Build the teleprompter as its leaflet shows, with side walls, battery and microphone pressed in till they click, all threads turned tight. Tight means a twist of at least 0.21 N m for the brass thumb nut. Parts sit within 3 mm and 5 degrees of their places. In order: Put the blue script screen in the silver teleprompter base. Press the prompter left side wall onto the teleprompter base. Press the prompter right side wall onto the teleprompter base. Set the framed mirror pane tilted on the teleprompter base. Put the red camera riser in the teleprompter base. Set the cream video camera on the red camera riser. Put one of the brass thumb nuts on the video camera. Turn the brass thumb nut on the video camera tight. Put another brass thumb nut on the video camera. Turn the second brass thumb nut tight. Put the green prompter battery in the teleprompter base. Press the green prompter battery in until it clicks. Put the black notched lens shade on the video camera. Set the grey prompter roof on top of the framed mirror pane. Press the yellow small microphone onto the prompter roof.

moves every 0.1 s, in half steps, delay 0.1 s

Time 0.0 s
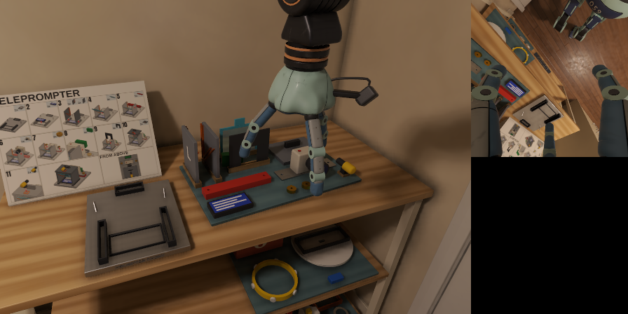C533 R523570358501600500430500429142t500418647i571541647m429541647e566472291

hold
B504499501
B513495503
B526489506
B538485509
B548482512
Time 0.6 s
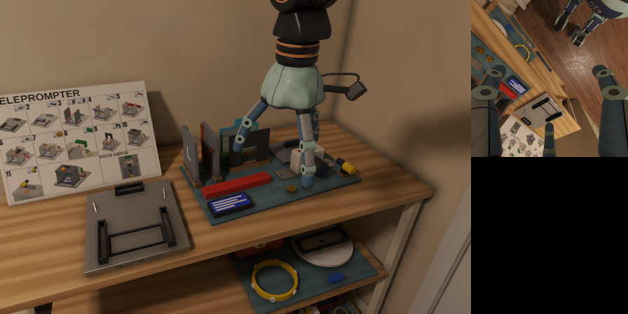C533 R518570367500600500431500428142t500418647i571541647m429541647e562472301

B553479513
B556478514
B556478514
B552480513
B544483511
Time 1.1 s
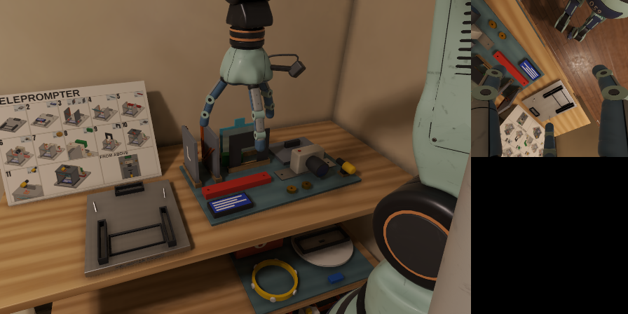C533 R502570392501600500434500425142t500418647i571541647m429541647e550472324

B534487509
B523491506
B510496503
hold
hold
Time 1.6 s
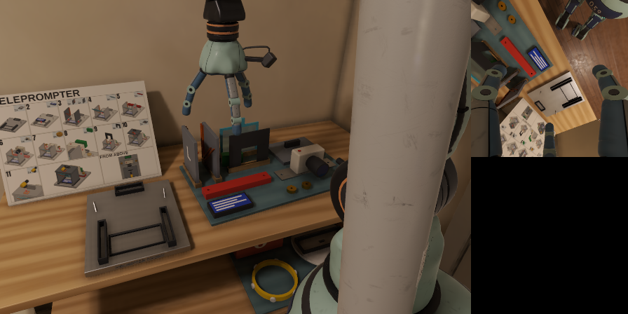C533 R493571404501600500436500423142t500418647i571541647m429541647e542472340

R502518502t500509500i492495500m508495500 B501500500
R499544516500498500500t500512500i490494500m510494500
R498578526500496500500t500511500i491495500m509495500
R504604528500496500500t500508499i491495499m509495499
R506618530500496500500t500506500i491495500m509495500
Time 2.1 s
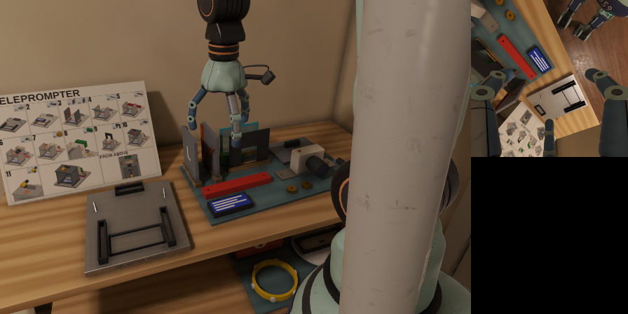C533 R493583407500600500438500422123t500431647i560535647m440535647e538473345

R504624534502494500500t500505500i491495500m509495500
R504630538502494502500t500506500i491495500m509495500
R504626536502494502500t500507500i496498500m504498500
R504618530t500508500i496498500m503498500
R503602524502496500500t500499500i496498500m504498500
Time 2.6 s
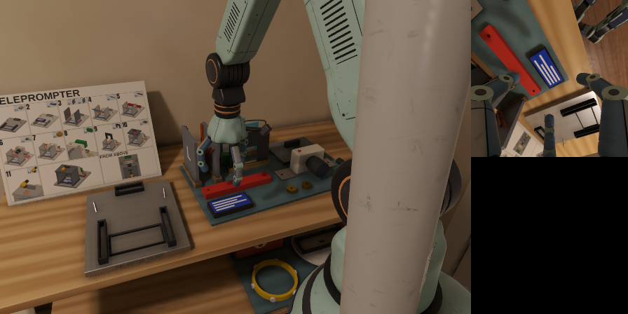C533 R495617416500600499442499419099t500441647i549528647m451528647e523484369

R501574514t500507500i484491498m516491498
R502542506t500503500i500500499m501500500
R502518502t500507500i496498500m504498500
Rt500500499i508504501m492504501
R500500500t500499500
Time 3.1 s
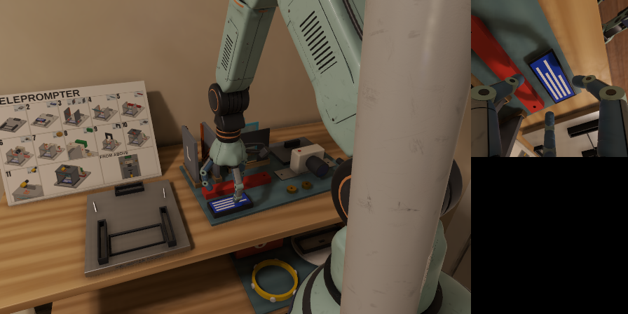C533 R495631419500600500443500418084t500447647i542524646m458525647e517493381

hold
hold
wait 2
R500508500
R500516500
R500524500502500500500
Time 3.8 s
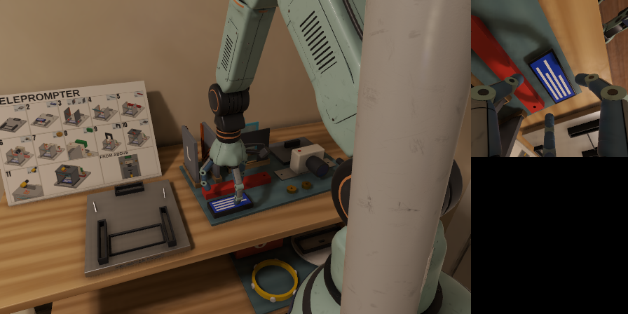C533 R495631419500600500443500418093t500445647i547527647m453527647e517493381

R500530498
R500534498
R500530500
R500522500
R500514500
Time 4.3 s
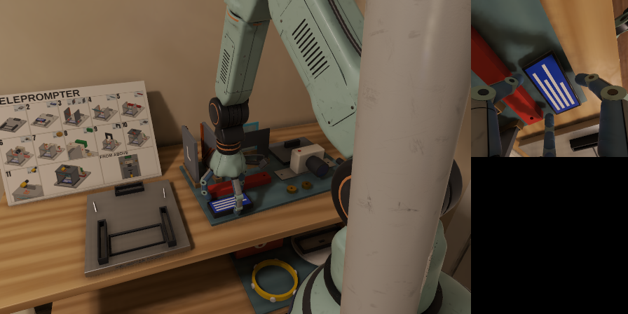C533 R495639419500600501443501418093t500445647i547527647m453527647e514498385

R500508500
R500504500
hold
hold
Rt500506500i495498500m504498500
Rt500512500i490495500m510495500
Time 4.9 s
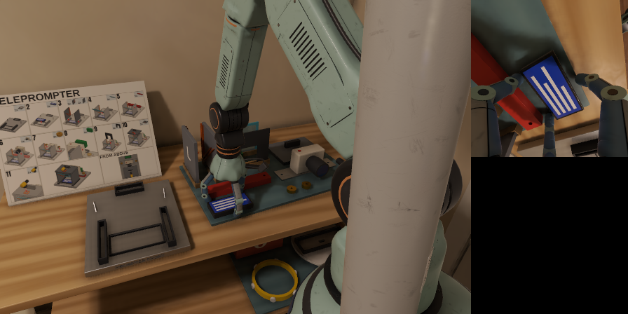C533 R495642419500600501443501418093t500445647i547527647m453527647e513499387

Rt500512500i490494500
Rt500501500i498499500m502499500
Rt500504499i494496499m505497499
Rt500508498i488493497m511494497
Rt500511498i485491497m513493497
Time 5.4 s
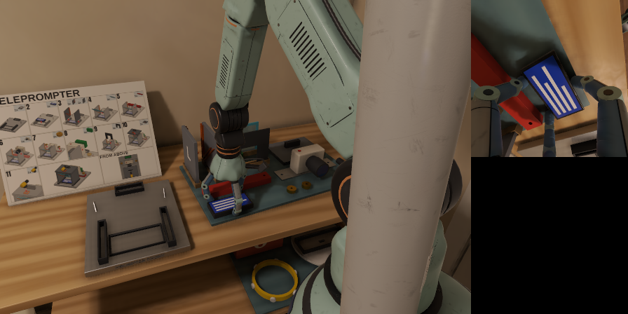C533 R495641419500600501443501418075t500455647i540523647m461522647e513499387

Rm511496498
Rt500512498i482488496m512497498
Rm512498498
Ri484489496m512499498
R500498500
R500488500
R496474498t500508499i484488497m511500499
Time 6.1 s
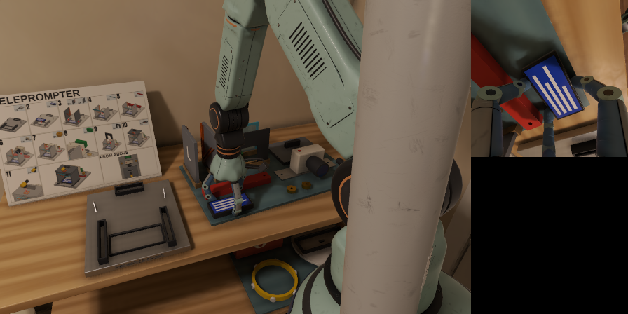C533 R495641419500600501443501418068t500460646i540524646m465518646e513499387

R486462491
R471456480i485489497m510502499
R444464465500502500500t500507498i484491497m508496498
R419478449500504500500t500506498i486492497m506497498
R403490440498504500500t500505499i487493498m505497499
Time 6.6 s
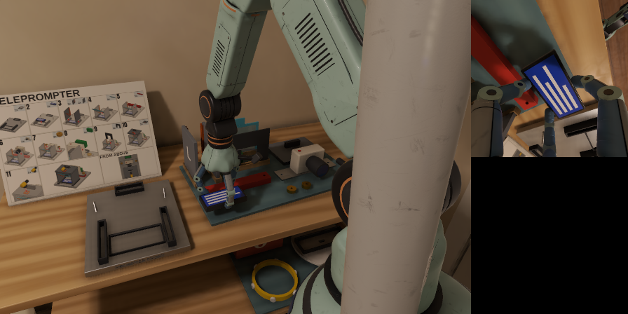C533 R488632414500600501442501418068t500460646i541523647m466519646e513494379

R396492436498504500500t500504499m505500499
R398494436500504502500m506501499
R398494436500504502500i488492498m507501499
R398494436498504502500t500505499i487491498m508500499
R401498438498504502500t500506499
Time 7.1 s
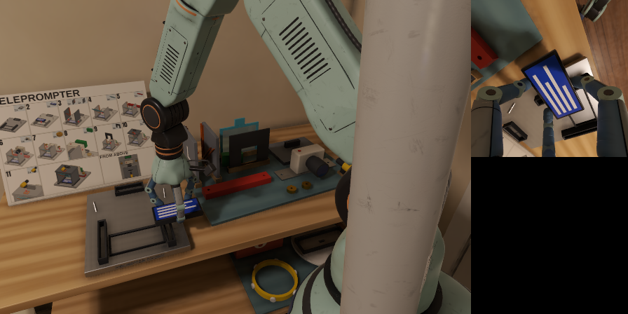C533 R461630397500600502439501421068t500460646i540524647m465517646e501495369

R419508449
R440516462500502500500
R467520480
R486518493
Rt500504499i488492498m507501499
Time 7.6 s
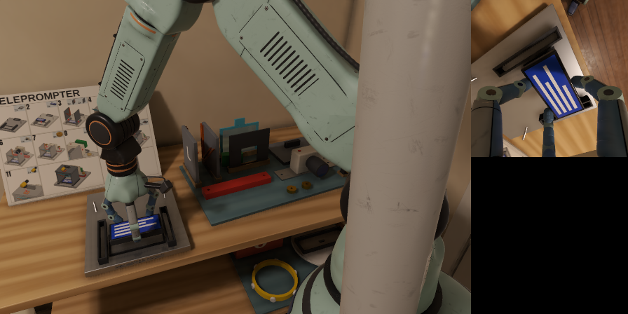C533 R441633385501600502437502422067t500460646i541523647m466518646e490502364

R500502500
R500500500500500502500m506502499
R500500500m507501499
Rt500505499i486491497
Rt500506499m508500498
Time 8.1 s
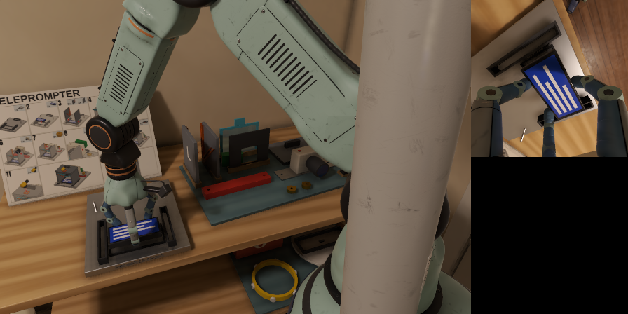C533 R441634385500600502437501422068t500460646i541523647m466518646e490502364

hold
hold
R500500500
R500504502
R500506504498500500500
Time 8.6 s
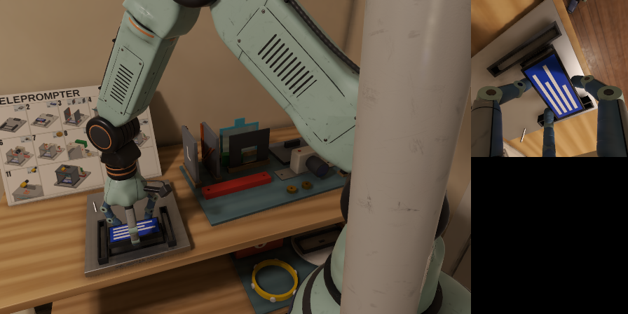C533 R441634385500600502437501422067t500460646i541523647m466518646e490502364

R502508504
R502510504
R500510502498498500500t500505499m507501499
R500510502
R500510502
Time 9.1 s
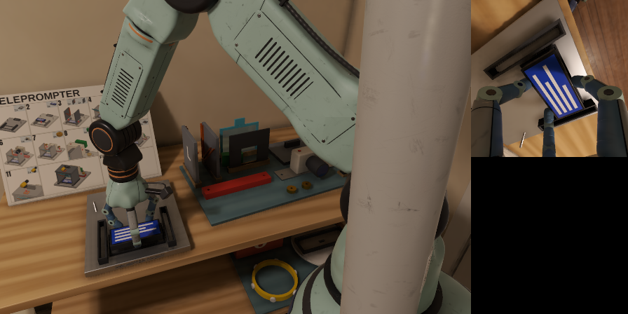C533 R441637386500600500438500422067t500460646i541523647m466518646e488504366

R500510502
R500510500
R500510500
R500500500t500506499i485491497m509501499
hold
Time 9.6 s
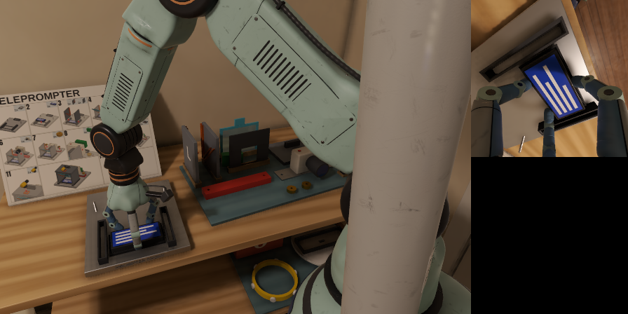C533 R441639387500600500438500422068t500460646i541523647m466518646e488505366

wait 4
R502498500t500504499i488492498m507500499
Rt500502500i495497500m503500500
R500498500t500499500i501500500m499500500
R500494500t500497500i502501500m498502500
R500484500t500495500i504502500m496503500
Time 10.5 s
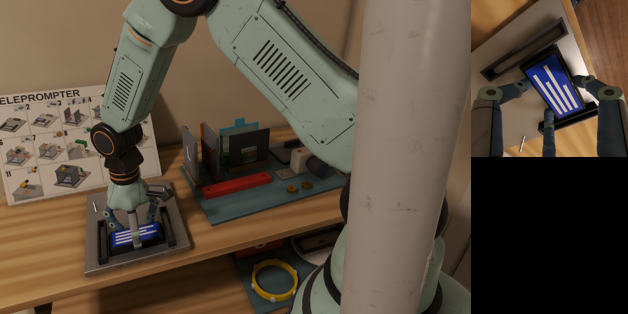C533 R441639387500600500438500422070t500460646i543525647m465518646e488505366

R502470500t500486500i509505499m488508500
R505448510500504498500t500489500i506504499
R509426523500506498500t500507501i494497500m507497501
R515410543500512500500i489494500m511495500
R521402559500516500500t500512500i489494500m511494500
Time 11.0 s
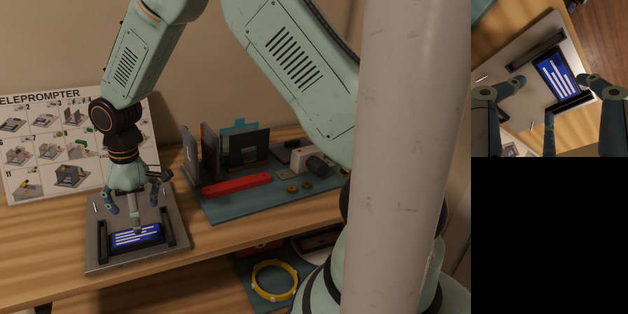C533 R443622392500600500434500425074t500457647i543525647m463521647e497496364

R524398570500518500500t500512500i490494500m511494500
R526402574500520498500t500513500i490494500m510494500
R529420582500520498500t500512500i490494500m511494500
R533442592500520500500t500506500i489494500m505497500
R538466606500520500500t500504500i489494500m505497500
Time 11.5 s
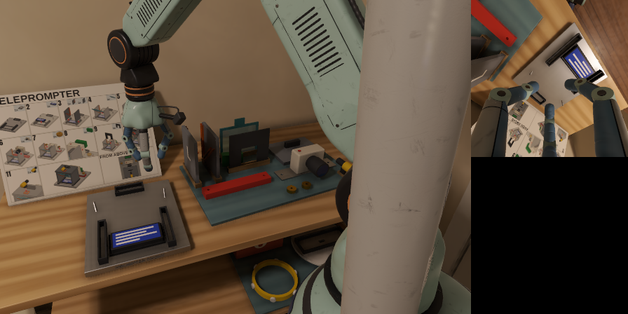C533 R450600411500600500422500437043t500473647i530517647m476514647e507490366

R541486615500520498500t500504499i497498499m504498499
R541496621502520498500t500508497i495497497m509494496
R541502619502520500500t500502499i498498499m502499499
R538508604502518500500t500503499i493496498m505497498
R531514582502514498500t500505498i489494497m507496497
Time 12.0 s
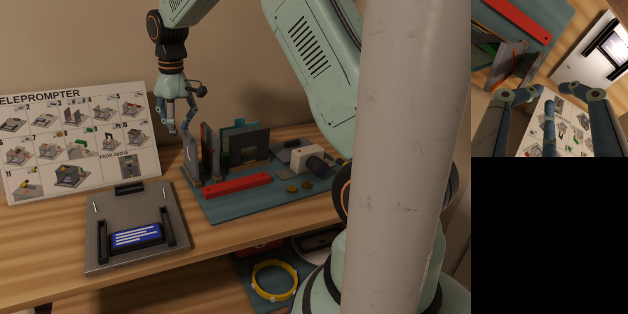C533 R462597444500600500411500454027t500479645i520512645m483510645e510497382

R519518551502508498500t500499501i501501501m499501501
R507516522502504500500t500495502i504502503m494503503
R502510508
hold
hold
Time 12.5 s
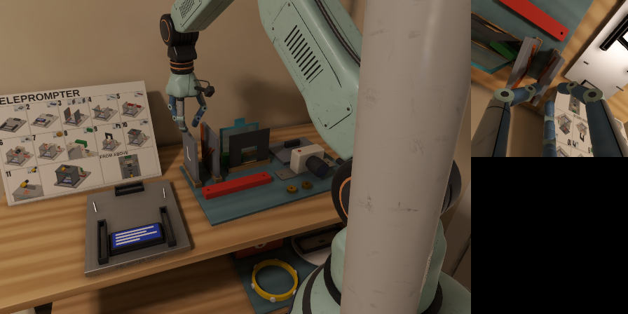C533 R465601452500600501409501458031t500477647i521512647m480511647e510501387

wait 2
R500506500
R500514502
R500526504
R502532504500498502500
R502532500
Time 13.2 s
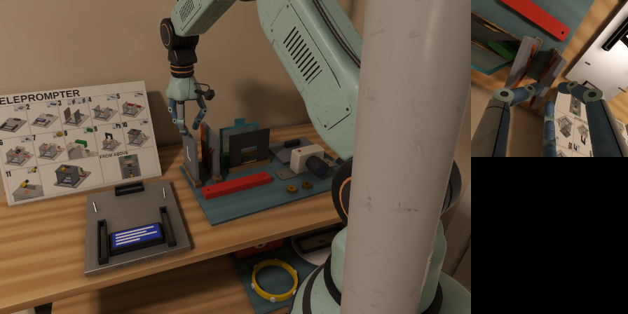C533 R465604452500600501409501458031t500476647i521512647m480511647e509502387

R500528500500500500500
R500522500
R500514500
R500508500
R500506500
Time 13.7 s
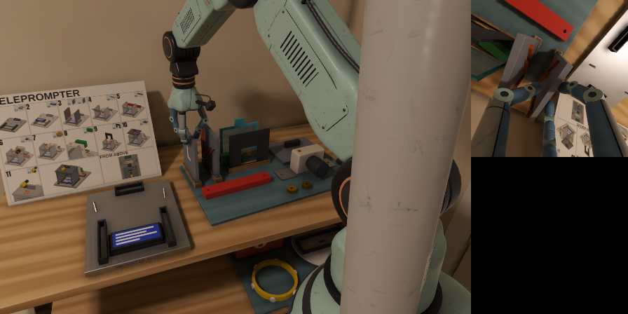C533 R465610452500600500410500457031t500476647i521512647m480511647e508505389

hold
hold
Rt500505500i495497500m505498500
hold
Rt500505500i495497500m505497500
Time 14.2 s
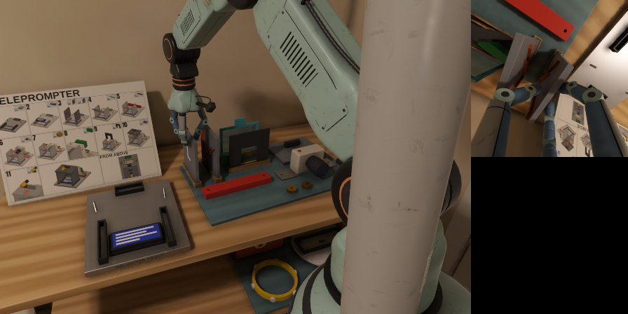C533 R465611452500600501410500457027t500479647i519511647m481511647e508505390

Rt500505500i495497500m505497500
Rt500505500i495497500m505497500
Rt500505500i495497500m505497500
Rt500500499i494497499m503498499
Rt500499499i494496499m500499499
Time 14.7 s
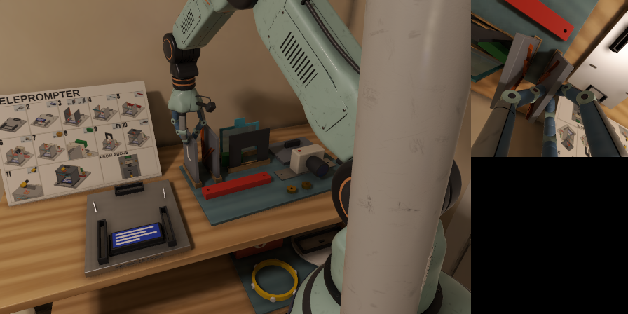C533 R465611452500600501410500457014t500484647i512508648m488508648e508505390

Ri493496499
Ri494496499
Ri497498499m501500500
Rt500510495i488492491m512493493
Rt500519490i478486482m523487485
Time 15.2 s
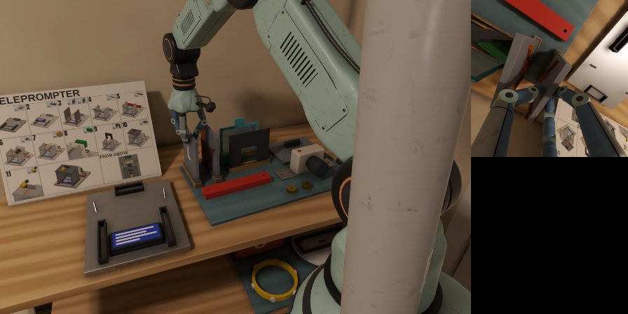C533 R465611452500600500410500457011t500482647i507505648m488507646e508505390

Rt500525486i473482476m527484479
Ri475483478m522486482
Ri476483478m521486483
Rm523486481
hold
hold
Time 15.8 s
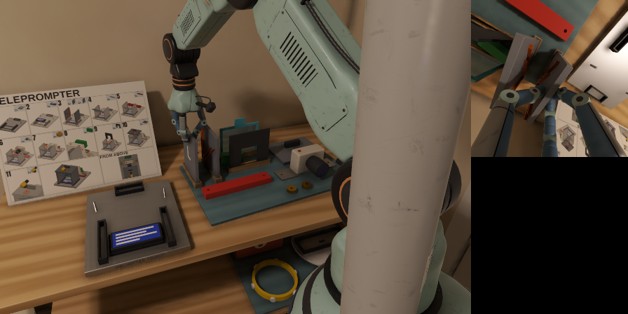C533 R465611452500600500410500457004t500485646i504505645m494505644e508505390

R500484500
R500468498
R498450498i477482479
R493438488
R471444448
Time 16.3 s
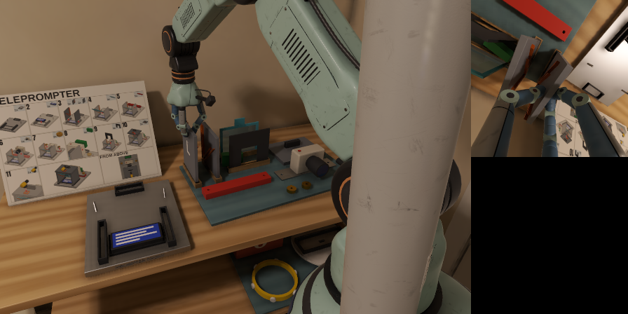C533 R465603452500600501410500457004t500485646i505505645m494505644e510501386

R448462403500502500500
R435480380502504500500
R431490378502504502500
R433496380502504502500
R433498378
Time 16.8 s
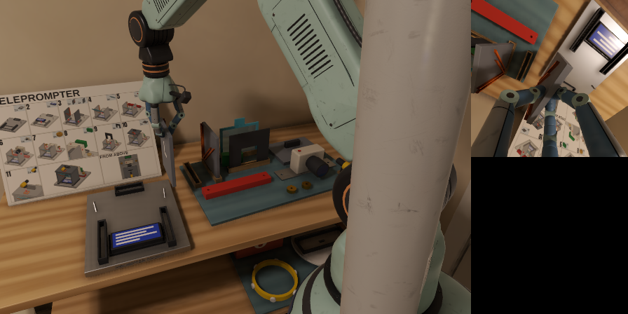C533 R451596428499600502409500459004t500485646i505505645m494505644e508493373

R435500380500502502500t500523486i478481479
R435500380500504502500
R433500380
R435500384500504502500t500522487i474483477
R446510401
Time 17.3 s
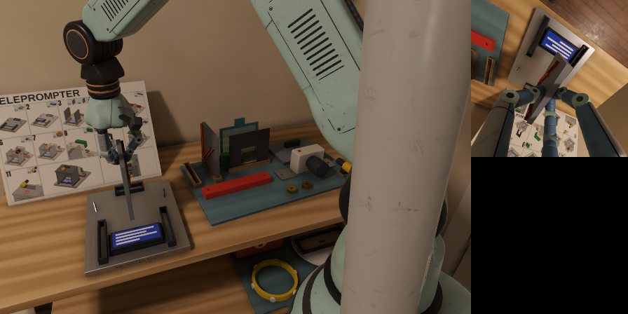C533 R433596395499600504408500462004t500485646i505504645m494505644e502490359

R458518425500502500500
R475522456
R489520481500500502500
R498512496
hold
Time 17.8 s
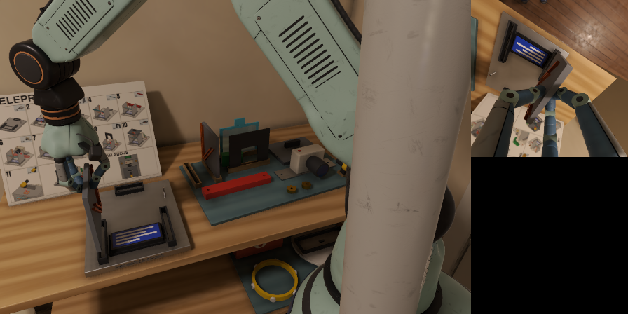C533 R423600377498600505407500464004t500485646i504505645m494505644e496493354

hold
hold
hold
R500502502
R500506504502500498500
R498508504502498496500
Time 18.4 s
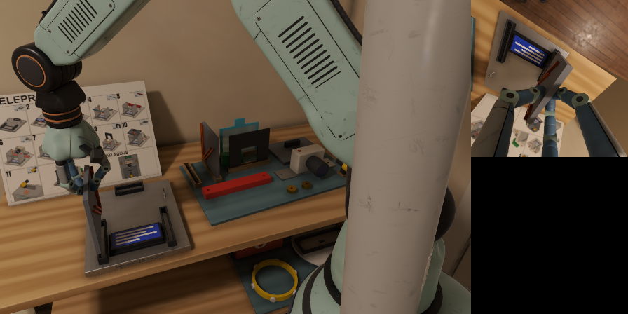C533 R423601378498600505407500464004t500485646i504505645m494505644e496493354

R498508504
R498508506502500498500
R498508504
R498508502
R500506500
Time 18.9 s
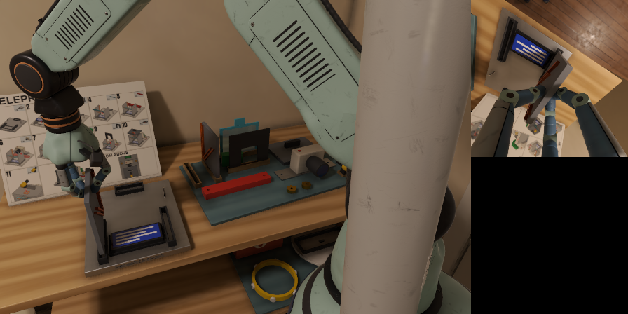C533 R423604379500600507407502463004t500485646i504505645m494505644e494495354

R500506500
R502504498
R502502498
R502500496
hold
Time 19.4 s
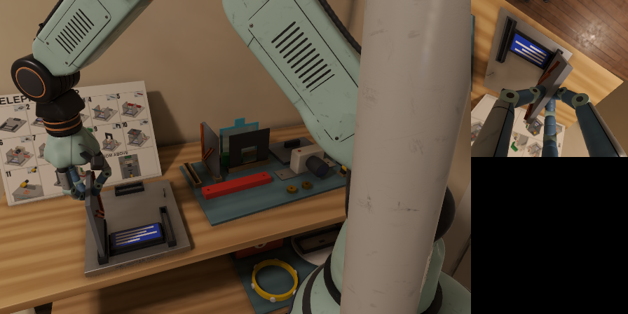C533 R423605378500600507407502463004t500485646i504505645m494505644e493495354

R500500498498500498500
R498502502496500498500
R498504506494500498500
R498504508
R498506506496500500500
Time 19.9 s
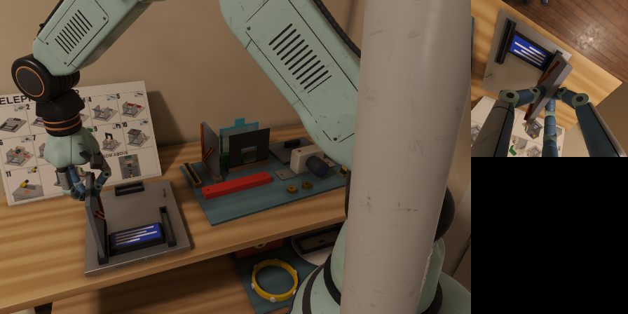C533 R423606379501600504407503463004t500485646i504505645m494505644e492496355

R498508506
R500508504
R500508502
R500510500
R500512500
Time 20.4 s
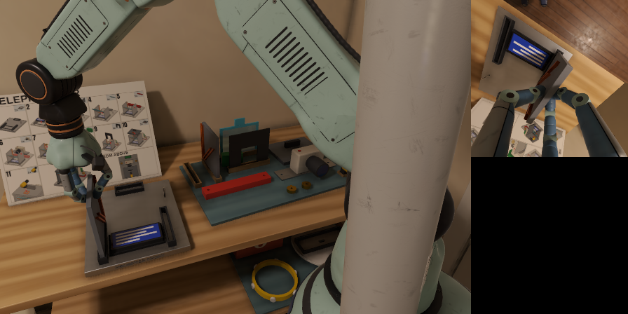C533 R422608380501600502407502463004t500485646i504505645m494505644e491498357

R500512500500500498500
R500510500
R500516500
R500520500i475483477
R502520500
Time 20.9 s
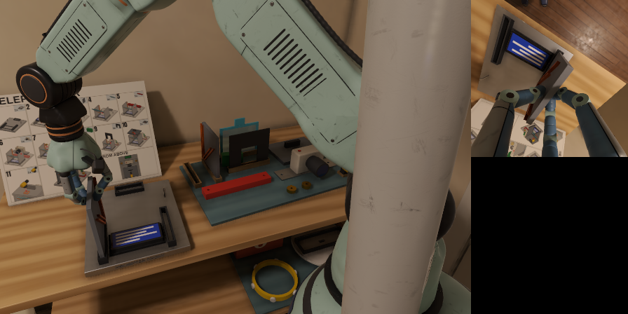C533 R422610380502600502407503463003t500485645i504505645m494505643e490499357

hold
R498500502500500500500
R500500502
hold
hold
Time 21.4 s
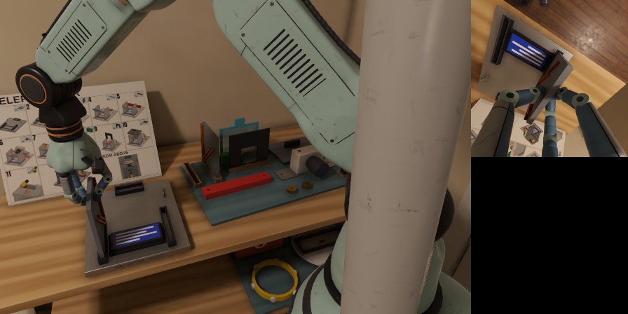C533 R422609380502600503407502463004t500485645i504505645m494505644e490499357

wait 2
Rt500521488i476484478m521486482
Rt500510495i487491491m511493493
Rt500499500i500500501m500500501
R502500502t500498500i502501500m498501500
R502498502t500496500i503502500m496502500
R502488502t500492500i512505499m492504500
R500472500t500493501i514505500m489504502
R502454500t500498501i514504500m489503502
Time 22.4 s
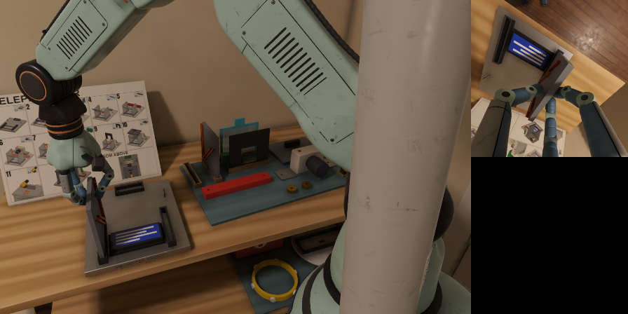C533 R422607380502600503407502463018t500478646i512509646m488509644e491498357

R508446508t500500501i507502501m493502502
R531456544498498500500i502501501
R557472584
R572490602498498500500i499500500
R576498607500498500500
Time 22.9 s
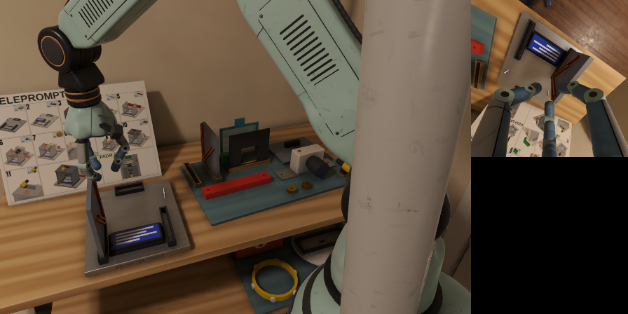C533 R431597392501600502408502462031t500477647i521512647m480511647e499492359

R578502607
R578502609500498500500
R578502609500496500500
R576502609
R576502607
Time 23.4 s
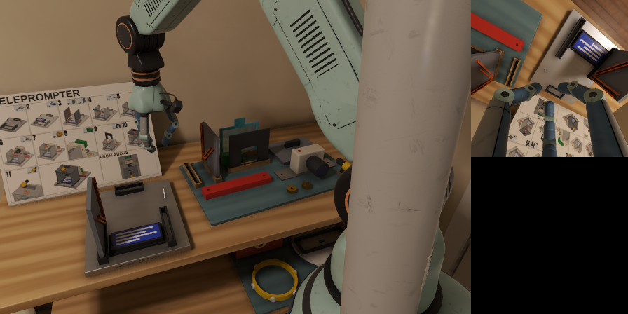C533 R452597422500600500409500460031t500477647i521512647m480511647e508491369

R578502609500498500500
R578502609
R576502607500498498500
R565508592502498498500
R552516573502498500500
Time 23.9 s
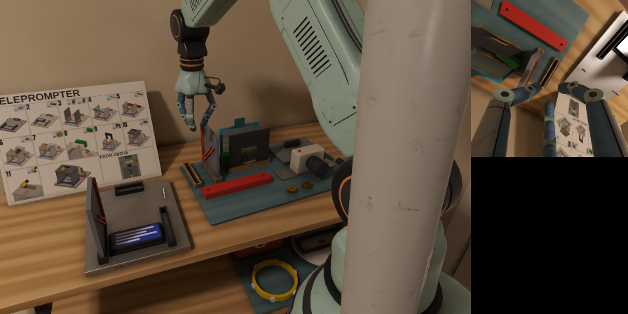C533 R473598451500600499409500458031t500477647i521512647m480511647e514496383

R533518546
R515516523
R504510506
hold
R500500500
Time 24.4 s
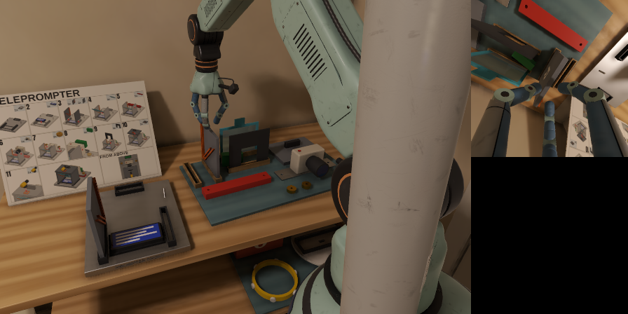C533 R480602460500600500410500457031t500477647i521512647m480511647e516501390

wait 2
R500506498
R500514498
R500522498
R500526496
R500528498
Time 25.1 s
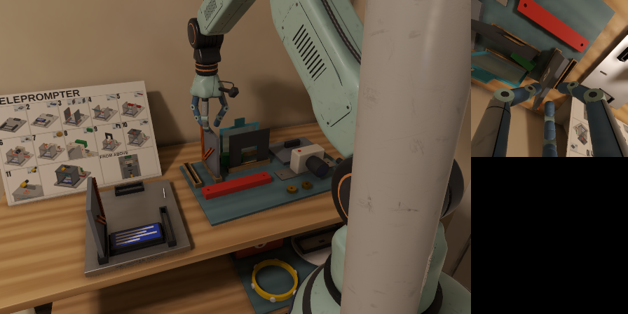C533 R480604459500600500410500457031t500477647i521512647m480511647e516502391

R500526500
R500520500
R500512500
R500506500
R500504500
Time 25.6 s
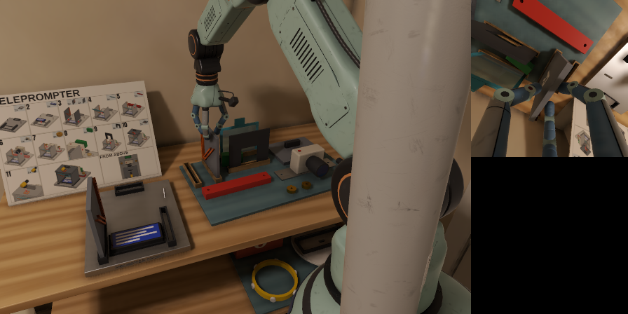C533 R480610459500600500410500457031t500477647i521512647m480511647e515504392

hold
Rt500505500i496497500m504498500
hold
Rt500506500i496497500m505497500
Rt500505500i496498500m505497500
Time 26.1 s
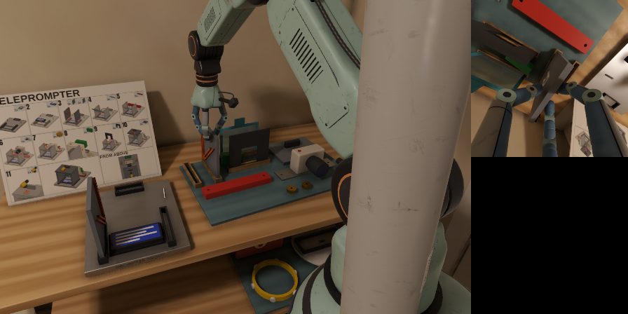C533 R480611459500600500410500457025t500480647i518510647m482510647e515504393

Rt500505500i496498500m505497500
Rt500506500i496498500m505497500
Rt500500499i495497500m501500500
Ri495497500
Ri494496499
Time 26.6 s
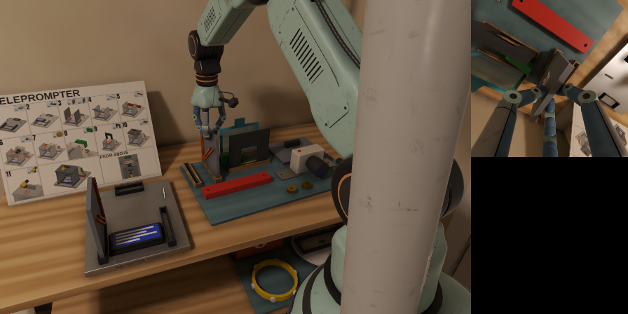C533 R480611459500600500410500457015t500485648i514509647m487509648e515504393

Ri494496499
Ri496497499
Rt500510496i489493493m512492493
Rt500519490i479487484m523486485
Rt500525485i473483476m528483478
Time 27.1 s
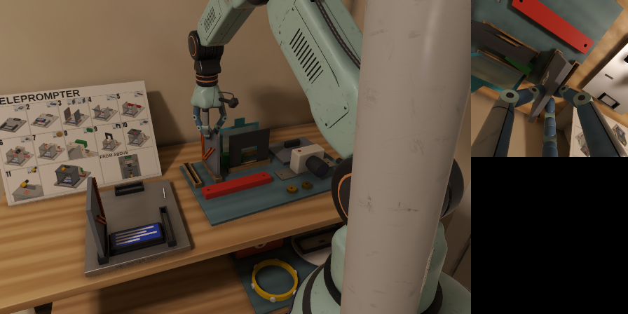C533 R480611459500600500410500457011t500484647i509506647m489507646e515504393

Ri477483479m522485482
Ri477483480m521485483
Rm520485483
Rt500524486i478482480
hold
R500492500
R502478498
R500462498i479481481m520484484
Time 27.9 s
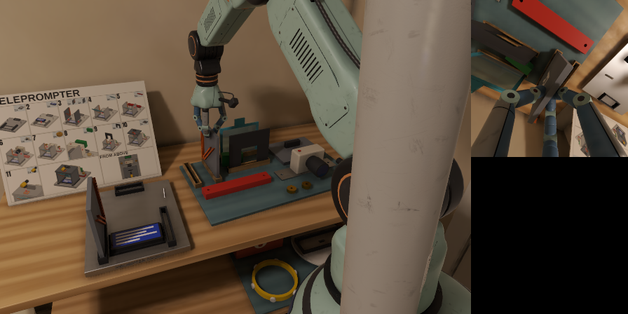C533 R480610459500600500410500457004t500485646i505505645m494505644e515504392

R500446496t500523487i476484479m523485481
R490448467500502500500
R473462416502504502500
R459478377
R458488367502502500500
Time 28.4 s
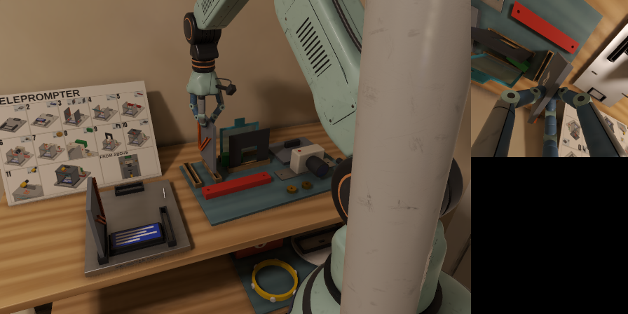C533 R476598447499600501409500459004t500486646i505506645m494506644e517492379

R458494367502504500500
R458494369502504502500
R458494367502504502500
R458496369502504500500
R463502384500504500500
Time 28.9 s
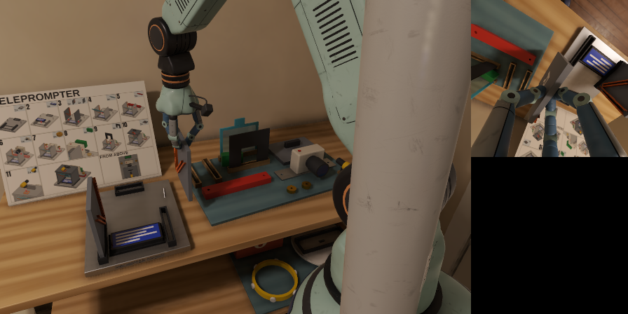C533 R465597414499600505408500462004t500486646i505506645m494506644e518483363

R469512406
R478518437498502502500
R488520467
R497516490
hold
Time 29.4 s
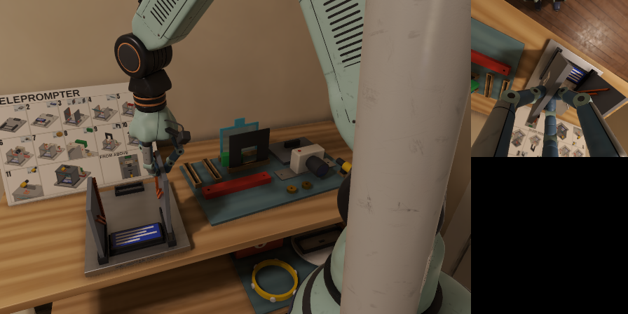C533 R458600392498600506407500464004t500486646i505506645m494506644e517481355

hold
hold
hold
hold
R500502500502500500500
R498504500502500498500
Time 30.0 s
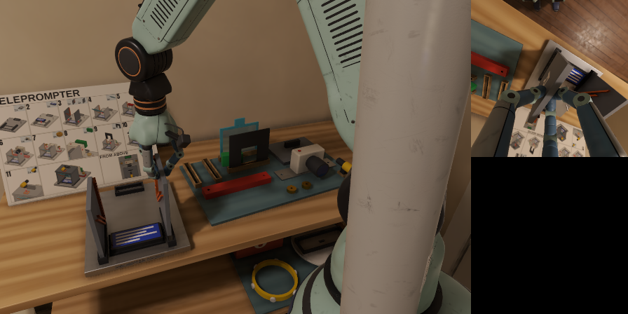C533 R458601392498600505407500464004t500486646i505506645m494506644e516482355

R498504500502498496500
R498506500502498496500
R500506500
R500506500502500500500
R500506500
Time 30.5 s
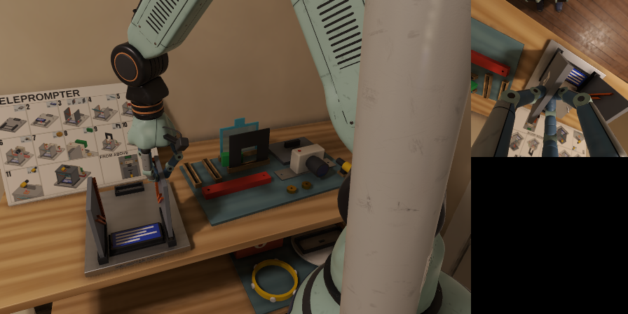C533 R458603392500600507407503463004t500486646i505506645m494506644e515482356

R500508500
R500506500i476483479
R502502498
R502500496
R502500494498500500500
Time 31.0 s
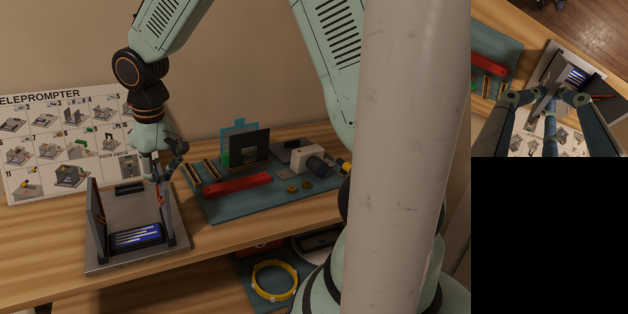C533 R458604392500600507407503463004t500486646i505506645m494506644e514483356

R500500498498500498500
R498502504496500498500
R498504506496500498500
R498504506496500498500
R498504506496500500500
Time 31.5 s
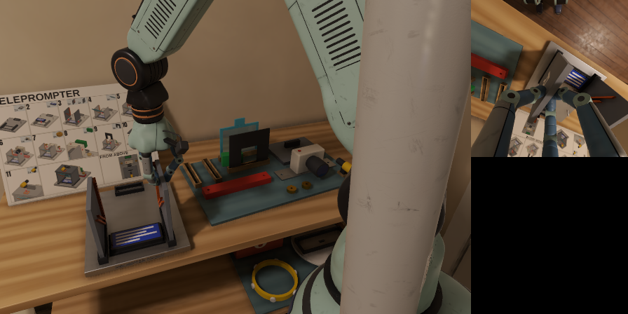C533 R458605392502600505407503463004t500486646i505506645m494506644e513484357

R498506506496500500500
R498510506
R500510502
R500510500
R500510500
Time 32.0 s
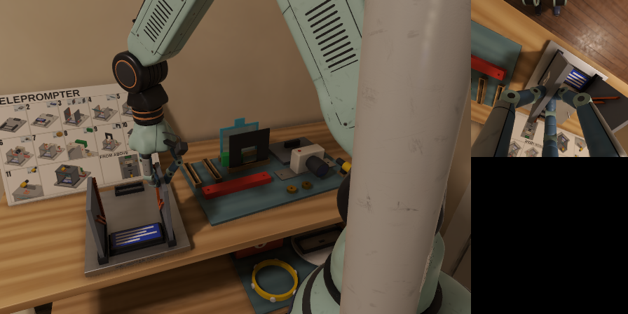C533 R457607393502600502407503463004t500486646i505506645m494506644e511485359

R500510500
R500510500
R500512500
R502516500
R502518500
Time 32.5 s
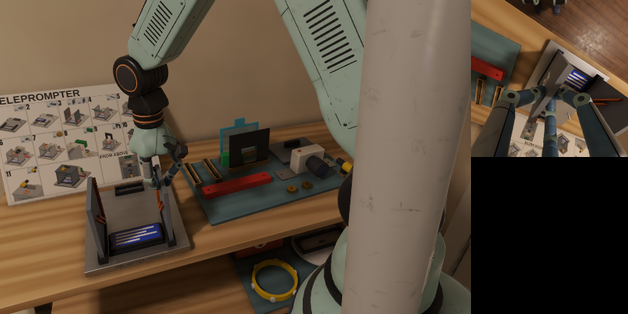C533 R457609393502600503407503463004t500486646i505506645m495506644e510486360

hold
R500516502
R500500502
hold
Ri476483478
hold
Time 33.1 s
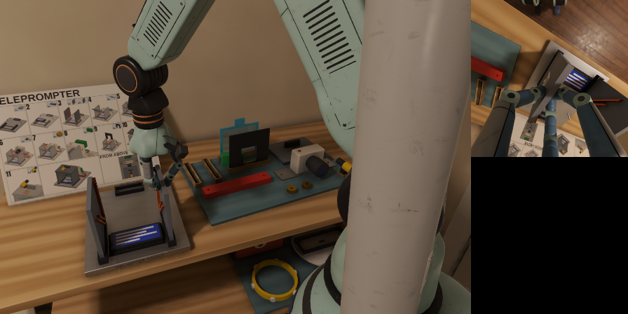C533 R457609393502600502407503463005t500485646i505506645m494506644e510486360

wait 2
Rt500512494i487491491m512492492
R500500502t500501500i499500500m501500500
Rt500498500i502501500m498501500
R500498500t500496500i503502500m497502500
R500486500t500493500i509504500m493503501
R500472500t500493500i511504500m491503501
R502454502t500498500i510503501m492502502
R505446510t500502500i504500501
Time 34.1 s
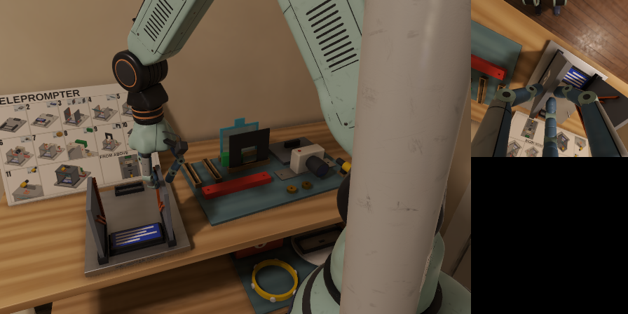C533 R457606393502600502407503463020t500478646i513510645m488510645e512485359

R525458550500508500500
R547476593500514500500
R557490616498516500500m499500500
R561500622500518500500
R561504624500518500500
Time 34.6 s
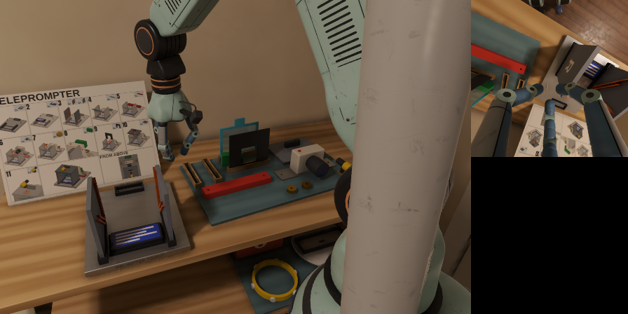C533 R466596410502600501404502471024t500480646i517510646m483510646e518483362

R561502624500518500500
R561504622502518500500
R561504622502518500500
R561504622502518500500
R561504622502518500500
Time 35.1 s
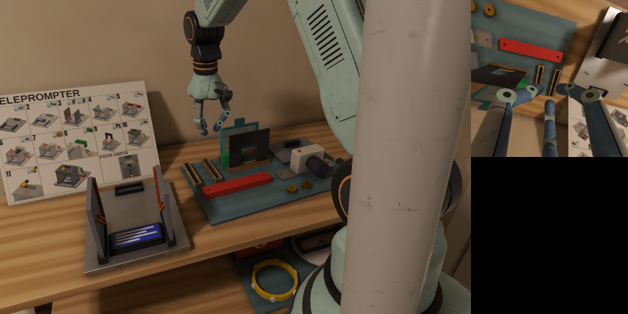C533 R483597444501600500401501488024t500480646i517510646m483510646e520490378

R561504624502518500500
R559506622502518500500
R552512605502516500500
R543518585502512500500
R527518554502508500500
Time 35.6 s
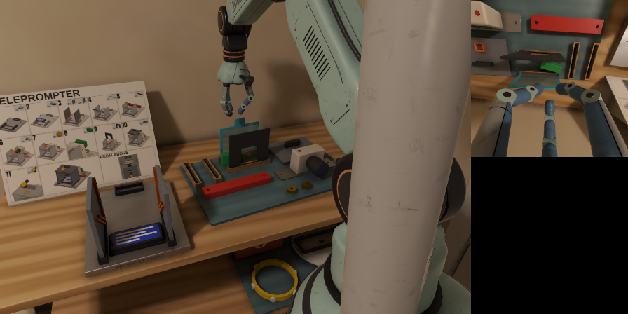C533 R500599478500600500400500505024t500480646i517510646m483510646e525508401

R513516525
R504510508
R500504502500500500500
hold
hold
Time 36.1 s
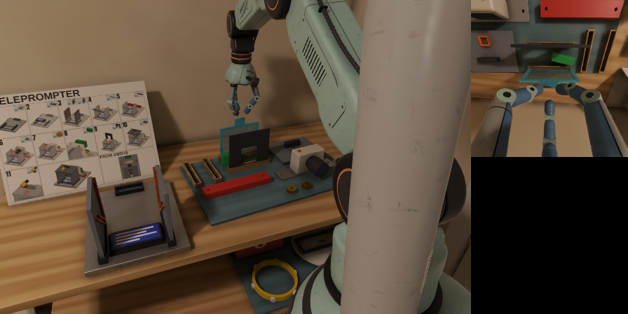C533 R503602483500600500400500508024t500480646i517510646m483510646e525511404

hold
R500508498
R500516498
R500524498500502500500
R500528500
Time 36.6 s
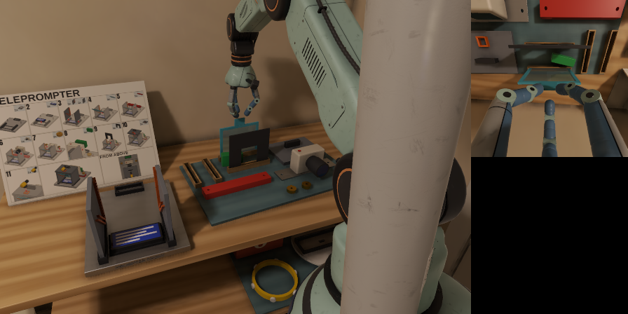C533 R503604483500600500400500508024t500480646i517510646m483510646e525511404

R500530500
R500528500
R498522500
R500514500
R500508500
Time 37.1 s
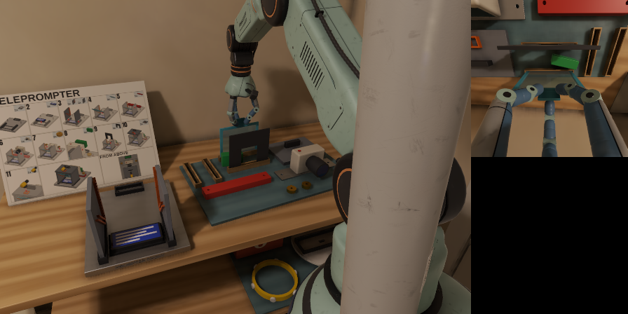C533 R503611483500600500400500509024t500480646i517510646m483510646e525514406

hold
hold
Rt500504500i496498500m504498500
R500500500
Rt500504500i496497500m504497500
Rt500504500i496497500m504497500
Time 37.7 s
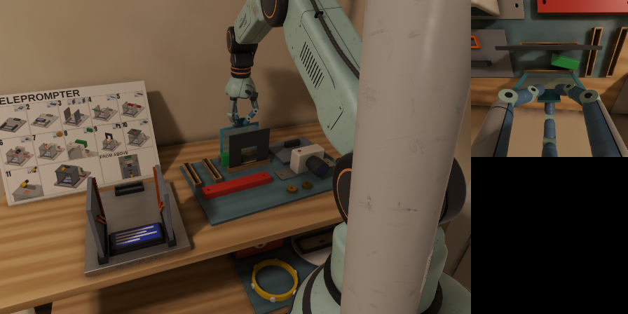C533 R503612483500600500400500509017t500483646i514509647m486509646e524514406

Rt500504500i496497500m504497500
Rt500504500i496498500m504498500
Rt500504500i495498500m504498500
Rt500501500i495497500m500500499
Rt500499500i495497499m500500499
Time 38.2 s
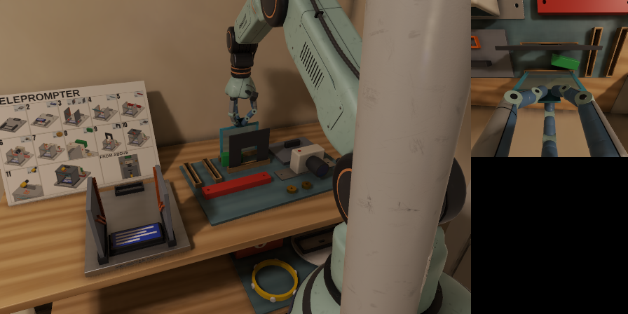C533 R503612483500600500400500509008t500488647i510505647m489506647e524514406

Rt500501500m502499499
Rt500508497i490495494m512493495
Rt500515492i482491487m520489488
Rt500518489i477488482m525486482
hold
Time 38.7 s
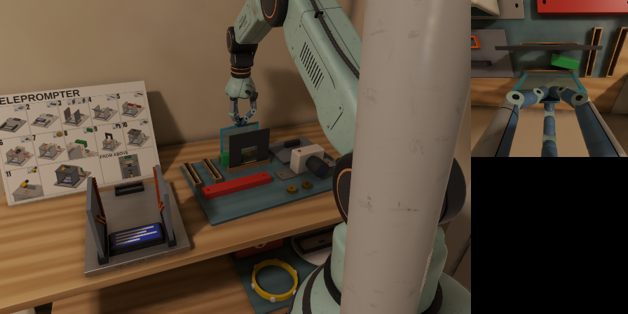C533 R503612483500600500400500509002t500491646i507502646m490506647e524514406

hold
R500486500m524486483
R500470500
R500446496
R498424492
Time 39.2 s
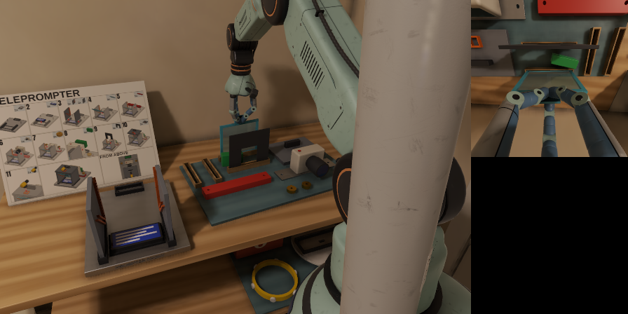C533 R503609483500600500400500509001t500492645i506502645m490505646e525513405

R493404478
R488392461
R485386451500502500500
R483386447
R481392441500502500500
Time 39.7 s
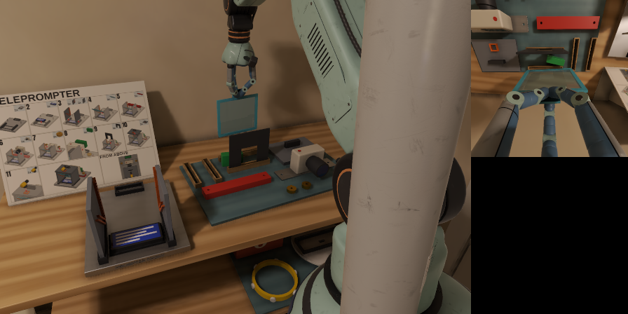C533 R500583475500600501400500509001t500492645i506501645m491505646e526500394

R478408431
R471438412502502502500i478491484
R466466396
R463486384502500502500
R461496379504500502500
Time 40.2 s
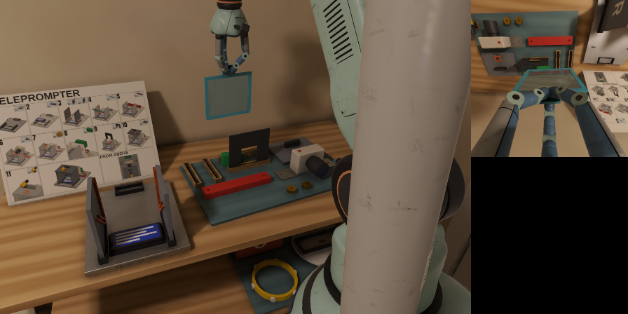C533 R492562451499600504401499511001t500492645i506502645m491506646e529482368

R459500375506502502500
R459500373508502504500
R461500374508502504500
R463500376510502505500
R461500375512502507500
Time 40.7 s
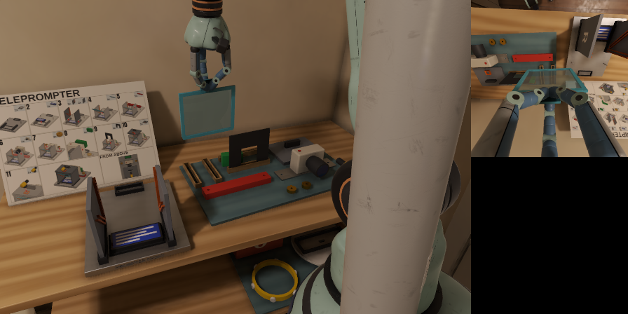C533 R482562420496599511401495512001t500492645i506501645m491506646e536474348

R461500375514500509500i477491484m524485482
R459500373515500509500
R461500375517502509500
R461500377519502509500
R461504377523502511500
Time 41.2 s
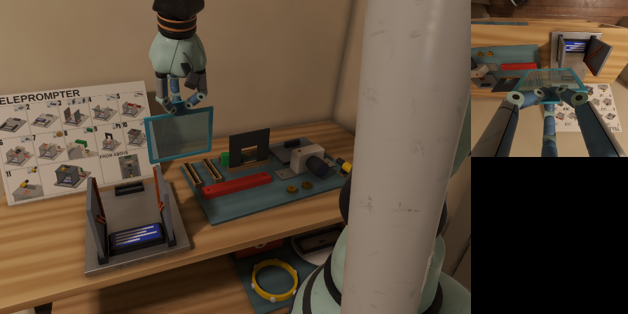C533 R471562386490596527402486512001t500492645i506501645m490505646e552472335

R461518381525500512500
R463536386529500512500
R466560398533502514500
R469580410535502516500i477492484
R472582434529500514500
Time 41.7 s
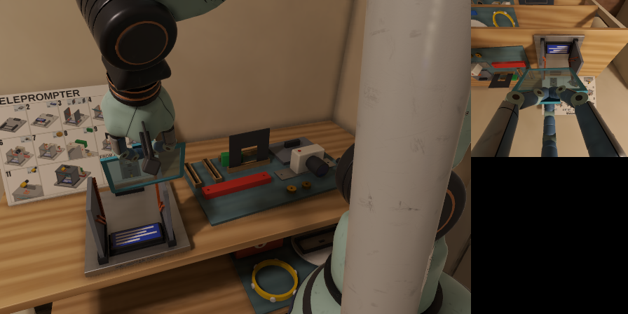C533 R461569356481583553404473507001t500492645i506501645m490505646e546472340

R476574459521500509500
R485552485512500507500t500515491i478489483
R492530502
R498512506502498500500
hold
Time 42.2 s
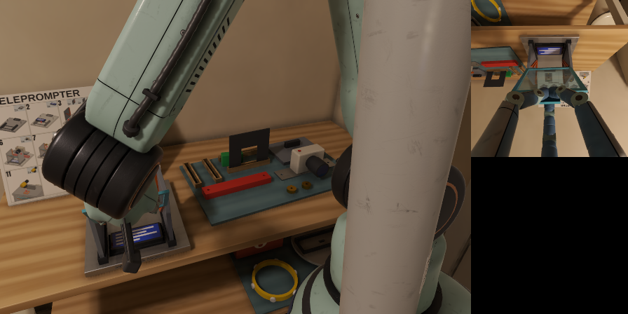C533 R456585347475571566406465502001t500492645i506501645m490505646e523476332

R500500500500500500500
hold
hold
R498500502502500502500
R496500504504502504500
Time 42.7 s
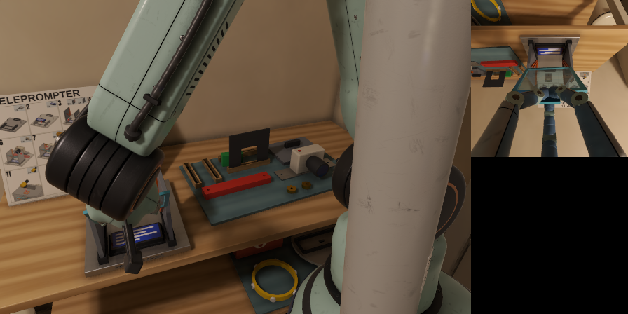C533 R456586347475570566406465502001t500492645i506501645m490505646e523476332

R494502506506502506500
R494504506506502508500
R496504506506502506500
R496502504504502504500
R498500502
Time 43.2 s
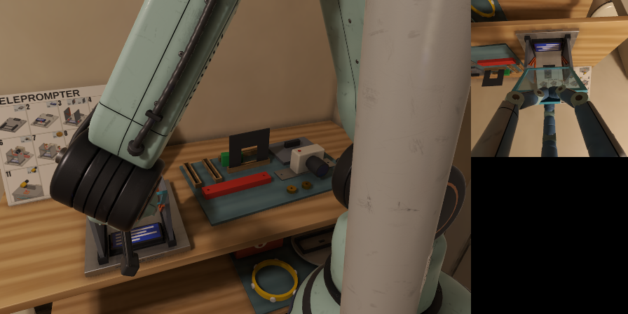C533 R454586349472566570409460502001t500492645i506501645m490505646e519477331

hold
hold
hold
hold
R500500500502500500500
R500502502
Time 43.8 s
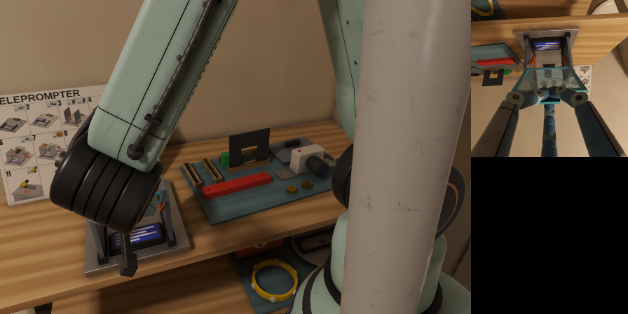C533 R454586349472565570409459502001t500492645i506501645m490505646e519477331

R500504504502500500500
R500506508
R500508508
R500508508
R498508506
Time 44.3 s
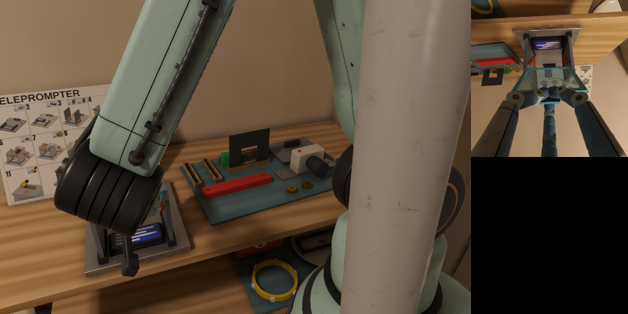C533 R454588351472565571409459502001t500492645i506501645m490505646e518478331

R498508506
R498508506
R498508508
R498508508
R498506508m525485481
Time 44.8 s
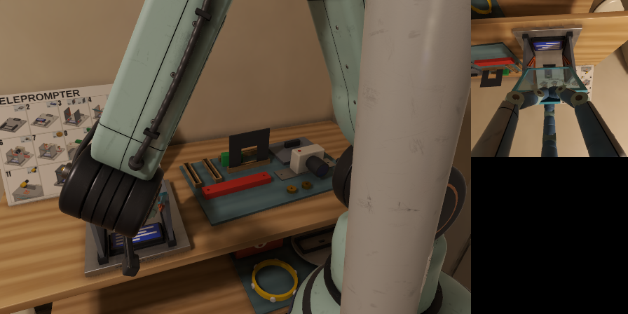C533 R453590353472565571409459502001t500492645i506501645m490505646e516478331

R496506508
R498508506
R498508506
R498508508
R498508508
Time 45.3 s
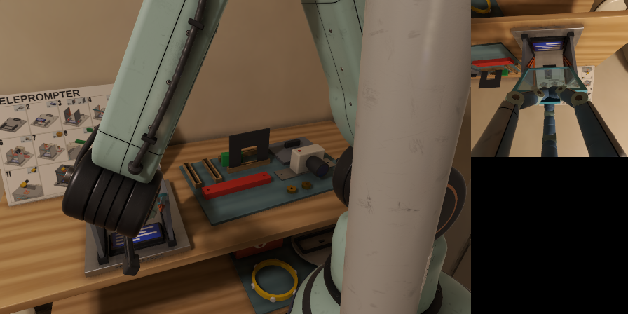C533 R453592355472565571409459502001t500492645i506501645m491505646e514479331

R498508506
R498508506
R498508506
R498506506
R498506508
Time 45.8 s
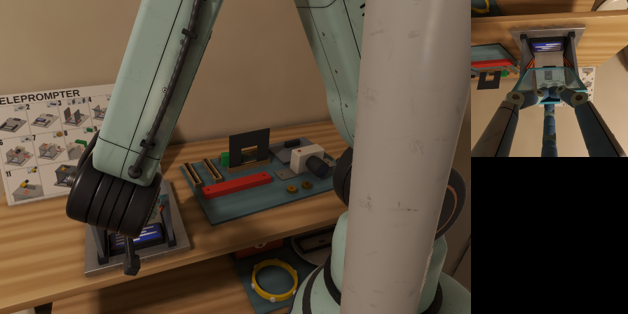C533 R452595356472565571409459501001t500492645i506501645m491505646e512480331

R498508508
R498508506
R498508506
R498508506
R498506504
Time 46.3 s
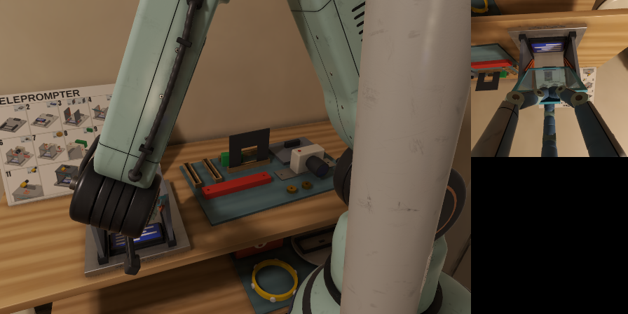C533 R451597358472565571409459502001t500492645i506501645m491505646e510481331

R498504504
hold
hold
hold
R500506506
R497512512
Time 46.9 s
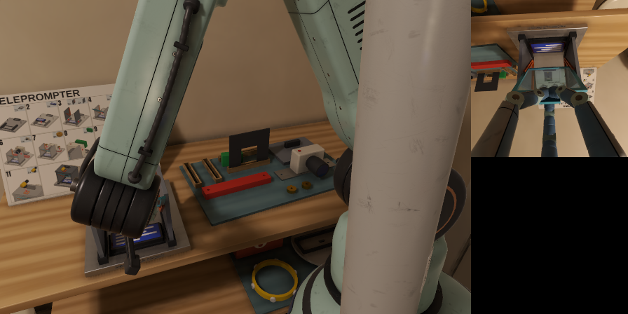C533 R451598359472565571409459502001t500492645i506501645m491505646e509482331

R493522522
R488530529
R486534533
R488536535502500502500
R490532531
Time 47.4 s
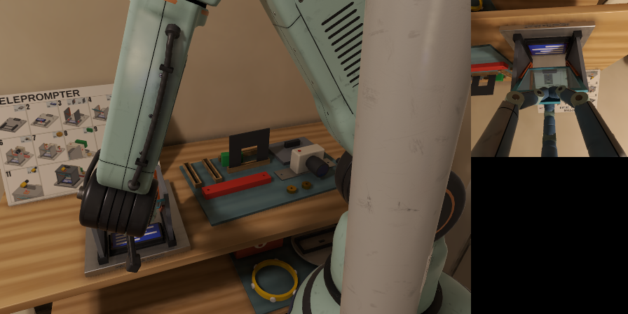C533 R448606367472564571409459502001t500492645i506501645m491505646e500487334

R490526525
R493520520
R495514514
R497508510
R498504506
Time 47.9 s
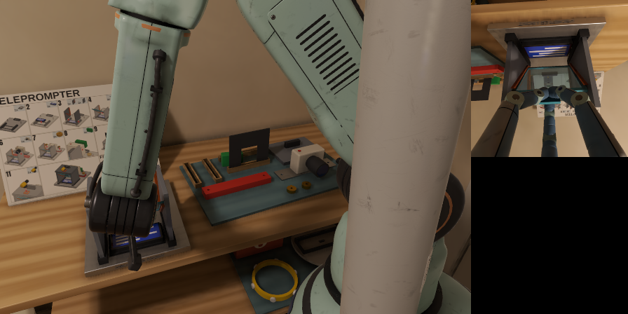C533 R446612372472564571409459502001t500492645i506501645m491505646e495490336

R500502504
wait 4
R500500500t500507497i488495493m514492492
Rt500499500i499500500m501500500
R500498500t500498500i502501500m498501500
R502496498t500496500i504502500m497502500
R504490492t500493500i508506500m495503499
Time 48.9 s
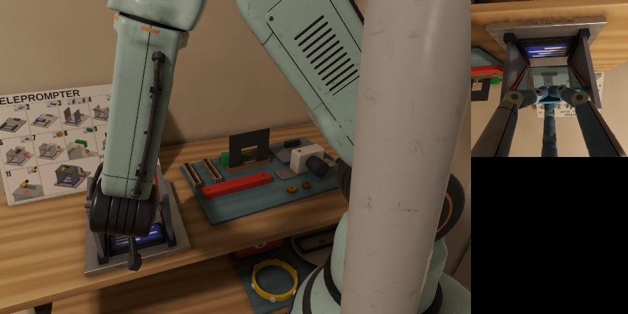C533 R446612372472564571409458501005t500489646i508501646m489507647e495491336

R507480482t500492500i508508500
R512468471t500494501
R522460471496502498500t500493501i506505501m495503501
R548456503473512490500t500483501i514509501m486508501
R572458538451522483500t500479500i519511501m481511500
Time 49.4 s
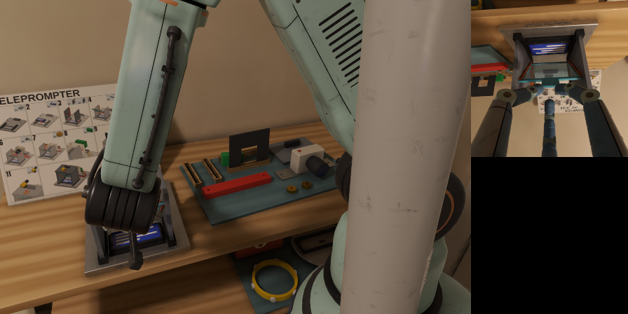C533 R452603368476570567408462508031t500475647i520511646m480511647e508482336

R582464563441528482500
R582472573441530486500
R575478585448530491500
R573484594454532495500
R570494602460532498500
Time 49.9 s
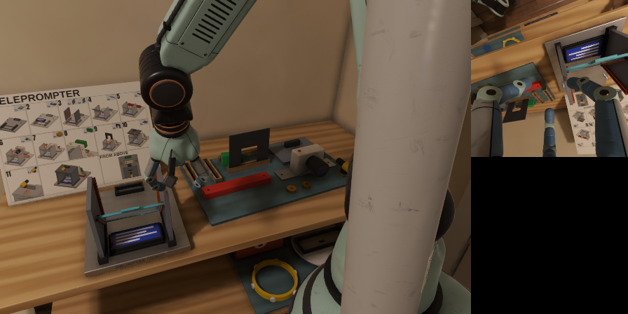C533 R473597385497595531411483543065t500459646i535520647m465520646e530475344

R568504608466532498500
R558522608474532500500
R550542603482532501500
R544560599488532499500
R540572597492534500500
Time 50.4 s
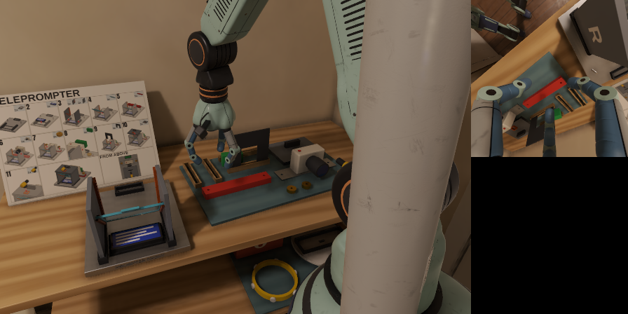C533 R490605415501600503431498573066t500459646i536520647m465520646e525480363

R536578594496534502500
R535580592498532502500
R533578584500528500500
R528572570500522498500
R517556543502516498500
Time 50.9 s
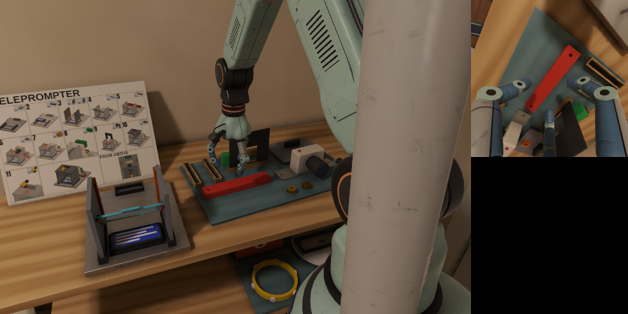C533 R499625438500600499454501589066t500459646i536520647m465520646e521496387

R507538520
R502520506502502500500
hold
hold
R500500500
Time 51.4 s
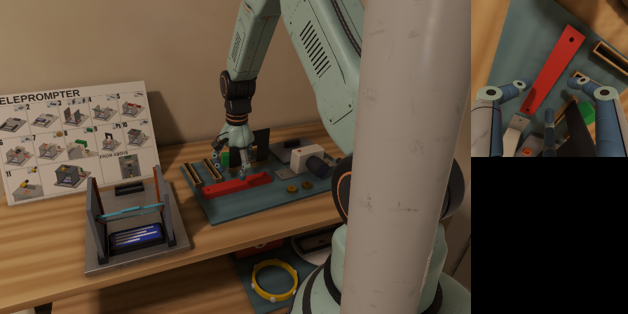C533 R500630441500600500457500590066t500459646i536520647m465520646e520499391

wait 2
R500508500
R500516498
R500526498
R500532500
R500534500
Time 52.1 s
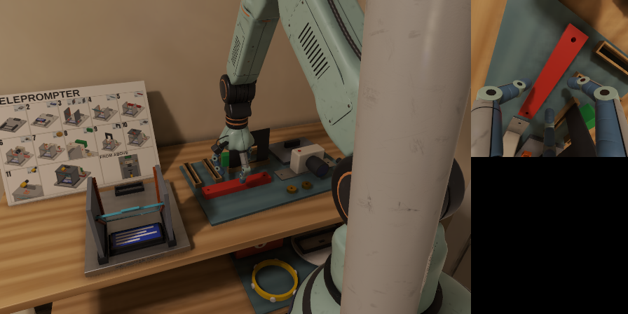C533 R500634441501600500457500590066t500459646i536520647m465520646e519501392

R500532500
R500522500
R500514500
R500508500
R500504500
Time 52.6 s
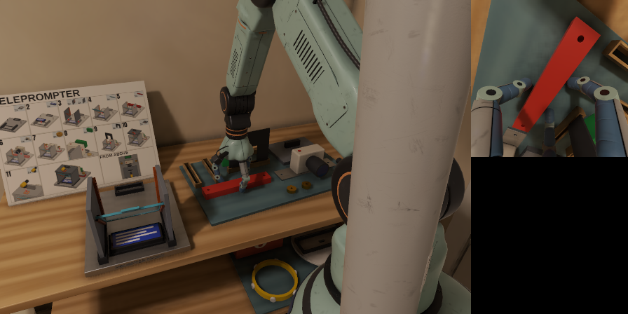C533 R500641441501600500457500590066t500459646i536520647m465520646e517505396

hold
hold
Rt500506500i494497500m505497500
Rt500501500i498499499m501499500
Rt500505499i493496498m506496499
Rt500505500i495498500m504498500
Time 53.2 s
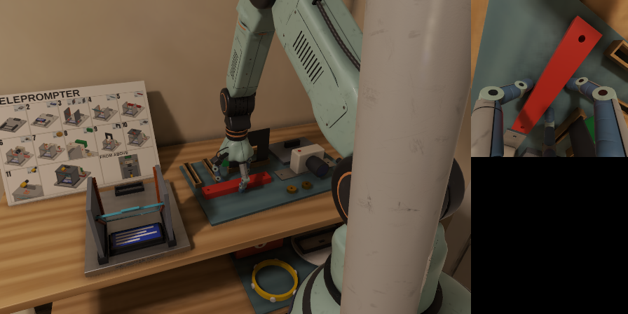C533 R500641441500600500457500590059t500462646i532518646m467519646e517506396

Rt500504500
Rt500504501i497499501m503498501
Rt500500501i500499500m501499500
Rt500504499i495497498m505497499
Rt500508497i490494496m510494496
Rt500511496i487492495m513493495
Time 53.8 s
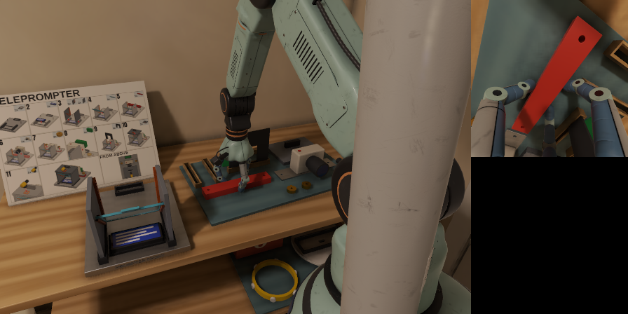C533 R500641441500600500457500590049t500466647i527516646m472516646e517506396

Ri490493496m510493496
Rt500513496i492492497m507493497
Rm505493498
Ri494491497m504492498
hold
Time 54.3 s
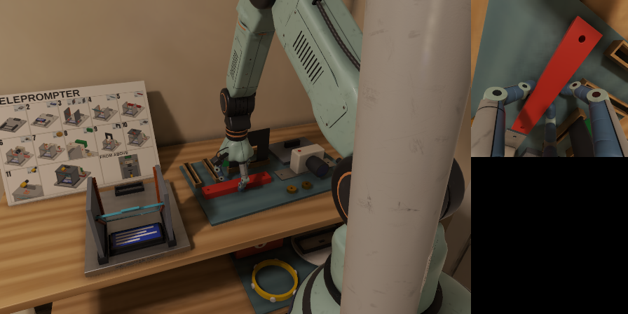C533 R500641441500600500457500590040t500468646i521515645m479515645e517506396

R500498500
R500486500t500512496i495490497m504491497
R498470498500502500500
R488446495
R473426490
R449410483i496490497m503492498
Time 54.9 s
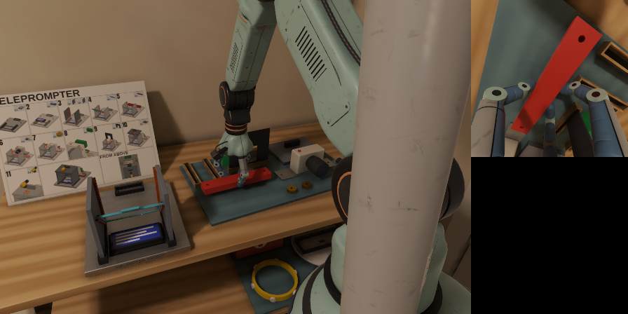C533 R499635440500600500458500591040t500467646i521514645m478514644e518502393

R429406476500502500500
R417406473500504500500
R411410473i497490498
R404430470498502500500
R394452466498502500500m502491498
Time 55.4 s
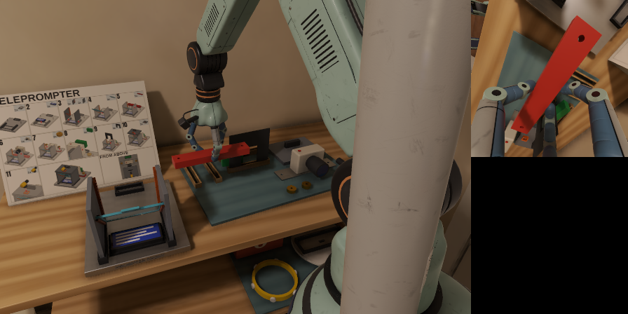C533 R480610434501600501460499591040t500467646i521513645m478513645e517491378

R384476463
R378492463500504502500i491494496m508495497
R380508463
R386520463500502502500
R402548470500502502500
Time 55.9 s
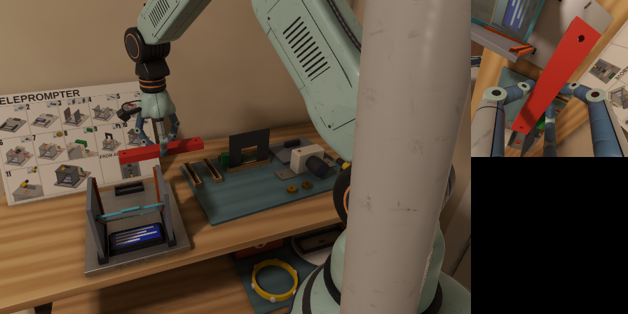C533 R449604425501600501462500593039t500467646i520514645m480514644e504496374

R423576477500502502500t500512497i494492497m504493498
R445590485500502502500t500511497i496492497m503493498
R467586490500502502500t500510497m502494498
R484564495t500510497i498493498
R494540500t500509498i499494499m501495499
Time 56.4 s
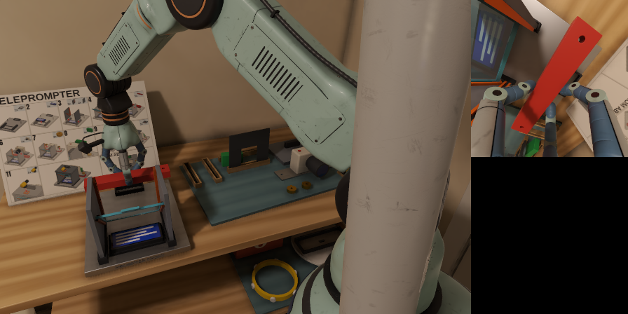C533 R429625418501600500464500593039t500467647i520514645m480514644e488514378

R500516500m500495499
R502506500
Ri499494499
Rt500508498i500494499m499496500
Ri501495499m498496500
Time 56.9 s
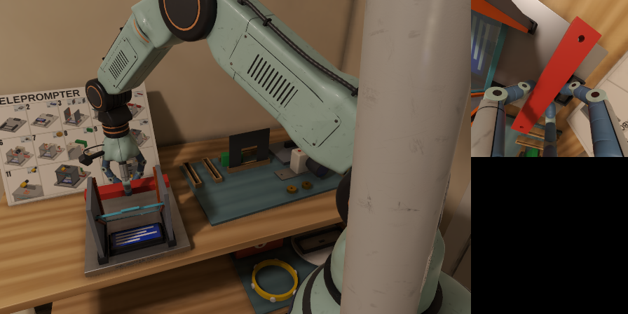C533 R429628418500600501464499593039t500467647i520514645m480514644e487515378

Rm498497500
Rt500507498i502496500m498497500
hold
Rt500508498i501495500m499496500
R500502500498500500500
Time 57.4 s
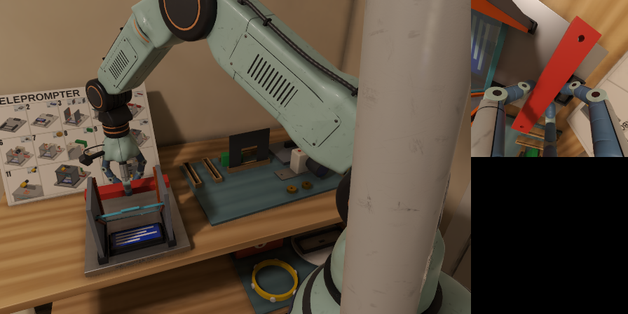C533 R429628418500600501464499593040t500466647i521514645m479514645e487515378

R500504500
R502508500496498500500m498496500
R502510500t500507498i502496500m497497500
R502510500t500506498i503497500m496497500
R500508500498500500500
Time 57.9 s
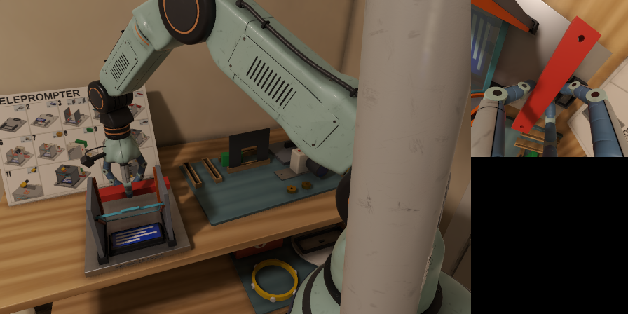C533 R429630418500600498463502593041t500466647i521514645m479514645e486517379

R500510500m496497500
R500510502t500509497i500495499m500495499
R500510502t500512497i496493498m504493498
R500510500t500513496i494492497m507491497
R500510500t500513496i495491497m507491496
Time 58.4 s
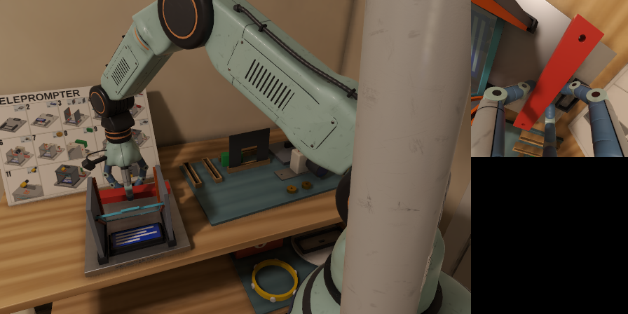C533 R429633419500600497463502593040t500467647i521514645m478514645e486518380

R500510500t500512496
R500510500i497493498m505493497
R500510498t500511497i498493499m503494498
R500510500i499493499
R500510500t500510497
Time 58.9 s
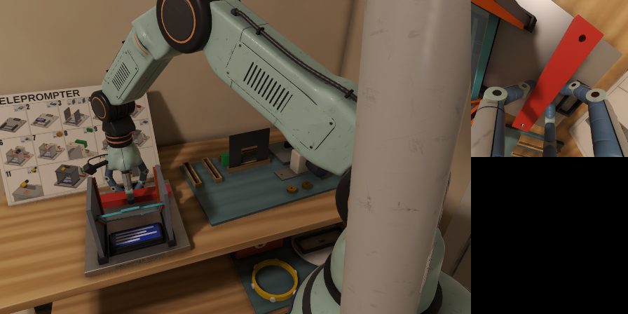C533 R429636419500600498463502593040t500467647i521514645m478514645e485520380

R500510500m503494498
R500508500
R500508500i499494499m502494499
R500508498
R500508498
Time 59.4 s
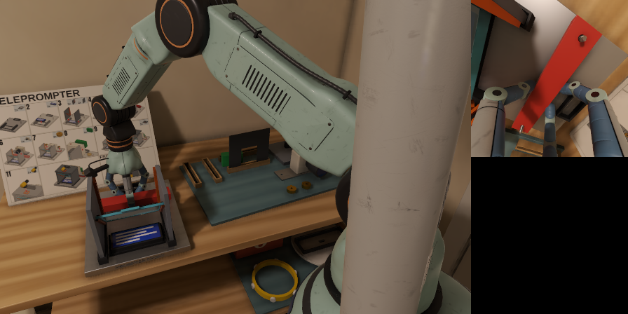C533 R429639419500600498463502593040t500467647i521514645m478514645e484522381

R500506500
R500498500
hold
hold
Ri500494499m501495499
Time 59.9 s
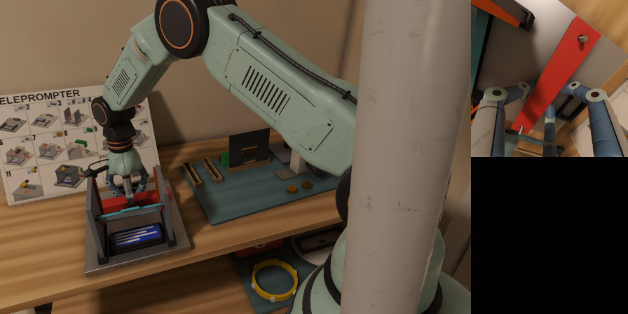C533 R429639418500600498463502593040t500467647i521514645m478514645e484522381

hold
R500500500
Rt500508498i499496499m501496499
Rt500504499i500497500m501498500
Rt500499500i501500500m499500500
R502498500t500497500i503501500m498501500
R502496500t500496500i504502500m496502500
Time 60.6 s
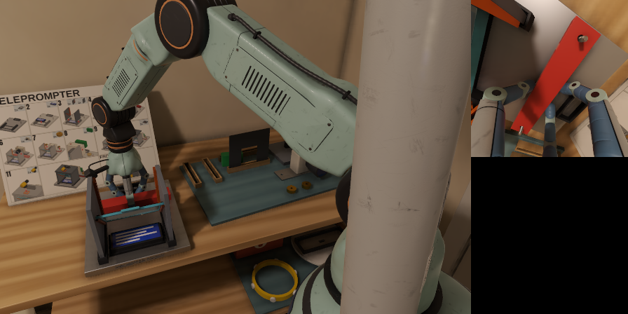C533 R429639419500600498463502593042t500465647i521515646m478514645e484522381

R500488500t500493500i511505501m490505501
R500476500t500497500i511505501m489505501
R500456500i508503501m492503501
R504440502i505501500m495502501
R537434524500508500500t500495500i506503500m494503501
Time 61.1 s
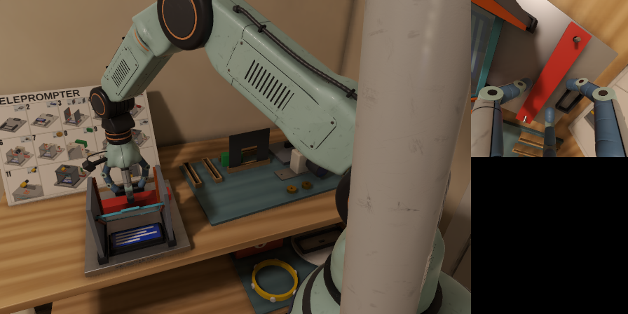C533 R429632419500600498463502593062t500460647i533520647m467519646e486518380

R581434555500520500500
R602438572500526500500i504502500m496502500
R604442572500528498500i502501500
R602444568500526498500
R600444568500526498500
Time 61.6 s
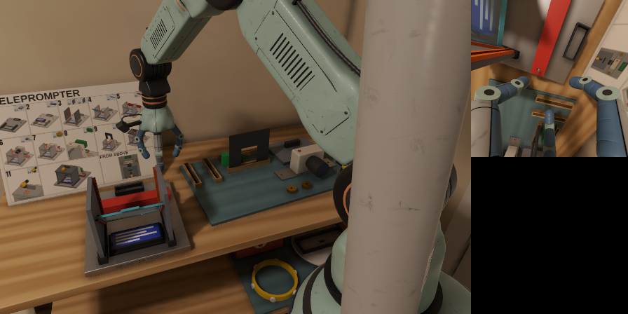C533 R452615434499600498483502598073t500455647i538522647m462522647e500505382

R606452566502526498500
R611468559502526498500
R619480555500526498500
R621492549500526498500
R625498547500526498500
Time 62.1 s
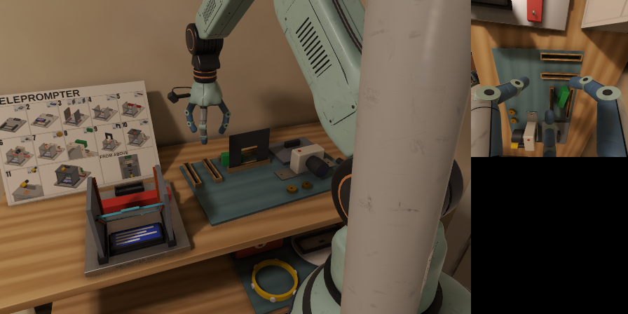C533 R483605451499600499507501600073t500455647i538522647m461522647e516497386

R626500545502524498500
R628502544502526498500
R628500546500526498500
R626502543500524498500
R628504540502526498500
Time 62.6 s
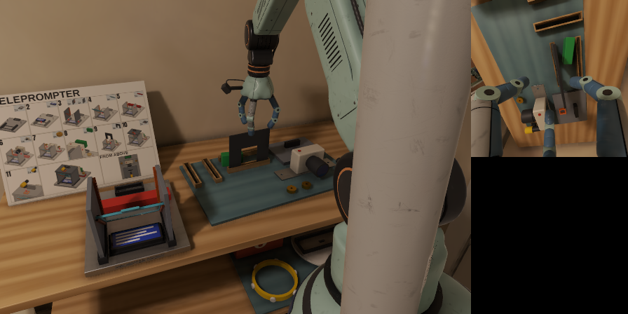C533 R517605463499600499531501595073t500455647i538522647m461522647e530495391

R627510526502526498500
R626518507500526498500
R613528491500524498500
R595536482502520498500
R563536484502512498500
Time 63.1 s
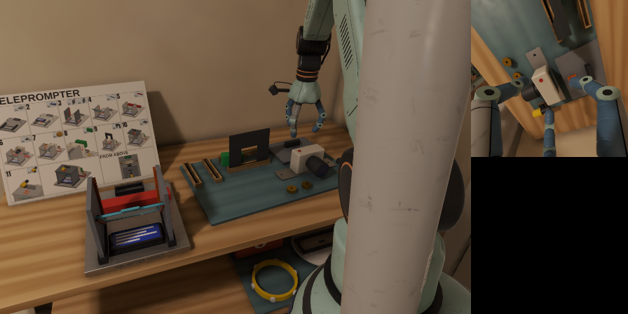C533 R550610466499600500553501585073t500455647i538522647m461522647e544496395

R533528490500506498500
R510516497
hold
R500500500
hold
hold
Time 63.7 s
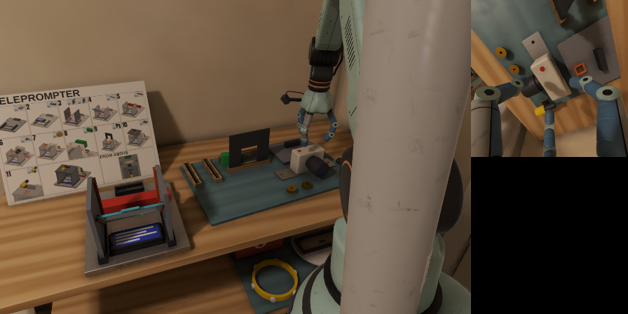C533 R557615464500600500556500583073t500455647i538522647m461522647e548497397

R500508498
R500518498500502500500
R502532496
R502544496
R502548496
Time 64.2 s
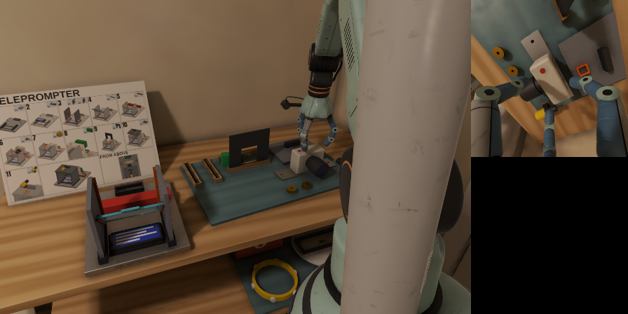C533 R557622463500600500557500582073t500455647i538522647m461522647e548500399

R502544496
R502538498500502500500
R500534500
R500524500
R500516500
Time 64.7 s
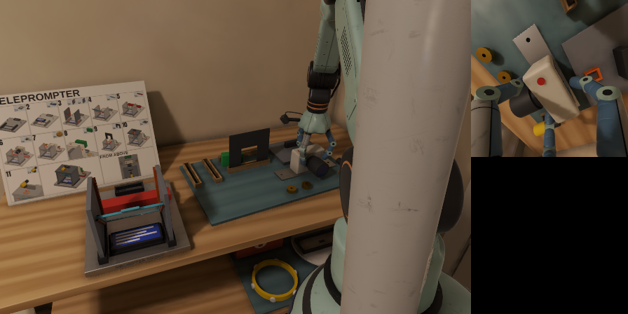C533 R558631463500600500558500582073t500455647i538522647m461522647e549504403

R500508500
R500504500
hold
hold
Rt500506500i495497500m505497500
Rt500502500i498499500m502499500
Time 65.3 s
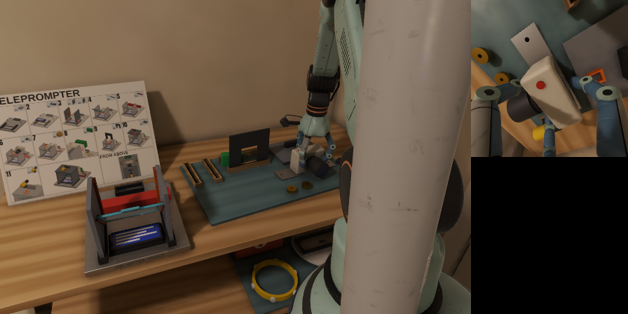C533 R558633462500600500558500582073t500455647i538522647m461522647e549506404

Rt500508498i490494498m510494498
Rt500506500i496497500m505497500
Rt500505500i496498500
Rt500504500i501501500m498501500
Rt500503499i497499499m503499499
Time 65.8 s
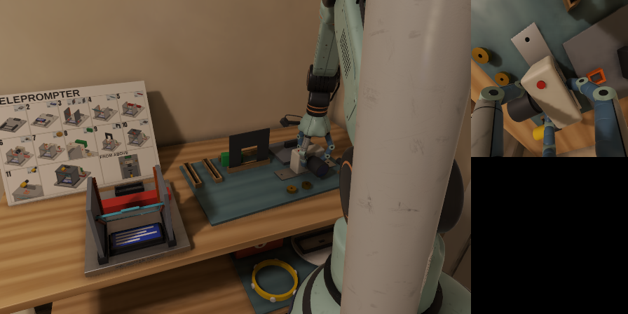C533 R558633462500600500558500582060t500462647i533519647m467518647e549506404

Rt500509498i489493497m512494497
Rt500516495i480488493m520489493
Rt500519494i477486492m522488492
hold
hold
R500486500t500515495
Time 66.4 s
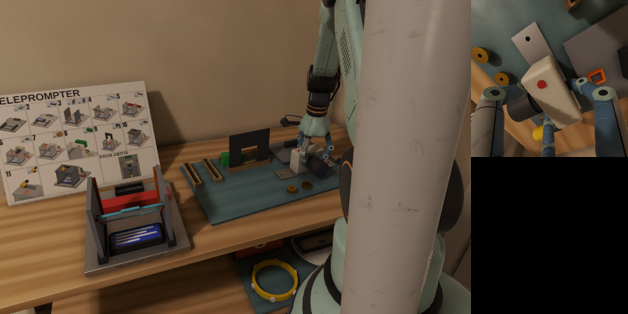C533 R558633462500600500557500582052t500466646i532519646m472513645e549506404

R496470500
R484446499
R464424496
R438414492
R417414489
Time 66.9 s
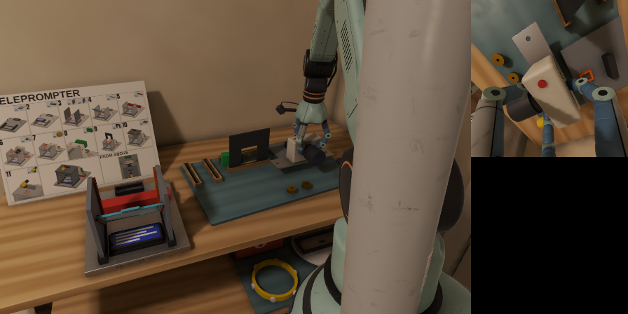C533 R550618462500600500558500582052t500466646i532519646m472513645e545497396

R403416488i477486491m519494493
R399418488498502500500
R397416488
R397418486500502500500
R397424484
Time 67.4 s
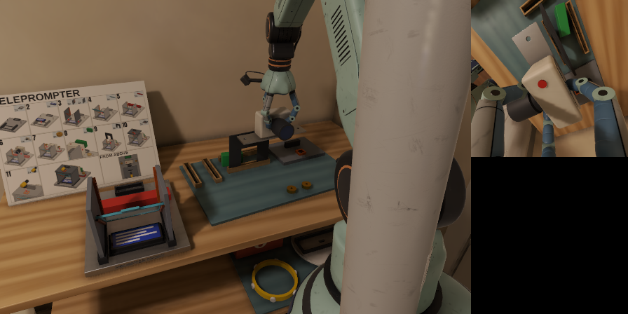C533 R522596459501600500559499581052t500466646i532519646m472513645e534489384

R395432482
R389448473498502502500
R384468465
R378484459
R378494455500502502500
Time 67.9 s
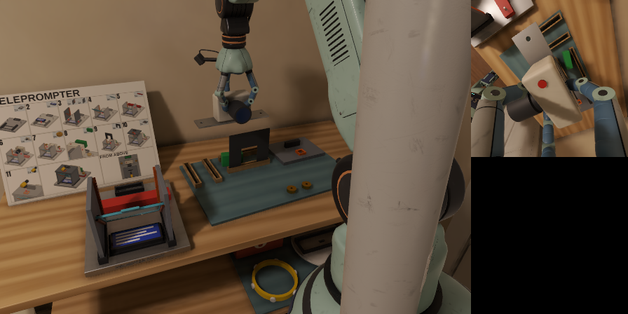C533 R495584452501600500560499580052t500466646i532519646m472513645e527487378

R379498453
R379498453
R379498451
R379500451500502502500
R383506451m520495493
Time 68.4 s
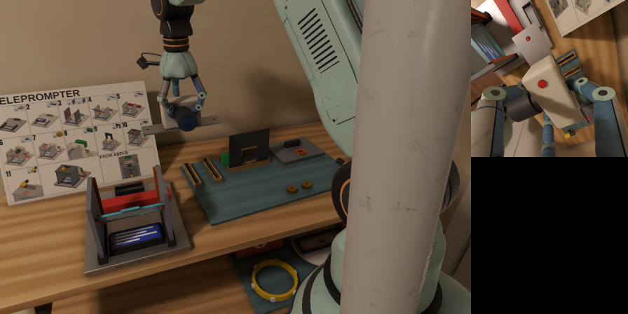C533 R461584439501600500561499579052t500466646i532519646m472513645e514491376

R395516452
R413540447500502502500
R433566444
R451588441
R463600442
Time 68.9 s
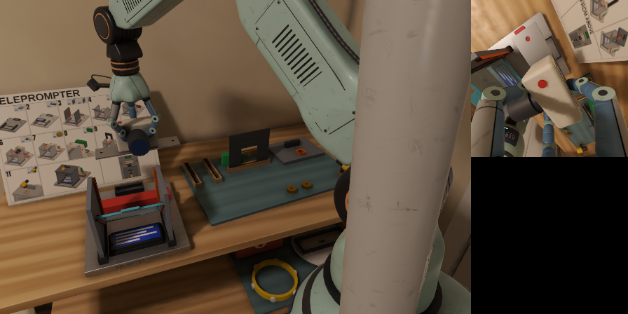C533 R436596424501600501562499578052t500467646i533519646m473514645e500499374

R475596450500502500500
R482582463
R489556477
R497530490
R502512498
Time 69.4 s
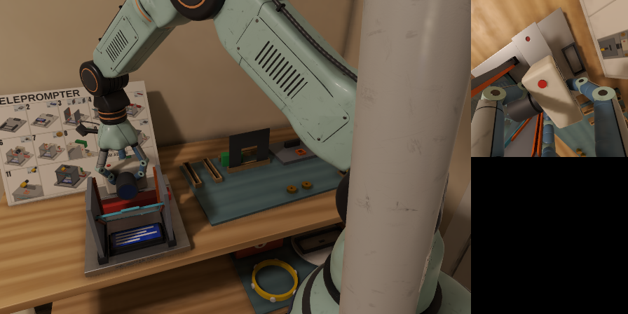C533 R430618414501600501563499578052t500467646i533519646m473514645e491507374

R502502500
hold
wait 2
R502498500
R502500500
R502504500500500502500
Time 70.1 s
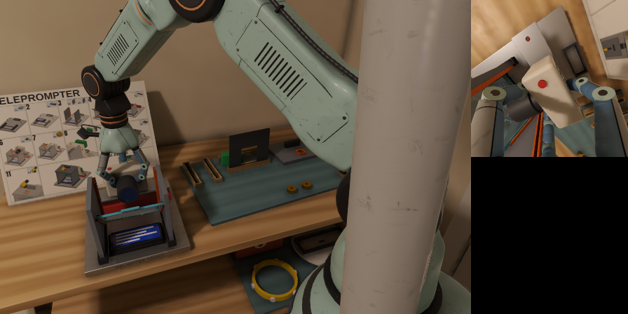C533 R431620414501600500563499578052t500467646i533519646m473514645e490508374

R502506500502502502500
R502506500
R502506498
R502508498
R500508500
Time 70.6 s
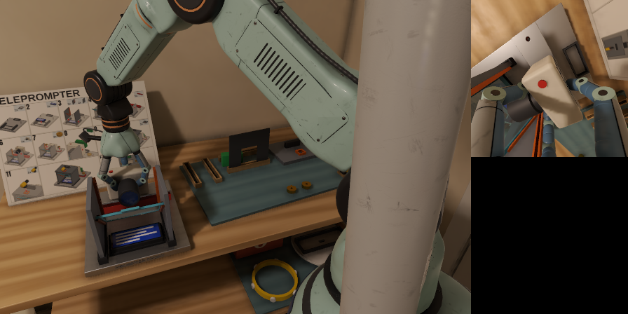C533 R431623414500600501563499577052t500466646i533519646m473514645e490509374

R500506500
R500508500
R500506500
R500506500
R502506500
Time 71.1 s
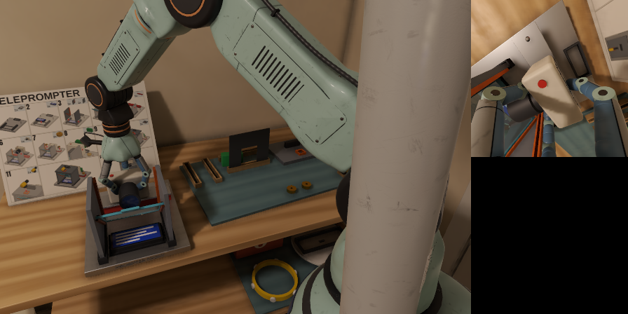C533 R431625414500600501563499577052t500467646i533519646m473514645e489510375

R502504498
hold
R500496500
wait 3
Rt500513496i476487491m520495493
hold
R500500500t500509498i484491495m513496496
Rt500502499i496498499m503499499
R500498500t500498500i501501500m499501500
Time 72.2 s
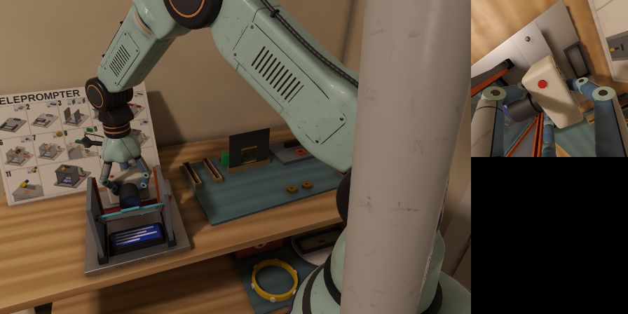C533 R431626414500600501563499577053t500466646i533519646m472514645e489510375

R500496500t500496500i503501500m497502500
R500492500t500494500i505503500m492505500
R500482500t500489501i508504500m489508501
R502468500i505503500
R504448500t500495501i501501500m495504501
R510436505t500510500i492495500m509496500
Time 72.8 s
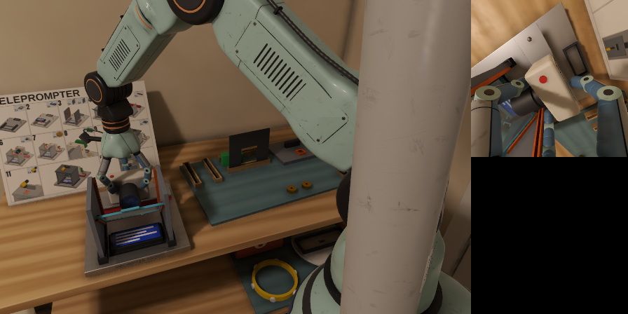C533 R431620414500600501563499577075t500454647i541523647m461522646e491506374

R531442516500496500500t500512500i490494500
R556458531500494500500t500512500i490494500m511494500
R583478547500492500500t500511500i489494500m510495500
R603492558500488500500t500506500i494497500m504498500
R611498561498488500500t500504500i495498500m504498500
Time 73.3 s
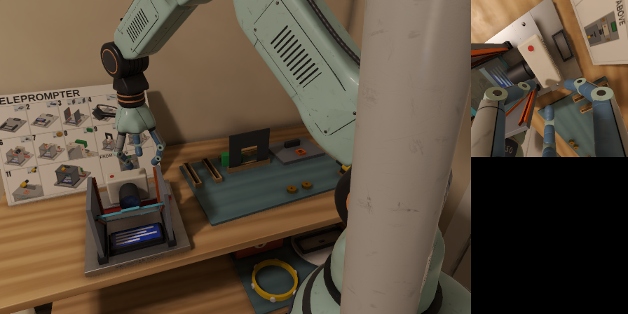C533 R443609420499600502560499580049t500468647i529517647m472516647e500499374

R613500559498488498500t500502499i498499499m503498499
R617502553500488498500t500507498i493496497m508495497
R618500545500488498500t500502500i498499500m501499500
R622500535500488498500t500504499i494496499m505497499
R624502529500488498500t500497501i502501502m497502502
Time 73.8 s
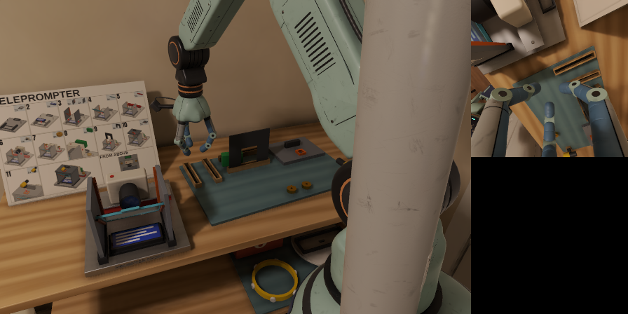C533 R475609435499600500550500586033t500476646i522513645m479512645e515493379

R627504526500488498500
R625510521500488498500m497502501
R623522513500488498500
R622534505500488498500
R618542499500488498500
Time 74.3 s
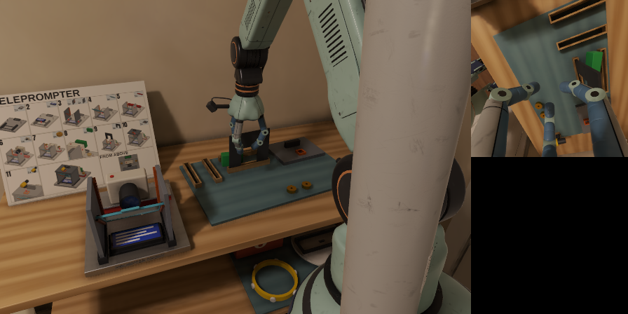C533 R509612441499600500540501592038t500473647i523514647m477513647e528489381

R616548497500488498500
R619550495500488498500
R613548495500490498500
R598548496500490498500
R576546497500492498500
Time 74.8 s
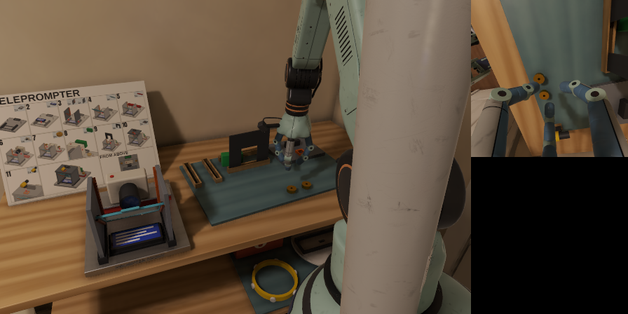C533 R541624440499600499530501596038t500473647i524514647m477514647e540491389

R544536499
R520524499502498498500
R504510500
R500502500500500498500
hold
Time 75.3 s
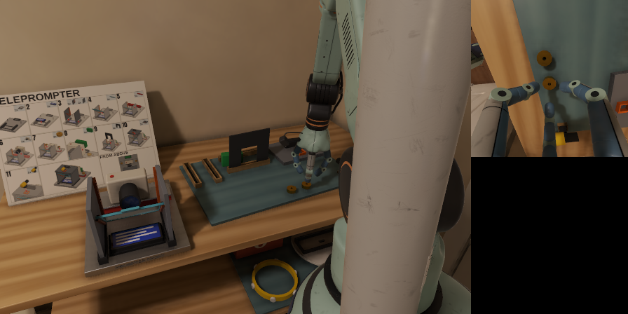C533 R553632439500600500525500597038t500473647i524514647m477514647e545495394

hold
hold
R498506500
R498514500
R498522500
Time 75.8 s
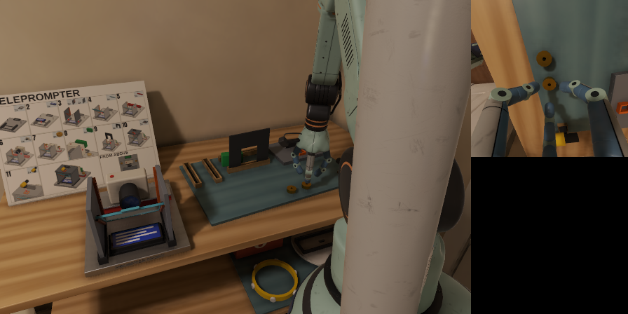C533 R553634439500600500526500597038t500473647i524514647m477514647e545496395

R498526500
R498528500
R500526500
R500518500
R500512500
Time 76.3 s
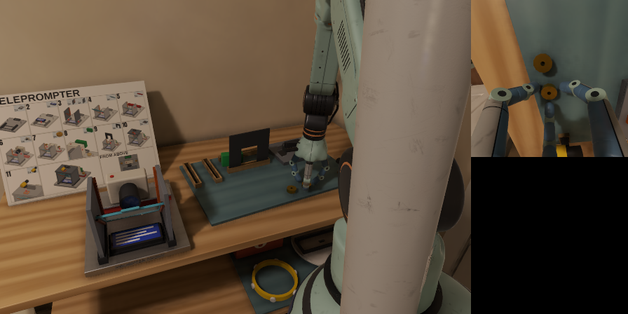C533 R552640439500600499526500597038t500473647i524514647m477514647e545501400

R500508500
hold
hold
Rt500505500i495497500m504497500
R500500500
Rt500505500i495497500m504497500
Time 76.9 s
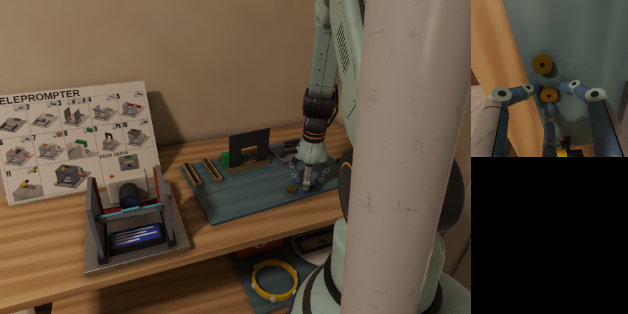C533 R552641439500600500526500597036t500474647i523513647m477513647e545501400

Rt500505500i495497500m505497500
Rt500505500i495497500m505498500
Rt500499500i495497500m505497500
Rt500502499i497498499m503498499
Rt500506497i493496496m507496496
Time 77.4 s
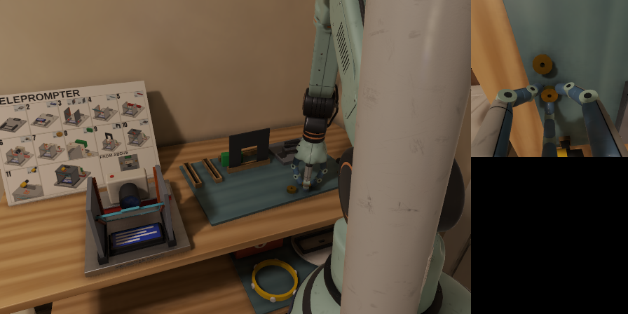C533 R552641439500600500526500597023t500480647i516509647m483510647e545501400

Rt500510496i490494494m511494494
Rt500508497i492496495m509495495
Rm508496496
hold
hold
R500486500
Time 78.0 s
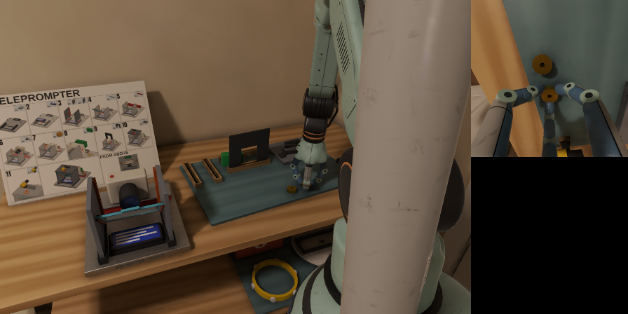C533 R552642439500600500526500597022t500481646i516509646m483510647e545501400

R500472500
R498456500
R488446497500496500500
R448454491500466500500
R407470484500434500500
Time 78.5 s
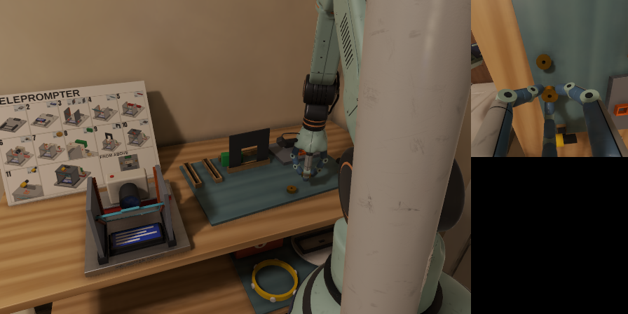C533 R550631439500600500521500598022t500481646i516510646m483510647e544495394

R383484483500420500500i491494496m509494496
R379492483498416500500t500507497i490494495m510494495
R379494483498416500500t500508497i489493495m511493495
R379494483500416502500t500509496m511493494
R377494483500414502500
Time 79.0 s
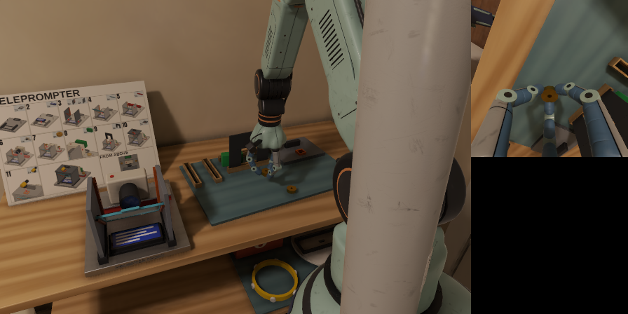C533 R515628434501600500440501580022t500481646i516509646m483509646e527493386

R379494483500416502500
R377494481500416502500m511494495
R377494481498416502500
R379494483498416500500
R379494483500416502500
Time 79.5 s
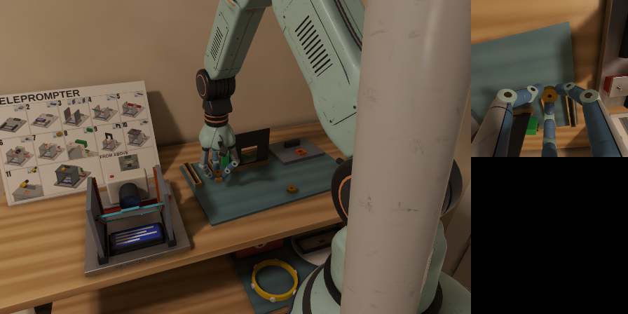C533 R484626430501600500402501520022t500481646i516509647m483509646e515496383

R381496483500418502500
R385498483500420502500
R403506484500432502500
R428516490500450502500
R458520494500470502500
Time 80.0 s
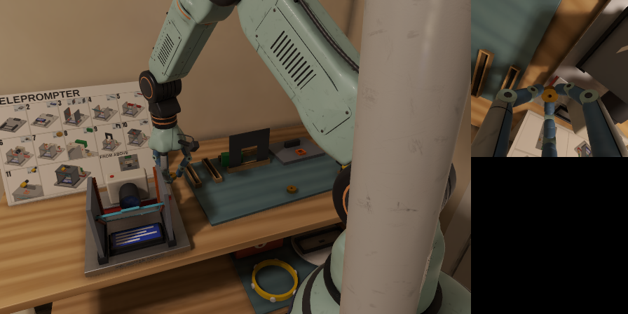C533 R455626425501600500413501451022t500481646i516509647m483509646e501503381

R482518497500488502500t500507497i490494495m509495496
R496510500i491495496m508495497
Rt500506498i492495496
hold
hold
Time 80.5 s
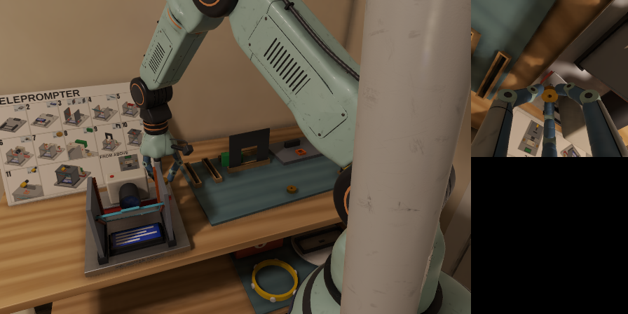C533 R451629425500600500418500443022t500481646i516509647m483509647e497507382

hold
R500504500
R502510496502498500500
R502514496
R502514498
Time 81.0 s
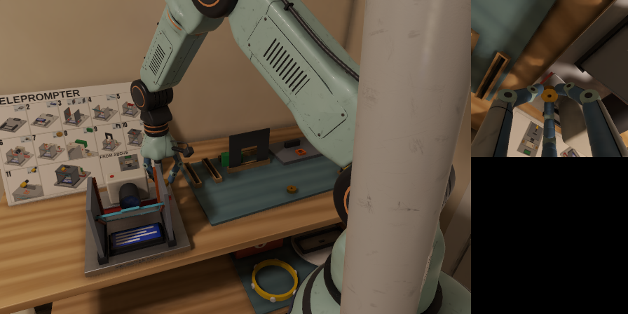C533 R451631425500600501418501442022t500481647i516509647m483509647e497507382

R500512500
hold
R502504500t500507497i491493495m509495495
Rt500508497i489493495m510494495
R500502500t500508496i488492494m511493494
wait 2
R502502500500508500500t500508497
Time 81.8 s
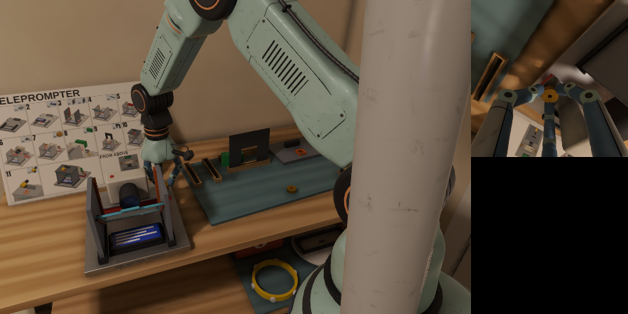C533 R451633424500600501418501442022t500482646i516510646m483509646e496508382

R502502500500522500500
R500502500500534500500
R500502500500538500500
R500502500500536500500
R500500500500538500500
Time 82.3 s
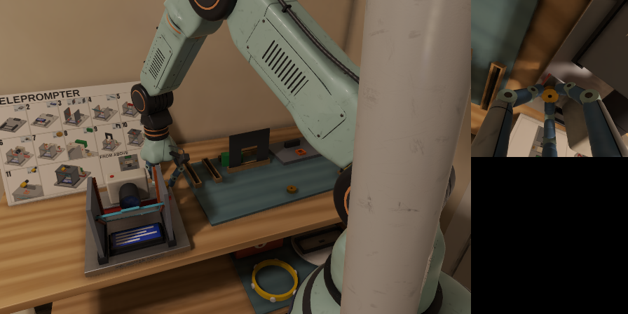C533 R451633424500600501408501461022t500481646i517509646m484510646e496508382

R500502500500538500500
R500502500500534500500
R500502500500524500500t500508497i489494495m510494495
R500502500500512500500i488494495
hold
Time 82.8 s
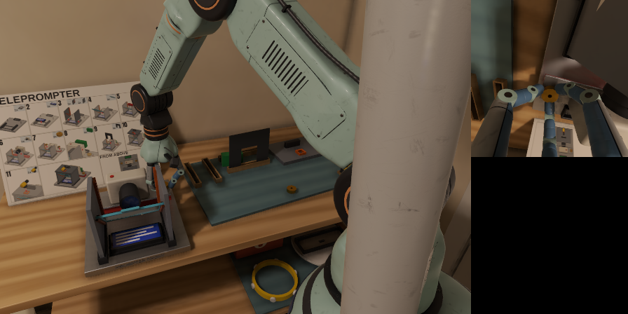C533 R451633424501600501400501490022t500481646i517509647m484509646e496508382

hold
R500500500t500506497i491495496m508495496
Rt500502499i497498499m503498499
Rt500499500i501500500m499501500
Rt500497500i503502500m497502500
Rt500496500i504502500m496502500
hold
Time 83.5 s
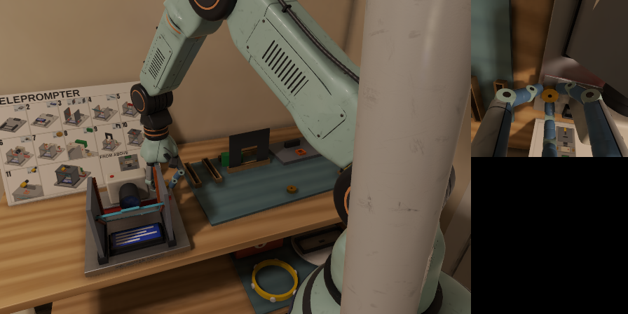C533 R451633424501600501400501492027t500479646i519510647m482511646e496508382

hold
Rt500499500i501501500
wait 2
R500498500t500498500i501501500m498501500
R500492500
R502486500498502500500
R506484500496508502500
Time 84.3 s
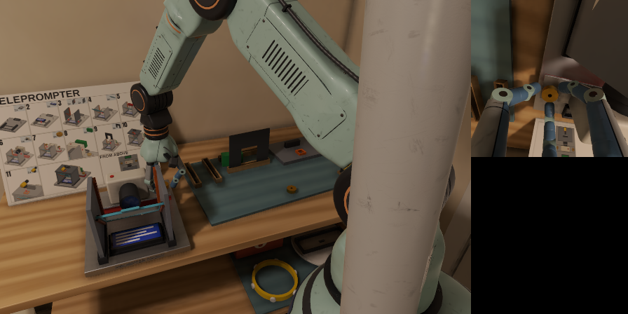C533 R451632424501600501400501492035t500475646i522512647m478513647e496508382

R510486503494516506500t500494500i505503500m495503500
R518494505490524507500t500482500i515509500m485509500
R522502505488528507500t500482500i516510500m484509500
R524506505487530509500t500487500
R528506506487532509500
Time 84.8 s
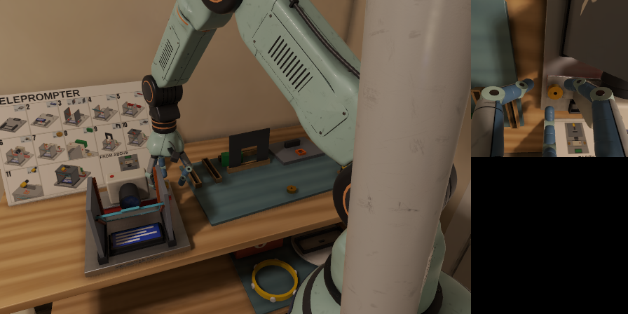C533 R454630425495600494401496509063t500460647i533519647m466520647e500506384

R532508506489530509500
R534510506492526508500
R532512506492522508500
R528512506494518508500
R518516503496512504500
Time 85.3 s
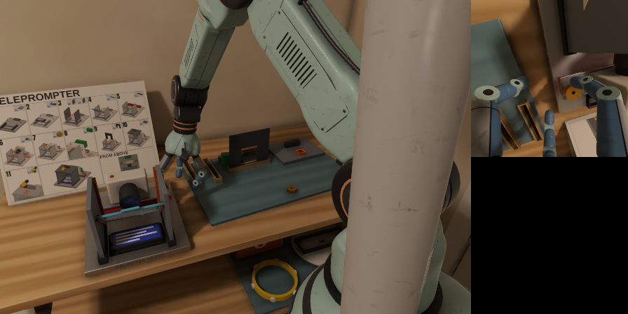C533 R462632426485598487407490535075t500455647i539523647m461523647e506505388

R510518501498506502500
R504514500
R500510500
R494504498
R492500496
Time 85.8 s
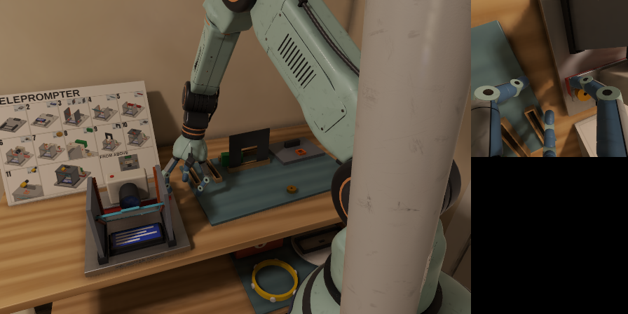C533 R465636426482597486410489541075t500455647i539523647m461523647e507507390

R494500498
R496500500
R487500509
R475500517
R465502516
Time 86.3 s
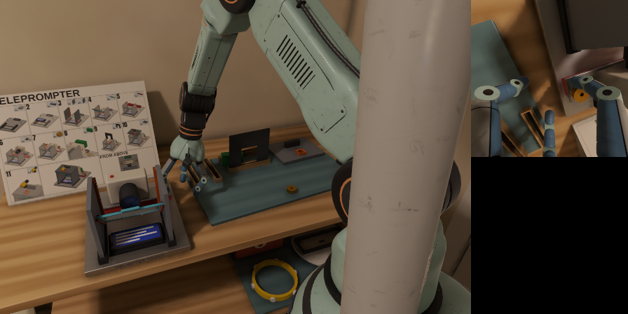C533 R463636427482597486410489541075t500455647i539522647m461523647e506507390

R459500514i499504500
R469500510i498507500
Ri495506500
Ri495505499
Ri495504499
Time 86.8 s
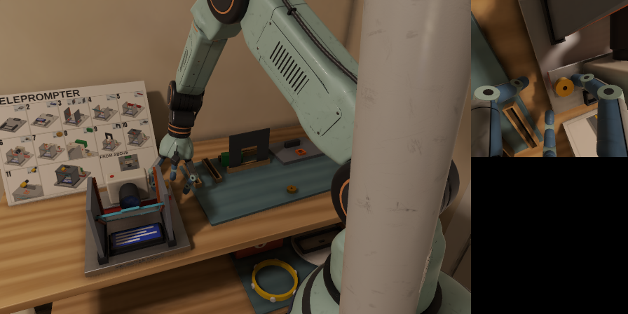C533 R455636429482597486409489541076t500455647i542522647m461523647e503511391

hold
hold
R511498517
R524498533i499499500
R534498540500502500500i496497500
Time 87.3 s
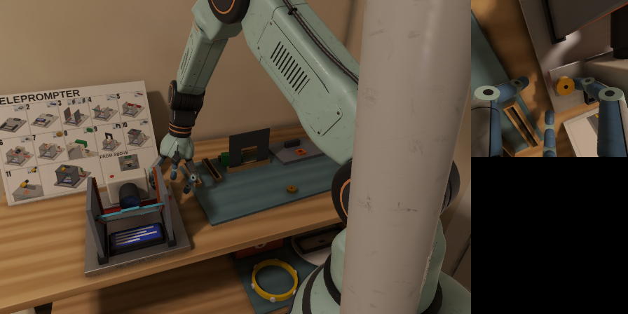C533 R456636430482597486410489541077t500454647i540527646m461523647e503511391

R540500532i493494500
R546500495i493493500
R543500454i500496500
R511498445i503498500
R479500457
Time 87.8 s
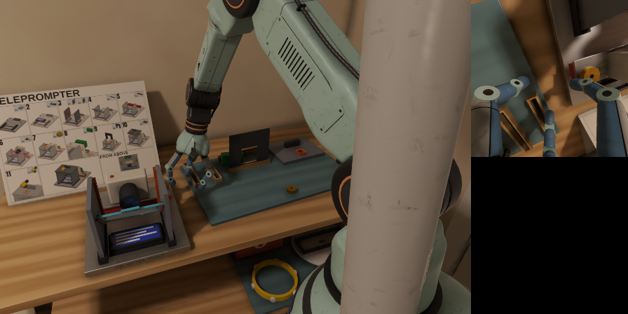C533 R467636432481597487410488542073t500454647i536524646m461523647e508508392

R467502484
R465500510
R469500518
R469500520i500504501
R482500529i498506501
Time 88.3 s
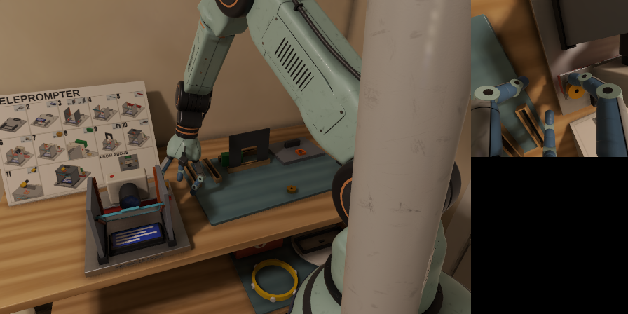C533 R460636428482597486410489541075t500454647i543516646m461523647e505509391

R504500538i494507500
R523500543i488505500
R538498540i480501500
R552500503i475495499
R549500457i481491498
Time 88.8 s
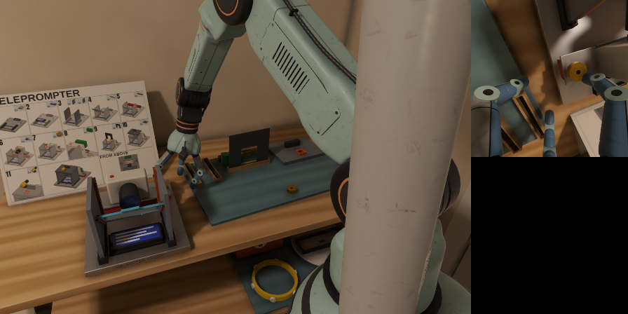C533 R463636436482597486410489542079t500454647i542529647m461523647e507510394

R513498445i497496500
R479500455i505497501
R465502484i507499501
R465500510i505500500
R469500518
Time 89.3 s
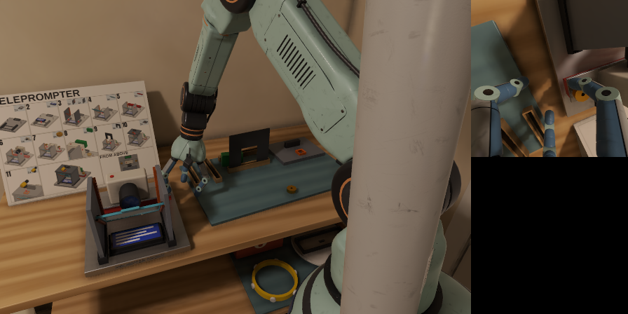C533 R463636427482597487410489542073t500454647i537522647m461523647e506507390

R471500520i501505500
R482500529i500508501
R502500540i496511501
R521500545i489509500
R538498542i481504500
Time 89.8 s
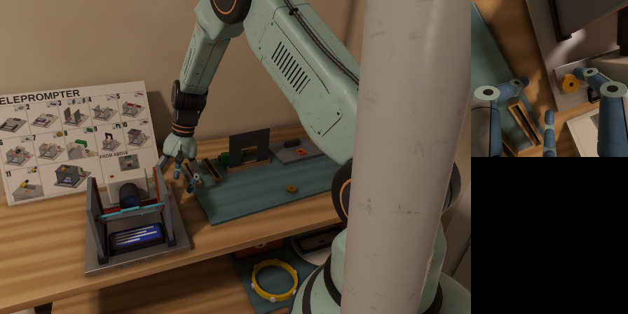C533 R458636431482597486409489541085t500454647i557520646m461523647e504511392

R550498503i474496500
R549500457i479491499
R515498443i489496499
R479498455i501497500
R465502486i507497501
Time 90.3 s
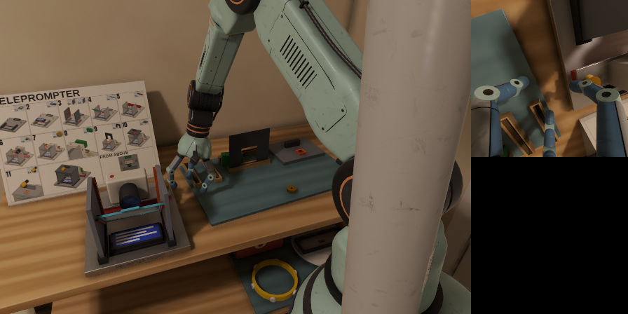C533 R467636429481597487410488542071t500454647i531525646m461523647e508507391

R467500512i507501501
R469500518i506502501
R469500520i505507501
R480500529i503512501
R500500538i498515501
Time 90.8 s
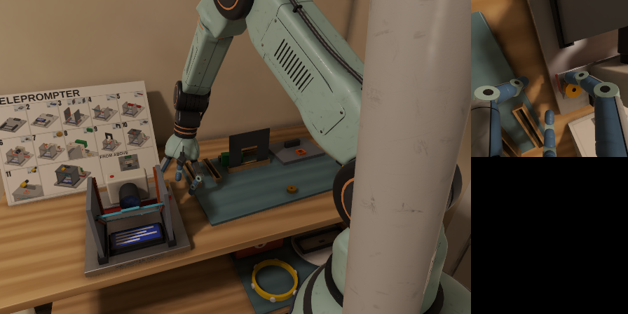C533 R459636429482597486409489541075t500454647i544511646m461523647e504510391

R521500545i491513500
R538500542i483506500
R550500501i479496499
R547500457i484493499
R513498443i495496500
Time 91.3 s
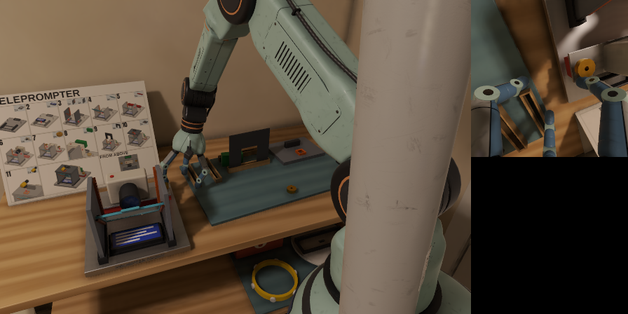C533 R464636435482597486410489542078t500454647i540530646m461523647e507510394

R479500457i502495501
R467500486i505496501
R465500510
R463500516i503501500
R461500514
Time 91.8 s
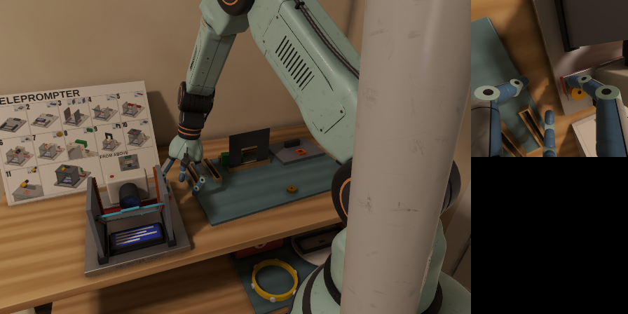C533 R461636428482597486410489541074t500454647i541516646m461523647e504509391

R471500510i498509500
R490500507i495509500
hold
Ri497503500
R502500504i497501500
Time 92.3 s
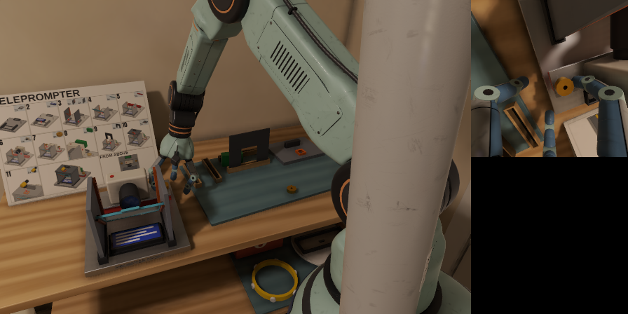C533 R456636429482597486410489542076t500454647i541525647m461523647e503510391

R509500519
R520502533i498499500
R532500542i495497500
R540500532i493494500
R546500495i493493499
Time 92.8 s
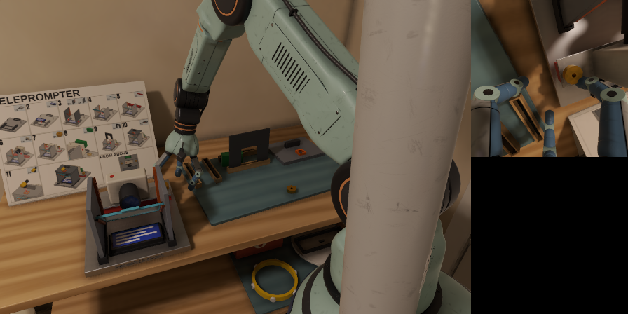C533 R459636435482597486410489542079t500454647i542530647m461523647e505512394

R543500454i499496500
R511500443i502498500
R479500455
R467500484
R465500510
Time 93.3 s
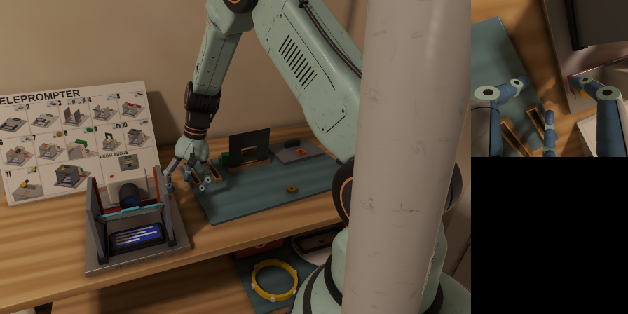C533 R465636427481597487410489542074t500454647i538522647m461523647e507507390

R469500518
R471500520i500504500
R482500529
R502500538i494507500
R523500545i488506500
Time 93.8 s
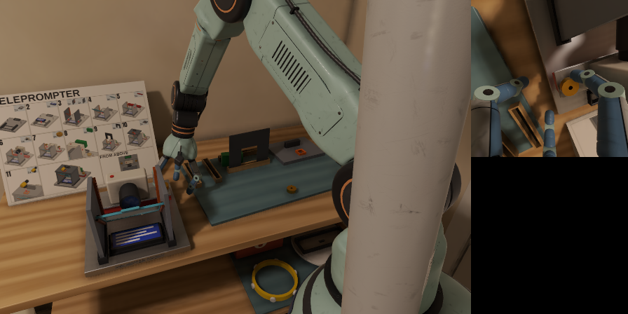C533 R458636430482597486409489541080t500454647i550518646m461523647e504511392

R538498540i480501500
R552498501i475495499
R549500457i482492498
R513498445i497497500
R479500455i505497501
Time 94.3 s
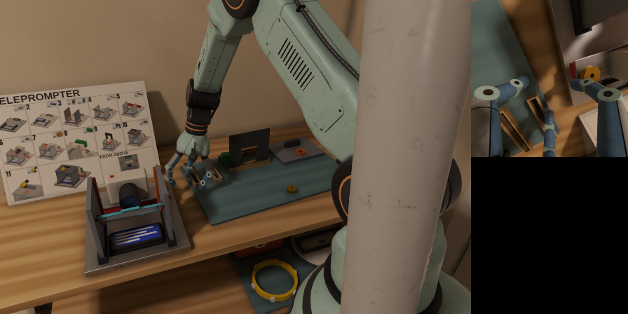C533 R467636432481597487410488542073t500454647i534525646m461523647e508508393

R465502484
R465500510i505500501
R469500518
R471500520i501505500
R482500529i500508500
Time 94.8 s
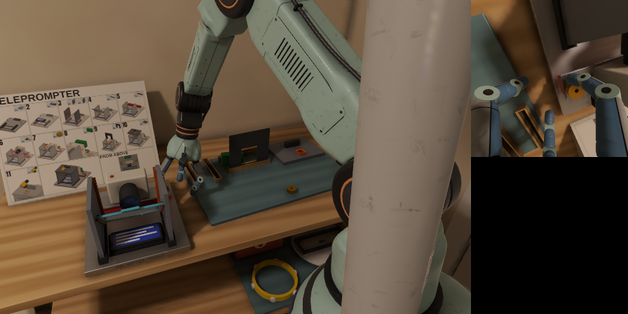C533 R460636428482597486410489541074t500454647i542514646m461523647e505509391

R500500540i496510500
R521500545i489508500
R538498540i481504500
R552498503i473496500
R549500459i479491499
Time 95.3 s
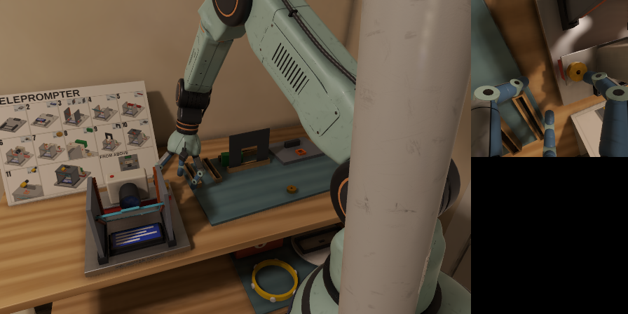C533 R461636436482597487410489542085t500454647i550534646m461523647e506512394

R513498445i489496499
R479500455i502497500
R467500484i507498501
R467500510i508501501
R463500518i506502501
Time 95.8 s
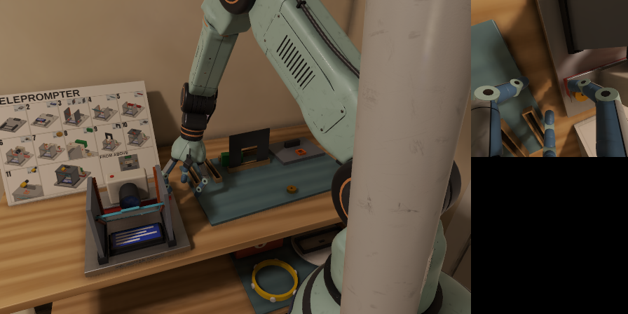C533 R463636427482597487410489542071t500454647i534521646m461523647e506507390

R459500514i505507501
R469500510i503512502
Ri498512501
Ri497506500
Ri497500500
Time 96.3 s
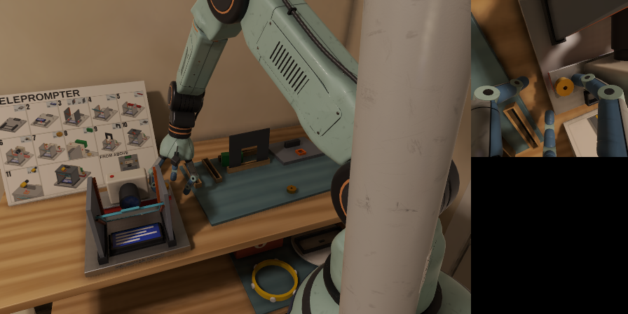C533 R456636429482597486410489542077t500454647i543524647m461523647e503511391

hold
Ri498497500
Ri498497499
hold
R502500504i497498499
R509500519i497497499
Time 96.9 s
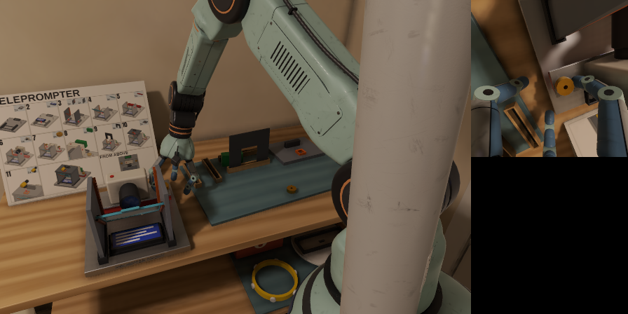C533 R456636429482597486410489542076t500454647i541524647m461523647e503511391

R518500533
R530500542i493496499
R540500534i490493499
R548500495i491490499
R543500454i497497500
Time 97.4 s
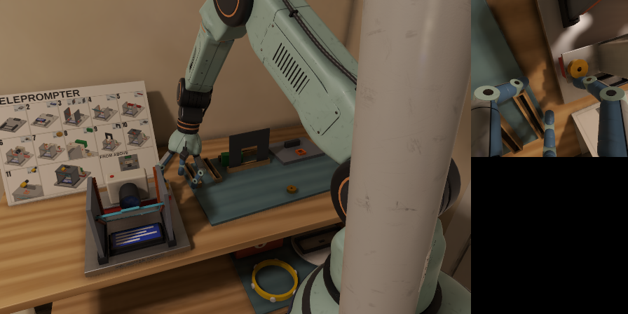C533 R462637437482597486410489542075t500454647i540524646m461523647e506512395

R511500445i501501501
R479500455i503502501
R465500484i503502501
R465500510
R469500518
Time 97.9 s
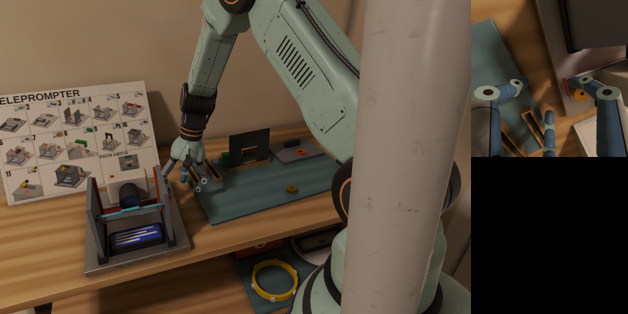C533 R462636427482597487410489542074t500454647i539521647m461523647e506508390

R471500520i500504500
R484500529i497507500
R502500538i493507500
R523500543i488505500
R540498538i482500499
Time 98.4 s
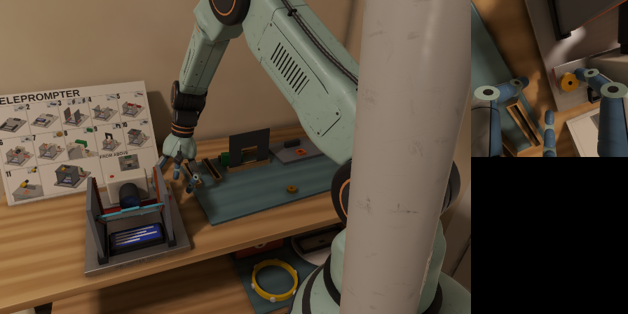C533 R458637433482597486410489541085t500454647i554527647m461523647e504512394

R550500501i479495499
R547500457i487494499
R511498445i499498500
R479498455i505498501
R465500484
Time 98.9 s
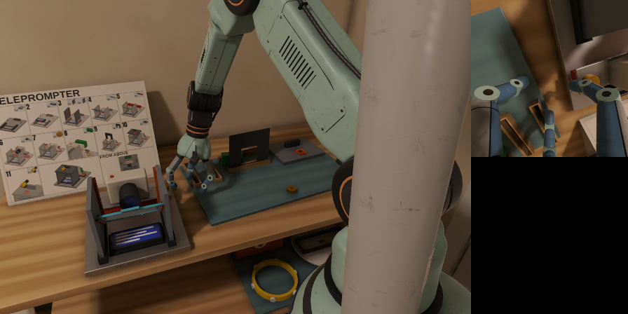C533 R466636429481597487410488542072t500454647i534524646m461523647e508507392

R465502510
R465500516i502502500
R459500516i502506500
R469500510i499512501
R485500509i498517501
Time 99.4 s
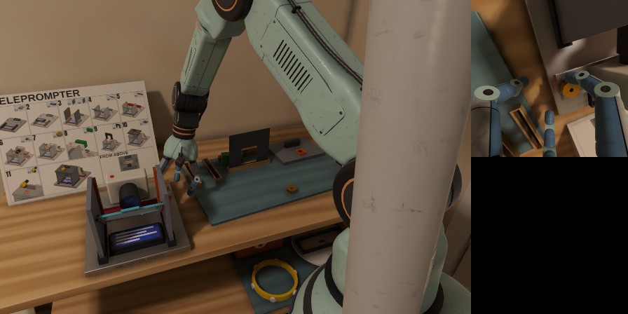C533 R458636428482597486409489541074t500454647i542510645m461523647e503510391

Ri496511500
R502500502500500500500i498502500
Ri499498500
Ri500496500
hold
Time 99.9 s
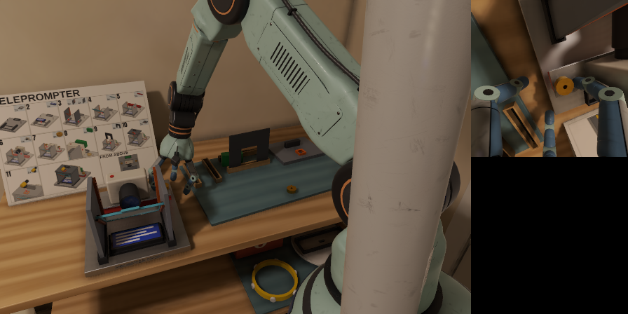C533 R456637429482597486410489541076t500454647i540525647m461523647e503511391

hold
R500494498t500512500i500499500m510494500
R498490498
R496486498502494500500t500512500m511494500
R496484498502486500500t500502499i496497499m503498499
R496486496504474500500t500509497i484491497m512493496
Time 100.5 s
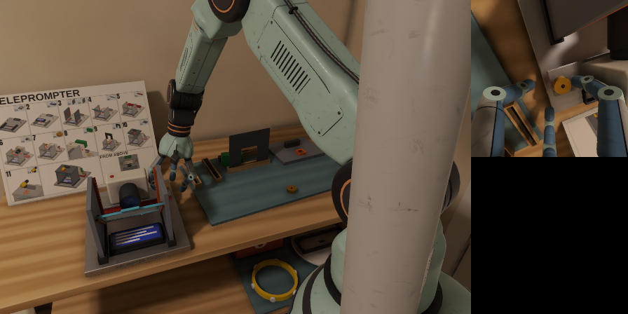C533 R455635429482597487409489540061t500466647i541523647m470517647e503510390

R494492496506464500500t500505500i491495500m504498500
R494494496508456500500t500503501i490495501
R494496496510452499500t500500501i498498500m501499500
R496496496510452499500t500506498i492495498m508495497
R494496494508454500500t500501500i497498500m500500501
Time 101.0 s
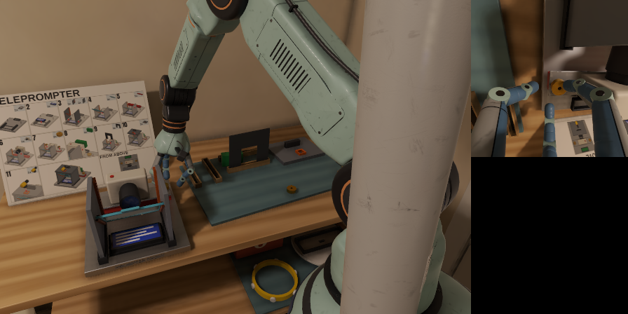C533 R454632428487598487401487505043t500471646i528516646m476514646e502509388

R492496494508452500500i501501501
R492494494510452503500t500504499i495497499m504498499
R490494491510452505500t500499501i499499501m498501501
R491494489508454504500t500498501
R492498492506460502500m496502501
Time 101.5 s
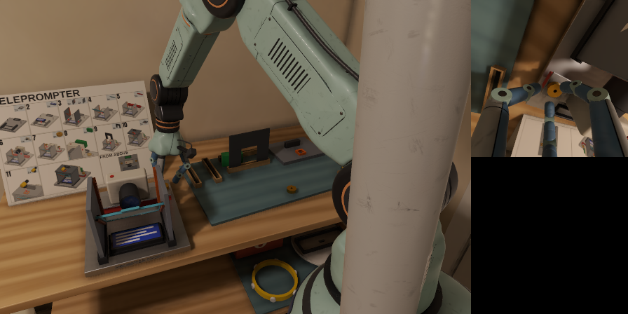C533 R452631426490599491409487460033t500476645i523513645m480512645e500508386

R494504494506468502500m498501500
R496510496504480502500
R498514498502490500500
R500514500500494500500
R500510500t500506500i495497500m504498500
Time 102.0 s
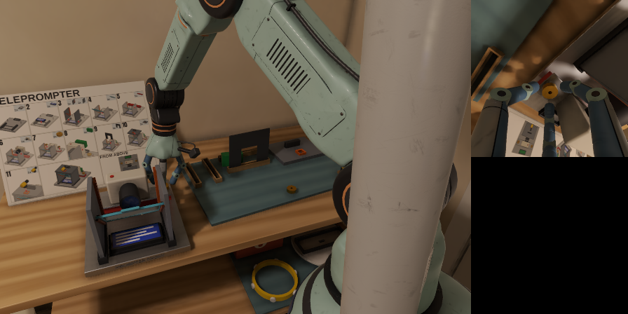C533 R451632425490599492423488437040t500472647i524514647m476514647e499508385

hold
Rt500506500i495497500m504498500
Rt500506500i495497500m504498500
Rt500506500i495497500m504498500
Rt500501500i499500500m504497500
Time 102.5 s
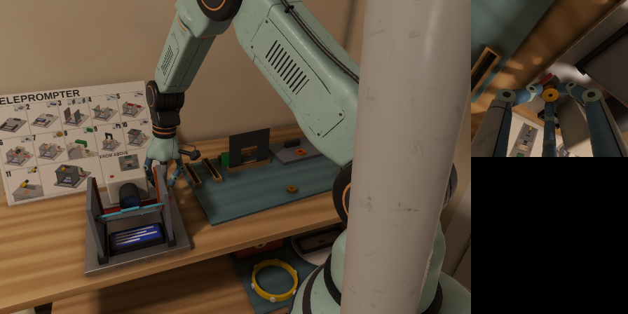C533 R451634425490599492424487436027t500480647i519511647m481511647e499509386

Rm504497500
Rm505497500
Rt500507498i492495497m505497498
Rt500515493i482489490m514492491
Rt500520491i476486486m520489487
Rt500518491
Rt500518491i476487486m520489487
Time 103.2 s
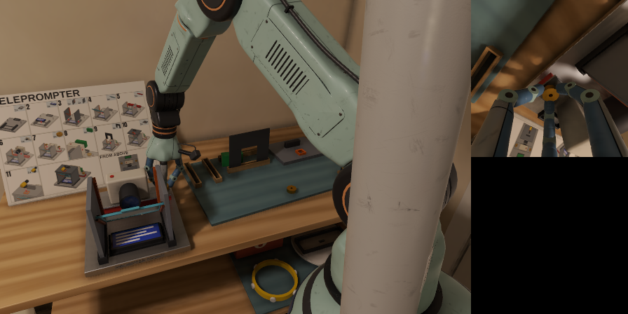C533 R451634425490599492424487436021t500482647i518510647m485508646e499509386

Rt500520489i473485483m523487485
Rt500522487i471484480m525486482
R500498500500502500500t500523487i470483479m526485481
R500498498500516500500
R502498498500528500500
R502498498500534500500
R502498498500538500500
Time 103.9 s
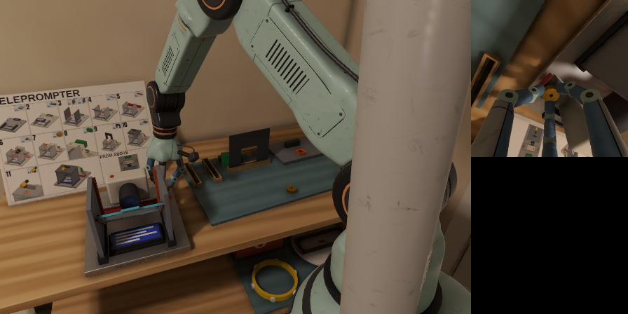C533 R451634425490599493416488447020t500483646i518509647m486509646e499509385

R502498498498538500500
R500498498498538500500i468486479m525482481
R500498498500538500500
R500498498500536500500i466490480m523479481
R500498498500534500500
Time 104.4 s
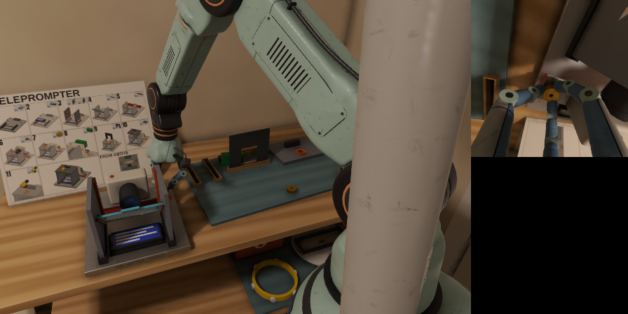C533 R451634425488599497403488479020t500483646i520505646m488513646e499507384

R500498500500530500500i466493480m522477481
R500498500500518502500
Rt501522488i465495480m522476480
hold
Rt501522488i465495480m521475480
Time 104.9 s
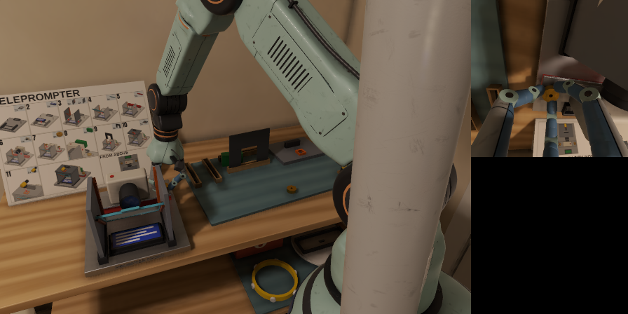C533 R451634425488599499401488496020t500483646i519505646m487512646e500507384

R500498500500498500500t501517491i472493485m520483485
R500498502500482500500t500506498i490498497m506493497
R498498502500466500500t500499500i501500500m500501500
R498498502502460500500t500497500i503501500m498502500
R500500502502458502500t500496499i504501499m497503499
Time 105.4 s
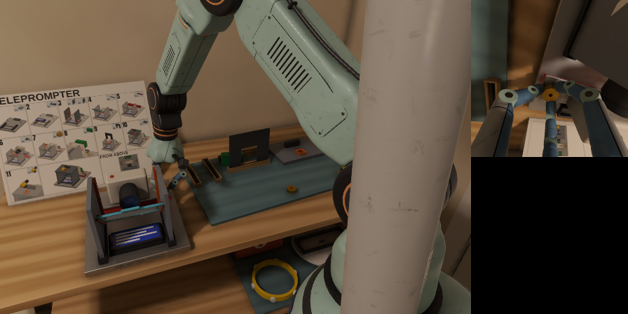C533 R451633425488599497403488479024t500481647i520507647m485512647e499507384

R500502500500456500500t500495499i503504499m494502499
R500502500500456500500i502505500m494500500
R500500500500458500500t500497501i499504501
R500500500500460500500t500503501i495500500m501497501
R500500500500474500500i495499500
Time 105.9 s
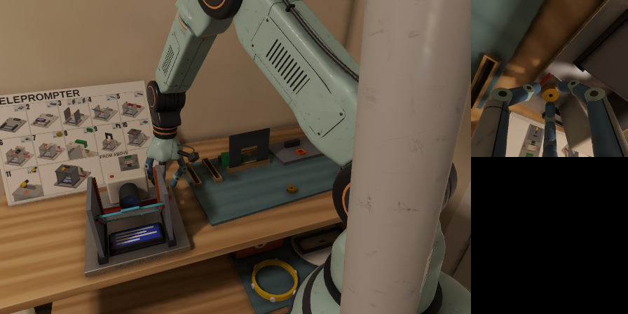C533 R451633425490599493420488442034t500475646i523512647m479513646e499508385

Rt500505500i495498500m503497500
Rt500505500i496498500m504497500
Rt500505500i499500500m504497500
Rt500505500m499500500
Rt500505498i492495497m507496497
Rt500513493i480488489m518490490
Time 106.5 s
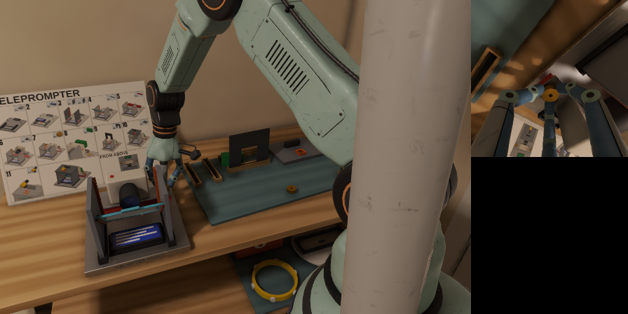C533 R451633425490599492424487436023t500483647i518511647m483510647e499509386

Rt500521488i471483481m528484482
Rt500522487i470483479m529484480
Rm528486481
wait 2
R500498500500514500500i471482479m528487481
R500498500500528500500
R500498498500534500500
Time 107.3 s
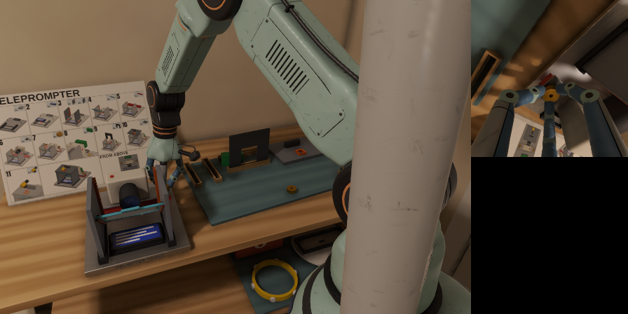C533 R451634425490599493419488442020t500484646i518509647m485509646e499509385

R500498498500538500500i470484480
R500500498500538500500
R500498496498536500500i468488480m523483482
R500498496498536500500
R500500496500534500500i466490480m521481483
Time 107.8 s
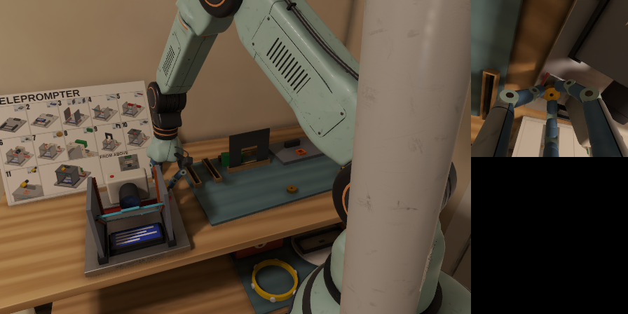C533 R451634425488599496405488472020t500484646i521506647m488512645e499508385

R500498496500526500500
R500498496500518500500i465491480m520480484
R498500496500512502500
R498498496500512502500t501521488i464492479m519479483
R498498496500512500500
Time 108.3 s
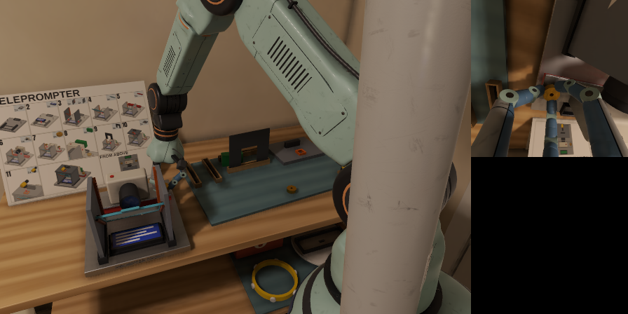C533 R451634425488599498401487490020t500484646i521506647m488511645e500507384

R498500496500510500500
R498500496500508500500t501521488i464493479
hold
hold
R500500500500500500500t501521488i463494479
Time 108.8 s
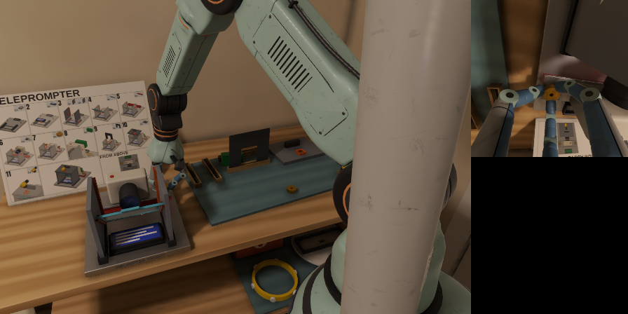C533 R451634425488599499401488496020t500484646i520507647m487510645e499507384

Rt501521488m519479484
Rt502521488m519479483
Rt502521488i463494478
R500500500500500500500t502521488
Rt502521488i463494478
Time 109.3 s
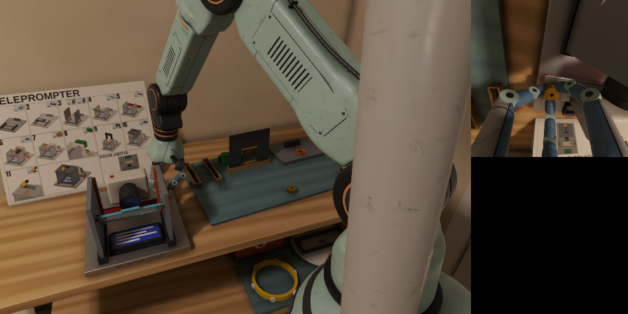C533 R451634425488599499401488495019t500484646i520508647m487509645e500507384

Rt502520488i463494478
Rt502520488
Rt502519489i464493479m521483484
R498500500500500500500t501509496i483494493m510491494
R498498498500496500500t500499500i500500501m500500501
R498498498500494500500t500498500i502501500m498501500
R498498498500496500500t500496500i503503500m496502500
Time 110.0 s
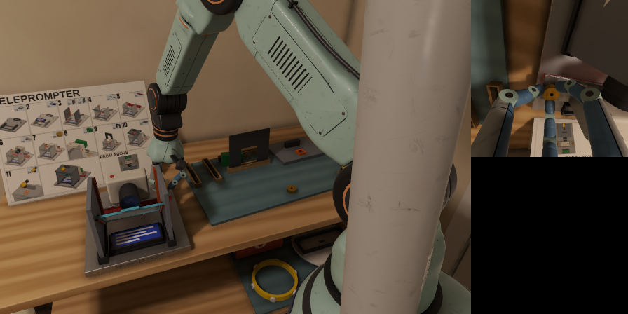C533 R451633425488599499401488491023t500482646i521507648m485509646e500507384

R500490498500498500500t500495500i503505499m494503499
R500476498t500494500i501504499m494503500
R502462500i499502499
R504450500i499501500
R532454504498520500500t500498500i500501500m498501500
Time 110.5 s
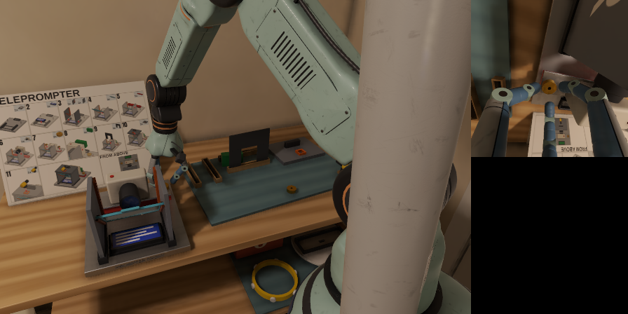C533 R451627425488599498401488490035t500475646i523512646m479513646e501504382

R572470508498550498500
R604488510498572496500i501501500
R617502513498580494500
R621510513496582494500
R621512513496582494500
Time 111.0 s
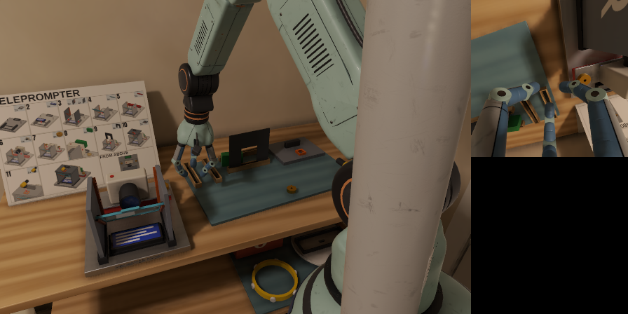C533 R475622427491600503411490544037t500473646i523513646m477513646e512494379

R623512515496584494500
R621512515496584494500
R623510515496584496500
R623510513494582496500
R623512515494582498500
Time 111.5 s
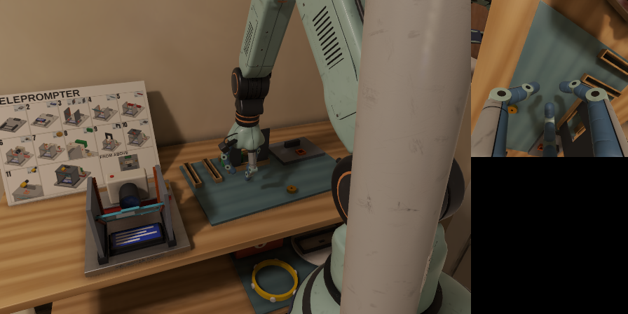C533 R509625431497600504469496595038t500473646i524513646m477513646e524490382

R621512515494582498500
R609516512494576498500
R594520510496562496500
R564522508498542496500
R534520504498524498500
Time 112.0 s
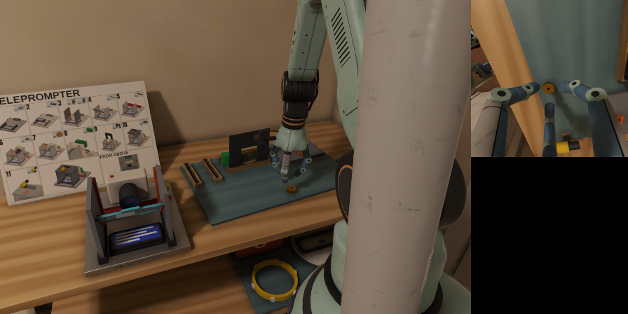C533 R538629434500600500536501593038t500473646i524513646m477513646e537492388

R512514503500510498500
hold
R500502500
hold
hold
hold
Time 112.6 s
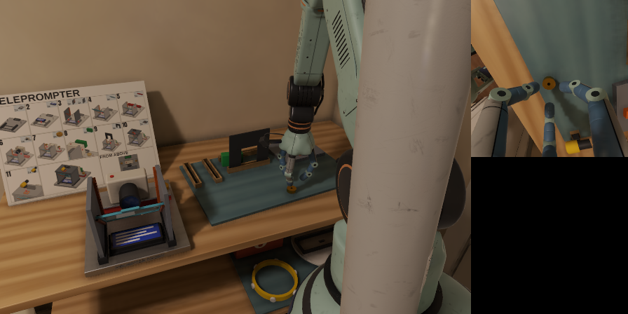C533 R541632434501600499542500591038t500473646i524513646m477513646e539494391

R500506500
R500514500
R498522498
R498528498500498502500
R500530500
R502526500
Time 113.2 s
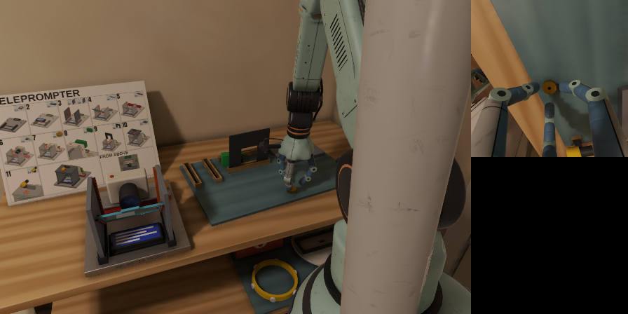C533 R540637434500600499542501591038t500473646i524513646m477513646e538496394

R500520500
R500514500
R500508500
hold
hold
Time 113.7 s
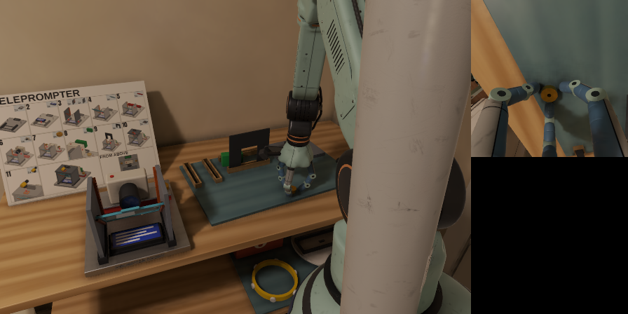C533 R541641434500600499541501591038t500473646i524513646m477513646e538500398

Rt500504500i496498500m503498500
hold
Rt500504500i496498500
Rt500504500i496498500m503498500
Rt500504500i496498500m503498500
Rt500504500i496498500m503498500
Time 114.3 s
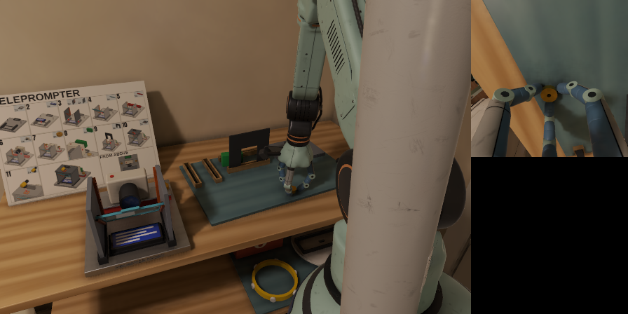C533 R541641434500600499541501591029t500478646i519511647m480511646e538500398

R500502500t500499500i496498500m503498500
Rt500499500i500500499m503498501
Rt500503499i496498498m502499499
Rt500507498i492495496m506497497
Rt500507497i491495496m507496496
Rt500506498
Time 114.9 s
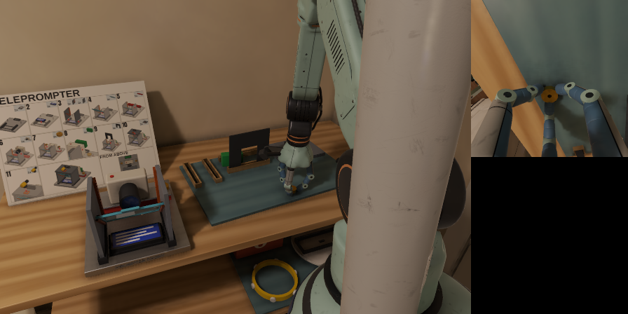C533 R541642434500600499541501591023t500481646i517509646m483510646e538500398

hold
hold
R500486500
R500470500
R498450498
R488436499500498500500
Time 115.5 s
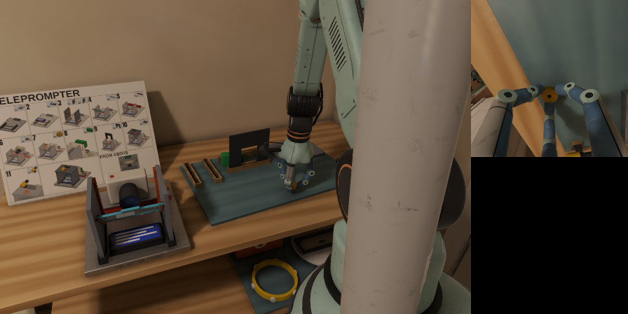C533 R540635434500600500541500591022t500481646i516509646m483510646e538495393

R450434501500484500500
R410436503500468498500
R387440505500462498500
R381442505500460500500t500507497i491496496m508496496
R384444503498460502500i490495496m509495496
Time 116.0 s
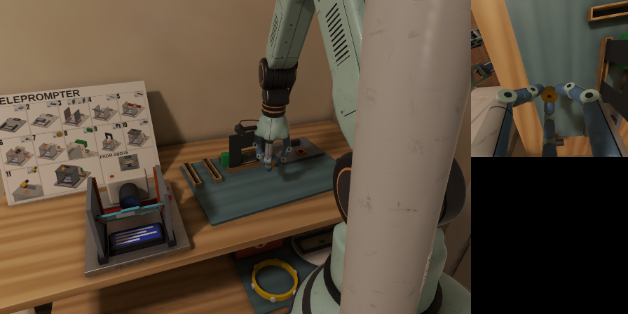C533 R520620435501600500519499598022t500481646i516509646m483510646e532489383

R381444505498460502500t500508496i489495495m510495495
R380448505500460500500
R380456501500460500500
R376470497500460502500i489494495
R374484497500460502500
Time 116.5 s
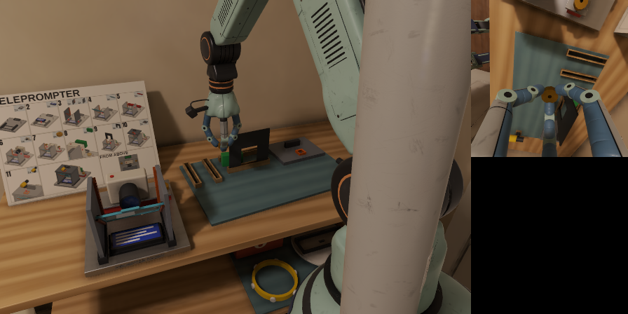C533 R484605436501600501477500597022t500482646i516510646m483510646e519489376

R370494494498458502500
R368500490500458502500
R373502486500460502500
R375500483500460502500
R378500467500460502500
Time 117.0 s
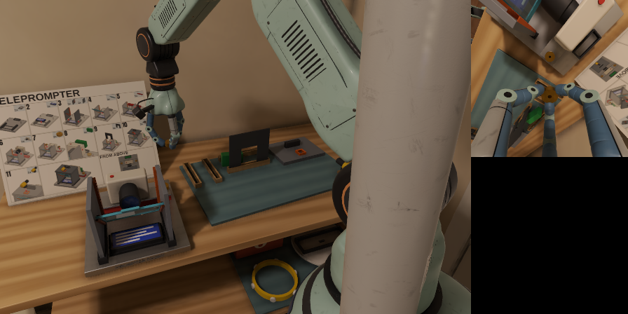C533 R452605433501600500445501584022t500482646i516510646m483510646e506497379

R387502449500460502500
R392502435500460502500
R394502428500460502500
R402506428500462500500t500505498i491497496m507497497
R410518433500466500500i490496496m508496497
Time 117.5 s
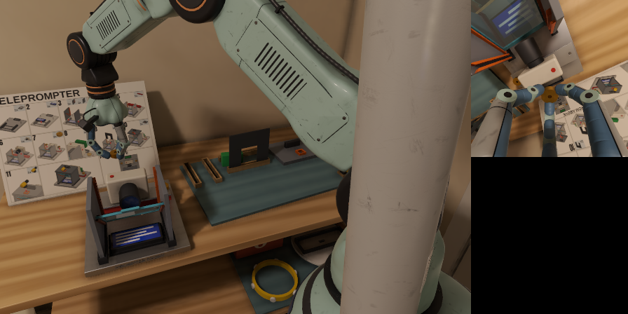C533 R422605417501600501418501557022t500482646i516510646m483510646e490508375

R433548450500474502500i491497496m507497497
R460576470500484502500i492496496
R481590487500492502500i491495496m509496496
R494588498t500506498i490494495m510495496
R500566502t500507497i489494494m511495495
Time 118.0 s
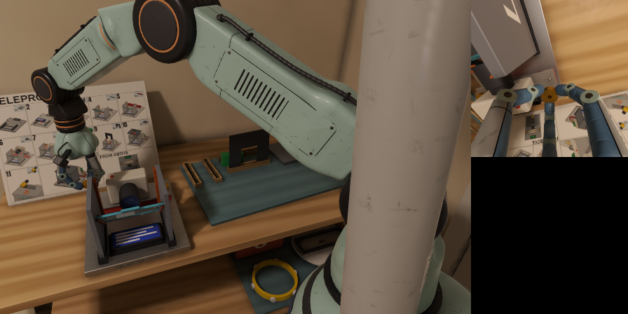C533 R408625408501600501409501542022t500482646i515510646m482510646e478524372

R502538502
R502516500
Rt500504499i492497497m508497497
hold
hold
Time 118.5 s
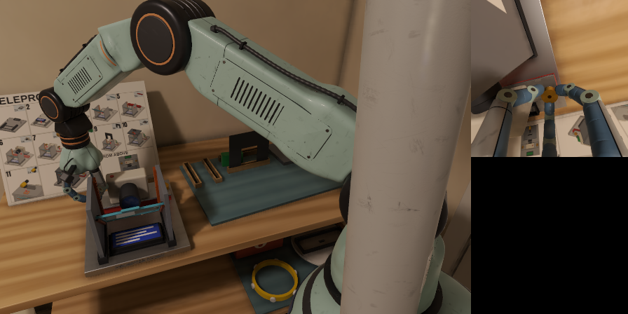C533 R409630408500600501409500542022t500481646i515510646m483510646e477526373

Rt499505498
hold
hold
R500502500
R502508500500500498500
R502512500
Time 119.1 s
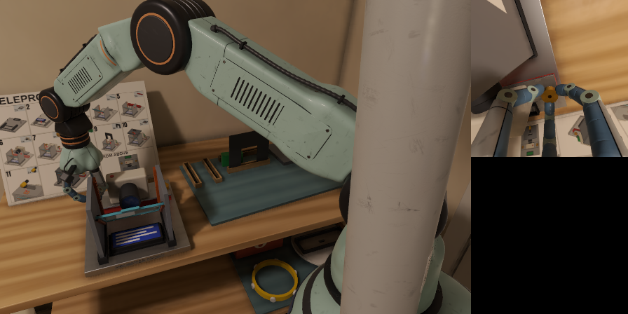C533 R409630408500600501409500542022t500481646i516510646m483510646e477526373

R500512500
R500510500
R500508500
hold
R502504500t499505498i491495496m509496496
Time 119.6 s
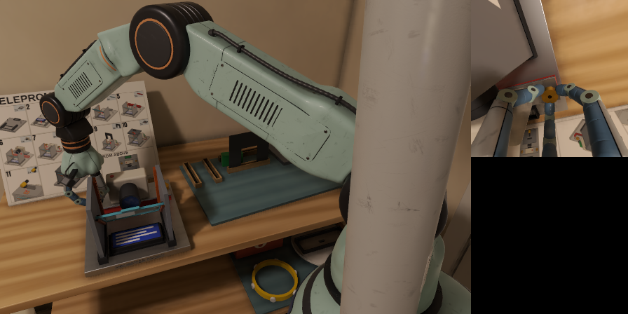C533 R409633408501600501409501542022t500482646i516511646m483511646e476528373

Rt499506497i490494495m510496495
Rt499507497i489494494m511495495
R500504500t499507497i488494494
Rt499507497
Rt499507497
R500504500498508500500t499507497m510496496
R500502500498522500500
R500502500500532498500
R500502500500538498500
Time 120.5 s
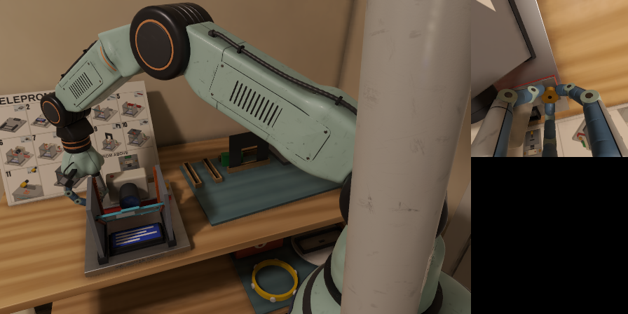C533 R409633408501600500414501551022t500482646i516510646m483511646e476528373

R500502500500538500500
R500502500500536500500
R500502500500536500500t499506497m511494495
R500502500500534500500
R500502500500526500500
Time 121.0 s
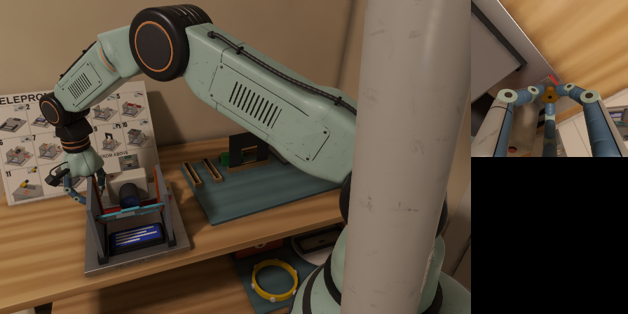C533 R409633408502600500437501577022t500482646i516510646m483511646e476528373

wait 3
R500500500t500503499i494498498m505497498
Rt500500501i499500500m501500500
R500502500t500498500i502501500m498501500
Rt500497500i503502500m497502500
hold
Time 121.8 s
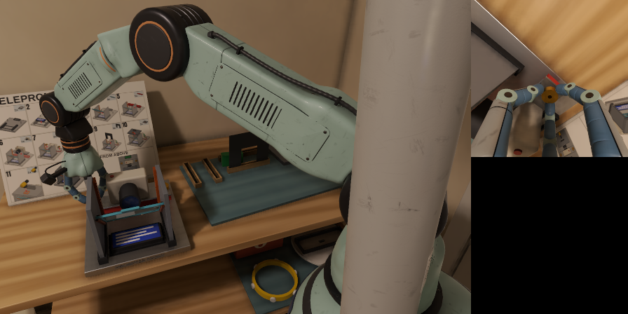C533 R409633408502600500443501582024t500481646i517511646m482511647e476528373

hold
Rt500498500i502501500m499500500
Rt500498500
Rt500498500
R500498500i501500500
R500494500t500497500i502500500m498501500
R500490500
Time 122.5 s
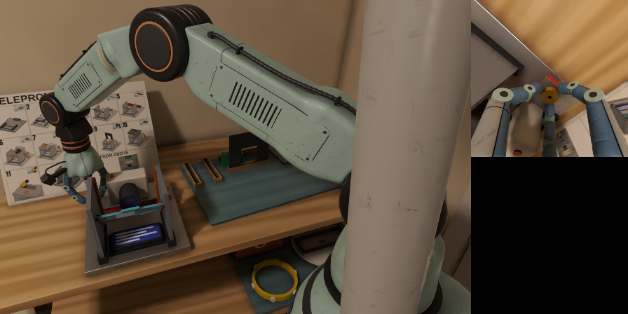C533 R409633408502600500443501582033t500476646i521512646m479513646e476528373

R498488498502502498500
R492486496506506496500m499500500
R485490491512508495500t500488500i511506500m489506500
R479500487516512493500t500481500i517510500m483509500
R475506486519512491500
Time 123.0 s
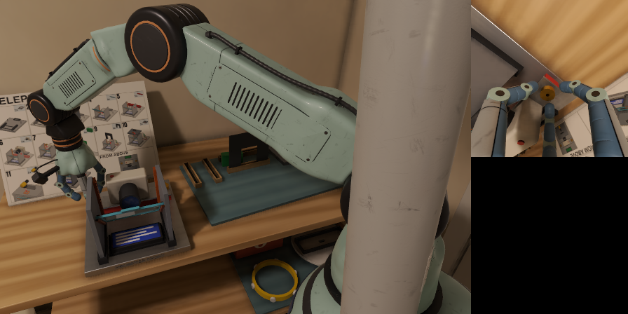C533 R406630407505600506447497585047t500468646i527515646m473516647e475528371

R471508486519510491500t500491500m491505500
R471510484515510491500
R471512484512508493500i502501500
R475512486510506495500
R479512489508506496500
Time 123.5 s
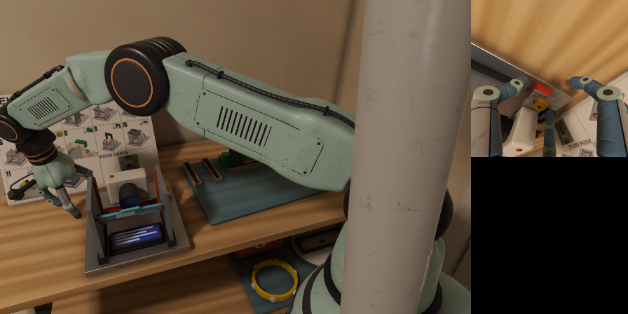C533 R399632403514597519454489588074t500455646i539522646m461522647e468539365

R486514493506504498500
R492518496
R496516498
R498510500
R502506502
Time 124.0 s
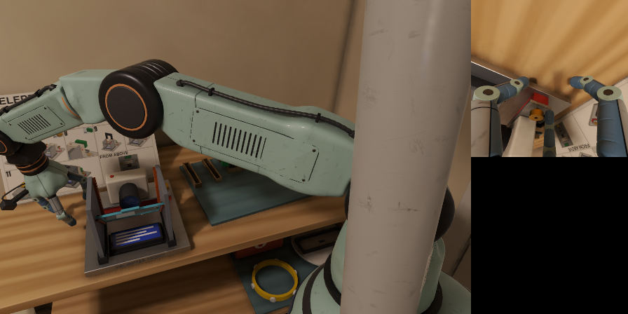C533 R396636402516596522456487589074t500455646i539523646m461522647e465547363

R506502506
R506500506
R504500502
R510502499
R522500493
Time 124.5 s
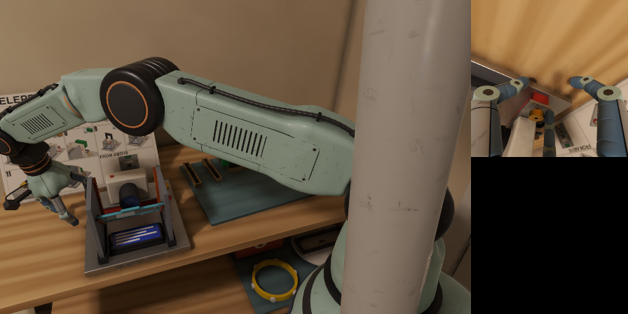C533 R398637403515596522456486589074t500455646i539523646m461522647e465545363

R534498494
R542500498500500498500
R538500500m495494500
Rm496491500
hold
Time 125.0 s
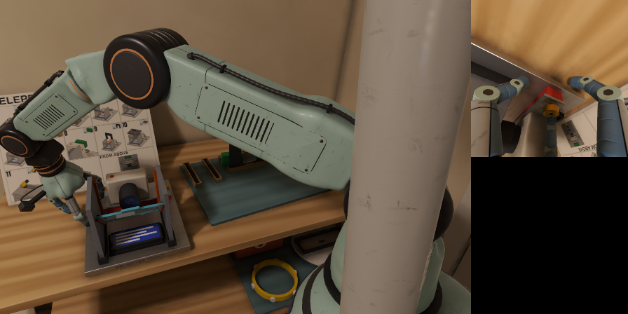C533 R406637402516596522456487589076t500455646i539523646m460525647e468536364

R500500500m500498500
Rm501500500
Rm502501500
hold
hold
R493500480
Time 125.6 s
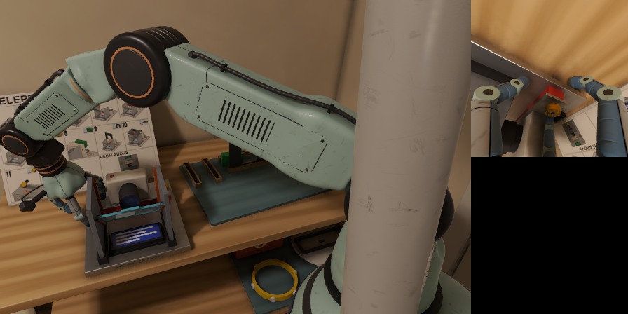C533 R406637402516596522456487589075t500455646i539523646m460523647e469535364

R486498461500502500500
R481498451
R471498452m510495499
R451498487m514496499
R442502527500498500500m510499499
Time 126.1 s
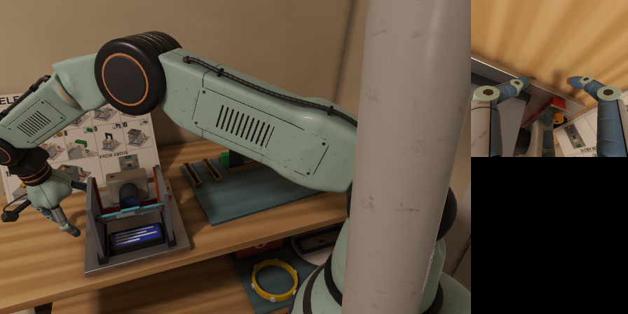C533 R401636393516596522457486589076t500455646i539523646m458522647e467536359

R471504550m501500500
R507500551
R528498528
R534498502m498501500
R535500492
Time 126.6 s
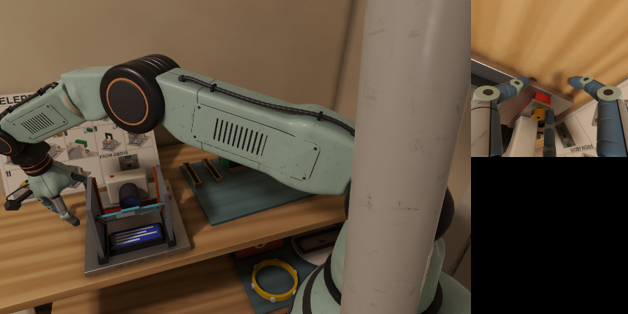C533 R400636402516596522456486589073t500455646i539523646m465525646e466542363

R535502492m496498500
R525500479m494495501
R512500465m493491501
R495500450m498486500
R477500449m505481500
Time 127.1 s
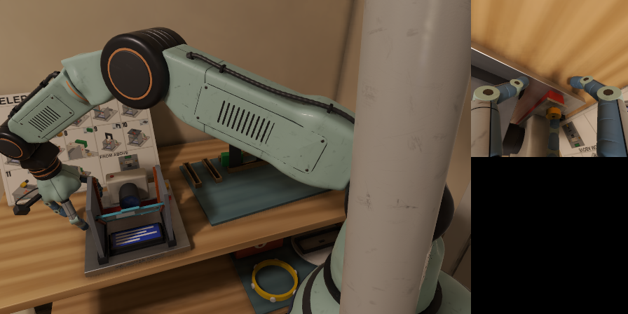C533 R404637398516596522456487589086t500455647i539523646m451538647e468535362

R451498481m515480499
R438500524m517487499
R469504548m507496499
R507502549m502504501
R527498526m499507501
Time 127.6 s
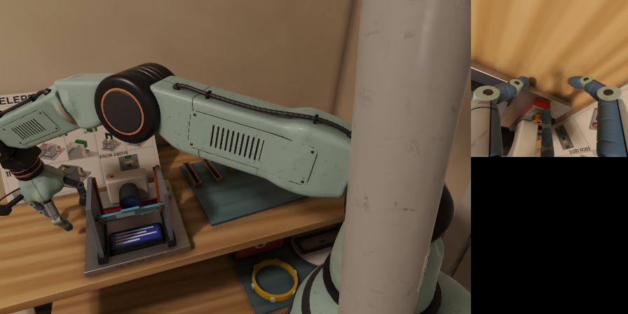C533 R396637400516596522457487589072t500455647i539523646m462515646e464548361

R534498502m497506501
R536500494m496503500
R537500492m493500500
R525500479m491497501
R510500465m492492501
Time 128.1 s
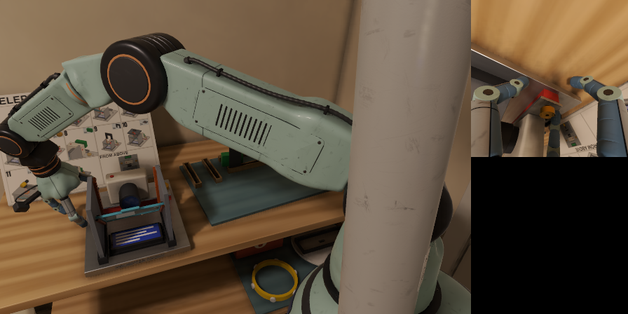C533 R404637402515596523456486589078t500455647i539523646m464534646e467537363

R493500451m498487500
R475500448m505483500
R451498481m514481500
R438500524m517487499
R469504548m510496499
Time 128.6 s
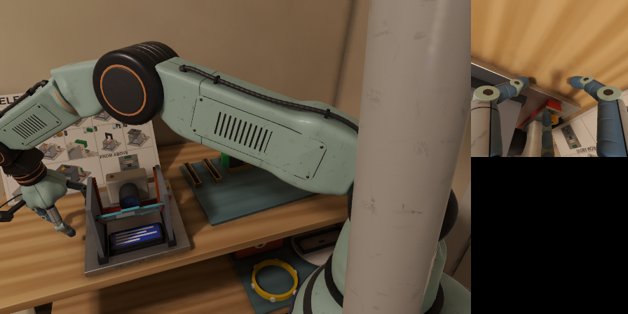C533 R397636395516596522457486589076t500455646i539523646m456519646e465539359

R507502549m503504500
R529498526m500507501
R534498502m497505501
R535500492m496503501
R535502492m494500501
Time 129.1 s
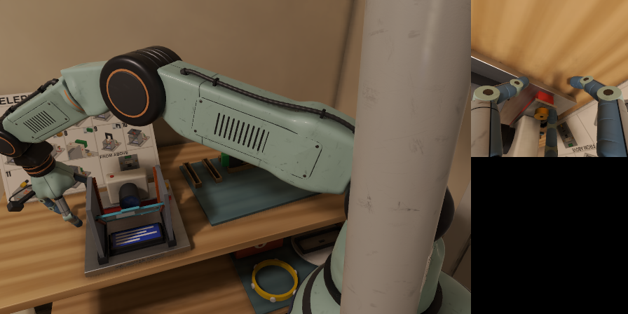C533 R401637402515596523456486589073t500455647i539523646m468529646e467539363

R527502482m490494501
R512500465m490489500
R493500449m496485500
R475500450m505483499
R451498485m513487499
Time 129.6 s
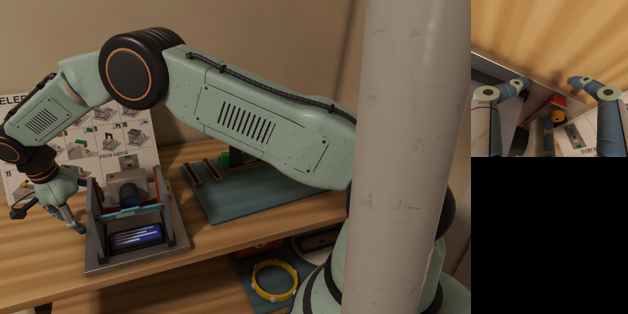C533 R404637395516596522456487589083t500455647i539523646m448525647e467535361

R440500527m511495499
R471504548m505502500
R507502549m502505501
R526498528
R534498502
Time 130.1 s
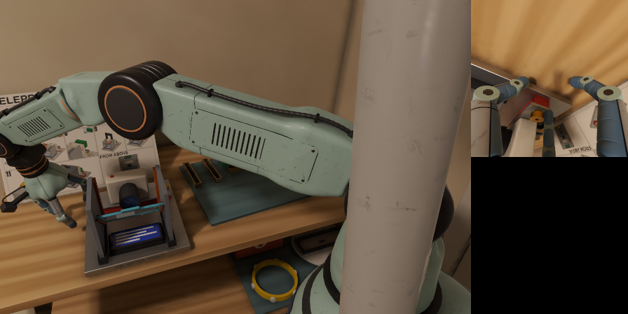C533 R398637402516596522457487589074t500455647i539523646m462522646e465545363

R540500496
R542502500m496498500
R530500500m494493500
Rm496491500
Rm499493500
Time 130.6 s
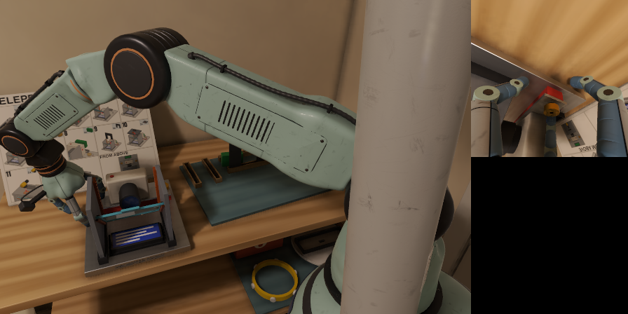C533 R406637402516596522456486589076t500455647i539523646m459525647e468535364

Rm501498500
hold
Rm503500500
R499500488m503500500
R494502472m503500500
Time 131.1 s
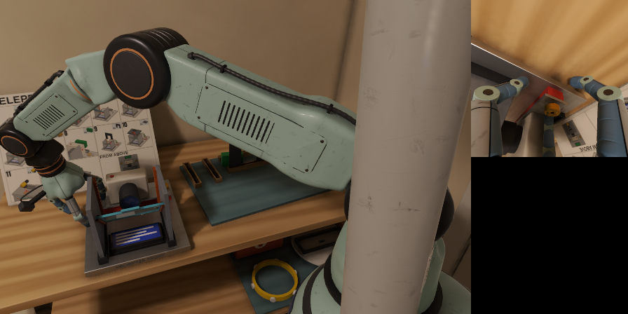C533 R405637402516596522457486589076t500455647i539523646m459523647e468535364

R487502457m505498500
R479500447m509496499
R462500466m514496499
R441500511m513498499
R455502541m502500500
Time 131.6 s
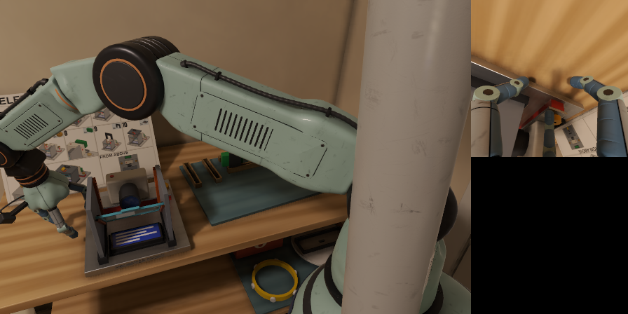C533 R397637395516596522457486589073t500455647i539523646m464522646e464543359

R493502552m497501500
R520498539
R531498514
R534500496
R537500492
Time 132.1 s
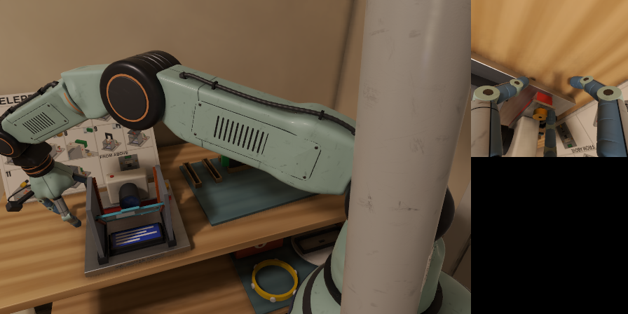C533 R400637402516596523456486589074t500455647i539523646m465528646e466541363

R531500486m496497501
R518500473m495492501
R501500456m498488501
R485500445m503484500
R464498462m513481499
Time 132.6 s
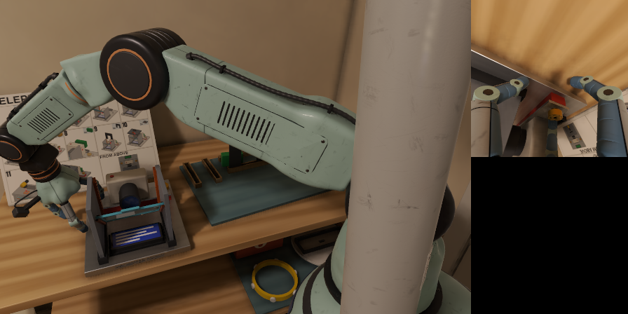C533 R404637397516596522456487589087t500455647i539523646m446534647e468535362

R440500506m518485498
R452502539m509495499
R491502554m501503500
R520500539m499506501
R531500512m498505501
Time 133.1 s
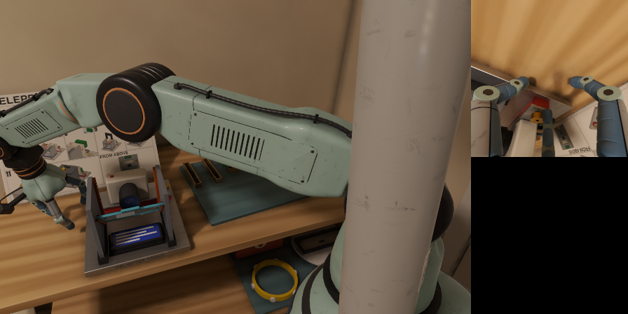C533 R396637402516596522457487589072t500455647i539523646m463519646e464548362

R534500494
R537500492m496499501
R533500486m493496501
R520500473m491491501
R501500456m494486500
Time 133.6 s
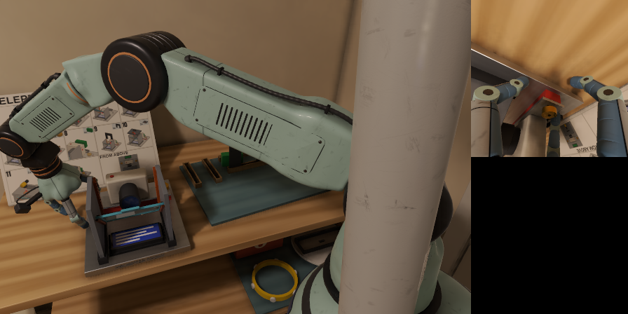C533 R405637400516596522456486589082t500455647i539523646m457535647e468535363

R483500445m502484499
R464498464m511484499
R441500509m513490499
R453502541m506500500
R491502554m502505500
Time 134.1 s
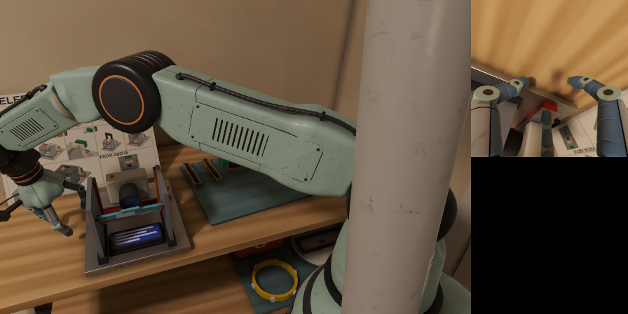C533 R395637397516596522457487589073t500455647i539523646m460517646e464547360

R520500539
R533500512
R538500496
R542500498m497498501
R536500500m496497501
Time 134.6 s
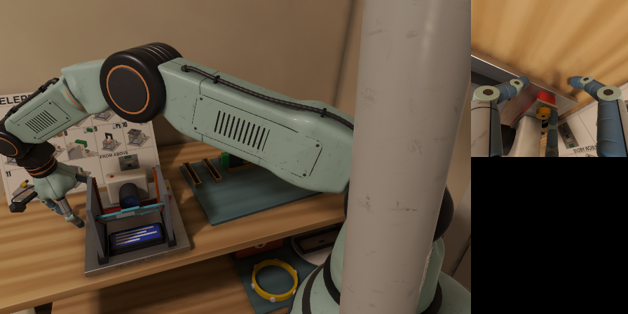C533 R402637402516596523456486589075t500455647i539523646m465530646e466541363

R520500497m497493501
Rm499493500
Rm499492500
R500500500
Rm501495499
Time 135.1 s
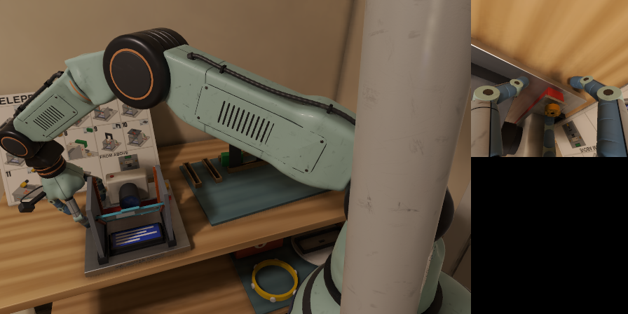C533 R406637402516596522456487589076t500455647i539523646m458521647e468535364

Rm502497499
Rm503499499
hold
R497500490m503500500
R492500469
R487498455m505500500
R479498447m509498499
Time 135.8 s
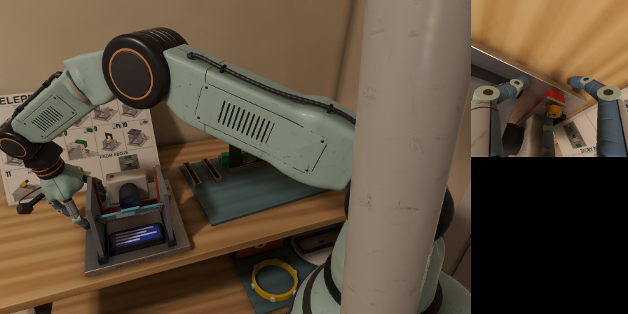C533 R405637400516596522457487589078t500455647i539523646m454523647e468535363

R462500468m511498499
R443502511m506501500
R455502541m500502500
R493502554m498502500
R520498539
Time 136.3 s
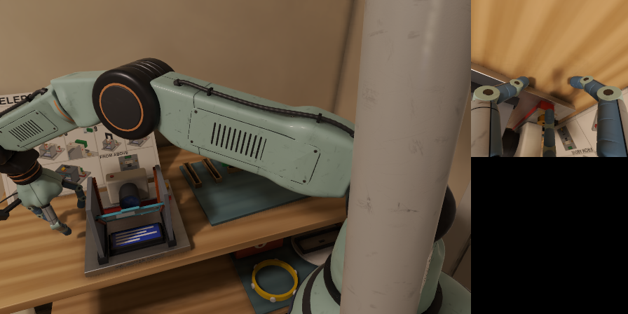C533 R395637399516596522457487589073t500455647i539523646m463522646e464548362

R531498514
R534500496
R537500492m497498501
R531500486m495495501
R520500471m493490501
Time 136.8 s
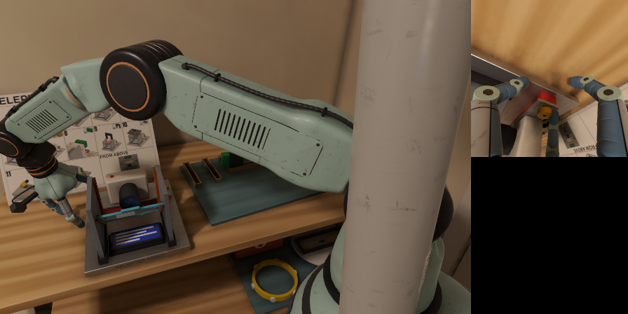C533 R402637402515596523456486589076t500455647i539523646m466532646e467538363

R503500456m496485500
R485500445m503482500
R462498464m513484499
R441500509m513492499
R455502541m505501500
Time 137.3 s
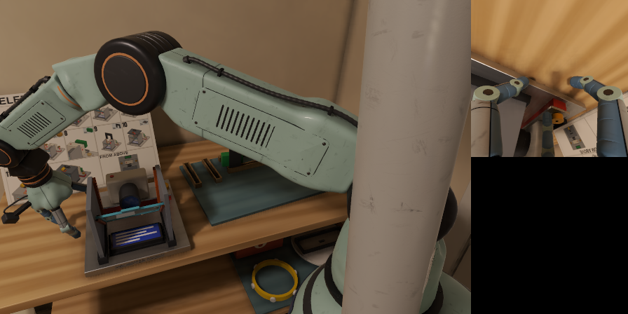C533 R401637393516596523456486589076t500455647i539523646m457520647e466537359

R491502552m501505500
R520500537
R531500514m499503500
R536500498
R544500499m496499501
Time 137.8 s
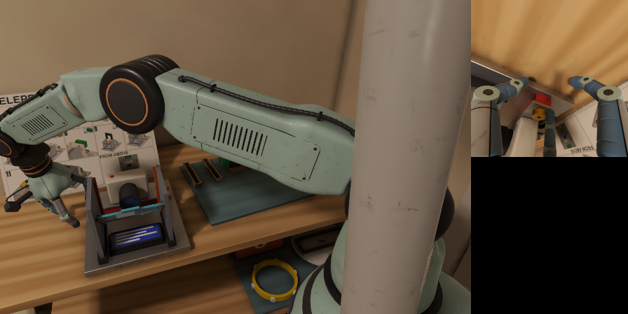C533 R399637402516596522456486589073t500455647i539523646m466526646e466541363

R540500500m493498501
Rm490493501
R508500496m492490501
Rm496493500
Rm498492500
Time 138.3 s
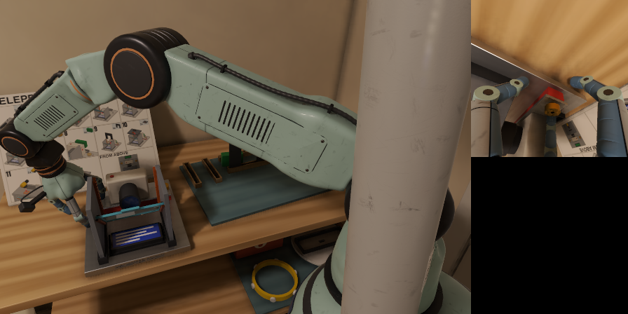C533 R406637402516596522456486589077t500455647i539523646m459526647e468535364

hold
Rm502497499
Rm504502500
Rm504503500
R500498500t500512500i490494500m502504500
R500492502m502503500
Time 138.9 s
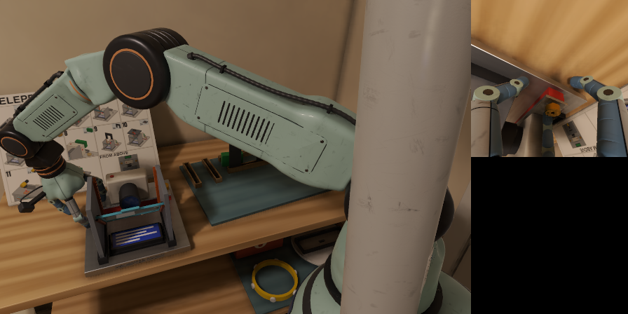C533 R406637402516596522457487589075t500455647i539522646m458521647e468535364

R498486504496496500500t500512500i490494500
R496482504490492501500t500501500i499500500m503501500
R494482504484484501500t500504498i494497498m511495498
R490486505474472500500t500511496i485491494m522488495
R492490508472464500500t500519493i477486490m527484491
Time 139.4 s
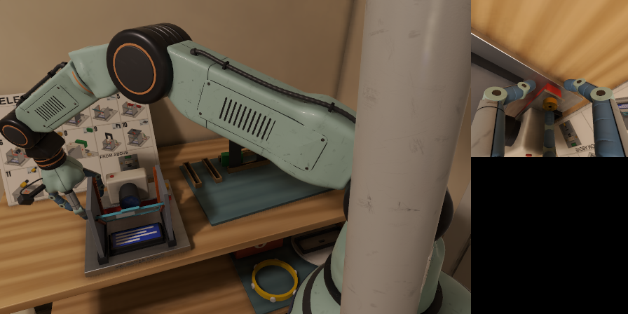C533 R405634402514598517451492587059t500467646i529517646m461522646e469534365

R499494512478458499500t500516495m524488493
R505494510486452499500i489494495m524491492
R513492511492448500500i496498499m521493492
R517494511498450500500t500486506i516510509m503502502
R519498513500454500500t500486507m493506507
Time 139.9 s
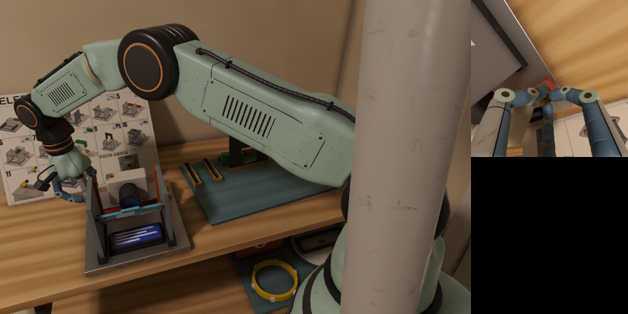C533 R406631406511599505417507556010t500486640i507504637m486508639e472533370

R515504511500466500500m491506506
R508512506500478500500
R502514502500488500500
R502512500
R500508500t500506500i497498501m504498501
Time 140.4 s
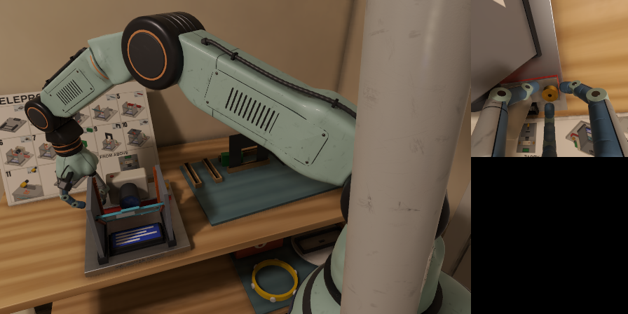C533 R409633408510599507407506535039t500472647i523514646m476514646e473531371

hold
R500500500t500506500i496498500m504498500
Rt500506500i495497500m506497500
Rt500506500i495497500m505497500
Rt500506500i496497500m501499500
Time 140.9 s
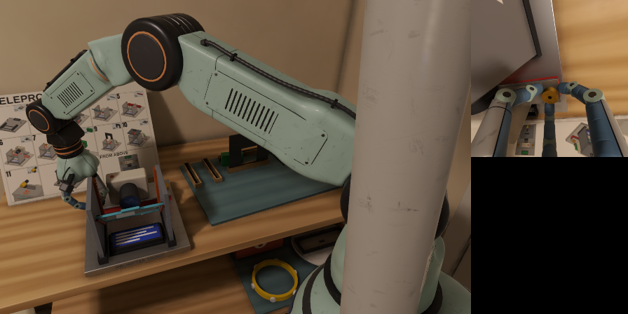C533 R409634408510599508407506535028t500480647i520511647m480512647e473531371

Rt500502499i498499499m503498498
Rt500509495i488493493m514492492
Rt500516491i479488487m523487487
Rt500517492i478487487m523487487
Rt500517491i477486485m524487486
Rt500519489i474485483m526487484
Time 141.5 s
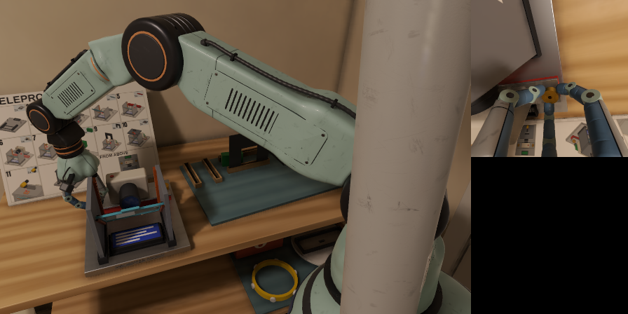C533 R409634408509599507407506535022t500484646i518511647m482509646e473531371

Rt500521488i471483480m529485482
Rt500522487i470482479m530485480
hold
R498498500500506498500m530486481
R498498498502520498500
R498496498502530500500
R496496498500534500500
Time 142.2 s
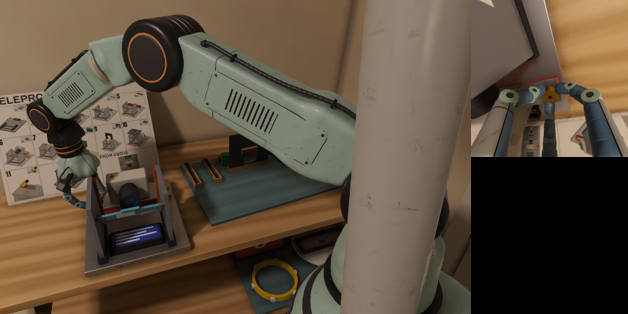C533 R409634408510599506411506545022t500484646i519509647m484511646e473532371

R496496498500538498500i468485478m527484481
R496496498500538498500
R496496498500536500500i468488479m525481482
R496496500502536500500m524479482
R498496500502534500500i468492480m524478482
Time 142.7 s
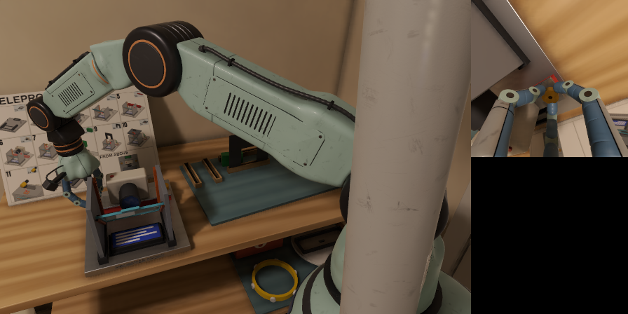C533 R409634408512599502431506572020t500484646i518505646m486514646e473534372

R498496500500532500500m523476482
R498496500500526500500i467495480m522475481
Rt501521488i467496480m521473481
Rt501521488i466498480
R500496500500502498500t501521488m521472481
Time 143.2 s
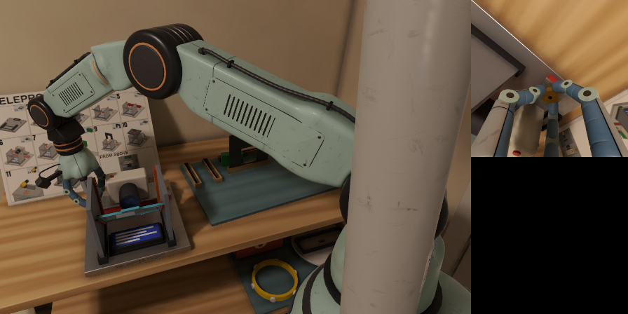C533 R409634408512599500447506584020t500485646i518503646m487515646e472535373

Rt501521488i466499480m520471481
hold
R500496500500492500500t500511495i481499492m513485492
R502496500500474500500t500501500i503498501m503502499
R504496500500462500500t500498500i505499501m502503499
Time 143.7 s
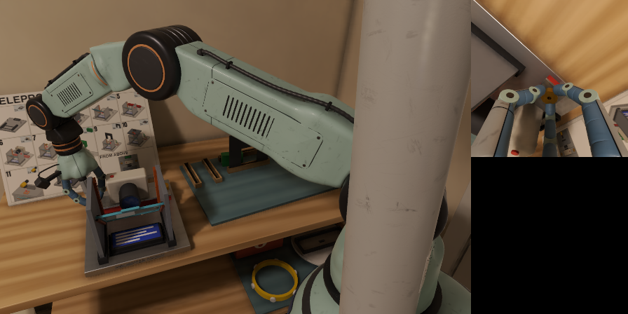C533 R408634408512599501443506582020t500484646i515507645m482512647e472536373

R502496500500456500500t500496499i506500500m500504499
R500498500500456500500t500494500i506502500m498503499
R500500500502456500500t500493500i504504500m496500499
R500500498502456500500i502505501m497497500
R502500498500458500500t500498500i500504500
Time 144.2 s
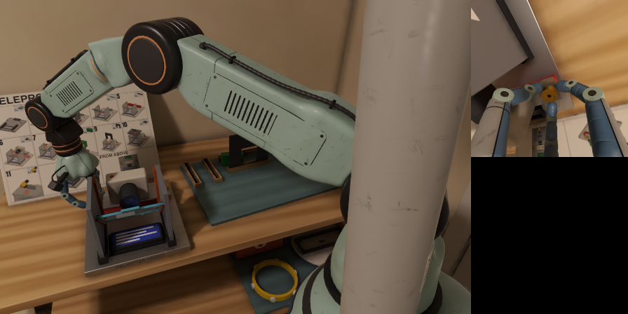C533 R408633408510599506415506552033t500476646i523509646m480516646e473533372

R500500500500468500500t500504500i495500500m502495500
R500500500500484500500i495499500m503496500
Rt500504500m504497500
Rt500504500i495498500m500499500
Rt500504500i496498500m499500500
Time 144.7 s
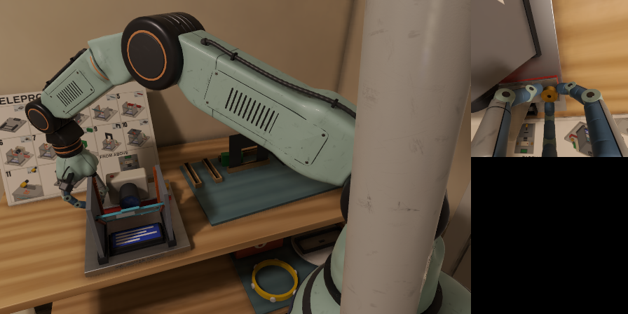C533 R408633408509599508406506534027t500479646i518510647m481511647e473531371

Rt500504500i498499500
Rt500503499i495497498m506497498
Rt500511494i484491491m518490491
Rt500519489i474485482m527484483
Rt500519489i474485482
Rt500514493i480489488m520488489
hold
Ri480490488
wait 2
R500500502500516500500m520487488
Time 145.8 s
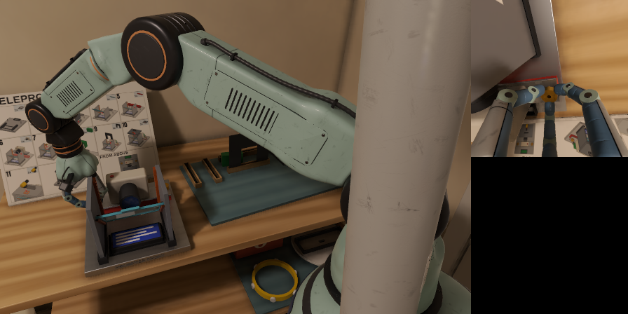C533 R408633408509599508406506534021t500483646i515508646m482511646e473531371

R500500502500530500500
R500498502500534498500
R500500502500536498500t500517491i476490486m521485487
R500500502500538500500t500519489i473488483m523483484
R502498500500538500500t500522488i471487481m525482482
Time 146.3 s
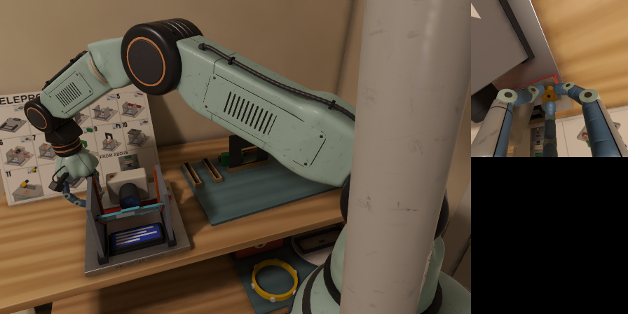C533 R408634408511599505417506556021t500482646i516507646m484511646e472534372

R502498500500536500500m524481482
R502500500500534500500i471487481
R502498500500532500500m523480483
R500498500500530500500
R500500500500520500500
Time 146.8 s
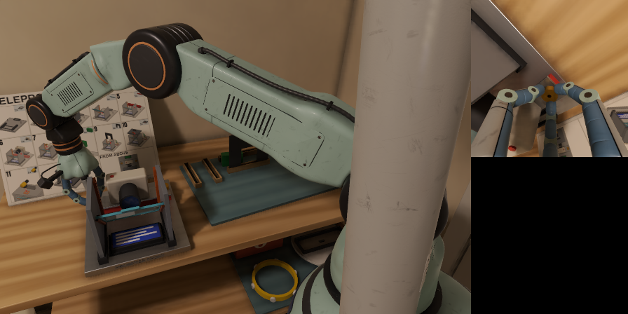C533 R408633408512599501443506582020t500483646i516507646m485512646e472536373

Ri470488481m522478483
hold
hold
R502498500500482500500t500511495i484494492m512489493
R502498498500464500500t500501500i500499500m501500500
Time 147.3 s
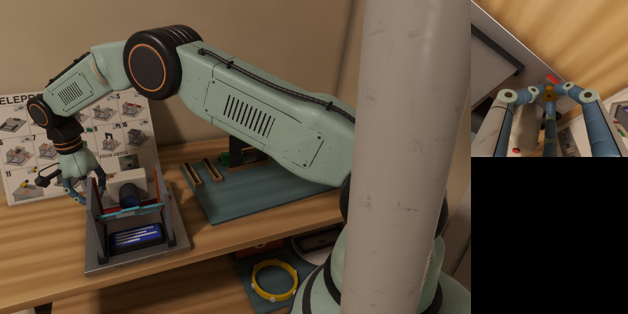C533 R408634408512599500447506585020t500482646i516507646m485512646e472536373

R502500498500458500500t500498500i502500500m499502500
R502500500500458500500t500496500i503501500m498503500
R500500500500456498500t500496499i503500499m498502499
R498500500500456500500t500497500
R500500498500456500500t500498500i502501500m499500500
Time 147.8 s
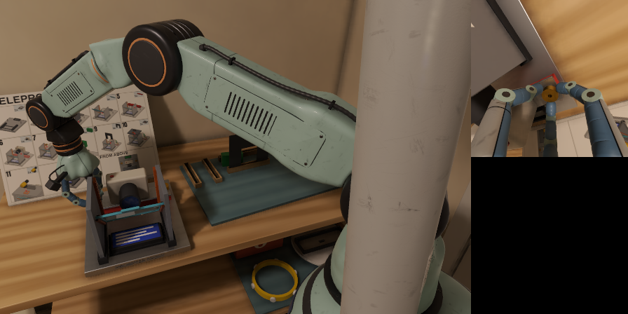C533 R409633408511599505419507559028t500479646i519509646m482514646e473534372

R502498498500460500500t500503501i496500501m501496501
R500500500500476500500i496500501
Ri496499500m502496500
Rt500505500i495498500m504497500
Rt500505498i494497497m506497497
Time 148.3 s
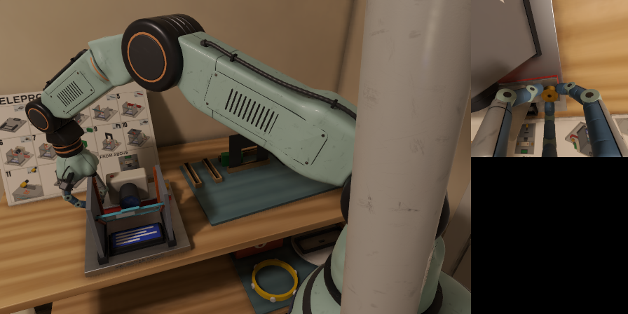C533 R409633408510599507406507535025t500480647i517509647m481511647e473532371

Rt500513494i483491491m517491491
Rt500521488i474485482m526485483
Rt500522487i472484480m528484481
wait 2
R500498498500514500500
R500498498500528500500
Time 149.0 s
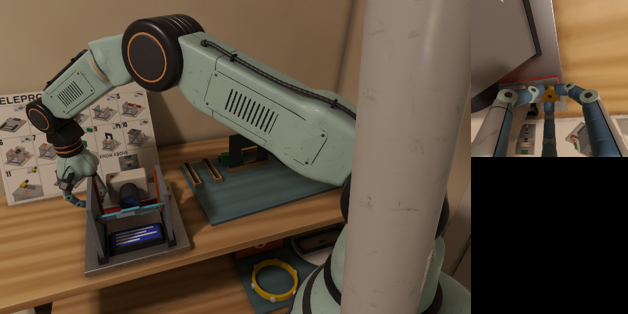C533 R409634408510599507407507535020t500482646i516509646m483509646e473532371

R500498498500536500500
R500498500500538500500
R500498500500536500500
R500498500500536500500t500518490i474491484m522482484
R500498500500536500500t500513494i478495489m515483489
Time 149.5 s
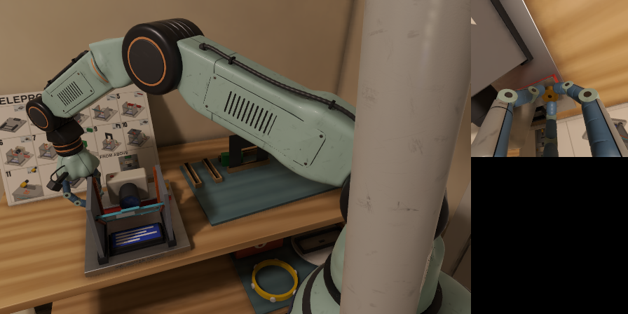C533 R409634408511599504422506562020t500483645i517505646m486513646e473533372

R500498500500534500500i477497489m514482489
R500498500500532498500t500515492i474496486m516479487
R500498500500530498500t500518491i471496484m518477485
R502498500500520500500t500520489i468495481m520475482
R502498500i468496482m520474482
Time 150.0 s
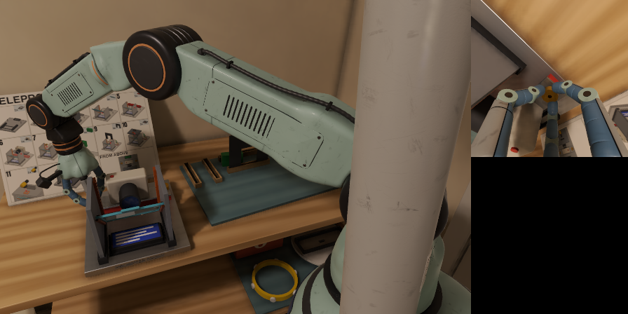C533 R408634408513599500446507584019t500484645i517503645m487514645e472536373

Ri468497481m520473481
Rm519472481
R502498500500498500500t500515492i474495486m518480486
R502498500500482500500t500505498i491499497m506493497
R502498500500466500500t500499500i501500500m499501500
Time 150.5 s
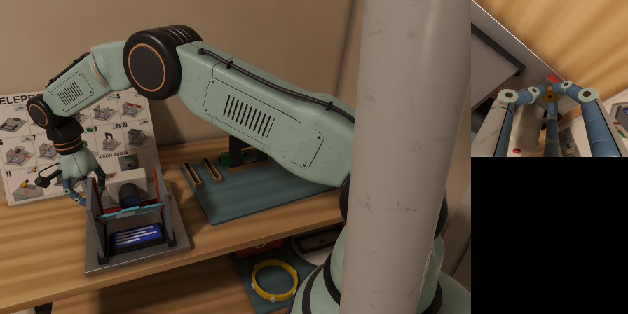C533 R408634408512599500445506583020t500484645i517503645m487514645e472535373

R502498500500460500500t500497500i502501500m497502500
R500500500500456500500t500496500i503502500m497502500
R500500498500456500500
R500500498500458500500t500498500i502501499
R500498498500458500500i502501500m499499500
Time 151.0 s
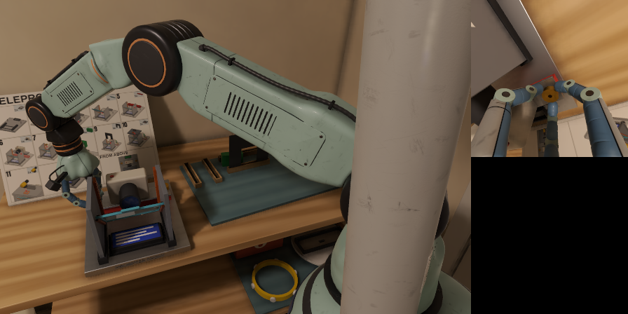C533 R409634408511599504419507559028t500479646i521506646m483517646e473533372

R500500498500460500500t500503501i494503501m500493501
R500500500502474500500t500503501i495503501
Rt500503500i494501500m502494500
R500500500t500505500i499501500m498499500
Rt500504498i494498497m506495497
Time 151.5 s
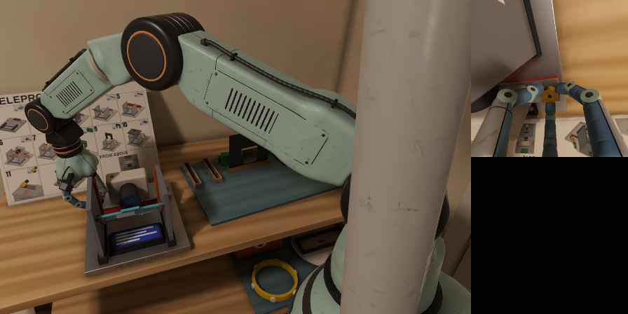C533 R409633408510599508406506534025t500481647i518509647m481513647e473531371

Rt500512494i483491491m517488491
Rt500516491i478488486m523485486
Rt500515492i479488488m522486487
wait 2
R500498500500514500500
R500498500500530500500
R500498500498536500500
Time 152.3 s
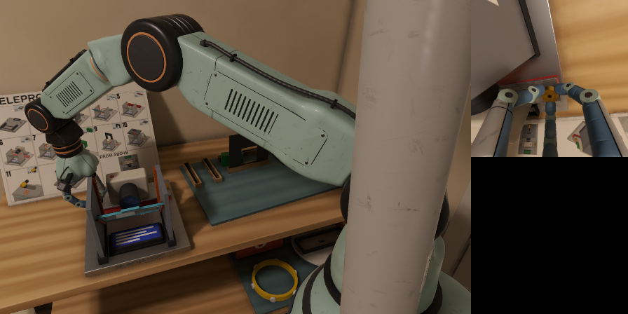C533 R409634408510599507409506541021t500483646i517507646m484512646e473532371

R500498500498536500500t500516492i477490487m520485487
R500498500500536500500t500519490i473490484m522482485
R498498500502538500500t500521488i470490482m523481483
R498498500500538500500t500522488i469490481m523479482
R500498500500534500500t500519489i472494484m521479484
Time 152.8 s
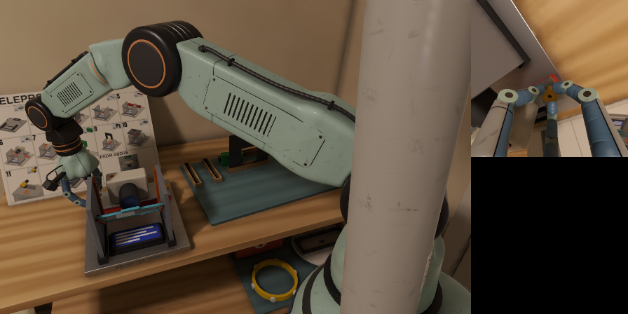C533 R409634408512599503431507572020t500484645i517503645m486515646e472535372

R500498502500532500500t500514493i477499490m515480489
R500498502500530500500t500515492i475500488m515478487
R502498502500518500500t500518491i473499486m517475485
Rt500520489i470499484m519473483
Rt500521488i468499482m519471481
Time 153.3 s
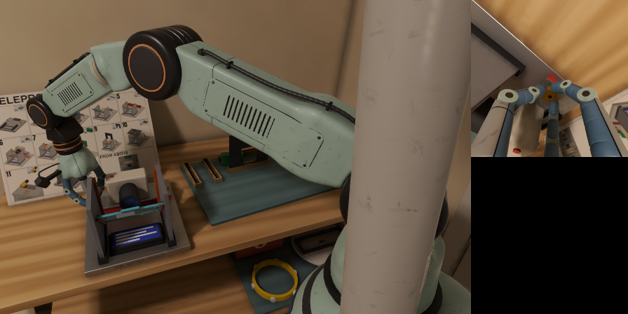C533 R408634408512599500447506584019t500484645i517501645m488516645e472536373

R502498502500502500500i468500482m519470481
Rm518470481
R502498502500498500500t500516492i475498487m517477486
R502498500500482500500t500506498i492499497m506493497
R502498500500466500500t500499500i501501500m499501500
R502498500500458500500t500497500i502502500m497501500
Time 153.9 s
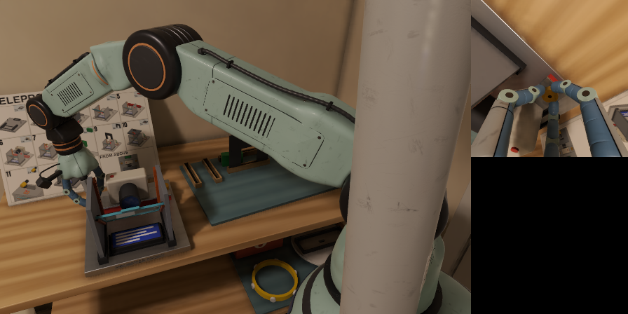C533 R408634408512599501439506579021t500483646i518502646m487516646e472535373

R500500500500456500500t500495500i503502500m496502500
R500500500500458500500t500494500i504507500m494499500
R500500500500458500500t500494500i504507500m494497500
R500500498500456500500t500497500i501507500m496496500
R502500498500460500500t500504501i495502501m501495501
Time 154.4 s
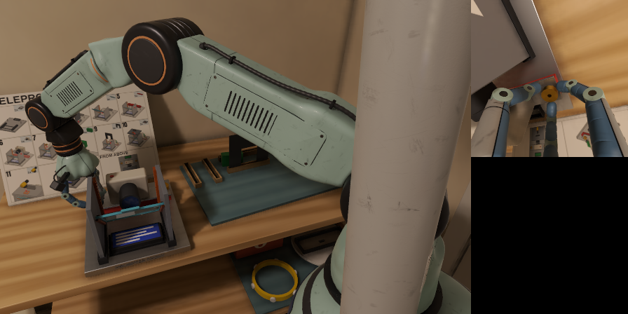C533 R409633408511599506413506548034t500475646i523509646m480515646e473533372

R500500500500476500500t500504501i496501501
Rt500504500i496499500m503497500
Rt500506500i495498500m505497500
Ri495497500m501499500
Rt500503500i498499500
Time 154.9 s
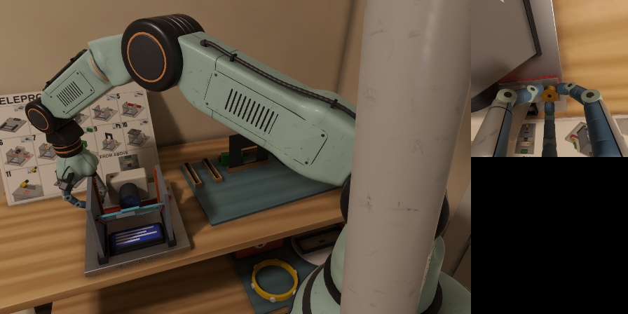C533 R409633408510599507406507535024t500481648i517510648m481511648e473532371

Rt500508496i489494494m512493494
Rt500515492i481489488m521487488
R500500500t500516491i480488487m523487486
Rm522488487
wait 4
R500496498
hold
Rt500516491i480487487m523488486
Rt500518490i477486485m526487484
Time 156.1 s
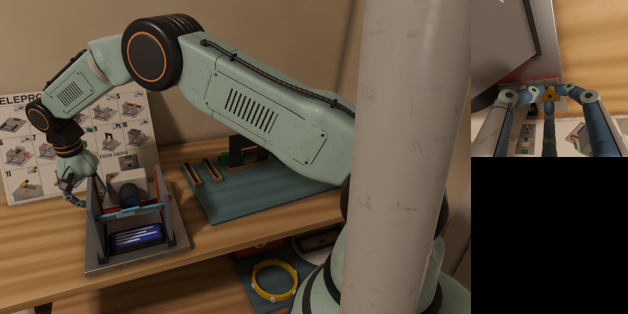C533 R409634408510599507407507535021t500483646i516510646m483510646e473531371

Rt500520488i474484482m528485481
R500496498500502500500t500521488i473484481m529485480
R498496500500514500500
R498496500500528500500
R498496500500534500500
R496496500500536500500
R496496498500536500500m526483482
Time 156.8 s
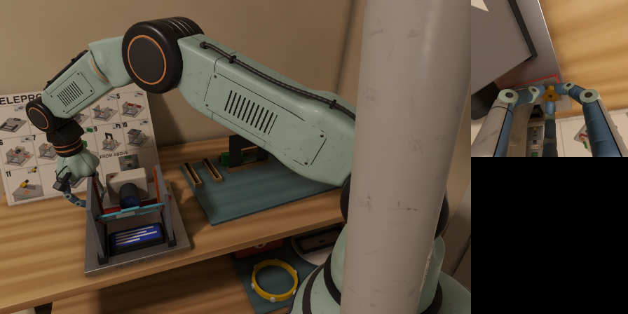C533 R409634408511599505414507550020t500483646i517508646m485511646e473533372

R496496498502538500500i470488481m524482483
R496496498502538500500
R496496500500536500500i469491481m522479483
R500496500500534500500t500519490i473495485m521479484
R500496500500532500500t500520488i471496483m521477482
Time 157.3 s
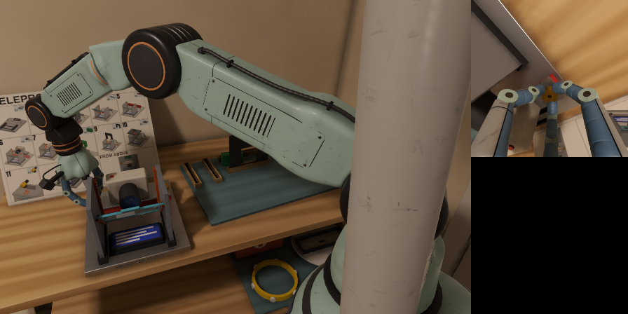C533 R408634408513599502435507576019t500483646i517503645m487514646e472535373

R500496500500520500500t500521488i470496482m522475481
Ri469497482m521473481
Ri469498482m520471481
Ri468499482m519471481
hold
Ri468501482m518470481
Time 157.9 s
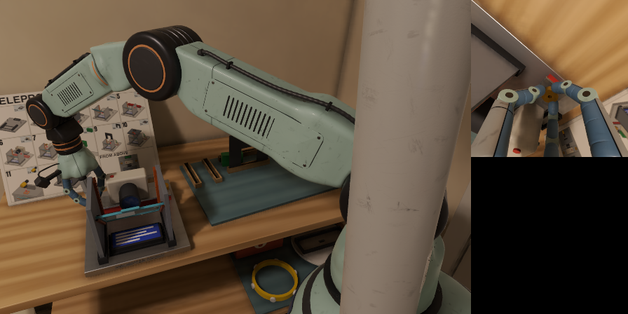C533 R408634408513599500447506585019t500484645i517503645m487515646e472536373

R500494502t501521488m518469480
hold
Rt501521488i468502482m518468480
hold
Rt501521488i467503482m518468480
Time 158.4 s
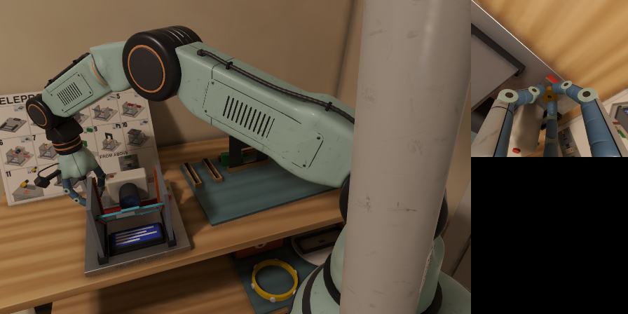C533 R408634408513599500447507584019t500484645i516504645m485513646e472536373

hold
R502494502500492502500t500511495i483497492m514487492
R502494502500474500500t500499500i501498500m503502500
R502496502500462500500t500498500i503499500m501503500
R502496502500458500500t500497499i504501499m499504499
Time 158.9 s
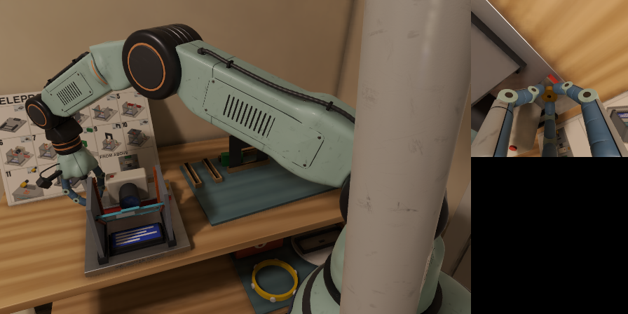C533 R408633408512599502436506577022t500481646i517505646m482511647e472535373

R502498500500456500500t500496500i505504500m497503499
R502500500500456500500t500495500i504506500m496501499
R500500498500456500500m497499500
R500500498500458500500t500498500i501503500
R500502498500468500500t500504500i496500500m503497500
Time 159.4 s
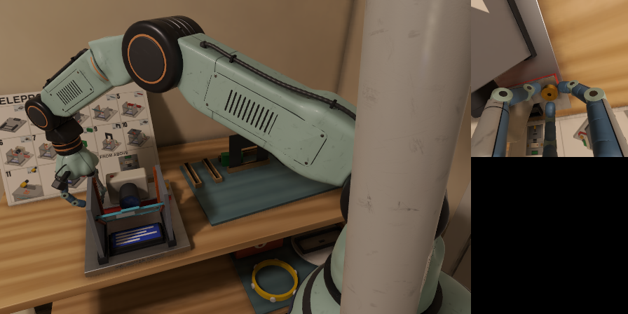C533 R408633408510599506411506544034t500475646i522511646m479514646e473532372

R500500500500484500500
Rt500504500m503497500
Rt500504500i497498500m503497500
Rt500504500i497498500m503497500
Rt500502500i497498500m499500500
Rt500504498i495497498m506497497
Rt500513493i484491491m517490490
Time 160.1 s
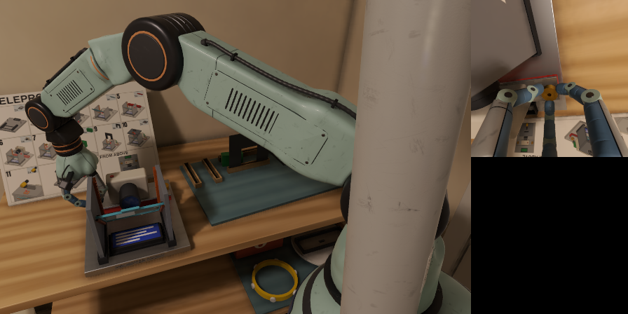C533 R408633408510599507406506534022t500482646i517510646m483510646e473531371

Rt500516492i480489488m521487488
hold
Ri482489489
hold
Ri481488489
Rt500516492i481488488
Rm520487488
Rt500517491i480487487
Rm521487487
R500504498t500518491i479487486m521486487
Ri479486486m522486486
Rt500519490i477485485m523485485
Rt500521488i475484482m525483482
hold
R500502498500502500500
R500502500500514500500
R500504500500528500500
R500504500500536500500
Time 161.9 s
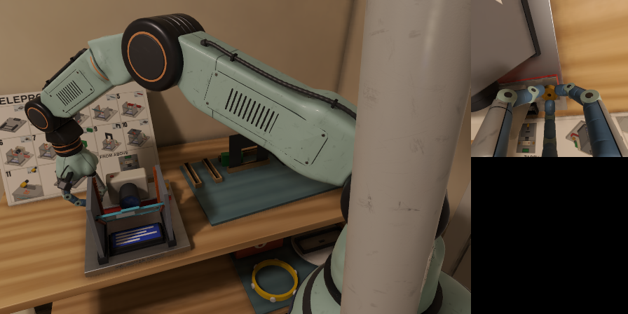C533 R408633408510599507409506541020t500483645i516509645m485510645e473532371

R500504500500538500500
R500504498500538500500i473487482m521481484
R498504498498536500500
R498504498498528500500i470490482m518478485
R498506498500518500500t500518491i471491483m514479488
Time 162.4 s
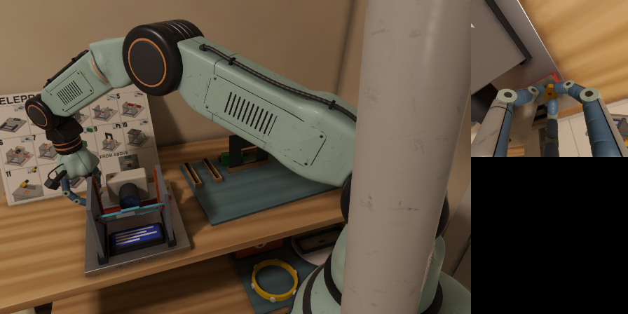C533 R409632409512599504425506566018t500484644i518505645m490512643e473534372

R500508498500514500500i474490484m520482485
R500510496500514500500
R502510496500514500500
R500510496500514500500
R500510498498512500500
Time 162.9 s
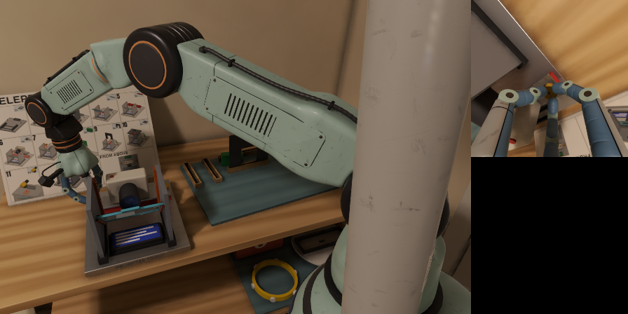C533 R408632409512599502436506577015t500487644i517504644m491513644e472535373

R500510498498512500500
R500510498500512500500
R500510496500512500500
R500510496500512500500
R500510498500510500500
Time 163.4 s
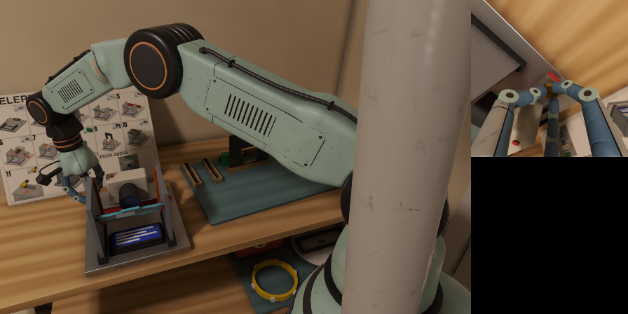C533 R408632409512599501444506583015t500487644i517503645m492514644e473535373

R500510498500508500500
hold
hold
R498508496t500515491m518482484
R498504496t500508495i481496489m511486490
R500496498t500493501i496505498m496495499
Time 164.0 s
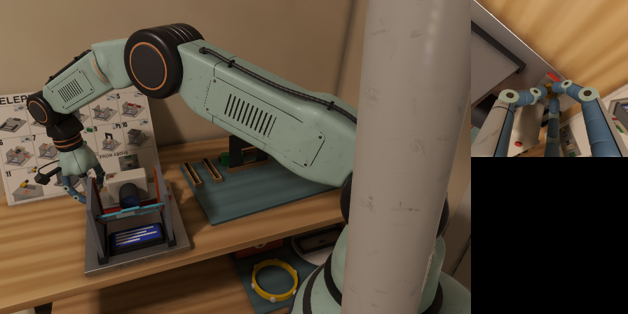C533 R409632409512599501447506585015t500487643i518502645m492514644e473535373

R500486498t500483503i508511502m484502502
R502480498500498500500t500481504i511514503m482504503
R500480500500494500500t500488502i512511503m484504503
R500488500500488500500i506505501m492501501
R500494500500482500500i502501500
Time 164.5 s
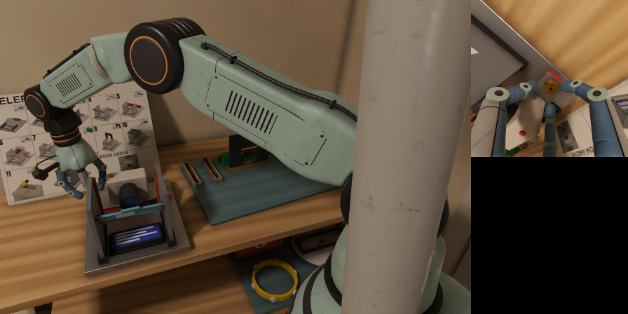C533 R408628408512599501445506583045t500469646i526515647m474516647e473533373

R500498500500478500500m500499500
R500498500500476500500m501500500
R500498500500474500500
R500498500500474500500
R500500498500476500500
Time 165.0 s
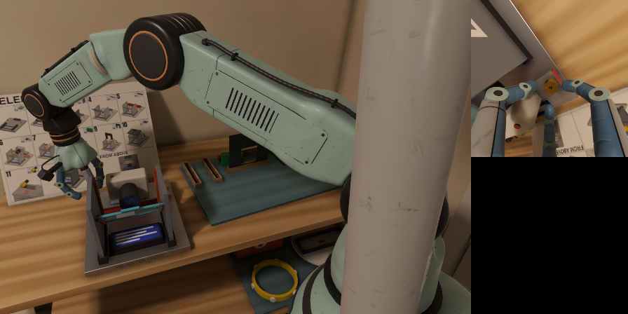C533 R408627408512599504426506567046t500469646i527516646m473516647e474531372

R500500498500478500500
R500500500500484500500
R500500500500490500500
R500500500500494500500
hold
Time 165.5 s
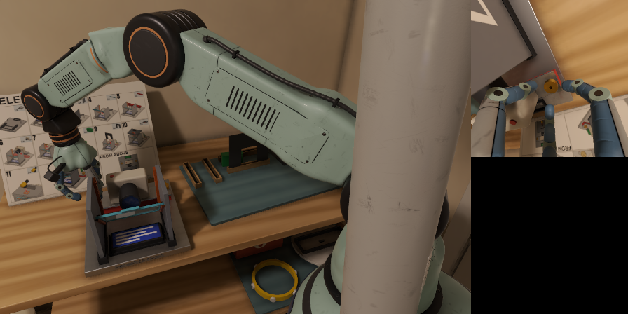C533 R408627408511599505418506557046t500469646i527516646m473516647e474530371

hold
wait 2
R500504500500498500500
R500508500500496500500
R500514500500494500500
R500518500500492500500
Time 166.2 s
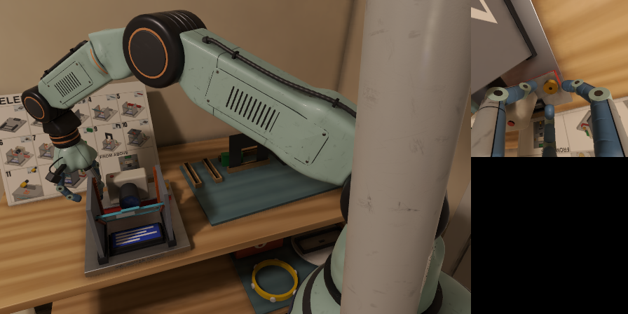C533 R408628408511599505416506554046t500469646i527516646m473516647e474530371

R498520500500490500500
R498518502500490500500
R500514502500492500500
R502510500500494500500t500504500i496498500m504497500
R500504498500484500500
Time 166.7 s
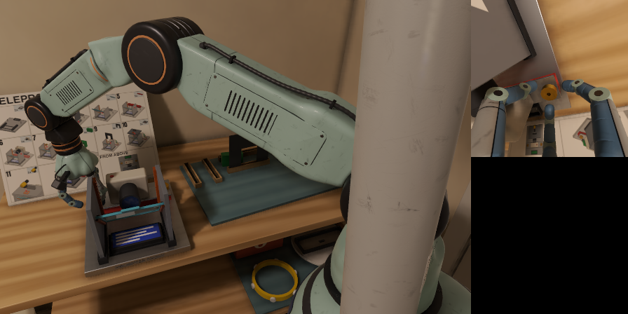C533 R408633408511599506412506547046t500469646i527515646m474515647e473533372

R500500498500472500500t500504500i496498500m504497500
R500500500500478500500t500504500i496498500m504498500
Rt500504500i496498500m504498500
Rt500504500i496498500m504498500
Rt500504500i496498500m504498500
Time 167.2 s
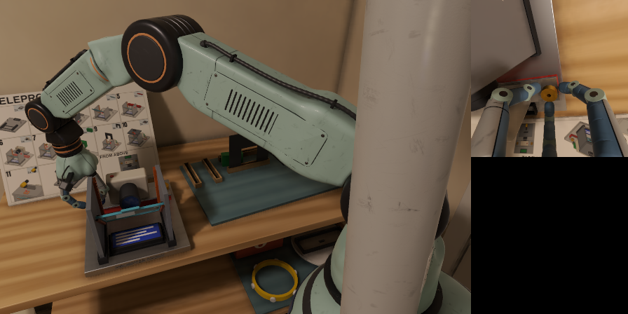C533 R408633408510599507406507534031t500477646i521512646m480511647e473532371

Rt500504500i496498500m504498500
Rt500504500i496498500m504498500
R500500500500504500500t500504500i496497500m501500500
R500500500500516500500t500501500i499499500m502499499
R500500500500528500500t500509496i488493494m513492493
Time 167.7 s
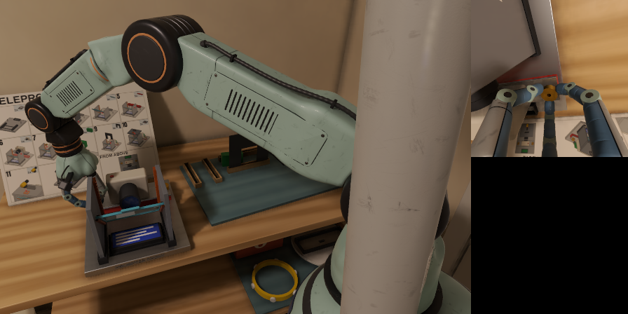C533 R408633408510599507407507537024t500480647i517510647m483511647e473532371

R500500500500534500500t500517491i479488486m523486486
R500500500500536500500i479489487m521486487
R500500500500536500500t500517491i478490487m520484486
R498500498500536500500t500519490i475490485m520481485
R498498498500536500500t500521488i472490482m521478483
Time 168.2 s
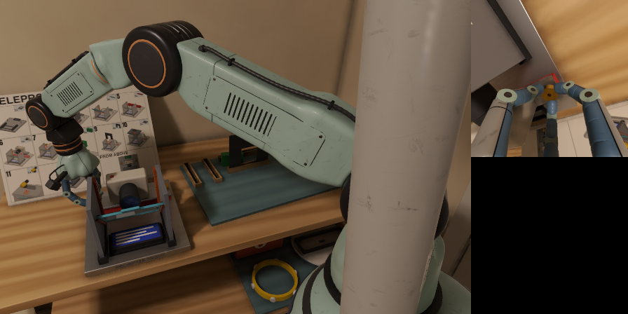C533 R409633409512599504426506567021t500481646i518506646m488513646e472535372

R498498498500536500500t500522487i470490481m521477482
R498498498500526500500i469492481m520476482
R498498498500516500500m520475482
R498498500500512500500i469494482m521474481
R500498500500512500500t500519490i472497485m518474483
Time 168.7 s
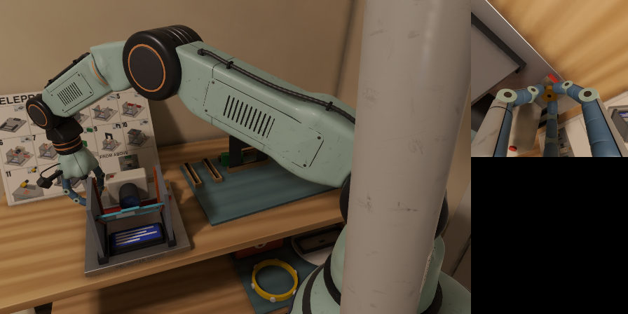C533 R408634408513599501441507580020t500482645i517504645m487514646e472536373

R500498500500512502500t500521489i470497483m521472481
R500498500500510502500i469497483m520472481
R500498500500506500500i469498483
Ri469499483m520471480
hold
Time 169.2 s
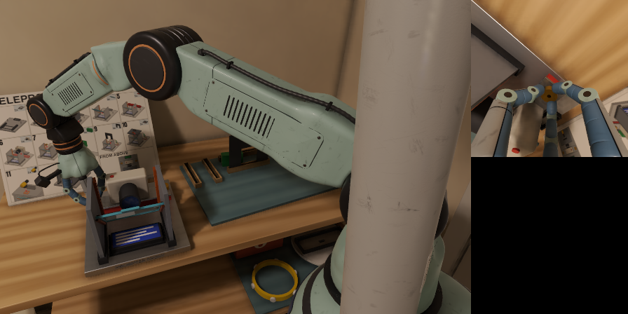C533 R408634408512599500447506585019t500482645i516504645m486513646e472536373

Rt501521488i469500483m520471480
hold
Rt501521488i469501483m521471479
hold
R500496502t501521488i468502483m521471479
hold
R500500500500500500500t501521488i468503483
hold
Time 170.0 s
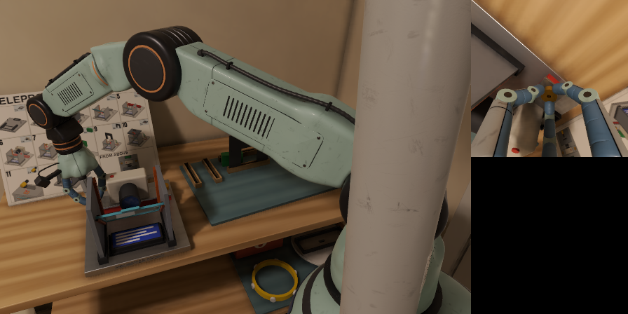C533 R408634408512599500446506584019t500482645i515506645m483509646e472536373

hold
Rt501520489i469502483
hold
R502498502500500500500t500512494i481498491m517487490
R504498502500494500500t500502499i497499499m503497499
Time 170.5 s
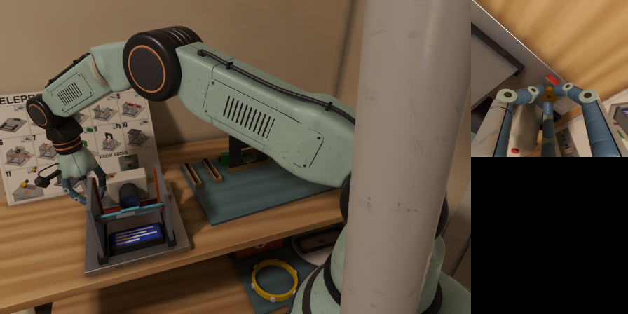C533 R408634408512599500446506584020t500483645i514507645m482508646e472536373

R504496504502492500500t500498500i502500500m499501500
R504496502502494500500t500497500i503502500m497502500
R502492502500496500500t500497499
R500480502m497501500
R500464502t500499500
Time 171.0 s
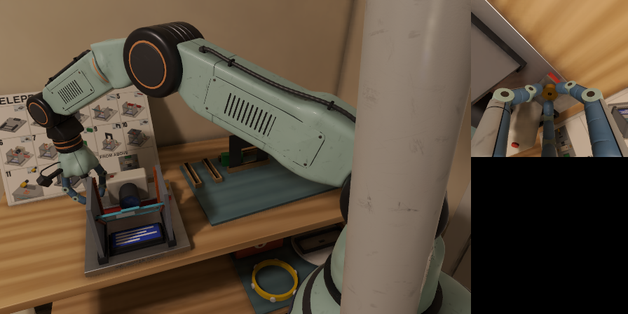C533 R409632409512599502441506580028t500478645i519509646m479510647e473535373

R502446500i501501500m499501500
R505432516500506498500t500493501i507505501m495504500
R513426551500520496500i507506501m495505500
R527432582498534496500t500494501m496504500
R541446593498540496500t500497501i503503500
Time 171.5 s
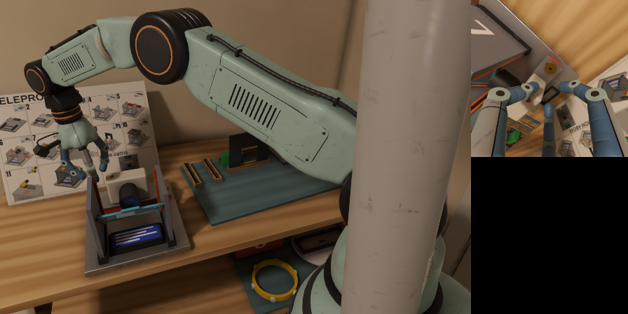C533 R412613419513599500453507588042t500471646i525514647m474514647e477531377

R557460592498542494500
R577476587498544494500
R591490582498544496500
R599496580498542496500
R603500580498542494500
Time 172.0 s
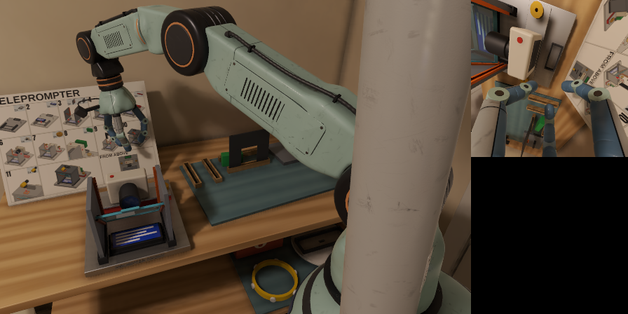C533 R434607442516598491493510599045t500470647i526515646m473515647e487529390

R602500576498542494500
R602502574498542496500
R604506570498542496500
R606516564496542496500
R607530554496542496500
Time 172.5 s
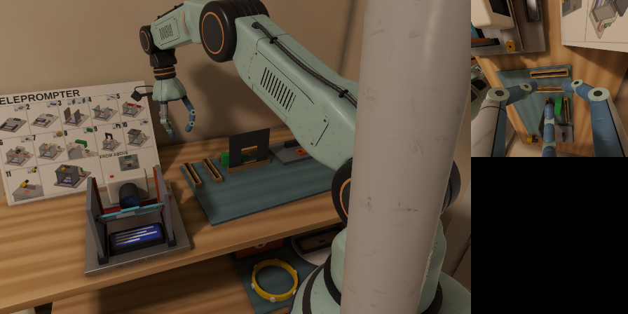C533 R459608460515598484529512595045t500470647i526515646m473515647e498528400

R612540545496542496500
R612542539496542496500
R610546537496540498500
R592548530498534498500
R569542518498526498500
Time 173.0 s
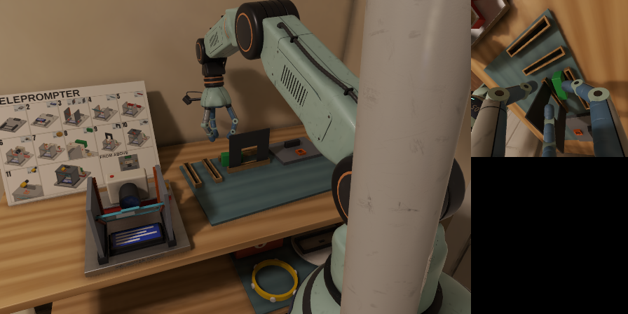C533 R489620471509596475564514576045t500470647i526515646m473515647e514530410

R540532508498514498500
R516520501500506498500
R504510498
hold
hold
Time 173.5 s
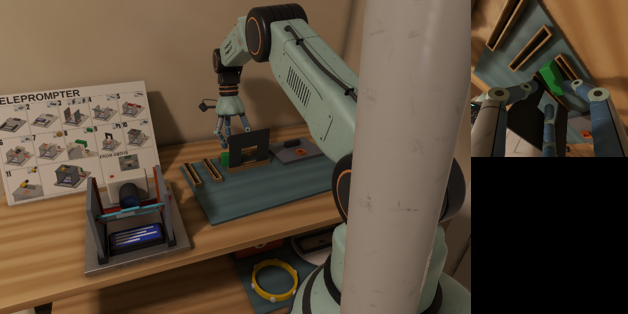C533 R497626472508596473571514569045t500470647i526515646m473515647e519532413

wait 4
R498502500
hold
hold
hold
R500506500
R500514500500502502500
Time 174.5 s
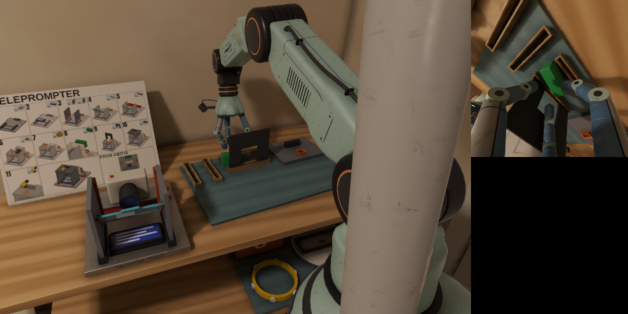C533 R497626472508596473571513569045t500470647i526515646m473515647e518532413

R500524500
R500528498
R500528494
R502526492
R502520494
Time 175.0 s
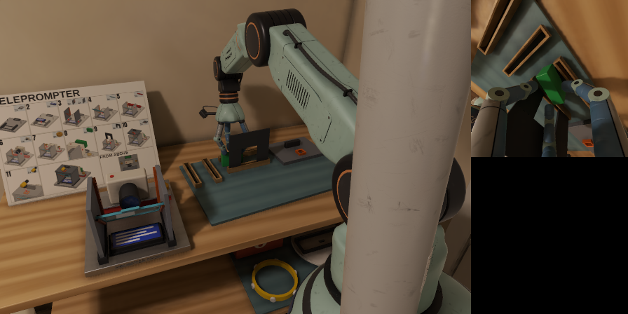C533 R497632472507596473571514568045t500470647i526515646m473515647e518534414

R500514498
R500510500m501501500
R500504500
hold
hold
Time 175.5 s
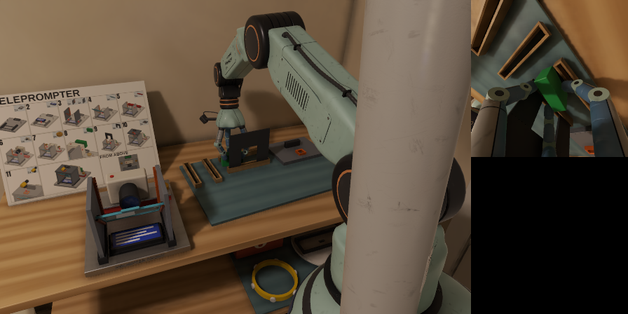C533 R497636471507596473571514568045t500470647i526515646m473515647e518535415

Rt500506500i496498500m505498500
hold
Rt500506500i496498500m505498500
Rt500504500i496497500m505498500
Rt500502499i499499499m503499499
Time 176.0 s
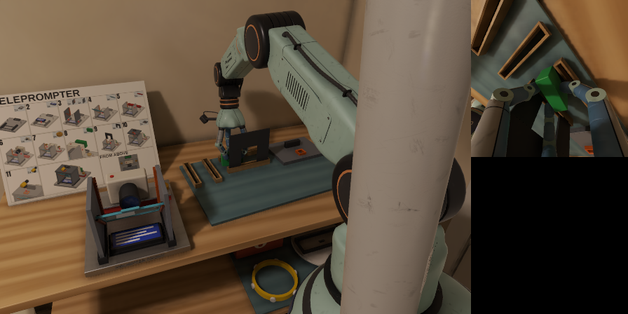C533 R497636471507596473571514569036t500476647i523514647m477513647e518535415

Rt500505498i495497498m507497497
Rt500506497i492495496m508496496
Rt500505498i492495497
Ri491495497
Rm505499499
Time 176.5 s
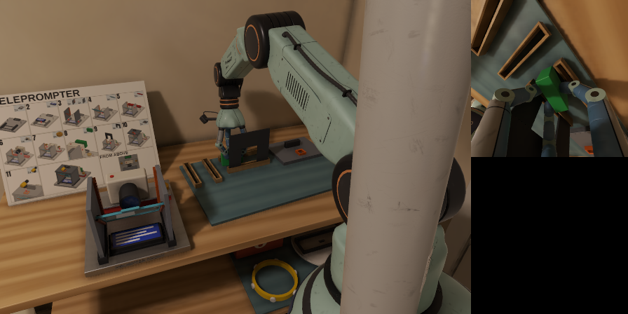C533 R497636471507596473571514569030t500479645i522513646m480510645e518535415

hold
R500498500i491494497
R500488502
R498472506m505500498
R490446505498500500500
R478424501i491494496
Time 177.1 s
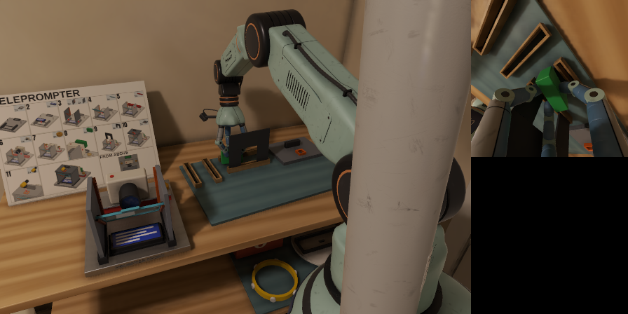C533 R497633471507596473571514569030t500479645i522513647m480510646e518534414

R461412488498498498500t500504499i490494495m506500498
R444412473498496498500t500505498i489493494m507499498
R426432458498496500500t500506498i487492494m508499498
R411458449498496500500
R397480440496496498500i488493495
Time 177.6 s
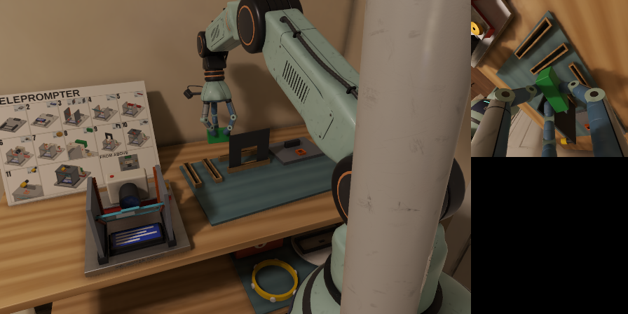C533 R482611465508596472570515570029t500480645i522512646m481510645e511525406

R392494437496496500500
R392502435498496500500
R392506435498496500500
R392516435498496500500
R393528438498496500500
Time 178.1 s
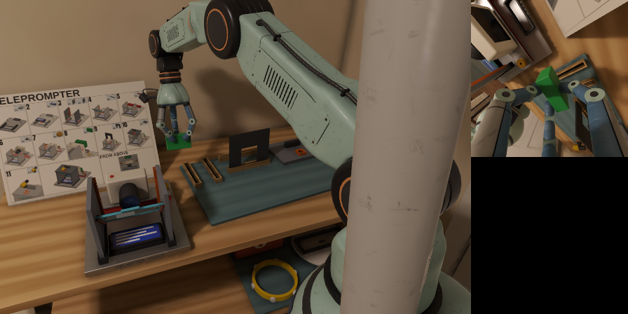C533 R455610450510595471567515572029t500480645i522513646m482511646e499528400

R395538440498496500500
R403546444496496500500
R419552453498496500500
R438550464
R465538480500498502500
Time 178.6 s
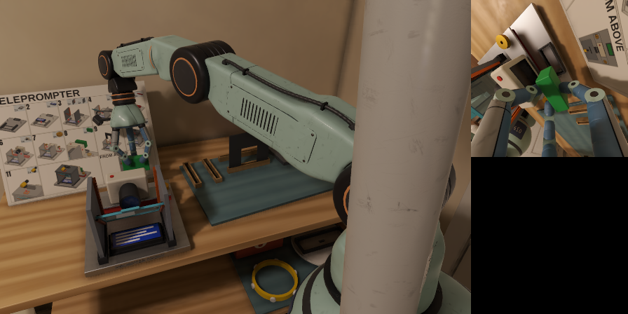C533 R428621434513594470564515575029t500480645i522513646m482511646e484548395

R486528491
R498512500
R500504500
Rt501504499i487492494m507500498
hold
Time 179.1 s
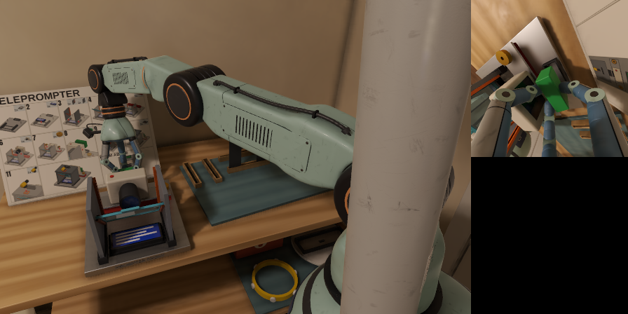C533 R424627431512594470564516575029t500480645i522513646m482511646e481557394

hold
R500500500
R500502500504500500500
R500504498510500503500
R500506496514500503500t501504498i488493494m506500498
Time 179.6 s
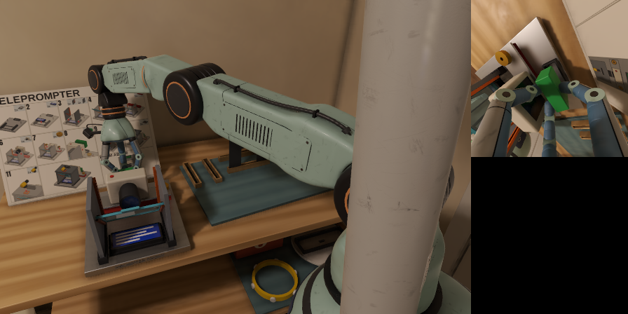C533 R424628431512595471564515576029t500480646i522512646m482511646e481555393

R502506494516500503500
R502508494518500505500
R502508496516500505500
R502508496510500503500
R500510498t501505498i487492494
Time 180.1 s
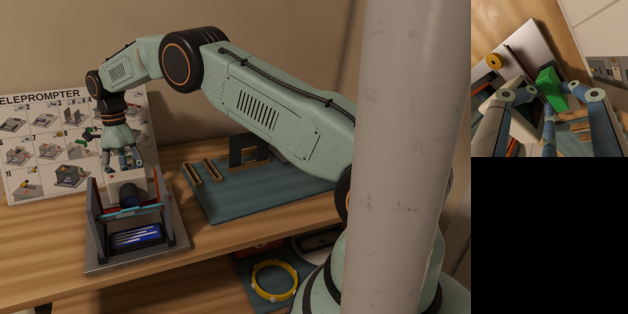C533 R424630430509598484563507577029t500480646i522512646m482511646e482538389

R498510500502500500500
R500510500
R500508500
R500508500
R500498500
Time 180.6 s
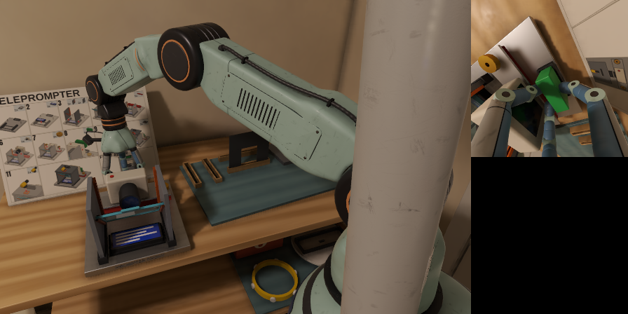C533 R424633430508599486563505577029t500480645i522513646m482511645e482537388

hold
hold
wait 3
Rt500503499i492496497m504500499
Rt500501500i499499500m501500500
R500498500t500498500i501501500m498501500
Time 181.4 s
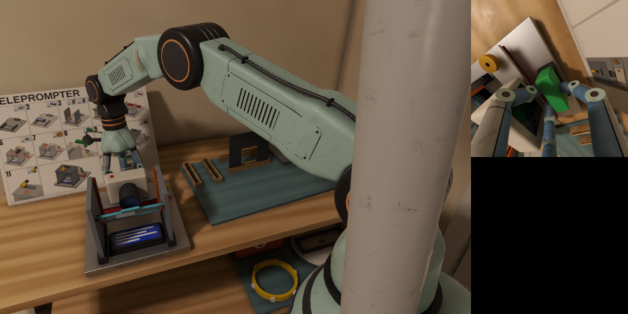C533 R424632430509599486563505577029t500480645i522513646m481511645e482537388

R500494500t500497500i502501500m497502500
R498486500
R498476500
R500472500
R500474500502500500500t500503501i496498500m502499501
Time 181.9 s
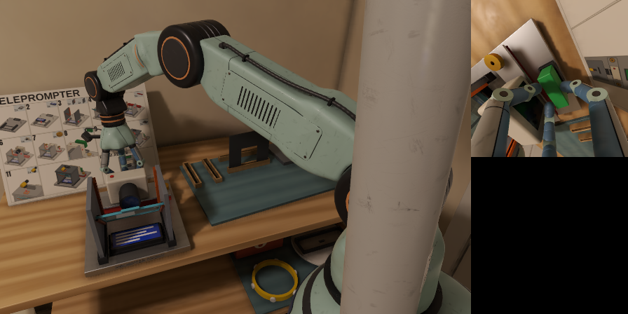C533 R424629430508599486563505577035t500477646i525514647m479512646e482536388

R500484502515500509500
R502496504527500516500t500503501i496498500m503498501
R502500504519500513500t500505500i496498500m504498500
R500502506t500505500i496498500m504497500
R498502508t500505500i496498500m505497500
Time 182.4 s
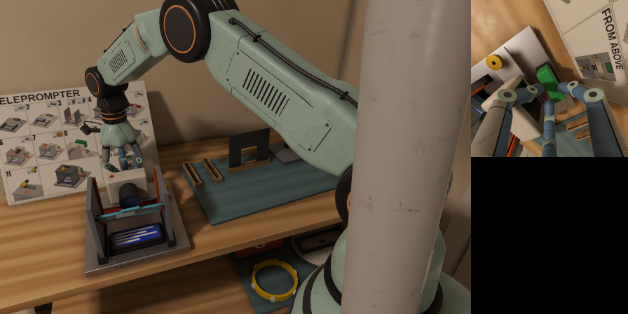C533 R424626431500600500563500578027t500481647i520512647m481511647e485524384

Rt500505500i496497500m504497500
Rt500505500i496497500m505497500
Rt500505500i496497500m505497500
Rt500505500i495498500m505497500
R500500500t500505500i495498500m505497500
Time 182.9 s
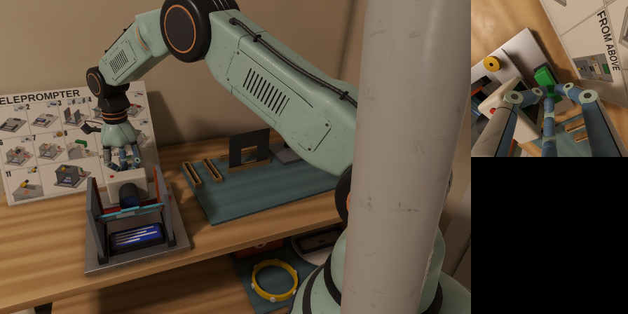C533 R424626432500600500563500578010t500490647i514508647m489506647e485524384

Rt500505500i495498500m505497500
R500502500t500504500i495497500m505497500
R500514500i495497500m505497499
R502524500i495497500
R502524500t500504498i497498498m505497497
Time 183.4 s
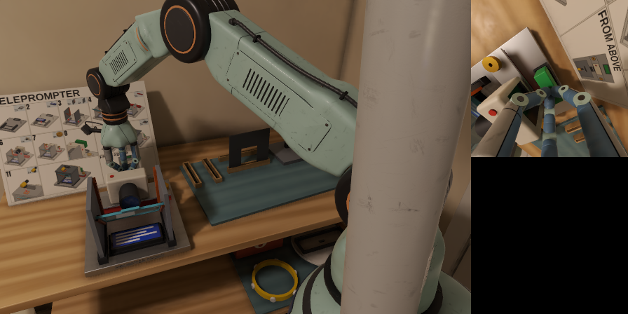C533 R424627432500600500563500578000t500494648i508505647m493504648e485525384

R500520500t500506497i495497496m507496496
R500520500t500511494i490494493m513493493
R500520500t500515491i484490489m518490488
R498518502i483490489m519489488
R498520502t500515492
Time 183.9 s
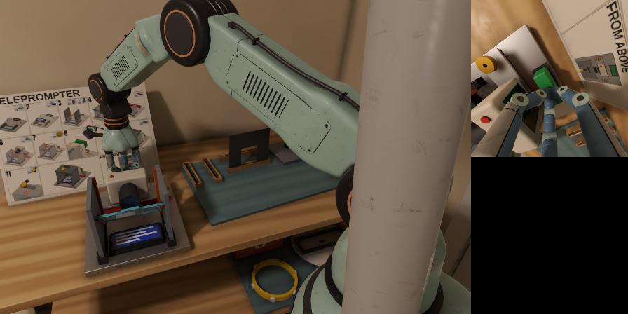C533 R424630432500600500563500578000t500495647i506504646m494504647e484526385

Rm519489488
hold
hold
R498500502t500514492
R498494502500502500500
R498484502502502500500
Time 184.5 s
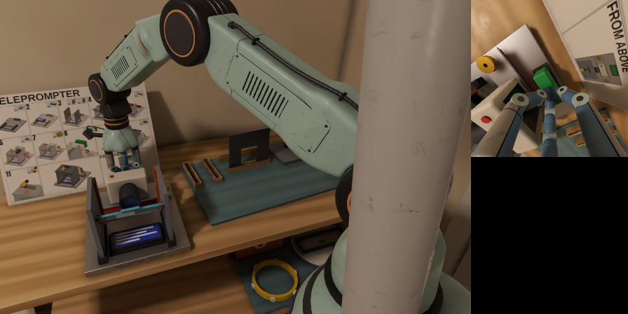C533 R424630432500600500563500578000t500495647i506504646m494504647e485526385

R504470502502500500500
R523458509500492500500
R549452521500482500500i485490489
R582456535500468500500t500507495i491494493m511493492
R608466544500460498500t500495498i502501498m498500497
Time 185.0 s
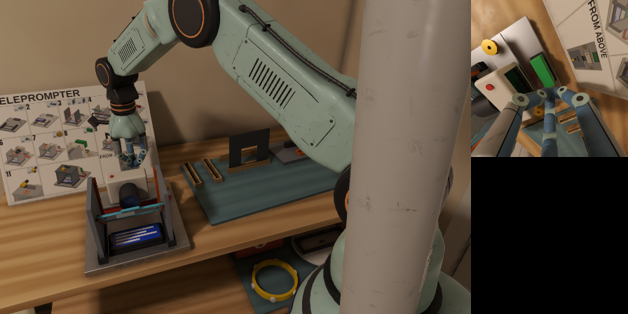C533 R431620435500600501556500583000t500495647i506504646m495504647e489519384

R621472551500454498500t500487500i510505500m489505499
R623476553500452498500t500486500i511506501m489506500
R627478554498454498500t500490501
R627476552500454498500m495503501
R627476554500452498500
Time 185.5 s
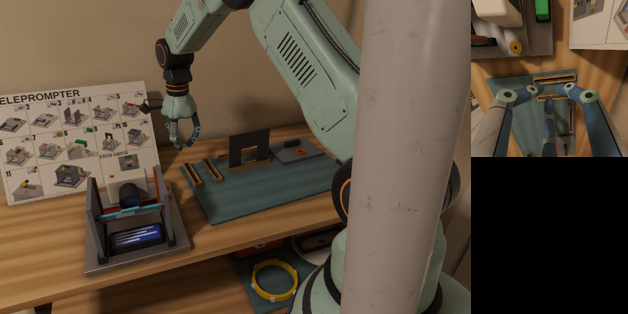C533 R465613449500600500516500599023t500480647i517510646m484509646e506505388

R627476554500450498500
R627476554500452498500
R625478551500454498500
R611486547500458498500
R586496537500466498500
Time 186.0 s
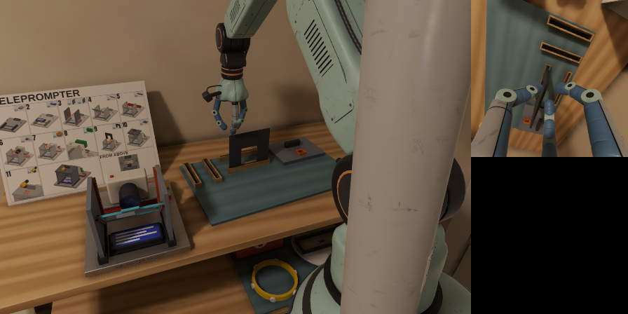C533 R499606463500600500471500596025t500480647i518510647m482510647e523499392

R555506523500478498500
R527512512500490498500
R508510504
hold
hold
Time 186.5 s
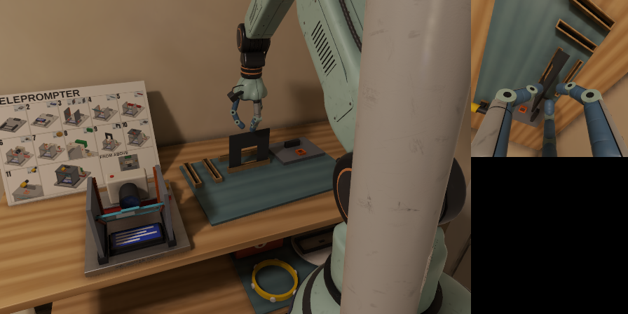C533 R510608467500600500458500591025t500480647i518510647m482510647e528500395

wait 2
R500508500
R502516500500498500500
R502526502
R502532502
R502528500
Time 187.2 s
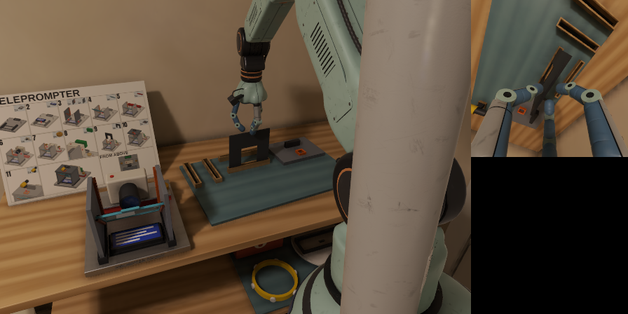C533 R510611467501600500457500590025t500480647i518510647m482510647e528501396

R500518500
R500510500
hold
hold
Rt500505500i496498500m505498500
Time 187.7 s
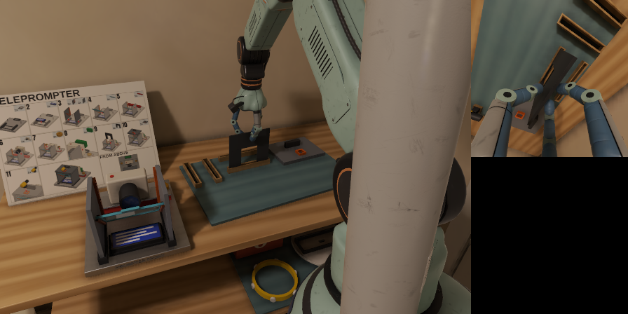C533 R510616468501600500457500591025t500480647i518510647m482510647e527503398

hold
Rt500505500i496497500m505497500
Rt500505500i495497500m505497500
Rt500505500i495497500m505497500
Rt500505500i495497500m505497500
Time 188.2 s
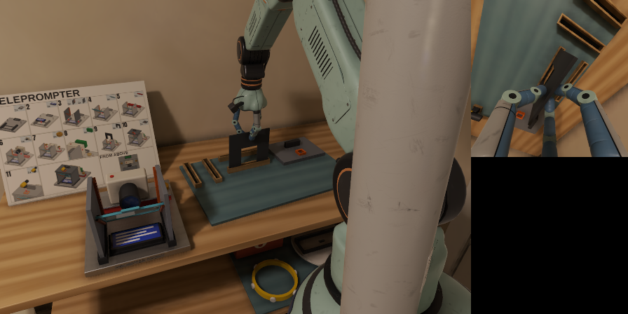C533 R510616468501600500457500591011t500487647i513507647m488507647e527503398

Rt500500499i495497500m505497500
Rt500500499i500500499m506496499
Rt500505498i495497497m505496497
Rt500513495i488493492m512492492
Rt500518491i481489487m518489486
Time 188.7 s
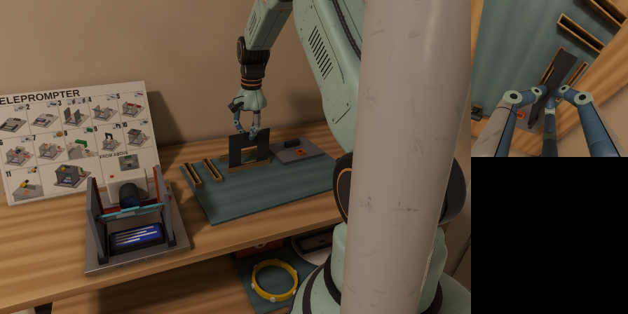C533 R510616468501600500457500591003t500488647i508505646m494505647e527503398

Rt500519489i480487486m520487484
Ri482487487m519486484
Rt500518490
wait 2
R500488500
R500472500
R498452498
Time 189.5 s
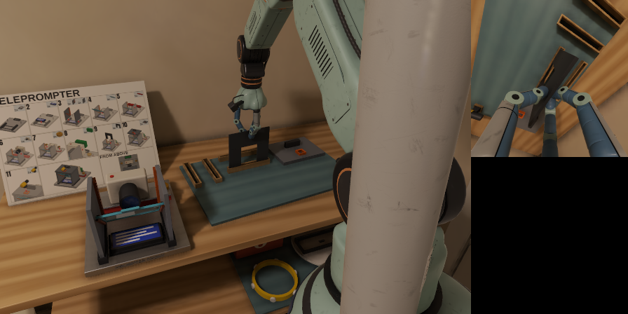C533 R510614468501600500457500591001t500490647i506505645m495505646e527503398

R492438492
R464438466i482488486m519487485
R434446438500502500500
R415452421
R411456419500502500500
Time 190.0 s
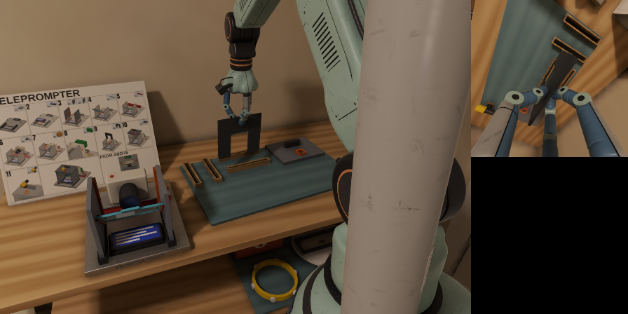C533 R500599458501600501458500591001t500490647i506505645m495505646e526494388

R411458419498502502500
R411458419498502502500
R411460419498502500500
R411458419498502500500
R411458417498504502500
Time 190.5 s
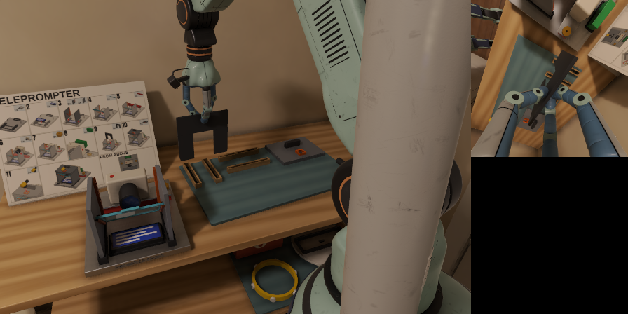C533 R476587436501600501460500592001t500490647i506505645m495505646e521487373

R411458419
R411458419498502500500
R409458418498502500500
R411460419
R415464421498502502500
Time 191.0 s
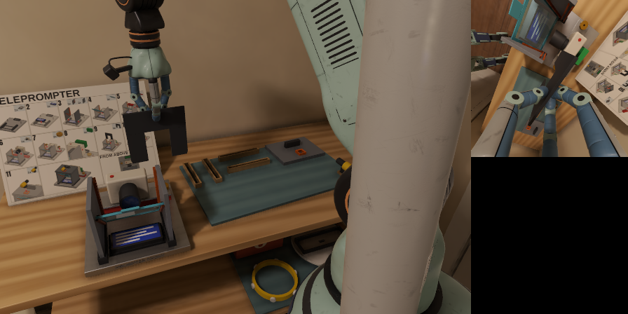C533 R448575411501600501463500593001t500490647i506505645m495505646e514484361

R430478436
R447496453
R470508472
R487514489
R498510498500502500500
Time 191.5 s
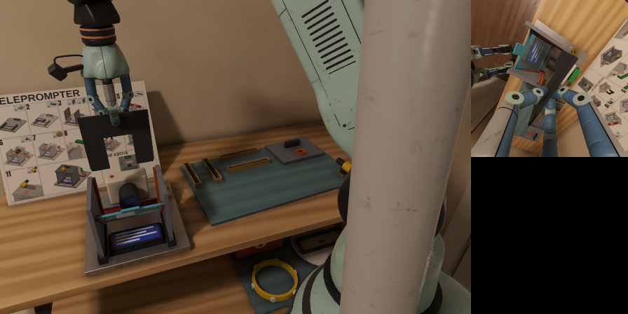C533 R436574400500600500463500593001t500490647i506505645m495505646e509486359

hold
R500500500
hold
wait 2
R500500502498500500500
R500502502494500500500
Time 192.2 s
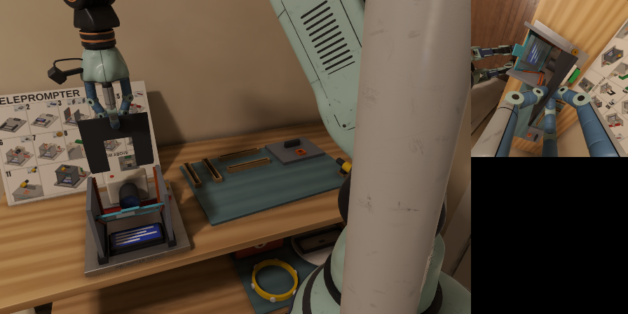C533 R436574400500600500464500593001t500490647i506505645m495505646e508486359

R500504502494500500500
R502504502494500500500
hold
hold
hold
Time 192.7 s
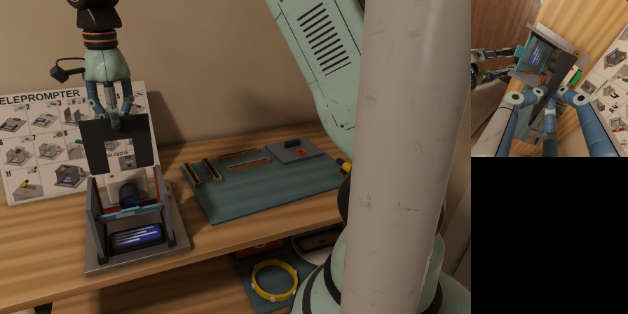C533 R436575400501600496464504593001t500490647i506505645m495505646e508487360

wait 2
R500502500
R500504500
R500506500
R500508498
R500510498
R500510500
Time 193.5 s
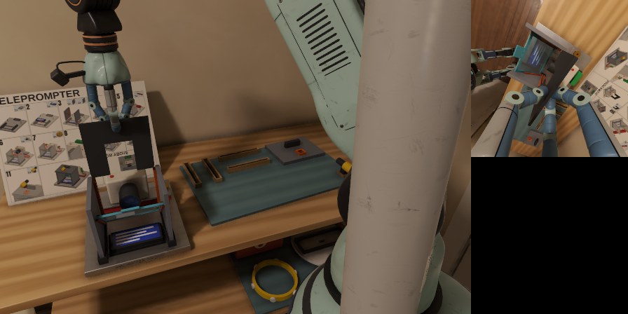C533 R436576400501600496464504593001t500490647i506505645m495505646e507488361

R500508500
R500508500
R500508500502500500500
R500508500
R500506500
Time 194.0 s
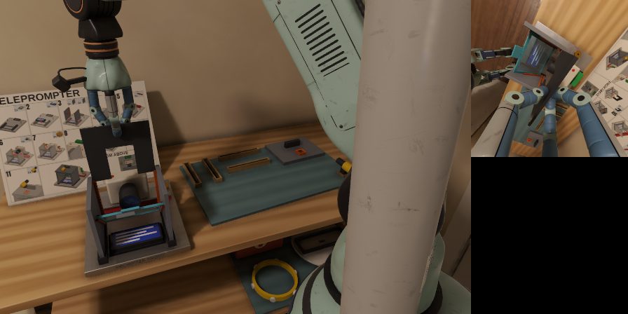C533 R436579400501600496464504593001t500490647i506505645m495505646e507488361

R500506500
hold
hold
hold
R500508500
R502520500
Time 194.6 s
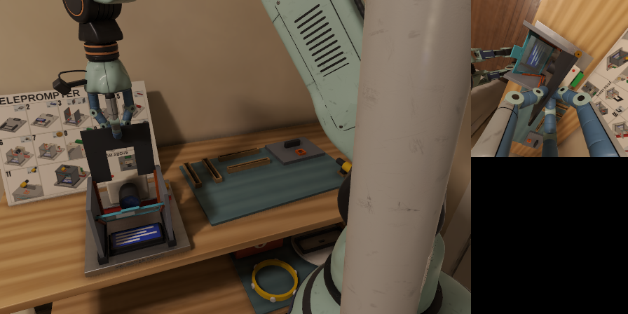C533 R436580400501600496464504593001t500490647i506505645m495505646e506488361

R502534500
R500546500
R500554500
R500558500
R500558500498500500500
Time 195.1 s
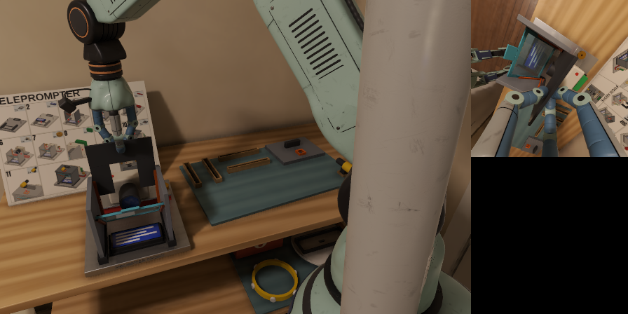C533 R436590400501600496464504593001t500490647i506505645m495505646e504490363

R502558500
R502552502500500500500
R502546500
R502536500
R502524500
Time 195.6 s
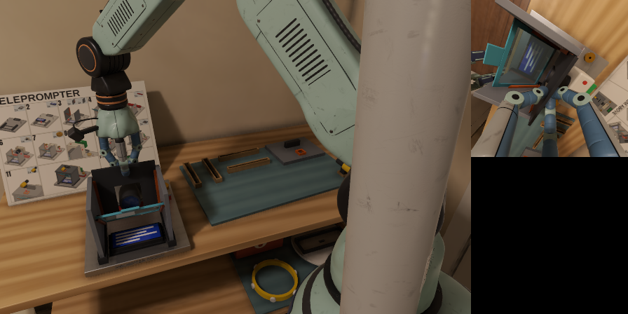C533 R436605400501600495464505593001t500490647i506505645m495505646e499495366

R502514500
R502508500
R502504500
hold
hold
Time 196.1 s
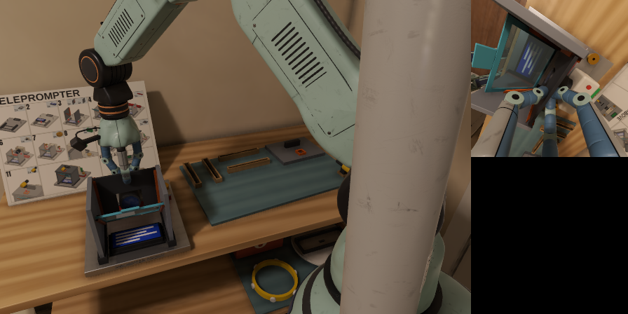C533 R436609400501600496464504593002t500489647i506505645m495505646e497497367

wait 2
Rt500509495i490494494m510493493
R502498500t500501500i499500500m501500500
Rt500498500i502501500m498501500
R502494500t500496500i503502500m497502500
R500484500t500492499i507503499m491504499
R500470502t500492499i507503500m490504499
R502454502t500496500i506502501m492502500
R508444508t500496500i507503501m493503501
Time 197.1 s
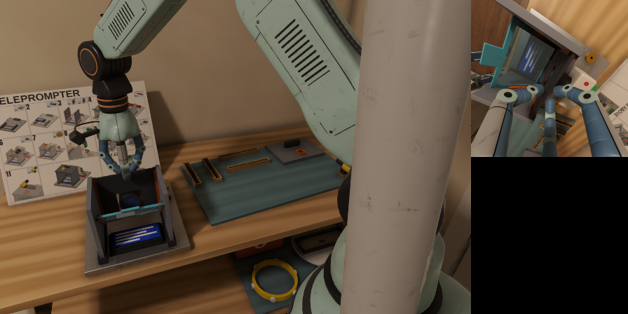C533 R437605400501600496464505593019t500480646i513509645m486509646e499495366

R540454536t500495500i508503501m494503501
R576474567500498498500
R595488584
R599496586502498500500
R599498588m499500500
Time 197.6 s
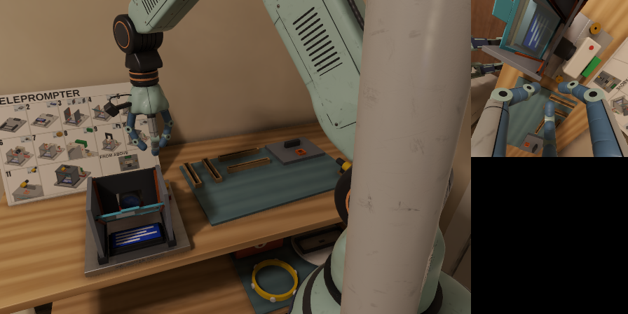C533 R453596415501600496463505593033t500475646i521512647m479512647e508490368

R601500588502498498500
R599500588502498498500
R601500590502498498500
R601500588502498498500
R599500588502498500500
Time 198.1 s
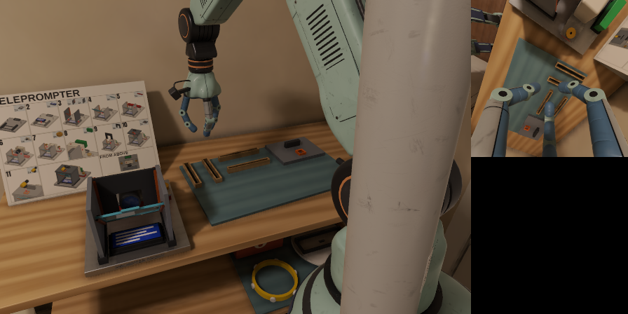C533 R481596439501600497461503592034t500475646i522512647m478512647e519489376

R599500588502498500500
R599502588504498498500
R599510586
R597522586502498498500
R591540584
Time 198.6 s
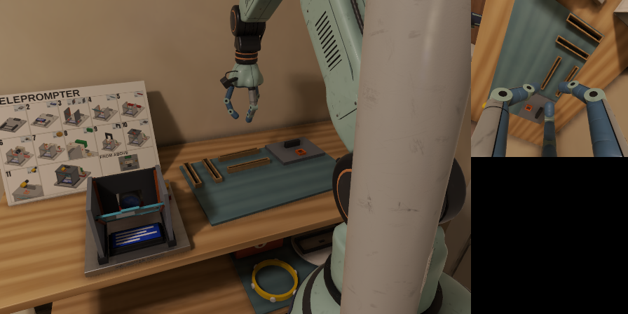C533 R509597463501600498460502591034t500475646i522512647m478512647e528494388

R589554581502498500500
R588560577504498500500
R588562577504498498500
R588564577
R586566577502498500500
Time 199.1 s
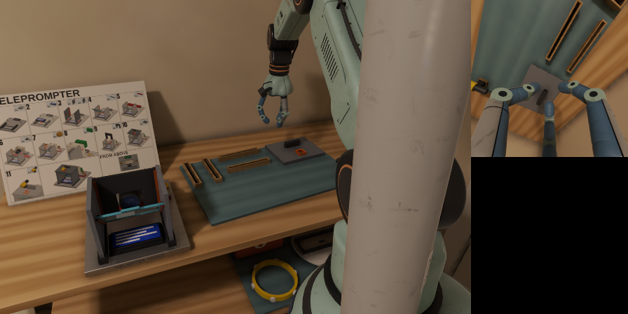C533 R534612485501600499458502591034t500475646i522512647m478512647e537509406

R574562566
R561558556504498498500
R536544534
R515532517
R504516506502500500500
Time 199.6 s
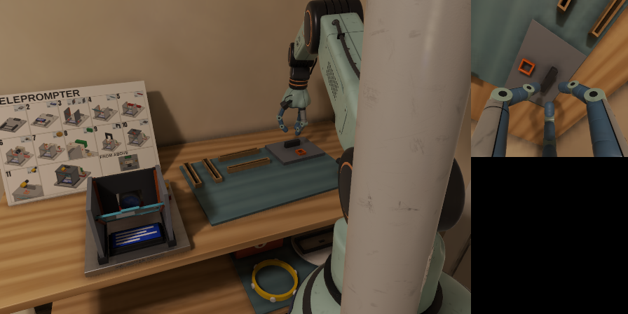C533 R550627499501600499456501590034t500475646i522512647m478512647e547529419

hold
hold
hold
hold
R498506498
R496514496500502500500
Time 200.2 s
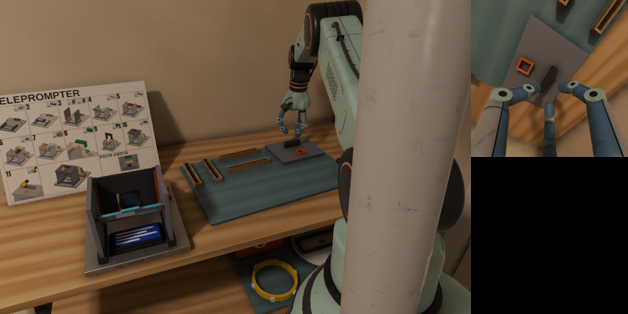C533 R550628499501600500456500590034t500475646i522512647m478512647e547531419

R496524496
R496530498500502502500
R498532498
R500530500
R500522500
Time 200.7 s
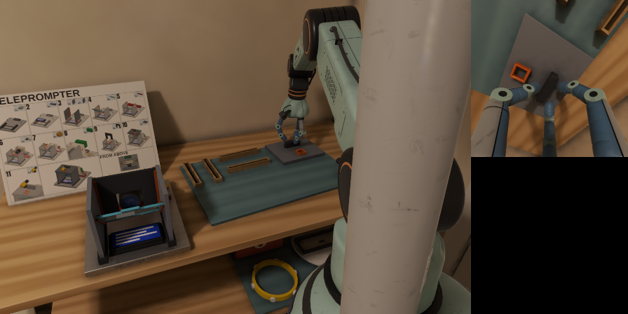C533 R549635498500600500458500591034t500475646i522512647m478512647e547533420

R500514500
R500508500
R500504500
hold
hold
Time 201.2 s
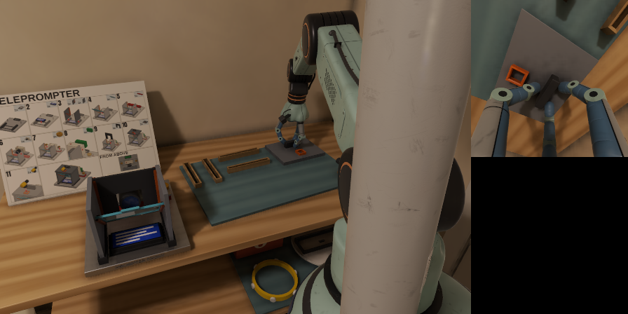C533 R549638498500600500458500591034t500475646i522512647m478512647e547535421

Rt500504500i495498500m505497500
hold
Rt500504500
Rt500504500i495497500m505497500
Rt500504500i496497500m505497500
Rt500504500i496497500m505497500
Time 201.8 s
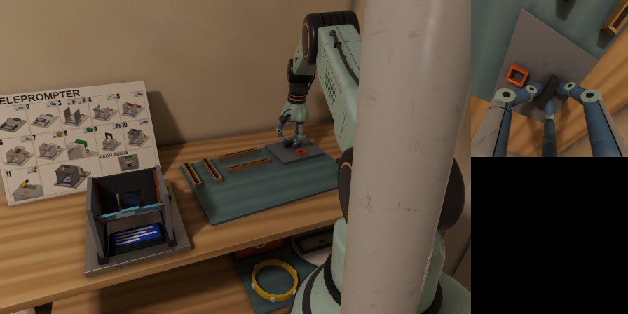C533 R549638498500600500458500591023t500480646i517510647m483509647e547535421

Rt500499500i499499499m505497499
Rm506496499
Rm506496499
Rm506496499
Rm506496499
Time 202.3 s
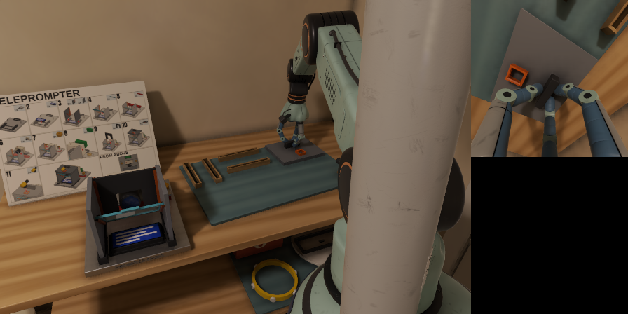C533 R549638498500600500458500591017t500479647i514508646m489507648e547535421

Ri501501501m506495499
Rt500504499i497499499m505496497
Rt500511495i488493493m514491490
Rt500518491i480488487m521486483
Rt500520490i481488487m522485482
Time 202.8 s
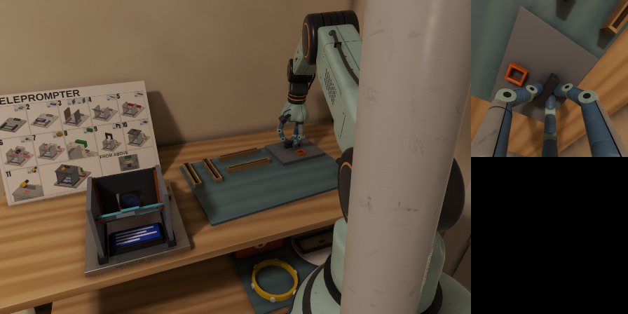C533 R549638498500600500458500591012t500480647i511507645m494506647e547535421

Ri485490490m519485484
hold
hold
R500486500m518484484
R496470498
R485446487i484490489
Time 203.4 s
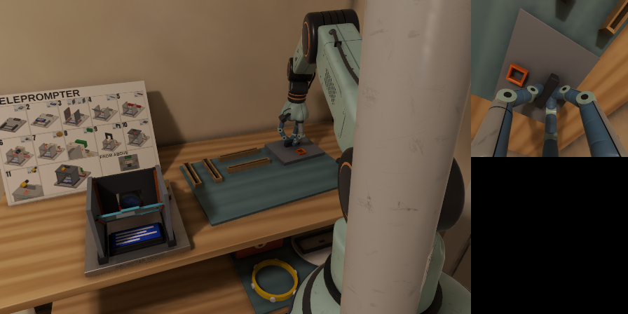C533 R549636498500600500458500591007t500481646i508505643m497506645e547535421

R472428472
R451418451500502500500
R434418436
R422416425
R420420423498502498500t500519490m517484485
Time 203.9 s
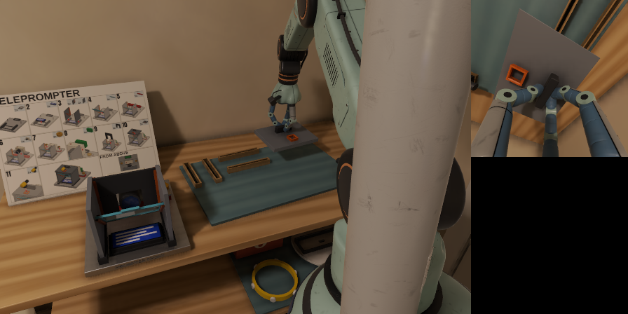C533 R537616487500600501458499591007t500481646i507505643m497505645e541515411

R419418421
R419418421498502500500
R417424419
R415434417
R411454415496502500500
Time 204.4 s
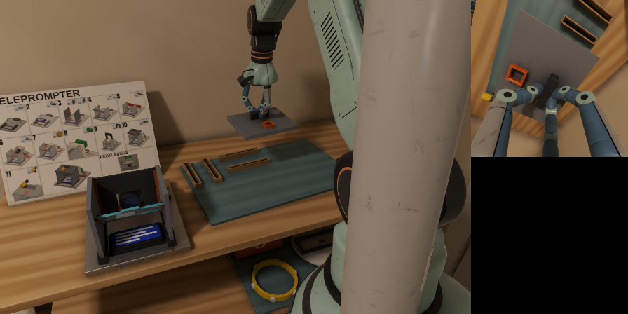C533 R514595465501600501460499592007t500481646i507505643m496505645e532494390

R407472410
R403488408498502502500m516483485
R399496406
R399500404498502500500
R398500402498502500500
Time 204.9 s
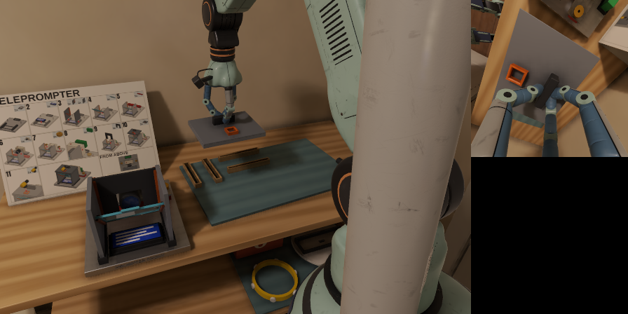C533 R486590438501600501462500592007t500481646i507505643m496505645e524485371

R398500404
R399500404498502502500
R399500404
R399500404498502500500
R399502404
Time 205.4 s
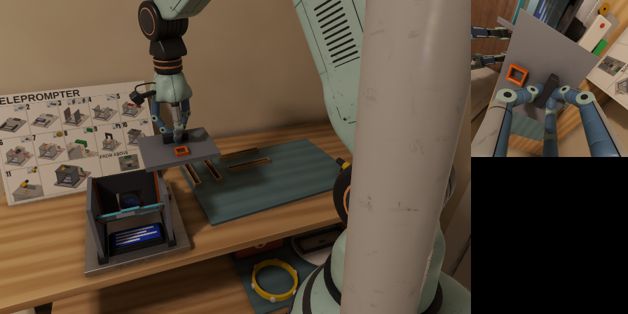C533 R461590414501600501463500593007t500481646i507505643m496505645e518484364

R399504406m515482486
R416510423498502502500
R437518440
R462522464
R485520487
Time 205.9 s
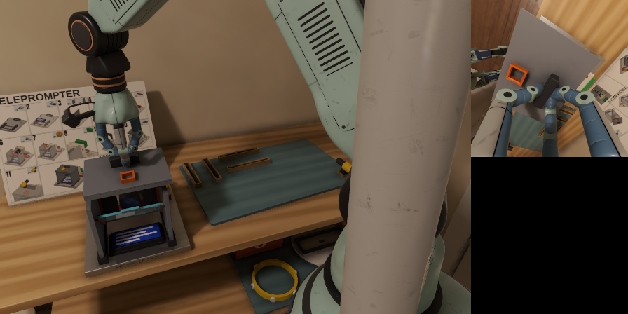C533 R439593393501600500464500593007t500481646i507505643m496505645e507487359

R496512498
hold
R500500500
hold
hold
R500502500
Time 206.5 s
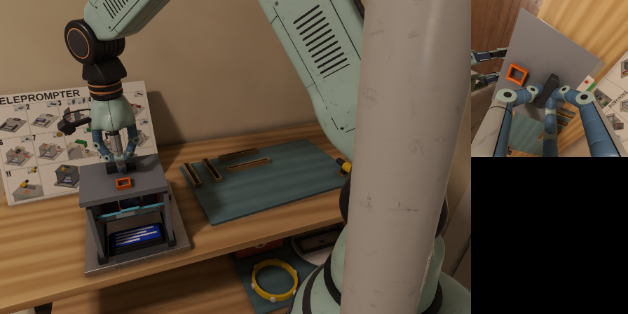C533 R438595392501600500464500593007t500481646i507505643m496505645e505488359

R502504500498500500500
R502506502496500498500
R502508502496502498500
R502510502496502500500
R502510502496500500500t501520489m514482486
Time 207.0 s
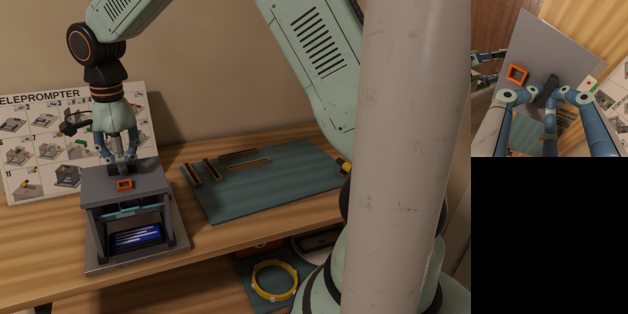C533 R439597393502600498465503594007t500481646i507505643m496505645e504489360

R502512502
R502512502
R500510502
R500510500
R500510500
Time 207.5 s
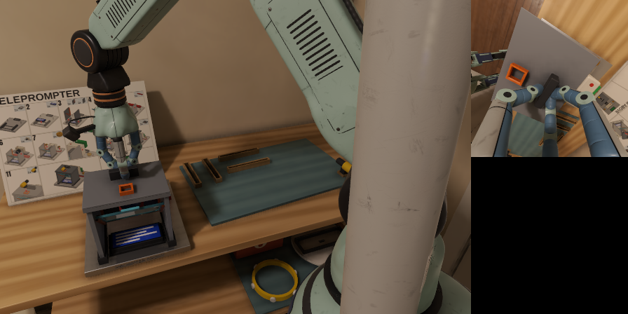C533 R439600393502600496465504593007t500481646i507505643m496505645e503490361

R500508500
R500506500
R500506500
R500500500
hold
Rm513481487
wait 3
R500498498t501519490i487491490m515486488
Rt500509496i494496496m506493495
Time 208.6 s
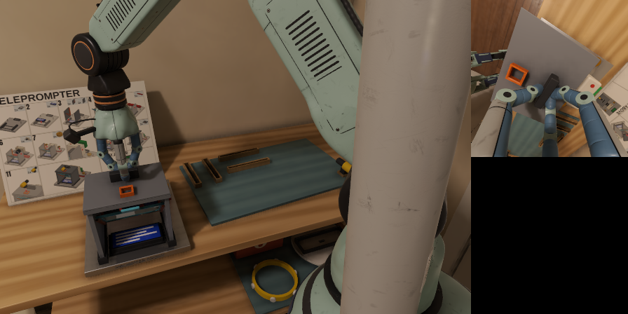C533 R439601393502600496465504593007t500481646i507505643m496505645e502491361

R500498500t500499500i501500500m499500500
R500496500t500497500i502501500m498501500
R502484500t500496500i503502500m496502500
R502470500t500490500i510505502m483508500
R502456500i512506502m479509499
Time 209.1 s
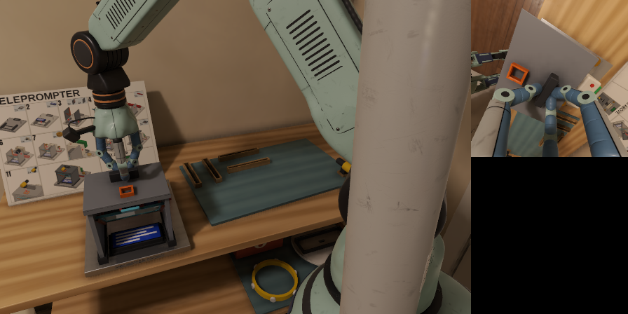C533 R439599393502600496465504593013t500477646i509507643m493507646e503490361

R510450507t500497500i510505502m486506500
R553468525t500489500i516508502m485508501
R598492544t500489500i516509501m487507501
R621512553500498500500i513507501
R623524553
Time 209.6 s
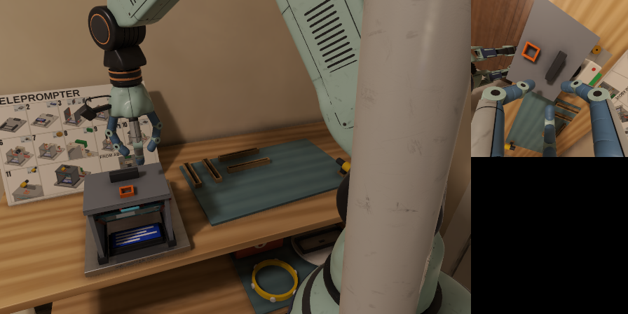C533 R450591398502600496465504594054t500462647i528517646m470518646e513484359

R625528555502498498500m498501500
R625528555502498498500
R623528555502498498500
R625528555502498498500
R627530556502498498500
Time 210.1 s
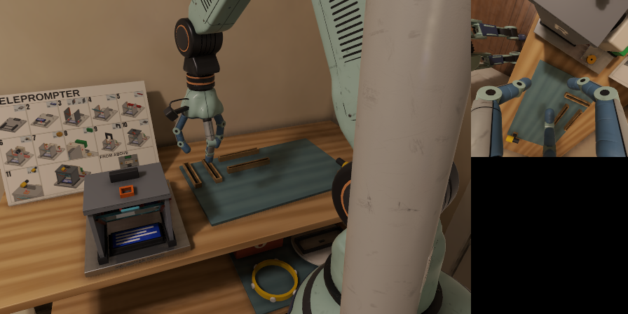C533 R484598413501600497463504593066t500459646i535520647m465521646e525480362

R625530555502498498500
R625530555502498498500
R625528555502498498500
R625528555502498498500
R625528555502498498500
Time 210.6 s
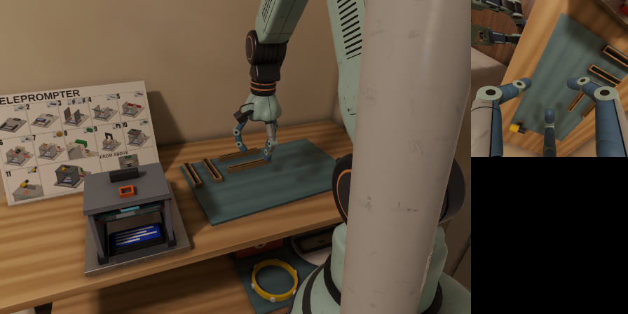C533 R519606428500600497461503592066t500459646i535520647m465521646e533481370

R627530558502498498500
R627530558502496498500
R627528558
R625528557504498498500
R625530557
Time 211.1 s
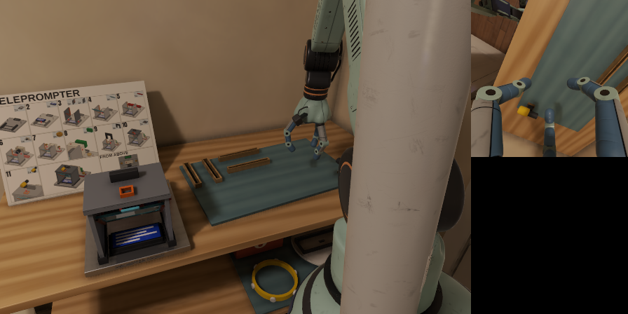C533 R553613442500600498459502591066t500459646i535520647m465521646e545487384

R623530555502498498500
R609532549
R590534539
R557530525
R525524514
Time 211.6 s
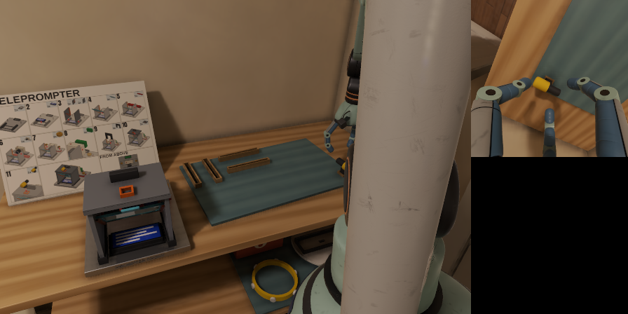C533 R585622456500600499458501591066t500459646i535520647m465521646e562500399

R508514506502498498500
hold
hold
hold
hold
R498506500
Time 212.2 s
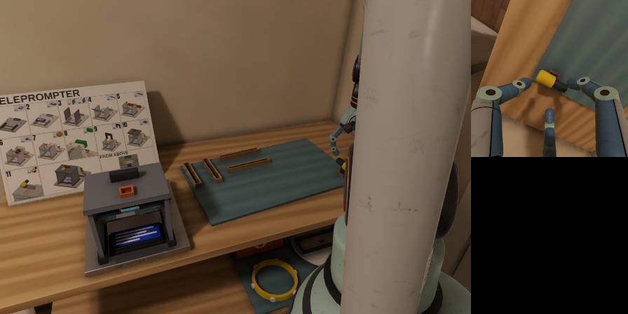C533 R587625457500600500457501590066t500459646i535520647m465521646e563501400

R498516502
R496526502
R496534502
R498536500
R498532500
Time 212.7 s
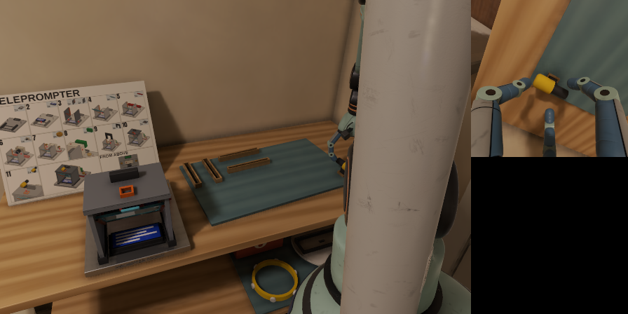C533 R586631458500600500457501590066t500459646i535520647m465521646e563504402

R498522500
R500514500
R500508500
R500506500
R500502500
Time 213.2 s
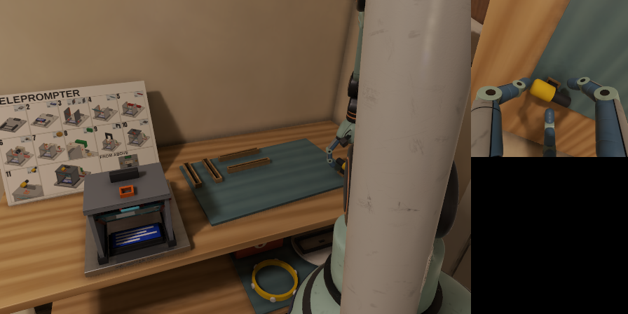C533 R586636458500600500457501590066t500459646i535520647m465521646e564507405

hold
Rt500505500i496497500m504498500
hold
Rt500505500i496497500m504497500
Rt500498500i496498500m504497500
Ri496498500m504497500
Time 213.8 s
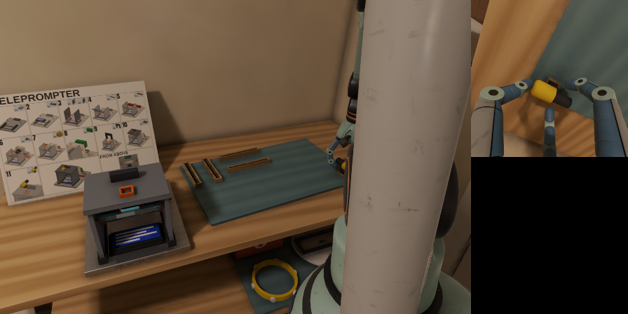C533 R586636457500600500457501590057t500463647i531518647m468518646e564507405

Rt500498500i496498500m504498500
Ri496498500m504498500
Ri496498500m504498500
Ri496498500m504498500
Ri496498500m504498500
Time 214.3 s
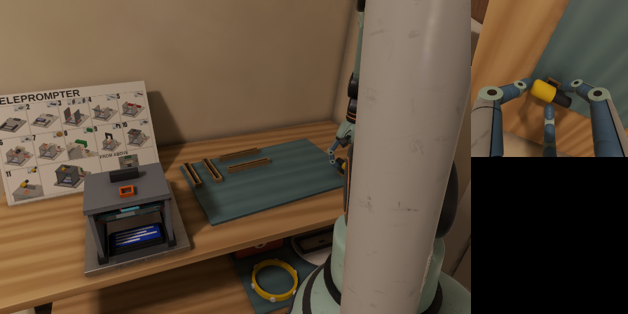C533 R586636458500600500457500590051t500460647i526515647m474515646e564507405

Ri496498500m504498500
Ri496498500m504498500
Ri496497500m504498500
Ri496497500m504498500
Ri496497500m504498500
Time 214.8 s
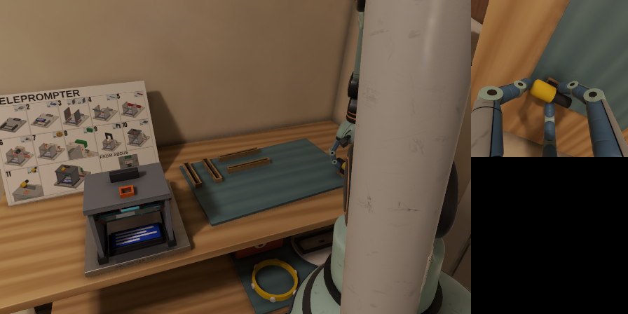C533 R586636457500600500457500590042t500460647i520512647m479512646e564507405

Ri496498500m504498500
Ri495498500m504497500
Ri499500500m500499500
Rt500510498i488494494m510494495
Rt500519495i478488486m521488487
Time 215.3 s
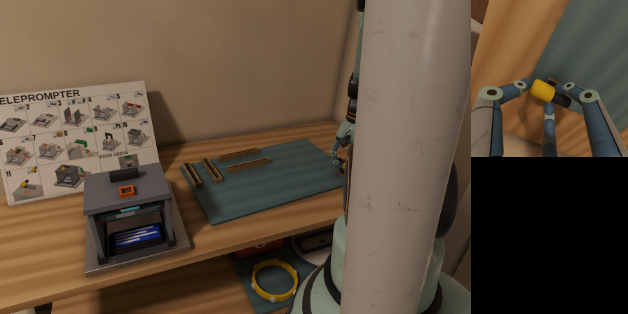C533 R586636458500600500457500590037t500460647i517509647m483510647e564507405

Rt500525491i471484479m528484480
Ri473484481
hold
Rt500523492
hold
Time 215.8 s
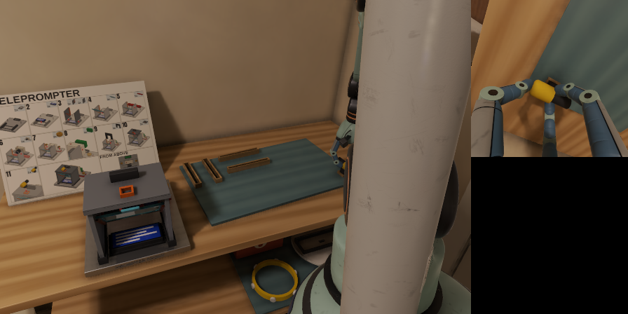C533 R586636457500600500457501590032t500463646i515509646m485509646e564507405

R500498500
R500486500
R500472500
R498454498
R488442493
R454444473500502500500
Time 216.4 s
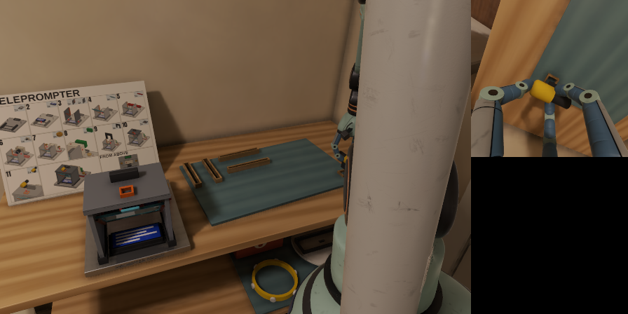C533 R585627457500600500457500590032t500463646i515509646m485509646e562502400

R413454451
R393462442
R388466437498502500500
R390470437
R388470435
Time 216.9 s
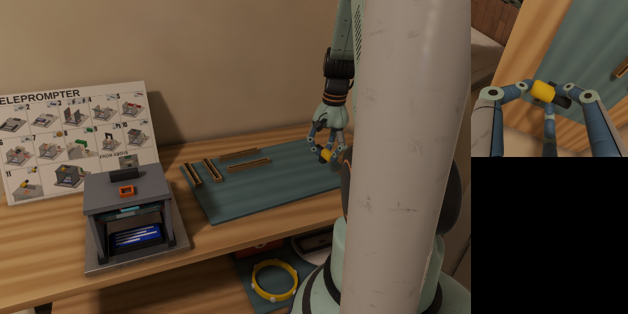C533 R561617444501600500459500591032t500463646i515509646m485509646e550490388

R388470435500502502500
R390472437i474483481m527485482
R388472435498502502500
R388470437
R388470437498502502500
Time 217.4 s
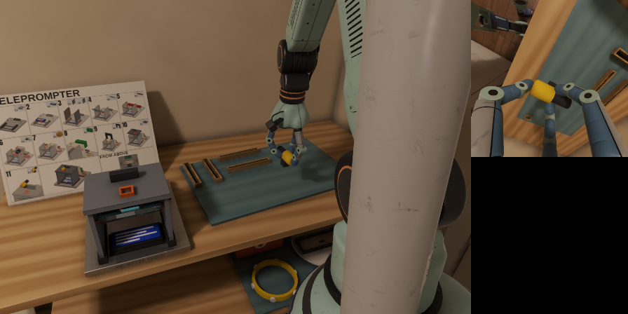C533 R527608425502600501460500592032t500463646i515509646m485509646e536480367

R386470435
R388470437
R388470437498502502500
R388470437
R388470437
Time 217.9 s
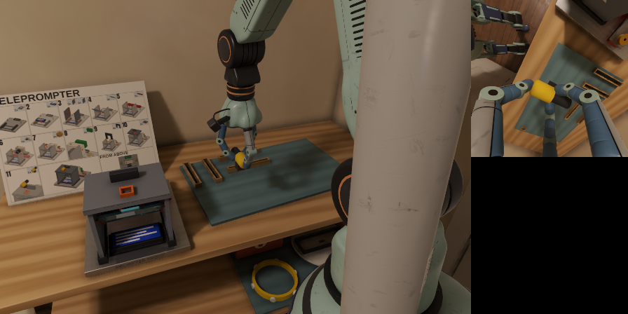C533 R500600409502600501462500592032t500463646i515509646m485509646e532477357

R386470435498502502500
R386470437
R386470437498502502500
R388472437
R386472437498502502500
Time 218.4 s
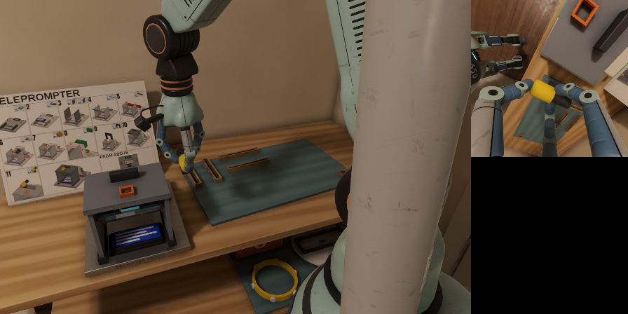C533 R469592392502600501463500593032t500463646i515509646m485509646e526477352

R391474439
R409488449
R430502462
R459512480
R483516491500502502500
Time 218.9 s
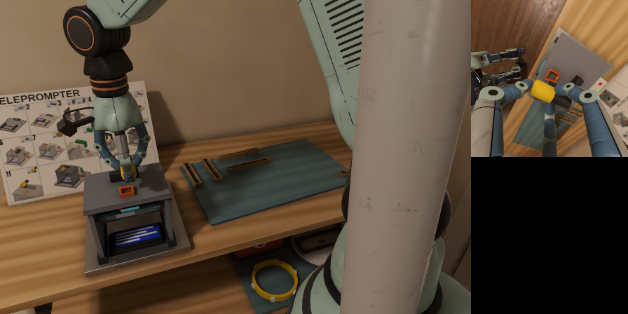C533 R445589379502600500464501593032t500463646i515509646m485509646e513482351

hold
hold
R500500500
hold
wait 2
R500502500498500500500
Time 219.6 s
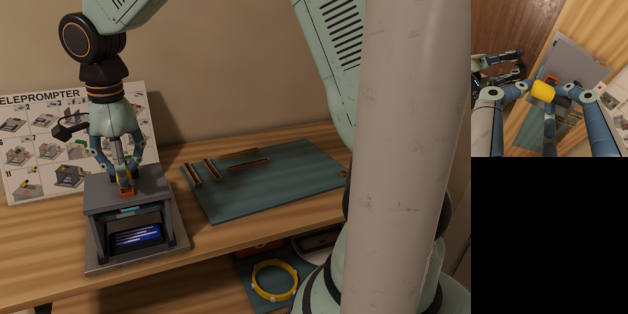C533 R444591378501600500465500594032t500463646i515509646m485509646e513482352

R498506498
R498508498498500500500
R500510498496500502500
R500512498i474484482m526486482
R500512498
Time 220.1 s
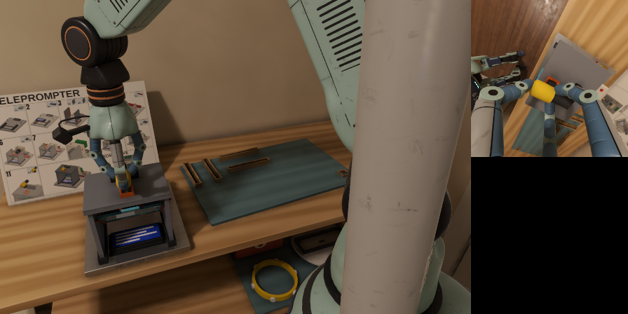C533 R444593378500600498465502594032t500463646i515509646m485509646e512483352

R500510500
R500510500
R500512500
R500512500
R500512500
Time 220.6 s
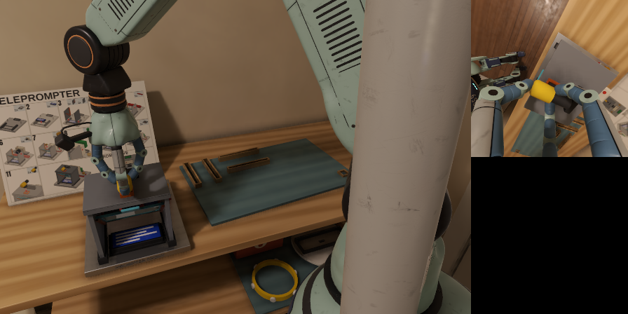C533 R444595377500600498465502594032t500463646i515509646m485509645e511483353

R500516500
R500520500
R498522500i473485481m525485483
R498522500
R498500500
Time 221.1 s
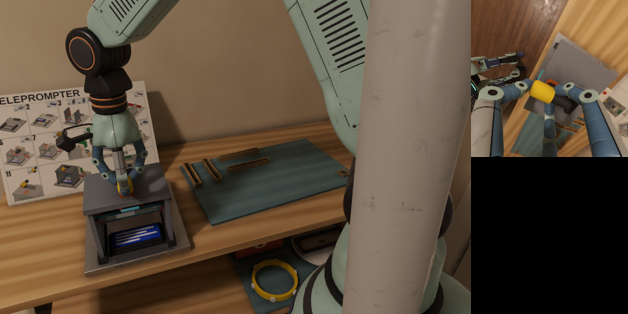C533 R444596378500600498465502593032t500463646i515508645m485509644e510484353

hold
hold
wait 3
Rt500513497i484491492m515491492
R500500500t500501500i498499500m502499500
Rt500498500i501501500m499501500
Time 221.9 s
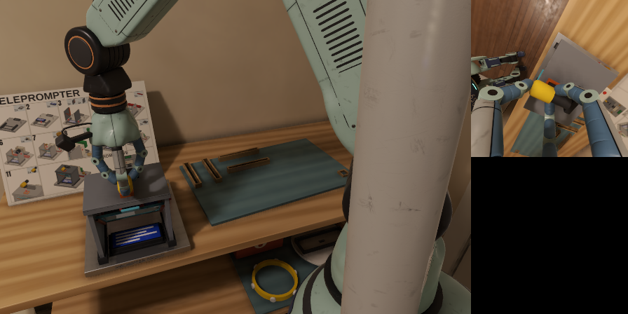C533 R444596378500600498464502593033t500462646i515509646m485509645e510484353

R498498500t500496500i503502500m497502500
R498486500t500491500i512507500m488507500
R500470500t500484500i526515499m474515500
R502454500t500489500i521512500m478513500
R512444503t500499500i510506500m490506500
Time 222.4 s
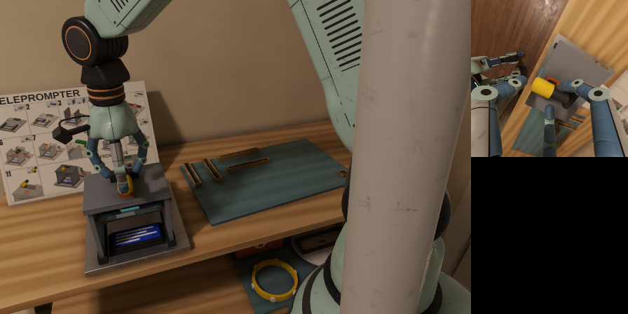C533 R444590378500600498465502593075t500447646i536521646m464521646e513482352

R551448519t500492500i512507500m489506500
R596462538t500485500i516509500m485508500
R621474547502500498500t500488500
R627482548t500497500i509505500m491505500
R628486546502500498500
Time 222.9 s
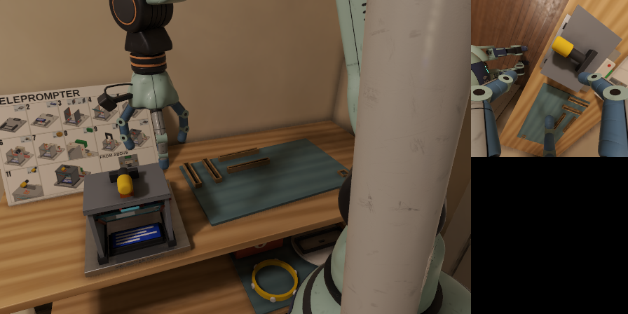C533 R465580386500600498464502593107t500435646i552530647m448530646e528476348

R627488548
R621488547502502498500
R610488543
R586490531502500498500
R557494519
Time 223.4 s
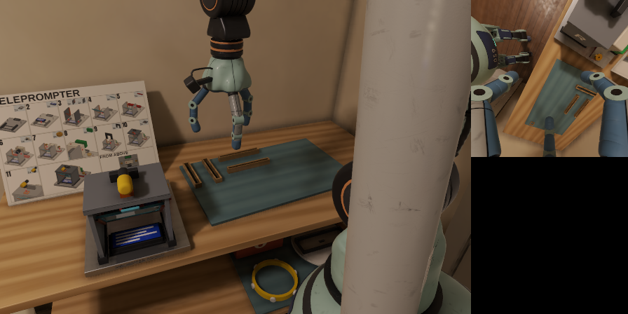C533 R497576397499600499465501594109t500437646i554531647m446531647e544472338

R527498510
R508500504
hold
hold
hold
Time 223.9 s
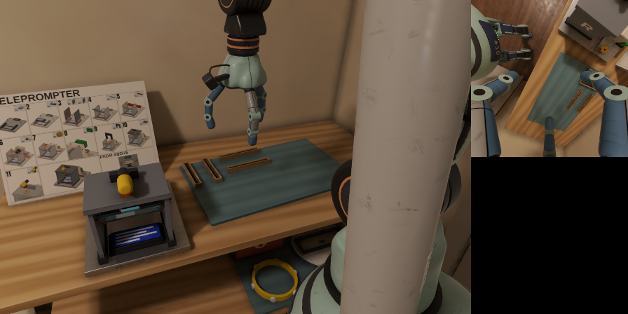C533 R502576399500600500465500594109t500437646i554531647m446531647e545472336

hold
hold
hold
hold
hold
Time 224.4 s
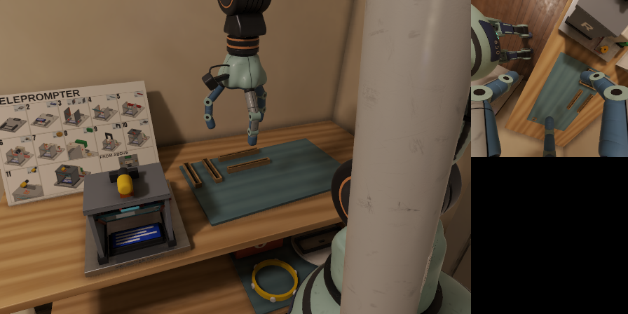C533 R502576399500600500465500594109t500437646i554531647m446531647e545472336

hold
hold
hold
hold
hold
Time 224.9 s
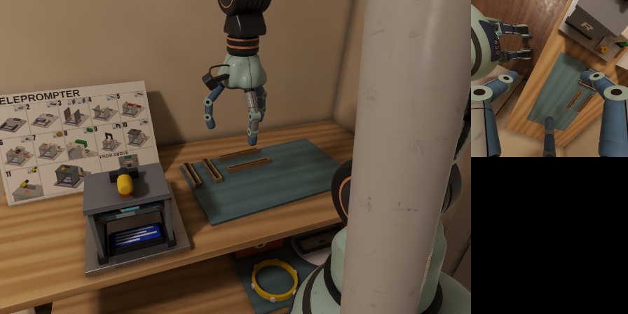C533 R502576399500600500465500594109t500437646i554531647m446531647e545472336

done
